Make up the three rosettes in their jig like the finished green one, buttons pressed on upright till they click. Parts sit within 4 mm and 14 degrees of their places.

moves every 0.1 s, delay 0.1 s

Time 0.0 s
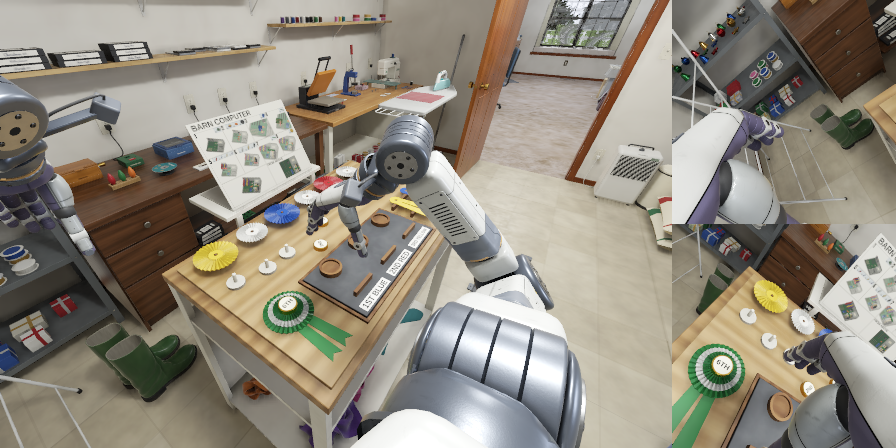C536 R501583355500600500419500558096t515488623i521606624m504606625r487607622l472604602e578594334 L404562333500600500581500442096t515512623i521394624m504394625r487393622l472396602e406521236 E446536

hold
B500498500
B500494500
B500487500
B500480500
B500473500
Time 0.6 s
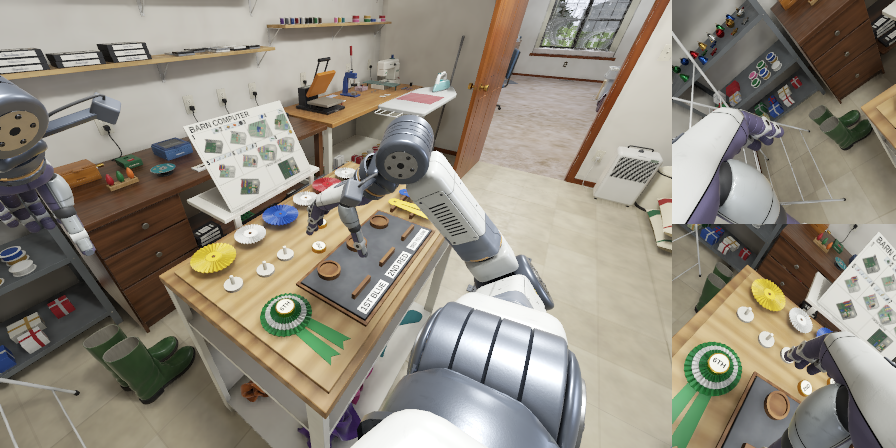C536 R501583355500600500419500558096t515488623i521606624m504606625r487607622l472604602e578594335 L404562333500600500581500442096t515512623i521394624m504394625r487393622l472396602e407521237 E446536

B500467500
B500461500
B500456500
B500451500
B500446500
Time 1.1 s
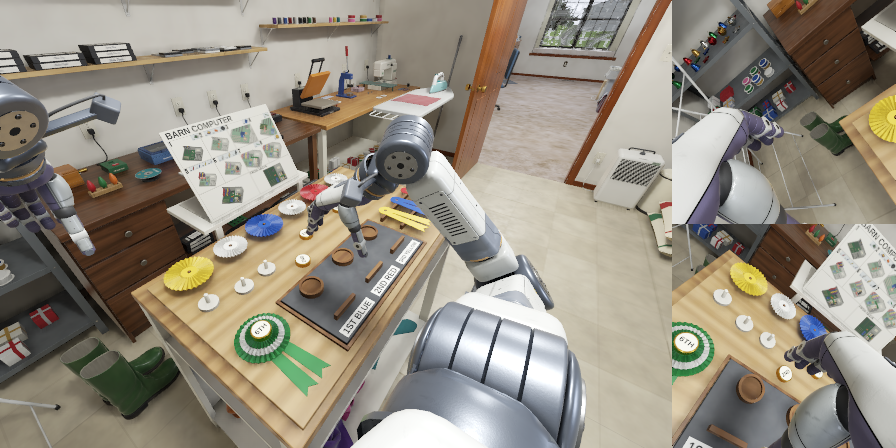C536 R501583355500600500419500558096t515488623i521606624m504606625r487607622l472604602e578594334 L404562333500600500581500442096t515512623i521394624m504394625r487393622l472396602e407521237 E446536

B500441500
B500438500
B500435500
B500432500
B500430500
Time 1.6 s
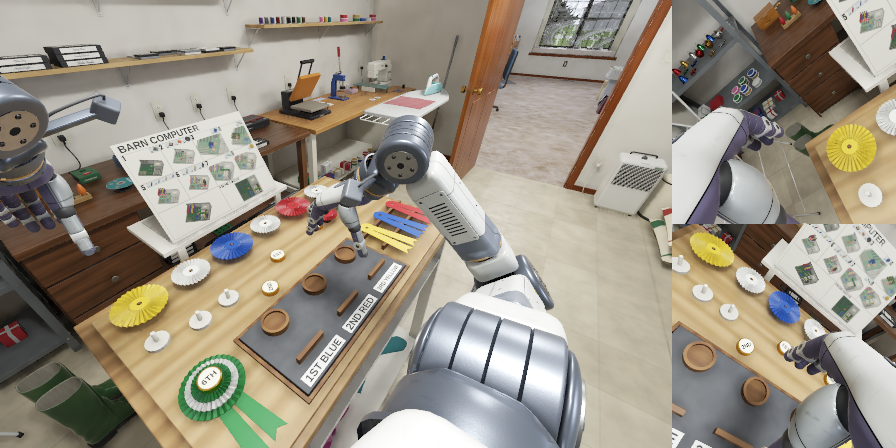C536 R501583355500600500419500558096t515488623i521606624m504606625r487607622l472604602e578594334 L404562333500600500581500442096t515512623i521394624m504394625r487393622l472396602e407521236 E446536

B500429500
B500428500
B499427500
B499427500
B500429500
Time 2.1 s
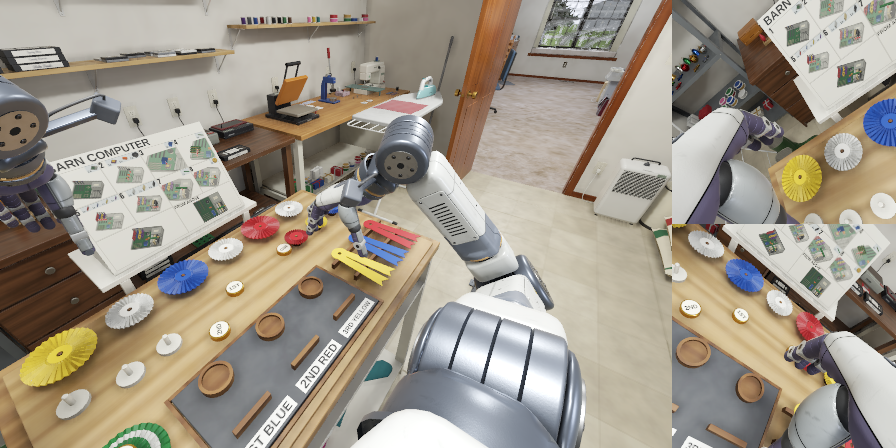C536 R501583355500600500419500558096t515488623i521606624m504606625r487607622l472604602e578594334 L404562333500600500581500442096t515512623i521394624m504394625r487393622l472396602e406521236 E446536

B501430500
B500432500
B499435500
B500438500
B500442500
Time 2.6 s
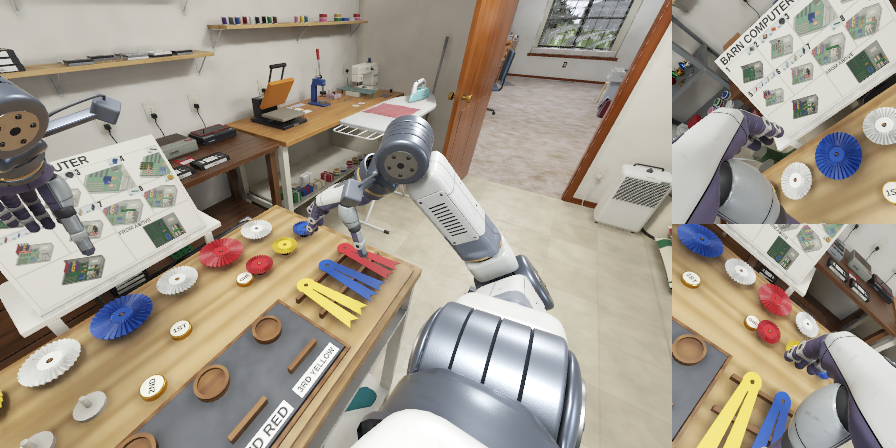C536 R501583355500600500419500558096t515488623i521606624m504606625r487607622l472604602e577594334 L404562333500600500581500442096t515512623i521394624m504394625r487393622l472396602e406521236 E446536

B500446500
B500451500
B500456500
B500461500
B500467500
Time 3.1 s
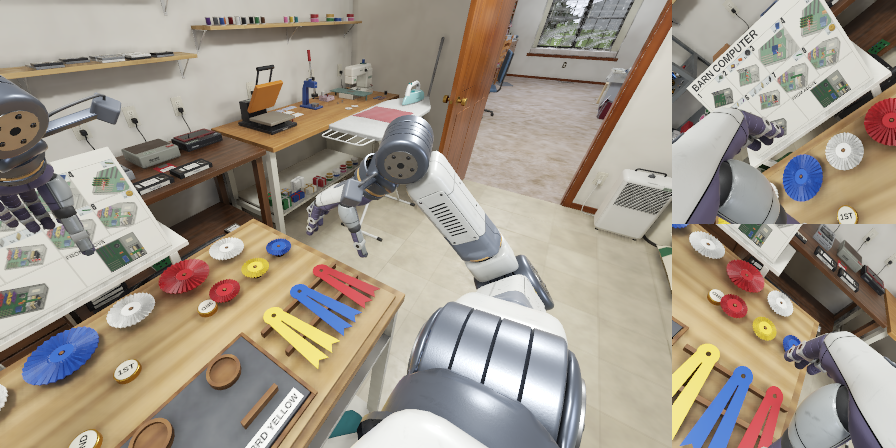C536 R501583354500600500419500558096t515488623i521606624m504606625r487607622l472604602e578594334 L404562332500600500581500442096t515512623i521394624m504394625r487393622l472396602e406521236 E446536

B500474500
B500480500
B500486500
B500493500
hold
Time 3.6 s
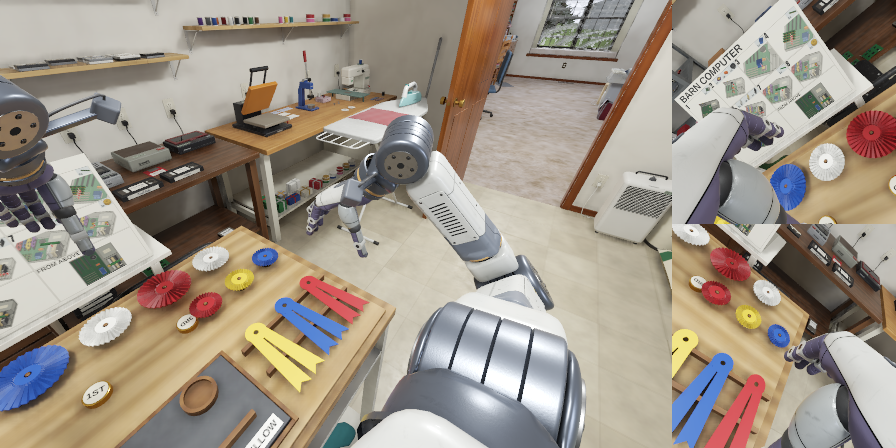C536 R501583354500600500419500558096t515488623i521606624m504606625r487607622l472604602e577594334 L404562332500600500581500442096t515512623i521394624m504394625r487393622l472396602e406521236 E446536

hold
E502501
E517505
E545513
E580523
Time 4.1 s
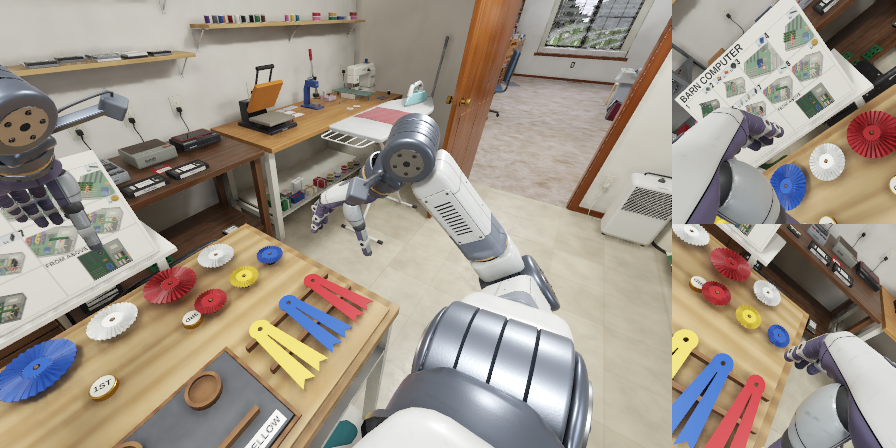C537 R510582355500600500423500563096t515488623i521606624m504606625r487607622l472604602e585593329 L411561339500600500577500437096t515512623i521394624m504394625r487393622l472396602e407520243 E449537

E610531
E630537
E635538
E626536
E602529
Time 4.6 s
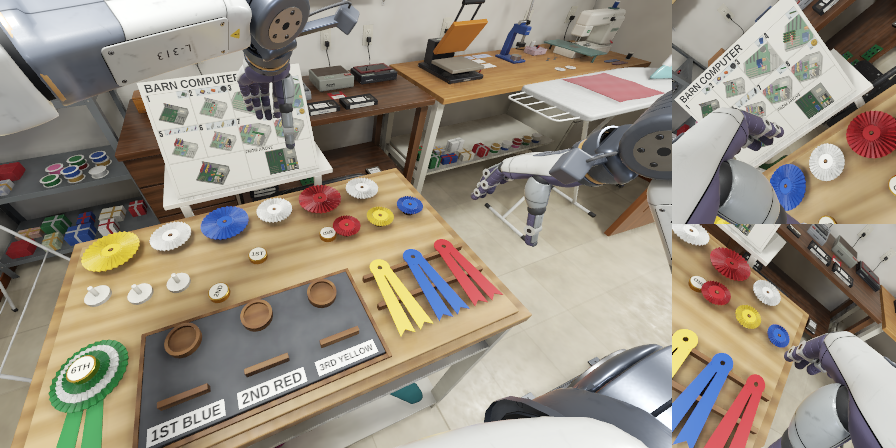C548 R585578326500600500477500597096t515488623i521606624m504606625r487607622l472604602e629589261 L497557374500600500523500403096t515512623i521394624m504394625r487393622l472396602e436516299 E487548

E567519
hold
hold
hold
hold
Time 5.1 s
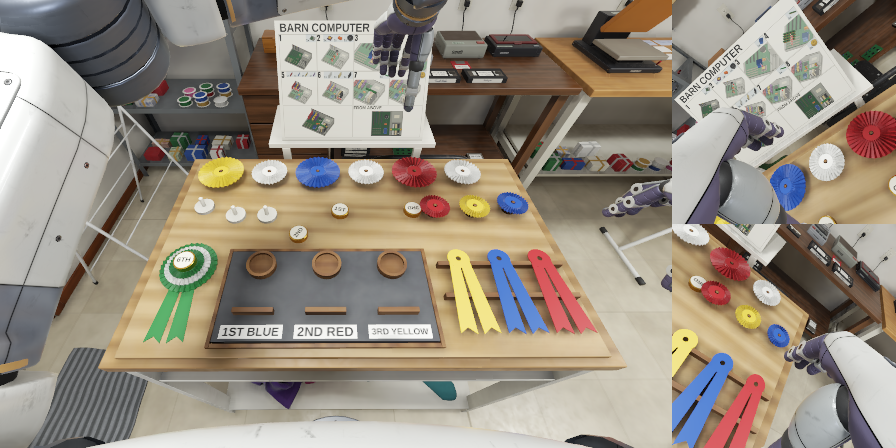C551 R605577306500600500500500600096t515488623i521606624m504606625r487607622l472604602e633588232 L530556372500600500500500400096t515512623i521394624m504394625r487393622l472396602e454515314 E500552

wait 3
R500497500e500497500 L500497500e500497500
R500489500e500490500 L500489500e500489500
R500481500e500481500 L500480500e500481500
R500475500e501475501 L500475500e501476500
R500473500e502474501 L500474499e501476499
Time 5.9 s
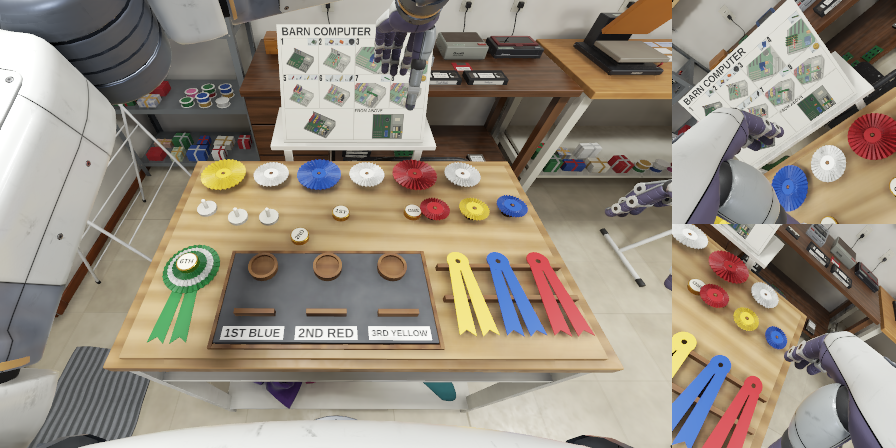C551 R605577306500600500500500600096t515488623i521606624m504606625r487607622l472604602e633586232 L530555372500600500500500400096t515512623i521394624m504394625r487393622l472396602e454513313 E500552

R500475500e501476501 L500476500e500477499
R500482500e499481499 L500481500e500480501
R500490500e497489497 L500490500e499486501
hold
hold
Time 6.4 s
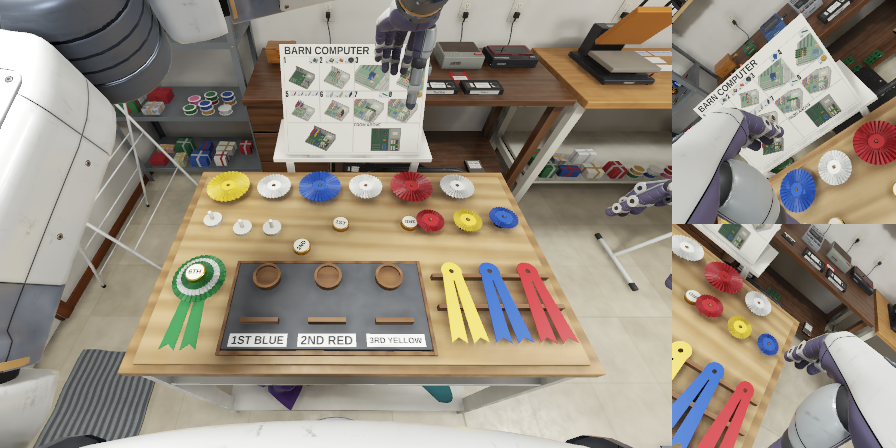C551 R605577306500600500500500600096t515488623i521606624m504606625r487607622l472604602e633588231 L531556372500600500500500400096t515512623i521394624m504394625r487393622l472396602e454515314 E500552

hold
hold
hold
hold
L502501499499500498500
L506504497497500495500
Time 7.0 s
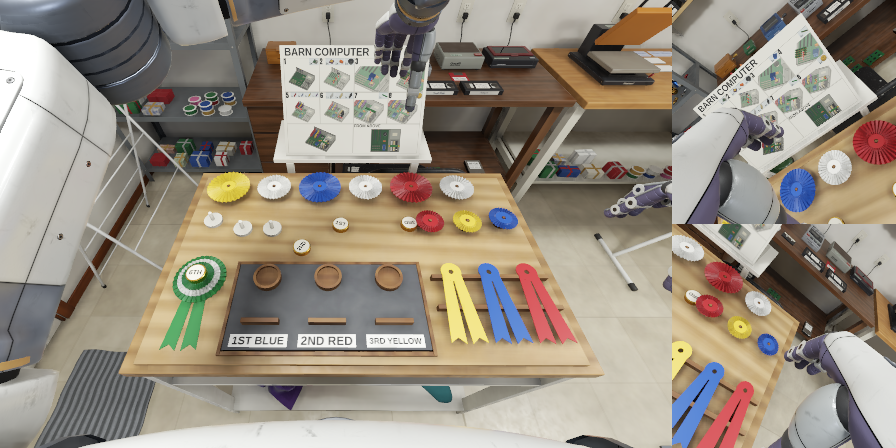C551 R605577306500600500500500600096t515488623i521606624m504606625r487607622l472604602e633588232 L531556372500600500500500400096t515512623i521394624m504394625r487393622l472396602e454515314 E500552

L510508494495500491500e495504502
L515511490492500486500e492506503
L519513486488500481500e490510505
L523513482485499477500e487516507
L526510479482497473500e485519507
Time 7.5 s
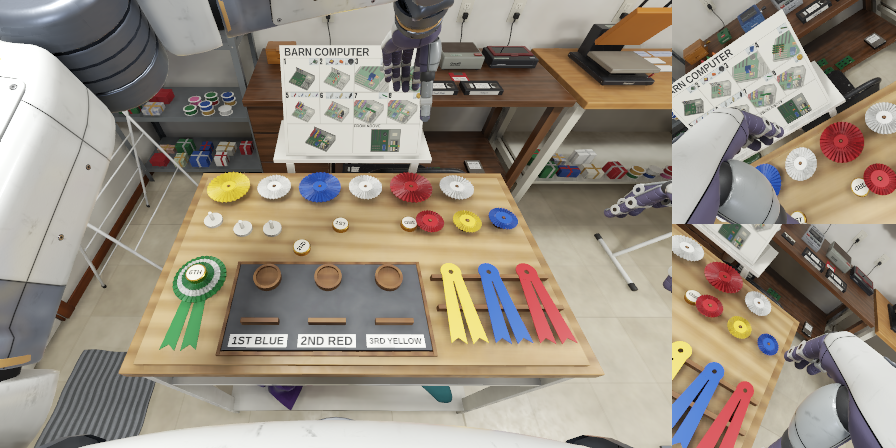C551 R605577306500600500500500600096t515488623i521606624m504606625r487607622l472604602e633588232 L539561366523596486499486401096t515512623i521394624m504394625r487393622l472396602e449520316 E500552

L529505475478496468500e482521507
L529498474474493465500e481523507
L527489474470491462500e477525506
L523480477465488460500e476528505
L516471484460485459500e473531503
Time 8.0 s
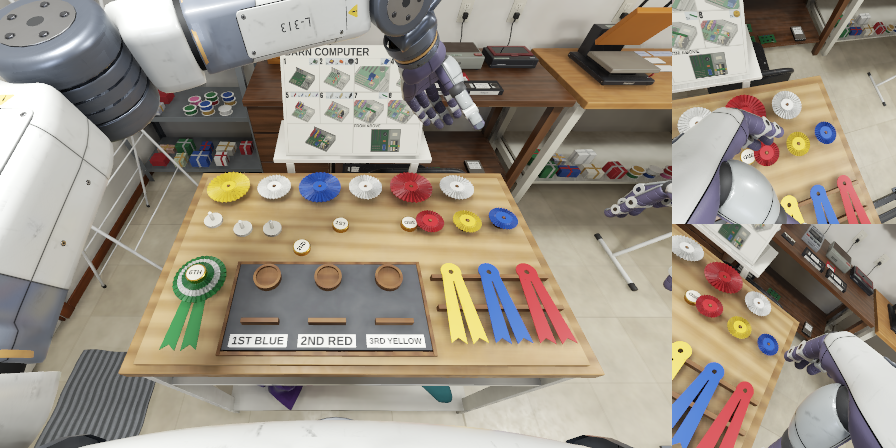C551 R605577306500600500500500600096t515488623i521606624m504606625r487607622l472604602e633588231 L555559353574552458489447416096t515512623i521394624m504394625r487393622l472396602e439532319 E500552

L506464493455483458500e473534502
L495460504452481458500e470536499
L482460517447479458500e471537497
L469466530444479459500e470539494
L457477541442478459500e469537491
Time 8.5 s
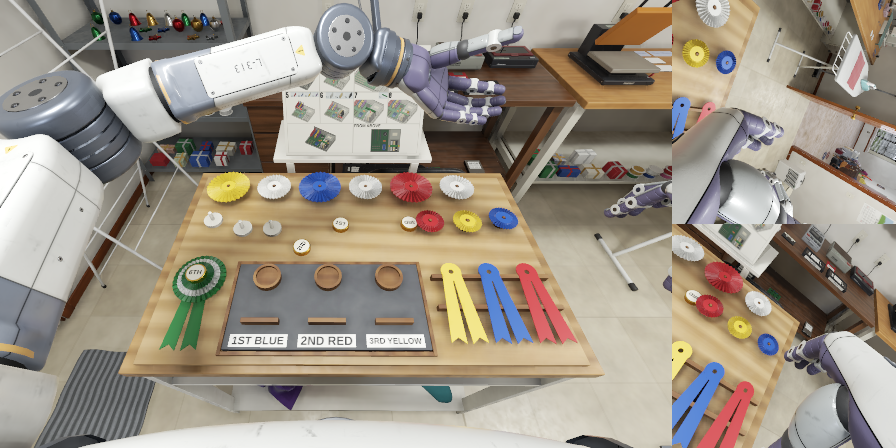C551 R605577306500600500500500600096t515488623i521606624m504606625r487607622l472604602e633588231 L554536355589457486455416469096t515512623i521394624m504394625r487393622l472396602e425549318 E500552

L446493547440477460500
L437511551438477462500
L431529549438477463500
L428546543439476464500
L427562533440476466500
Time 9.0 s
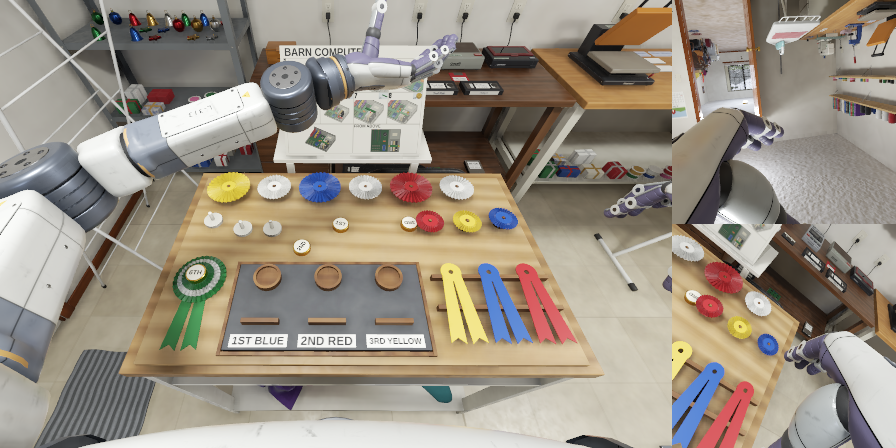C551 R605577306500600500500500600096t515488623i521606624m504606625r487607622l472604602e633588231 L522539383535447577409461514096t515512623i521394624m504394625r487393622l472396602e410567310 E500552

L430573521442475468500
L432580511443474470500
L438579501446474472500
L443574495450474473500
L450567491454474474500
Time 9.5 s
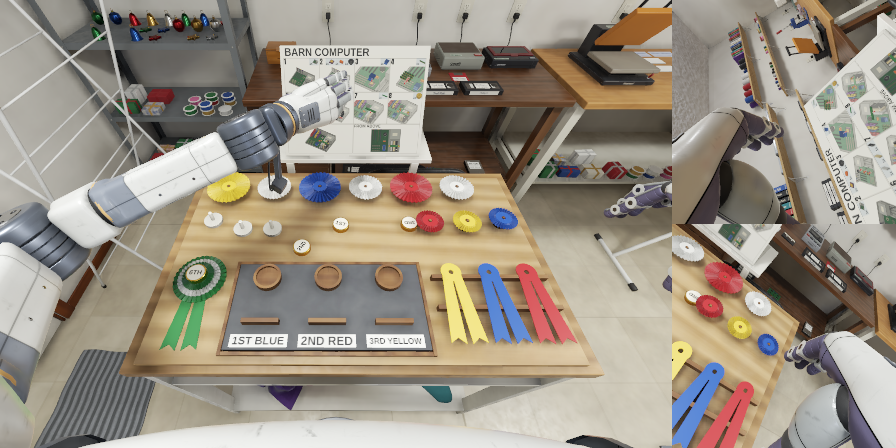C551 R605577306500600500500500600096t515488623i521606624m504606625r487607622l472604602e633588231 L485581390486538592404517479096t515512623i521394624m504394625r487393622l472396602e398579299 E500552

L457558487458475477500
L463550484462477479500e493513487
L470541482466479481500
L476535480470481483500
L481527480474483486500
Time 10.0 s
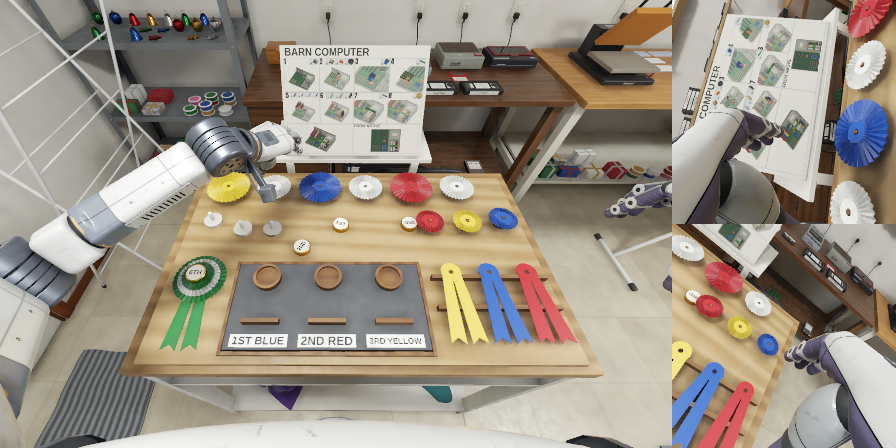C551 R605577306500600500500500600096t515488623i521606624m504606625r487607622l472604602e633588231 L465610380485592537432518429096t515512623i521394624m504394625r487393622l472396602e394585292 E500552

L485522482478486489500
L488516485482489491500e498507493
L492512488487491493500
L495507491491494495500
L497504495495497498500
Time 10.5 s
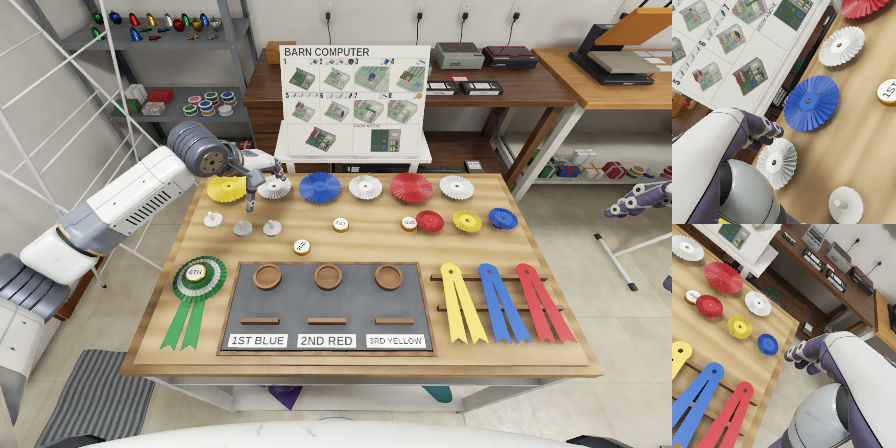C551 R605577306500600500500500600096t515488623i521606624m504606625r487607622l472604602e633588231 L459620370499600502451501413096t515512623i521394624m504394625r487393622l472396602e392588289 E500552

L499501498498499499500
hold
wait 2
Lm500502500
Li498500500m500519499r500511501l500502501
Li496500500m500544485r500542494l502524507
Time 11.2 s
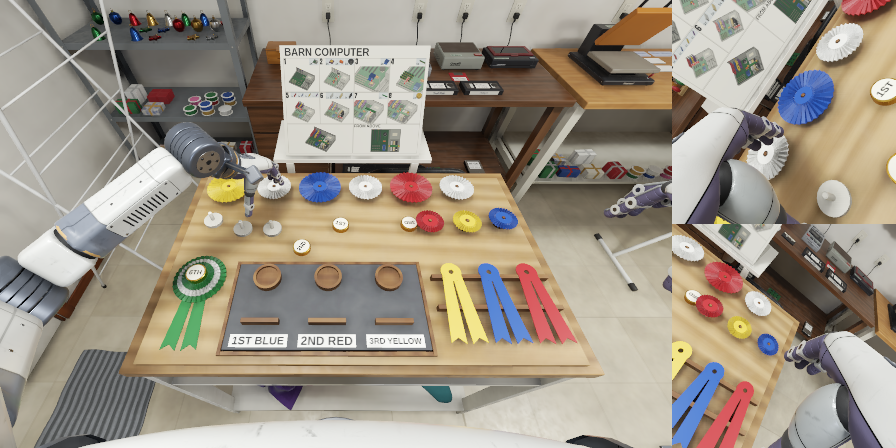C551 R605577306500600500500500600096t515488623i521606624m504606625r487607622l472604602e633588231 L459621369500600500452500412096t515512623i521394624m504396625r487394622l472396602e392588288 E500552

Li495500500m502554462r502563467l506554496
Lm502539457r503549448l507560468
Li498500500m502516471l505536455
Ll501509466
Lm500501494l500499485
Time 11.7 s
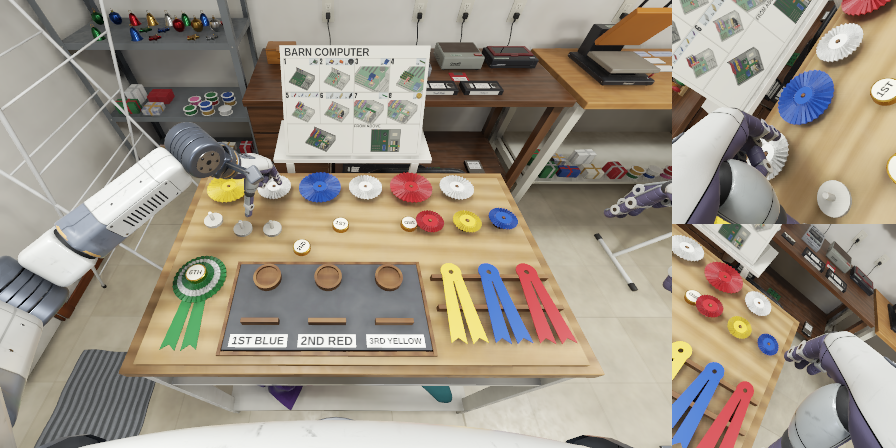C551 R605577306500600500500500600096t515488623i521606624m504606625r487607622l472604602e633588231 L459621369500600500452500412071t515512623i515395624m506456580r490461572l479463569e392588289 E500552

Lm500500495r500499495
Ll500500497
R500502501499497500500
R501505503497493499500
R501508505495489498500e502499504
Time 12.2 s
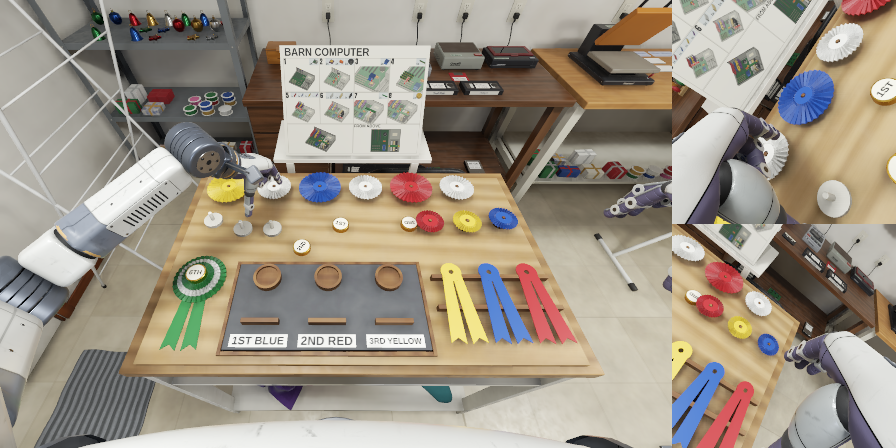C551 R605578306500600499497501600096t515488623i521606624m504606625r487607622l472604602e633588232 L459621369500600500452500412072t515512623i515394624m506457574r490460566l478461559e392588289 E500552

R502512506494485498500e501500506
R502515508494480498500e500500507
R502518509493476498500e501498507
R503521510493473498500e501497508
R504524511494471499500e501497509
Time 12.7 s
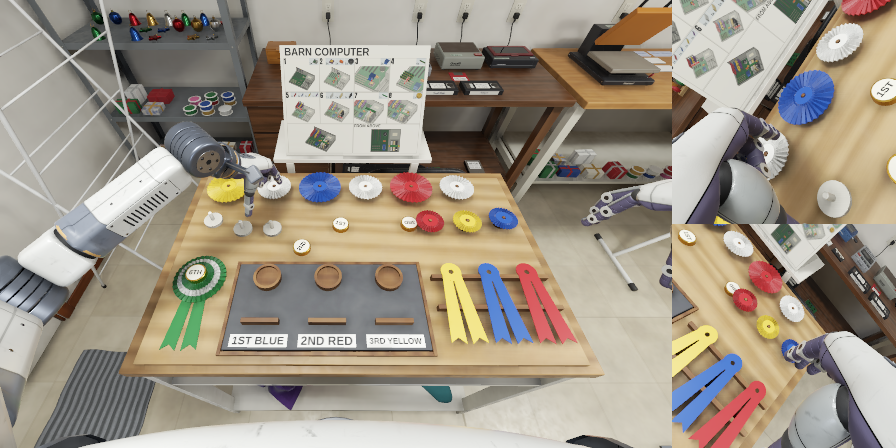C551 R606585309506599489464513593096t515488623i521606624m504606625r487607622l472604602e634587235 L459621369500600500452500412072t515512623i515394624m506457574r490460566l478461559e392588289 E500552

R504526512495469501500e502497509
R505528512496468502500e502497510
R506529512498468503500
R506530511499469504500
R506530510501470505500e501496508
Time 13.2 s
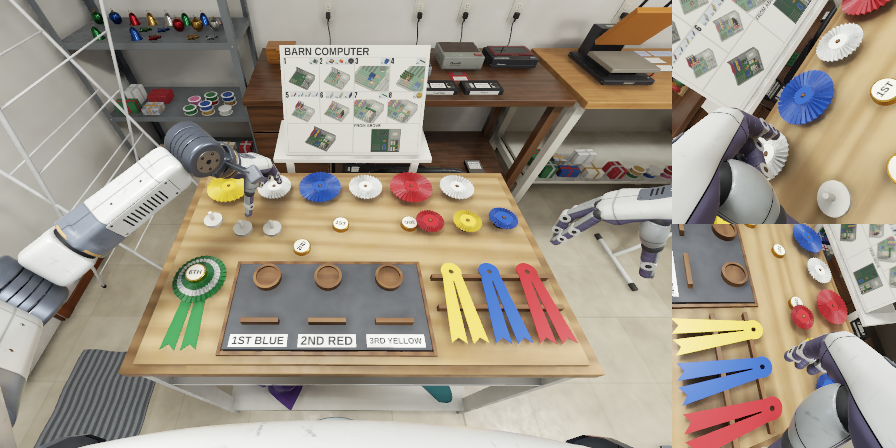C551 R609599315511598486421517559096t515488623i521606624m504606625r487607622l472604602e635585240 L459620369500600500452500412072t515512623i515394624m506457574r490460566l478461559e392588288 E500552

R506530509502472505500e502494507
R507529508503475506500e502495507
R507527506504478506500e501497506
R507524505504482505500e501497505
R507521504504485505500e501497504
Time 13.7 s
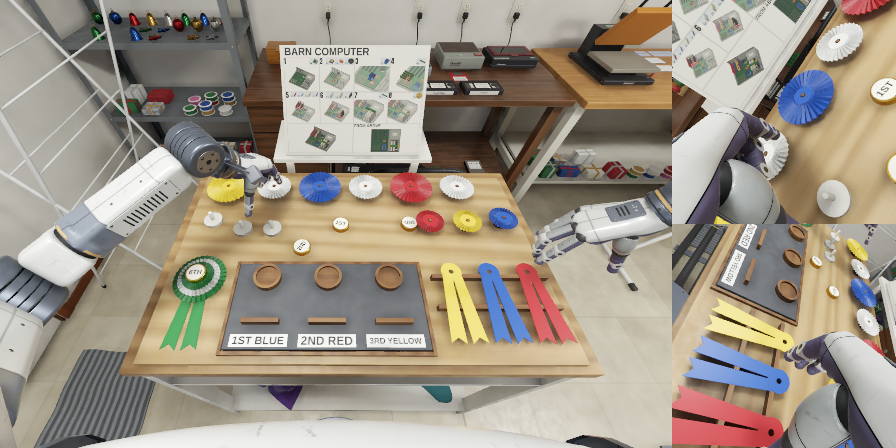C551 R612614319506600494402507518096t515488623i521606624m504606625r487607622l472604602e635583244 L459621369500600500452500412072t515512623i515394624m506457574r490460566l478461559e392588288 E500552

R506518502504488504500e501497503
R504513502503491503500e500498502
R503508501502494502500e500498502
R502504500
hold
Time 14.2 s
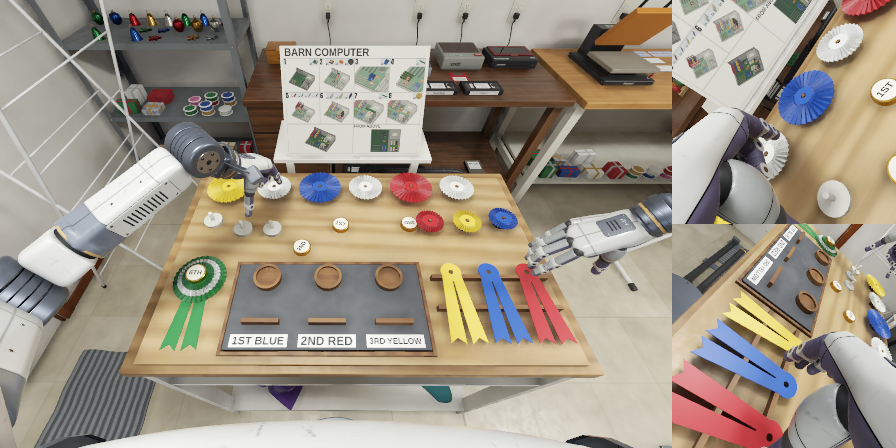C551 R614621321500600500400500501096t515488623i521606624m504606625r487607622l472604602e636582245 L459621369500600500452500412072t515512623i515394624m506457574r490460566l478461559e392588288 E500552

R500500500
hold
hold
R500509500500499500500t500503501i500497501m500496500r500497500l500498501 Lt500497501i500503501
R500519500t500512501i500488501m500488500r500488500l500491505 Lt500488502i500511502
R499532500m500488500r500488500l500492504 Lt500489501i500511501
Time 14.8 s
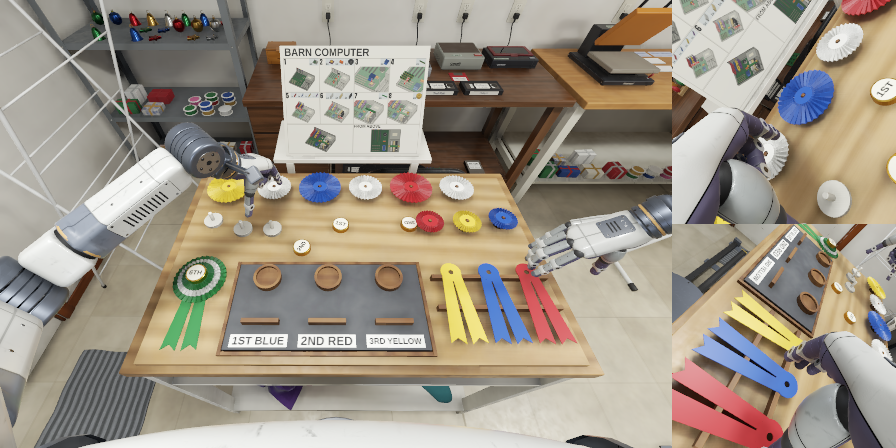C551 R614624321500600500400500500096t515490624i521603625m504604625r488604622l472603603e635583245 L459621369500600500452500412069t515510624i515397624m506457574r490460566l478461559e392588288 E500552

R500540500t500512500i500489500m500488500r500489500l501493504 Lt500488500i500513500
R500544499t500502500i499500500m500499500l501495502 Lt500491500i500511500
R500541500501499500500t500504500i500498500m500498500r500495500l500496502 L500502500t500489500i500512500
R499532500i500499500 L500509500t500488500i500512500
R500522500t500505500r500496500l500496501 L500519501t500490500i500512500
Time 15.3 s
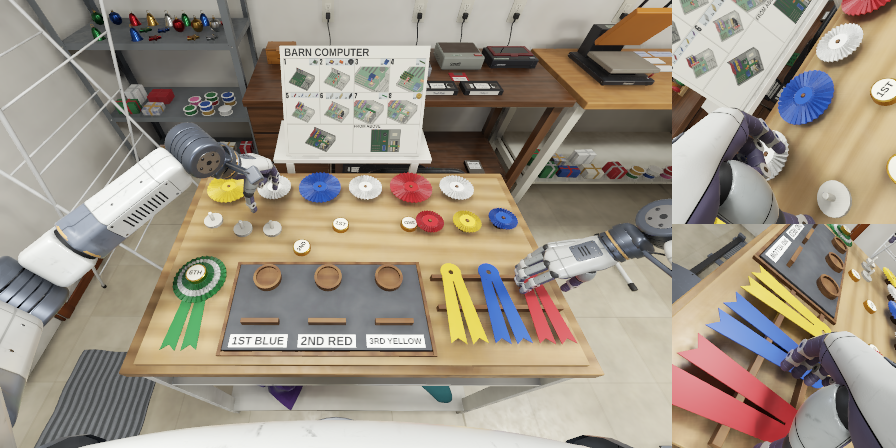C551 R614644321500600500400500499074t515503624i521591626m504592625r488589622l472591608e631592245 L459621370500600500452500412039t515491625i515418625m506457574r490460566l478461559e392589288 E500552

R500511500t500505500i500496500m500495500r500495500l500496500 L499532501t500490500i500512500
R500504500t500505500m500495500r500495500l500498500 L498541501500500501500t500491500i500505500
Rt500504500i500496500m500495500r500495500 L498544501t500492500i500504500
Rt500504500i500496500m500495500r500495500 L499541501t500499499i500505499m500500499r500500499l501499499
Rt500504500i500496500m500495500r500495500l499503498 L500533500t500497500i500502500m500500501r499500500l501500500
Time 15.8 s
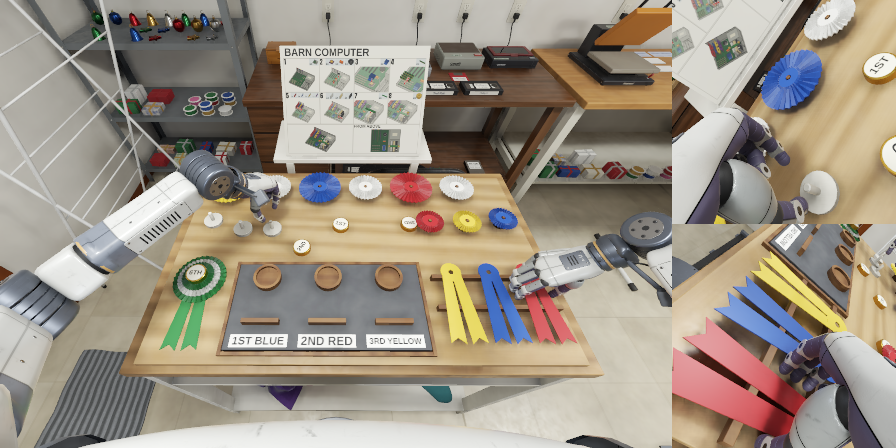C551 R614648321500600500400500499061t515510624i521586626m504586625r488582622l474583611e630593245 L458639370499600500452499412018t515477625i516430626m506457574r490460566l478461559e395595285 E500552

Rt500504500i500496500m500495500r500495500l499503498 L500523500t500497499i500503499m500500499r500500499
Rt500504500i500496500m500495500r500495500l499508498 L500512500t500498500i500499500m500500501r500500501l500500501
Rt500504500i500495500m500495500r500495500 Lt500498500i500503500m500500499r500500499l500500499
Rt500499500i500495500m500495500r500499500 Lt499501500i499498500m500500501r500500501l500500501
Rt500502500i501500500m500500499 L500500500t500497500i500502500m500500499r500500499l500500499
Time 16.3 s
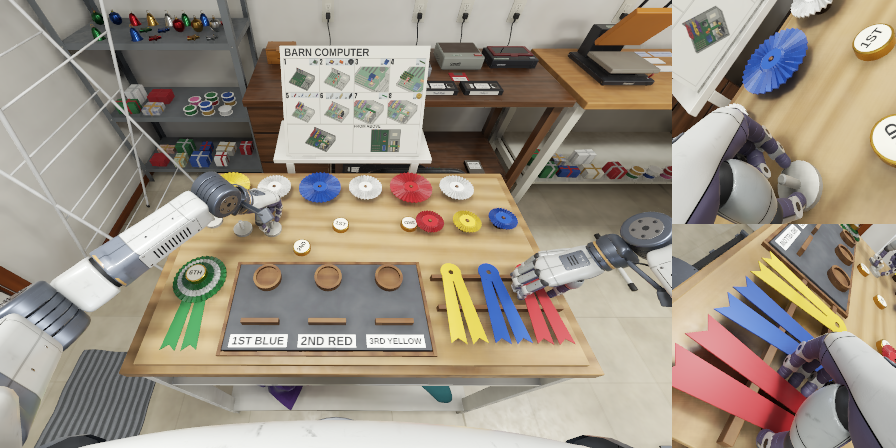C551 R614648321500600501400500499051t515513625i521580626m504578626r488575622l473590609e630593245 L458648370499600500452500412014t515474624i516433625m506457573r490460566l479461559e396598284 E500552

Rt500505500i500500499m500501500r500499500 Lt500496500i500504500m500500501r500500501l500500501
Rm500501500r500499500 Lt500496500i500503500
Ri500499500m500499500 Lt500496500i500504500
Ri500498500 Lt500496500i500504500
hold
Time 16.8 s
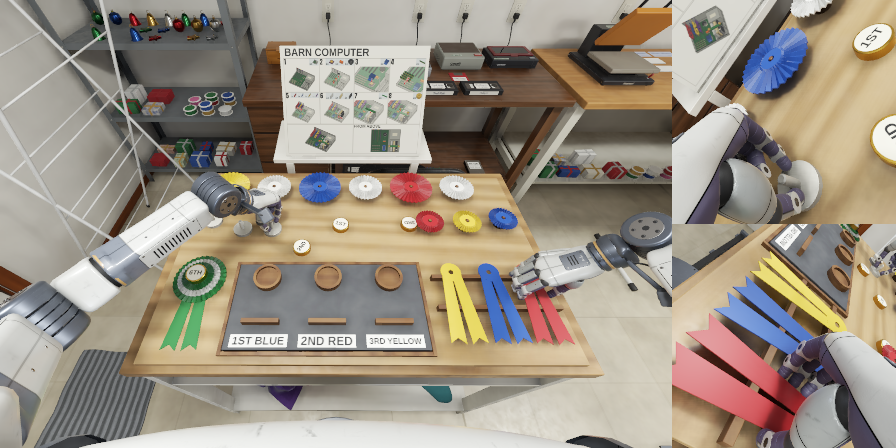C551 R614648321500600501400500499051t516514625i521581625m504579625r488576622l473591609e630593245 L458648370499600500452500412008t515469624i516437625m506457574r490460567l478461560e396598284 E500552

Lt500496500i500504500
Lt499496500i500504500
Lt499496500i500504500
Lt500496500i501505500
Lt500498499i500502499r500500499l500500499
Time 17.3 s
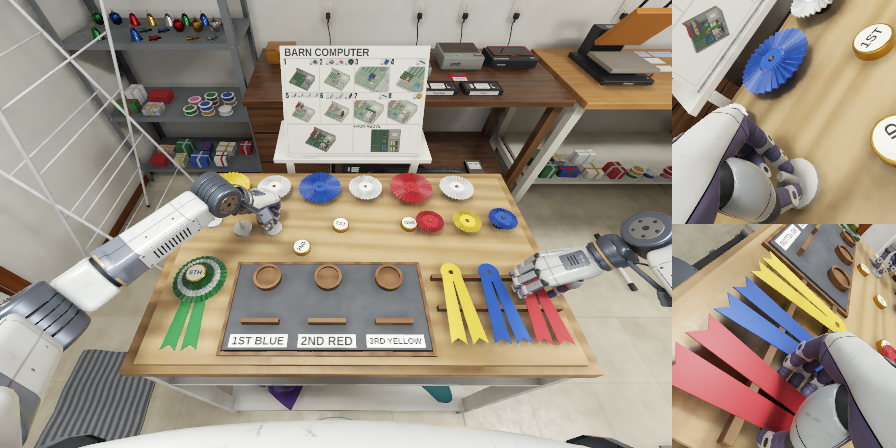C551 R614648321500600501400500499051t516514625i521581625m504579625r488576622l473591609e630593245 L458648370499600500452500412000t515465625i516442626m506457574r490460567l478461560e396598284 E500552

Lt501497499i501503499m500500498r500500498l501499498
Lt501495499i501504499m500500497r500500497l501500497
Lm500500497l500500498
Li500505499m500500497r500499498l500500498
hold
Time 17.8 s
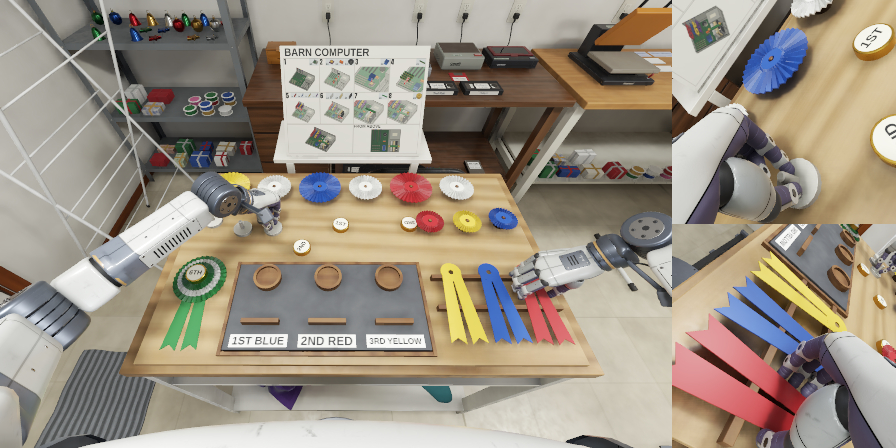C551 R614648321500600501400500499051t516514625i521581625m504579625r488576622l473591609e630593245 L458648370499600500452500412000t515464625i516443626m506457570r490460563l479461557e396598284 E500552

hold
hold
L500493500
L500485500
L501471499
L505461496500501500500
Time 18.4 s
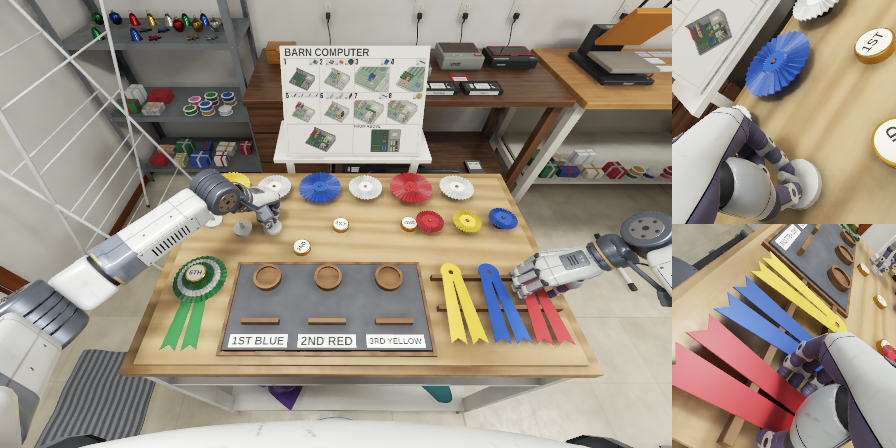C551 R614648321500600501400500499051t516514625i521581625m504579625r488576622l473591609e630593245 L458644370499600500452500412000t515464625i516443626m506457570r490459563l479461556e395596285 E500552

L513462488
L523471478500502500500
L533486467500503500500
L540498461500504500500e505508499
L543508457499504500500
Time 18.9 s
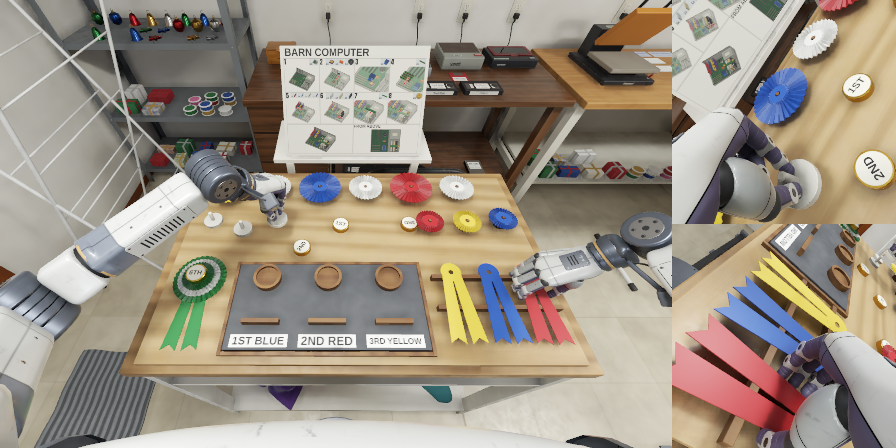C551 R614648321500600501400500499051t516514625i521581625m504579625r488576622l473591609e630593245 L469630359499600500449500414000t515464625i516443626m506457570r490459563l479461556e395595285 E500552

L543511458499503500500
L541512460499503499500
L536511465500503500500
L525508474500503500500
L517505483
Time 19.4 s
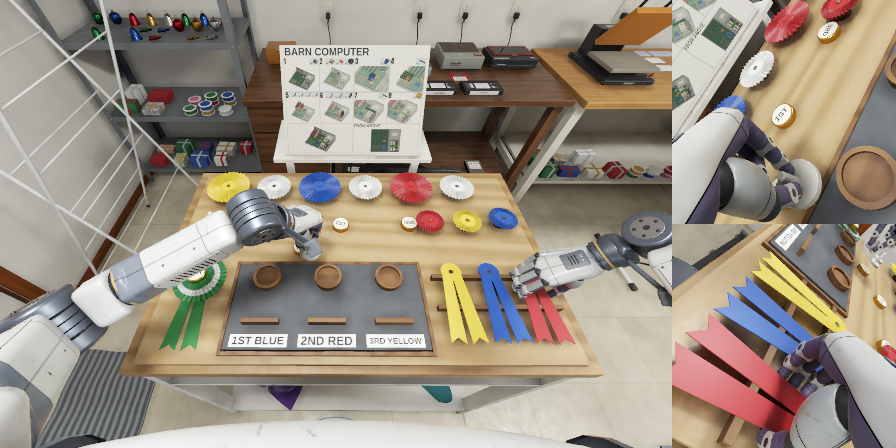C551 R614648321500600501400500499051t516514625i521581625m504579625r488576622l473591609e630593245 L490635340499600500444500417000t515464625i516443626m506457570r490459563l479461556e403603284 E500552

L507503493
hold
L500500500
hold
hold
L504503495498500497500
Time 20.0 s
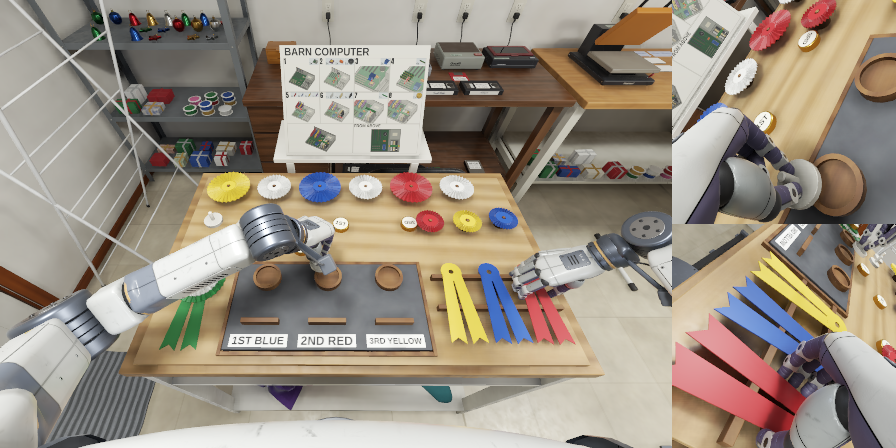C551 R614648321500600501400500499051t516514625i521581625m504579625r488576622l473591609e630593245 L493636337500600500444500417000t515464625i516443626m506457570r490459563l479461556e404604284 E500552

L508505490497500495500
L510507487497500494500
L509507487497500494500
L505507492497500494500
L501507498497500495500
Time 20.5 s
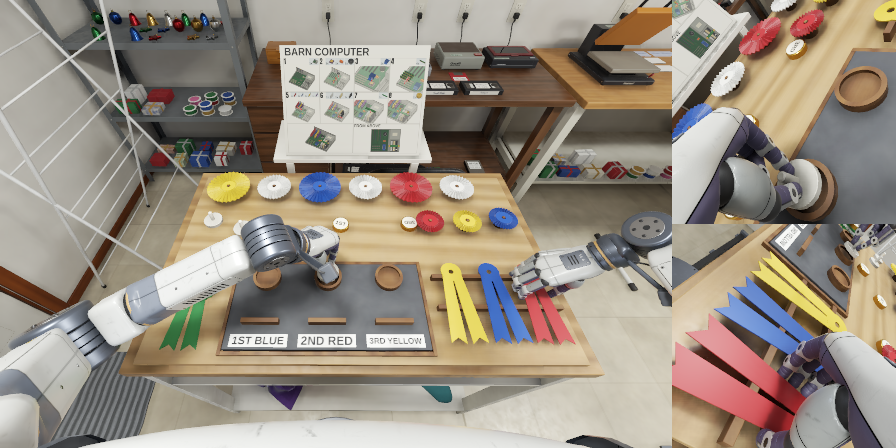C551 R614648321500600501400500499051t516514625i521581625m504579625r488576622l473591609e630593245 L497639331510599494444501417000t515464625i516443626m506457570r490459563l479461556e404607280 E500552

L498506502498500497500
L497504502
L498503501501500503500
L499503501504500506500
L502503499506500508500
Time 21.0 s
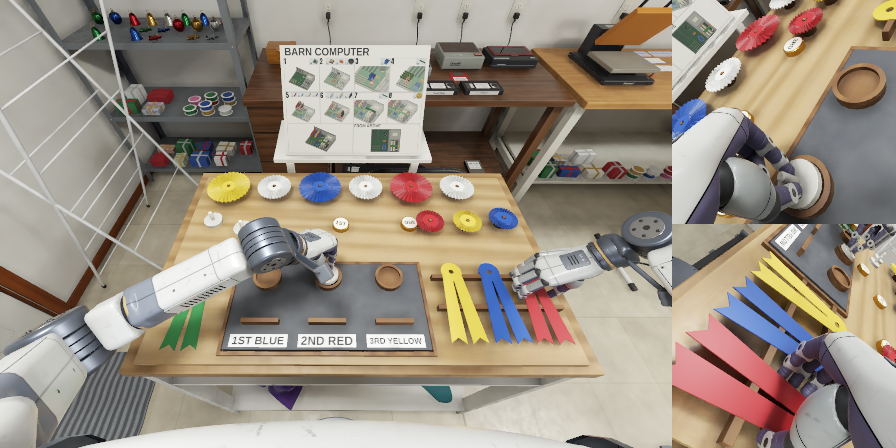C551 R614648321500600501400500499051t516514625i521581625m504579625r488576622l473591609e630593245 L496641332508600495444501417000t515464625i516443626m506457570r490459563l479461556e404608280 E500552

L503503498506500508500
L502502499
L501501500501500502500
hold
hold
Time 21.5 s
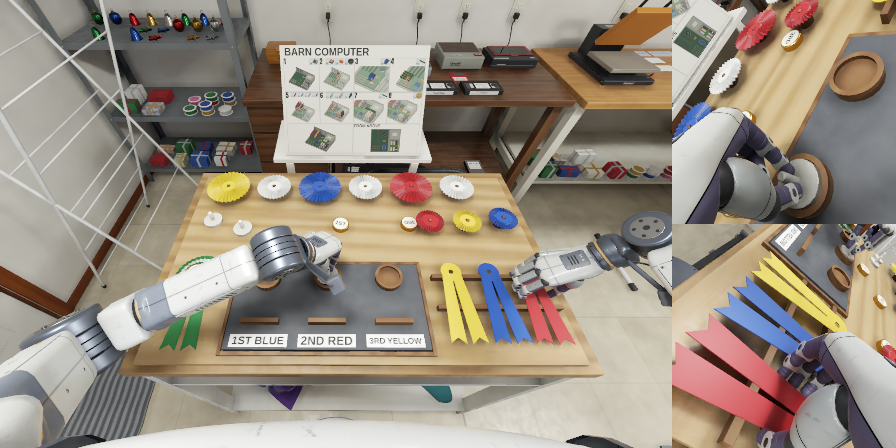C551 R614648321500600501400500499051t516514625i521581625m504579625r488576622l473591609e630593245 L497642331501600500443501417000t516464625i516443626m506457570r490459563l479461556e406609281 E500552

R500492500 Lt500497499i501503499r500500499
R499482500 Lt500499500i500501500
R494468501 Lt500501500i500499500r500500501
R485458502 L500499500t500503500i499497500r500500501
R470459504 L500493500t500505500i499495500
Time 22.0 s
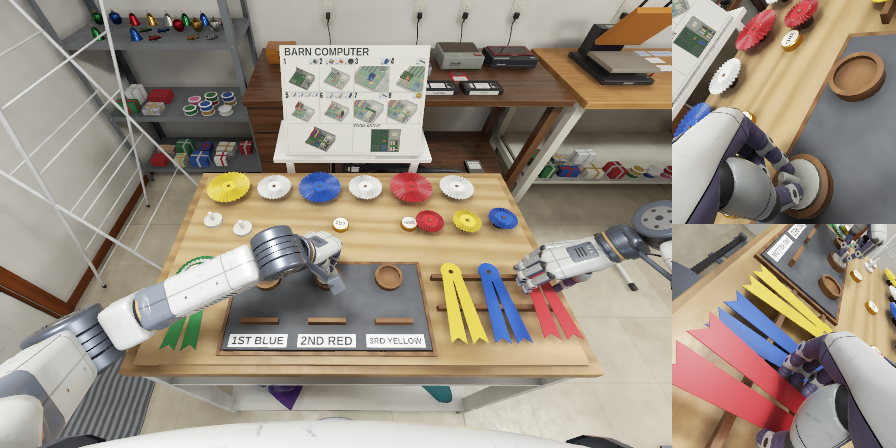C551 R611636321500600501400500499051t516514625i521581625m504579625r488576622l473591609e632589245 L497642331501600500444501417002t515466625i516442626m506457570r490459563l479461556e406609281 E500552

R455468506 L499484500t500511499i499488499m500500502r500500501l500500502
R442484508 L496475502t500508499i500491499r500500502
R436495509 L491471506t500504500i500494500m500500502
R433502509 L478476515500499501500m500500502r500500502l500500502
R432504509 L463483526500498501500m500500502e474478501
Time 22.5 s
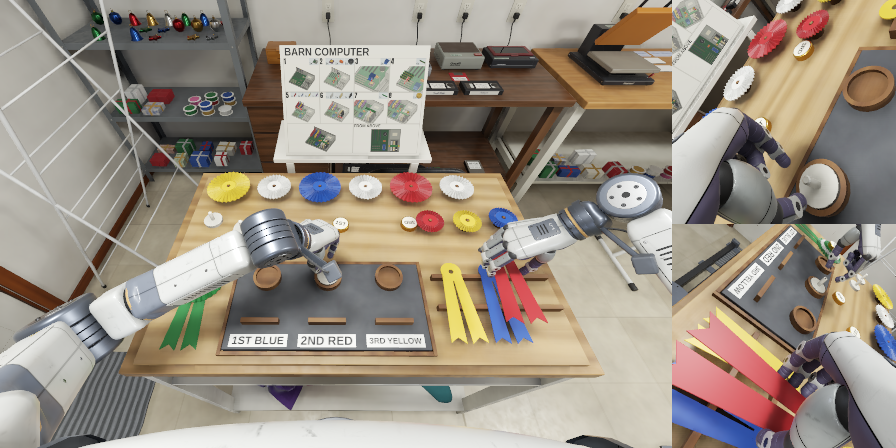C551 R583628325500600500400500499051t516514625i521581625m504579625r488576622l473591609e628594252 L492631334500600501444501417016t515475625i515431626m506457572r490459565l478461558e403604284 E500552

R431505509 L451493533500497500500e468477495
R431504509500501500500 L446499536500497500500
R432504509 L445503536500497500500
R432504509500500501500 L444503538500497500500
R433505509 L444504537
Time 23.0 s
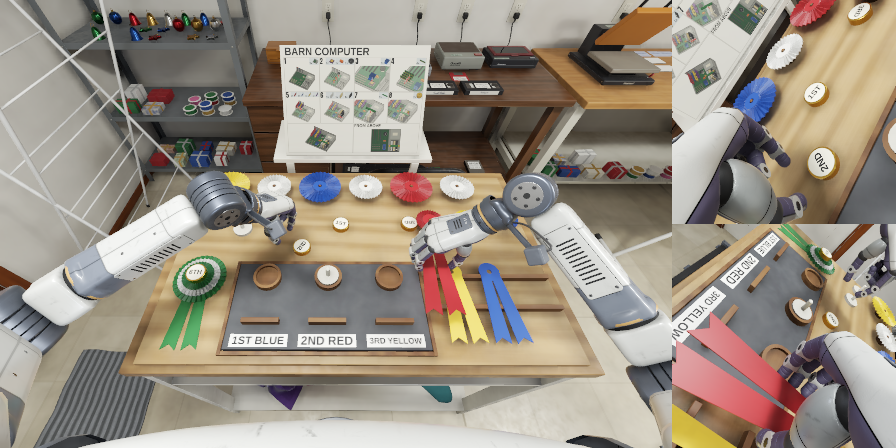C551 R547630329501600500400501500051t516514625i521581625m504579625r488576622l473591609e612606267 L465629352500600500448500414016t515475625i515431626m506457574r490459566l478461559e389594280 E500552

R433505509 L445503537500498500500
R436504509 L448503535500497500500
R442503508 L453503532500497500500
R458503505 L466502523
R473502503 L479502514500499501500
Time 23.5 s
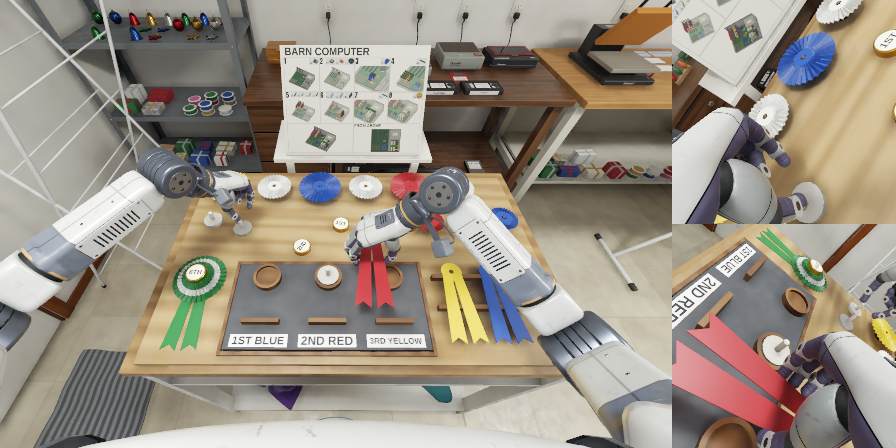C551 R517632333500600500400500499051t516514625i521581625m504579625r488576622l473591609e593612281 L441631368501600500451500413016t515475625i515431626m506457574r490459566l478461559e384588279 E500552

R489500501 L491501506
R497500500
hold
hold
hold
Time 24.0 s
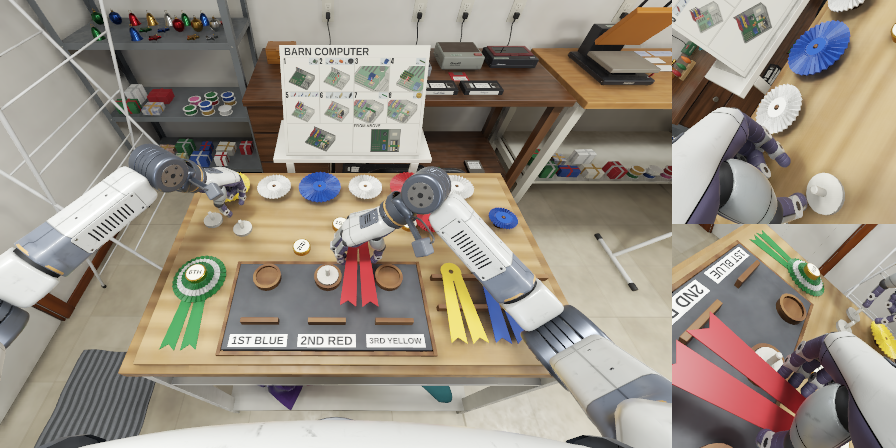C551 R514632334500600500400500500051t516514625i521581625m504579625r488576622l473591609e590612282 L438631370499600500452500412016t515475625i515431626m506457574r490459566l478461559e384588279 E500552

L500500500
hold
R501500500
hold
R501500500
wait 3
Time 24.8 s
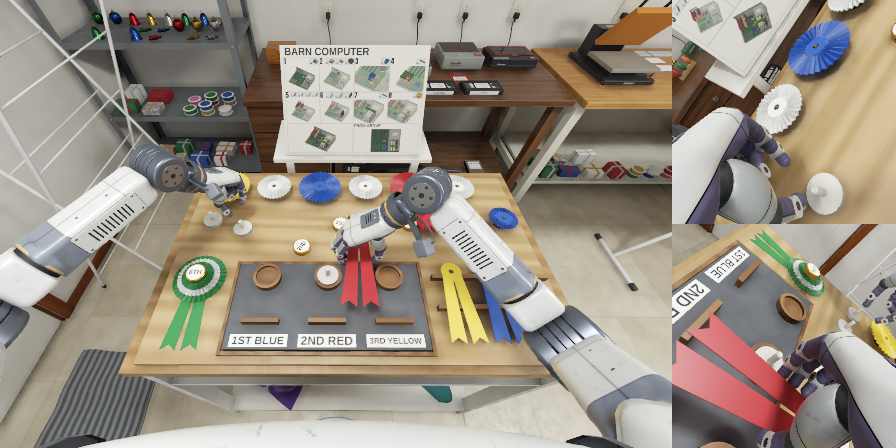C551 R514632334500600500400500499051t516514625i521581625m504579625r488576622l473591609e591612282 L438631370499600500452500412016t515475625i515431626m506457574r490459566l478461559e384588279 E500552

R495500495 L500508500
R489500490 L500518500
R480500481501499500500 L500529499
R473500475502499500500 L500534499
R470500471502498500500 L500531499
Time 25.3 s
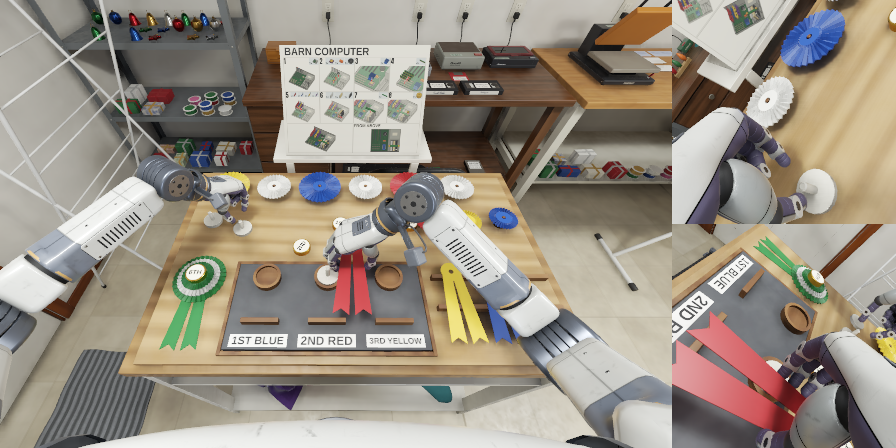C551 R505632325500600502400500498051t516514625i521581625m504579625r488576622l473591609e588614280 L438643370499600500452499412016t515475625i515431626m506457574r490459566l478461559e386591278 E500552

R471501472502498500500e483511493 L500523500t500493500i500506500
R478504479 L500511501
R485506486 L500504500t499493499i500507499
R493507493 Lt499494500i500507500
R498507498 Lt500495500
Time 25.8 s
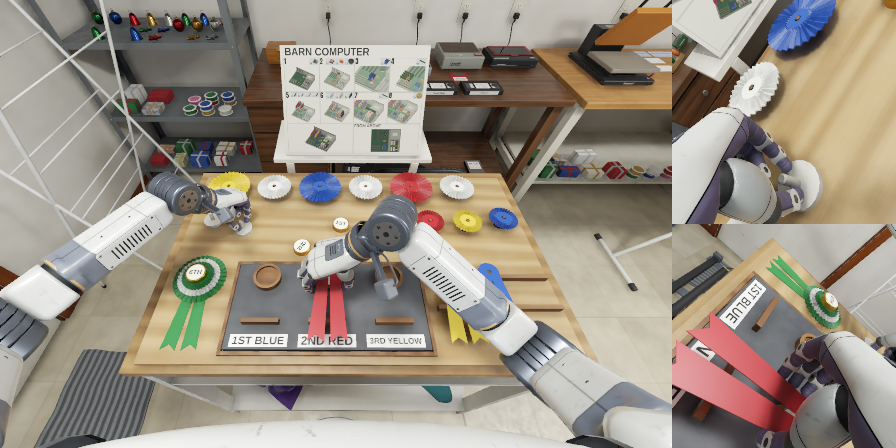C551 R497635317500600503400500497051t516514625i521581625m504579625r488576622l473591609e582618277 L438647370500600500452500412003t515466625i515440626m506457574r490459566l478461559e387593278 E500552

R500507500 Lt500495500i500505500
R501508500 Lt500494500i501507500
R500507500 Lt501497499i501505499
R500506500 Lt501496498i501505498m500500498r500500498l501500498
R500504500 Li501504497r500500497
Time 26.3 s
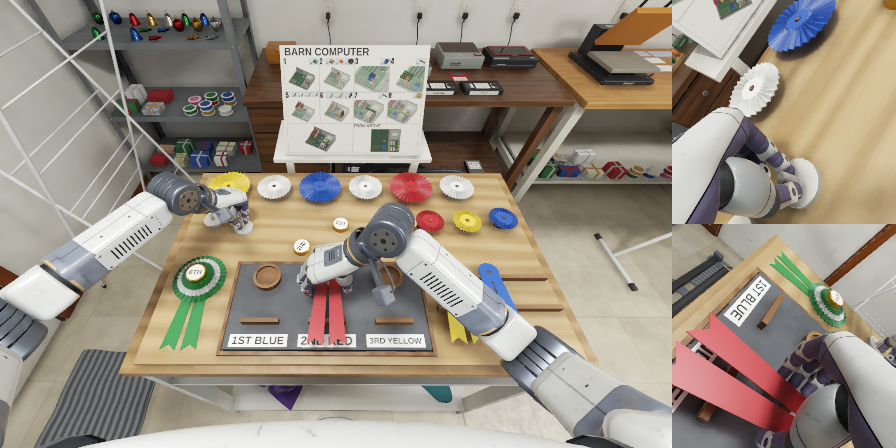C551 R497638317500600503400500497051t516514625i521581625m504579625r488576622l473591609e583619276 L438647370499600500452500412000t515466625i516445626m506457573r490459565l479461559e387593278 E500552

Lm500500497l500500498
Li500502498r500500498l500500498
hold
hold
hold
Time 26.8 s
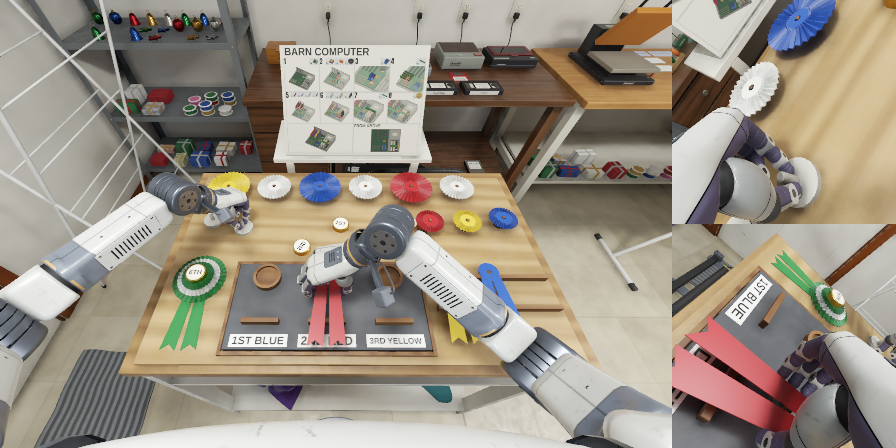C551 R497639317500600503400500497051t516514625i521581625m504579625r488576622l473591609e583619275 L438647370499600500452500412000t515464624i516443626m506457570r490460562l479461556e387593278 E500552

hold
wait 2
R499500501 L501492500
L501483500
L501469498
R500500500 L504461493
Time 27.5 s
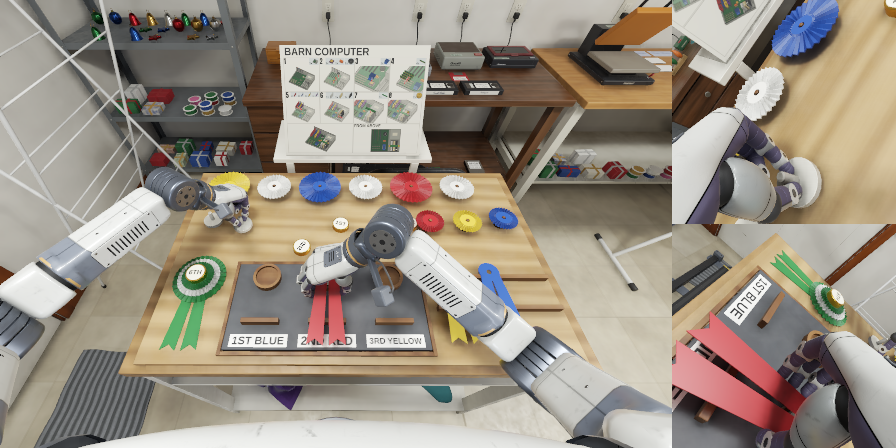C551 R497639317500600503400500497051t516514625i521581625m504579625r488576622l473591609e583619276 L439639369499600500452500412000t515464624i516443626m506457570r490460562l479461556e386591278 E500552

R501501500 L511464481500502499500e487485495
L518476467500503499500
R502501500 L525492455500504500500
R501500499 L529505448500504500500
L529512448499504500500
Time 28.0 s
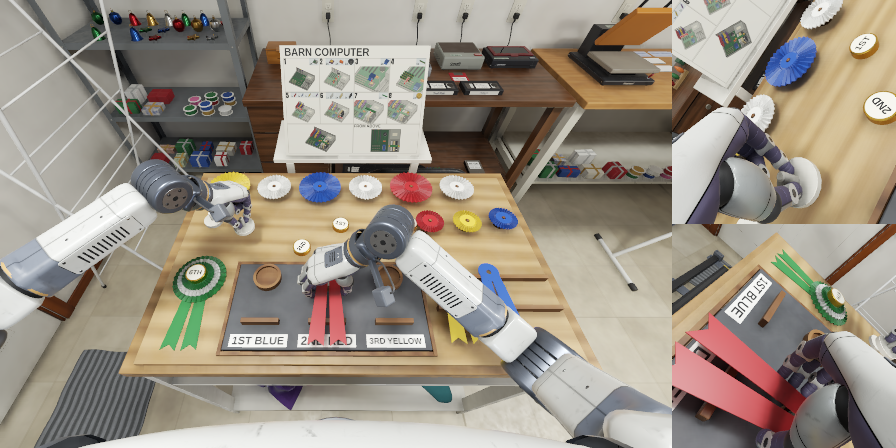C551 R497639318500600503400500497051t516514625i521581625m504579625r488576622l473591609e583619275 L449632352500600501448500415000t515464624i516443626m506457570r490460562l479461556e379588271 E500552

R499500498 L525513454499504500500
L519510466
R498501499 L512506478500502499500
R499501501 L506503490
R500501502
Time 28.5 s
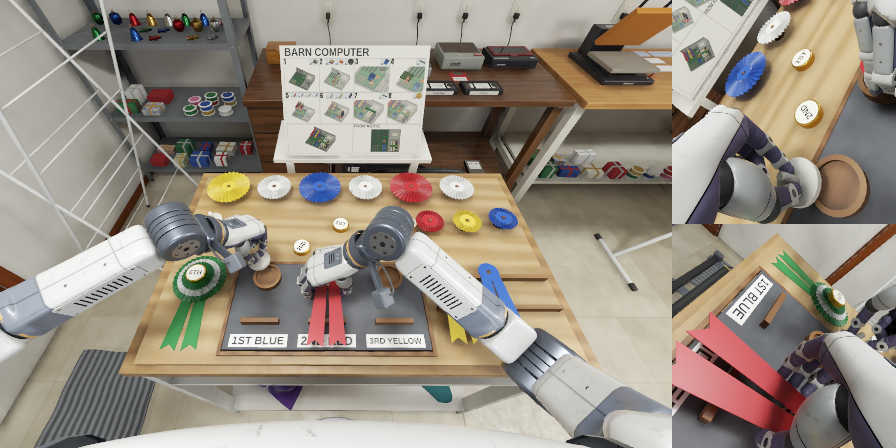C551 R497640317500600503400500497051t516514625i521581625m504579625r488576622l473591609e583619275 L457636337500600501444501417000t515464624i516443626m506457570r490460562l479461556e378590265 E500552

hold
hold
hold
R500505500 L504503495498500498500
R500509500t499503499i500499500 L507506490496501496500t499496499m500500499
R501512499t500501500 L510507487496501495500
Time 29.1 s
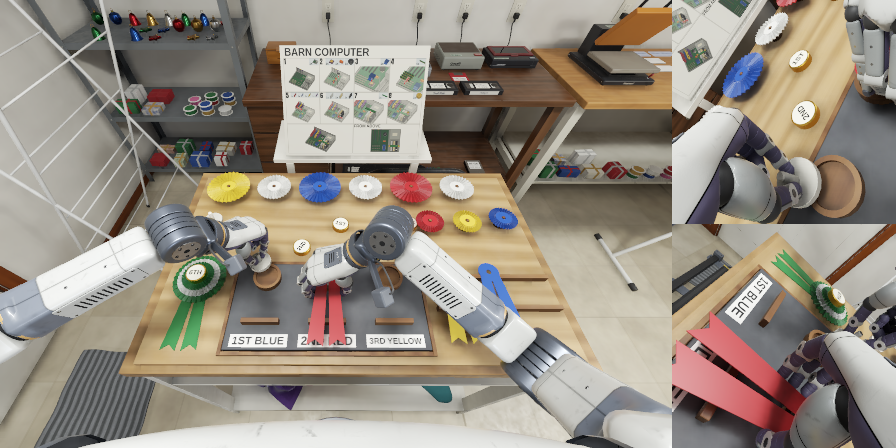C551 R497641317500600503400500497051t516514625i521581625m504579625r488576622l473591609e583620275 L458637335502600499444500417000t515464624i516443626m506457570r490460562l479461556e378591265 E500552

R500511500t500499500i500501500m500501500r500501500l500501500 L509507488496500495500
R500508500t500497500i500504500m500504500r500504500l500503499 L506507492496500495500
Rt500495500i500506500m500506500r500506500l500505498 L500508498497500496500
Rt500493500i500506500m500508500r500512500 L497506502
R500499500l500501500 L497504502
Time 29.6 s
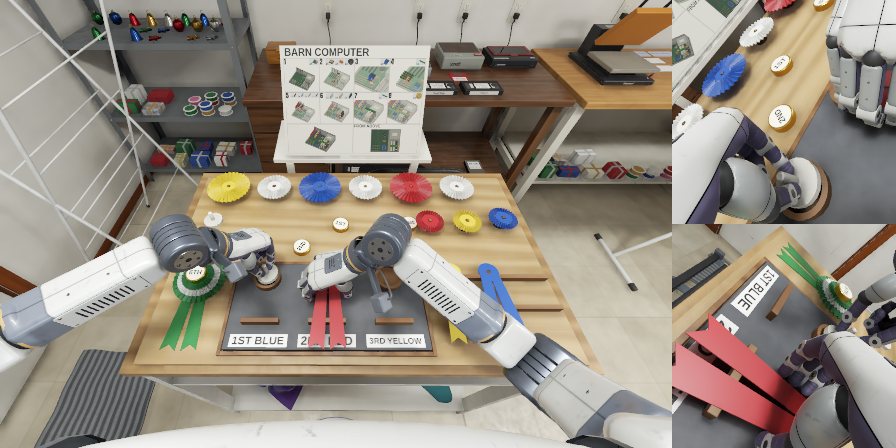C551 R497645317500600503400500497060t515509625i521586625m504584625r488581622l473594607e583620273 L461640331510599492443499418000t514464624i516443626m506457570r490460562l479461556e378592263 E500552

R500493500l500496501 L498503501501500502500
R501484500 L499503500503500505500
R506472500l500498501 L502503499505500508500
R515465501 L503504499506500508500
R530467502 L503502499504500506500t502496499
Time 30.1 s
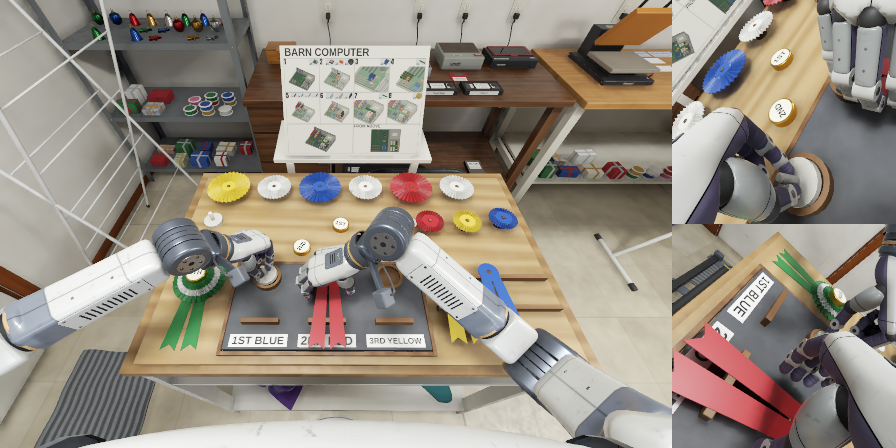C551 R499636317500600503400500497068t515505625i521588625m504588625r487589622l473591608e585618277 L461642331502600497443499418000t514464624i516443626m506457570r490460562l479461556e379594263 E500552

R545475502
R557486502e540489485
R562496502499501500500
R563502501
R564504502499501499500
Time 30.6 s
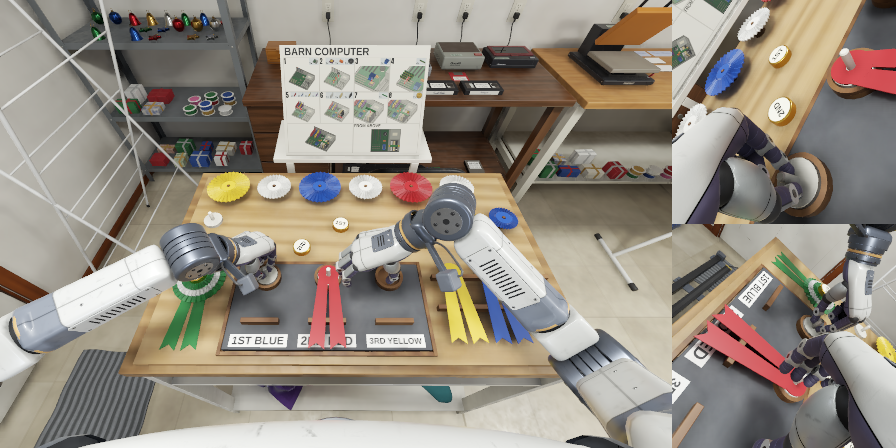C551 R524627318500600503400500498068t515505625i521588625m504588625r487589622l473591609e605611269 L461642331499600500443499418000t515465625i516443626m506457570r490460562l479461556e380594264 E500552

R565504502
R564504503
R565504503499501500500e530479472
R564504502
R563504502
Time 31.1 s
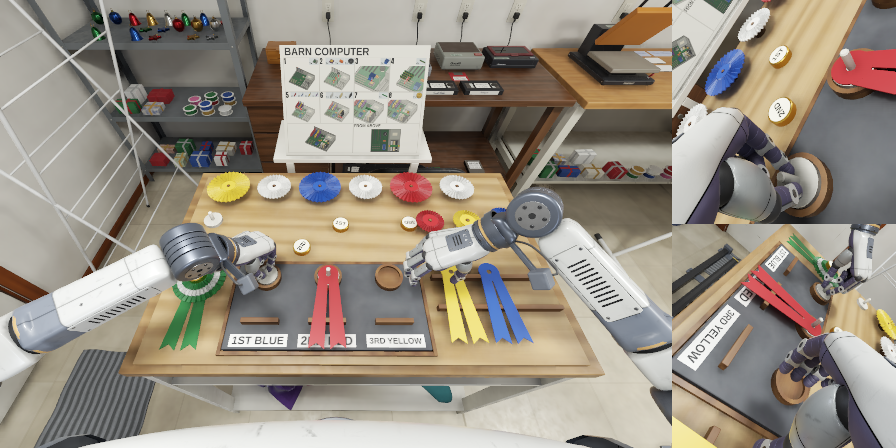C551 R561629320499600502400499499068t515505625i521588625m504588625r487589622l473591609e623600254 L461642331499600500443499418000t515465625i516443626m506457570r490460562l479461556e380594264 E500552

R563504502499500499500
R560504502
R553503502499501499500
R538502502
R523502501
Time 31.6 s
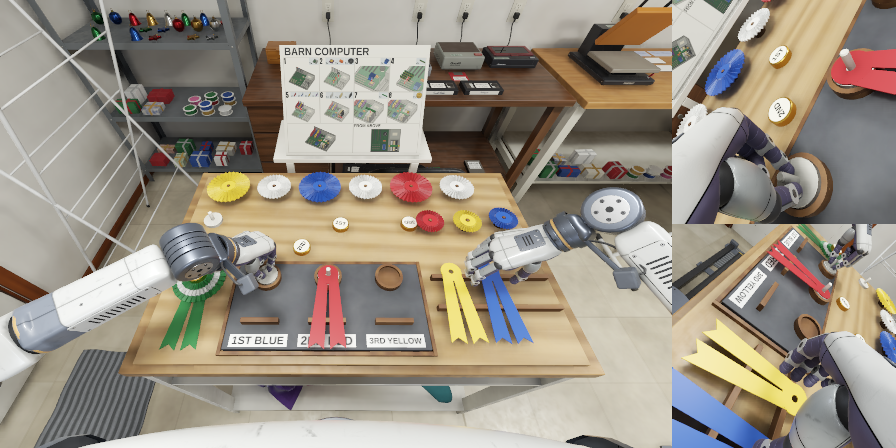C551 R588631321500600501400500500068t515505625i521588625m504588625r487589622l473591609e631590246 L461642331499600500443499418000t515465625i516443626m506457570r490460562l479461556e380594264 E500552

R511501500
hold
R500500500
hold
Lt500496499
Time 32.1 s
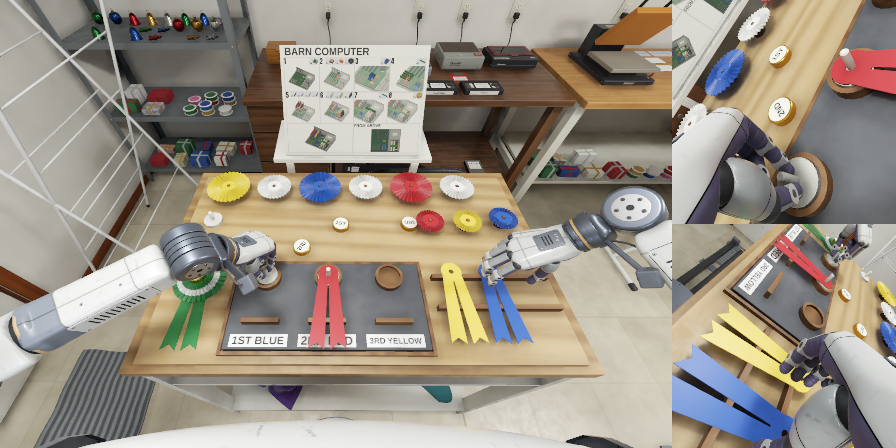C551 R592631321500600501400500500068t515505625i521588625m504588625r487589622l473591609e632589246 L461642331499600500443499418000t515465625i516443626m506457570r490460562l479461556e380594264 E500552

hold
hold
R499500500
hold
hold
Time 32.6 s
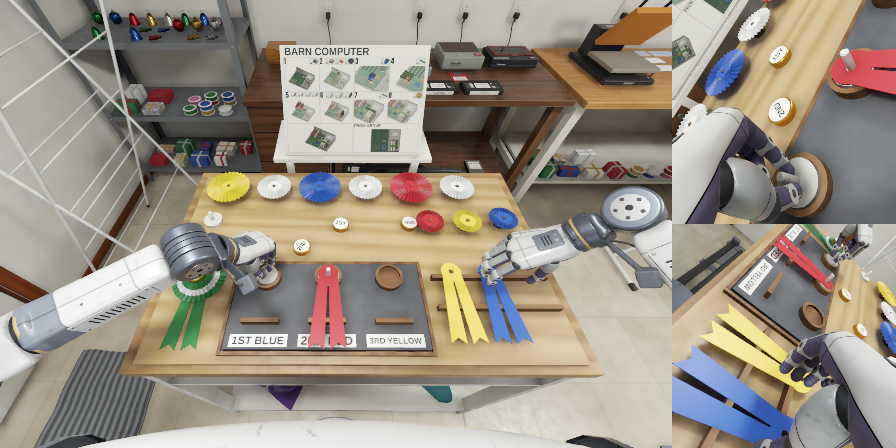C551 R592631321501600501400501500068t515505625i521588625m504588625r487589622l473591609e632589246 L461642331499600500443499418000t515465625i516443626m506457570r490460562l479461556e380594264 E500552

hold
R500508500 Lt500498499i500502499
R500518500 Lt499500500i500501500
R500529500 Lt500502500i500498500
R500534500 L500499500t500504500i499496500
R499531500 L500493500t500510500i499489500m500500501r500500501l500500501
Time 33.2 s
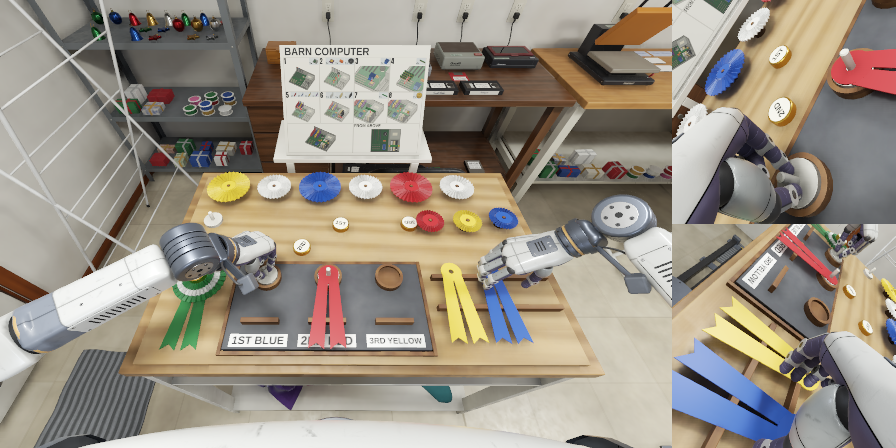C551 R592640321500600500400500500068t515505625i521588625m504588625r487589622l473591609e630593245 L461642331499600500443499418002t515466625i516442626m506457570r490460562l479461556e380594264 E500552

R500522500500500500500t500504500i500494500m500495500r500496500l500495501 L499486500i499490500m500500502r500500502l500500502
R500511500 L498477502t500505500m500500502
Rt500504500i500494500m500495500r500496500l500496500 L495472506500499500500m500500502r500500502l500500502
R500500500t500504500i500495500m500495500r500495500l500497499 L484475517m500500502r500500502
Rt500504500i500495500m500495500r500495500l500497500 L473482528500498499500m500500502
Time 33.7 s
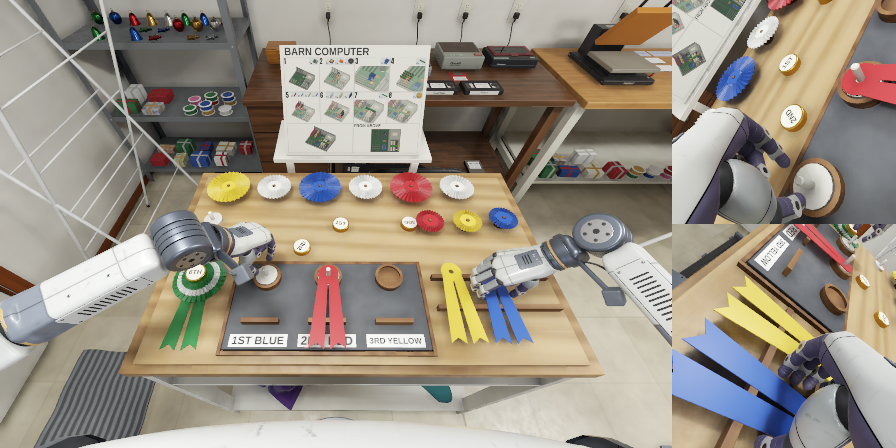C551 R592647321500600500400500500058t515509625i521581625m504583625r488585622l473585609e628595245 L460632333499600500444499417016t515475625i515431626m507457572r490460565l478461559e378590266 E500552

Rt500504500i500495500m500495500r500495500l500496500 L463490538
Rt500499500i500500501m500495500r500495500l500495500 L459497543500497500500
Ri500501500m500495500r500495500 L456502545500497500500i500501500
Rt500501500i500499500m500500499r500494500l500494500 L456503545501497500500
Rt500505500i500497500m500501500 L456504545501497500500
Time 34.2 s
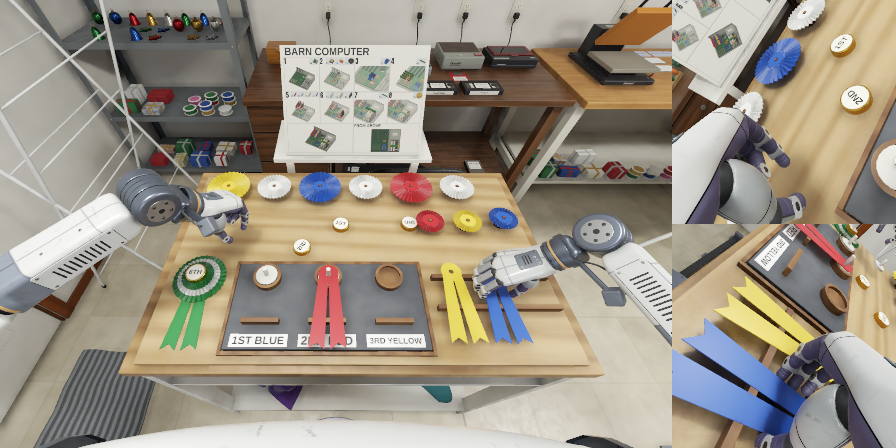C551 R592647321500600500400500500053t515509625i521579626m504576626r488576622l473578609e628595245 L440629353500600499447499415016t515475625i515431626m507457574r490460566l478461559e376584269 E500552

L457504545500497500500
Rm500499500 L460503542500497500500e509497518
L465503538e509496518
L474502527501498500500e508498514
L483501517
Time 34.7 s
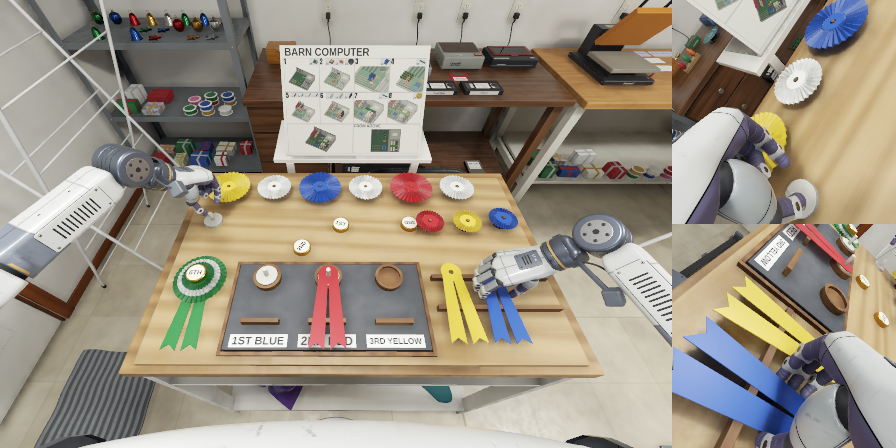C551 R592648321500600500400500500052t516511625i521578626m504577625r488574622l473574609e628595245 L419631374500600499451500413016t515475625i515432626m507457574r490460566l478461559e381584277 E500552

R500500500 L492500507
hold
L500500500
hold
hold
R500492500 L500508500
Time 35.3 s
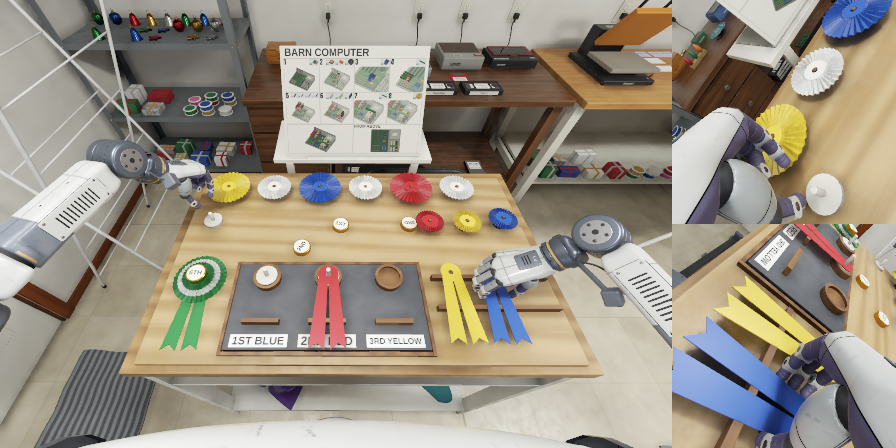C551 R592648321500600500400500500052t516511625i521578626m504577625r488574622l473574609e628596245 L416632377500600500452500412016t515475625i515432626m507457574r490460566l478461559e381584278 E500552

R499482500 L500518500
R494467501 L500529500
R486458502 L500534500
R471459504 L501531500
R456469505 L500523500t500494500i500506500
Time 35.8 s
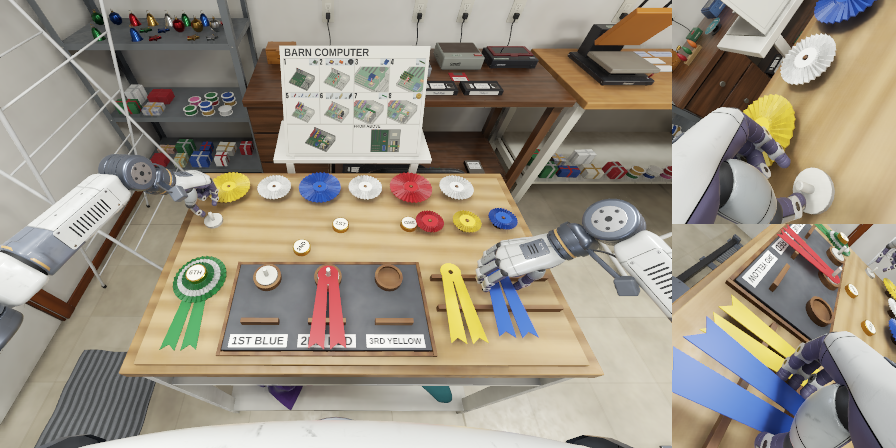C551 R588634321501600501400501500052t516511625i521578626m504577625r488574622l473574609e630592248 L416643377500600500452500412016t515475625i515432626m507457574r490460566l478461559e384589278 E500552

R443483506 L500512500
R437494508t498504499i500498499 Lt500495500i500507500
R433501508 Lt500495500i501507500
R432503508e466528532 Lt500495500i501507500
R432504508500500501500 Lt500495500i501507500
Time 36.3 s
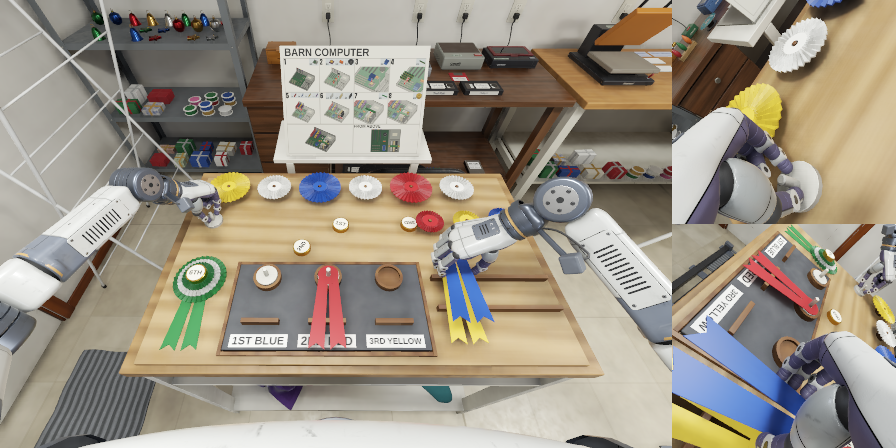C551 R557628325501600500400501500051t514511624i521578625m504577625r487574622l473574609e618602263 L416648377500600500452500412003t515467625i516441626m507457574r490460566l478461559e385590278 E500552

R432504508t501504500 Lt500495500i501507500
R433504508 Lt501497499i501505498
R433504508 Lt501496498i501505497m500500498r500500498l501500499
R432504508 Li500503498m500500497r500500497l501500498
R433504508
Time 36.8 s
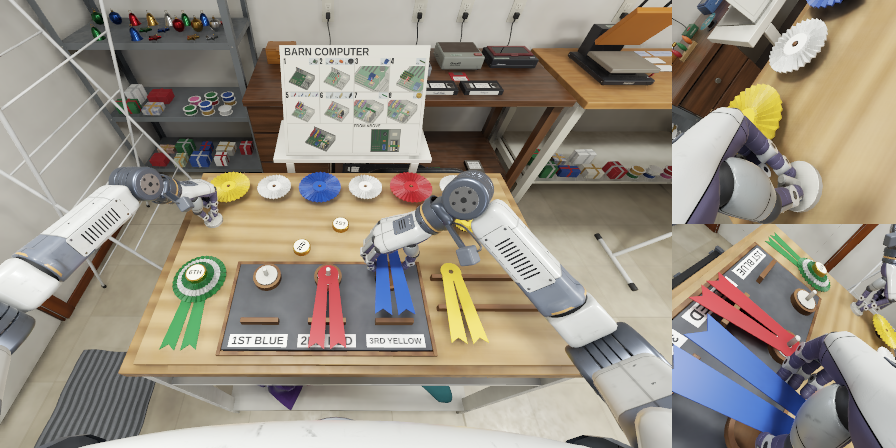C551 R518630329500600500400500500051t515511624i521578625m504577625r487574622l473574609e596611279 L416647377500600500452500412000t515466625i516445626m507457572r490460564l479461558e385590278 E500552

R433504507e448508523 Lt500496499m500500498r500500498l500500498
R434503507e447505521
R437503507e449502519
R443503506
R458502505
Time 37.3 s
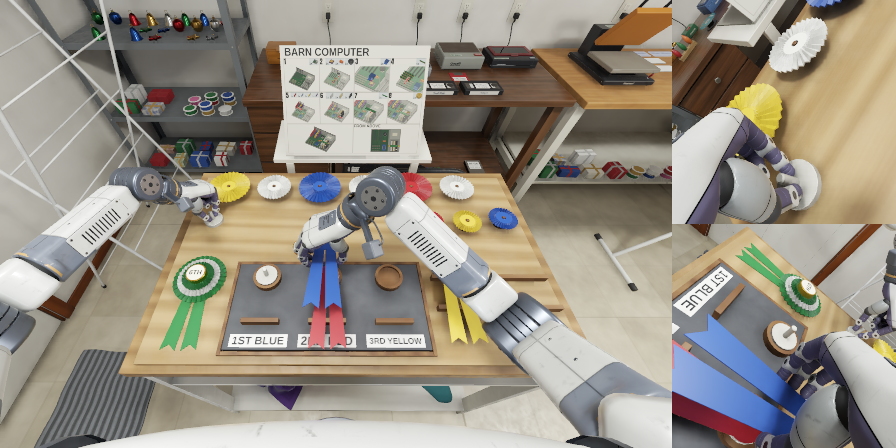C551 R488632333500600500400500500051t515511624i521578625m504577625r487574622l473574609e570613290 L416648377500600500452500412000t515466624i516444626m507457570r491460562l479461556e385590278 E500552

R474501503
R489501501
hold
hold
R500500500
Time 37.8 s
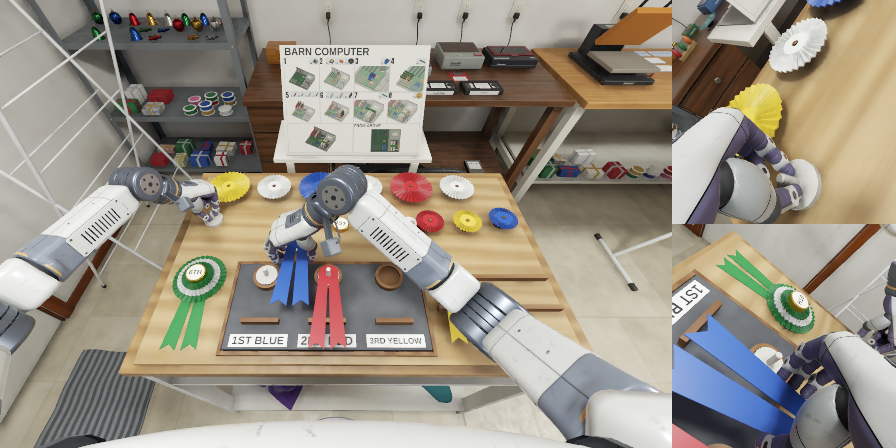C551 R478632334500600500400500500051t515511624i521578625m504577625r487574622l473574609e564612292 L416647377500600500452500412000t515466624i516444626m507457570r491460562l479461556e385590278 E500552

hold
R497500498
R493500493
R485500486501500500500
R477501478502500500500
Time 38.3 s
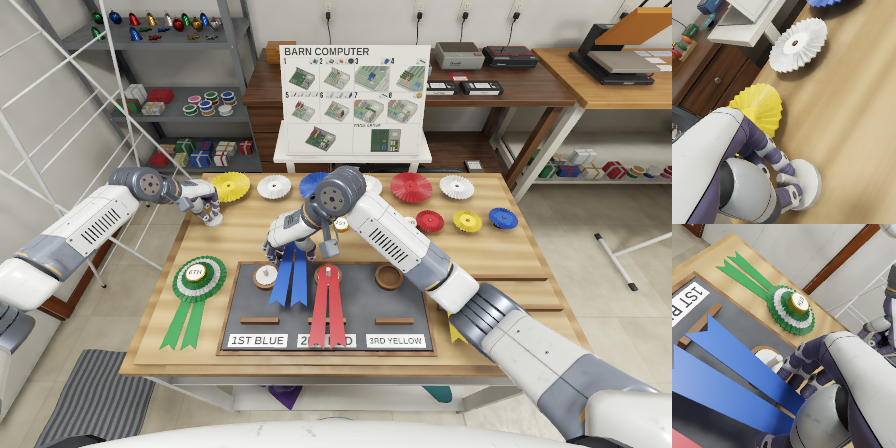C551 R476632332500600500400500500051t515511624i521578625m504577625r487574622l473574609e562613291 L416647377500600500452500412000t515466624i516444626m507457570r491460562l479461556e385590278 E500552

R471501472503499500500
R469501470503499500500
R472502474503500500500
R480504482
R489507490
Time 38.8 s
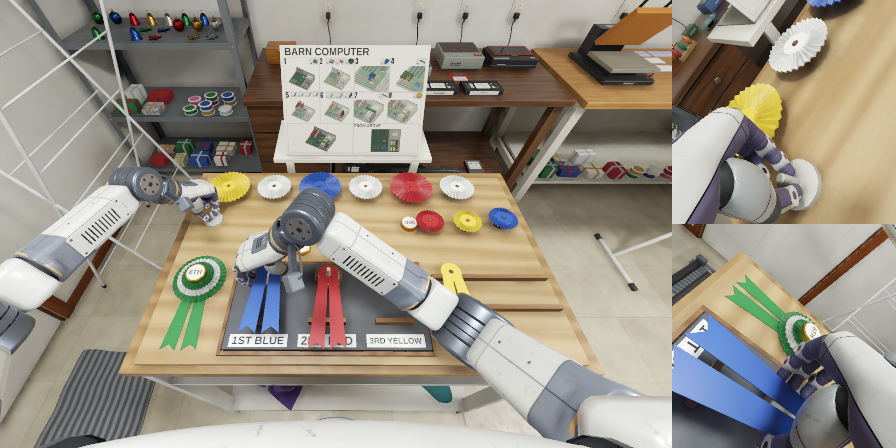C551 R462633319500600505400500499051t515511624i521578625m504577625r487574622l473574609e554616288 L416647377500600500452500412000t515466624i516444626m507457570r491460562l479461556e385590278 E500552

R496508496
R500508499
R500507500
R500507500
R500507500
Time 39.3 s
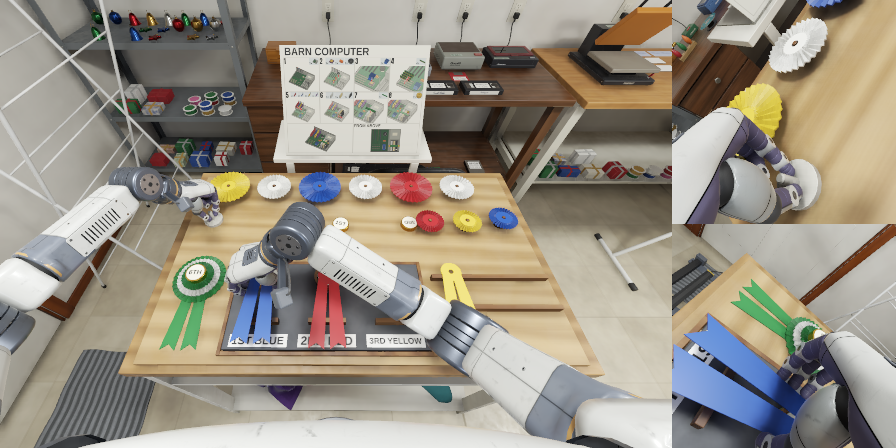C551 R460637317500600505400500499051t515511624i521578625m504577625r487574622l473574609e554617286 L416647377500600500452500412000t515466624i516444626m507457570r491460562l479461556e385590278 E500552

R501505500
hold
R500501500
hold
hold
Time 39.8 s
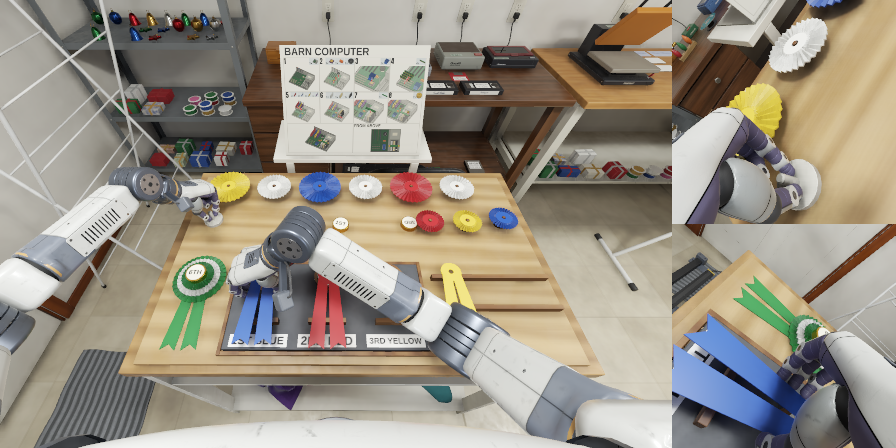C551 R461639317500600505400500499051t515511624i521578625m504577625r487574622l473574609e554617285 L416647377500600500452500412000t515466624i516444626m507457570r491460562l479461556e385590278 E500552

R500505500
R500510500t500503500
R500514500t500501500i500499500
R500513500t500499500i500501500m500501500r500501500l500501500
R500509500t500497500i500504500m500504500r500504500l500504500
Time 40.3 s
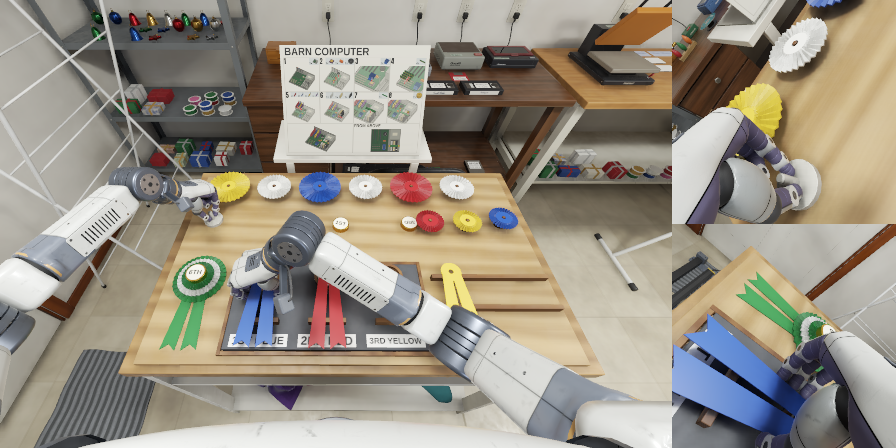C551 R460644317500600505400500499053t515510624i521578625m504577625r487574622l473574609e555618284 L416647377500600500452500412000t515466624i516444626m507457570r491460562l479461556e385590278 E500552

Rt500495500i500506500m500506500r500506500l500506500
Rt500494500i500509500m500510500r500514500l500515499
R501499500t500497500
R500492500r500507499
R501483501l500502500
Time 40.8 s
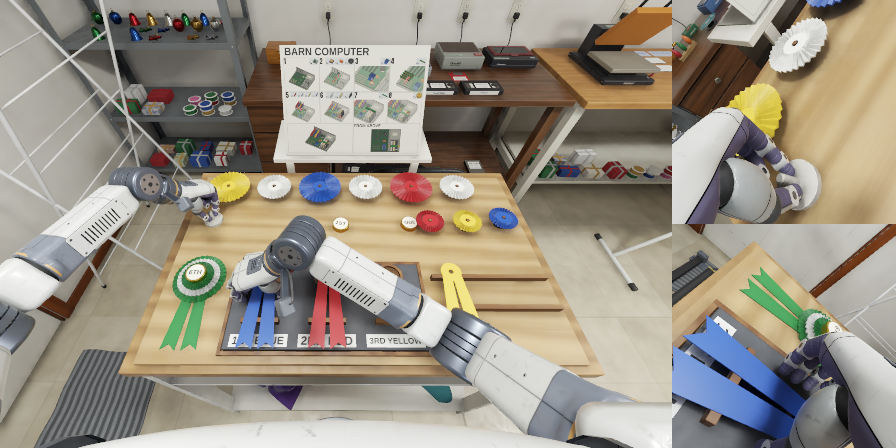C551 R461644317500600505400500499068t515505624i521588625m504587625r487588622l473590609e555618284 L416647377500600500452500412000t515466624i516444626m507457570r491460562l479461556e385590278 E500552

R505469505500502500500
R512461511500505500500t500496500i500505500m500505500r500505500l500504499 L500499500
R523465521500509500500t500484499i500516499m500517500r500517500l499512494 L500493500
R533475531500513500500t500484499i500516499m500517500r500514500 L500483500
R541487538499517501500r500509500l499510495e531490510 L502469500
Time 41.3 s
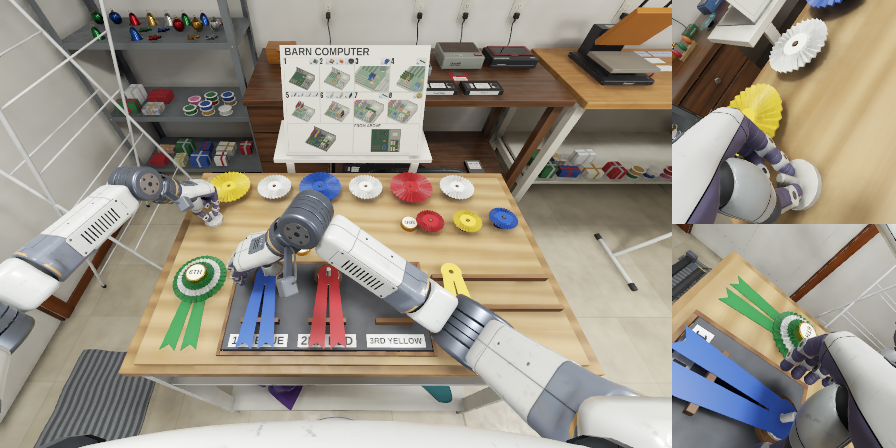C551 R469628325500600505401500511096t515491624i521603625m504603626r487603622l472598605e559614289 L416645377500600500452500412000t515466624i516444626m507457570r491460562l479461556e384589278 E500552

R544496540499518501500r500504500e535491507 L507458498
R546501541499519501500e536490505 L518456494
R545502541499518501500e531492501 L531463488500501500500
R545502542500518500500 L544476483
R545503541500519500500 L554489480499502500500
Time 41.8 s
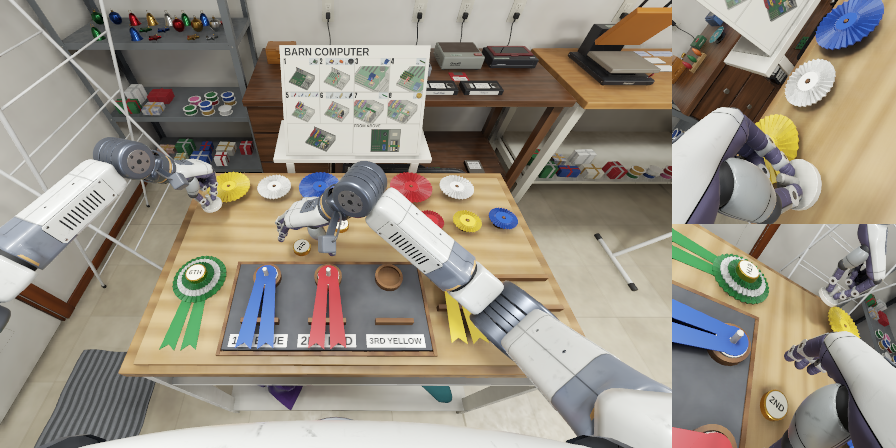C551 R490627344500600503408498540096t515488623i521606624m504606625r487607622l472605602e576610291 L425627374500600501452501413000t515466624i516444626m507457570r491460562l479461556e381584278 E500552

R544503541500519500500 L560500478
R545503541499518500500 L562505478500502500500
R545502542499518500500 L562508477e517514511
R545502541500519501500 L562508477500502499500
R545502541500519500500 L562507477
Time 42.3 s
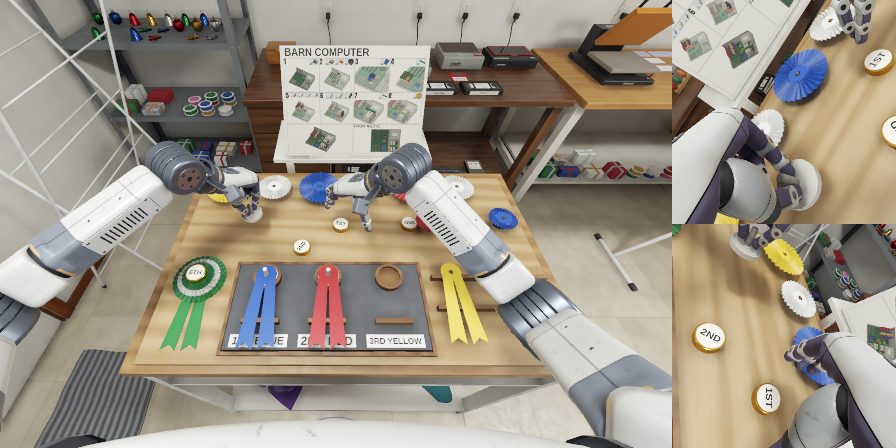C551 R513628366500600502427499568096t515488623i521606624m504606625r487607622l472605602e583607292 L456627363500600500449500414000t515466624i516444626m507457570r491460562l479461556e389591283 E500552

R545502541500518500500 L561507477499502500500
R545502542500519500500 L562508477
R545503541500519500500 L562507478500502500500
R545502542500519500500 L562507477
R544503540500518500500 L561507477500502500500
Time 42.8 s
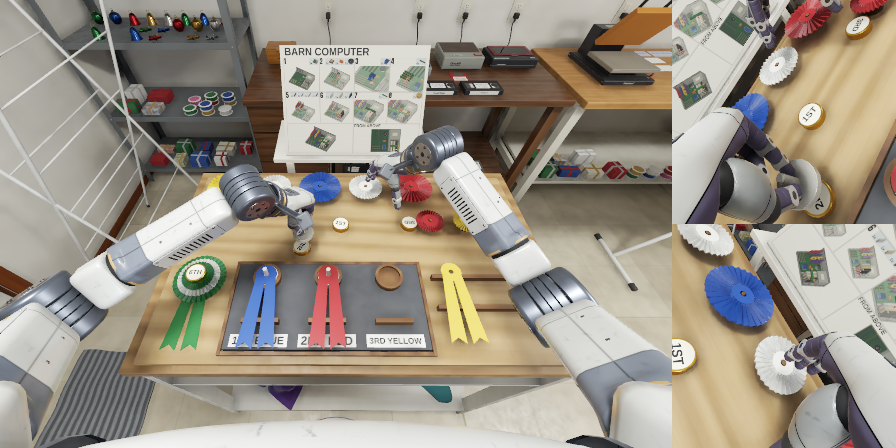C551 R539630389500600501456499590096t515488623i521606624m504606625r487607622l472605602e585602296 L491631350500600500446500416000t515466624i516444626m507457570r491460562l479461556e407601290 E500552

R542502539500517500500 L562507477
R538502535500516500500 L562507478500502500500e547512511
R527501526500512499500 L557507479e545509509
R517501516500507499500 L551506481e541507506
R507500507500503499500 L537504486500501499500
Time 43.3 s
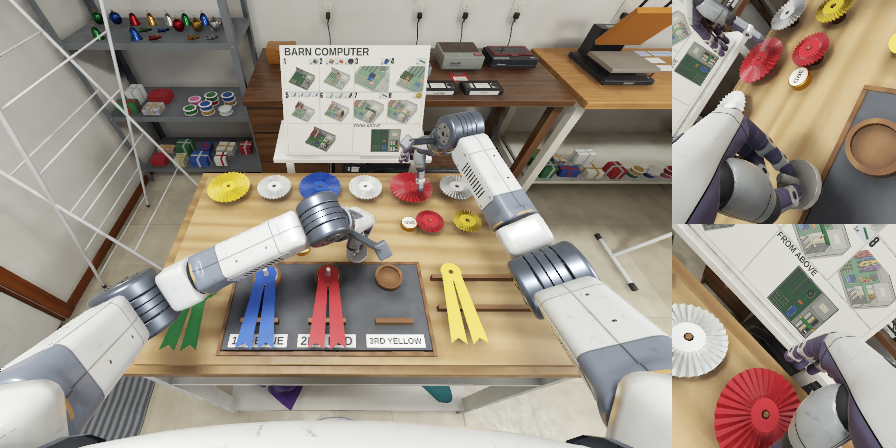C551 R555630404500600500478500598096t515488623i521606624m504606625r487607622l472605602e583594303 L519635340500600500444500417000t515466624i516444626m507457570r491460562l479461556e430607295 E500552

L523502491
L510501496
hold
hold
hold
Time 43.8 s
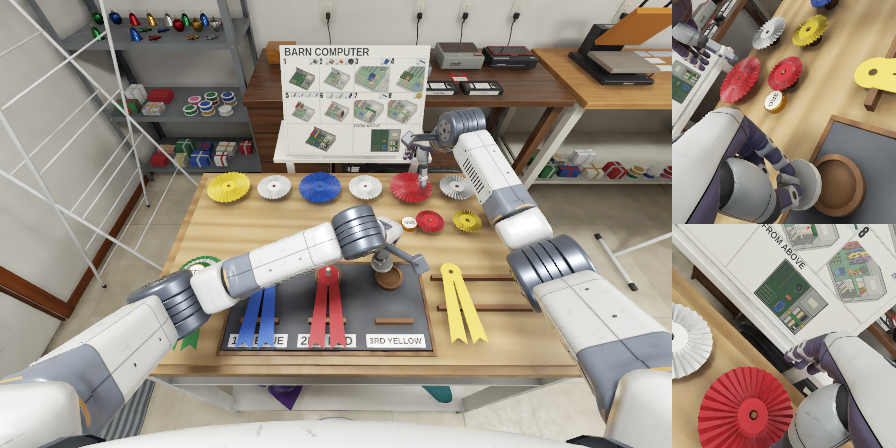C551 R556630405500600500480500598096t515488623i521606624m504606625r487607622l472605602e583594303 L528636337500600500444500417000t515466624i516444626m507457570r491460562l479461556e436608296 E500552

hold
Rt500497499i500504498m500502499
Rt500489495i500513494m500509496r500505497l500502499
Rt500482489i500519488m500515491r500513492l499507495
Rt500481486i500518486m500517487r500516489l499513489
Rt500487489i500512489m500513489r500515489l499515487
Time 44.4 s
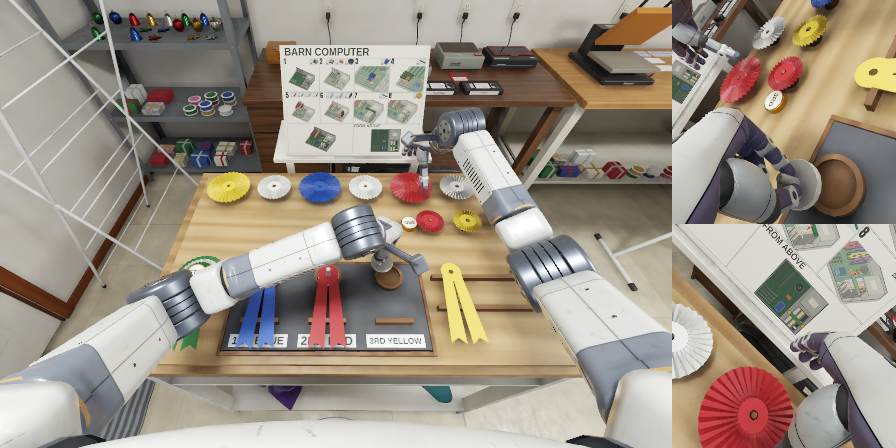C551 R556630405500600500480500598096t515470613i521624613m504621616r487619614l471611598e583594303 L528636337501600500444500417000t515466624i516444626m507457570r491460562l479461556e436608296 E500552

Rt498494494m500510492
Rr500507494
Rt500499499l499505495
R500502500t502503503i500494505m500495504r500495504l501498502 L501501499
R500509500t501504504r500495504 L504503495499500498500
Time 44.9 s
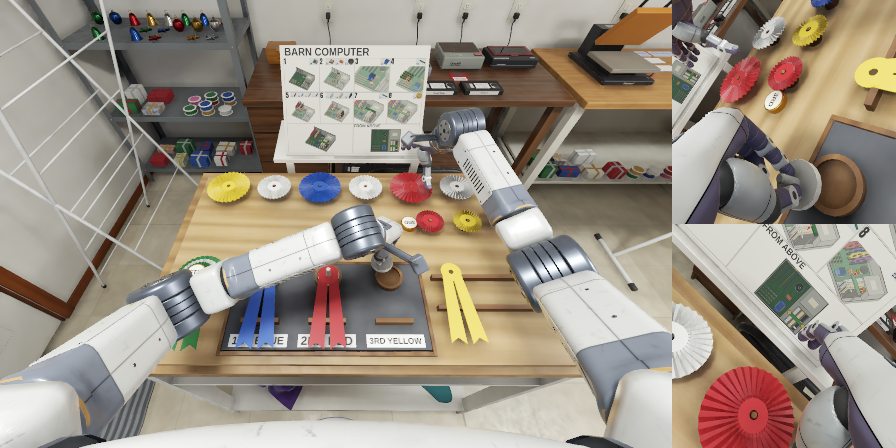C551 R556631405500600500480500598096t514465608i521628608m504629609r487629606l470622587e583594303 L528636337500600500444500417000t515466624i516444626m507457570r491460562l479461556e436608296 E500552

R500517500t501505504i500494505m500495504r500495504 L509506490497500496500
R500528500t500504503i500496503m500496503r500497503 L511507488496500495500
R500533501t500504503m500497503 L510507488496500495500
R500531500i500499500m501500500 L506507493497500495500
R500522500t500501500i500498501m500499500r500494504l501495505 L501507498497500495500
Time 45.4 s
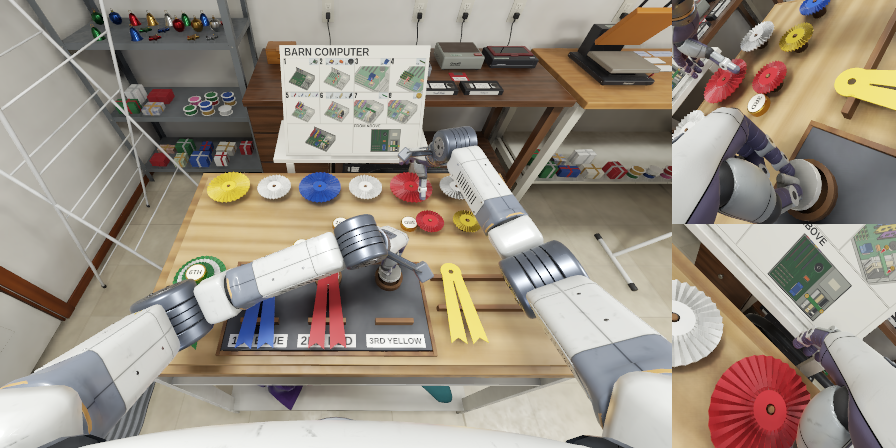C551 R556644405500600499479501598096t515472614i521621614m504623615r487623612l471619590e580597302 L533639331508599494444500417000t515466624i516444626m507457570r491460562l479461556e437611292 E500552

R500511500i500496504m500495504l501496504 L497506502
Rt500503502i500497503m500496504r500494504l500496504 L496504502
R499500500t500502502i500495504m500495504r500495503l500495504 L498503502502500503500
Ri500493504m500494503r500495503l500495504 L500503501504500506500
R500500500t500501501i500493504m500494504r500495503l500495503 L502503499505500508500
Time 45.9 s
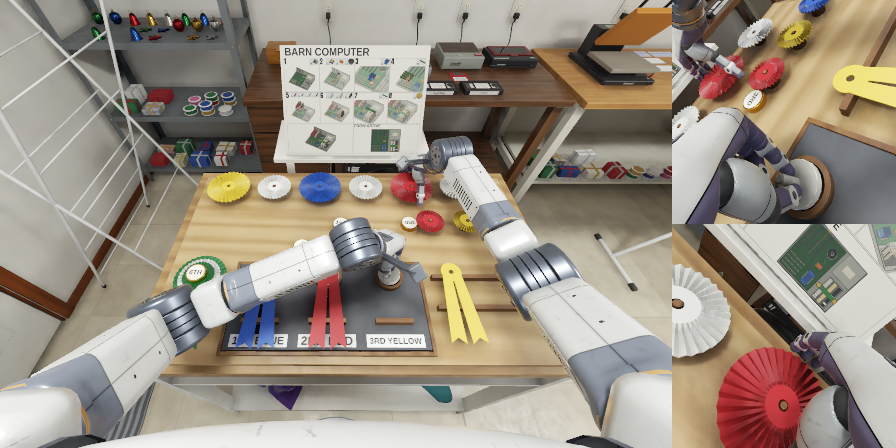C551 R556647405500600500480500598096t515474615i521615619m504616620r487613618l472611598e579598302 L532641332507600495444500417000t515466624i516444626m507457570r491460562l479461556e436612291 E500552

Rt500503502i500493504m500495503r500496503l500496503 L503503498505500508500
Rt500505503i500495503m500495503r500495503l500495503 L503502498504500506500
Rt500506503i500494503m500495503r500495502l500495503
Rt500500499i500499500m500495502r500494501l500496503 L500500500
Rt500502501i500496502m500499500
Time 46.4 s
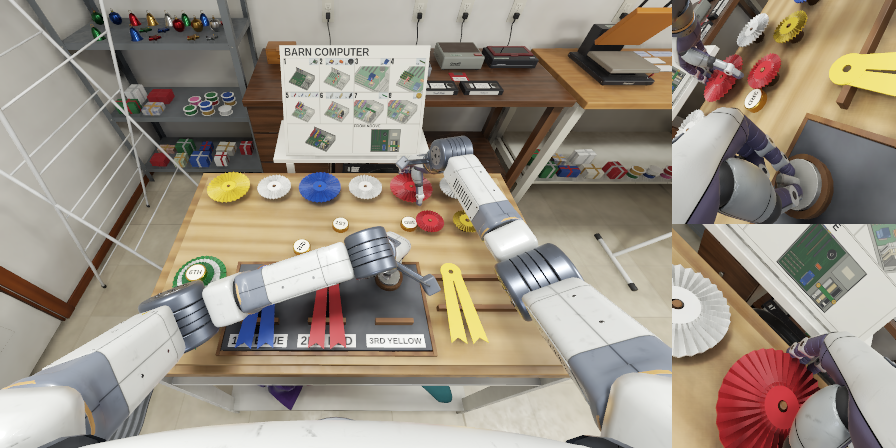C551 R556647405500600500480500598096t515477618i521610622m504609624r487605622l472604602e579598302 L532642332499600500444500417000t515466624i516444626m507457570r491460562l479461556e439611293 E500552

Rt500504501
Rt499505502m500501499
Li500502499
Rm500499500 Lt500499500i500501500
Lt500501500i500499500
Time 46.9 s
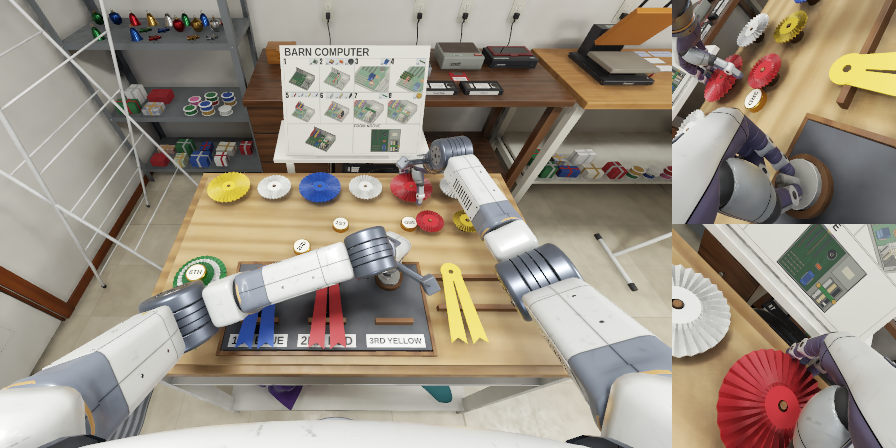C551 R556647405500600500480500598096t515479618i521610623m504610623r487604622l472603603e579598302 L532642332499600500444500417001t515466624i516444626m507457570r491460562l479461556e439611293 E500552

Lt500504500i500497500
Lt500505500i499495500
Lt500510500i499488500m500500502r500500502l500500502
Lt500506500i499490500
Lt500503500m500500502r500500502
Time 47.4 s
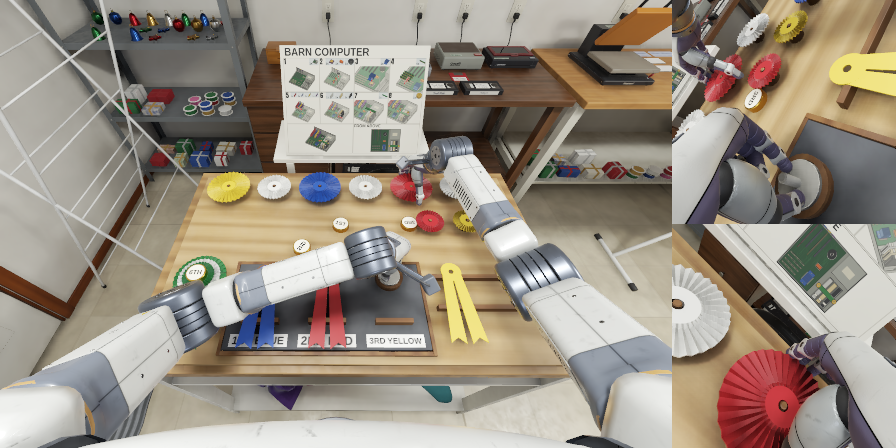C551 R556647405500600500480500598096t515479618i521609623m504609623r487604622l472603603e579598302 L532642332499600500444500417015t515475625i515433626m507457572r491460564l479461558e439611293 E500552

Rt501501500i500496501 Li500498500m500500502r500500502l500500502
hold
hold
hold
L500499500
L500493500m499500501
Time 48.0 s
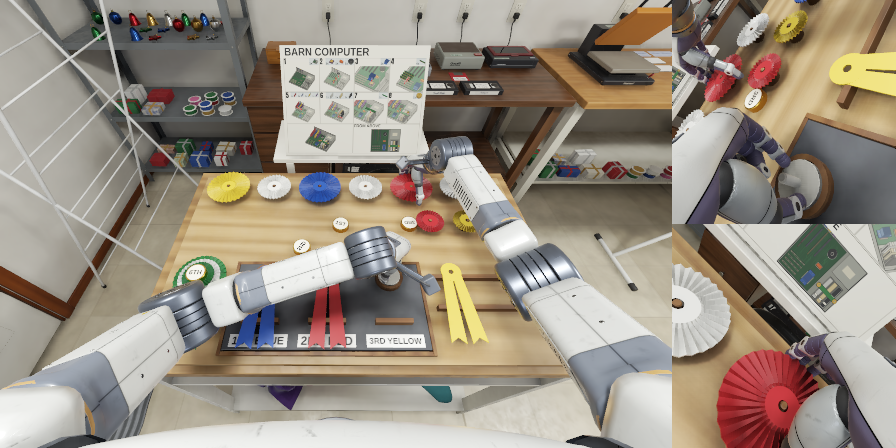C551 R556647405500600500480500598096t515479618i521607623m504609623r487603622l472603603e579598302 L532642332499600500444500417016t515475625i515431626m507457574r491460566l478461559e439611293 E500552

Rt500502501 L500485500
L498475502
L495469507500499500500t500505500i500495500
L486471520500496500500t500517500i500483500
L477478533500494500500t500528500i500473500e488485513
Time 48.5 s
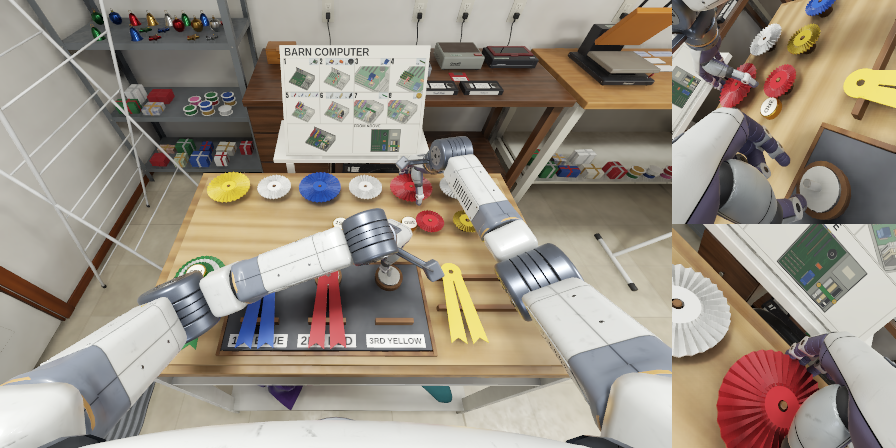C551 R556647405500600500480500598096t515480618i521607623m504609623r487603622l472603603e579598302 L530630335499600501446500416026t515481625i515424626m506457574r491460566l479461559e439607297 E500552

L469488543500492500500t500531498i500471498e483486511
L466494549500490500500i500481497e483488508
R500497500 L464499551500490500500e485489506
R500493500 L464500551500490500500e486489506
R500489500i500499501 L463500552500490500500
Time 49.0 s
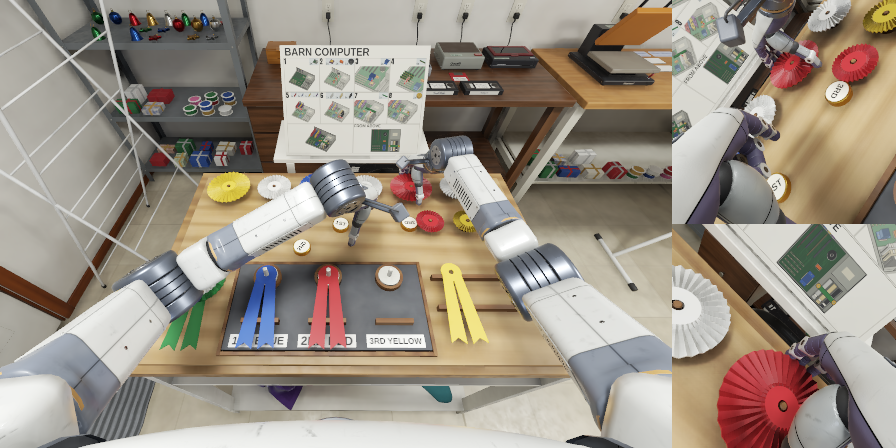C551 R556646405500600500480500598096t515480618i521607623m504609623r487603622l472603603e579598302 L512627359499600500460500408071t515512623i515395624m506457574r491460566l479461559e431601301 E500552

R500484499 L464501551500490500500
R497474496i500498501l500499500 L464500551501490500500
R492465490500498500500t500502501i500497501 L464501551501490500500
R483467479500496501500m500499501 L464500551501490500500
R475475468500494501500 L464500551501490500500
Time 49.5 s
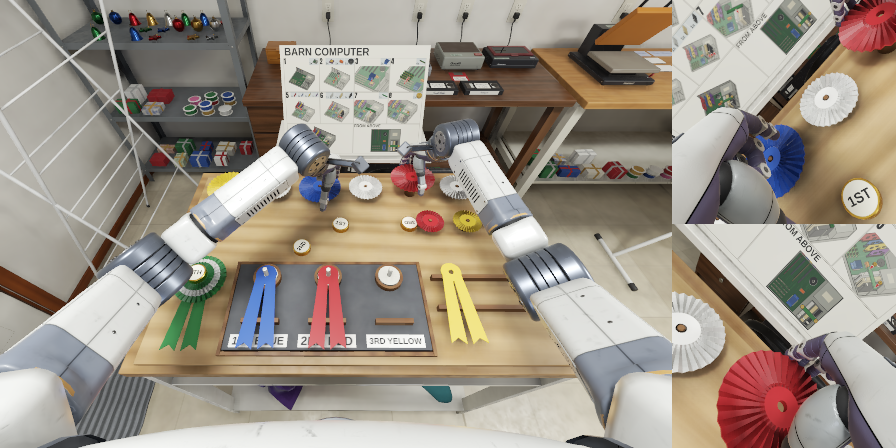C551 R552632401500600500477500597096t515480618i521607623m504609624r487603622l472602603e583598300 L494627386500600500477499403072t515512623i515395623m506457574r491460566l478461559e429594305 E500552

R468488460500492500500 L466500547501491500500
R464497455499491500500 L470500542500492500500
R462503453499491500500e506517480 L479500530500494500500
R462505453499491500500 L487500520501496500500
R462506452499490500500 L495500509
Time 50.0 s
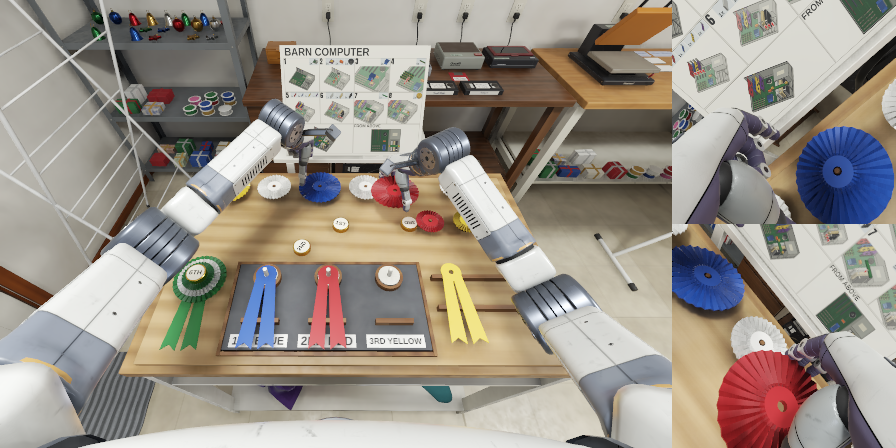C551 R535630379500600501463500593096t515480618i521607623m504608624r487603622l472602603e587607290 L480627405500600499489499401072t515512623i515395623m506457574r491460566l478461559e434587310 E500552

R461506451499490501500
R461505452500491501500
R462505454500491500500
R465505457499491500500
R470504463499492500500
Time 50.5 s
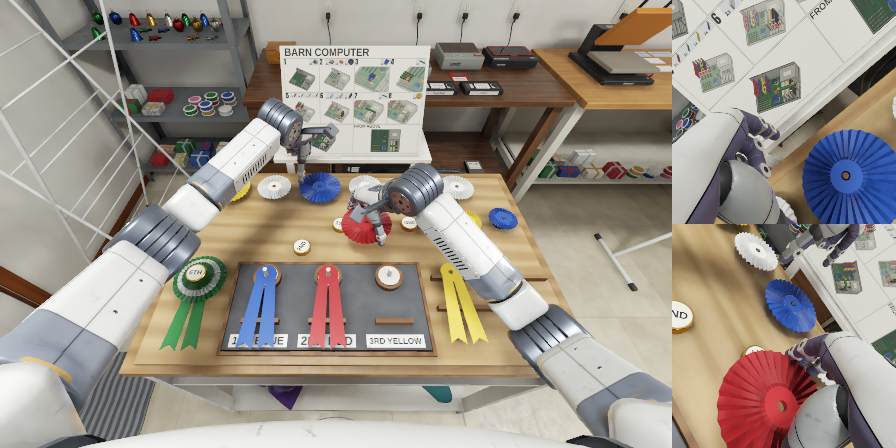C551 R514633352500600500447500585096t516480619i521607624m504608624r487603622l472602603e585615282 L480627405500600500490500401072t515512623i515395623m506457574r491460566l478461559e434587311 E500552

R478503473499495500500
R486502483499497500500
R493501492
hold
R500500500
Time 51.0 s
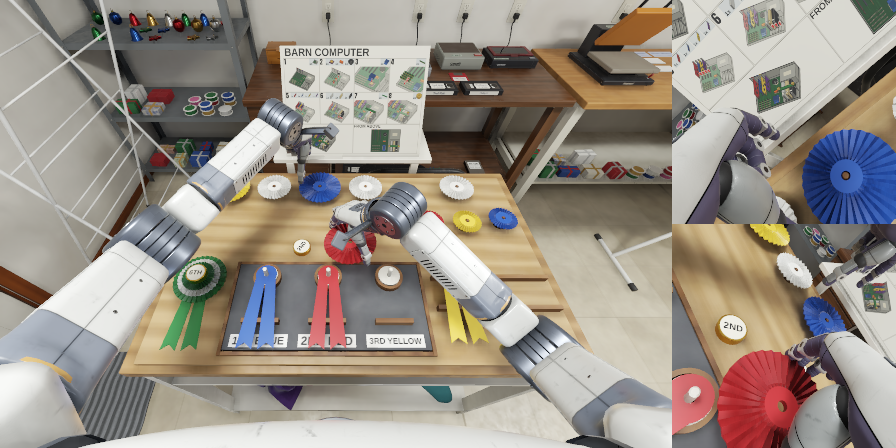C551 R509633346500600500444500583096t516480619i521607624m504608624r487603622l472602603e583617280 L480627405500600500490500401072t515512623i515395623m506457574r491460566l478461559e434587311 E500552

hold
hold
hold
Rt499503501l500500501
hold
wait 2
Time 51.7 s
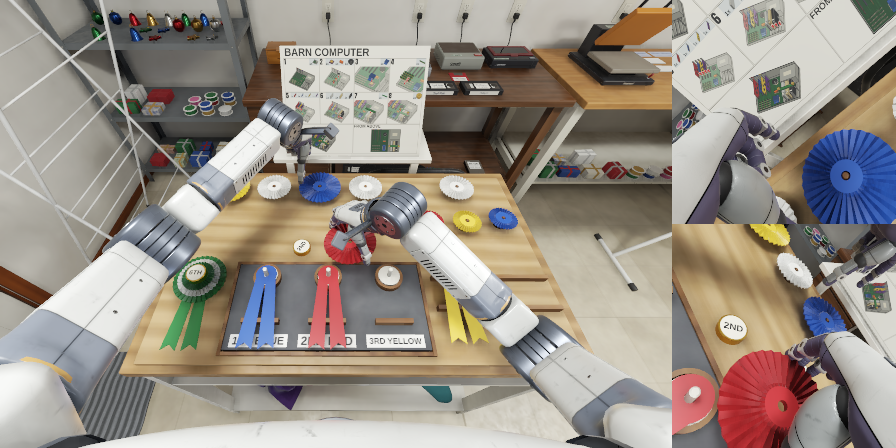C551 R509633346500600500444500583096t515481619i521607623m504608624r487603622l472601604e583617280 L480627405500600500490500401072t515512623i515395623m506457574r491460566l478461559e434587311 E500552

hold
hold
Rt501501501i499497501
hold
hold
Rt500503501i500497501m500499500l500499500
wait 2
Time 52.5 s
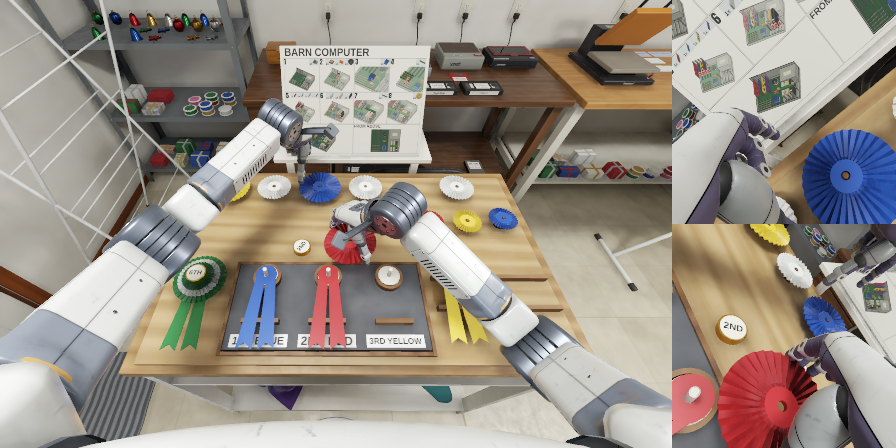C551 R509633346500600500444500583096t515482619i521607624m504607624r487603622l472600604e583617280 L480627405500600500490500401072t515512623i515395623m506457574r491460566l478461559e434587311 E500552

hold
hold
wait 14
R499500499t499501500i501496501 L502501500
R495500494501500500500 L510504500
R489500487 L519507500
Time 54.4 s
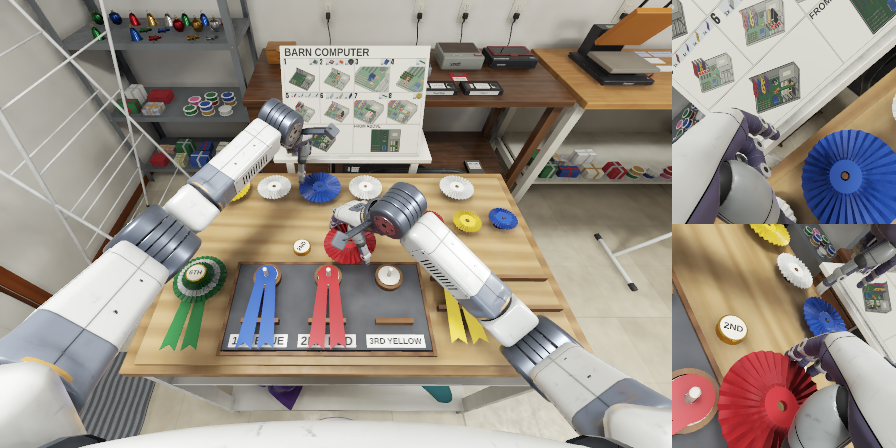C551 R508633345500600500444500583096t515481619i522605624m504607624r487603622l472600604e583617279 L481628405500600500490500401072t515512623i515395623m506457574r491460566l478461559e435587311 E500552

R481500477501500500500 L524508499
R475500470 L523507499
R475501470501500500500 L514505500
R480504477
R488507487t501502501i499499501 L500500500
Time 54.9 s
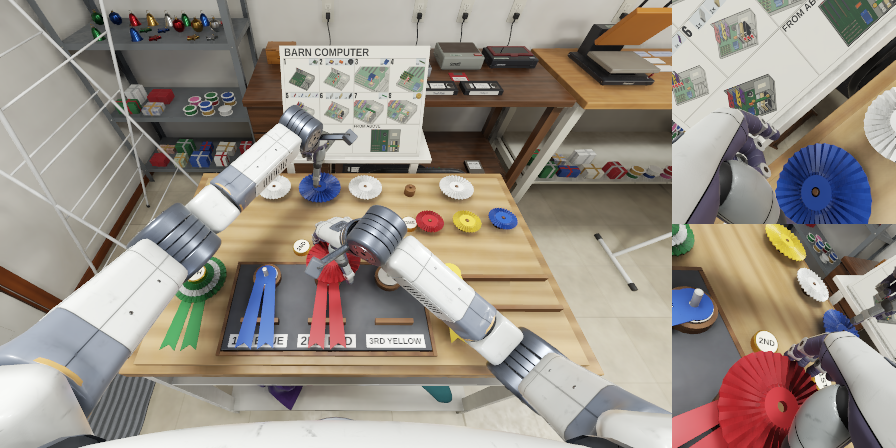C551 R497634332500600502444498583096t515481619i522605624m504607624r487603622l472600604e577621275 L490631405500600500490500401072t515512623i515395623m506457574r491460566l478461559e442587312 E500552

R496508496
R500509499
R501508500
R500507500
R500506500 L500500500
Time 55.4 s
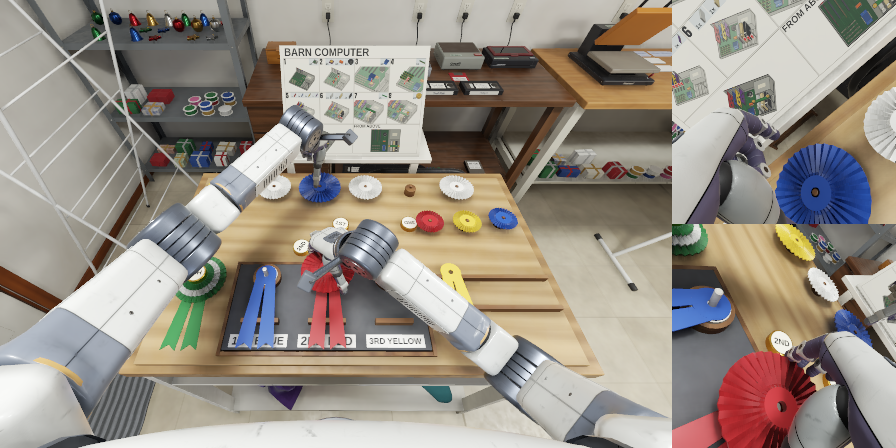C551 R496638331500600502444499583096t515481619i521606624m504607624r487603622l472600604e576622273 L490631405500600500490500401072t515512623i515395623m506457574r491460566l478461559e442587311 E500552

R500504500
hold
hold
hold
R500501500
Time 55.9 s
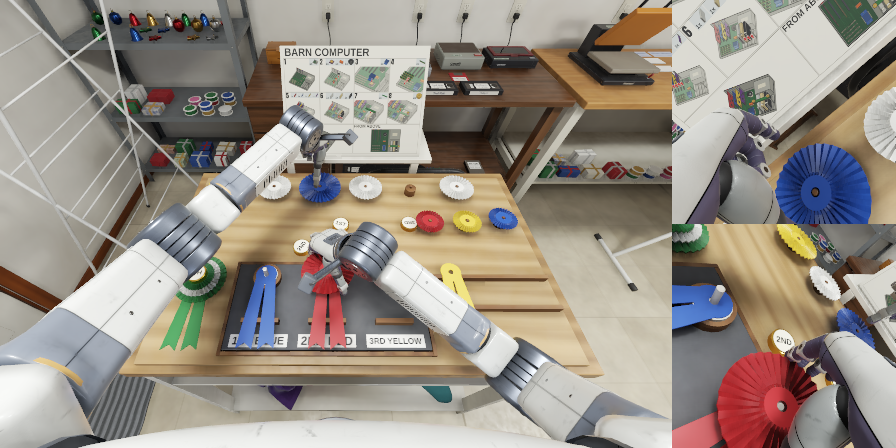C551 R496639331500600502444499583096t515481619i521606624m504607624r487603622l472600604e577623272 L490631405500600500490500401072t515512623i515395623m506457574r491460566l478461559e442587311 E500552

hold
hold
hold
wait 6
Lt500502499i501497499m500499502r499500501
Lt500509496i502489495m499492519r499500509l501501504
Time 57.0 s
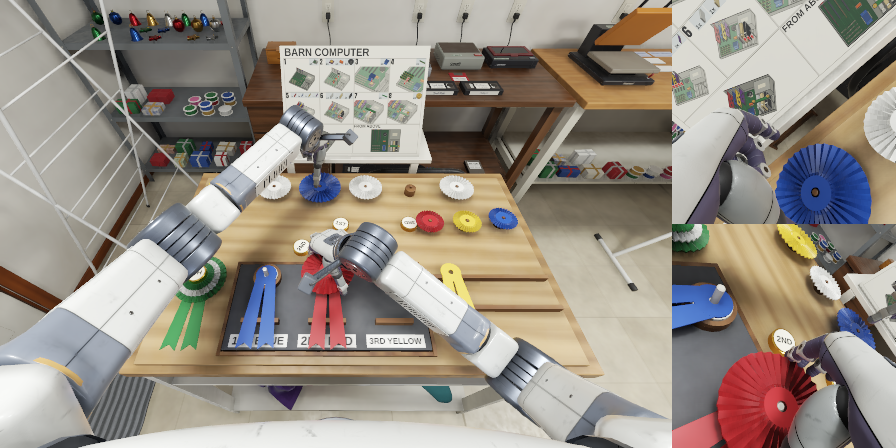C551 R496639331500600502444499583096t515481619i521606624m504607624r487603622l472600604e577623272 L490631405500600500490500401073t515513623i515394623m506456575r490460566l478461559e442587311 E500552

Lt499517491i504481489m498462538r497483537l500497524
Lt499519487i505481486m499432533r497442547l495468544
Lt498514488i503487489m500426511r496414525l490427529
Lt501508492m499456497r500431500l490421497
Lm500478493r502471492l496450479
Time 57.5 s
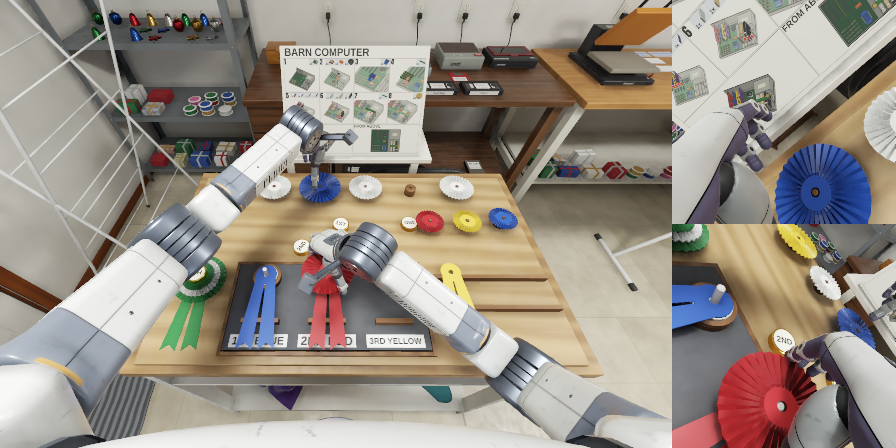C551 R496639331500600502444499583096t515481619i521606624m504607624r487603622l472600604e577623272 L490631405500600500490500401096t513534608i521371608m505382613r486389614l471407606e442587311 E500552

Lr501489494l500483485
Lt500497503i500504504m499501503r500501502l503501501
R500503500 L500507500t500495505i500506505r500504504
R500507500l500498501 L500516500i500506505m500506504e501503499
R500511500t500501500i500499500l500500501 L500527499t500495504i500505504m500504503r500503502e503506498
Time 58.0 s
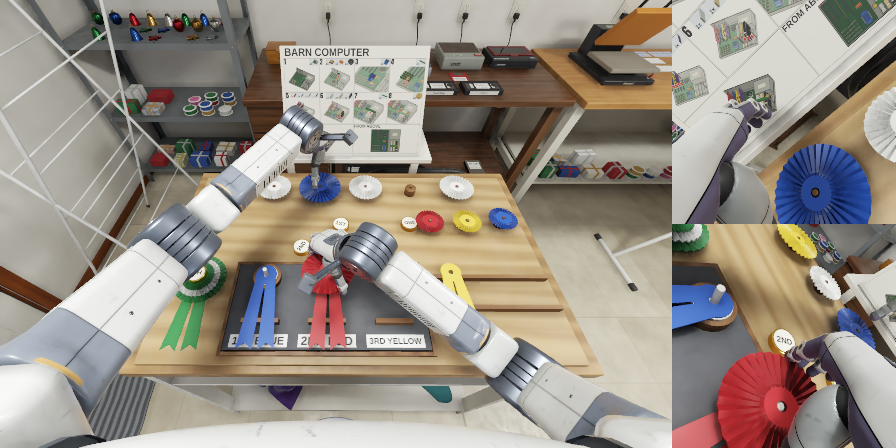C551 R496640331500600502444499583096t515481619i521606624m504607624r487603622l472600604e577623272 L490633405500600500490500401096t515533610i521375611m504374613r487376610l471380590e442587311 E500552

R500511500t500499500i500501500m500501500r500501500l500501499 L500533499500499500500t500496503m500503502
R500507500t499497498i500503498m500503498r500503500l500504498 L501532499t500498501i500502501m500501500
Rt503495498i500507497m500505497r500505499l500506497 L501524500i500503501m500501500r500506505l501506505
Rt499491495i500518489m500513492r500517490l500511493 L500513500t500497502i500506504m500505504r500505504l501505505
Rt496493496i500520486l500509493 Li500504503m500504503r500505504l500504504
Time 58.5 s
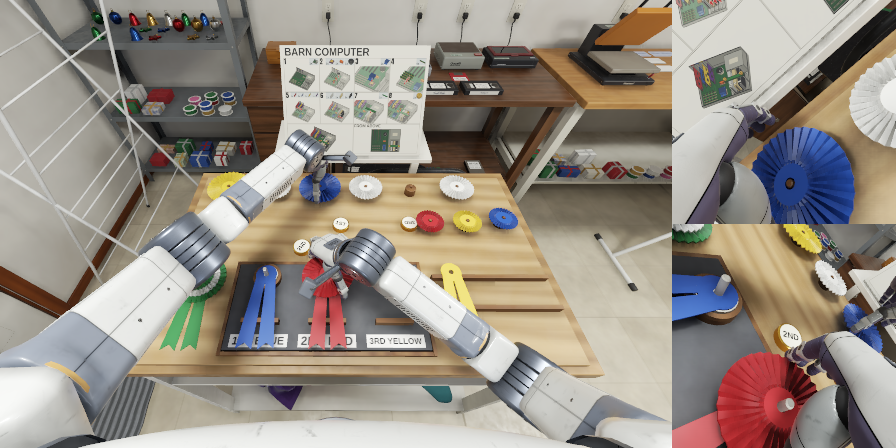C551 R496643331500600502444499583096t517475617i521613621m504614620r487612619l472608600e577623271 L490647405500600500490500400096t515528614i521381616m504379616r488382615l472385594e445590309 E500552

R500500500t496498498i500510492r500510493l501506495 Lt500496502i500503503m500504503r500506504l500504504
Rt501500499i500501498r500504498l499508493 L500500500t500497502i500504503m500505503r500506503l500505504
Ri500497502m500501499 Lt500496502i500505503m500504503r500506503l500505503
Lt500496502i501507503m500504503r500506503l500504503
Lt500496502i501506503m500504503l500504503
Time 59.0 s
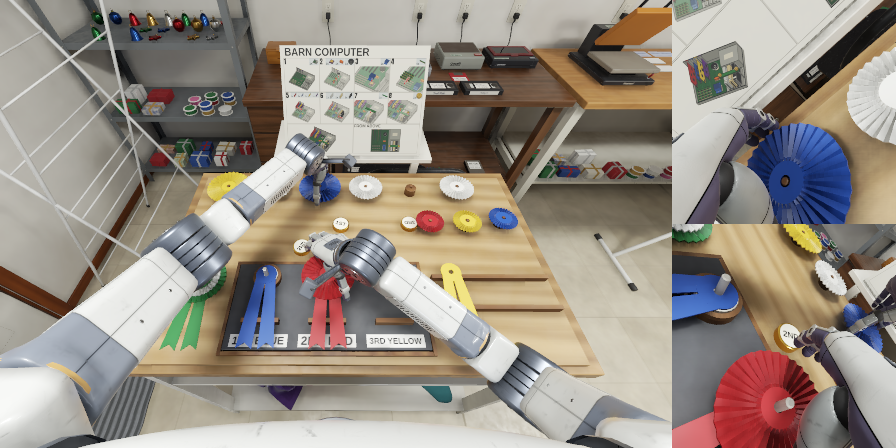C551 R496643331500600502444499583096t515472614i521622614m504622616r487623612l472616593e577623271 L490647405500600500491500400096t515522617i521387620m504386621r488389619l472392599e445591309 E500552

Lt500501500i500499500m500505503r500505502l500504503
Lt500499500i500499500m500501500r500501500l500502501
Rl500502498 Lt500497501i500501500
R500494500 Lt500496502
R500486501 Lt500496502i500503501m500502501r500501501l500498499
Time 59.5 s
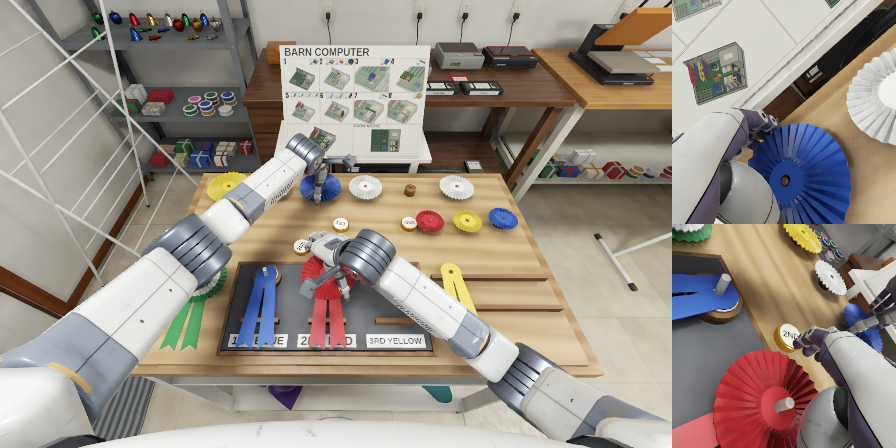C551 R496643331500600502444499583096t515472614i521621614m504622615r487623612l472617592e577623271 L490647405500600500491500400096t515521618i521388621m504387622r488393621l472398603e445591309 E500552

R504474504 Lm500503501
R511466509500502500500t500503502i500497503m500497503r500495503l500496504
R523467518500505500500t500511507i500488508m500488508r500487508l500489509 Lt499498500
R534475527500508500500t500512507i500488508m500488508l500493506
R543485534500509500500i500492504m500494503r500495503l500495503
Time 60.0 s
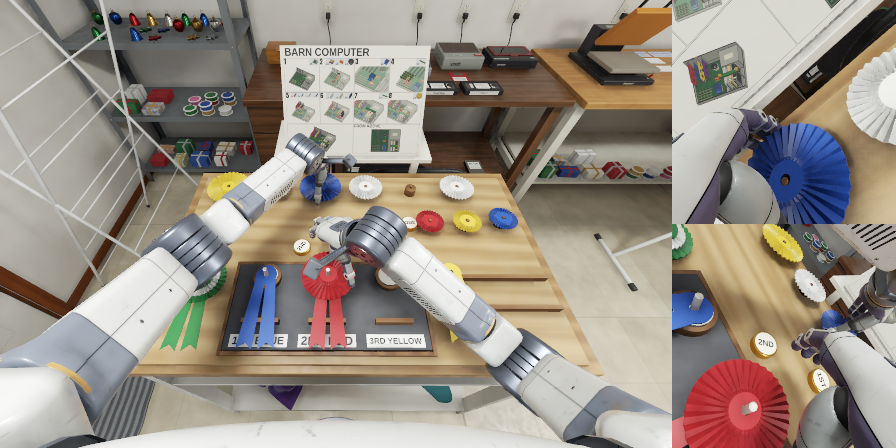C551 R503629336500600502447498585096t515479618i521614620m504614621r487614618l472610598e580619278 L490647405500600500490500400096t515520619i521389621m504388622r488394622l472396602e446591310 E500552

R547494537499510500500t500503501r500497502l500498502
R549499538499510500500t500495497i500498501m500499500
R549502538500510500500t500497499i500500501m500498502
R550503539500511500500t500502501i500501500m500501500
R550502539500511500500t500506503i500499500m500500499
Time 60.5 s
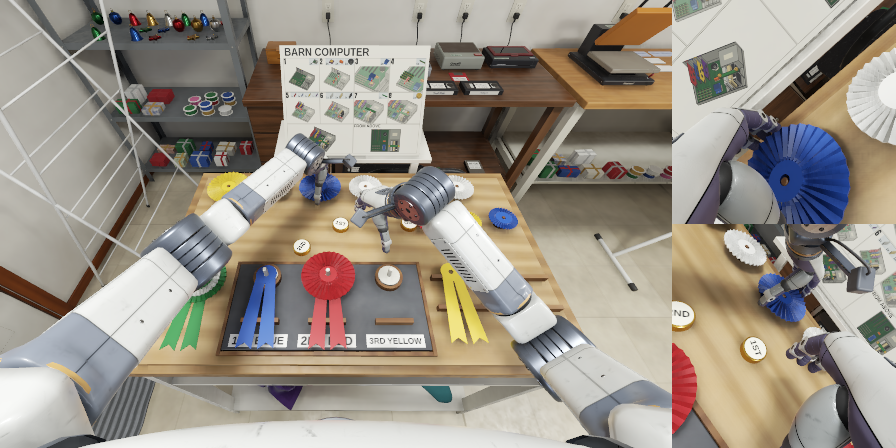C551 R527627356500600501463499593096t515481620i521609623m504610624r487609621l472607600e590614280 L490647405500600500491500400096t515519618i521390621m504388622r488394622l472396602e445591309 E500552

R549502539500511500500t500503501m500499500
R550502539500511500500e514486508
R549502539500511500500i500501499
R550502539501510499500i500501499
R549502539501510500500i500501499
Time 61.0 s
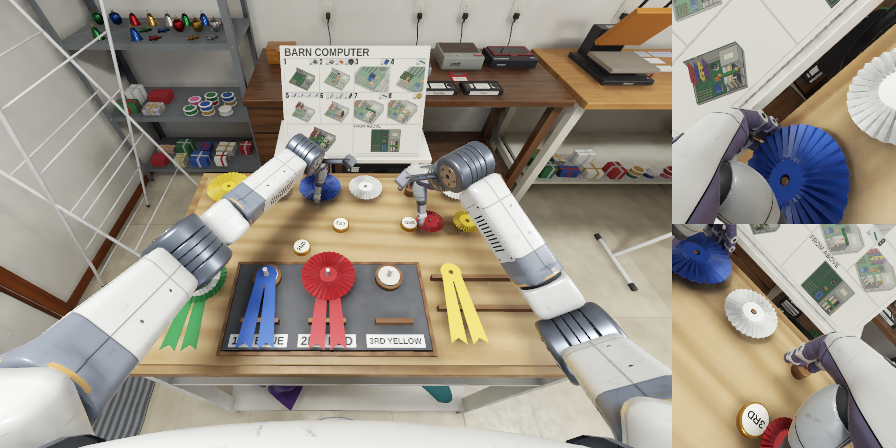C551 R552628376500600500482500598096t515485621i520603625m504609624r487609621l472607600e595607284 L490647405500600500491500400096t515519618i521390621m504389622r488394622l472396602e445591309 E500552

R550501539500511500500i500501499
R549502539500511500500
R549502539500511499500
R546502536500510499500i501505498 Lt501499500
R541501533501509499500i501507498
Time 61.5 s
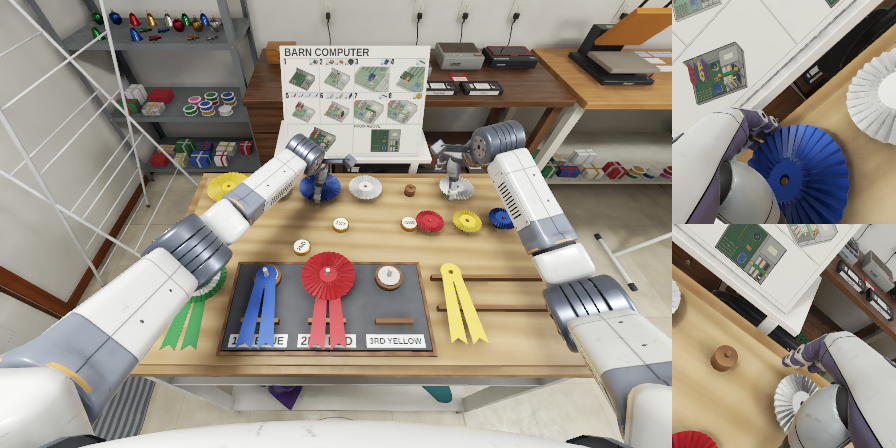C551 R578629396500600499501501600096t515485621i520599626m504609624r487609621l472607600e595598294 L490647405500600500491500400096t515519618i521390621m504389622r488394622l472396602e445591309 E500552

R531501525501507499500
R520501517500504499500i500502499 Lt500499501
R510501509500502500500i500503499
Ri500504498
hold
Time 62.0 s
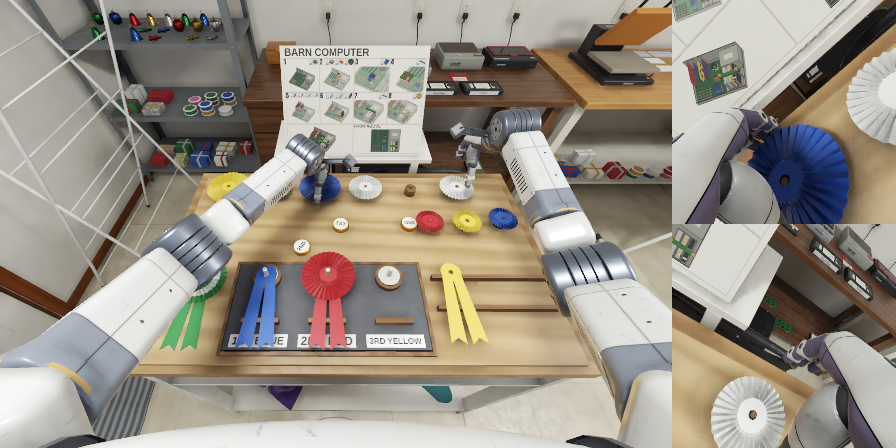C551 R590630406499600499510501600096t515485621i521606624m504609624r487609621l472607600e593592300 L490647405500600500491500400096t515519619i521390622m504389623r488394622l472396602e445591309 E500552

hold
Ri500501499
R500503500i500501499 L500499500
R500511500i500501499 L500496500
R500521500i500501499 L500492500t499499500
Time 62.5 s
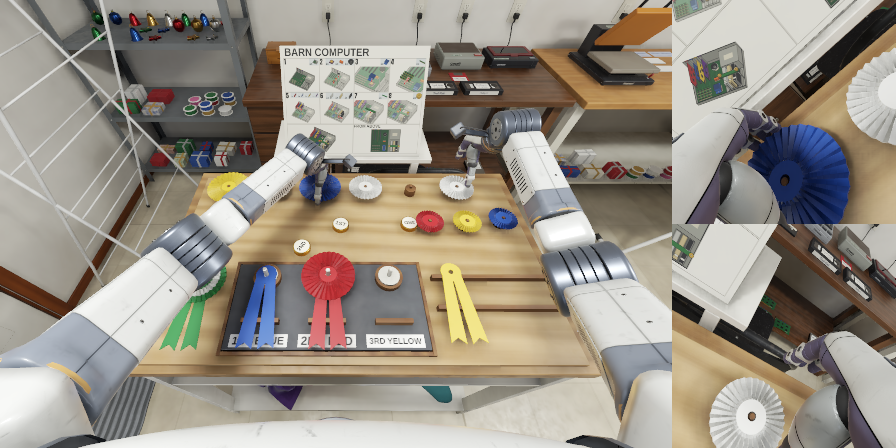C551 R590630406500600500510500600096t515485621i521602625m504609624r487609621l472607600e593593300 L490647405500600500490500400096t515519619i521390622m504389623r488394622l472396602e445591309 E500552

R499530499i500501499 L500486501
R499533499i500503499 L498479498500501500500
R500529500 L494467492500502500500
R500519500t500504502i500500499m500496502r500494501l500496503 L487464481500505500500
R499508500i500499499 L477470467500508500500e449509488
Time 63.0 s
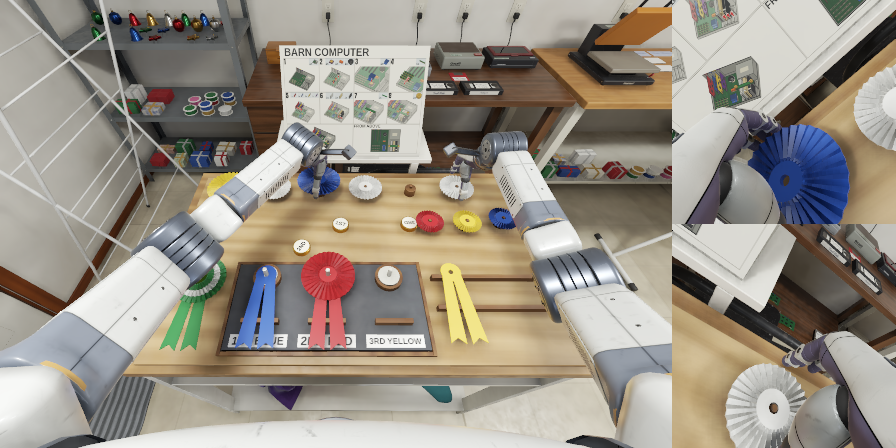C551 R590645405500600500510501600096t515485621i521600626m504609624r487609621l472607601e589596299 L488636403500600500489500401096t514519619i521390622m504389623r488394622l472396602e436590309 E500552

R499502499i500500499m500496501 L469484455499511500500t500499500
Rt500499499i500507498m500495500r500495500l500498501 L464495449499512500500
Rm500495500r500495500 L464502447499513500500
Rm500495500r500495500 L464506446499513500500t501499501
Rt500498499m500495500r500495500l500504498 L463506445499514500500
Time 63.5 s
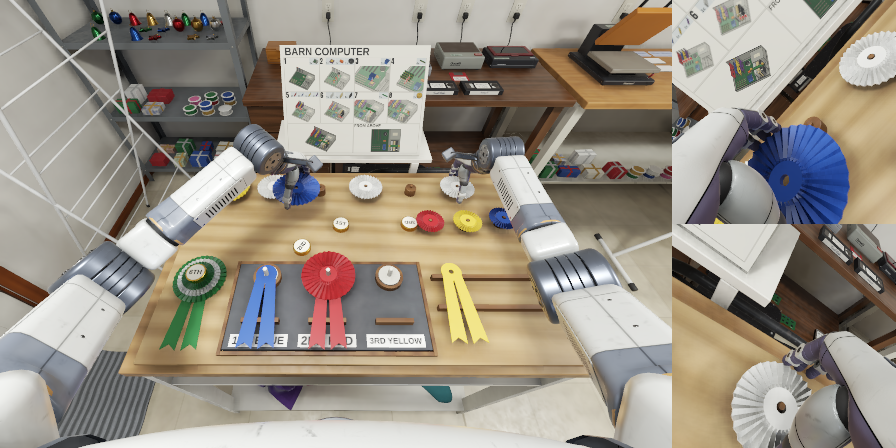C551 R590645405500600500510500600096t515487622i521603625m504601625r488599622l472602604e590596299 L472630379500600501469501405096t515519618i521390622m504389623r488394622l472396602e407597294 E500552

Rt500498499m500495500r500495500 L462507445499514500500
Rt500498499m500495500r500495500 L463506447499513500500t500499500e448489456
Rt500498499m500495500r500495500 L465507449499512500500e452483456
Rt500501500i500499500m500499500r500501500l500499501 L471505457499511500500t499499500
Rt500502501i500498501r500503500 L479504469499508499500
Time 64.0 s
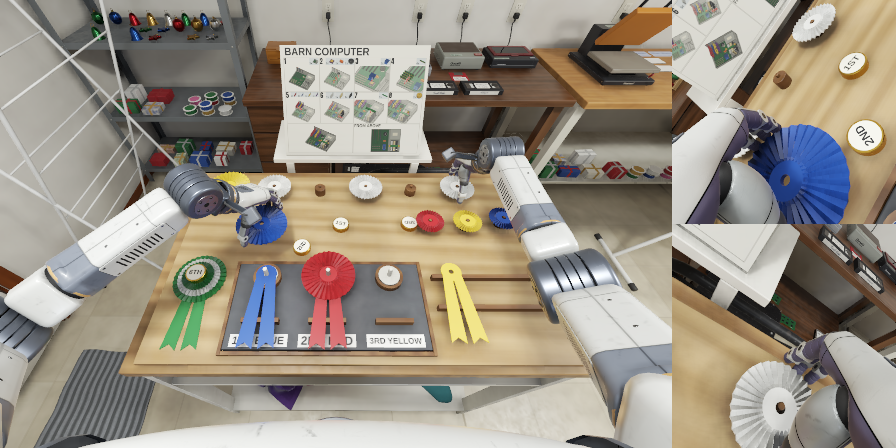C551 R590646405500600500510500600096t515484620i521604625m504595625r488592622l472606601e590596299 L454633353499600501449500414096t515519619i521390622m504389623r488394622l472396602e382592271 E500552

L488502482499504499500
L495502492499502500500
Rt500501500m500498500r500499500l500501500
hold
hold
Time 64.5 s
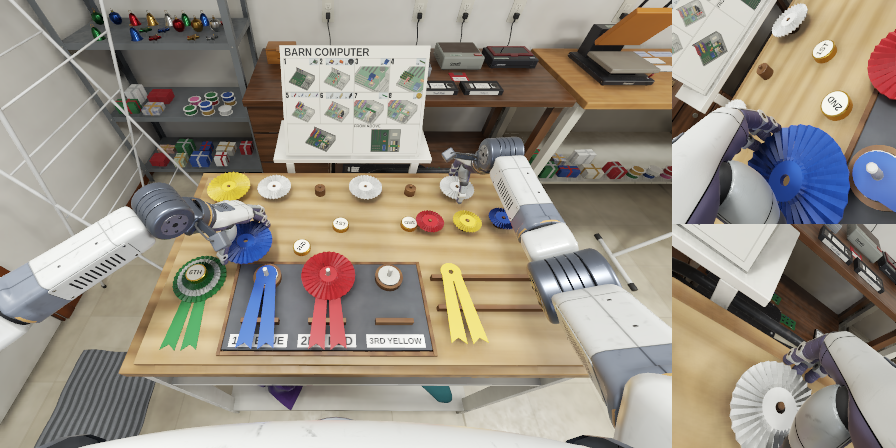C551 R590646405500600500510500600096t515487621i521602626m504596625r488594622l472604603e589596299 L450634346500600500443500417096t515519619i521390622m504389623r488394622l472396602e378589267 E500552

Rl500499501
hold
hold
Rl500502499
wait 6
R500500501 L505499494
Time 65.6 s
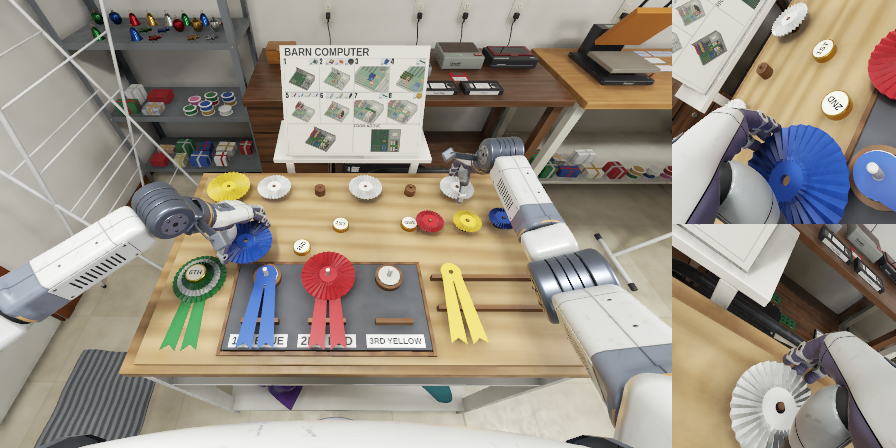C551 R590646405500600500510500600096t515487621i521602626m504595625r488594622l472605602e590596299 L450634346500600500444500417096t515519619i521390622m504389623r488394622l472396602e378589267 E500552

R500500502 L511500487
L519500476499500501500
L525501469
L525502470
Rt500500501 L519504477
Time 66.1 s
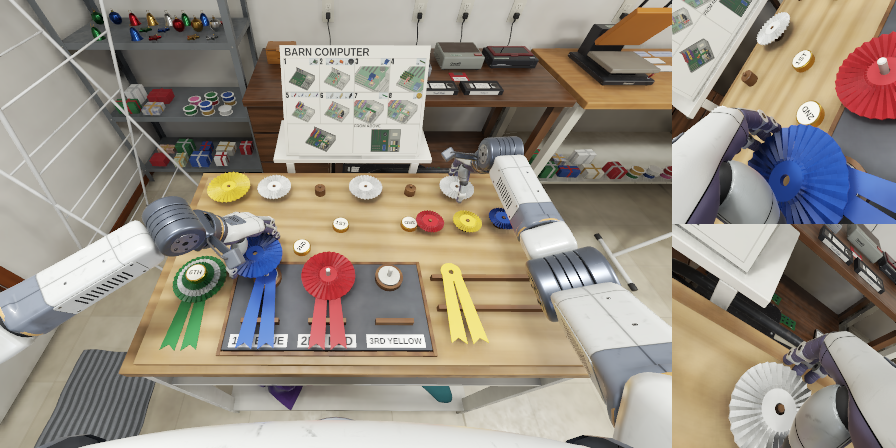C551 R590646406500600500510500600096t515487621i521602626m504595625r488594622l472605602e589595300 L459634334499600499444499417096t515519619i521390622m504389623r488394622l472396602e379593266 E500552

L510506488
Ri500499500 L503508495499500501500
Rt500502500m500498500r500499500 L501509499
Rt500503501i500498500 L500509500
Rr500499500 L500508501
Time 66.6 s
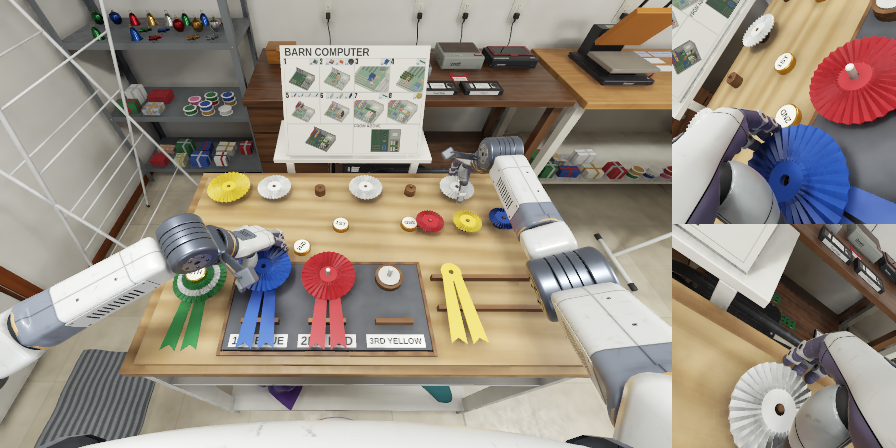C551 R590646406500600500510500600095t515487622i520599626m504594625r488593622l472605602e589595299 L462638331498600499444498417096t515519619i521390622m504389623r488394622l472396602e381595265 E500552

Rr500499500 L500506501
Rm500498500 L500504500
Rt500506502i500496500m500493500r500495500
Li500501501
Rm500494500
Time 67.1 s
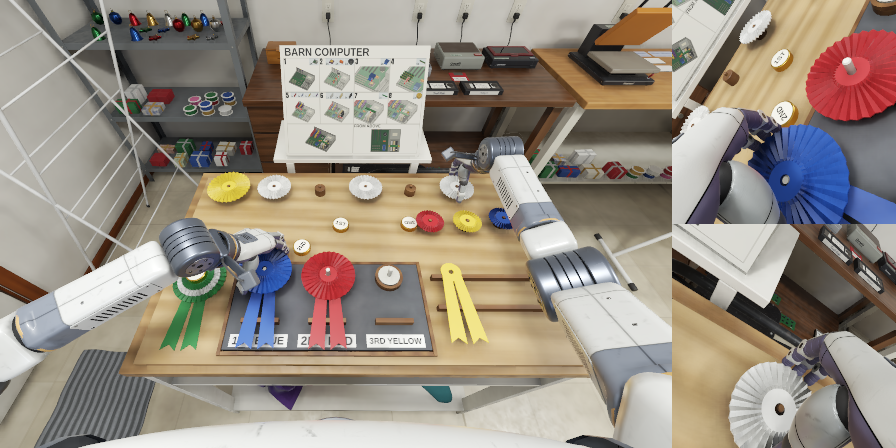C551 R590645406500600500510500600091t515488623i520595626m504593625r488589622l472605602e589595300 L462640331498600499444498417096t515519619i521390622m504389623r488394622l472396602e381596264 E500552

hold
Ll500501500
hold
R501501500
hold
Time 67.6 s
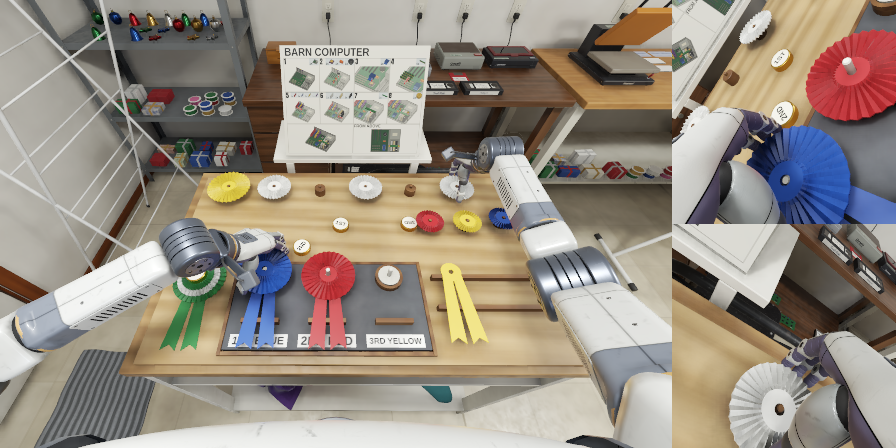C551 R590646406500600500509500600090t515489623i520595626m504592625r488588622l472605602e589595300 L462640331498600499444498417096t515519619i521390622m504389623r488394622l472397602e381596264 E500552

Lt500499501
hold
hold
Lt500498501i500502501m500502501r500501500l500500501
R500499500 L500502500
R500497500 L500506500
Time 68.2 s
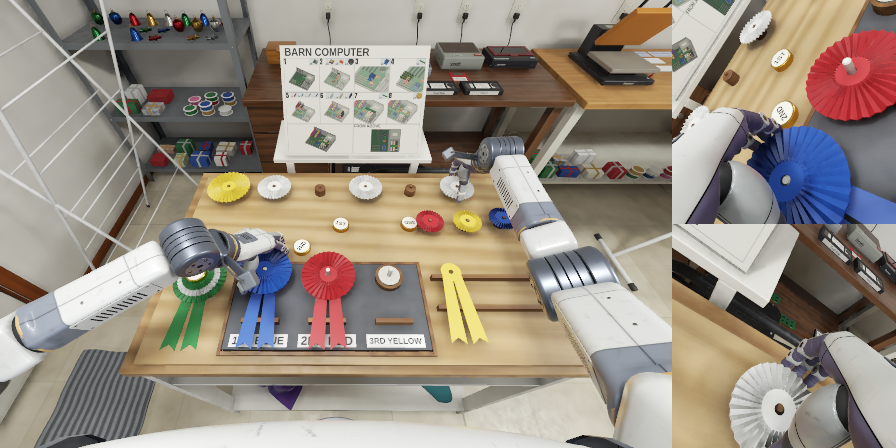C551 R590645406500600500510500600089t516490624i520595626m504591625r488588622l472605602e589595300 L462640331498600499444498417096t515518619i521391623m504389623r488395622l472397603e381596264 E500552

R500492500 L500509500t500499500i500501500m500501500
R500486500 L500510500t500501500i500499500m500500499
R497476499 L500508500t500503498i500497498m500497498r500497499l500497498
R492466495500498500500 Lt502505497i500496497m500495497r500495498l500495497
R482464487500496500500 L500501500t499507496i500486491m500490494r500489493l500488491
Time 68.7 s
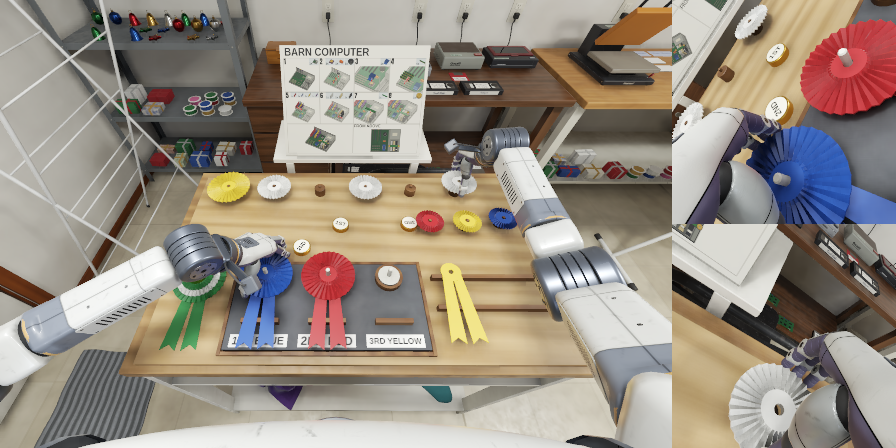C551 R589636405500600500509500600088t515490624i520595626m504591625r488588622l472605602e591595299 L462644331498600498444498417096t516522618i521390622m504387621r488392621l472394601e382597263 E500552

R471471478500493500500 Lt496506496i500485490m500492494
R460482471500490500500 L500496500t499504497i500488492r500490493l499492493
R454492466500489500500e507517481 L500488500i500495495r500492496
R451500464499488500500e505517481 L500477505m500499500r500495497l499497497
R450504463499488500500 L499468514501498500500
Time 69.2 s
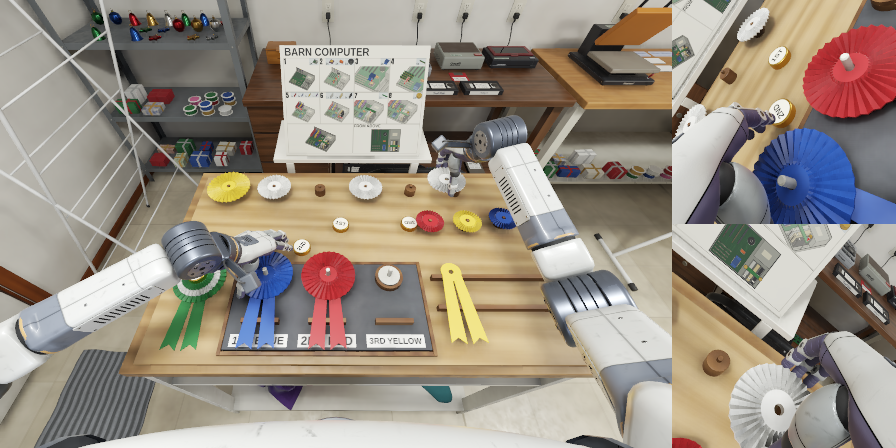C551 R569627390501600501492499600088t515490624i520595626m504591625r488588622l472605602e595602290 L462639332498600499444498417096t515528614i521377614m504379615r488378612l472384593e381596265 E500552

R449504464499488501500 L498467529501496500500t500493505i500511506m500511508r500512508l500505504
R449505464500488501500 L496475545500495500500t500488508i500515510m500512508r500512508
R450504464500488501500 L496485558500494499500m500508505r500507505l500505504
R449505463499487500500 L495494565500493499500m500504502r500504502l500503502
R450504464499488500500 L495500566501492500500t501497501i500502500m500502501
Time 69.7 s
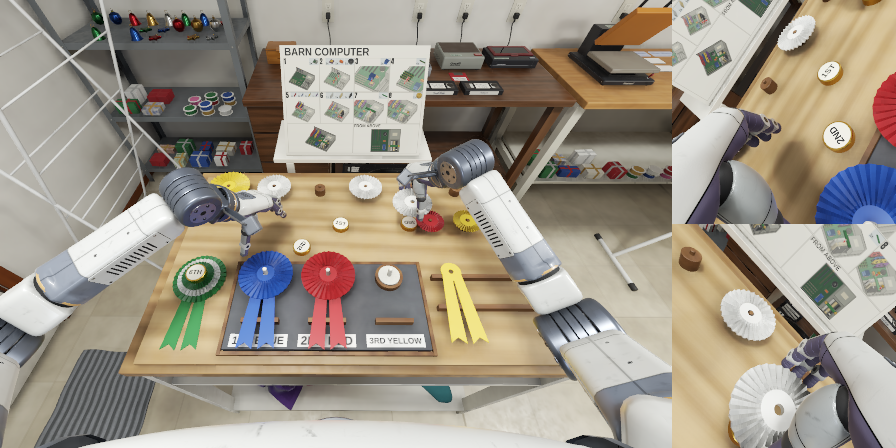C551 R543629371500600501471499596088t515490624i520595626m504591625r488588622l472605602e593610283 L460628355499600499452498412096t515517621i521391623m504389623r488389619l473393600e389595279 E500552

R449504464499488500500 L495502566501492500500i500501500
R450504464500488501500 L495502566501492500500t500499500
R450504463500488501500 L495502567501492500500i500499499l499499499e534490536
R452504465499489500500t499504501i500498500m500496500r500498500 L495503565501492500500i500499499e535487535
R456503468499489500500 L496503561502493500500i500499499
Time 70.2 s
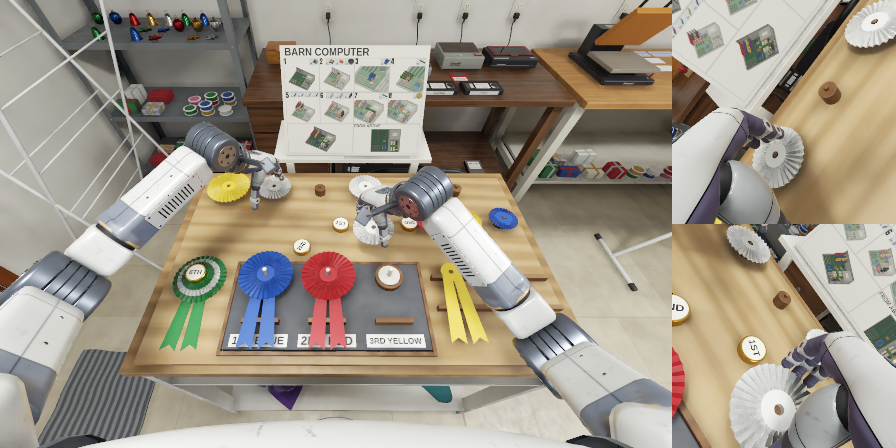C551 R517631352500600500452500588087t515490624i520595626m504590625r488587622l472605602e585616280 L457629389500600499464499407096t515515622i521397625m504391624r488391620l473397603e406591298 E500552

R464502474500491500500 L496503550502494500500i500499499l500499499
R476501482500494501500 L497502534501496500500i500499499
R487501490 L498501519501497500500i500497499
Ll499496498
R498500499500499500500
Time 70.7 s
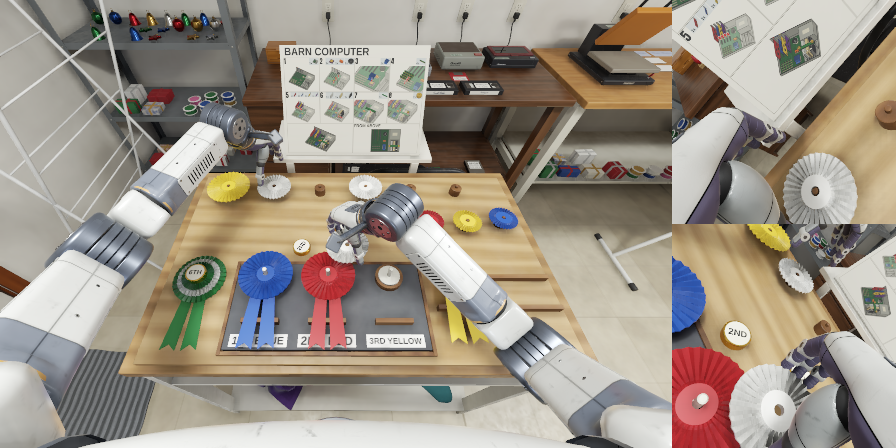C551 R506632344500600500444500583087t515490624i520593626m504590625r488586622l472605602e581618279 L456629405500600499471500404096t515515622i520400626m504391624r488391620l473398604e417586306 E500552

Ll499497498
Li500498499l499497498
R500500499 L500502500
R496500495 L501508500
R491501489499500500500 L501517500i501495498
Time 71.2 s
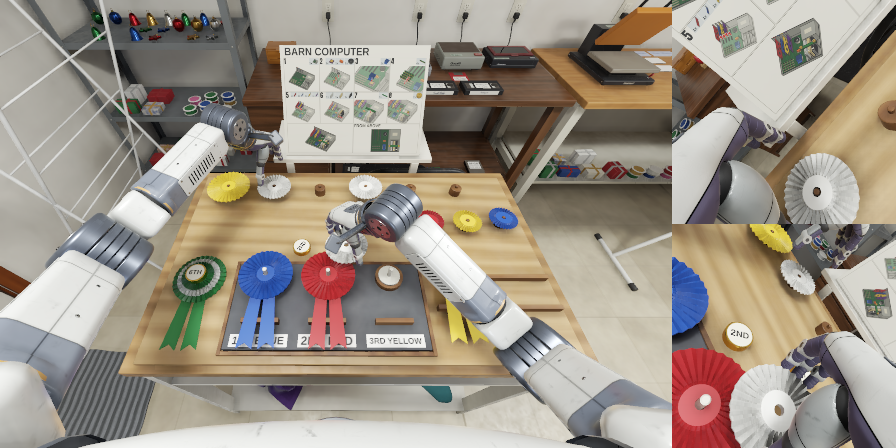C551 R505632343500600500443500582086t515490624i520593626m504590625r488586622l472605602e580618279 L456631405500600500471500404096t515515622i520402626m504391624r488391620l472393601e417587306 E500552

R482501480 L500528500i501493498
R477502474498500499500 L499535500
R478504476 L500531500i500498499
R485506483499500499500 L500522500t500495502i500504500m500505501r500505501l500504503
R493507491 L500512500i500507500
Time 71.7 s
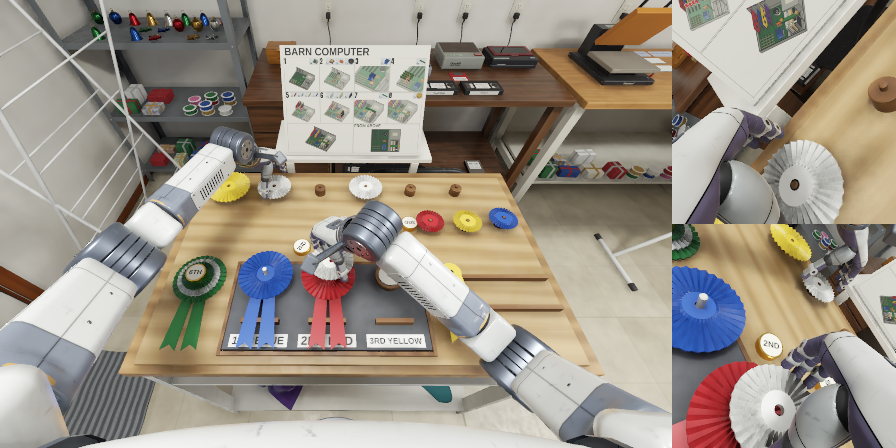C551 R496634333501600498443502582086t515490624i520593626m504590625r488586622l472605602e575621276 L456645405500600500471500404096t515514622i521398625m504392624r488392621l472394601e421591305 E500552

R498508497 Li500506500m500504501
R500508500 Lt500498501i500506500m500507501r500506501l500502501
R500508500 Lt500502499i500501500r500506500
R500507500 Lm500505500r500505500
R500506500 Lm500505500r500505500
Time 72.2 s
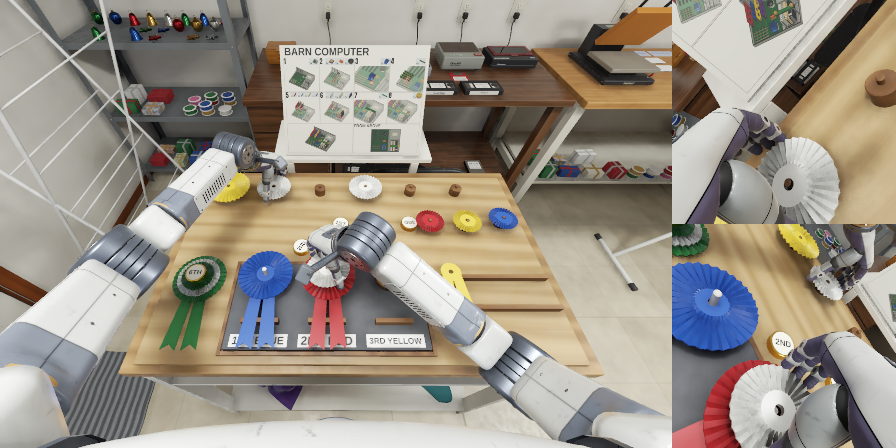C551 R496638332501600498443502582086t515490624i520593626m504590625r488586622l472605602e575622274 L456646405500600500471500404095t515513623i521404625m504402625r488401621l472398604e421592305 E500552

R500504500 Lm500505500r500505500l500499500
Lm500505500r500505500
Lt500491503i500503501m499500500r500506500l500497498
Lt500489503i500504501l500501500
Lm500501500
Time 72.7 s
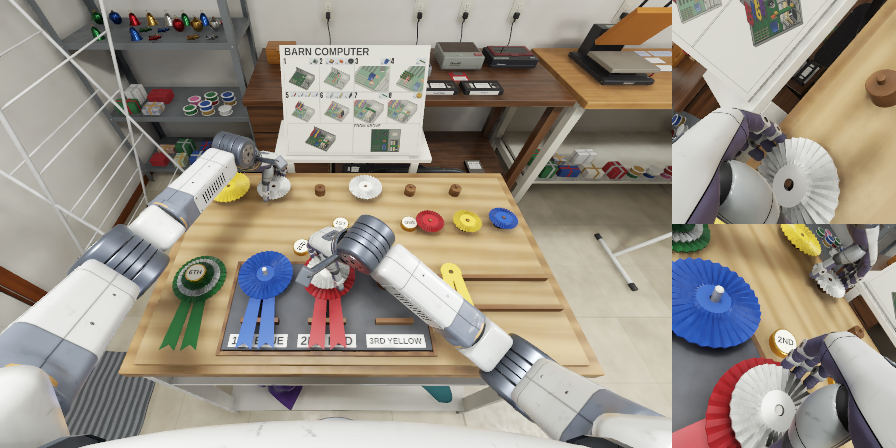C551 R496639332501600498443502582086t515490624i520593626m504590625r488586622l472605602e575622274 L456646405500600500471500404091t515510623i521404625m503404625r488410621l472399604e421591305 E500552

Ll500501501
Ll500502501
R500499501 Ll500501500
Ll500499500
hold
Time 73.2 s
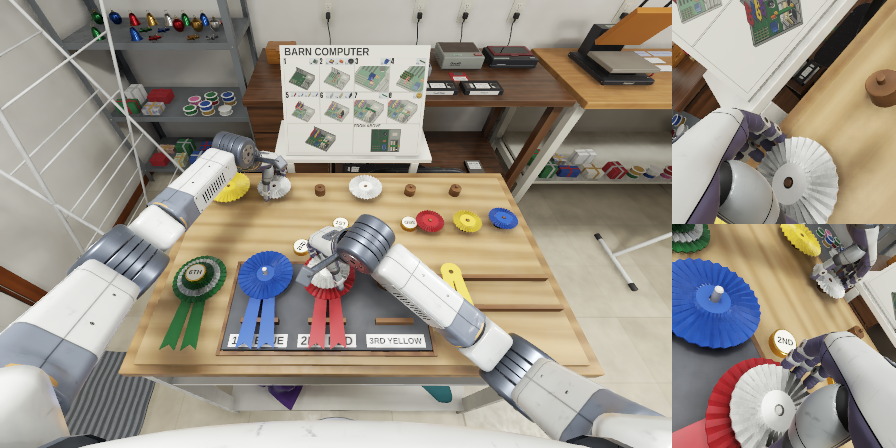C551 R496638332501600498443502582086t515490624i520593626m504590625r488586622l472605602e575622274 L456646405500600500471500404089t515508624i521404625m504404625r488410621l472401605e421592305 E500552

Ll500492496
hold
Ll500496498
R500503500t500502501m500499500 L500499500
R500508500t501500500m500499500 L500496500
R501509500t500498499i500502500m500502500r500502500l500502498 L500490500
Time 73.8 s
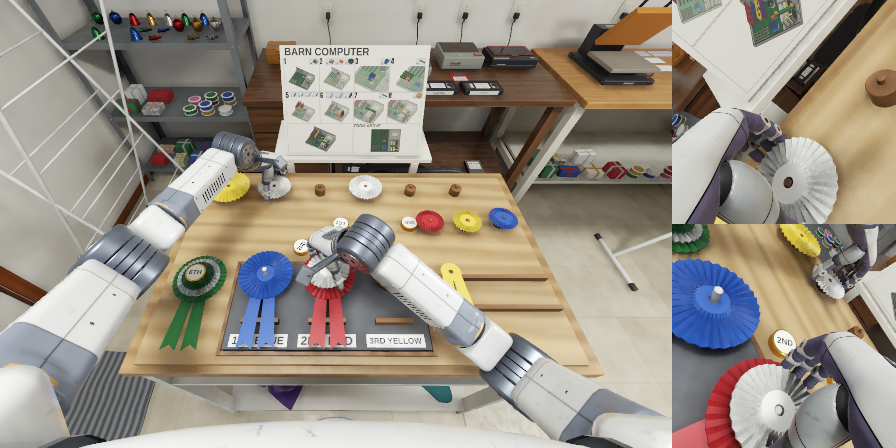C551 R496639332501600498443502582086t515490624i520593626m504590625r488586622l472605602e575623274 L456645405500600500471500404088t515507624i521404625m504405625r488410621l472395602e421591305 E500552

Rt500496499i500505500m500504500r500505500l500504497 L500484500
R500501500t499492497i500512499m500517500r500517500l500510493 L500477495500501500500
Rt500491495i500512497m500522497r500521499l499509494 L499468485500502500500
R499496499t500495497m500520497l499504497 L498468470500504500500e466499485
R500488499t500500499m500506499l500497502 L496477454500507500500
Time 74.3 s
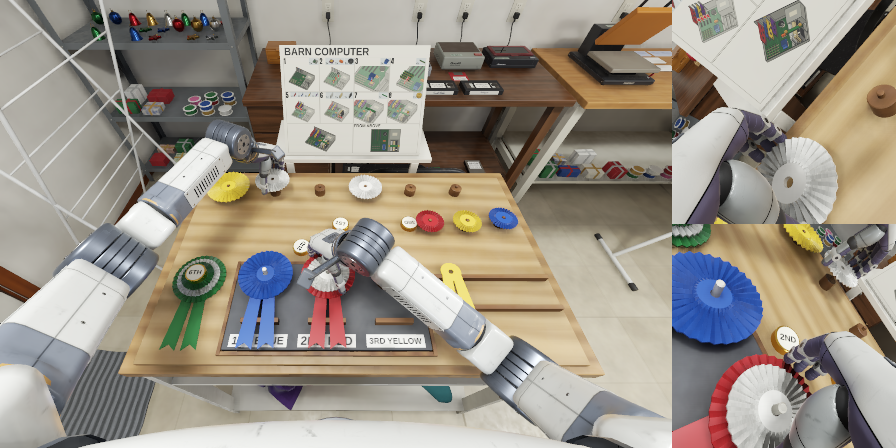C551 R496641332501600498443502582096t515481619i520607623m504613623r488608621l472612597e575623273 L456632399500600501468501405087t515506624i521405625m504405625r488410621l472395602e412590302 E500552

R505478503t502504502m500497500l500494504 L496489441499509500500
R515470509500501500500l500496503 L496498434499509500500
R529471518500502500500t499503502i500490503m500485502r500488501l500492505 L496503433499509500500
R543479526500502500500t498511504m500488502l501491506 L496506432499510500500
R554490532500502500500t499511503m500491501r500494500 L496506434499510500500
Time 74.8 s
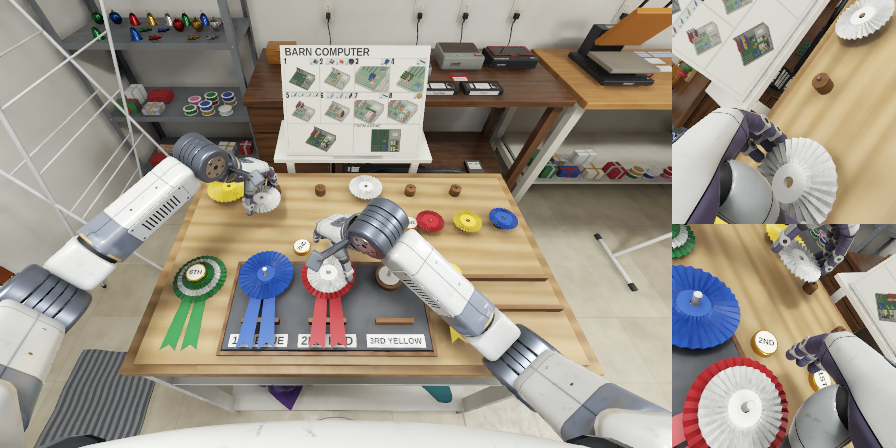C551 R504629337501600498445502583096t516485622i520602625m504603625r488602621l472603603e581618278 L454630371499600501455501411086t515506624i521405625m504405625r488410621l472395602e391594282 E500552

R559497535501502500500t500501500m500500501r500498500 L497505437499509499500
R561501535501503500500t500498499i500498500m500501500 L497504448499507499500
R561502535501503500500t500502501i501500500m500499500 L498503464499505500500
R561502536500503500500t500507502i501500500 L499502481499503500500
R560503536500503500500m500498500 L500502493
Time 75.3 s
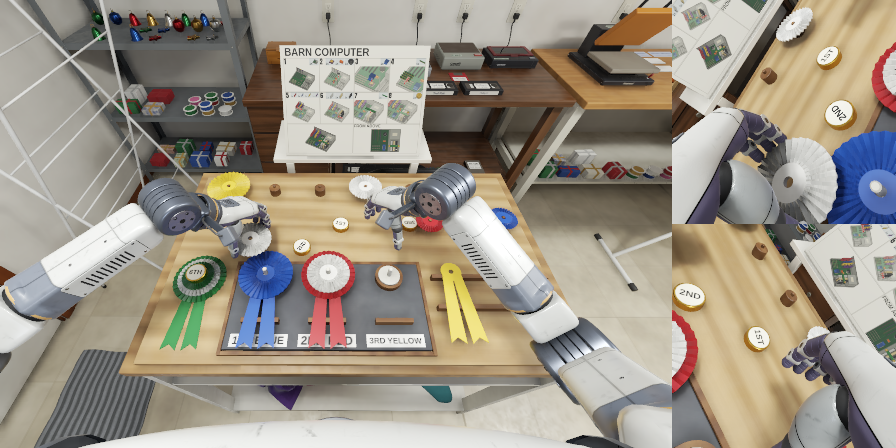C551 R537628357500600499449501586089t515494625i521598626m504598625r488598622l473596606e597611278 L452632345500600501444500417086t515506624i521405626m504405625r488410621l472395602e380592267 E500552

R558502535501502500500
R555502532501502500500
R544501525501502500500
R531501518
R517501510
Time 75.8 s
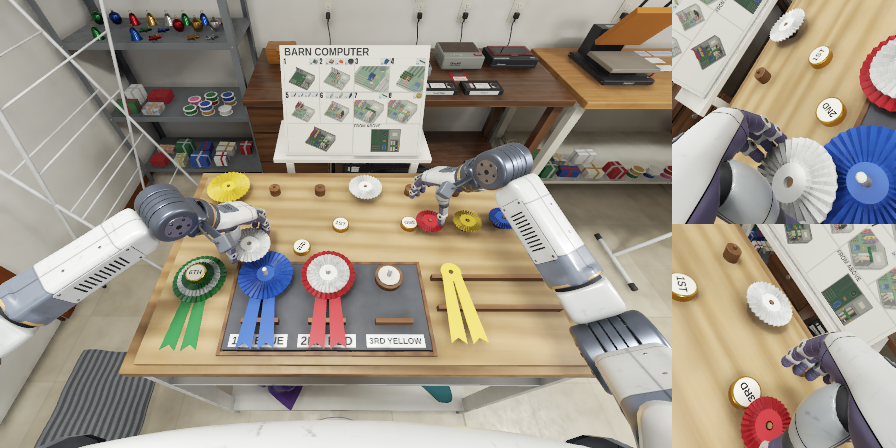C551 R561629371500600500451500587085t515497625i521598626m504597626r488598622l473596606e605605279 L452632344500600500444500417086t515506624i521405626m504405625r488410621l472395602e379592267 E500552

hold
R501500501
hold
R500500500500501500500
hold
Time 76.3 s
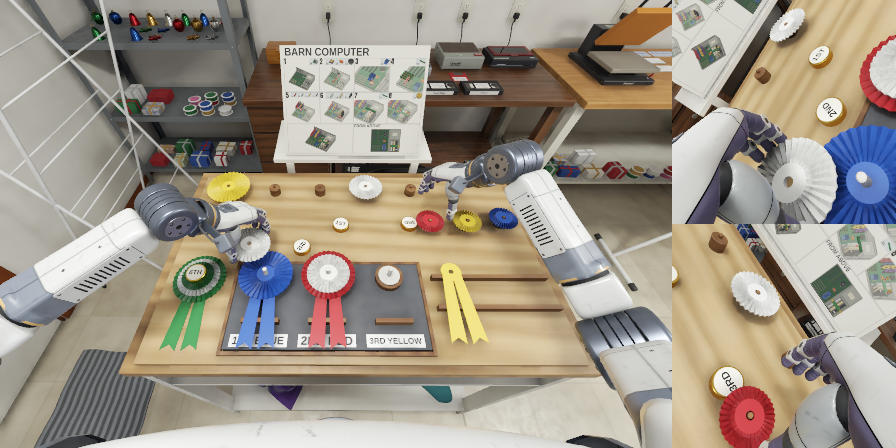C551 R564629373500600500452500588085t515497625i521598626m504597626r488598622l473597606e605604279 L452632344500600500444500417086t515506624i521405626m504405625r488410622l472395602e379592267 E500552

hold
R499508499 L504500494
R499518499 L509500488e499499499
R500529500 L516501478499500501500
R501534500 L520502473499500502500
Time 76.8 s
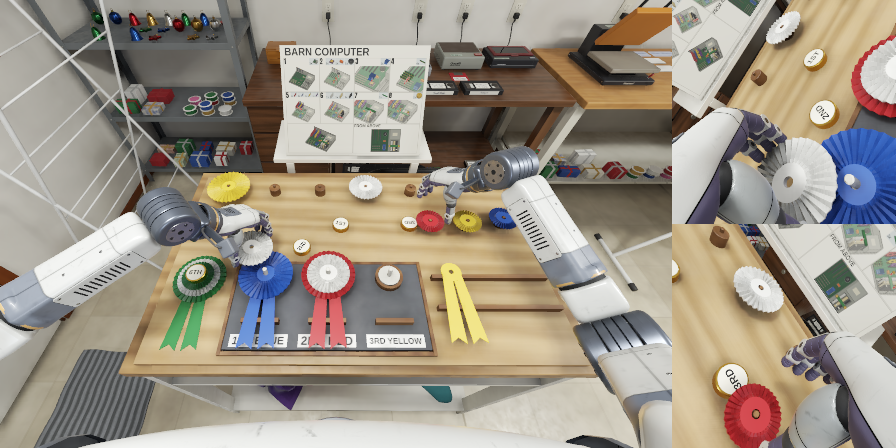C551 R564635373500600500452500588085t515497625i521598626m504597626r488598622l473597606e604606278 L456632339499600500444500417086t515506624i521405626m504405625r488410622l472395602e379592266 E500552

R500530500 L519504475
R500522500t500501499i500496500m500496500r500495500l499495502 L513506482499501501500
R500512500 L507507491
Rt500501499i500496500m500495500r500495500l500495502 L502508497
Rt500503500i500496500m500495500r500495500l500495501 L500508500
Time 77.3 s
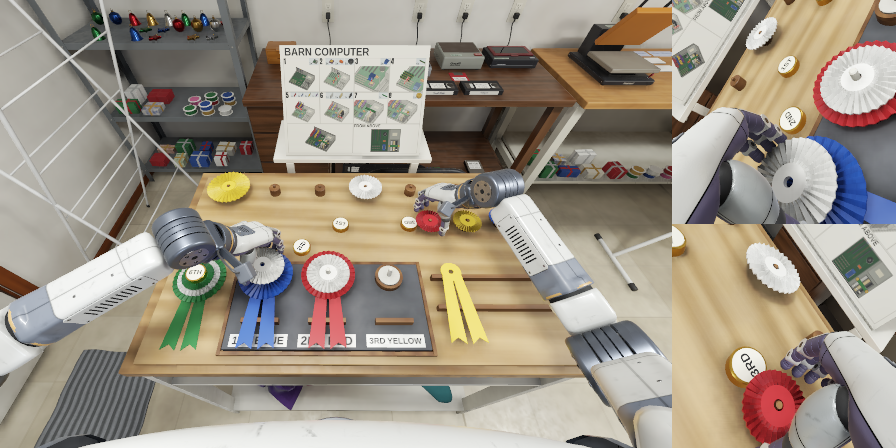C551 R564645372500600500452500588079t515499625i521593626m504593626r488593622l473589609e603609275 L462635331498600499443498418086t515506625i521405626m504405625r488410622l472395602e381595265 E500552

Rt500505500m500495500r500495500 L500508500
Ri500496500m500495500r500495500l500497500 L500507500
Rt500504500i500496500m500495500r500495500l500497499 L500506500
Rt500504500m500495500r500495500l500497500 L500504500i500503500
Rt500499500i500496500m500501500r500495500l500496500
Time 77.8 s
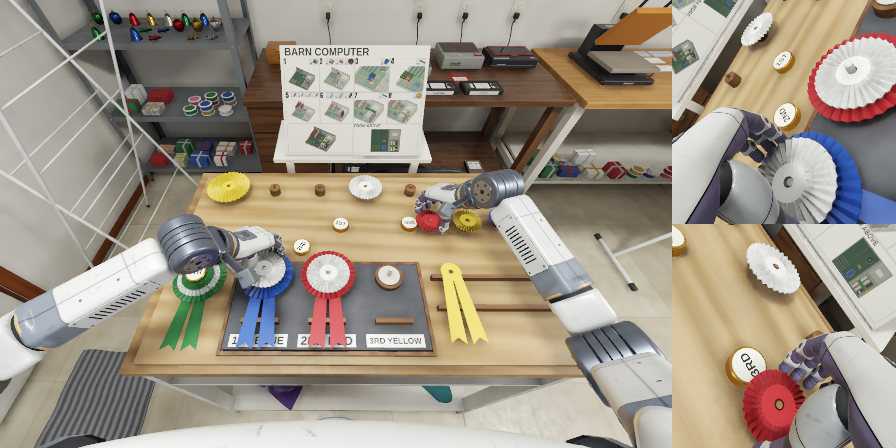C551 R564645372500600500452500588069t516503624i521588626m504587626r488584622l473583609e603609275 L462638331498600499443498418085t515506624i521405625m504405625r488410622l472395602e381596264 E500552

Rt499501500i499500500m500500499r500498500l500501500
Rt500504500m500499499
Rt500505500i500501500 Li500504501m500499500
R500498500i500499500 L500503500t500499500i500502500m500499500
R500496500i500498500m500498500 L500508500t500501500i500500499m500501500
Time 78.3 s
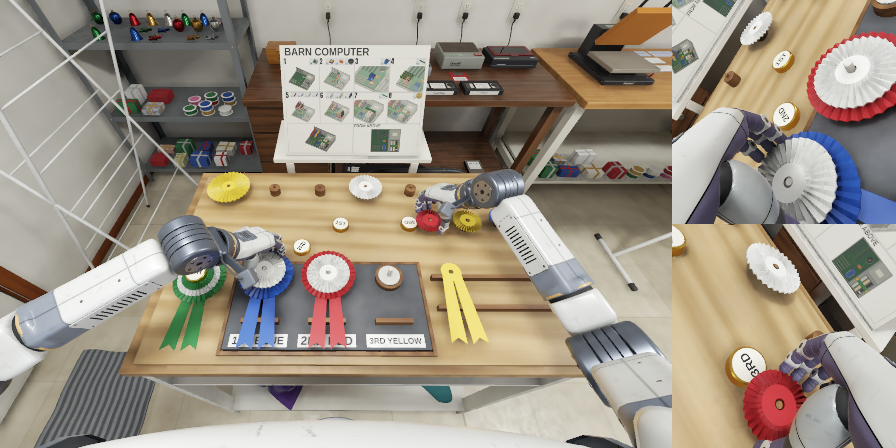C551 R564645372500600500452500588068t515505624i521588626m504587625r488582622l473584609e603609275 L462639331498600499443498418086t515506624i521406625m504405625r488410622l472395602e381596264 E500552

R500491500m500497500r500499500 L500509500t500502500i500497500m500498500r500498500l500498498
R500487500i500498500 Lt500504499i500495500m500496500r500495500l500496497
R497479499 Lt500508497i500488498m500486499r500483500l500490493
R491470496500499500500 Lt500511495i500489498m500484498r500483499l500494496
R479468490 L499496500t500507497m500488498r500488498l500499500
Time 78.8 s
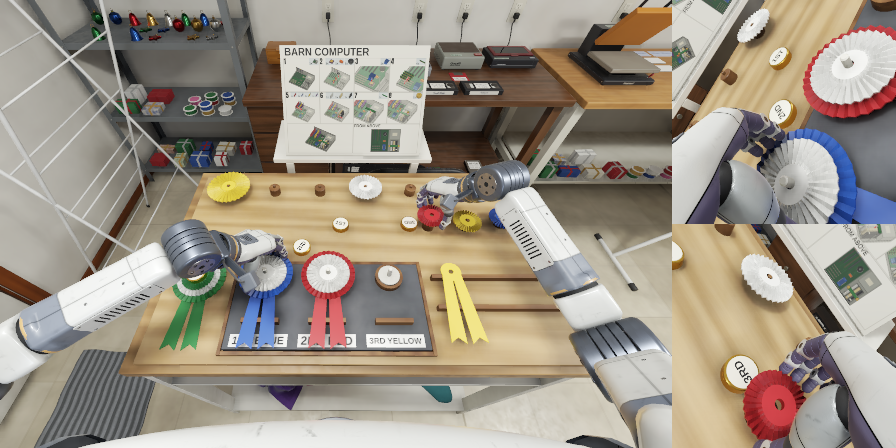C551 R562636372500600500452500588067t515504624i521587626m504586625r488581622l473584609e604607277 L462641331498600499443498418096t515514622i521393623m504392625r488395622l472387596e382597264 E500552

R464475483500498500500 L499489500t500501500m500498499l500506504
R453486477500497500500 L501480504501502500500t500498501m500502500l500506504
R448494474 L504474511500507500500
R445500473499498500500 L508474522500513500500t500489503i500514502m500513502r500512501l500507505
R444504473499497500500 L512480533500520499500t500489503l500509506
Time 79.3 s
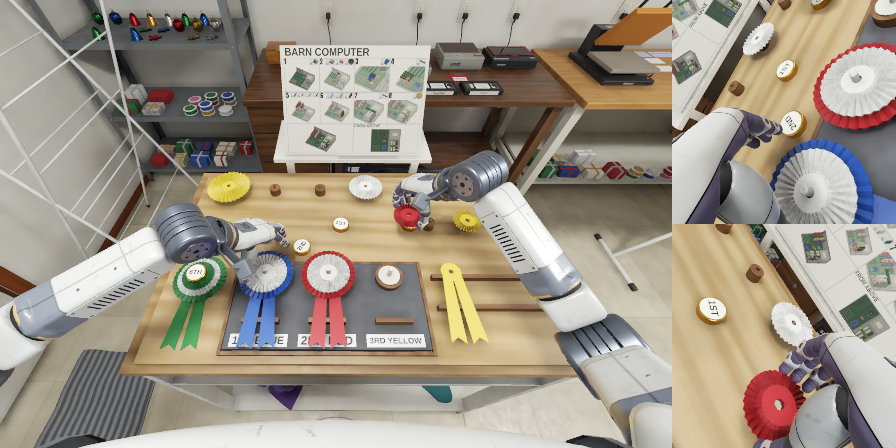C551 R539629360500600500449500586067t515505624i521587626m504586625r488581622l473584609e598610278 L463631336498600499436498423096t515513622i521396625m504394624r488394621l472394601e382594270 E500552

R444505472499497500500 L514488539500524499500m500510501r500511501
R443504472500497500500 L513493539500525498500i500512500m500512500r500514501l500507503
R446503473500497501500 L511496532500521498500t500498500i500506500m500512500r500512500l501509504
R451503475500497501500t500504500i501498500m500498500l500499500 L508497522501514499500t500492500i500506500m500510500r500505500
R461503480 L505498512501508500500t500488500i500504500r500503500l500507502
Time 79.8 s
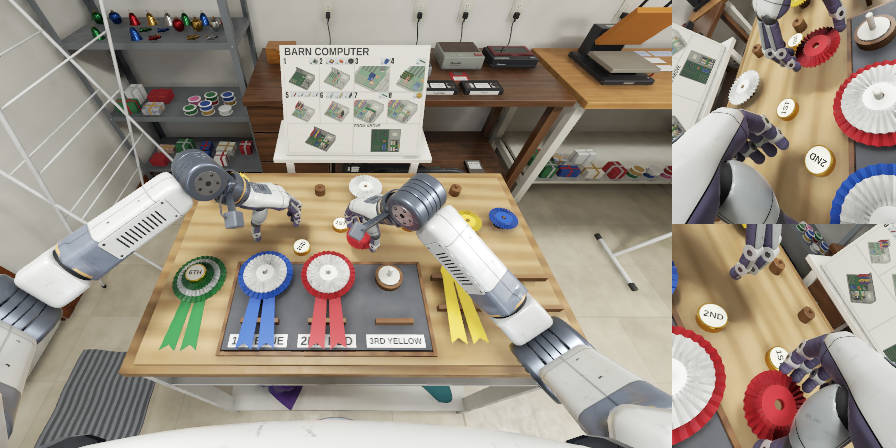C551 R511631346500600500444500583067t515505624i521587626m504586625r488581622l473584609e584617279 L469627353500600500412500452074t515502624i521412625m504414625r488413621l473408608e392591285 E500552

R473502487500499500500 Lt500497500i500502500m500501500
R485501493500499500500 Lt500498500i500504500m500502500
R495500497 Lt500496500i500501500m500501500
Lt500496500i500502500
Lt500496500i500499500
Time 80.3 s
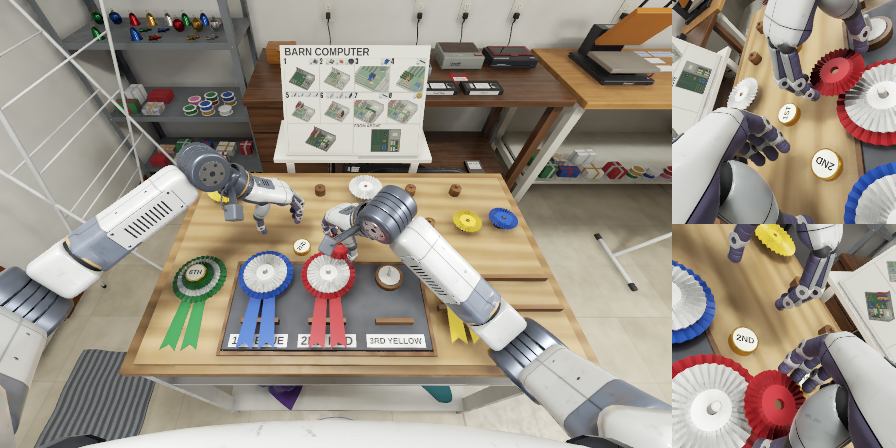C551 R504631342500600500443500582066t515505624i522587626m504586625r488581622l473583609e579618279 L470627354500600500411500455062t515493624i521417625m504416625r488415622l472413609e393591286 E500552

R500500500
R499500499
R496501495
R493501489
R488502480500500499500
R484502475
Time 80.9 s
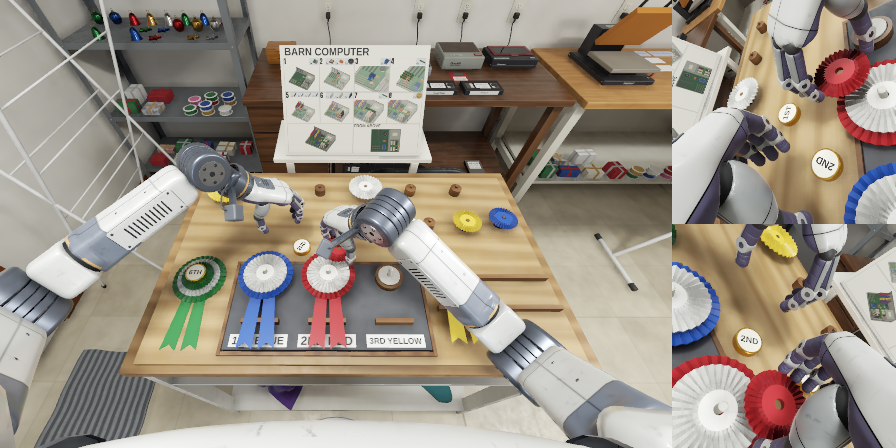C551 R501632338500600500443500582066t515505624i522587626m504586625r488581622l473583609e577620277 L470627354500600500411500454060t515491624i521416625m504416625r488415622l472413609e392591286 E500552

R486504478
R491507485
R496508493
R498508498
R500507501
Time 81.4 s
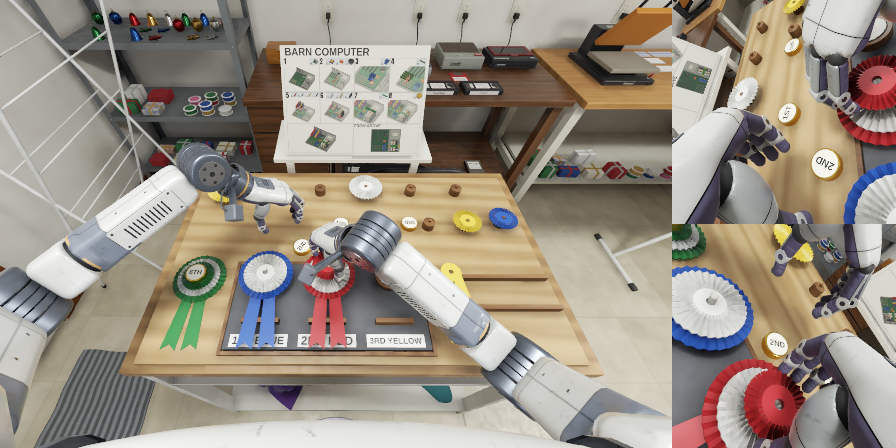C551 R497635331501600500443500582066t515505624i522587626m504586625r488581622l473583609e575622274 L470627354500600500411500454060t515491624i521416625m504416625r488415622l472413609e392591286 E500552

R500507501
R500507500
R500506500
hold
hold
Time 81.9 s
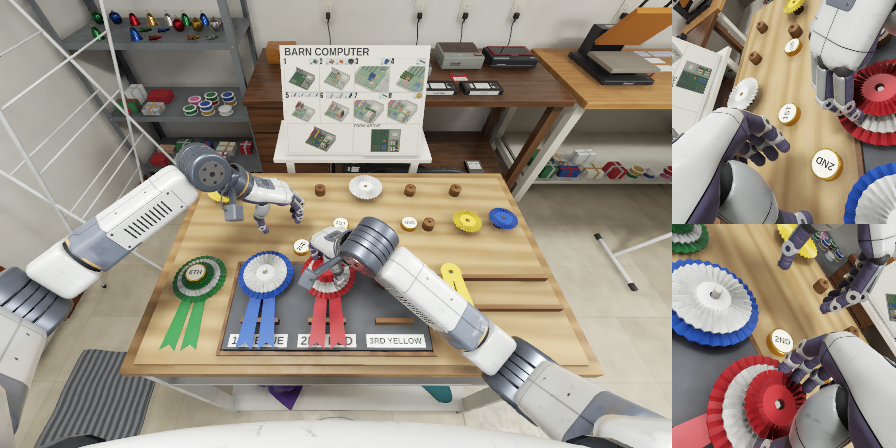C551 R497638331501600500443500582066t515505624i522587625m504586625r488581622l473583609e576623273 L470627354500600500411500454060t515491624i521416625m504416625r488415622l472413609e392591286 E500552

hold
R500503500t500501500m500499500
R500505500t499500500i499500500m500501500
Rt500498500i500502500m500502500r500502500l500502500
Rt500496500i500505500m500504500r500505500l501502500
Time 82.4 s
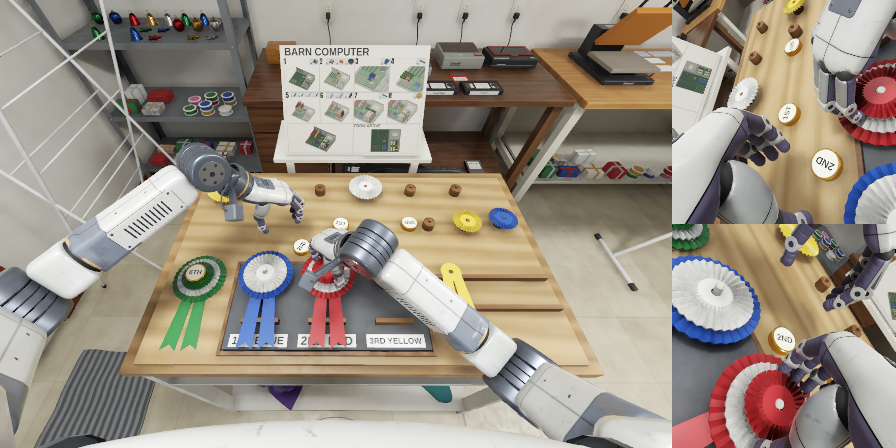C551 R497639331501600500443500582068t515504624i521587626m504587625r488582622l473583609e576623272 L470627354500600500411500454060t515491624i521416625m504416625r488415622l472413609e392591286 E500552

Rt500491500i500510500m500510500r500516500l500510498
R500499500t500493500i500508500l500511498
R500493500
R502485500l500504499 L501500500
R508477499500497500500l499503499 L504502500
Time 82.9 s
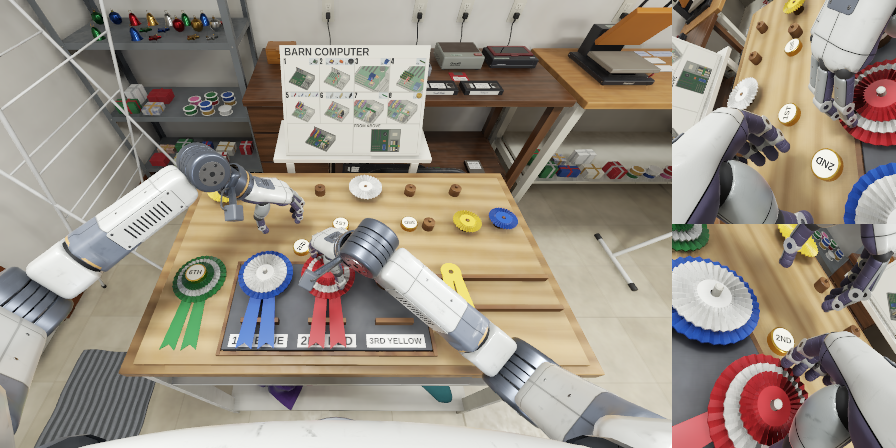C551 R497636331501600500443500582085t515496624i521597626m504596625r488597622l473596607e576623273 L470627354500600500411500454060t515491624i521416625m504416625r488415622l472413609e393591286 E500552

R517474497500493500500t500506500i500496500m500495500r500495500l500498501 L509505500
R533480495500487500500l500496502 L517510500
R546489494499483500500t500505500i500496500m500495500r500495500 L523513500
R553497493499481500500t500504500i500496500m500496500r500495500l500496501 L522511500
R555501492500479500500i500496500 L515507500
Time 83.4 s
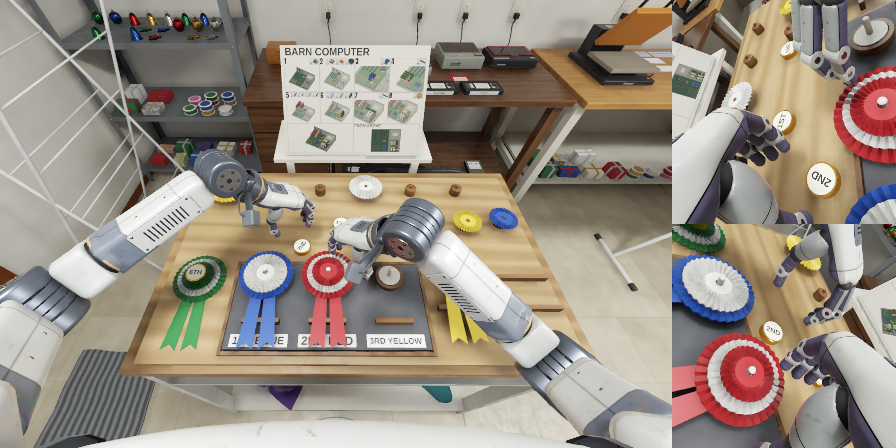C551 R514628329501600500426501567073t515503624i521591626m504590625r488591622l473592608e594616272 L478632354500600500411500455060t515491624i521416625m504416625r488415622l472413609e398595289 E500552

R555503491500479500500t500504500i500499500m500499500 L506503500
R554503492499479500500t500501500i500499500m500499500
R554503492499479501500
R555504492499479501500 L500500500
R555504492500479500500e532473478
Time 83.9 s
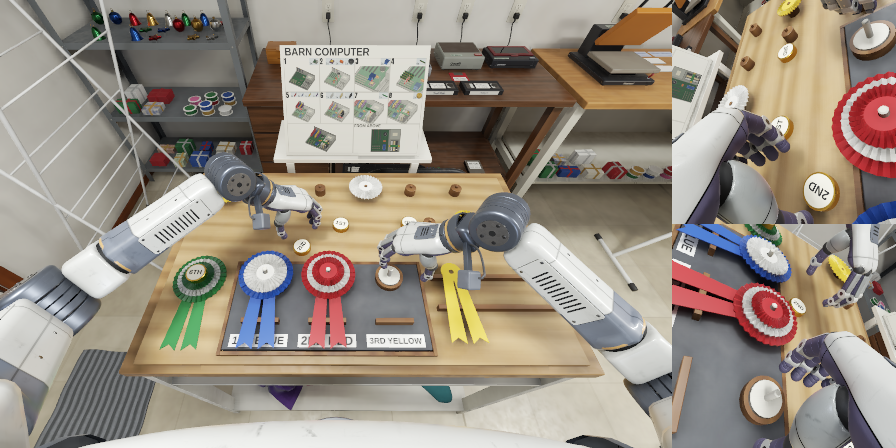C551 R543630325500600500406500535068t515505624i521589626m504588625r488589622l472590608e620602260 L480633354500600500411500454060t515491624i521416625m504416625r488415622l472413609e399595289 E500552

R555504492500479500500
R550503492500480500500
R544503493499482500500
R532502495499487500500
R521501498500492500500
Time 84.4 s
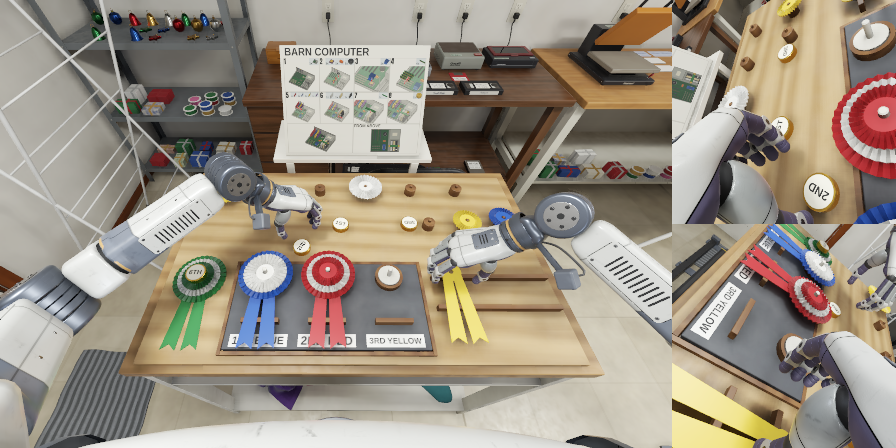C551 R567631321499600500400499504068t515505624i521589626m504588625r488589622l472590608e630591253 L480633354500600500411500454060t515491624i521416625m504416625r488415622l472413609e399595289 E500552

R510501499500496499500
hold
hold
hold
R500508500 L500509500
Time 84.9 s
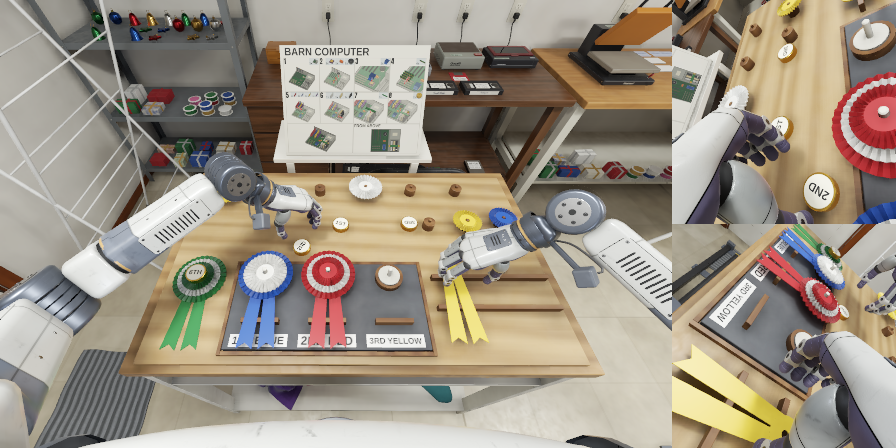C551 R570631321500600500400500500068t515505624i521589626m504588625r488589622l472590608e630590253 L480633354500600500411500454060t515491624i521416625m504416625r488415622l472413609e399595289 E500552

R500518500 L501520500
R499529500 L501532500
R499534500 L500537500
R500530500 L500533500
R500522500 L500524500
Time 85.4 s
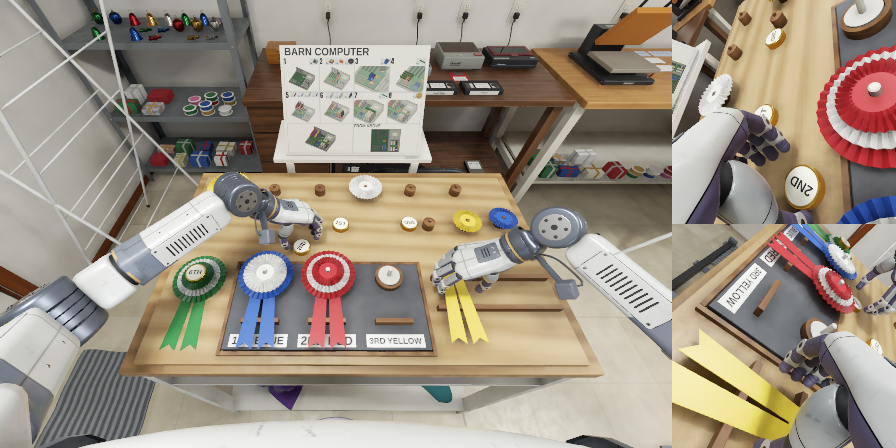C551 R569645321500600500400500500068t515505624i521589626m504588625r488589622l472590608e628595251 L480647354500600500411500454060t515491624i521416625m504416625r488415622l472413609e401600286 E500552

R500511500 L500512500
R500504500
R500500500
Rt500505500i500496500m500495500r500495500l500493501 L500500500t500495500i500505500m500505500r500505500l500505500
Rl500492501
Rt500505500i500496500m500495500r500495500 Lt500495500i500505500m500505500r500505500l500504500
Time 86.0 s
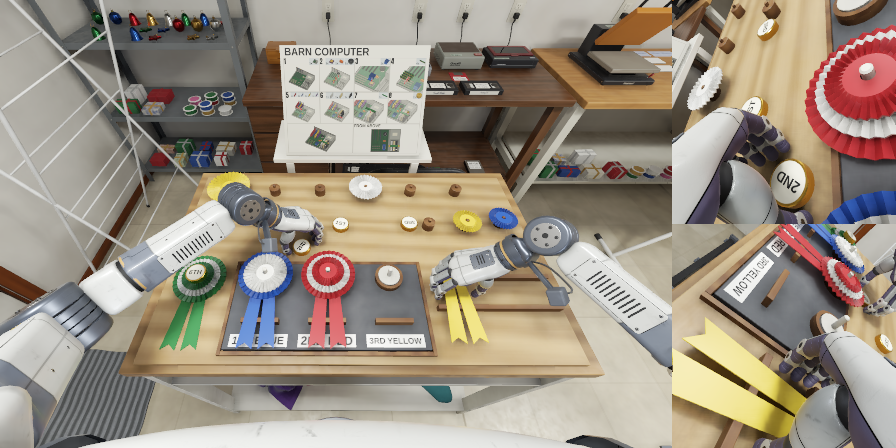C551 R569648321500600500400500500063t516508624i521587626m504586625r488586622l472586609e627596251 L480650354500600500411500454055t515489624i521418625m504419625r488418622l472416609e402601286 E500552

Rt499505500i500496500m500495500r500495500l500495500 Lt500496500i500505500m500505500r500505500l500504500
R500500500i500495500m500495500r500495500l500496500 Lt500496500i500505500m500505500r500505500l500505500
Rt500504500i500495500m500495500r500495500l500496500 Lt500496500i500505500m500505500r500505500
Rt500504500i500495500m500495500r500495500l500495500 Lt500496500i500505500m500505500r500505500l500505500
Rt501500500i499500500m499500500r500496500l500498500 Lt500501500i500501500m500505500r500505500l500505500
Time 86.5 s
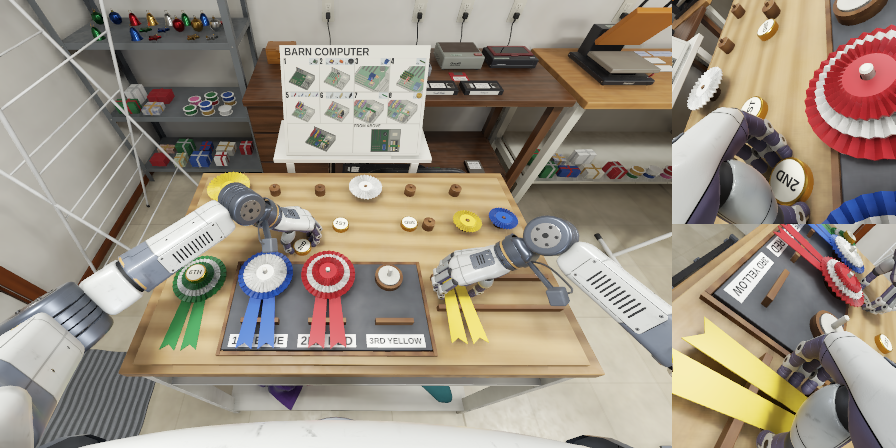C551 R569648321500600500400500500052t515513624i521580626m504579625r488578622l472578609e627596251 L480650354500600500411500454042t515483625i521426625m504426626r488426622l472423609e402601286 E500552

Rt500504500i500499500m500500499 Lt500497500i500501500m500501500r500505500l500506500
Lt500495499m500499499
Rm500499500r499500500 Lt500494499i500502500m500500499r500503500l500503500
Ri500498500l500499500 Lm500502499
hold
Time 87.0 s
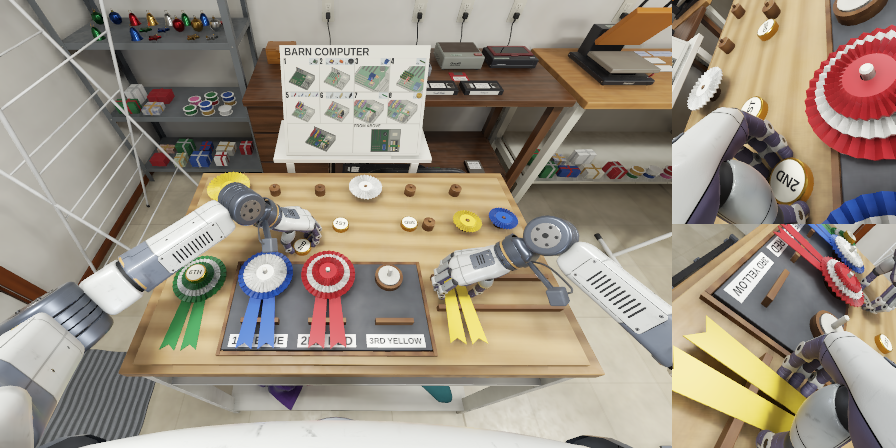C551 R569648321500600500400500500052t515513625i521580626m504579625r487576622l472576609e627596251 L480650354500600500411500454041t515482624i521426626m504426625r488432622l472430609e402601286 E500552

Rr501499500
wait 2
R500494500
R499486500
R496475503
R491468506
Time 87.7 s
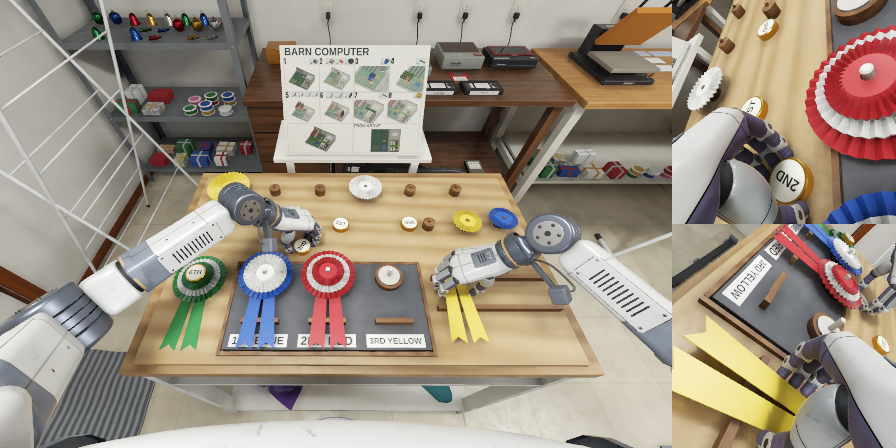C551 R569644321500600500400500500051t515513625i521580626m504579625r488576622l472576609e628594252 L480650354500600500411500454041t515482624i521426626m504427625r488433622l472430609e402601286 E500552

R480469514
R470477520
R463487524
R464495524
R472500518
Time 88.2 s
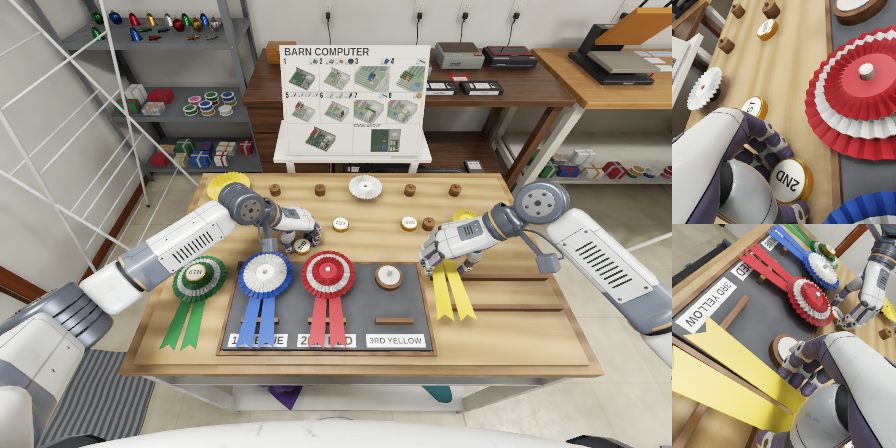C551 R556632330500600500400500500051t515513625i521580626m504579625r488576622l472576609e619599266 L480650354500600500411500454041t515482624i521426626m504427625r488433622l472430609e402601286 E500552

R483501511
R492501505500500501500
hold
hold
hold
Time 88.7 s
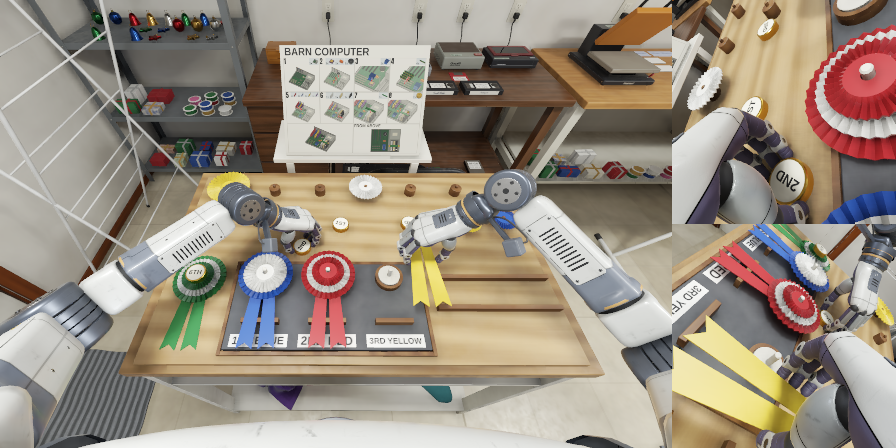C551 R549632334500600500400500500051t515513625i521580626m504579625r488576622l472576609e616600270 L480650354500600500411500454041t515482624i521426626m504427625r488433622l472430609e402601286 E500552

R496500495
R489500489t498504500
R480501481
R473501475500499500500
R470501471
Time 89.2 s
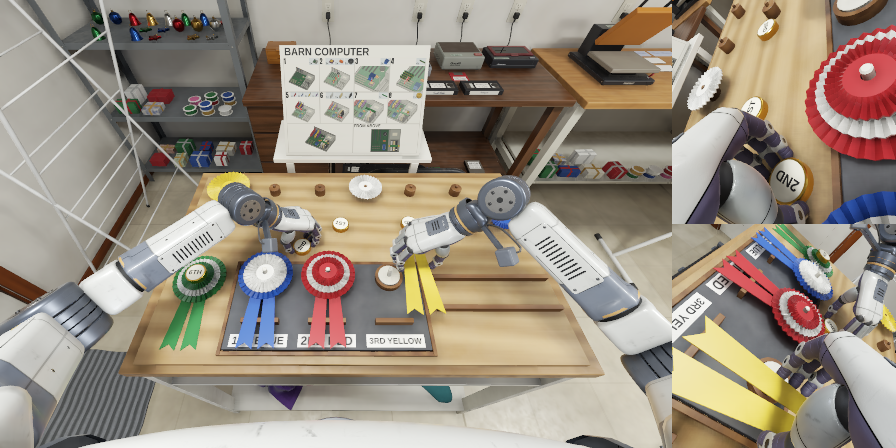C551 R540633325500600500400500499051t514513625i521580626m504579625r488576622l472576609e615602268 L480650354500600500411500454041t515483624i521426626m504427625r488433622l472430609e402601286 E500552

R471501472t501504500
R478503479
R486506486
R493507493
R498508498
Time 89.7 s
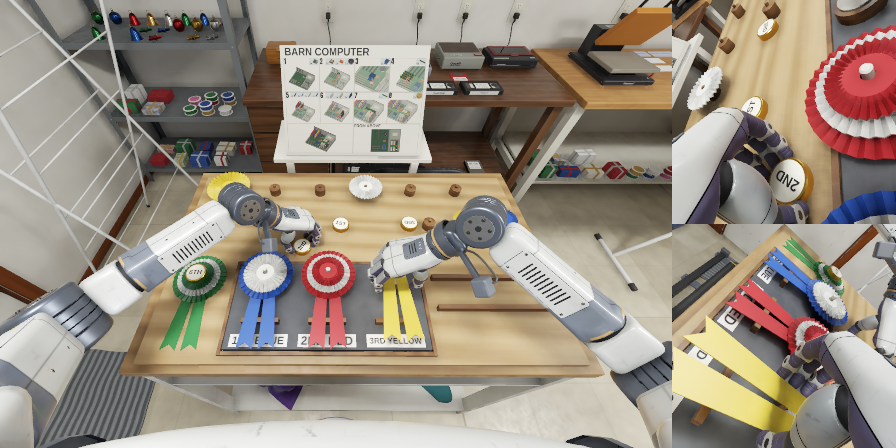C551 R532635317500600500400500499051t515513625i521580626m504579625r488576622l472576609e613606266 L480650354500600500411500454041t515483624i521426626m504427625r488433622l472430609e402601286 E500552

R500508500
R500508500
R500507500501500500500
R500506501
hold
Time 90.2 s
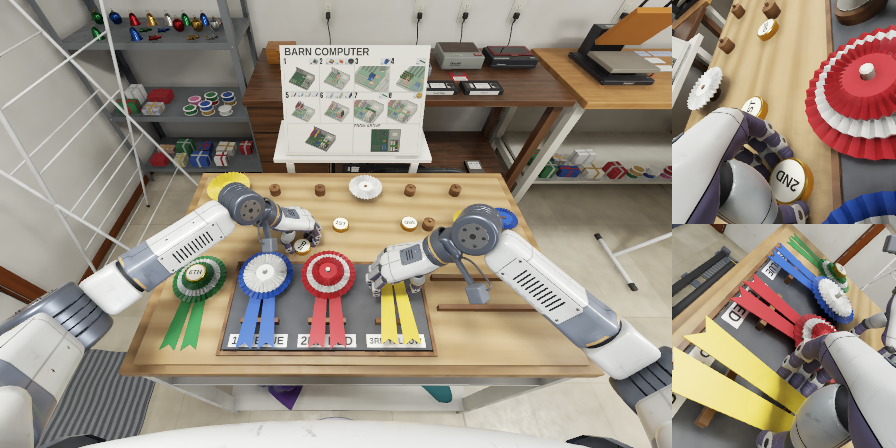C551 R532638317500600501400500499051t515513625i521580626m504579625r488576622l472576609e613607265 L480650354500600500411500454041t515483624i521426626m504427625r488433622l472430609e402601286 E500552

R500501500
hold
hold
R500505500
R500511500t500503500i500499500
R500514500t500501500r499500500
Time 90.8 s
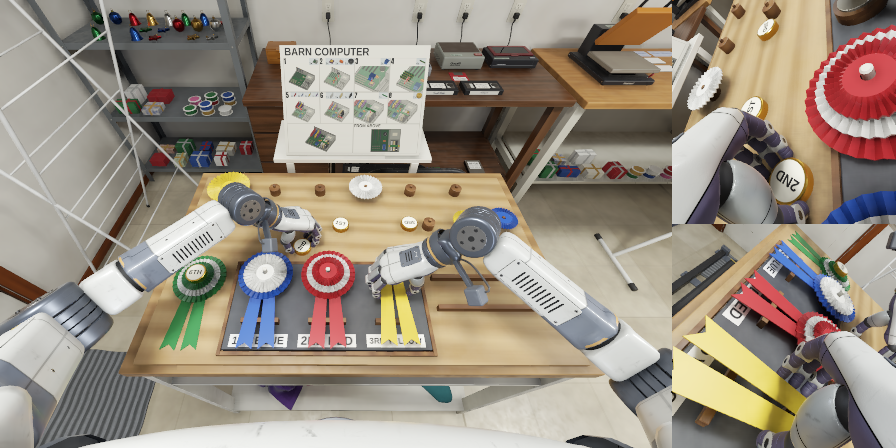C551 R532641317500600501400500499052t515513625i521580626m504579625r488576622l472576609e613607264 L480650354500600500411500454041t515483624i521426626m504427625r488433622l472430609e402601286 E500552

R500513500t500499500i500501500m500501500r500501500l500501500 L500499500
R500508500t500497500i500503500m500504500r500504500l500504500 L500492500
Rt500495500i500506500m500506500r501506500l500506500 L500483500
R500501500t500493500i500507500m500508500r500511500l501511500 L503469499500503500500
R500499500 L506460496500508500500
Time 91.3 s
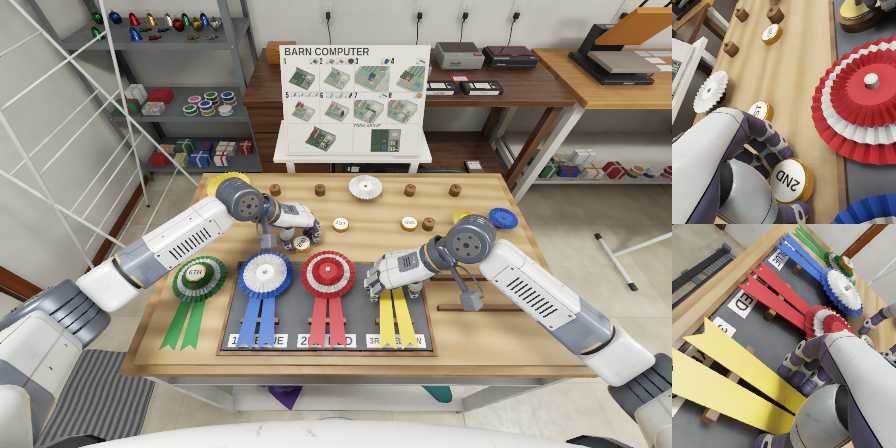C551 R532644317500600501400500499063t514508625i521586626m504585625r488583622l472584610e612608263 L480644354500600500410500456041t515483624i521426626m504427625r488433622l472430609e401599287 E500552

R500493500 L513460491500516500500
R501484501t501500500l500502500 L519469487500524500500
R505471504500502500500l499503499 L525482483499530500500
R512462508500504500500t500493500i500508500m500508500r500508500l499508497 L527493482499533500500
R524464516500509500500t500491500i500509500m500509500r500509500l499508497 L529499481499535500500
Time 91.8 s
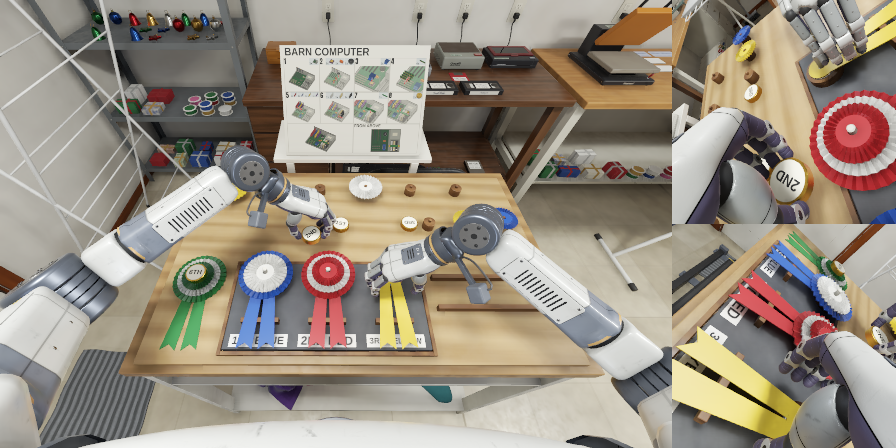C551 R534634319500600501400500502072t515503625i521591626m503590625r488591622l473590609e615605266 L490630347500600500400500497041t515483624i521426626m504427625r488433622l472430609e407594296 E500552

R534474524499513500500e514486499 L528501482500535500500
R543486530499516500500e514487494 L527501482500533500500
R547495533500517500500 L524501484500529500500
R548500534500518500500 L518501488500522500500
R548502534500519500500 L511501493500514500500
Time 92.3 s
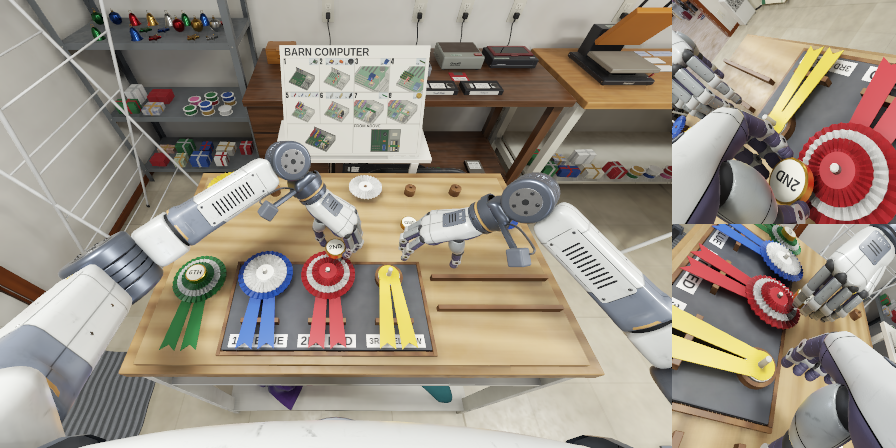C551 R555627334500600500404499529086t515496625i521597626m503597625r488597622l472597606e621598263 L503631339500600500413500549041t515483624i521426626m504427625r488433622l472430609e421593304 E500552

R548502534500519499500 L505500496499507500500
R548502533500518499500
R549502534500518500500 L500500500
R548502534501518500500
R548502534501518499500
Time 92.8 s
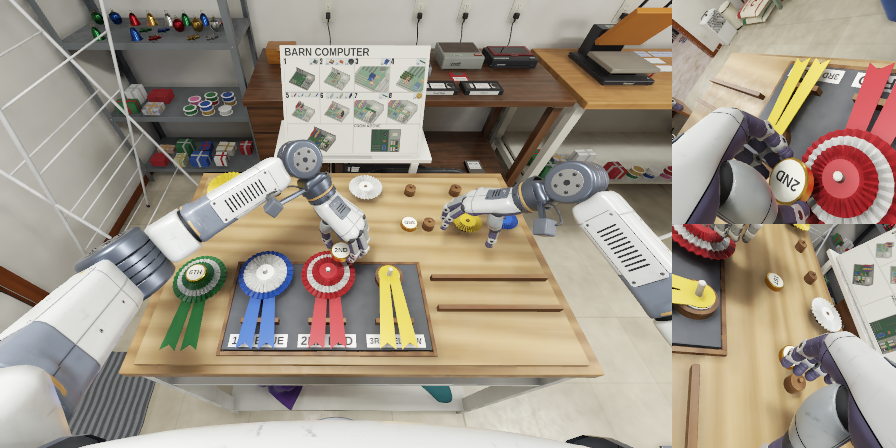C551 R581628352499600500419499559086t515496625i521597626m503597625r488597622l472597606e624594263 L504631338500600500416500554041t515483624i521426626m504427625r488433622l472430609e423593305 E500552

R547502533500518499500
R547502534500518500500
R547502534500518500500
R544502532501517499500
R540501528501516499500
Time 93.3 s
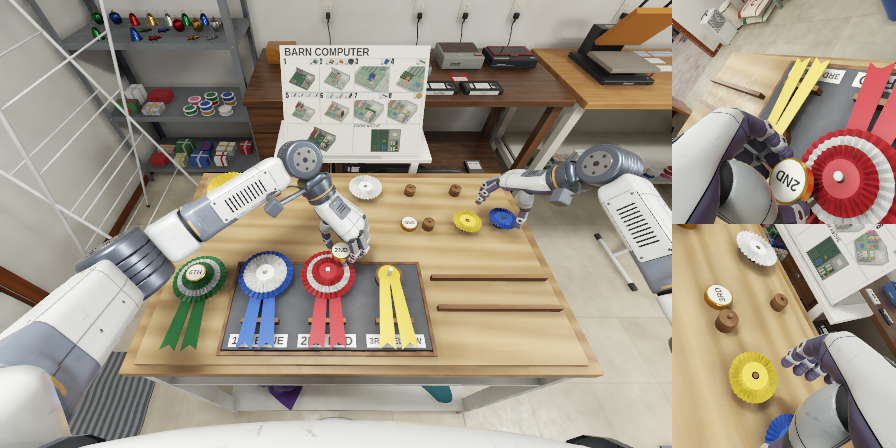C551 R605629369499600500442500581086t515496625i521597626m503597625r488597622l472597606e622592270 L504631338500600500416500554041t515483624i521426626m504427625r488433622l472430609e423593305 E500552

R529501520500511499500
R518500513500507499500
R508500507
hold
hold
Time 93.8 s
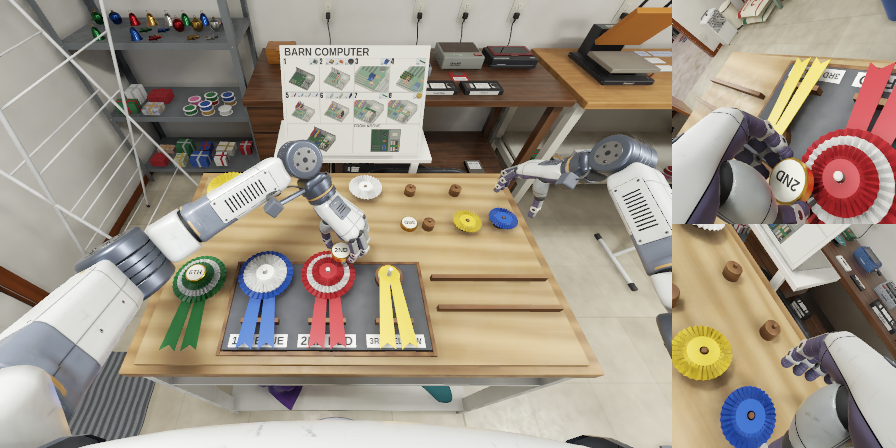C551 R614629375500600500452500588086t515496625i521597626m503597625r488597622l472597606e621590275 L504631338500600500416500554041t515483624i521426626m504427625r488433622l472430609e423593305 E500552

hold
hold
R500509500 L495500496
R500518500 L490501491499501500500
R500529499 L484502486498501501500
R500533500 L482504484498501501500
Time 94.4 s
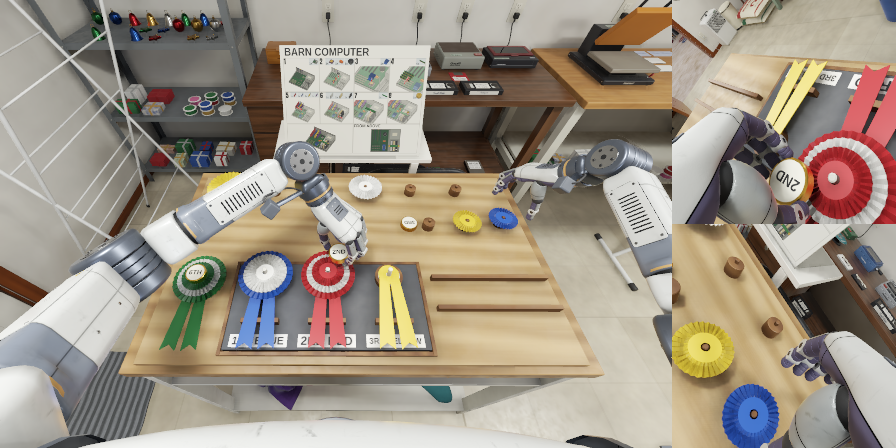C551 R614635375500600500451500587086t515496625i521597626m503597625r488597622l472597606e619592275 L501631334499600499417500555041t515483624i521426626m504427625r488433622l472430609e419593303 E500552

R500531500500501500500 L487506488498501501500
R500523500t500503500i500497500m501495500r500496500l501496502 L494507494
R501512500 L499507499
Ri500497499m500495500r500496500 L500507500
Rt500502499i500497499m500495500r500496500l500497501 L500506500
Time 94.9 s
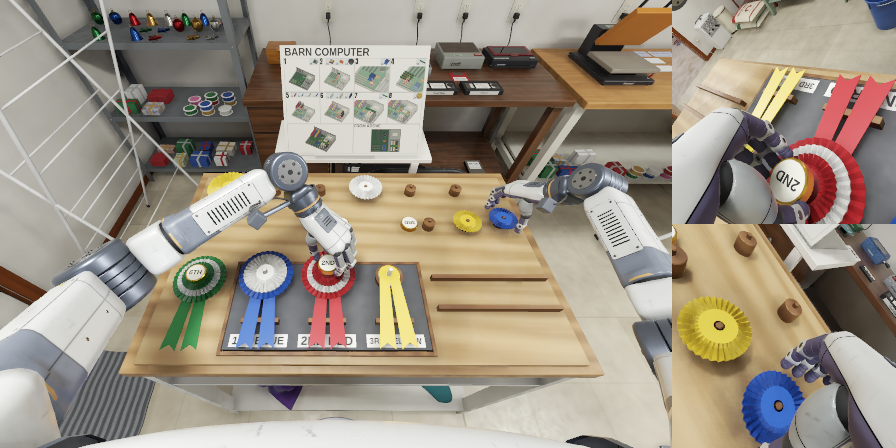C551 R614645375500600500452500588079t515499625i521594626m504592625r488594622l473594608e617596275 L497634331499600497417501556041t515483624i521426626m504427625r488433622l472430609e416595300 E500552

Rt500502500i500496500m500495500r500496500l500497501 L500506500
Rt500503500i500494500m500495500r500496500l500492501 L500505500
Rt500504500i500494500m500495500r500496500l500493501 L500505500
Ri500495500m500495500r500495500l500494500
Rt500498500i500494500m500501500r500495500l500495500
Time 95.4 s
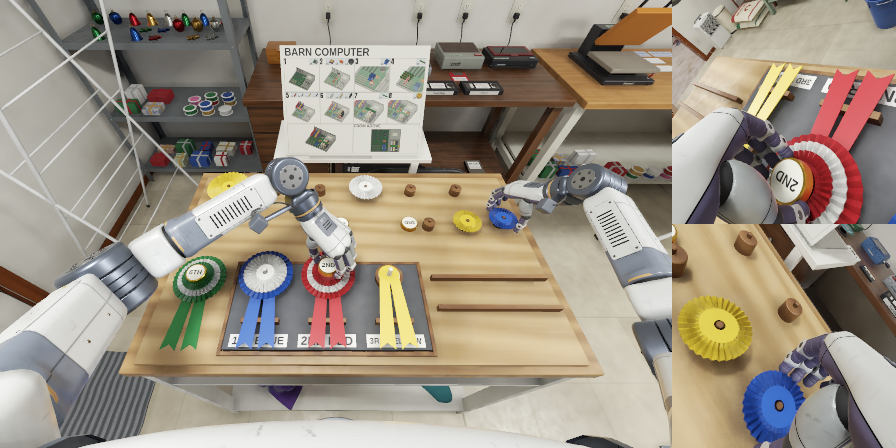C551 R614645375500600500452500588069t515502625i521587625m504586625r488587622l473584609e617596275 L497637331499600497417501556041t515483624i521426626m504427625r488433622l472430609e417596300 E500552

Rt500503500i500498500m500500499r500494500l500499500
Rt500505500
Rm500499500l500501500
Ri500498500m500498500r500498500l500499500 L500499500
L500497500
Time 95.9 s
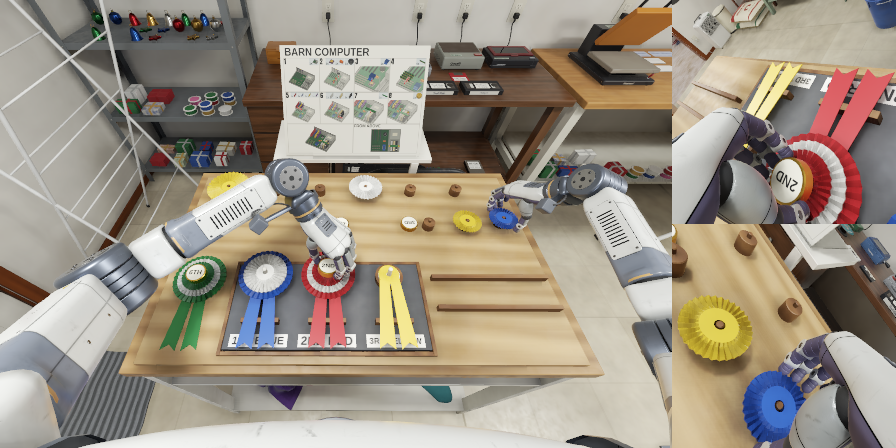C551 R614645375500600500452500588068t515503624i521586625m504586625r488581622l473582609e617596275 L497637331499600497417501556041t515482624i521426626m504427625r488433622l472430609e416596300 E500552

Rm500498500 L500495500501500500500
L500496500503500499500e494496500
L500498500505500498500
L499498499506500497500
L499500499504500497500
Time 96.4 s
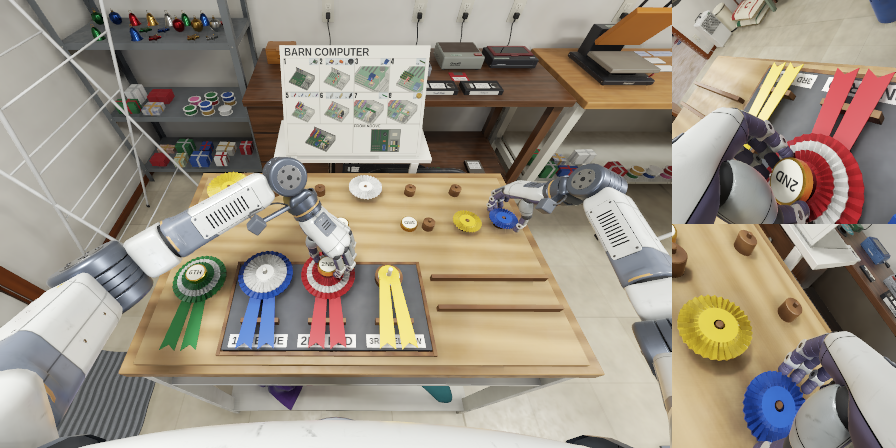C551 R614645375500600500452500588067t515503624i521585625m504585625r488580622l473582609e617596275 L497635331500600502417499556041t515482624i521426626m504427625r488433622l472430609e414595299 E500552

L500503500502500499500
Rt500504500i500497500m500498500r500499500l500499500 L501505500
L501505500
L500504500
hold
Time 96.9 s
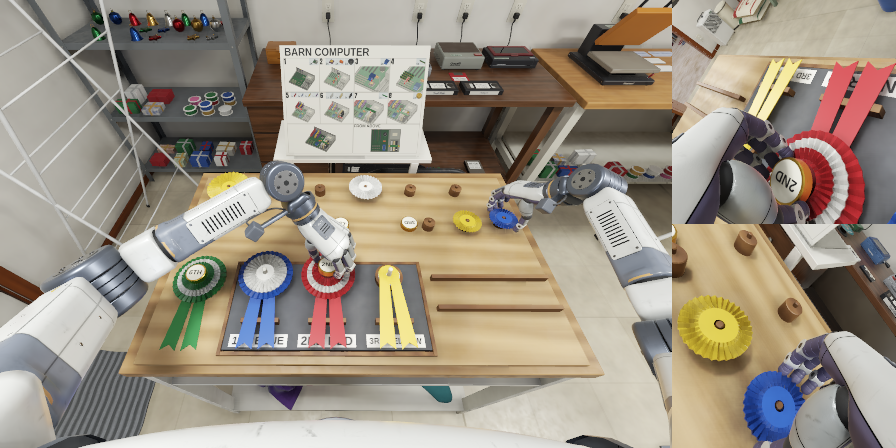C551 R614645375500600500452500588066t515503624i521585625m504584625r488579622l473581609e617596275 L497637331502600505417499556041t515483624i521426626m504427625r488433622l472430609e413596298 E500552

hold
hold
L500495499
L499488500
L497484504500495499500
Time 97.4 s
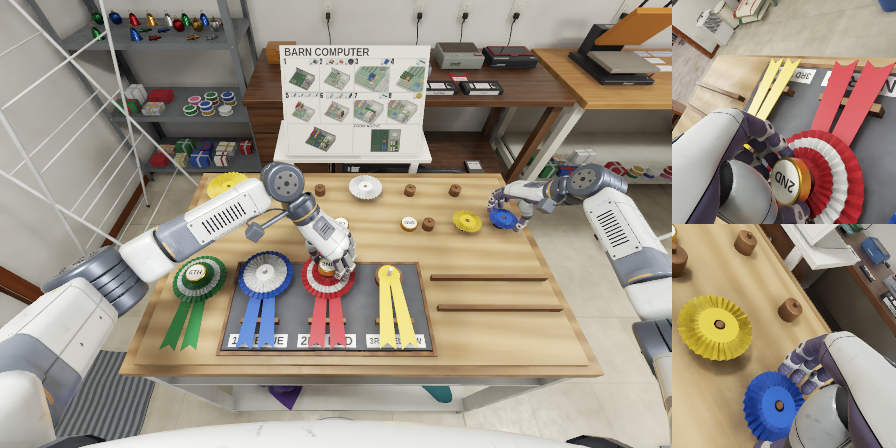C551 R614645375500600500452500588066t515504624i521585625m504584625r488579622l473581609e617596275 L497636331502600505417499556041t515483624i521426626m504427625r488433622l472430609e413595299 E500552

L494487509499489499500
L489495515499480500500
L484503520498473500500
L482508524498468499500
L481510525498467499500
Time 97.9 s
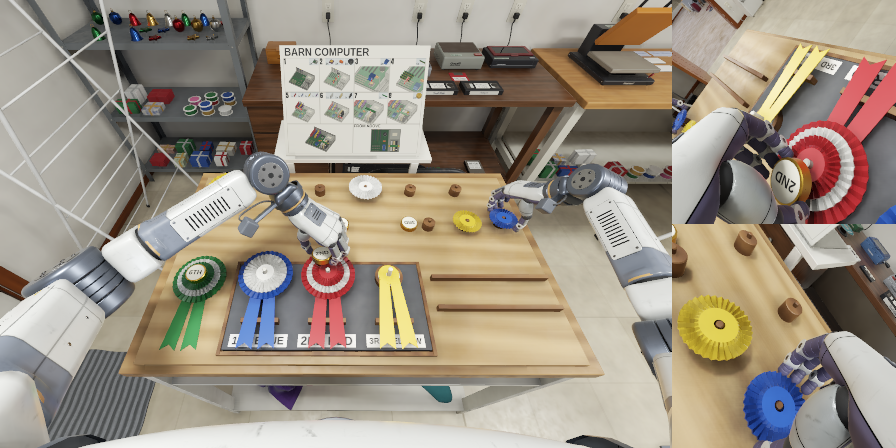C551 R614645375500600500452500588066t515504624i521584625m504584625r488579622l473581609e617596275 L492633338501600503404500527041t515483624i521426626m504427625r488433622l472430609e406595294 E500552

L481510525499466500500
L481510525499467500500
L483509523499469500500
L485508520499472500500
L489506514500480500500
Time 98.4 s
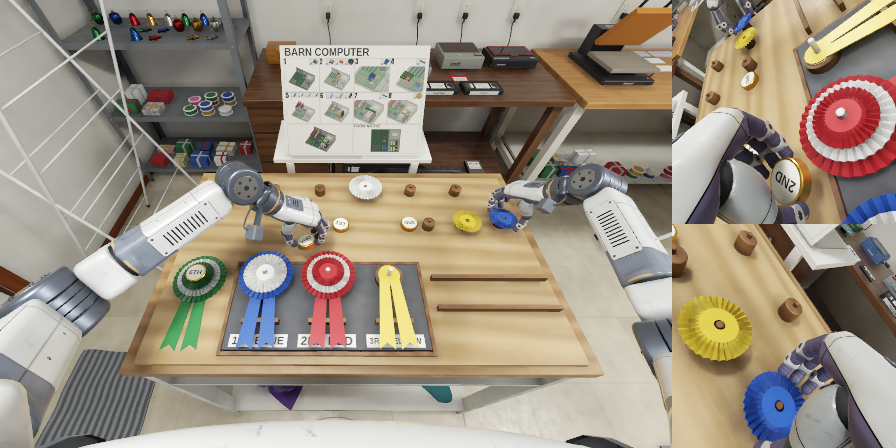C551 R614645375500600500452500588066t515504624i521584625m504584625r488579622l473581609e617596275 L482638350501600500405501470041t515483624i521426626m504427625r488433622l472430609e400598288 E500552

L493505509500487501500
L497510505500494501500
L499517501
L500522500
L500522500
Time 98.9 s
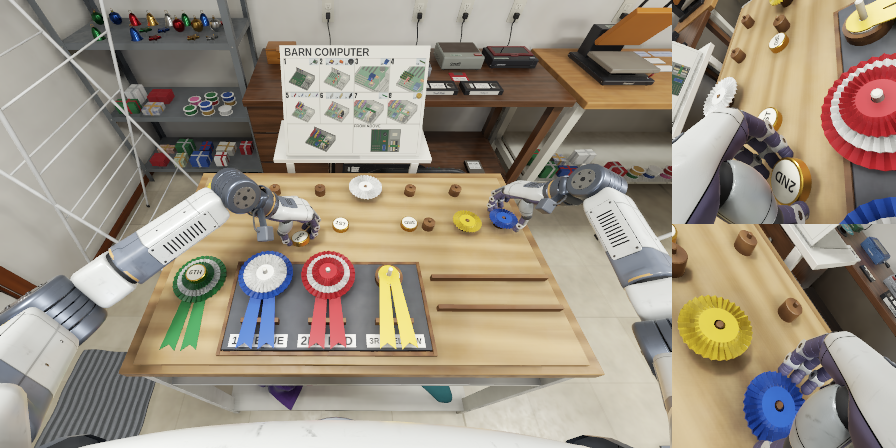C551 R614645375500600500452500588066t515504624i521584625m504584625r488579622l473581609e617596275 L479643354500600500411500454041t515483624i521426626m504427625r488433622l472430609e401600286 E500552

L500518500
L500513500t501497500m500501500
L500506500t500499500i500501500
Lt500501500i500499500m500499500r500499500l500499500
Lt500503500i500497500m500496500r500496500l500496500
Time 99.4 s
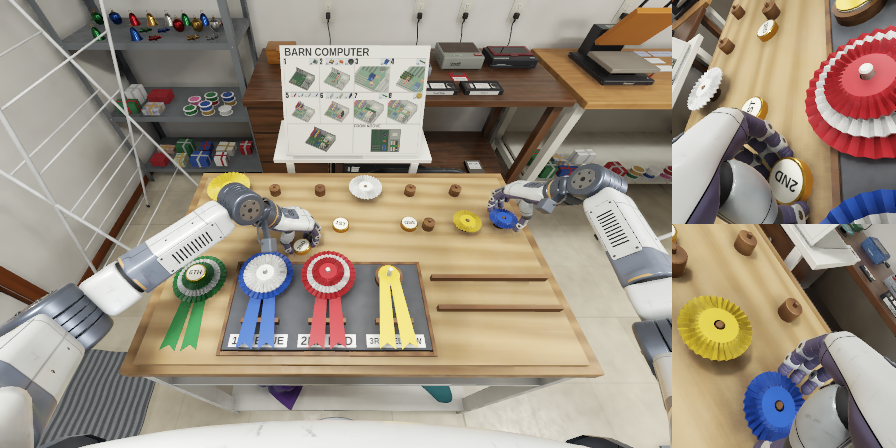C551 R614645375500600500452500588066t515504624i521584625m504584625r488579622l473581609e617596275 L480650354500600500411500455042t515483624i521426626m504427625r488433622l472430609e402602285 E500552

Lt500505500i500495500m500494500r500494500l500494500
L500500500t500508500i500490500m500491500r500485500l500485500
Lt500505500i500492500m500493500r500486500
Ll501492499
Ll501497500
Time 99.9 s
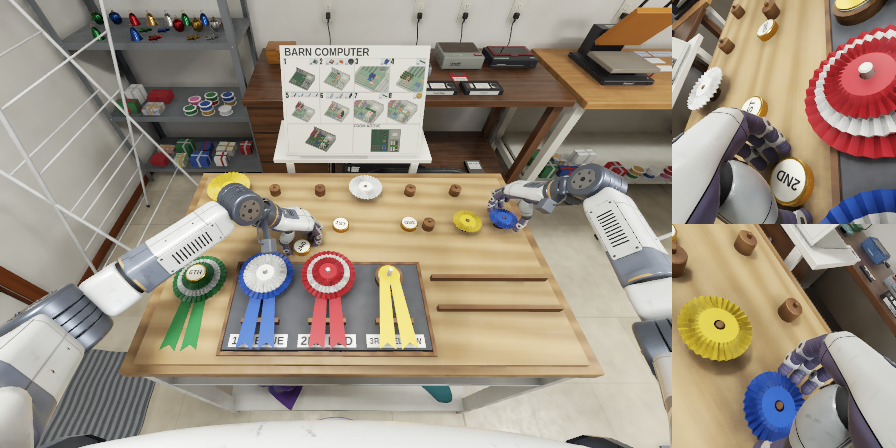C551 R614645375500600500452500588066t515504624i521584625m504584625r488579622l473581609e617596275 L480650354500600500411500455059t515490624i521416626m504417625r488417622l472415609e402602285 E500552

hold
hold
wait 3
L501500501
hold
Lt500494500i500504500m500505500r500505500l500503500
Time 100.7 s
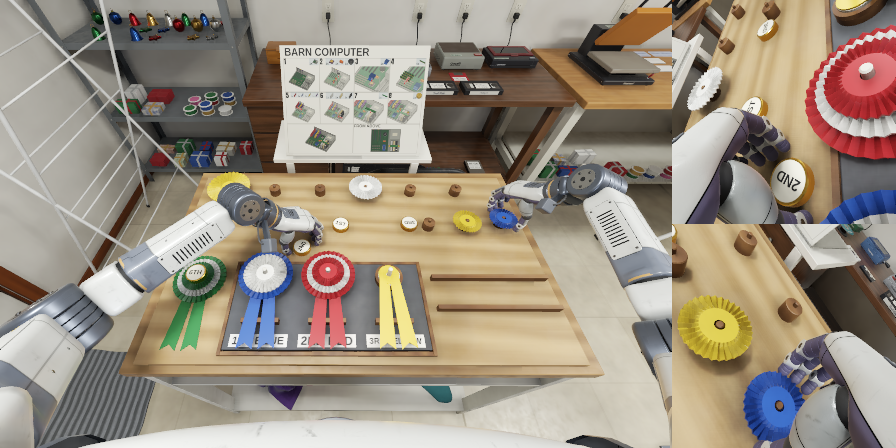C551 R614645375500600500452500588066t515504624i521584625m504584625r488579622l473581609e617596275 L480650354500600500411500455060t515491624i521415626m504416625r488415622l473413610e402602285 E500552

hold
Lt500495500i500504500m500505500r500505500l500503499
Lt500496500i500505500m500505500r500505500l500503499
Lt500496500i500505500m500505500r500505500l500504500
Lt500496500i500506500m500505500r500505500l500506500
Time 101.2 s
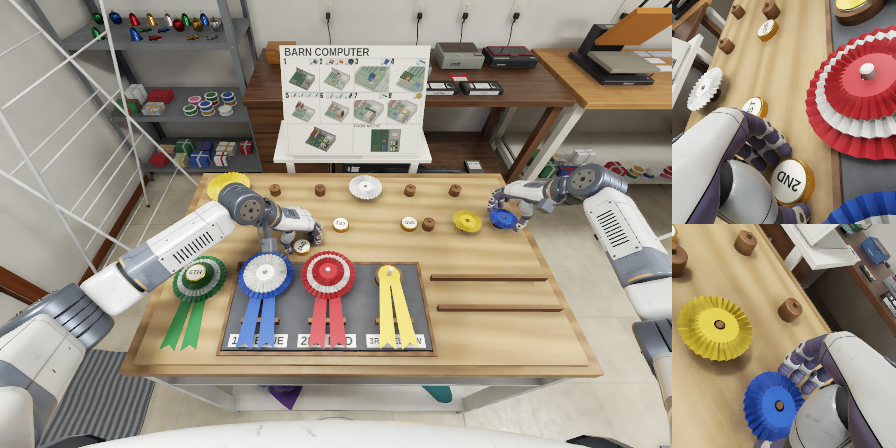C551 R614645375500600500452500588066t515504624i521584625m504584625r488579622l473581609e617596275 L480650354500600500411500455045t515483624i521423626m504425625r488423622l473419609e402602285 E500552

Lt500496500i500506500m500505500r500505500l500506500
Lt500501500i500506500m501500500r500505500l500505500
Lt500497500i500502500m501500500r500505500l500506500
Li499501499
Lt500494499i499502499m500502500r500503500l500504500
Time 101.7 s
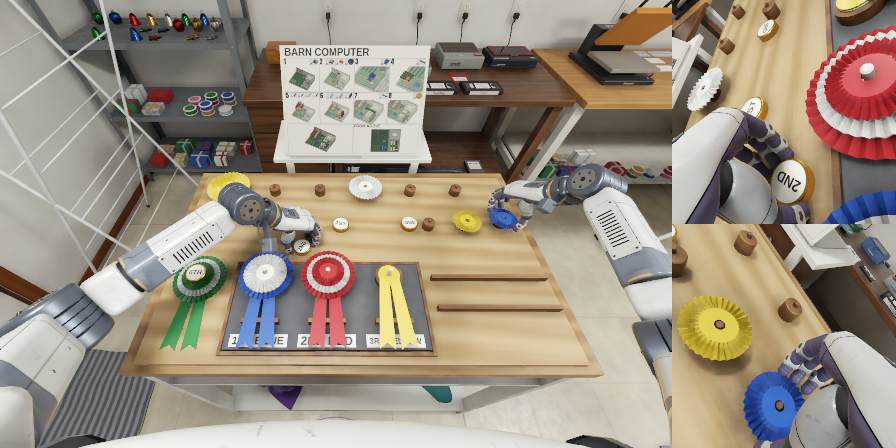C551 R614645375500600500452500588066t515504624i521584625m504584625r488579622l473581609e617596275 L480650354500600500411500455042t515483625i521426626m505426625r488431622l473428609e402602285 E500552

Ll500503500
hold
hold
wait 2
L500493500
L500483500
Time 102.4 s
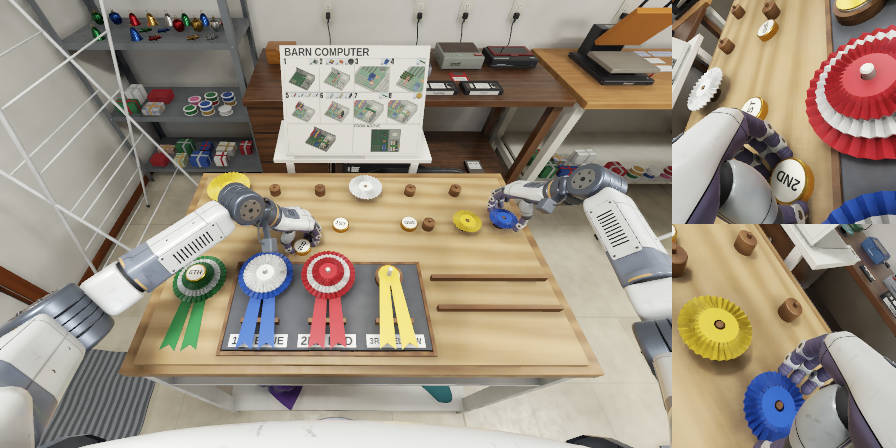C551 R614645375500600500452500588066t515504624i521584625m504584625r488579622l473581609e617596275 L480650354500600500411500455041t515482624i521426625m504427626r488433622l472431609e402602285 E500552

L502468499500503500500
L506459496500508500500
L514460491500516500500
L520469487500523500500
L525482483499530500500
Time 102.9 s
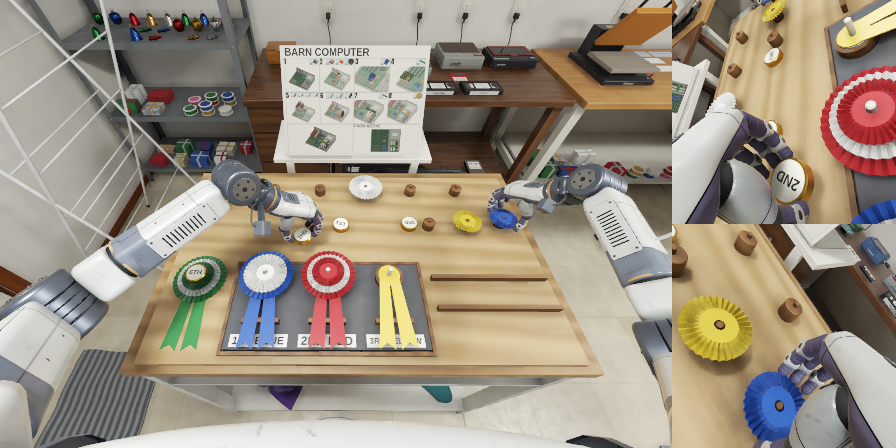C551 R614645375500600500452500588066t515504624i521584625m504584625r488579622l473581609e617596275 L484633352500600501405500469041t515482624i521426625m504427626r488433622l472431609e403596292 E500552

L526493482499533500500
L528499482500535500500
L528501481500535500500
L527501482500533500500
L524501484500529500500
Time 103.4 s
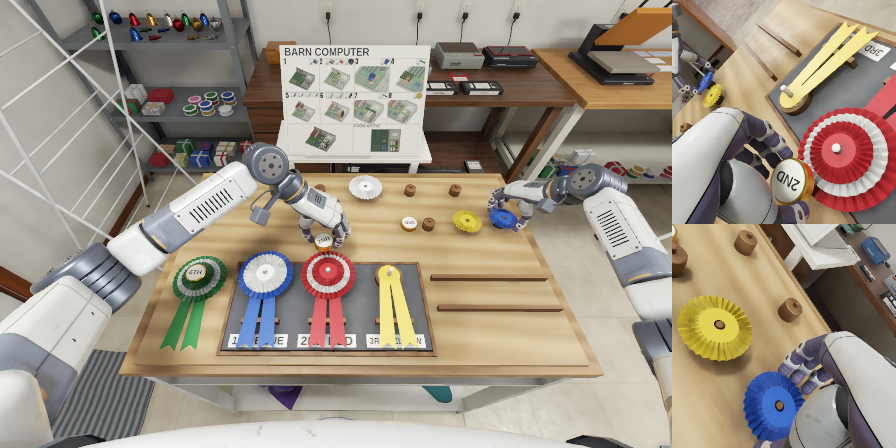C551 R614645375500600500452500588066t515504624i521584625m504584625r488579622l473581609e617596275 L497630342500600500404500528041t515482624i521426625m504427626r488433622l472431609e416594301 E500552

L518501488500522500500e522494513
L511501492499514500500
L505500497499506500500
hold
L500500500500500500500
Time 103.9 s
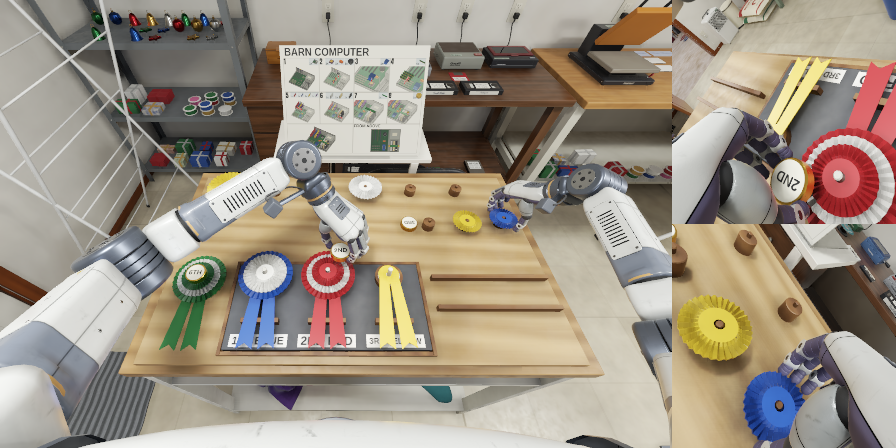C551 R614645375500600500452500588066t515504624i521584625m504584625r488579622l473581609e617596275 L504631338500600500416500554041t515482624i521426625m504427626r488433622l472431609e423592305 E500552

hold
hold
hold
L495500495501501499500
L490500490502503499500
L484502485502505499500
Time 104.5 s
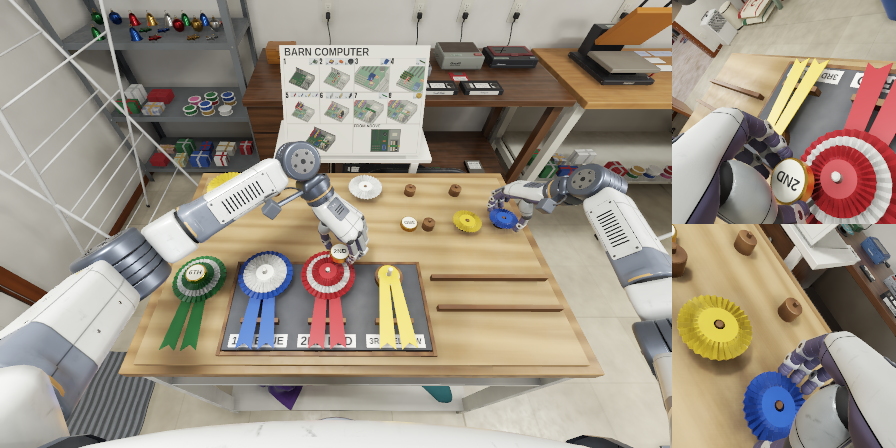C551 R614645375500600500452500588066t515504624i521584625m504584625r488579622l473581609e617596275 L502631336501600501417500556041t515482624i521426625m504427626r488433622l472431609e420593303 E500552

L482503483502506498500
L486506487
L493507494500502499500
L498507499
L500507501
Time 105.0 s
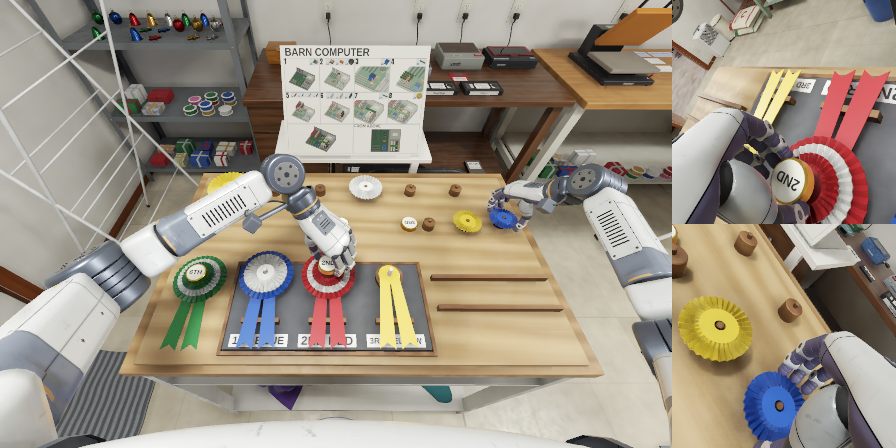C551 R614645375500600500452500588066t515504624i521584625m504584625r488579622l473581609e617596275 L497634331503600503420501561041t515482624i521426625m504427626r488433622l472431609e414595299 E500552

R500500500 L500506501
L500506500
L500506500
L501505500
L500503500
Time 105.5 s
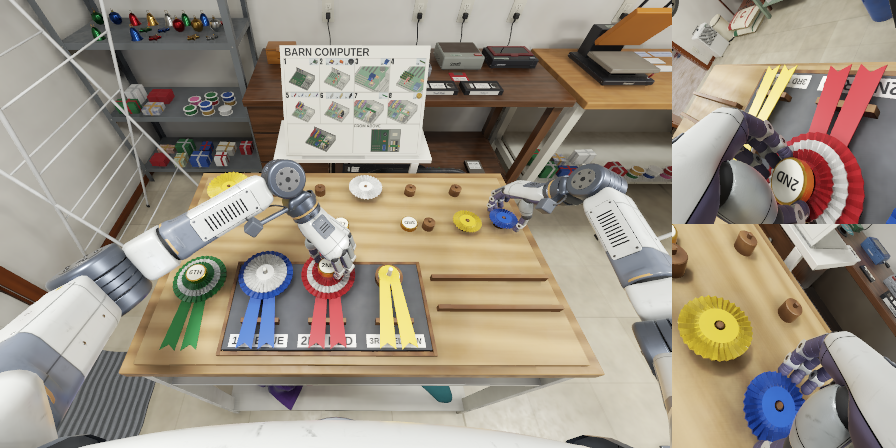C551 R614645375500600500452500588066t515504624i521584625m504584625r488579622l473581609e617596275 L497637331503600503420501560041t515482624i521426625m504427626r488433622l472431609e415596299 E500552

hold
hold
L500500500
hold
Lt500498500i500501500m500501500
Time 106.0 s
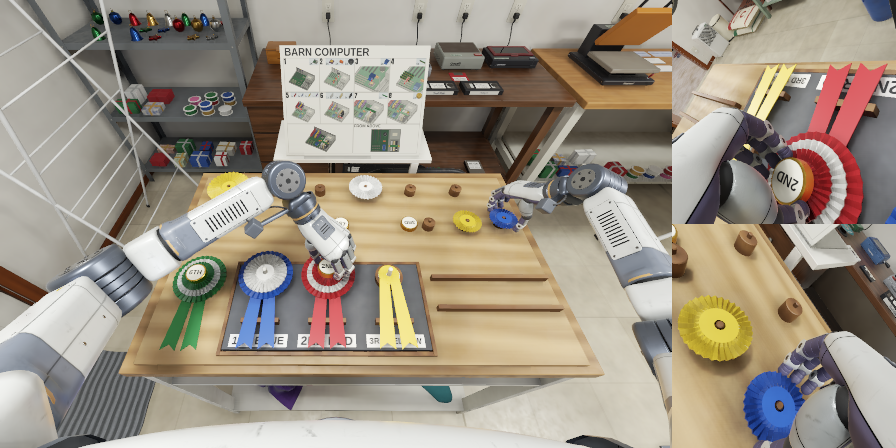C551 R614645375500600500452500588066t515504624i521584625m504584625r488579622l473581609e617596275 L497637331503600503420501560041t515482624i521426625m504427626r488433622l472431609e415596299 E500552

L500501500t501500500i500501500m500501500
Lt500502500i500498500m500498500r500498500l500498500
L500501500t500504500i500496500m500495500r500495500l500495500
L500498500500500501500t499507500i500491500m500490500r500486500l500486500
L501495500498500503500t500505500i500493500m500493500r500486500l501489500
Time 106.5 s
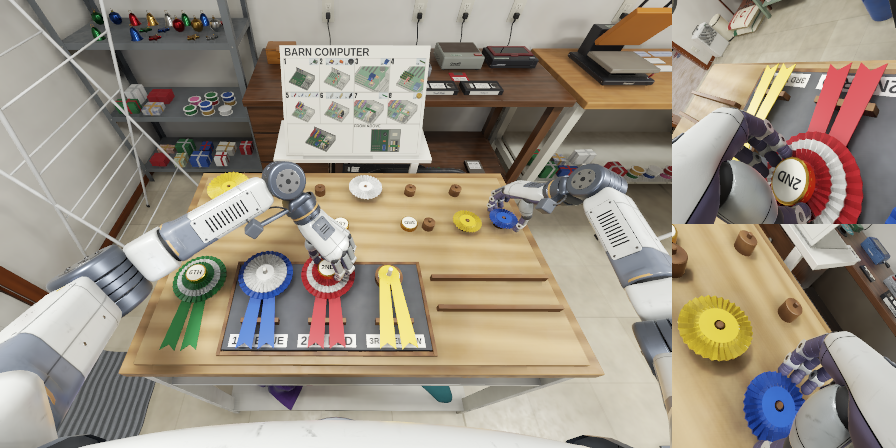C551 R614645375500600500452500588066t515504624i521584625m504584625r488579622l473581609e617596275 L497637331503600503420501560051t515487624i521421626m504421626r488426622l472424609e415596299 E500552

L501492500497500503500t500486500i500512500m500513499r500506500l500506500
L501491500t500485500i500512500m500513499
L500493500t500486500i500513500m500513500r500513499l500510500
Lt500498499i500503499m500501499r500507499l500505500
L500500500t500498499i500503499m500501499l500504500
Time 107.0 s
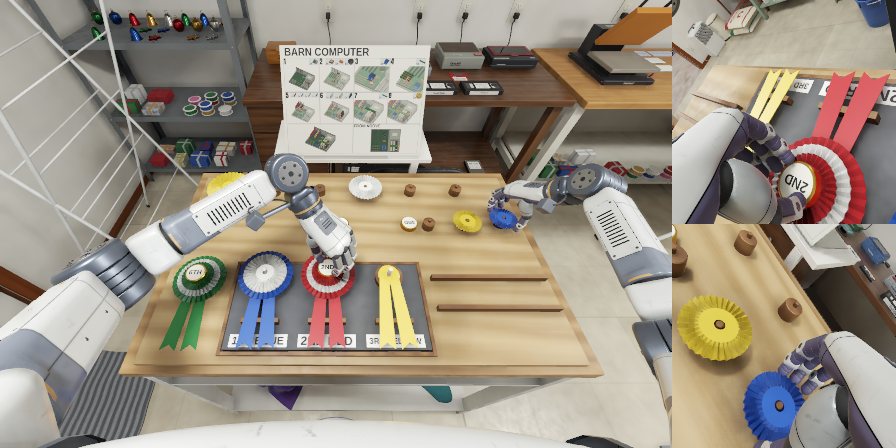C551 R614645375500600500452500588066t515504624i521584625m504584625r488579622l473581609e617596275 L497634331500600500420500560026t515473624i521433626m504433625r488434621l472432610e416594301 E500552

L500502500t500497500i500504500m500504500
L500505500t500498501m500504501
L500509500t500497500m500503500
L500512500t500497499i500502499
L500515500t500496499i500503499
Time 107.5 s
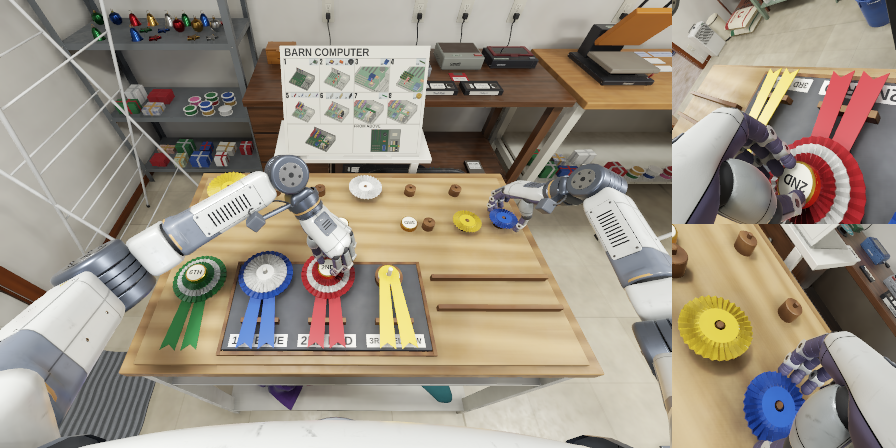C551 R614645375500600500452500588065t515504624i521584625m504584625r488579622l473581609e617596275 L497635331500600500420500560021t515473624i521436625m504436625r488436621l472434610e416595301 E500552

L499516501
L499516501
hold
Ri499497500m500498500
hold
L499515501i500502500
R500499502 L499511501t500498500i500500501m500498501r500498501l500498500
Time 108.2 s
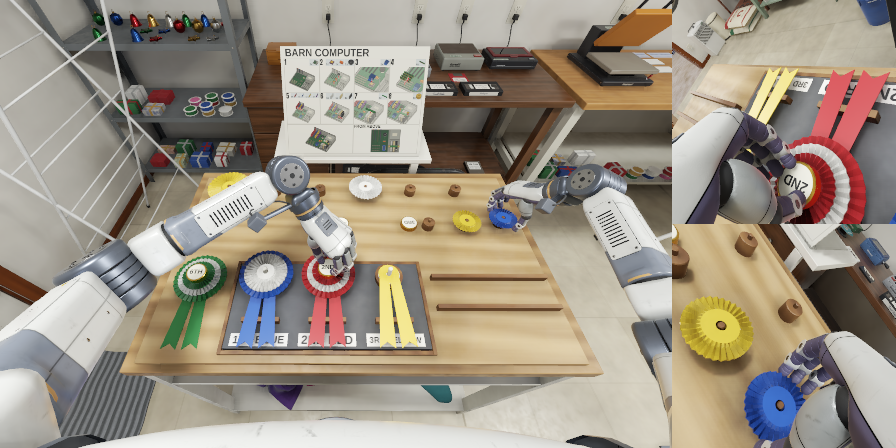C551 R614645376500600500452500588065t515505624i521585625m504584625r488579622l473581609e617596276 L497635332500600501420500560022t516473624i521437625m504437625r488436621l472434610e417595301 E500552

R500495502 L499506501t499502500i500495500m500494500r500495501l500494500
R501489502 L499499500t499505500i500492500m500492500r500493500l500492500
R500482501 L499492500i500492500
R493472499 L499485500t499518500i500482500m500485500r500486500l500486500
R484464496500499500500 L499483501t500526500i500475500m500475500r500478501l500480498
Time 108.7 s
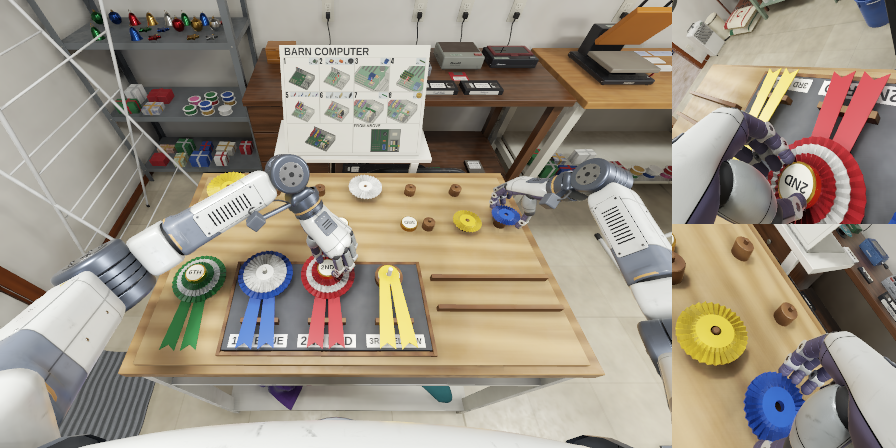C551 R613639375500600500452500588065t515504624i520584625m504584625r488579622l473581609e619594274 L497633331500600500420500560034t515478624i521428625m504428625r488428622l472425610e416594301 E500552

R469466493 L495484504500496500500t500532498i499474500m500467500r500473501l499473492
R456475490 L489487510500490500500t500531494i500466491m500466493r500467492l499471484
R445488488500499500500 L481493519500483500500t499526490i500473489m500479493r500476492l500479486
R439497487 L474498526500477500500t498516492m500485492
R437501486500498501500 L470501530500474500500r500490495l500495496
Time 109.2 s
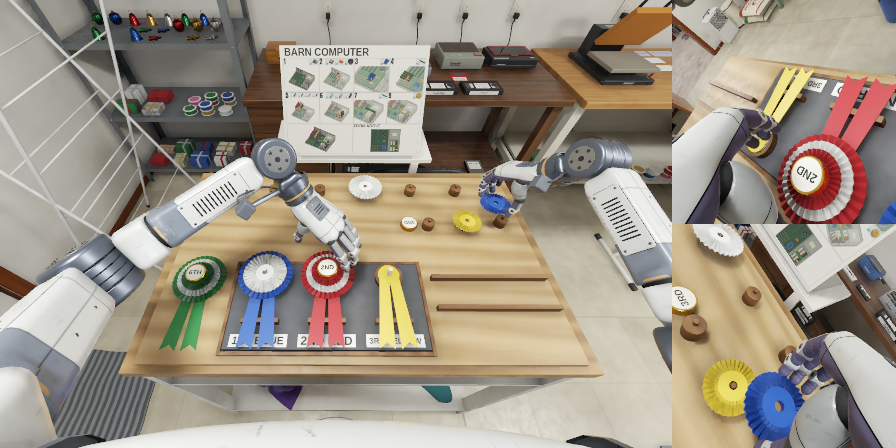C551 R593627370501600500451500587065t515504624i520584625m504584625r488579622l473581609e620595271 L492627336500600500411500546096t514523617i521382617m504384619r488385616l471386595e409592299 E500552

R436502486 L468502532501472500500t501502497m500496497l500497498
R437503486 L468503532501472500500t502501499l500498498e477495488
R436503486499499500500 L468503532500472500500r500499499
R437503486499498500500 L468502532500472500500
R437502487 L469502531501471500500
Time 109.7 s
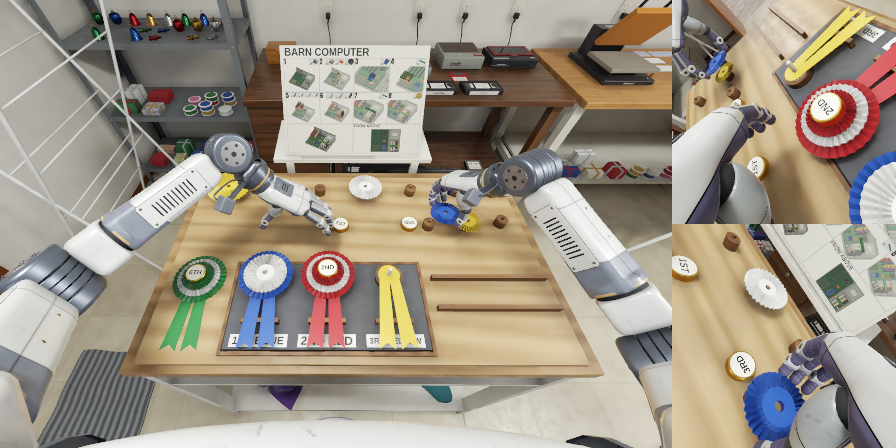C551 R560628363500600500449500586065t515504624i520584625m504584625r488579622l473581609e611603275 L475627353500600500400500497096t515528614i521378615m504378615r488378612l472384593e399590293 E500552

R438503487500498501500 L469502531501472500500
R437502486 L469502531501472500500
R436502486 L468502532500472500500
R437502486500499500500 L468502532500472500500
R437503486500498500500 L468502532501472500500
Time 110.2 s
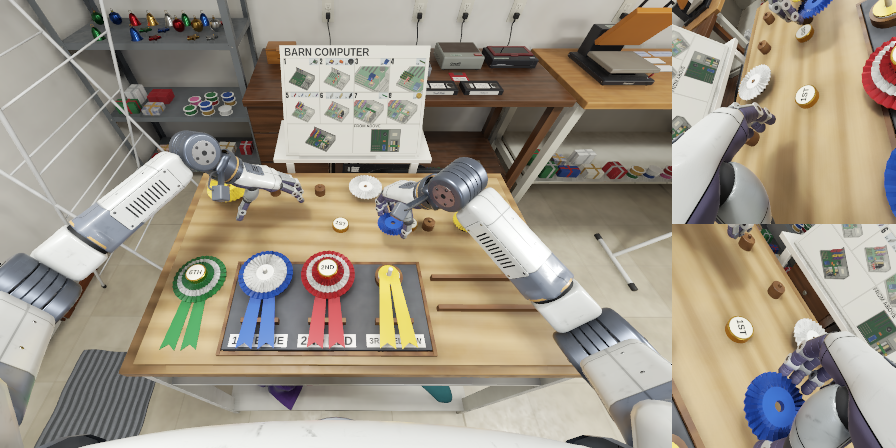C551 R528629356500600500447500585065t515504624i520584625m504584625r488579622l473581609e594610282 L459628369500600499414500449096t515528614i521378615m504378615r488378612l472384594e394589290 E500552

R437503486 L469502532501472500500
R436503486500499500500 L469502532501472500500
R437503486500499500500 L469502531500472501500
R438502486 L469502531500472501500
R438502486500498500500 L469502532500472500500
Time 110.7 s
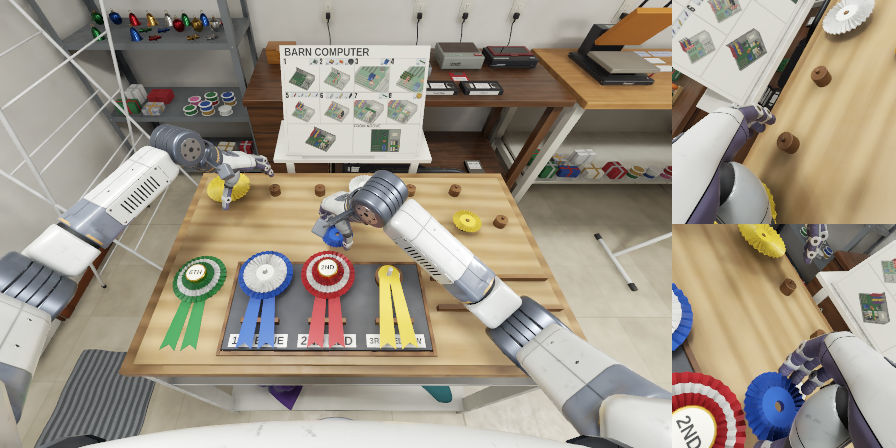C551 R495631348500600500445500584065t515504624i520584625m504584625r488579622l473581609e571614288 L442630385500600499450500414096t515528614i521378615m504378615r488378612l472384594e395588292 E500552

R442502487 L469502532501472500500
R448502488 L470502531501472501500
R463502492 L472502529501474501500e513493515
R477501495 L476501526500477501500
R490500498 L482500519500483501500
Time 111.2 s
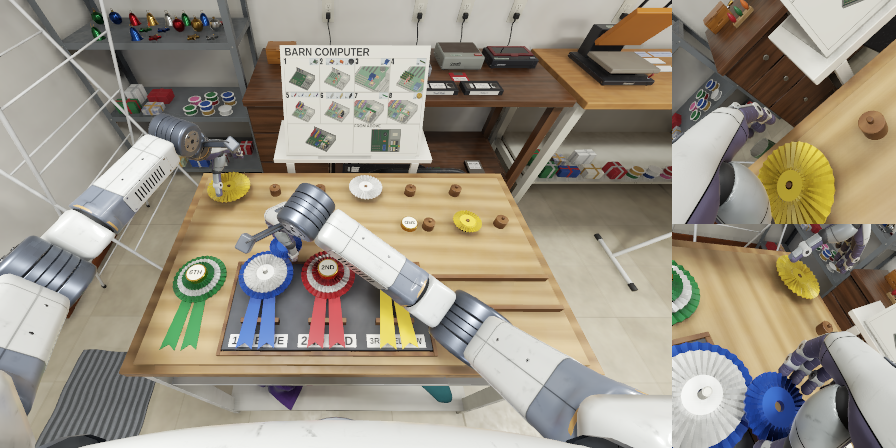C551 R470632343500600500444501583065t515504624i520584625m504584625r488579622l473581609e553614290 L426631401500600500496500400096t515528614i521378615m504378615r488378612l472384594e402585298 E500552

L490500512500489501500
L495500506
hold
hold
hold
R497501495501499500500 L500509500
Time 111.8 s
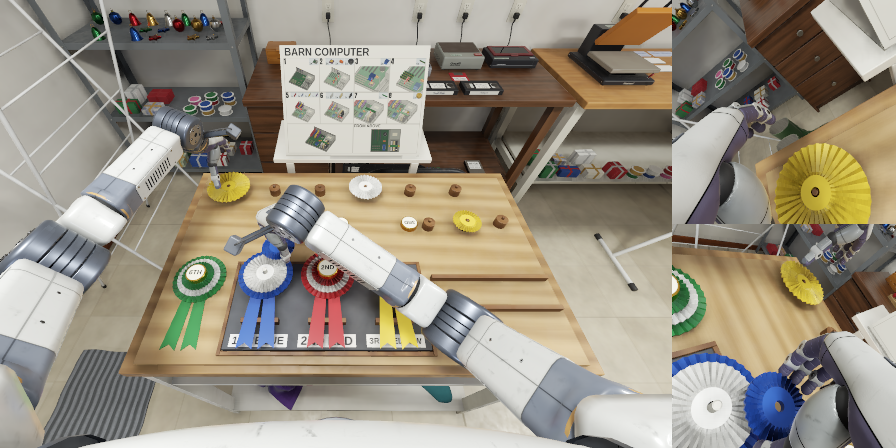C551 R468631342500600500444500583065t515504624i520584625m504584625r488579622l473581609e552614290 L422631405500600500510500400096t515528614i521378615m504378615r488378612l472384594e404584301 E500552

R492501488e501497503 L500518500
R485501480502500499500e499495506 L501529499
R483502476502500498500e496494507 L500534499
R485505478502500498500e496496505 L500531499
R490506486e498496504 L500522500t500496503i500508505m500505504r500505504l500505504
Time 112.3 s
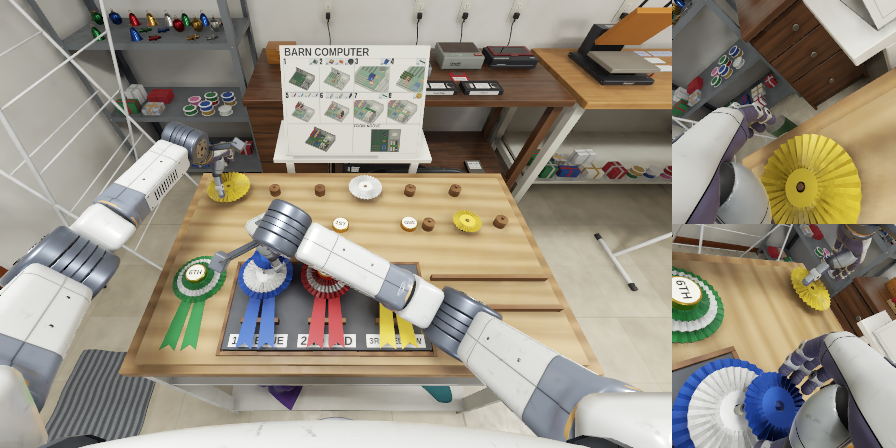C551 R462632334502600503443499582065t515504624i520584625m504584625r488579622l473581609e551612292 L422643405499600500510500400096t515528614i521378615m504378615r488378612l472384594e407588300 E500552

R495507493e499499501 L501511500t500495504
R499508498 L501504500t500496502i500507504m500505503r500506504l500506505
R500508499 Lt500496501i500506503m500505503r500506504l499508506
R500508500 Lt500497501i500505503m500505503r500506503
R500507500 Li500501500m500504503r500506503
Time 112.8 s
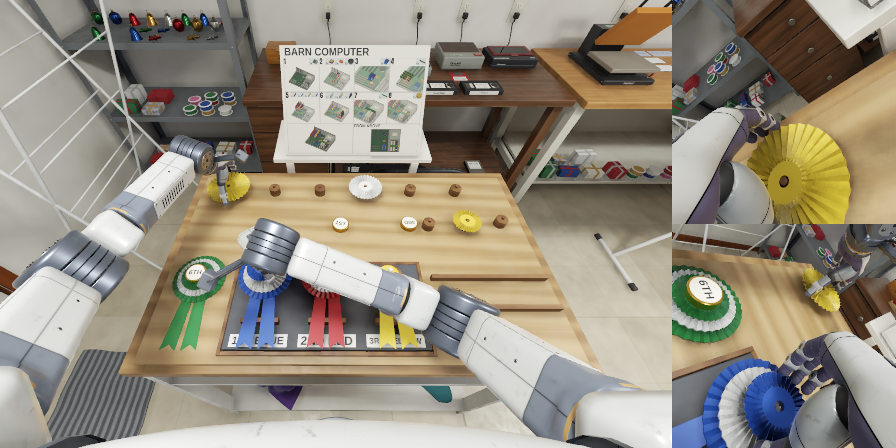C551 R460636331502600503443499582065t515504624i520584625m504584625r488579622l473581609e551613291 L422647405499600500510500400096t515523617i521388620m504385620r488386618l472396602e408589300 E500552

R500506501 Lt500502499i500499499m500505503r500505503l500500501
Lm500505503r500504503
Lm500505503r500505502
Lt500498501m500501500r500502501l500497498
Lt500496502i500501500
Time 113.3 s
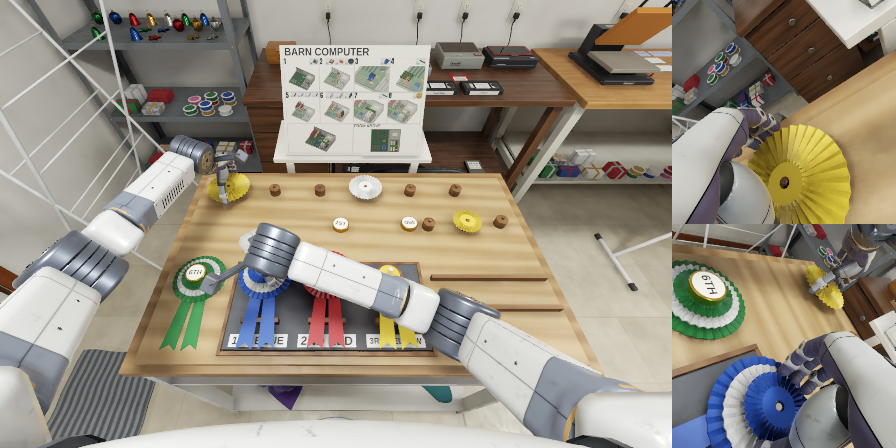C551 R460638331502600503443498582065t515504624i520584625m504584625r488579622l473581609e551613291 L422647405499600500510500400096t515524616i521387620m504391625r488394622l472399604e408589300 E500552

Ll500497498
R500501500t500502500i500499500m500499500 Lm500502500
R500504500t499500500i500499500m500499500
R500505500t500498500i500502500m500502500r500502500l500502500
Rt500496500i500505500m500505500r500505500l500504500 Lt499499500
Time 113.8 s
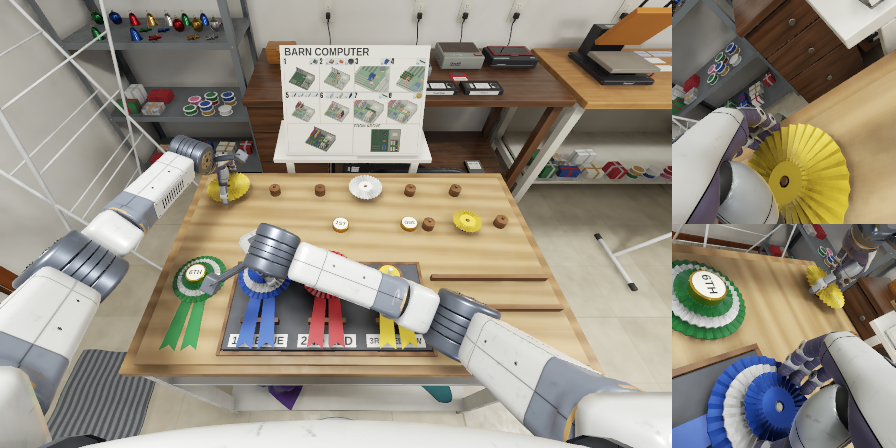C551 R460639331502600503443499582066t515503624i520584625m504584625r488579622l473581609e552613290 L422647405499600500510500400096t515522618i521388620m504391624r488393622l473399604e408589300 E500552

Rt500490500i500513500m500513500r500517500l500514498 Li500501501m500503501r500501500
Rt500493500i500511500r500516500l500514497
R500495500t500498500
R500488500l500504498 Lr500501500l499498499
R504479504500501500500 Lt500498501
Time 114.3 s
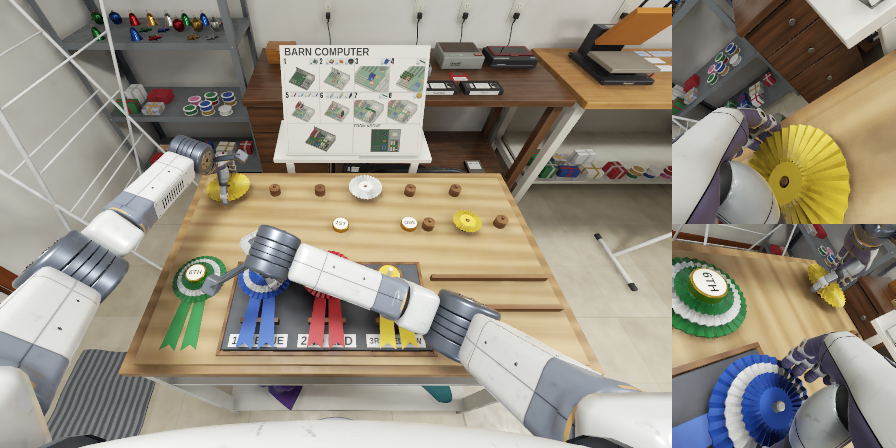C551 R460638331502600503443498582086t515496624i521597625m504597625r488596622l472596606e551613291 L422647405499600500510500400096t515521618i521389621m504391624r488394622l473399604e408589300 E500552

R512471512500502500500
R523472523500504500500t500490498i500511498m500512499r500512499l499510494
R534481535500507500500t500489498
R542490543499509500500r500509498e526490511 L500499500
R546497547499509501500l499506497 L500496500
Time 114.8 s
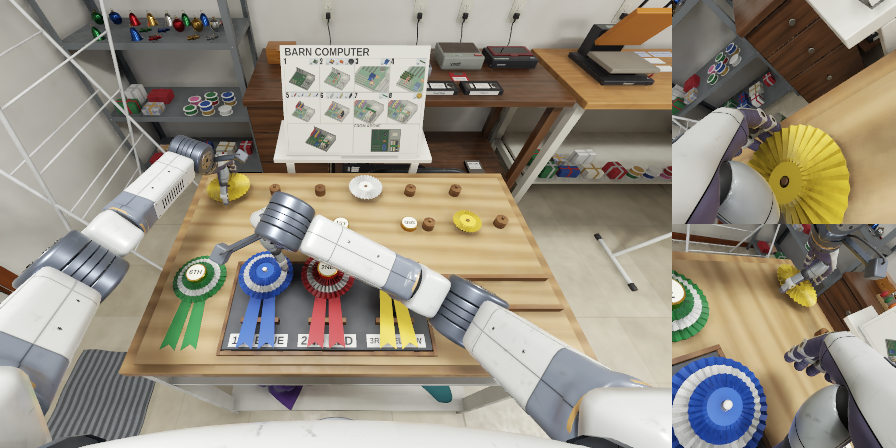C551 R471627342502600503450498586096t515487622i521608623m504607625r488608621l473602604e558608296 L422647405500600500510500400096t515521618i521389621m504392624r488394622l472398603e408589300 E500552

R547500548500509501500l500503498 L500491500
R548501548500509500500l500503498 L500484500
R546500547500509500500 L504474498m500503501r500501500
R547501548500510501500 L510463494500502499500
R547501548500510501500 L522461487500504500500
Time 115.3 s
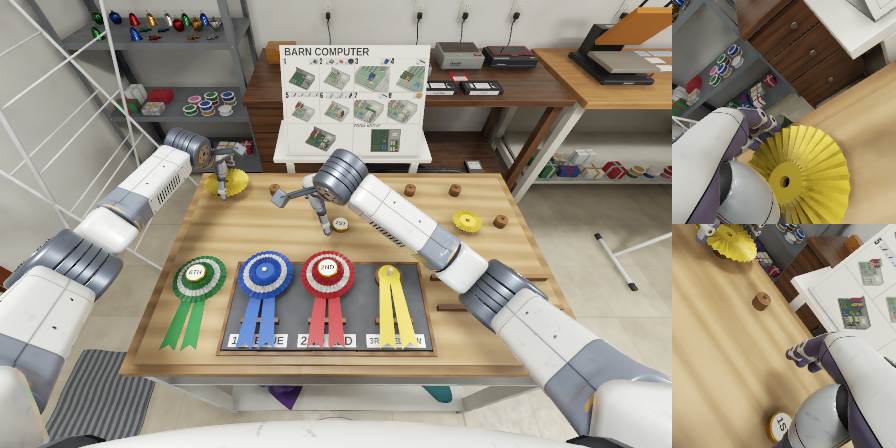C551 R495626367502600502464499593096t515485622i521608623m504609624r488609620l472606601e570604299 L423639404500600500510500400096t515521618i521389621m504392625r488395622l472398603e405587299 E500552

R547501547500509500500 L536469478500507500500i500501501
R547501547500509500500 L548483471500510500500e491503492
R547501548500509501500 L554495467499512500500t500498501
R545501546500509501500 L556502466499512500500
R542501543500509500500 L558505465499512499500
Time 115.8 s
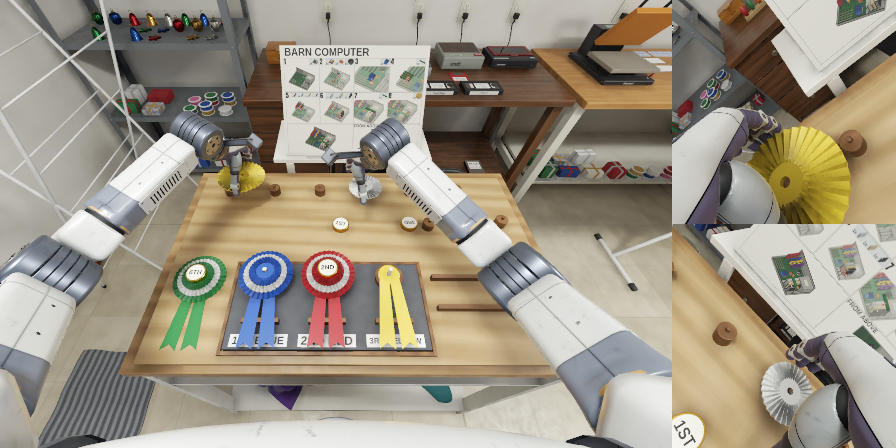C551 R519627392500600500480500598096t515485622i521608623m504609624r488609620l472607601e574596304 L444628392499600500494500400096t515520618i521390622m504393625r488395622l472398603e401589296 E500552

R535500535500507500500 L558505465500512499500t500498501i500501500m500503501r500502500
R523500524500505500500 L557505465500512500500
R513500513 L558504465499512500500
R504500505 L558504465499512500500e517509504
R501500501 L558504465500512500500e519508505
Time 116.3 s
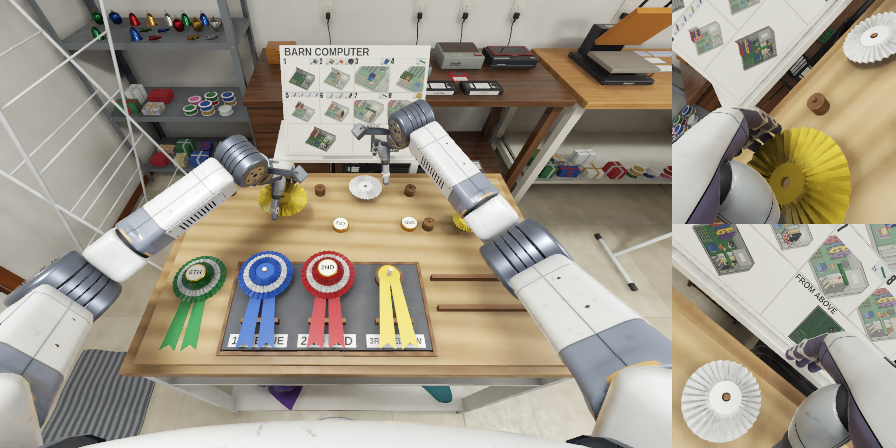C551 R533627405500600499489501599096t515485622i521608623m504609624r488609620l472607601e573591308 L474630374500600500473500404096t515520619i521390622m504393625r488396622l472398603e408596295 E500552

L557505465500511500500
L557505465499512499500
L557505466499512499500t499498501l501500500
L555504467500512500500
L552503468500511500500
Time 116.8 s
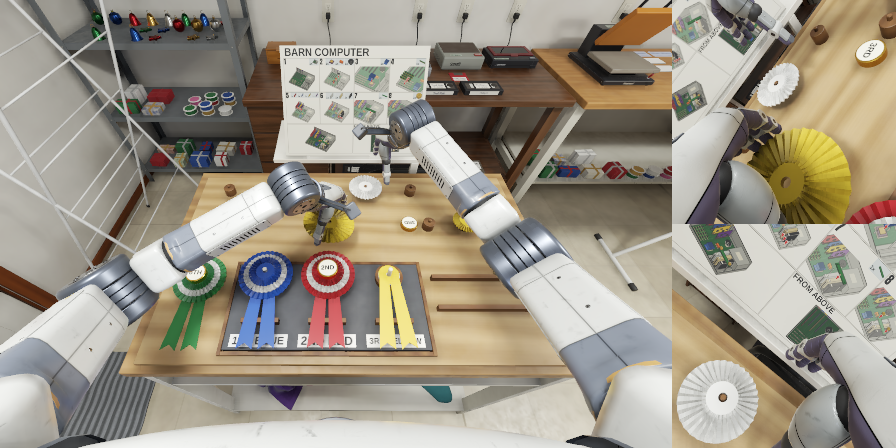C551 R533627405500600500489500599096t515485622i521608623m504609624r488609620l472607601e573591308 L504632356500600500454500411096t515520619i521391622m504394625r488396622l472398604e421601298 E500552

L543503474500509500500e525504505
L530502482500506499500t500497501i500501501m500503501l499500500
L516501491
hold
L501500499
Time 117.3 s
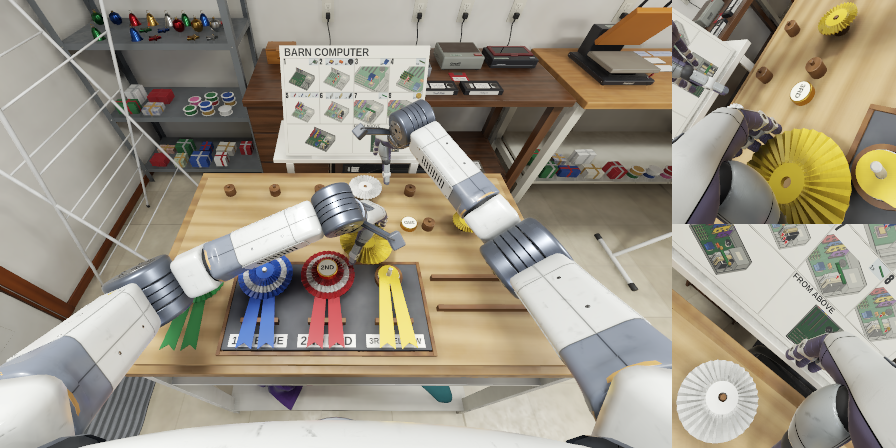C551 R533627405500600500489500599096t515485622i521608623m504609624r488609620l472607601e573591308 L521633346500600500444501417096t515519619i521391622m504394626r488396622l472399604e429603299 E500552

hold
L500500500
L500500499
L504500495499501499500
L510500488499501498500
L519500478498500496500
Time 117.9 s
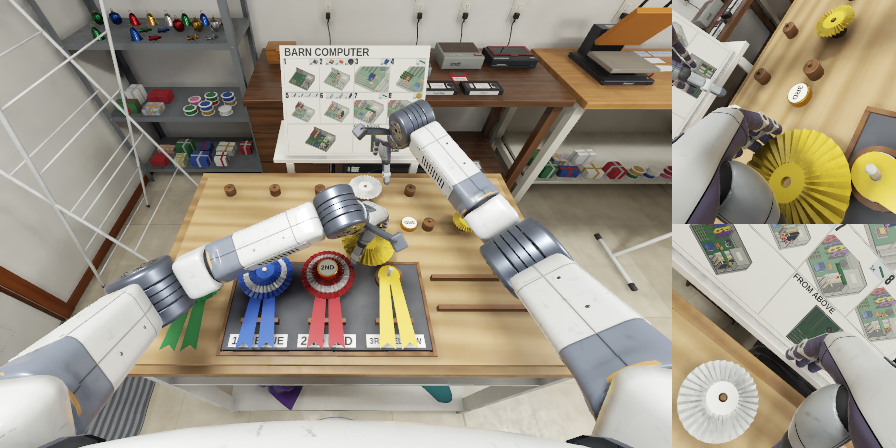C551 R533627405500600500489500599096t515485622i521608623m504609624r488609620l472607601e573591308 L522633344501600499443500417096t515519620i521391622m504394626r488396622l472399604e430604298 E500552

L525500470497500495500
L524502471498500495500
L519504478498500496500
L511506488
L504508495
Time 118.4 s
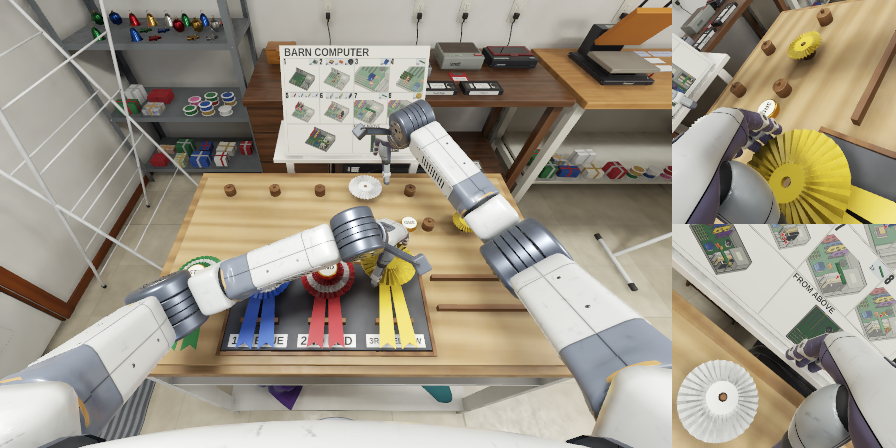C551 R533627405500600500489500599096t515485622i521608623m504609624r488609620l472607601e573591308 L533635332509599496444502417096t515519620i521391622m504394626r488396622l472399604e436609295 E500552

L500509499
L500508500
L500507501
L500506500
L499504500
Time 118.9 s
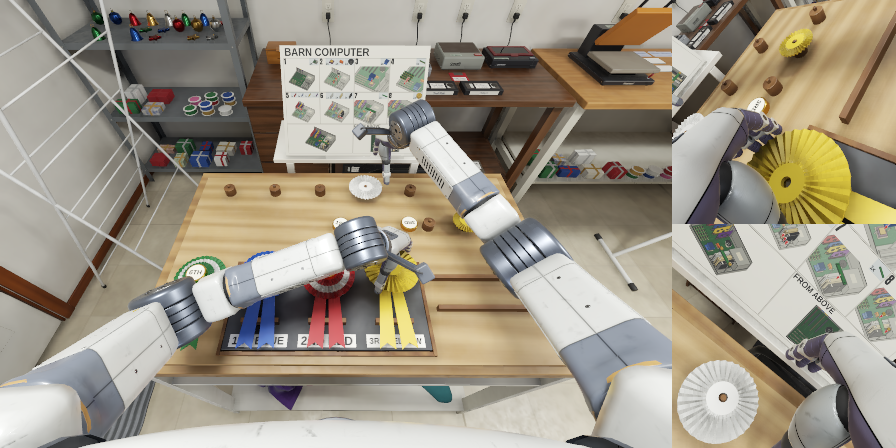C551 R533627405500600500489500599096t515485622i521608623m504609624r488609620l472607601e573591308 L533638331509599496444502417096t515519620i521391622m504394626r488396622l472399604e436610293 E500552

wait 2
L500500500
hold
R495501500 L500502500
R485503500 L500506500
R477505500 L500510500t500499500m500501500l500499500
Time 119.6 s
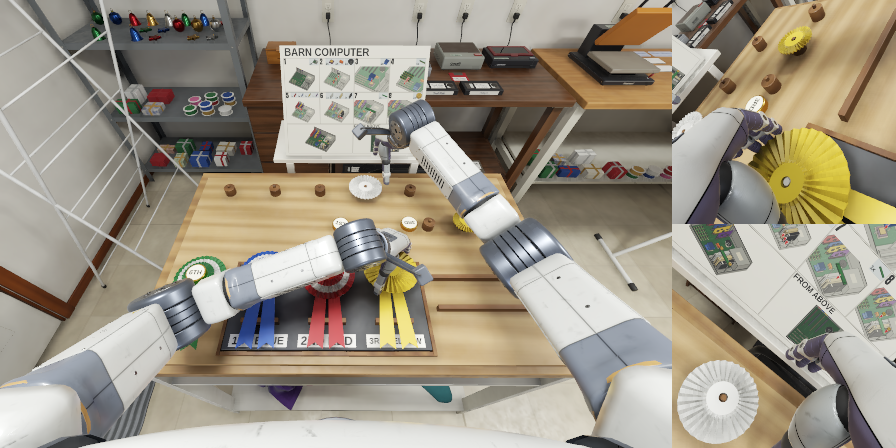C551 R531627405500600500489500599096t515485622i521608623m504609624r488609620l472607601e571591308 L533640331509599496444501417096t515519620i521391622m504394626r488396622l472399604e436611293 E500552

R476506500e486498504 L500511500t500501500m500500501
R481504500e490497503 L500508500t500502499i500498499m500498499r500498500l500499499
R491502500 L500504500t498504498i500495497m500496497r500495499l500497498
R498501500 Lt500508495i500489492m500486490r500484491l500487491
Lt502508495i500490493m500486491r500487492l500487491
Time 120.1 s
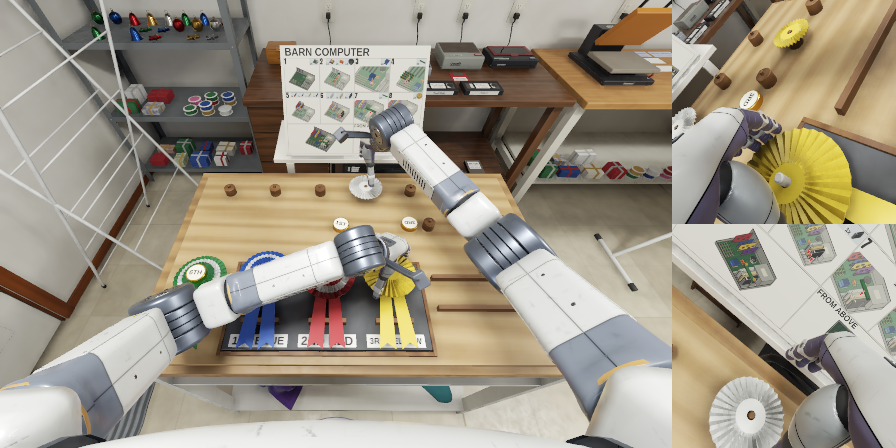C551 R523629405500600500489500599096t515485622i521608623m504609624r488609620l472607601e567590309 L533644331509599496444502417096t514522618i521388620m504391624r488392621l472396602e436612291 E500552

L500496500t500504497r500489493l500490492
L500489500t500501498l499494494
L497478503m500499499r500497498e497491510
L490469507i500499500
L478467516501501501500t501493505i500511508m500513508r500511508l500511509
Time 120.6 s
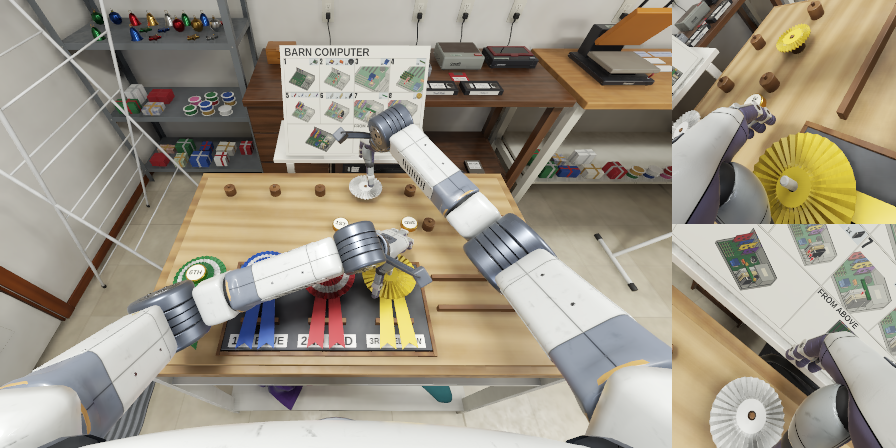C551 R523629405500600500489500599096t515485622i521608623m504609624r488609620l472607601e567590310 L532637332509599496444502417096t514527614i521379614m504378616r488378612l472384594e434608295 E500552

L466473525501502502500t501488507i500512508m500512508r500511508
L456483532501502502500i500515508m500512507r500512508l500511508
L450492536501502502500t500493504i500514505m500512503r500513503l500510505
L448498537501503502500i500512503m500512502r500514502l500509505
L447499538501503503500t500496502i500509501m500511501r500512500l500504502
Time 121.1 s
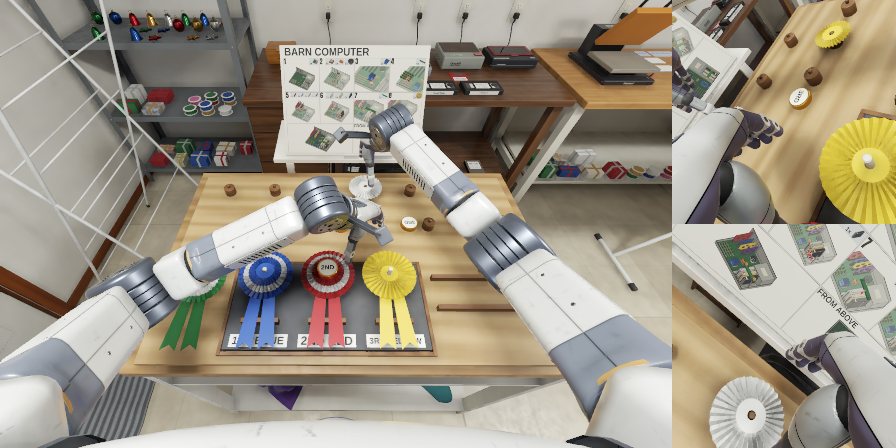C551 R523629405500600500489500599096t515485622i521608623m504609624r488609620l472607601e567590309 L512627347506600498441502419096t515515622i521398625m504397625r488396621l472402605e418600297 E500552

L447499537501502503500t500488502i500512500m500512500r500512500l500503501
L447500538501502502500i500511500m500512500r500512500l500509502
L449501537501503502500t500490501i500504500m500510500r500505500e475483498
L453500534501503502500t500487500i500504500m500505500r500504500e480483499
L462500527501502502500t500495501i500502500m500500499
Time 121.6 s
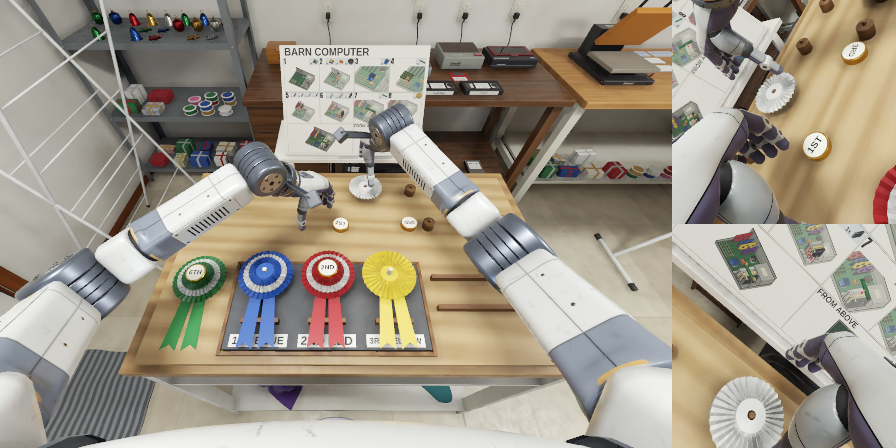C551 R523629405500600500489500599096t515485622i521608623m504609624r488609620l472607601e567590309 L485627366502600499437500423073t515501624i521412626m504414625r488412621l472413609e405592296 E500552

L475500518t500497501i500504500m500500499
L487500510501500501500t500496500i500501500m500501500
L495500504t500498500
hold
hold
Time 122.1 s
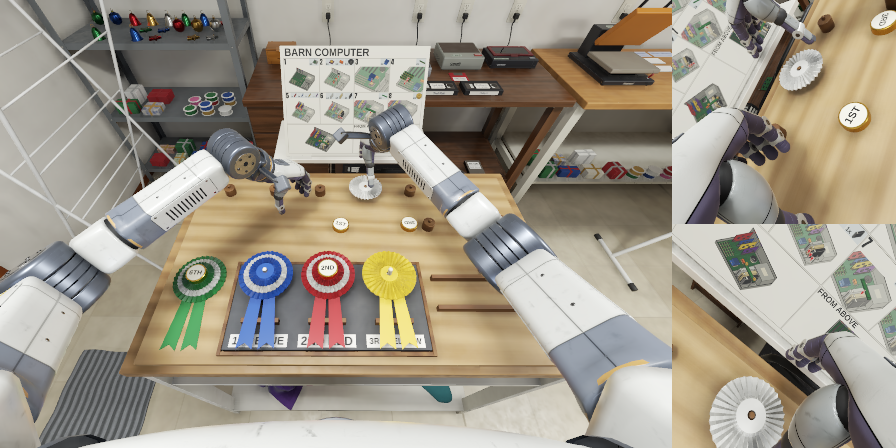C551 R523630405500600500489500599096t515485622i521608623m504609624r488609620l472607601e567590309 L475628373500600500436500423063t515494625i521416626m504416625r488414621l472413609e402590296 E500552

Lt500498500i500502500
Lt500498499i500500499
Li500499500
R500504500 Li500501500
R500512500 Lt500499500i500500501
R500523500
R500532500 Li500499500
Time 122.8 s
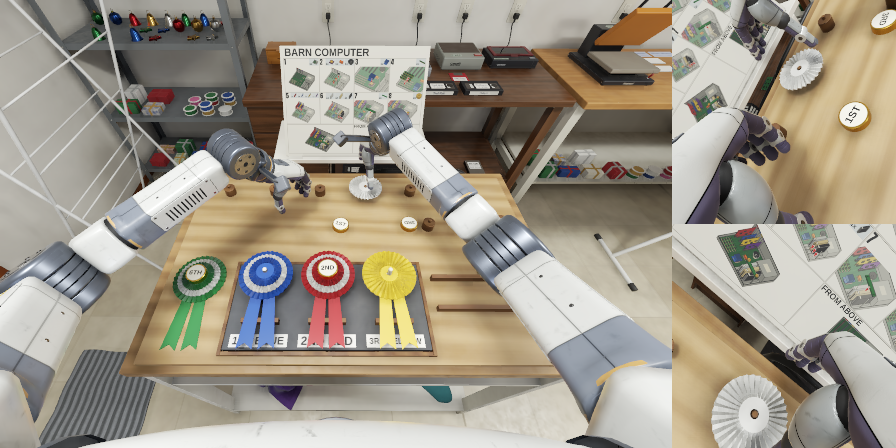C551 R523634405500600500489500599096t515485622i521608623m504609624r488609620l472607601e566591309 L475628373500600500436500423061t515491624i521416626m504416625r488414621l472413609e402590296 E500552

R500533500
R500527500
R500517500
R500507500
R500502500
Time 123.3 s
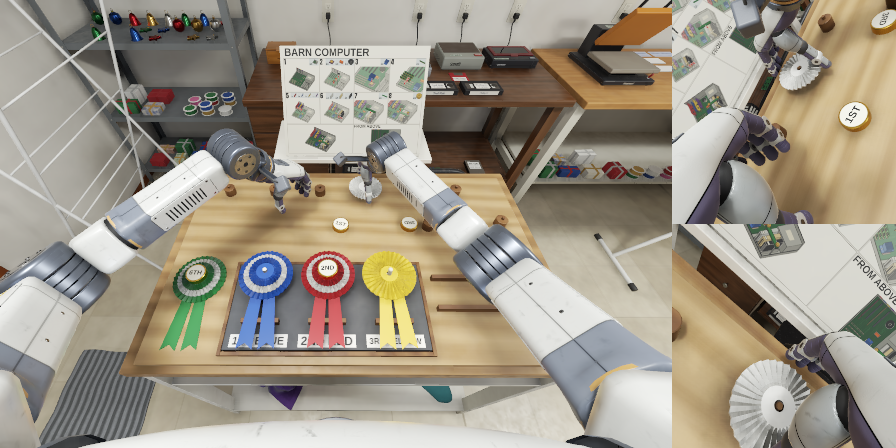C551 R523646405500600500489500599096t515485622i521608623m504609624r488609620l472607601e563594307 L475628373500600500436500423060t515491624i521416626m504416625r488414621l472413609e402590296 E500552

hold
R500500500500501500500t500506502i500494502m500495501r500496502l500496503
hold
Rm500496501r500496501
Rt500505501i500493500m500494500r500495500l500498501
Rt500506500r500495500
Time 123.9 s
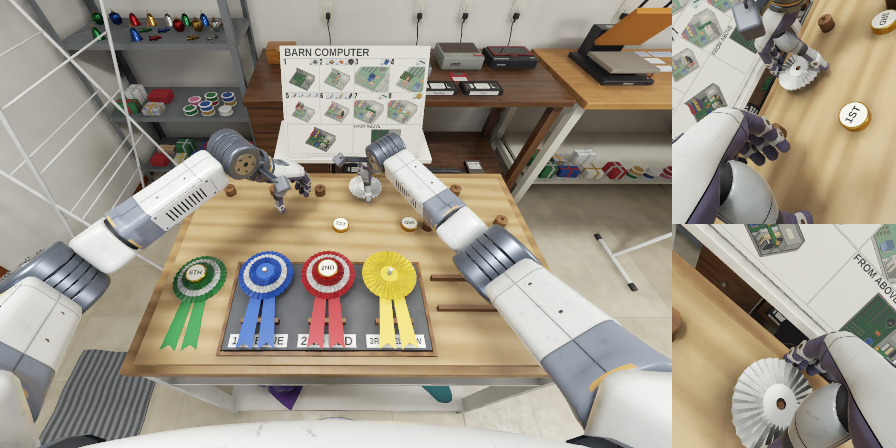C551 R523646405500600500490500600095t515491624i521600625m504602625r488603622l472602603e563594307 L475628373500600500436500423060t515491624i521416626m504416625r488414621l472413609e402590296 E500552

Rt500501500i501500500m500495500r500495500l500503498
Rt500503501i500498501m500499500r500492500l500504497
Rt500505502i500496501l500504498
Rt500506501l500503498
Rt500506501i500498500
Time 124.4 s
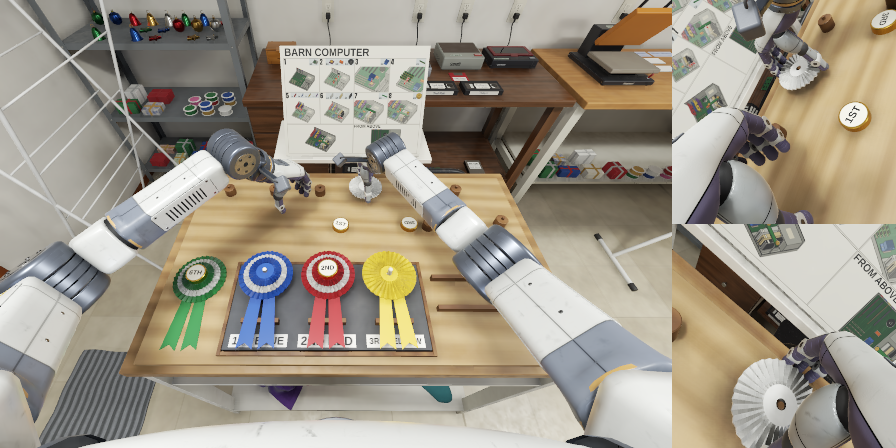C551 R523646405500600500490500600092t515492624i521599625m504600625r488594622l472607601e563594307 L475628373500600500436500423060t515491624i521416626m504416625r488414621l472413609e402590296 E500552

Rt500505501m500499500l500498502
Ri500497501l499499501
hold
Rl500501500
hold
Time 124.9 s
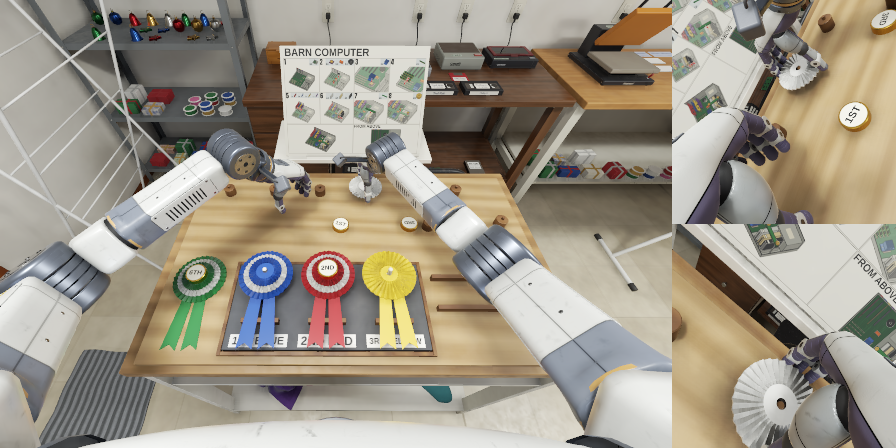C551 R523646405500600500490500600091t515493624i521598626m504600625r488594622l472604602e563594307 L475628373500600500436500423060t515491624i521416626m504416625r488414621l472413609e402590296 E500552

Rl500499500
hold
Rl500499501
R500497500l500498501
R500494500
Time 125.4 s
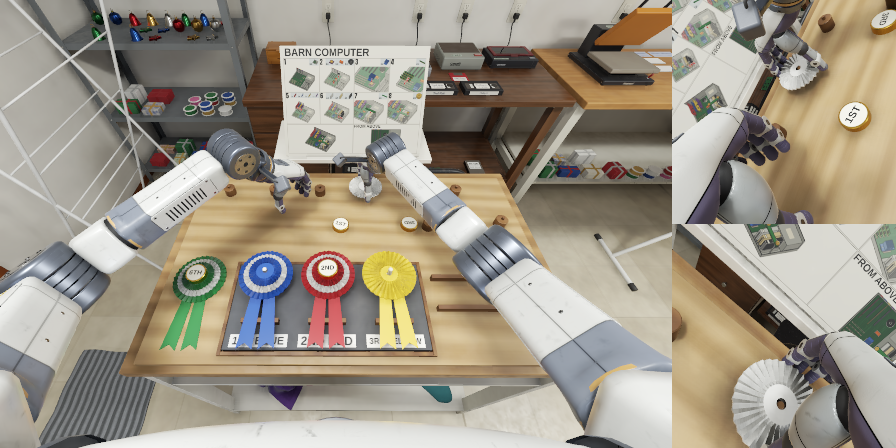C551 R523646405500600500490500600090t515494625i521598626m504600625r488594622l473600604e563594307 L475628373500600500436500423060t515491624i521416626m504416625r488414621l472413609e402590296 E500552

R500488501l500501499
R500483500l499506497
R502474494500498500500
R505468485500496500500
R509470471500493500500
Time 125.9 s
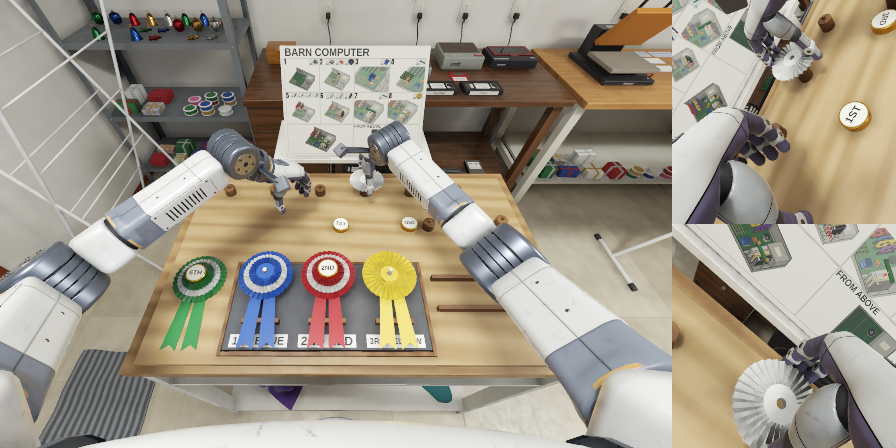C551 R524635403500600500488500599089t515494625i521598626m504600625r488594622l471605602e569594307 L475628373500600500436500423060t515491624i521416626m504416625r488414621l472413609e403590296 E500552

R513479459500490500500e543514481
R516491449500488500500
R517499444499487500500
R517503442499487500500
R518504442499486500500
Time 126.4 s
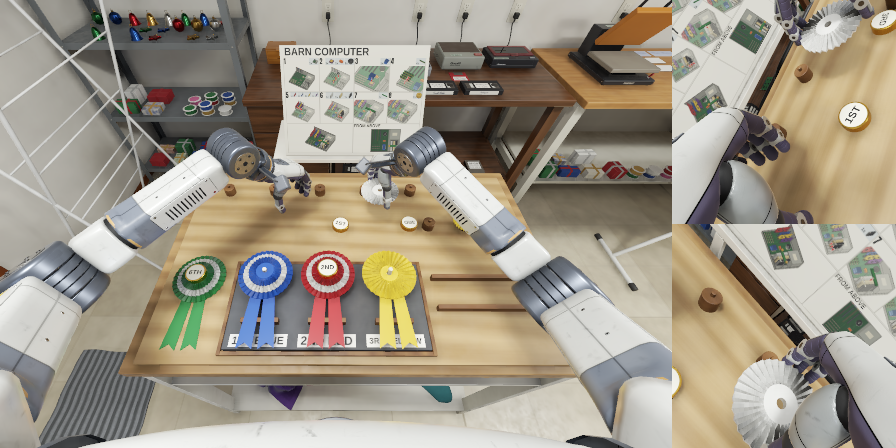C551 R531629377500600501468499595089t515495625i521598626m504600625r488594622l471605602e591602293 L475627373500600500436500423060t515491624i521416626m504416625r488414621l472413609e402590296 E500552

R518505442499486500500
R518505443499486501500
R516505447499487501500
R514504453499489500500
R510503465499492500500
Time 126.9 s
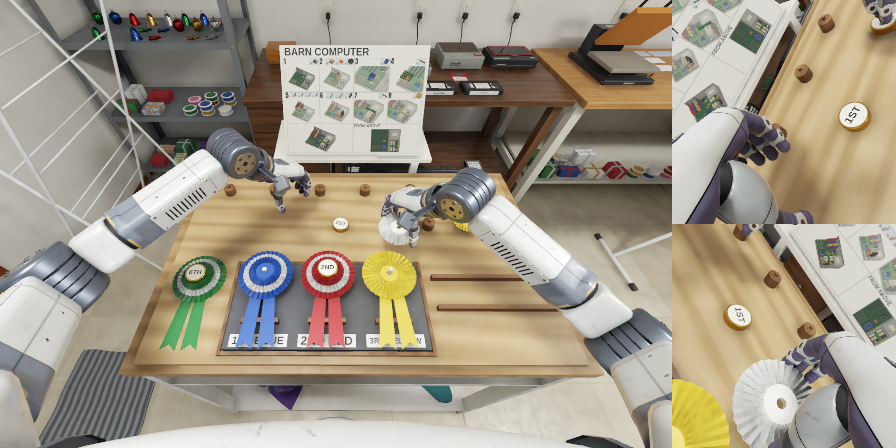C551 R540631348500600501446499584089t515495625i521598626m504600625r488594622l471605602e611603274 L475627373500600500436500423060t515491624i521416626m504416625r488414621l472413609e402590296 E500552

R506502479499495500500
R503502490
R501501497499499500500
hold
hold
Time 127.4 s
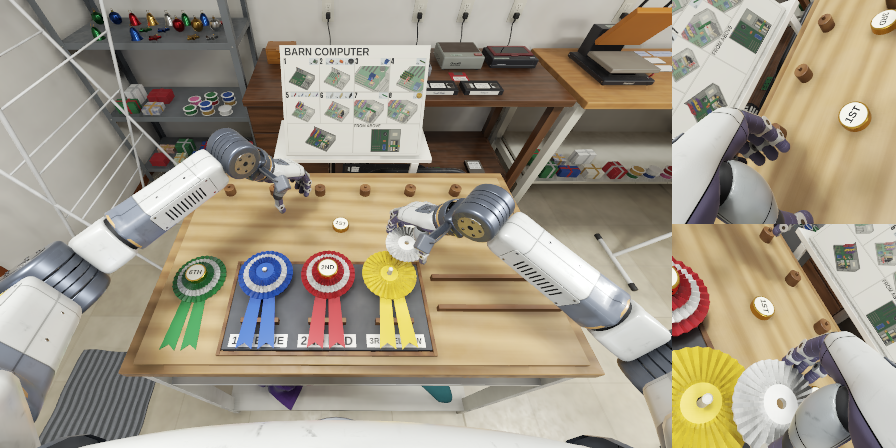C551 R541632344500600500443500582089t515495625i521598626m504600625r488594622l471605602e615602270 L475627373500600500436500423060t515491624i521416626m504416625r488414621l472413609e402590296 E500552

hold
R496500495 L507501500
R491501488499500499500 L517503500
R484502478498500499500 L533506500
R479502472497500499500 L547508500
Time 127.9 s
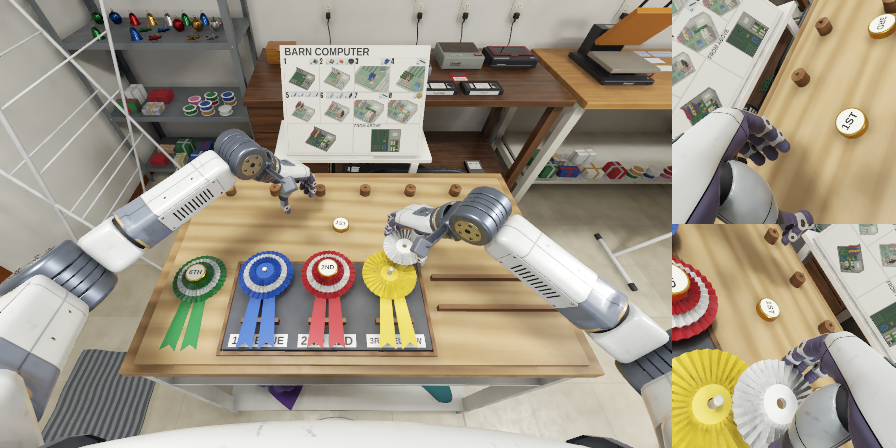C551 R538632339501600499443502582089t515495625i521598626m504600625r488594622l471605602e614603269 L482629373500600500436500423060t515491624i521416626m504416625r488415621l472413609e407591298 E500552

R480504474497500499500 L555509500
R486506482498500499500 L553509500
R493507491e498502499 L539507500
R498507497 L525505499
R499508500 L511502500
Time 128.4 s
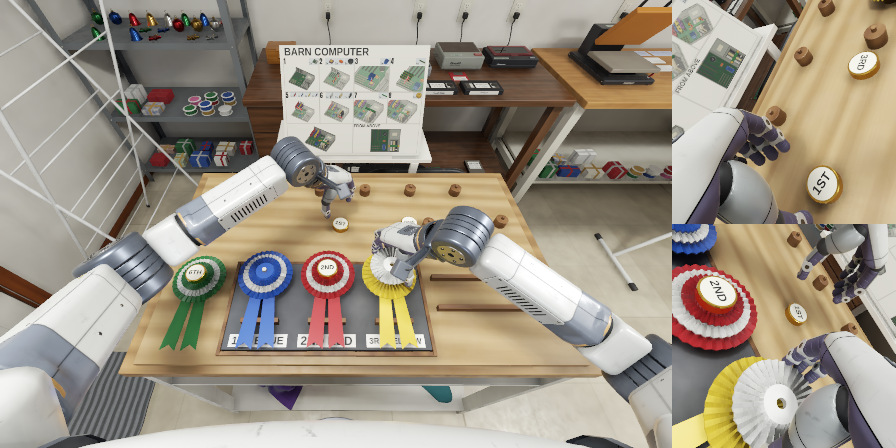C551 R532635331502600496443504582089t515495625i521598626m504600625r488594622l471605602e612606268 L504633373500600500436500423060t515491624i521416626m504416625r488415621l472413609e424594304 E500552

R500508500
R500507500
R500506500
R500504500
hold
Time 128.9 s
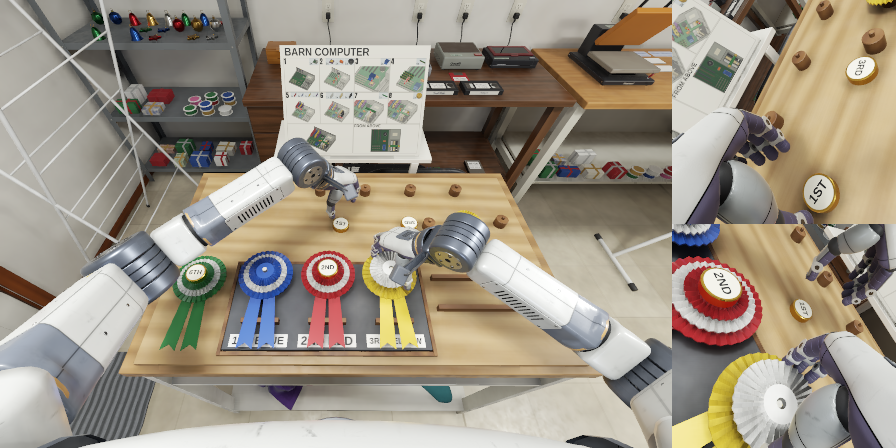C551 R532638331502600496444505582089t515495625i521598626m504600625r488594622l471605602e612606267 L505633373500600500436500423060t515491624i521416626m504416625r488415621l472413609e425594304 E500552

hold
R500504500t499501500 L500509500
R500507500t500501500i500499500 L500520500
R500506500t500499500i500501500m500501500r500501500l500501499 L500531500e502508495
Rt500497500i500504500m500504500r500504500l500503498 L500536500
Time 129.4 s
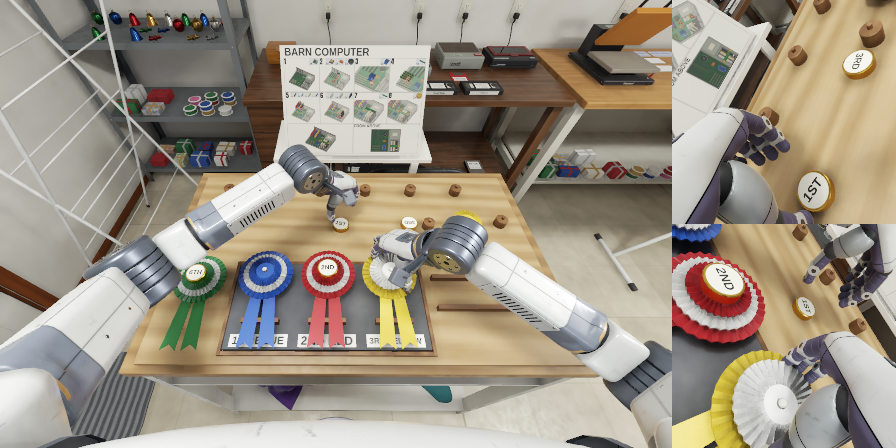C551 R532640331502600496444505582090t514494625i521598626m504600625r488594622l472605602e612607266 L505640373500600500436500423060t515491624i521415626m504416625r488415621l472413609e425597303 E500552

R500501500t500495499i500505499m500506500r500506500l500504497 L500533500
R500499500t500493498i500508498m500508499r500512499l500504497 L501524499t500495500i500504500m500505500r500505500l501507500
R500493500r500511499l500503498 L500513500
R501485501t501496498r500508499l499502499 L500504500t500495500i500505500m500505500r500505500l500506500
R507477505l499501499 Lt500496500i500505500m500505500r500505500l500506500
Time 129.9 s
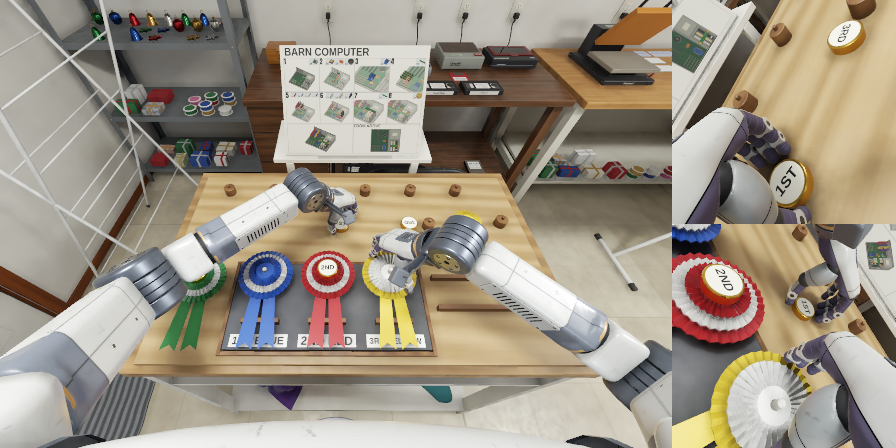C551 R532638331502600496444504582096t515487622i521606624m504609624r488608621l472608600e612606267 L505650373500600500436500423051t515486624i521420626m504421625r488419621l473420609e427600301 E500552

R515472511500501500500t500506502i500495501m500494501r500495501l500493504 Lt500496500i500505500m500505500r500505500l500506500
R529476521t500511502m500488501r500488501l501490506 L500500500t500496500i500506500m500505500r500505500l500506500
R541484529500502500500t500510502i500495501l501493504 Lt500496500i500506500m500505500r500505500l500505500
R549493535501503501500i500500499l500496502 Lt500501500i500506500m500505500r500505500l500506500
R551499536502503501500 Lt500497500i500502500m500500499r500506500l500501500
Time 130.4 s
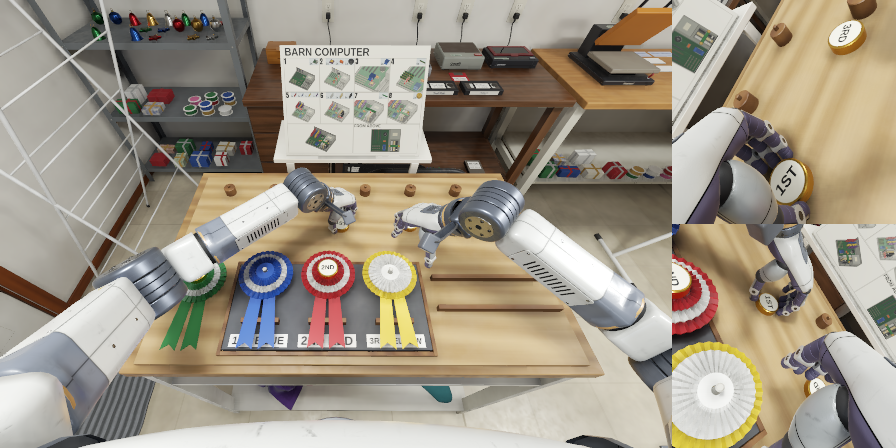C551 R548628343502600497446504584085t515497624i521595627m504597625r488597622l472598605e619597269 L505650373500600500436500423042t515484625i521427626m504427625r488428622l472430609e427600300 E500552

R552501537i500504498 Lt500495500m500499500
R551501538501502500500 Lt500493499i500501499m500501500r500504500l500500501
R551501538501503500500 Lm500501500l500501500
R552502537502503500500t500503500i500508498m500499500 Li500503499
R549502534502503500500i500507498
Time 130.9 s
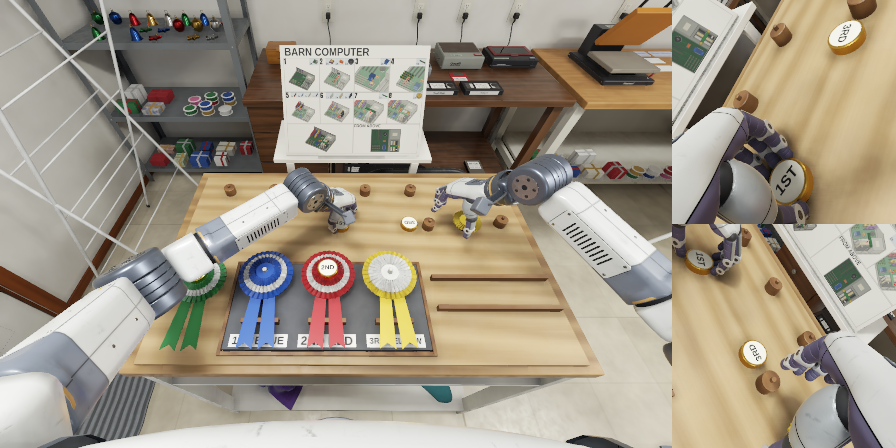C551 R575628362501600499449502586084t515498624i520597627m504597625r488597622l472598606e623591270 L505650373500600500436500423041t515482624i521426625m504426625r488433622l472431609e427600300 E500552

R542501530501503501500t500499500i501503498m500500501
R530501522i500498499m500501500
R518500514501501500500i500497500
R508500506i500498500
R503500502
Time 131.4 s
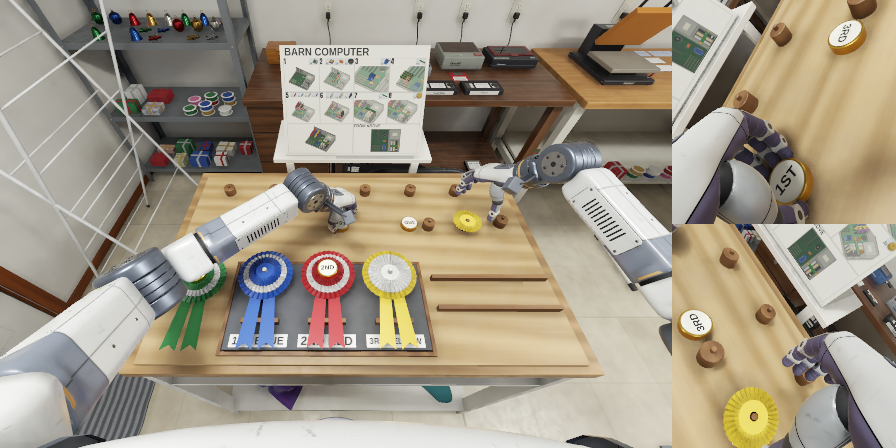C551 R589629372500600500452500588086t515497624i521598625m504597625r488597622l472598606e622590274 L505650372500600500436500423041t515482624i521427625m504426625r488433622l472431609e427600300 E500552

hold
hold
hold
hold
R500508500 L500493500
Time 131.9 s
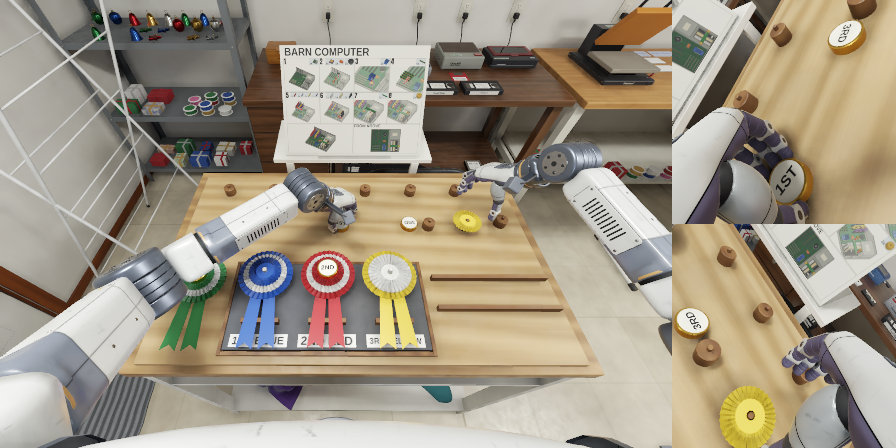C551 R589629373500600500452500588085t515497624i521597625m504597625r488597622l472598606e622590274 L505650373500600500436500423041t515482624i521427625m504426625r488433622l472431609e427600300 E500552

R500518500 L499484500
R500529499 L497471498
R500534500 L492461495500499500500
R499531499 L482459487500497500500t501496500m500502500
R499522500t500505500i500495500m500495500r500495500l500504498 L470465480499495500500
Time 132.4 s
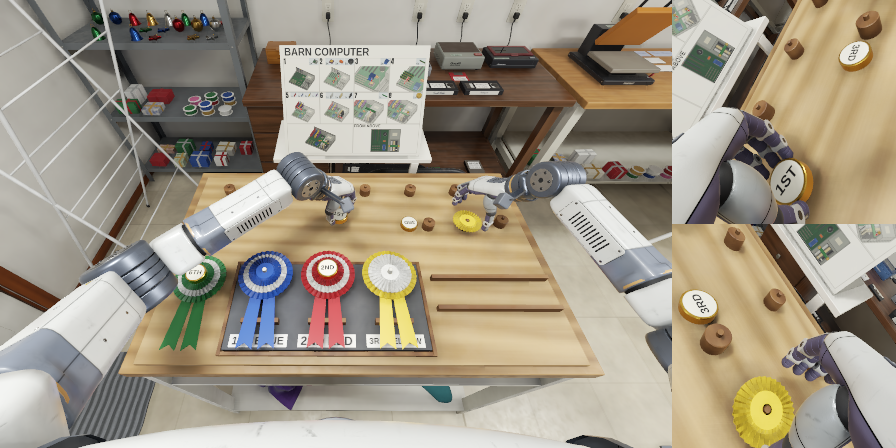C551 R589642372500600500452500588085t515497624i521597625m504597625r488597622l472598606e619594272 L501635370500600501437500422041t515483624i521427625m504426625r488433622l472431609e420596301 E500552

R500511499 L460478473499494500500
R500503500t500505500i500495500m500495500r500495500 L453489469500493500500e453497476
Rt500504500i500495500m500495500r500495500 L450498466500493500500
Rt500504500i500495500m500495500r500495500l500501500 L449501465499492500500
Rt500504500i500495500m500495500r500495500 L449503464499492500500
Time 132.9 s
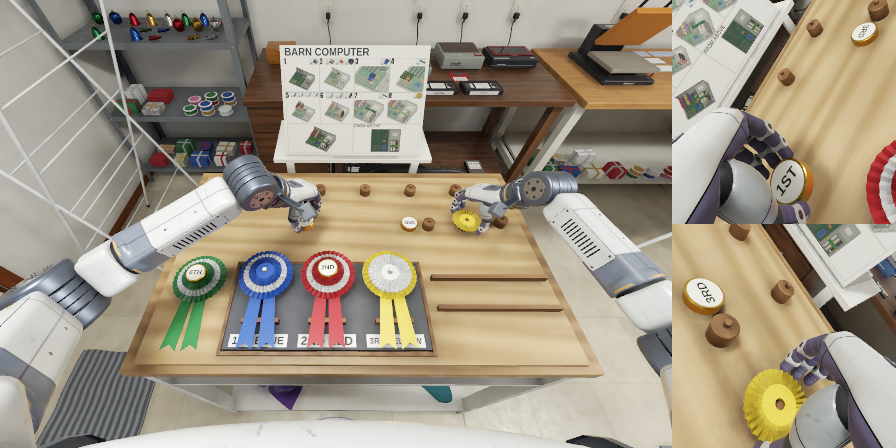C551 R589645373500600500452500588070t515504624i521589625m504589625r488589622l472602604e619595272 L478629354500600501448501415041t515483624i521427625m504427626r488433622l472431609e397595288 E500552

Rt500499500i500499500m500495500r500495500l500504498 L450503465499492500500
Rt500501500i500499500m500499500r500495500l500499500 L453503468499493500500
Rt500505500i500498500m500501500 L458503472499494500500
L470503480500496500500
Rm500499500l500498501 L482502488500497500500
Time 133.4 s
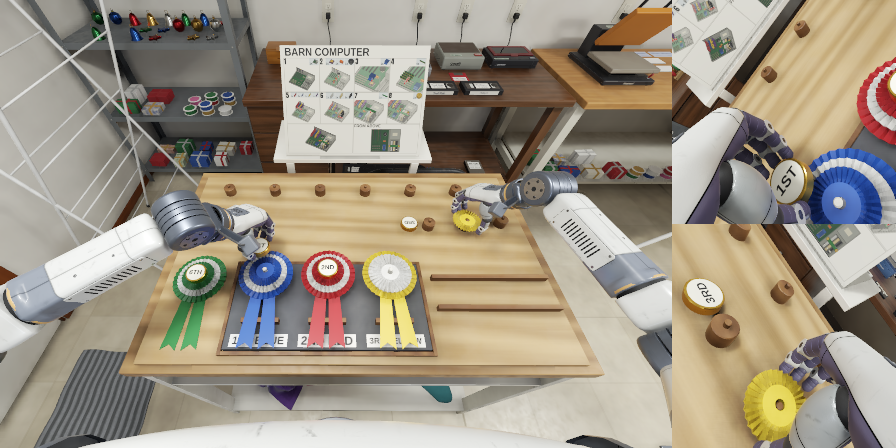C551 R589645373500600500452500588068t515505624i521588625m504588625r488583622l473598606e619595273 L456631339500600501458501409041t515483624i521427625m504427626r488433622l472431609e378588268 E500552

Ri500497500l500498501 L492501494
Rm500498500
R500500500 L500500500499500501500
L500500501
hold
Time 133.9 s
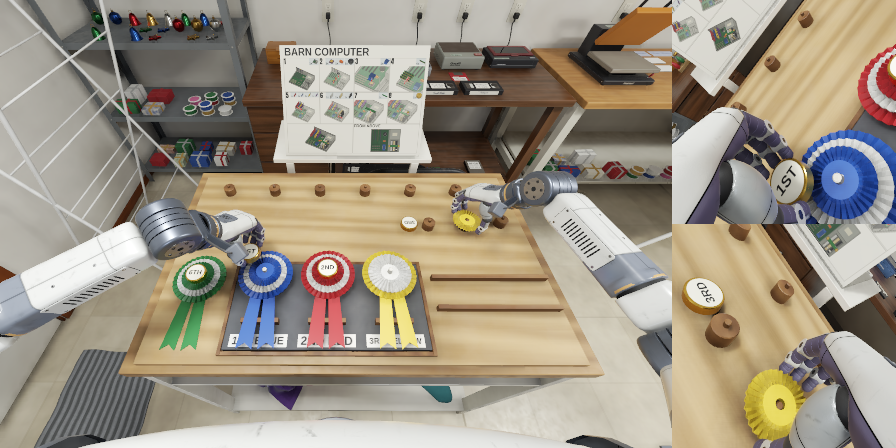C551 R589645373500600500452500588067t515505624i521587625m504587625r488582622l473595607e619595272 L454631337500600500459500409041t515483624i521427625m504427626r488433622l472431609e377587266 E500552

hold
R500497500 L505500496
R500494500 L511500491501499501500
R500488500 L518502485501499502500
R499483499 L520504484501499503500
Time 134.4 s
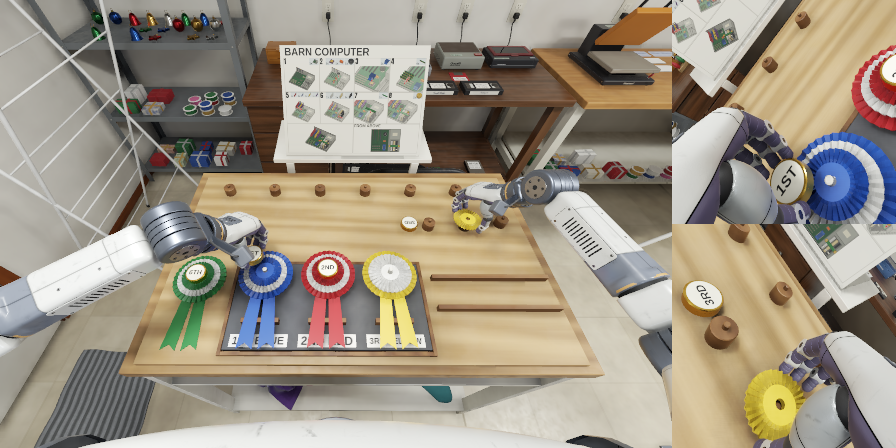C551 R589643372500600500452500588067t515505624i521587625m504587625r488582622l473595607e619595272 L458631334498600500460500408041t515483624i521427625m504427626r488433622l472431609e378590267 E500552

R493474496t500504500i500497500m500498500r499498500l499500500 L515506489
R484468491500499500500 L507506495
R470472482500498500500l500499500 L501507498
R457481474500497500500l500499500 L499507499
R448493468500497500500l500499501 L500506500
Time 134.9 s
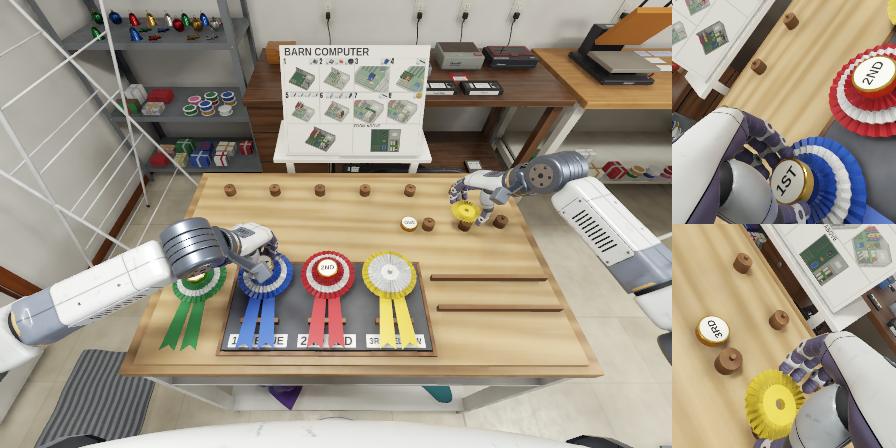C551 R577630366500600500450500587066t515506624i521587625m504587625r487581622l473591608e622592271 L461634331497600501461499408041t516483624i521427625m504427626r488433622l472431609e381593267 E500552

R445499467499497500500l500499500 L500505500
R444504467499497500500 L500505500
R444504467500496500500l500498501 L500505500
R448504468 L500504500
R453503472500497501500
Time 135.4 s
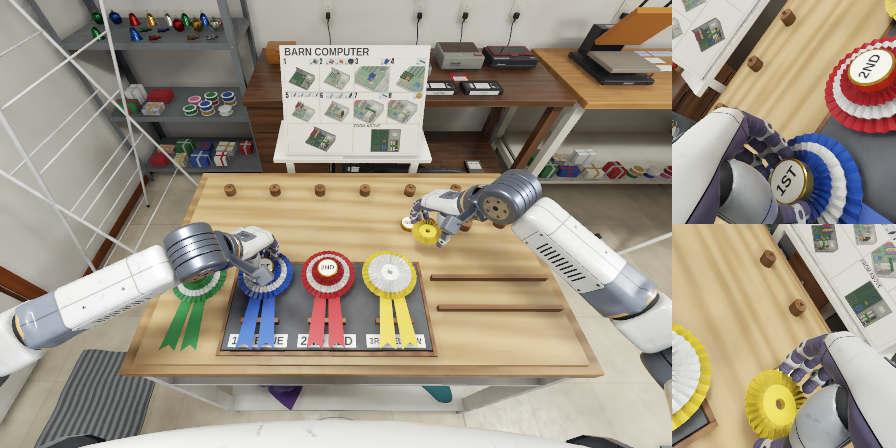C551 R549631349501600501445500584066t515506624i521587625m504586625r487581622l473590609e618599269 L462637331497600501460499408041t516483624i521427625m504427626r488433622l472431609e381594267 E500552

R466502479l500501500
R479502487499498500500
R491501494
R497500499
hold
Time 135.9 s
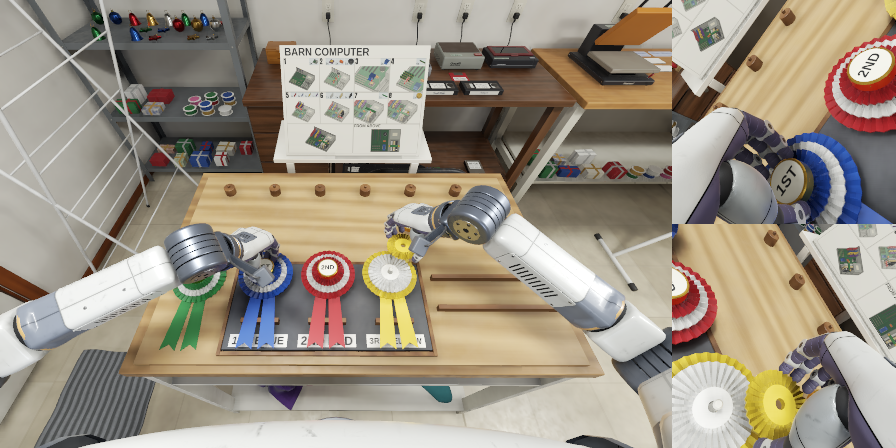C551 R539631342500600500443500582065t515506624i521587625m504586625r487581622l473589609e614603270 L462637331497600501460500408041t516483624i521427625m504427626r488433622l472431609e381594267 E500552

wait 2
R497501495501500500500 Lt500498500i500501500m500501500
R492501488 L500501500t501500500i500501500m500501500
R487502479502500498500 Lt500502500i500498500m500498500r500498500l500498500
R483502474502500497500 L500500500t500504500i500496500m500495500r500495500l500495500
R485504477502500498500 L500496501500500498500t499507500i500492500m500491500r500486500l500486500
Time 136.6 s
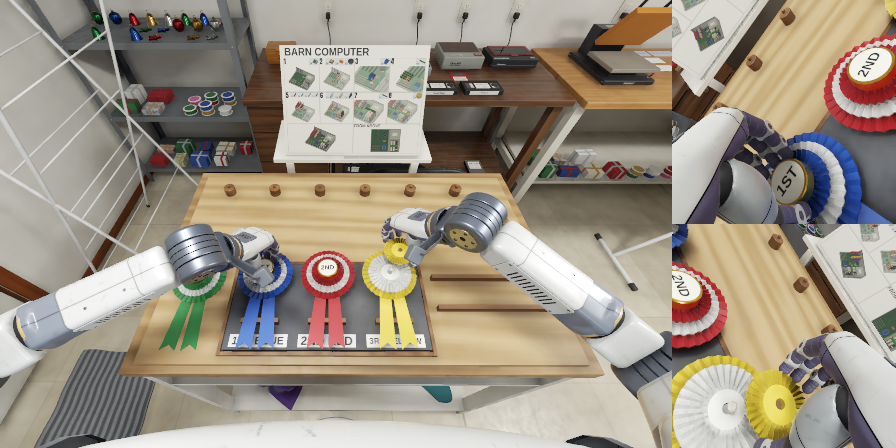C551 R534632335502600502443499582065t515506624i521586625m504586625r487581622l473589609e613605268 L462637331497600501460499408046t516485625i521425625m504424626r488431622l472429609e381594267 E500552

R491506485 L499493501499500497500t499491500i500506500m500508500r499503500l500505500
R496508494 L499491500499500497500t500485500i500512500m500513500r500505500l500507500
R499508498 L500492500t500485500i500512500m500513499r500511500l500511500
R500508500 Lt500496499i500502500m500502499r500505500l500504500
R500508500 Lt500497499i500501499m500502499r500506500l500505500
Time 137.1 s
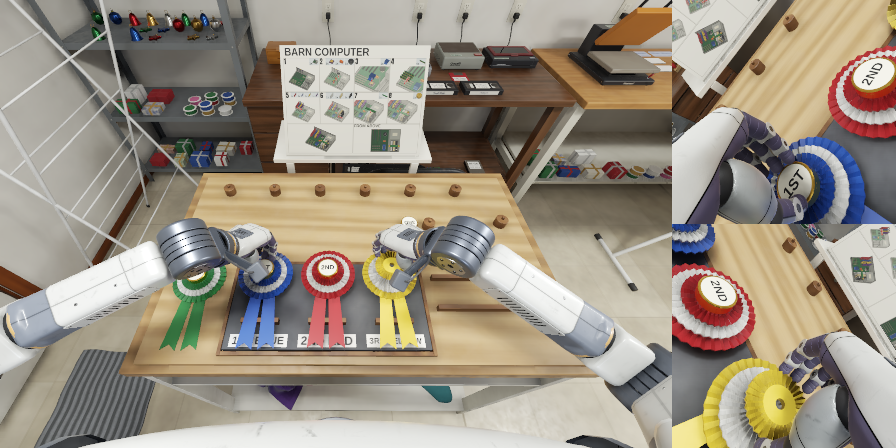C551 R532635331503600503443499582065t515506624i521586625m504586625r487581622l473589609e612607265 L461634331500600500460500408025t515473625i521433626m504433626r488434622l472433609e380593267 E500552

R500507500 L500501500t500497499i500502499r500501500l501501500e499498501
R500506500 L500503500m500502500e499498501
L500507500t500498501i500502501m500502501
L500510500t500501500i500498500m500499500
L500513499t500498500i499500500m500501500
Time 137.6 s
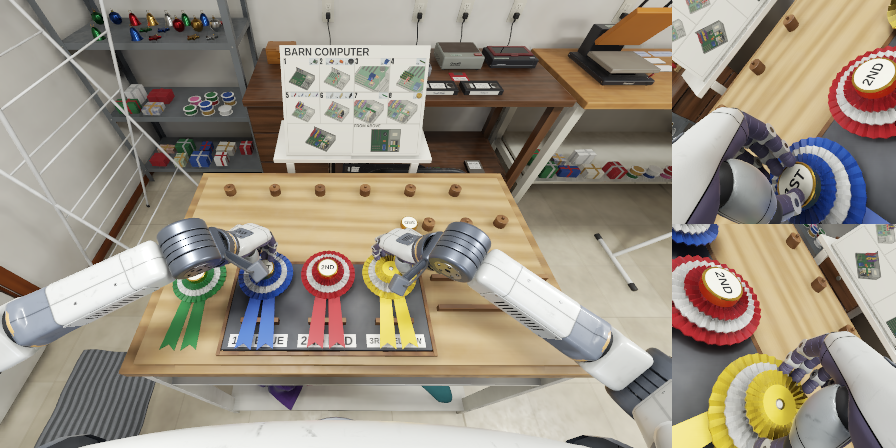C551 R532638331503600503443499582065t515506624i521586625m504586625r487581622l473589609e612608265 L462634332500600501460501408021t515471624i521435625m504436625r488436622l473435609e380592267 E500552

L499516499t500497500i500501500
L499516500t500496500i500502500
hold
Lr500504500l500504500
hold
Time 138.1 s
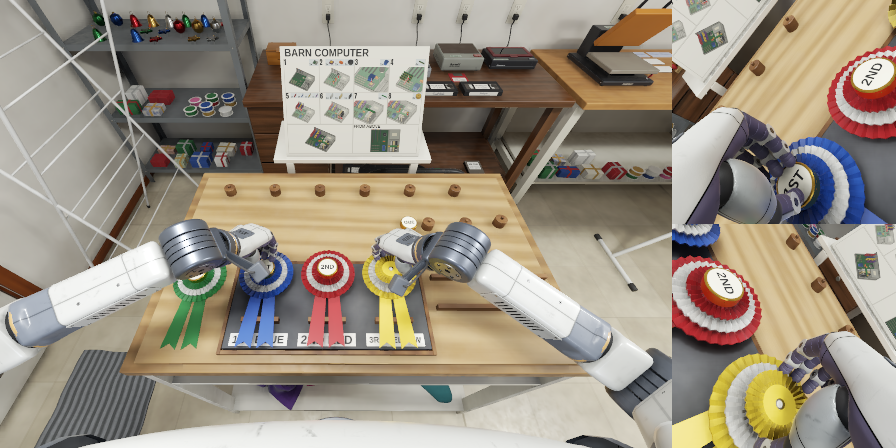C551 R532638332503600503443499582065t515506624i521586625m504586625r487581622l473589609e612608265 L462635332500600501460501408020t515470624i521435625m504437624r488436622l473435609e380593268 E500552

hold
hold
hold
R499501504
R499502505
hold
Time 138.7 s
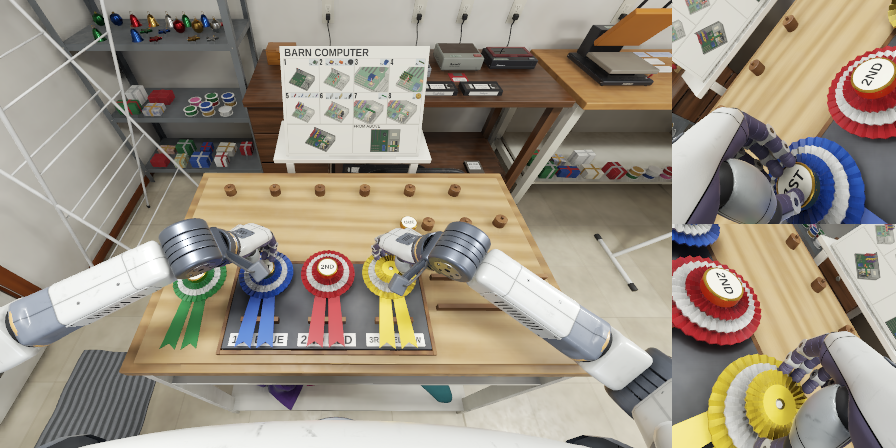C551 R532638332503600503443499582065t515506624i521586625m504586625r487581622l473589609e611608266 L462635332500600501460501408020t515471624i521435625m504437624r488440622l473438609e380593268 E500552

hold
hold
R500503503t501502500i500498500 L499511500t500498500l500499500
R500505502t500501500i500499500m500499500l500501500 L499505500t500501500i500498500m500496501r500496500l499495500
Rt500498500i500502500m500502500r500502500l500502499 L499498500t500506500i500495500m500493501r500490500l500490500
Rt500496500i500504500m500505500r500504500l500503499 L499491500t500507500i500494500m500492501r500489500l500490500
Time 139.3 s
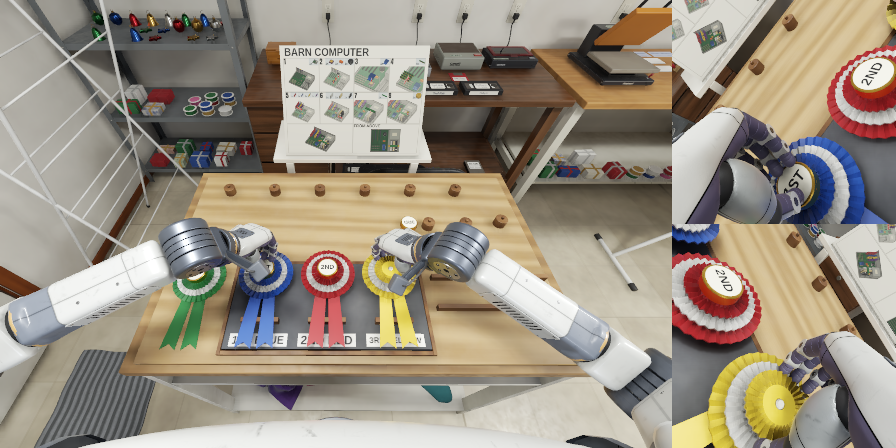C551 R532639331503600503443499582068t515504624i521587625m504587625r487582622l473590609e612608264 L462634331500600500460500408027t515473624i521431625m504432625r488433622l472431609e380592267 E500552

Rt500493500i500509500m500509500r500512500l500507497 L500486500t500519500i500484500m500481500r500485500l499481500
R500499500t500491500i500509500m500511500r500515500 L499485499i500485500r500486500l500486500
R500493500t500495500m500506500 L491485499t500511500i500490500m500490500r500488500
R500486502500501500500i500502500 L481483500l501496499
R503479508500504500500l499504498 L466476501
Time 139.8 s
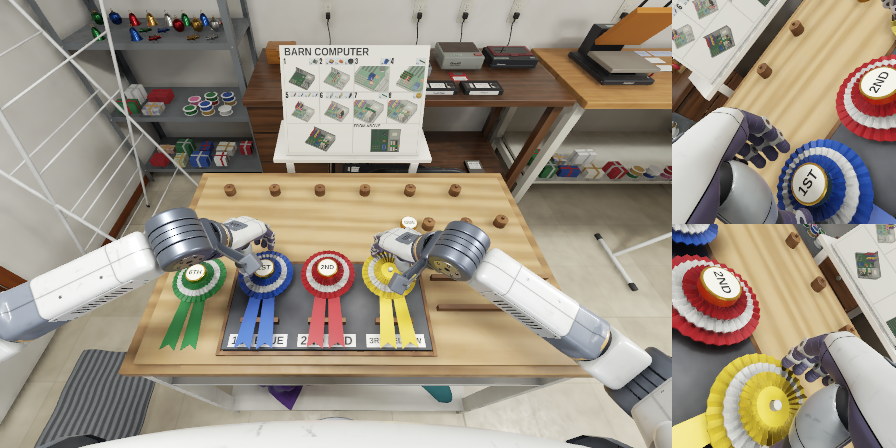C551 R532636332503600503444499583086t515496624i521597625m504597625r487597622l473594607e611607265 L458627331500600500461500408059t515490624i521416625m504416625r487416622l472415609e376588266 E500552

R506477516500508500500t500507500i500493500m500494500r500494500l499494502 L453468500l500498500
R512484528500515501500t500513500i500487500m500488500r500488500 L447464500
R517493538500521501500m500489500l500495501 L450466500
R521500545500524501500t500504500i500498500m500499500e486502517 L462473501
R522504548499525501500t499502500i500499500m500498500e484501518 L476483501
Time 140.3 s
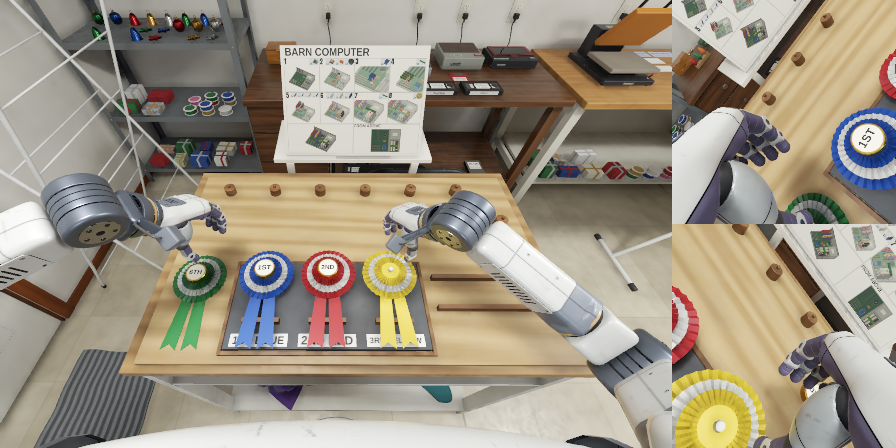C551 R539630347502600502469499595063t516508624i521585625m504587626r487586622l474584611e607607273 L434610331500600500460500408060t515491624i521416625m504416625r487415622l472413609e364565252 E500552

R521506548499525501500t500503500i500497500 L489493501
R521505547500525501500t500501500i500498500 L496498500
R519505543500523501500
R517504538500521501500
R513503528500516500500
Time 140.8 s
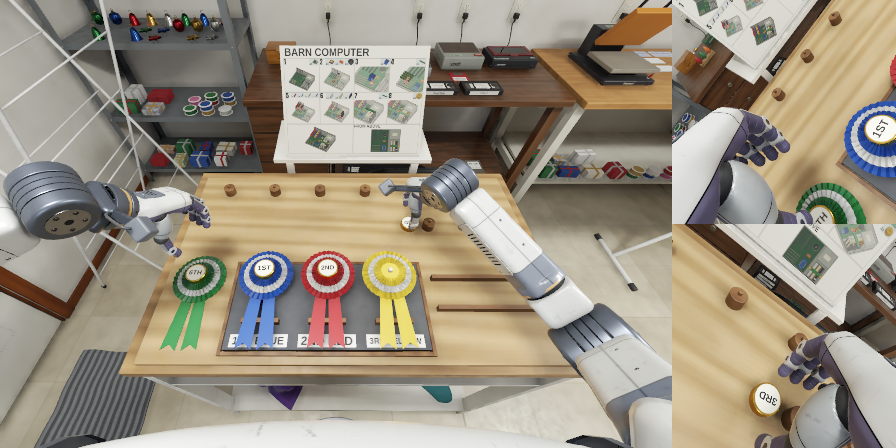C551 R549632370500600500511500599060t515509624i521584625m504585626r487586622l474583611e596608283 L432609331500600500460500408060t515491624i521416625m504416625r487415622l472413609e363562250 E500552

R508502518500510500500
R504501508 L500500500
hold
hold
R500500500
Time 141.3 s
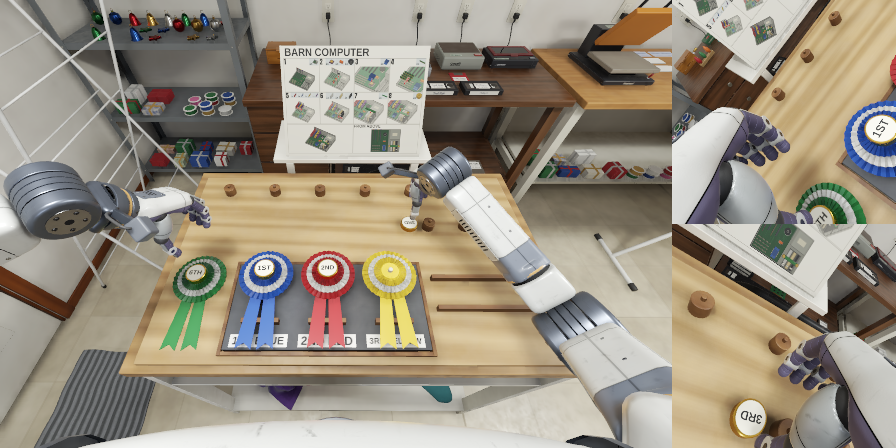C551 R551633375500600500520500598060t515509624i521584625m504585626r487586622l474583611e594607286 L432609331500600500460500408060t515491624i521416625m504416625r487415622l472413609e363562250 E500552

hold
hold
hold
R500500498
hold
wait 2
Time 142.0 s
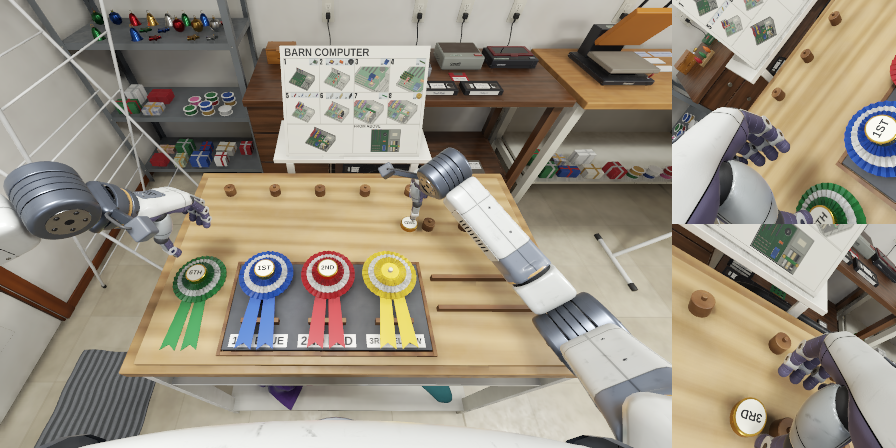C551 R551633374500600500519500598060t515509624i521584625m504585626r487586622l474583611e594607285 L432609331500600500460500408060t515491624i521416625m504416625r487415622l472413609e363562250 E500552

R500509500
R500519500
R500531499
R501536500
R500533500
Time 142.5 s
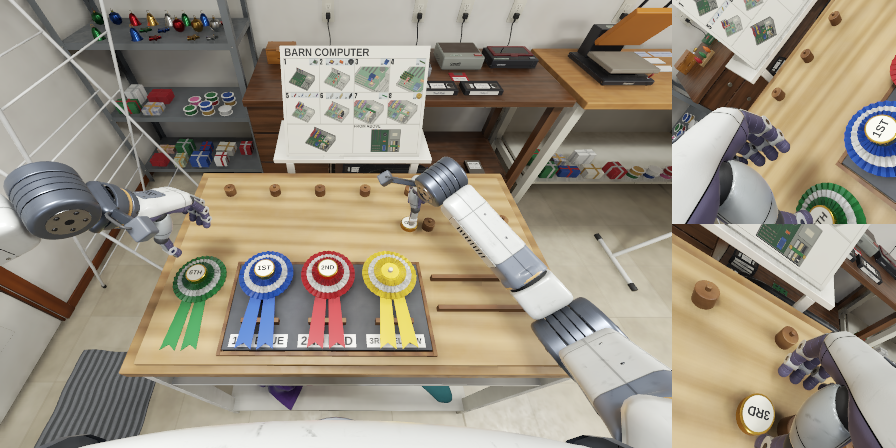C551 R551642374500600499519501598060t515509624i521584625m504585626r487586622l474583611e593610282 L432609331500600500460500408060t515491624i521416625m504416625r487415622l472413609e363562250 E500552

R500524500
R500513500
hold
hold
Rt500505500i500495500m500495500r500495500l499503498
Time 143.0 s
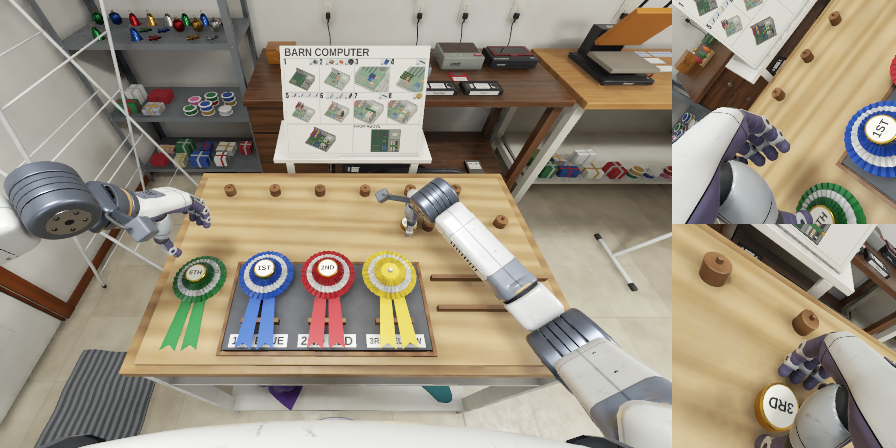C551 R551650374500600500519500598060t515509624i521584625m504585625r487585622l474583611e592612281 L432609331500600500460500408060t515491624i521416625m504416625r487415622l472413609e363562250 E500552

Rl499503498
Rt500505500i500495500m500495500r500495500l499503498
Rt500504500i500495500m500495500r500495500l499503498
Rt500504500i500495500m500495500r500495500l499503498
Rt500504500i500495500m500495500r500495500l499503498
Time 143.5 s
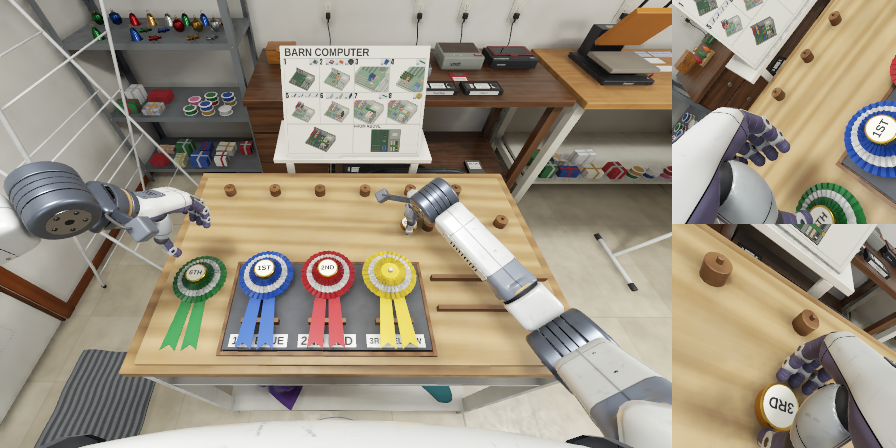C551 R551650374500600500519500598046t515516624i521576625m504578625r487577622l474583611e592612281 L432609331500600500460500408060t515491624i521416625m504416625r487415622l472413609e363562250 E500552

Rt500504500i500495500m500495500r500495500l499508498
Rt500499500i500501500m500495500r500495500
Ri500501500m500495500r500495500
Rt500502500i500498500m500499500r500496500
Rt500506500r500497500
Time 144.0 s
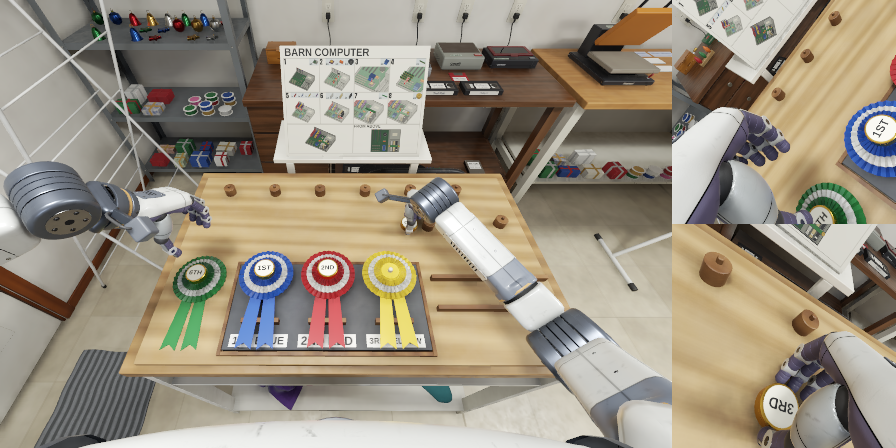C551 R551650374500600500519500598043t515516624i521574625m504573626r487570622l472590609e592612281 L432609331500600500460500408060t515491624i521416625m504416625r487415622l472413609e363562250 E500552

hold
Ri500498499
Ri500497499m500498499r500499500
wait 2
R500492500e504497503
R500482499e506494505
R499467498500497499500
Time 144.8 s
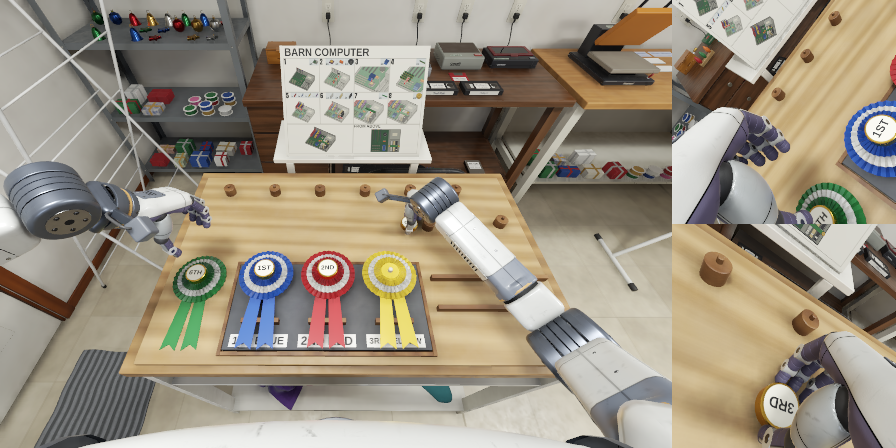C551 R551648374500600500519500598041t515517625i521573625m504574625r487567622l472590609e593611282 L432609331500600500460500408060t515491624i521416625m504416625r487415622l472413609e363562250 E500552

R498458496500492500500
R495458493500483500500
R492467488500474500500
R489479484500467500500
R489491482500464501500
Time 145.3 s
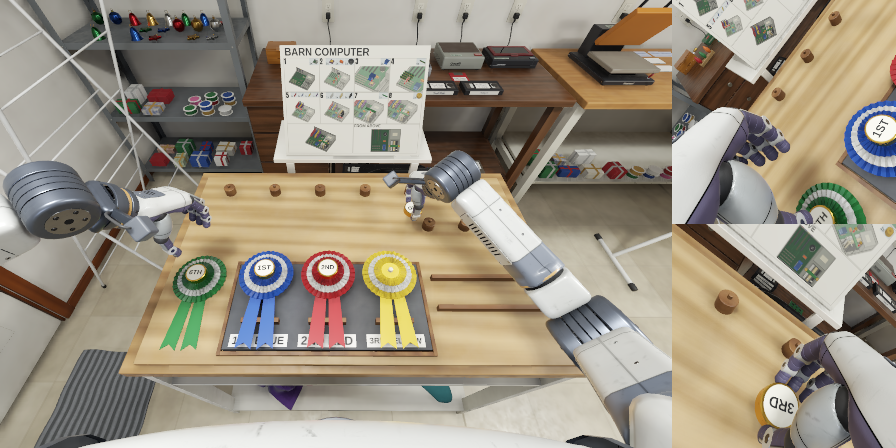C551 R549630370501600500491500600041t515517625i521573625m504574625r487567622l472590609e601604283 L432609331500600500460500408060t515491624i521416625m504416625r487415622l472413609e363562250 E500552

R488498482500462501500
R487501481500461501500
R487502481500460500500
R488502481499460500500
R488502482499461501500
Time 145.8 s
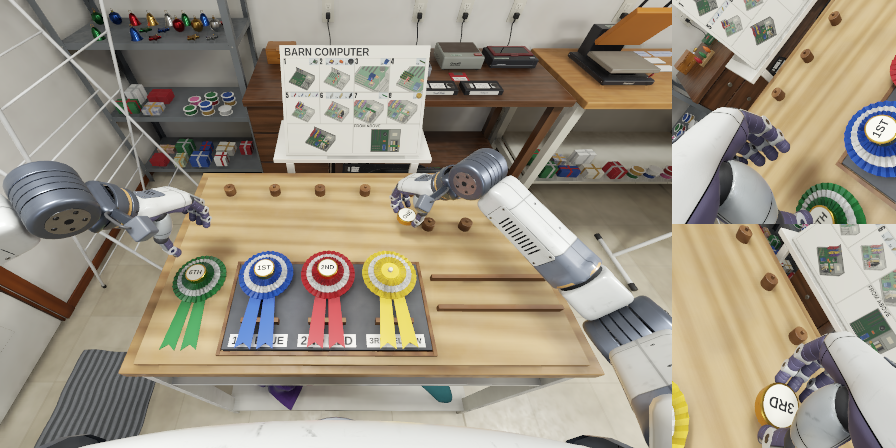C551 R542629360501600501430500571041t515517625i521573625m504574625r487567622l472590609e609599282 L431609331500600500460500408060t515491624i521416625m504416625r487415622l472413609e363562250 E500552

R488502482499461501500
R487502481500461500500
R487501481500460500500
R487501481500460500500
R487501482500460501500
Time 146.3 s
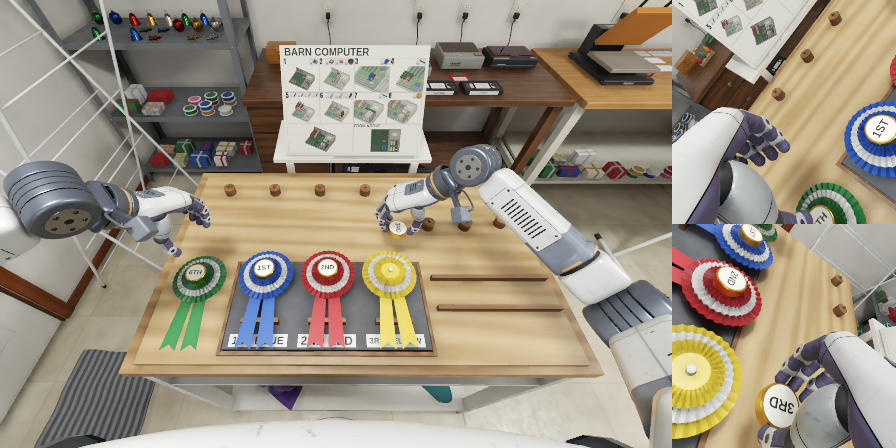C551 R536629351500600500400500509041t515517625i521573625m504574625r487567622l472590609e605596288 L432608331500600500460500408060t515491624i521416625m504416625r487415622l472413609e363562250 E500552

R488502482499461500500
R488501482499461500500
R487501481500461500500
R487501481500461500500
R487501481500461500500e479491519
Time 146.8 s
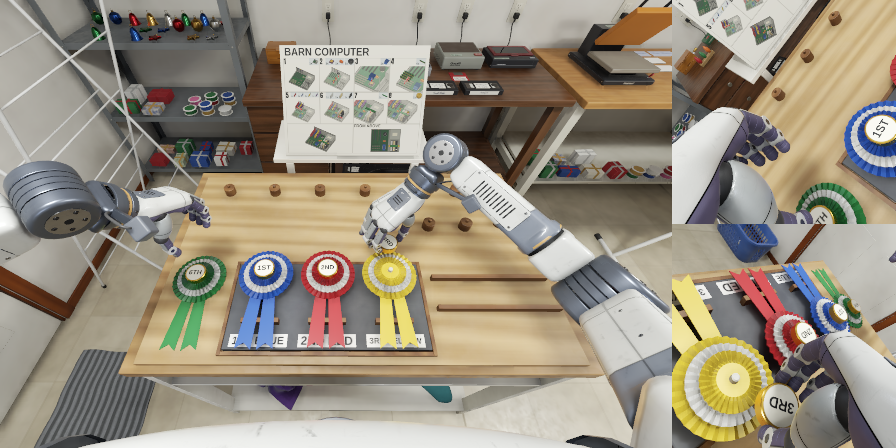C551 R529630341500600500419500442041t515517625i521573625m504574625r487567622l472590609e595595297 L432609331500600500460500408060t515491624i521416625m504416625r487415622l472413609e363562250 E500552

R487500482500461500500e485480522
R488500483500463500500e489472524
R490501485500467500500e490470523
R493501488499476500500e492476517
R495500492499485500500e494483511
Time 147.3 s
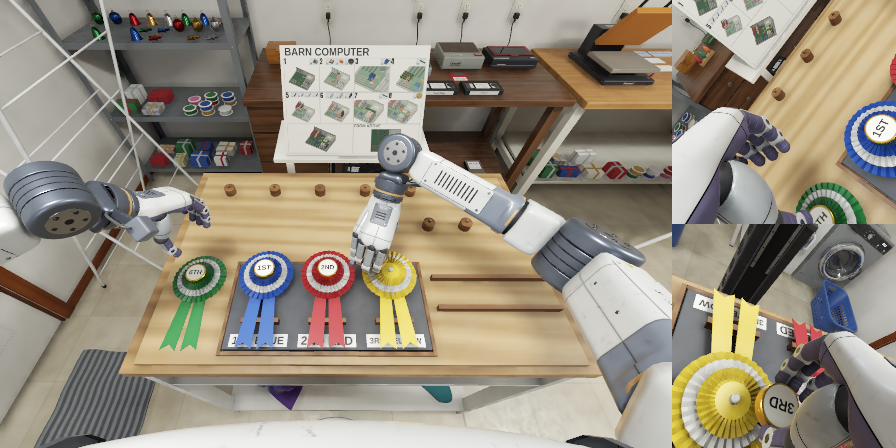C551 R523630332500600500470500405041t515517625i521573625m504574625r487567622l472590609e589582307 L432609331500600500460500408060t515491624i521416625m504416625r487415622l472413609e363562250 E500552

R498500496500493500500e497491505
hold
hold
hold
R507500501500500500500
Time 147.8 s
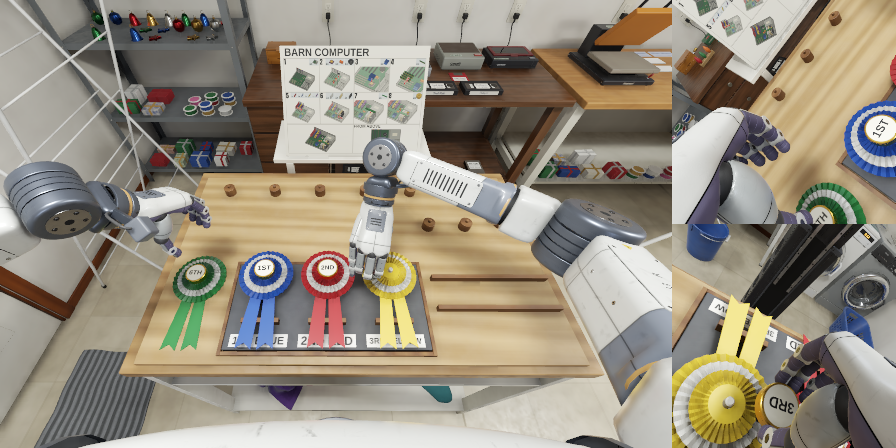C551 R523631331500600500479500402041t515517625i521573625m504574625r487567622l472590609e588580309 L431609331500600500460500408060t515491624i521416625m504416625r487415622l472413609e363562250 E500552

R514501501501499500500
R522502501
R526503501501499500500
R520505501501499499500
R509506500501499499500
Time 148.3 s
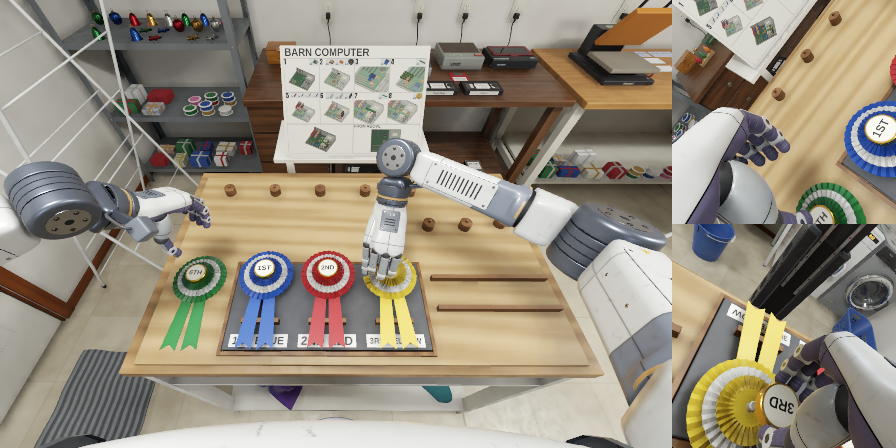C551 R532632331500600502480502402041t515517625i521573625m504574625r487567622l472590609e595580306 L431609331500600500460500408060t515491624i521416625m504416625r487415622l472413609e363562250 E500552

R501507500
R500507500
R500506500
R500506500
R500506500
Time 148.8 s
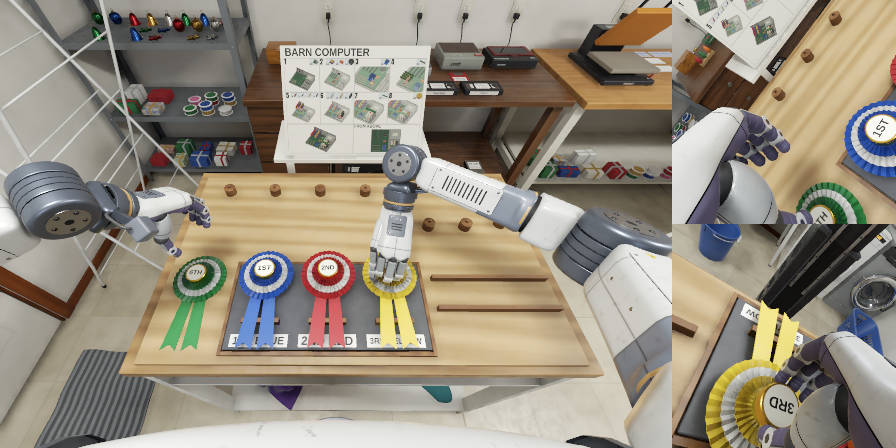C551 R533635331501600502481502402041t515517625i521573625m504574625r487567622l472590609e595581305 L432609331500600500460500408060t515491624i521416625m504416625r487415622l472413609e363562250 E500552

R500505500
R500503500
hold
hold
hold
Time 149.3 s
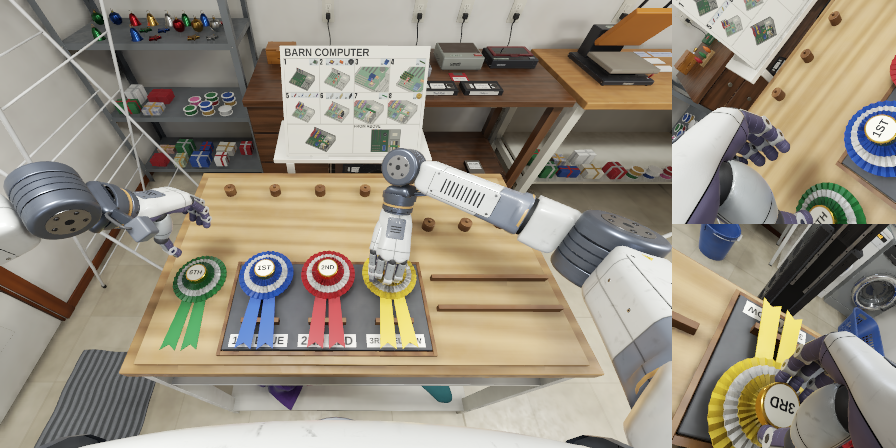C551 R533637331501600502481502402041t515517625i521573625m504574625r487567622l472590609e595582305 L432609331500600500460500408060t515491624i521416625m504416625r487415622l472413609e363562250 E500552

hold
hold
hold
R500501500
hold
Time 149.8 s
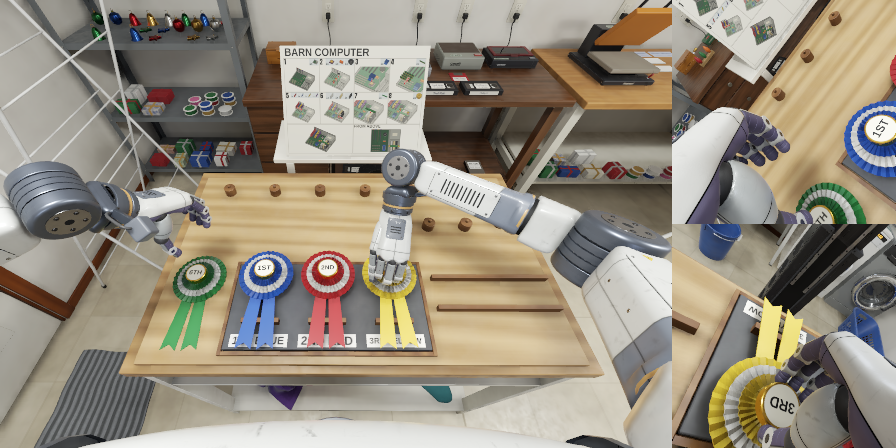C551 R533637331501600502481502402041t515517625i521573625m504574625r487567622l472590609e595582305 L432609331500600500460500408060t515491624i521416625m504416625r487415622l472413609e363562250 E500552

R500501500
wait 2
R500501501t500502500i500499500m500499500
Rt500501500i500500501m500499500
R500501500t500498500i500502500m500502500r500502500l500502499
R500500500t500495500i500504500m500504500r500505500l500504498
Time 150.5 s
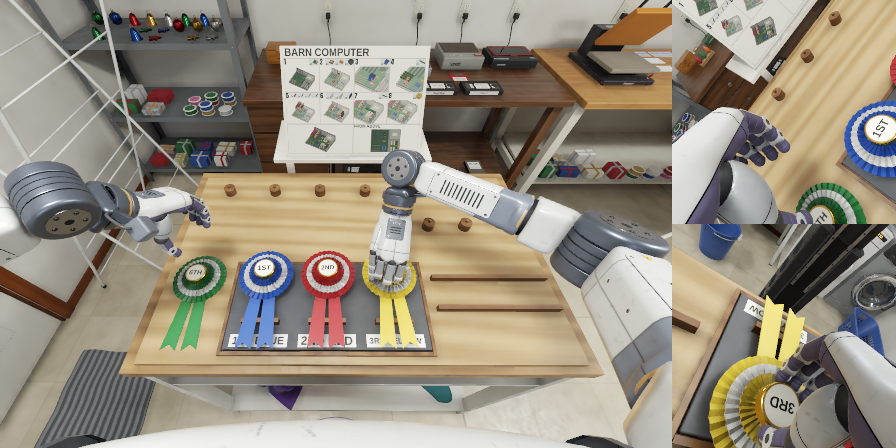C551 R533637331501600502481502402042t515517625i521574626m504574625r487567622l472590609e595582305 L432609331500600500460500408060t515491624i521416625m504416625r487415622l472413609e363562250 E500552

R500496500499500501500t500492500i500508500m500508500r500513500l500506498
R499492501498500501500t500508500i500494500m500493500r500495500l500496500
R499490501t500514500i500488500m500488500r500495500l500487501
R500492500499500500500i500487500m500487500r500492500
Rt500502499i500499499m500500499l499488499
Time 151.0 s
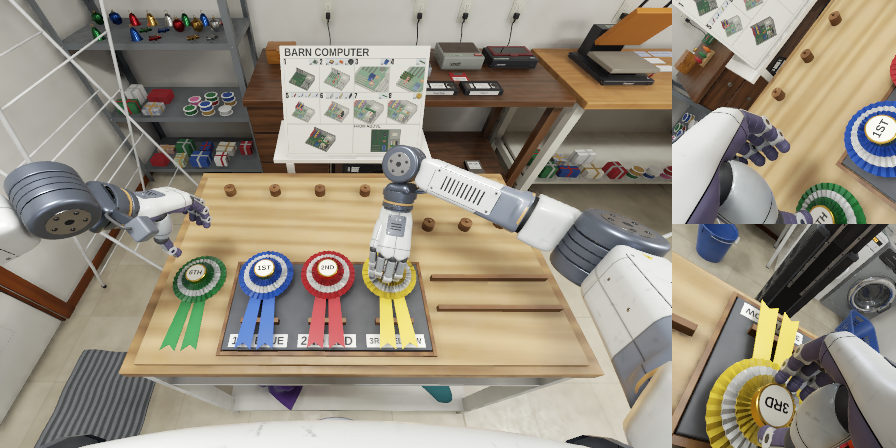C551 R533634331500600501481500402032t515523625i521569626m504570626r487568622l473581611e595581305 L432609331500600500460500408060t515491624i521416625m504416625r487415622l472413609e363562250 E500552

R500499500t500499499i500502499l499489499
R500501500t500505499i500497500m500497500r500494500l500486500
R500503500m500495500r500497500l500493500
R500507500
R500510500t500499500i500499500m500499500
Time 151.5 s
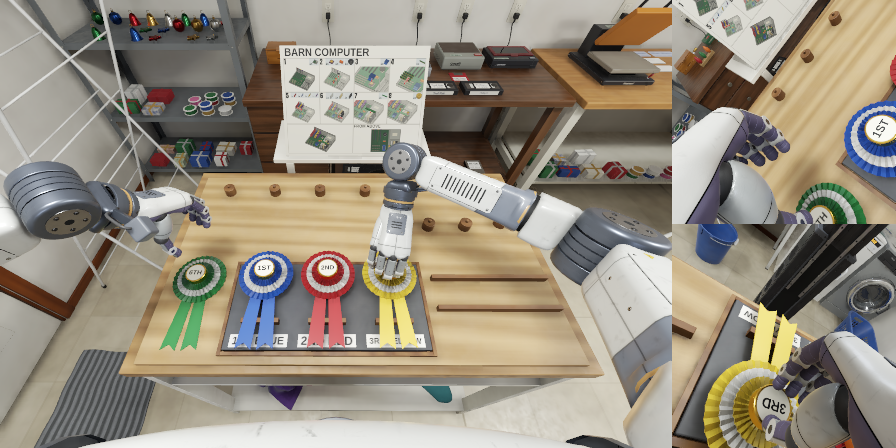C551 R533634331500600500481500402022t515529624i521565625m504566625r487563622l472565609e595581305 L432609331500600500460500408060t515491624i521416625m504416625r487415622l472413609e363562250 E500552

R500513500t500501500i499498500m500499500
R500516500
R500516501
Rt500503500i500499500
hold
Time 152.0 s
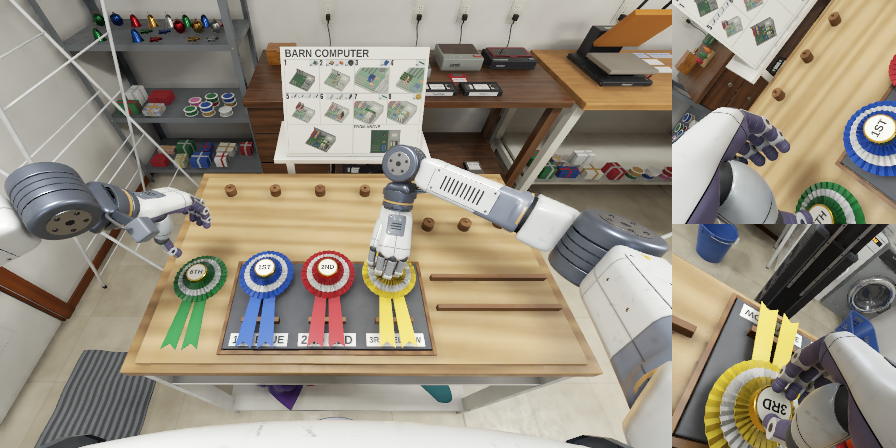C551 R533635332500600501481501402021t516528624i521564625m504565625r487564622l472565609e594582306 L432609332500600500460500408060t515491624i521416625m504416625r487415622l472413609e363562251 E500552

hold
R500511501t499502500r500501500l500501500e500501500
R500506501t499498500i500503500m500503500r500504500l500504500
R500499501t499495500i500506500m500506500r500507500l501507500
R500492501t499494500i500507500m500507500r500507500l501507500
R500486500t500482500i499520500m500516500r500514500l500517500e503491502
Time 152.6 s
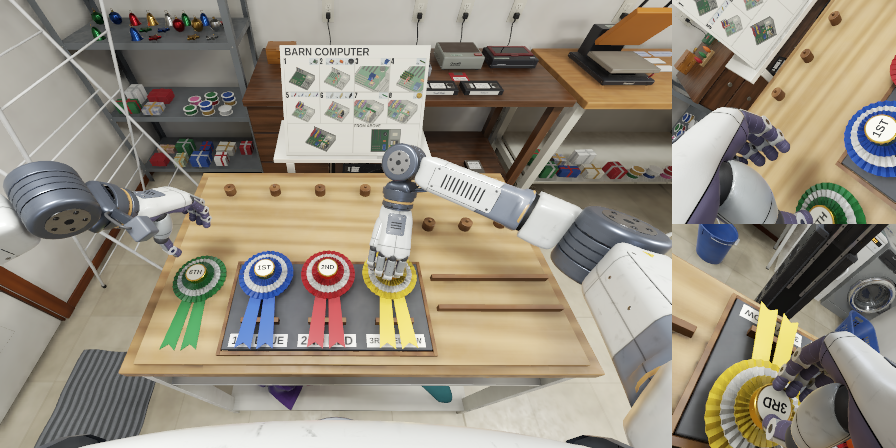C551 R533633331500600500481500402030t515524624i521569625m504570625r487570622l473572609e595580305 L432609331500600500460500408060t515491624i521416625m504416625r487415622l472413609e363562250 E500552

R501485499500501500500i500516500m500514500r500514500l500513500e504488503
R503489499500505500500t500489500i500510500m500510500r500511499e508485502
R507492500500510500500l500503499
R512491501500520500500
R518488500500529500500
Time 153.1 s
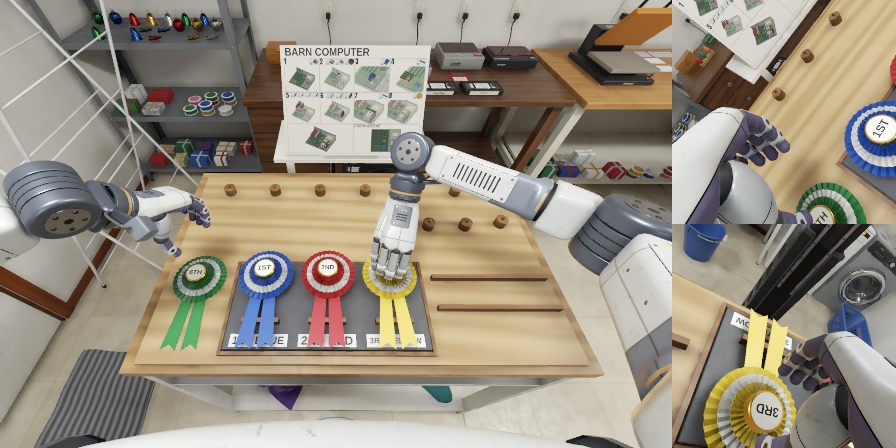C551 R536627331500600500461500408061t515509624i521585625m504584625r487585621l472586609e601575304 L432609331500600500460500408060t515491624i521416625m504416625r487415622l472413609e363562250 E500552

R522485500500535500500
R523485499500537501500
R523484500500539501500
R523484500500539500500
R523484500500538500500
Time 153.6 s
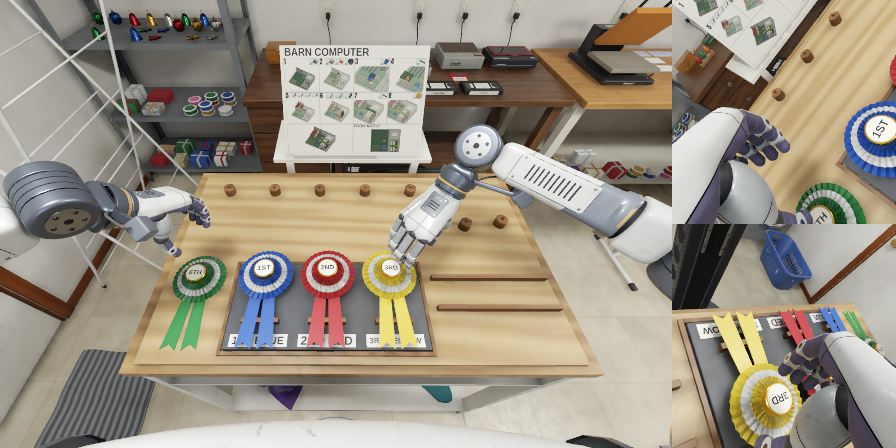C551 R547619331500600500415500447061t515509624i521585625m504584625r487585621l472587609e620572289 L431609331500600500460500408060t515491624i521416625m504416625r487415622l472413609e363562250 E500552

R523485500500538500500
R523485499500538500500
R522484499500538500500
R521485500500536500500
R519487500500533500500
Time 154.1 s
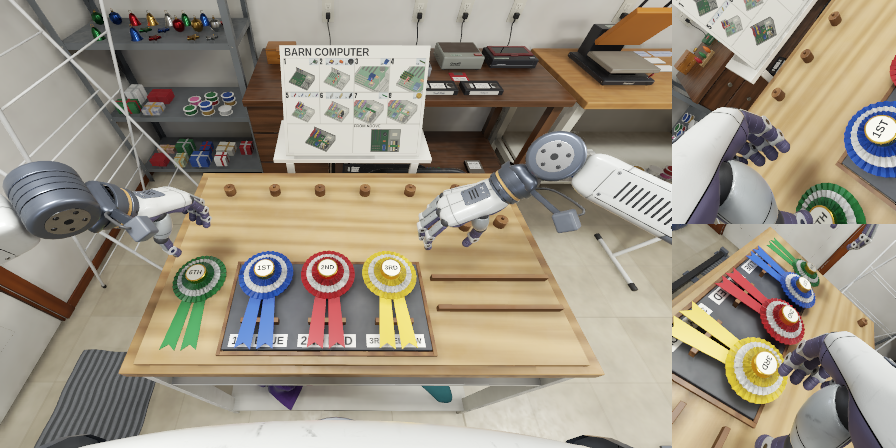C551 R558611331500600501401500511061t515509624i521585625m504584625r487585621l472587609e635564269 L431609331500600500460500408060t515491624i521416625m504416625r487415622l472413609e363562250 E500552

R514490500500524500500
R509493500500516501500
hold
R502500501500502500500
hold
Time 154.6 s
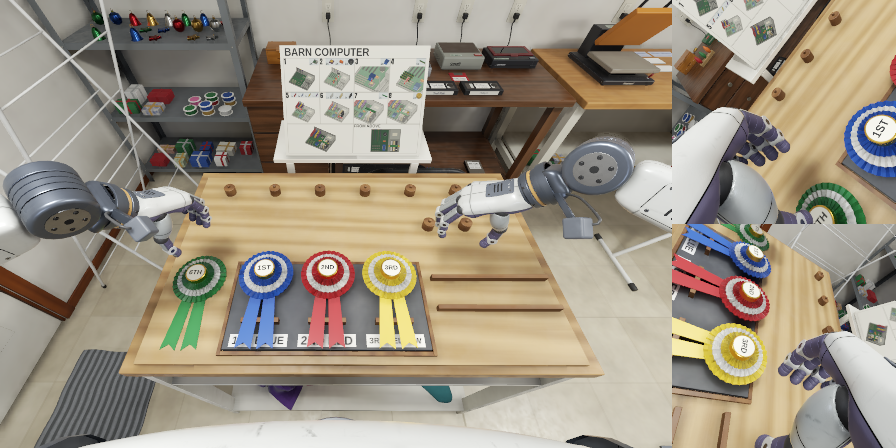C551 R563608331500600501407499536061t515509624i521585625m504584625r487585621l472587609e638561262 L432609331500600500460500408060t515491624i521416625m504416625r487415622l472413609e363562250 E500552

hold
hold
hold
hold
hold
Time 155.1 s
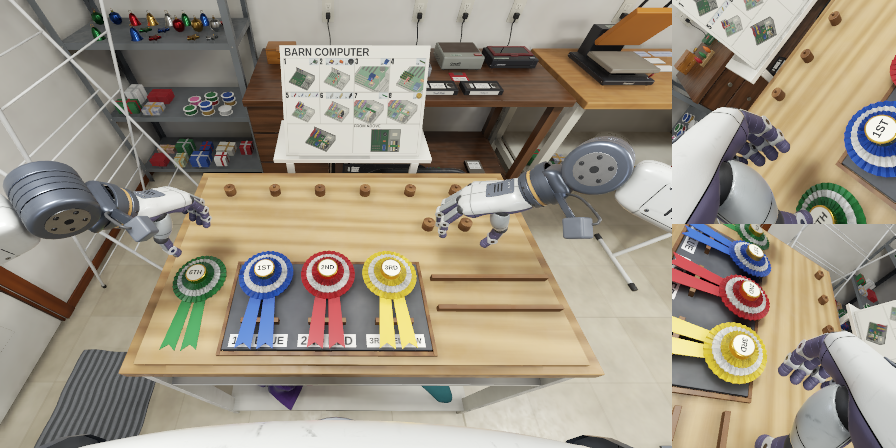C551 R563608332500600501407500536061t515509624i521585625m504584625r487585621l472587609e638561262 L432609331500600500460500408060t515491624i521416625m504416625r487415622l472413609e363562250 E500552

hold
hold
hold
hold
hold
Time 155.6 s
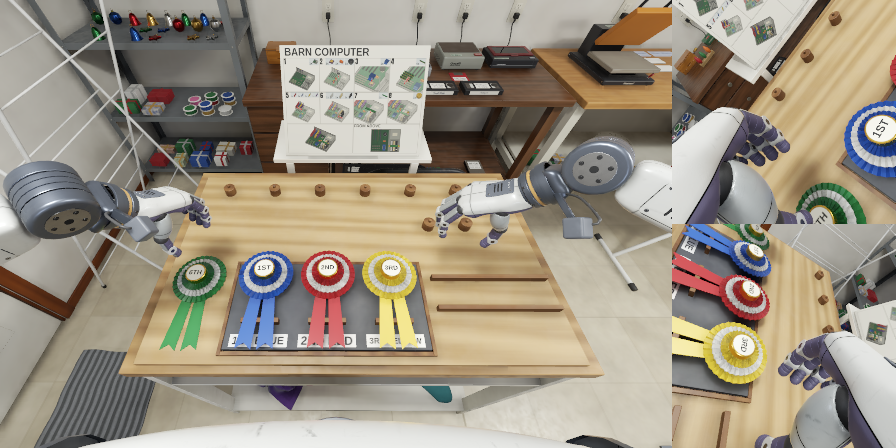C551 R563608332500600501407500536061t515509624i521585625m504584625r487585621l472587609e638561262 L432609331500600500460500408060t515491624i521416625m504416625r487415622l472413609e363562250 E500552

done
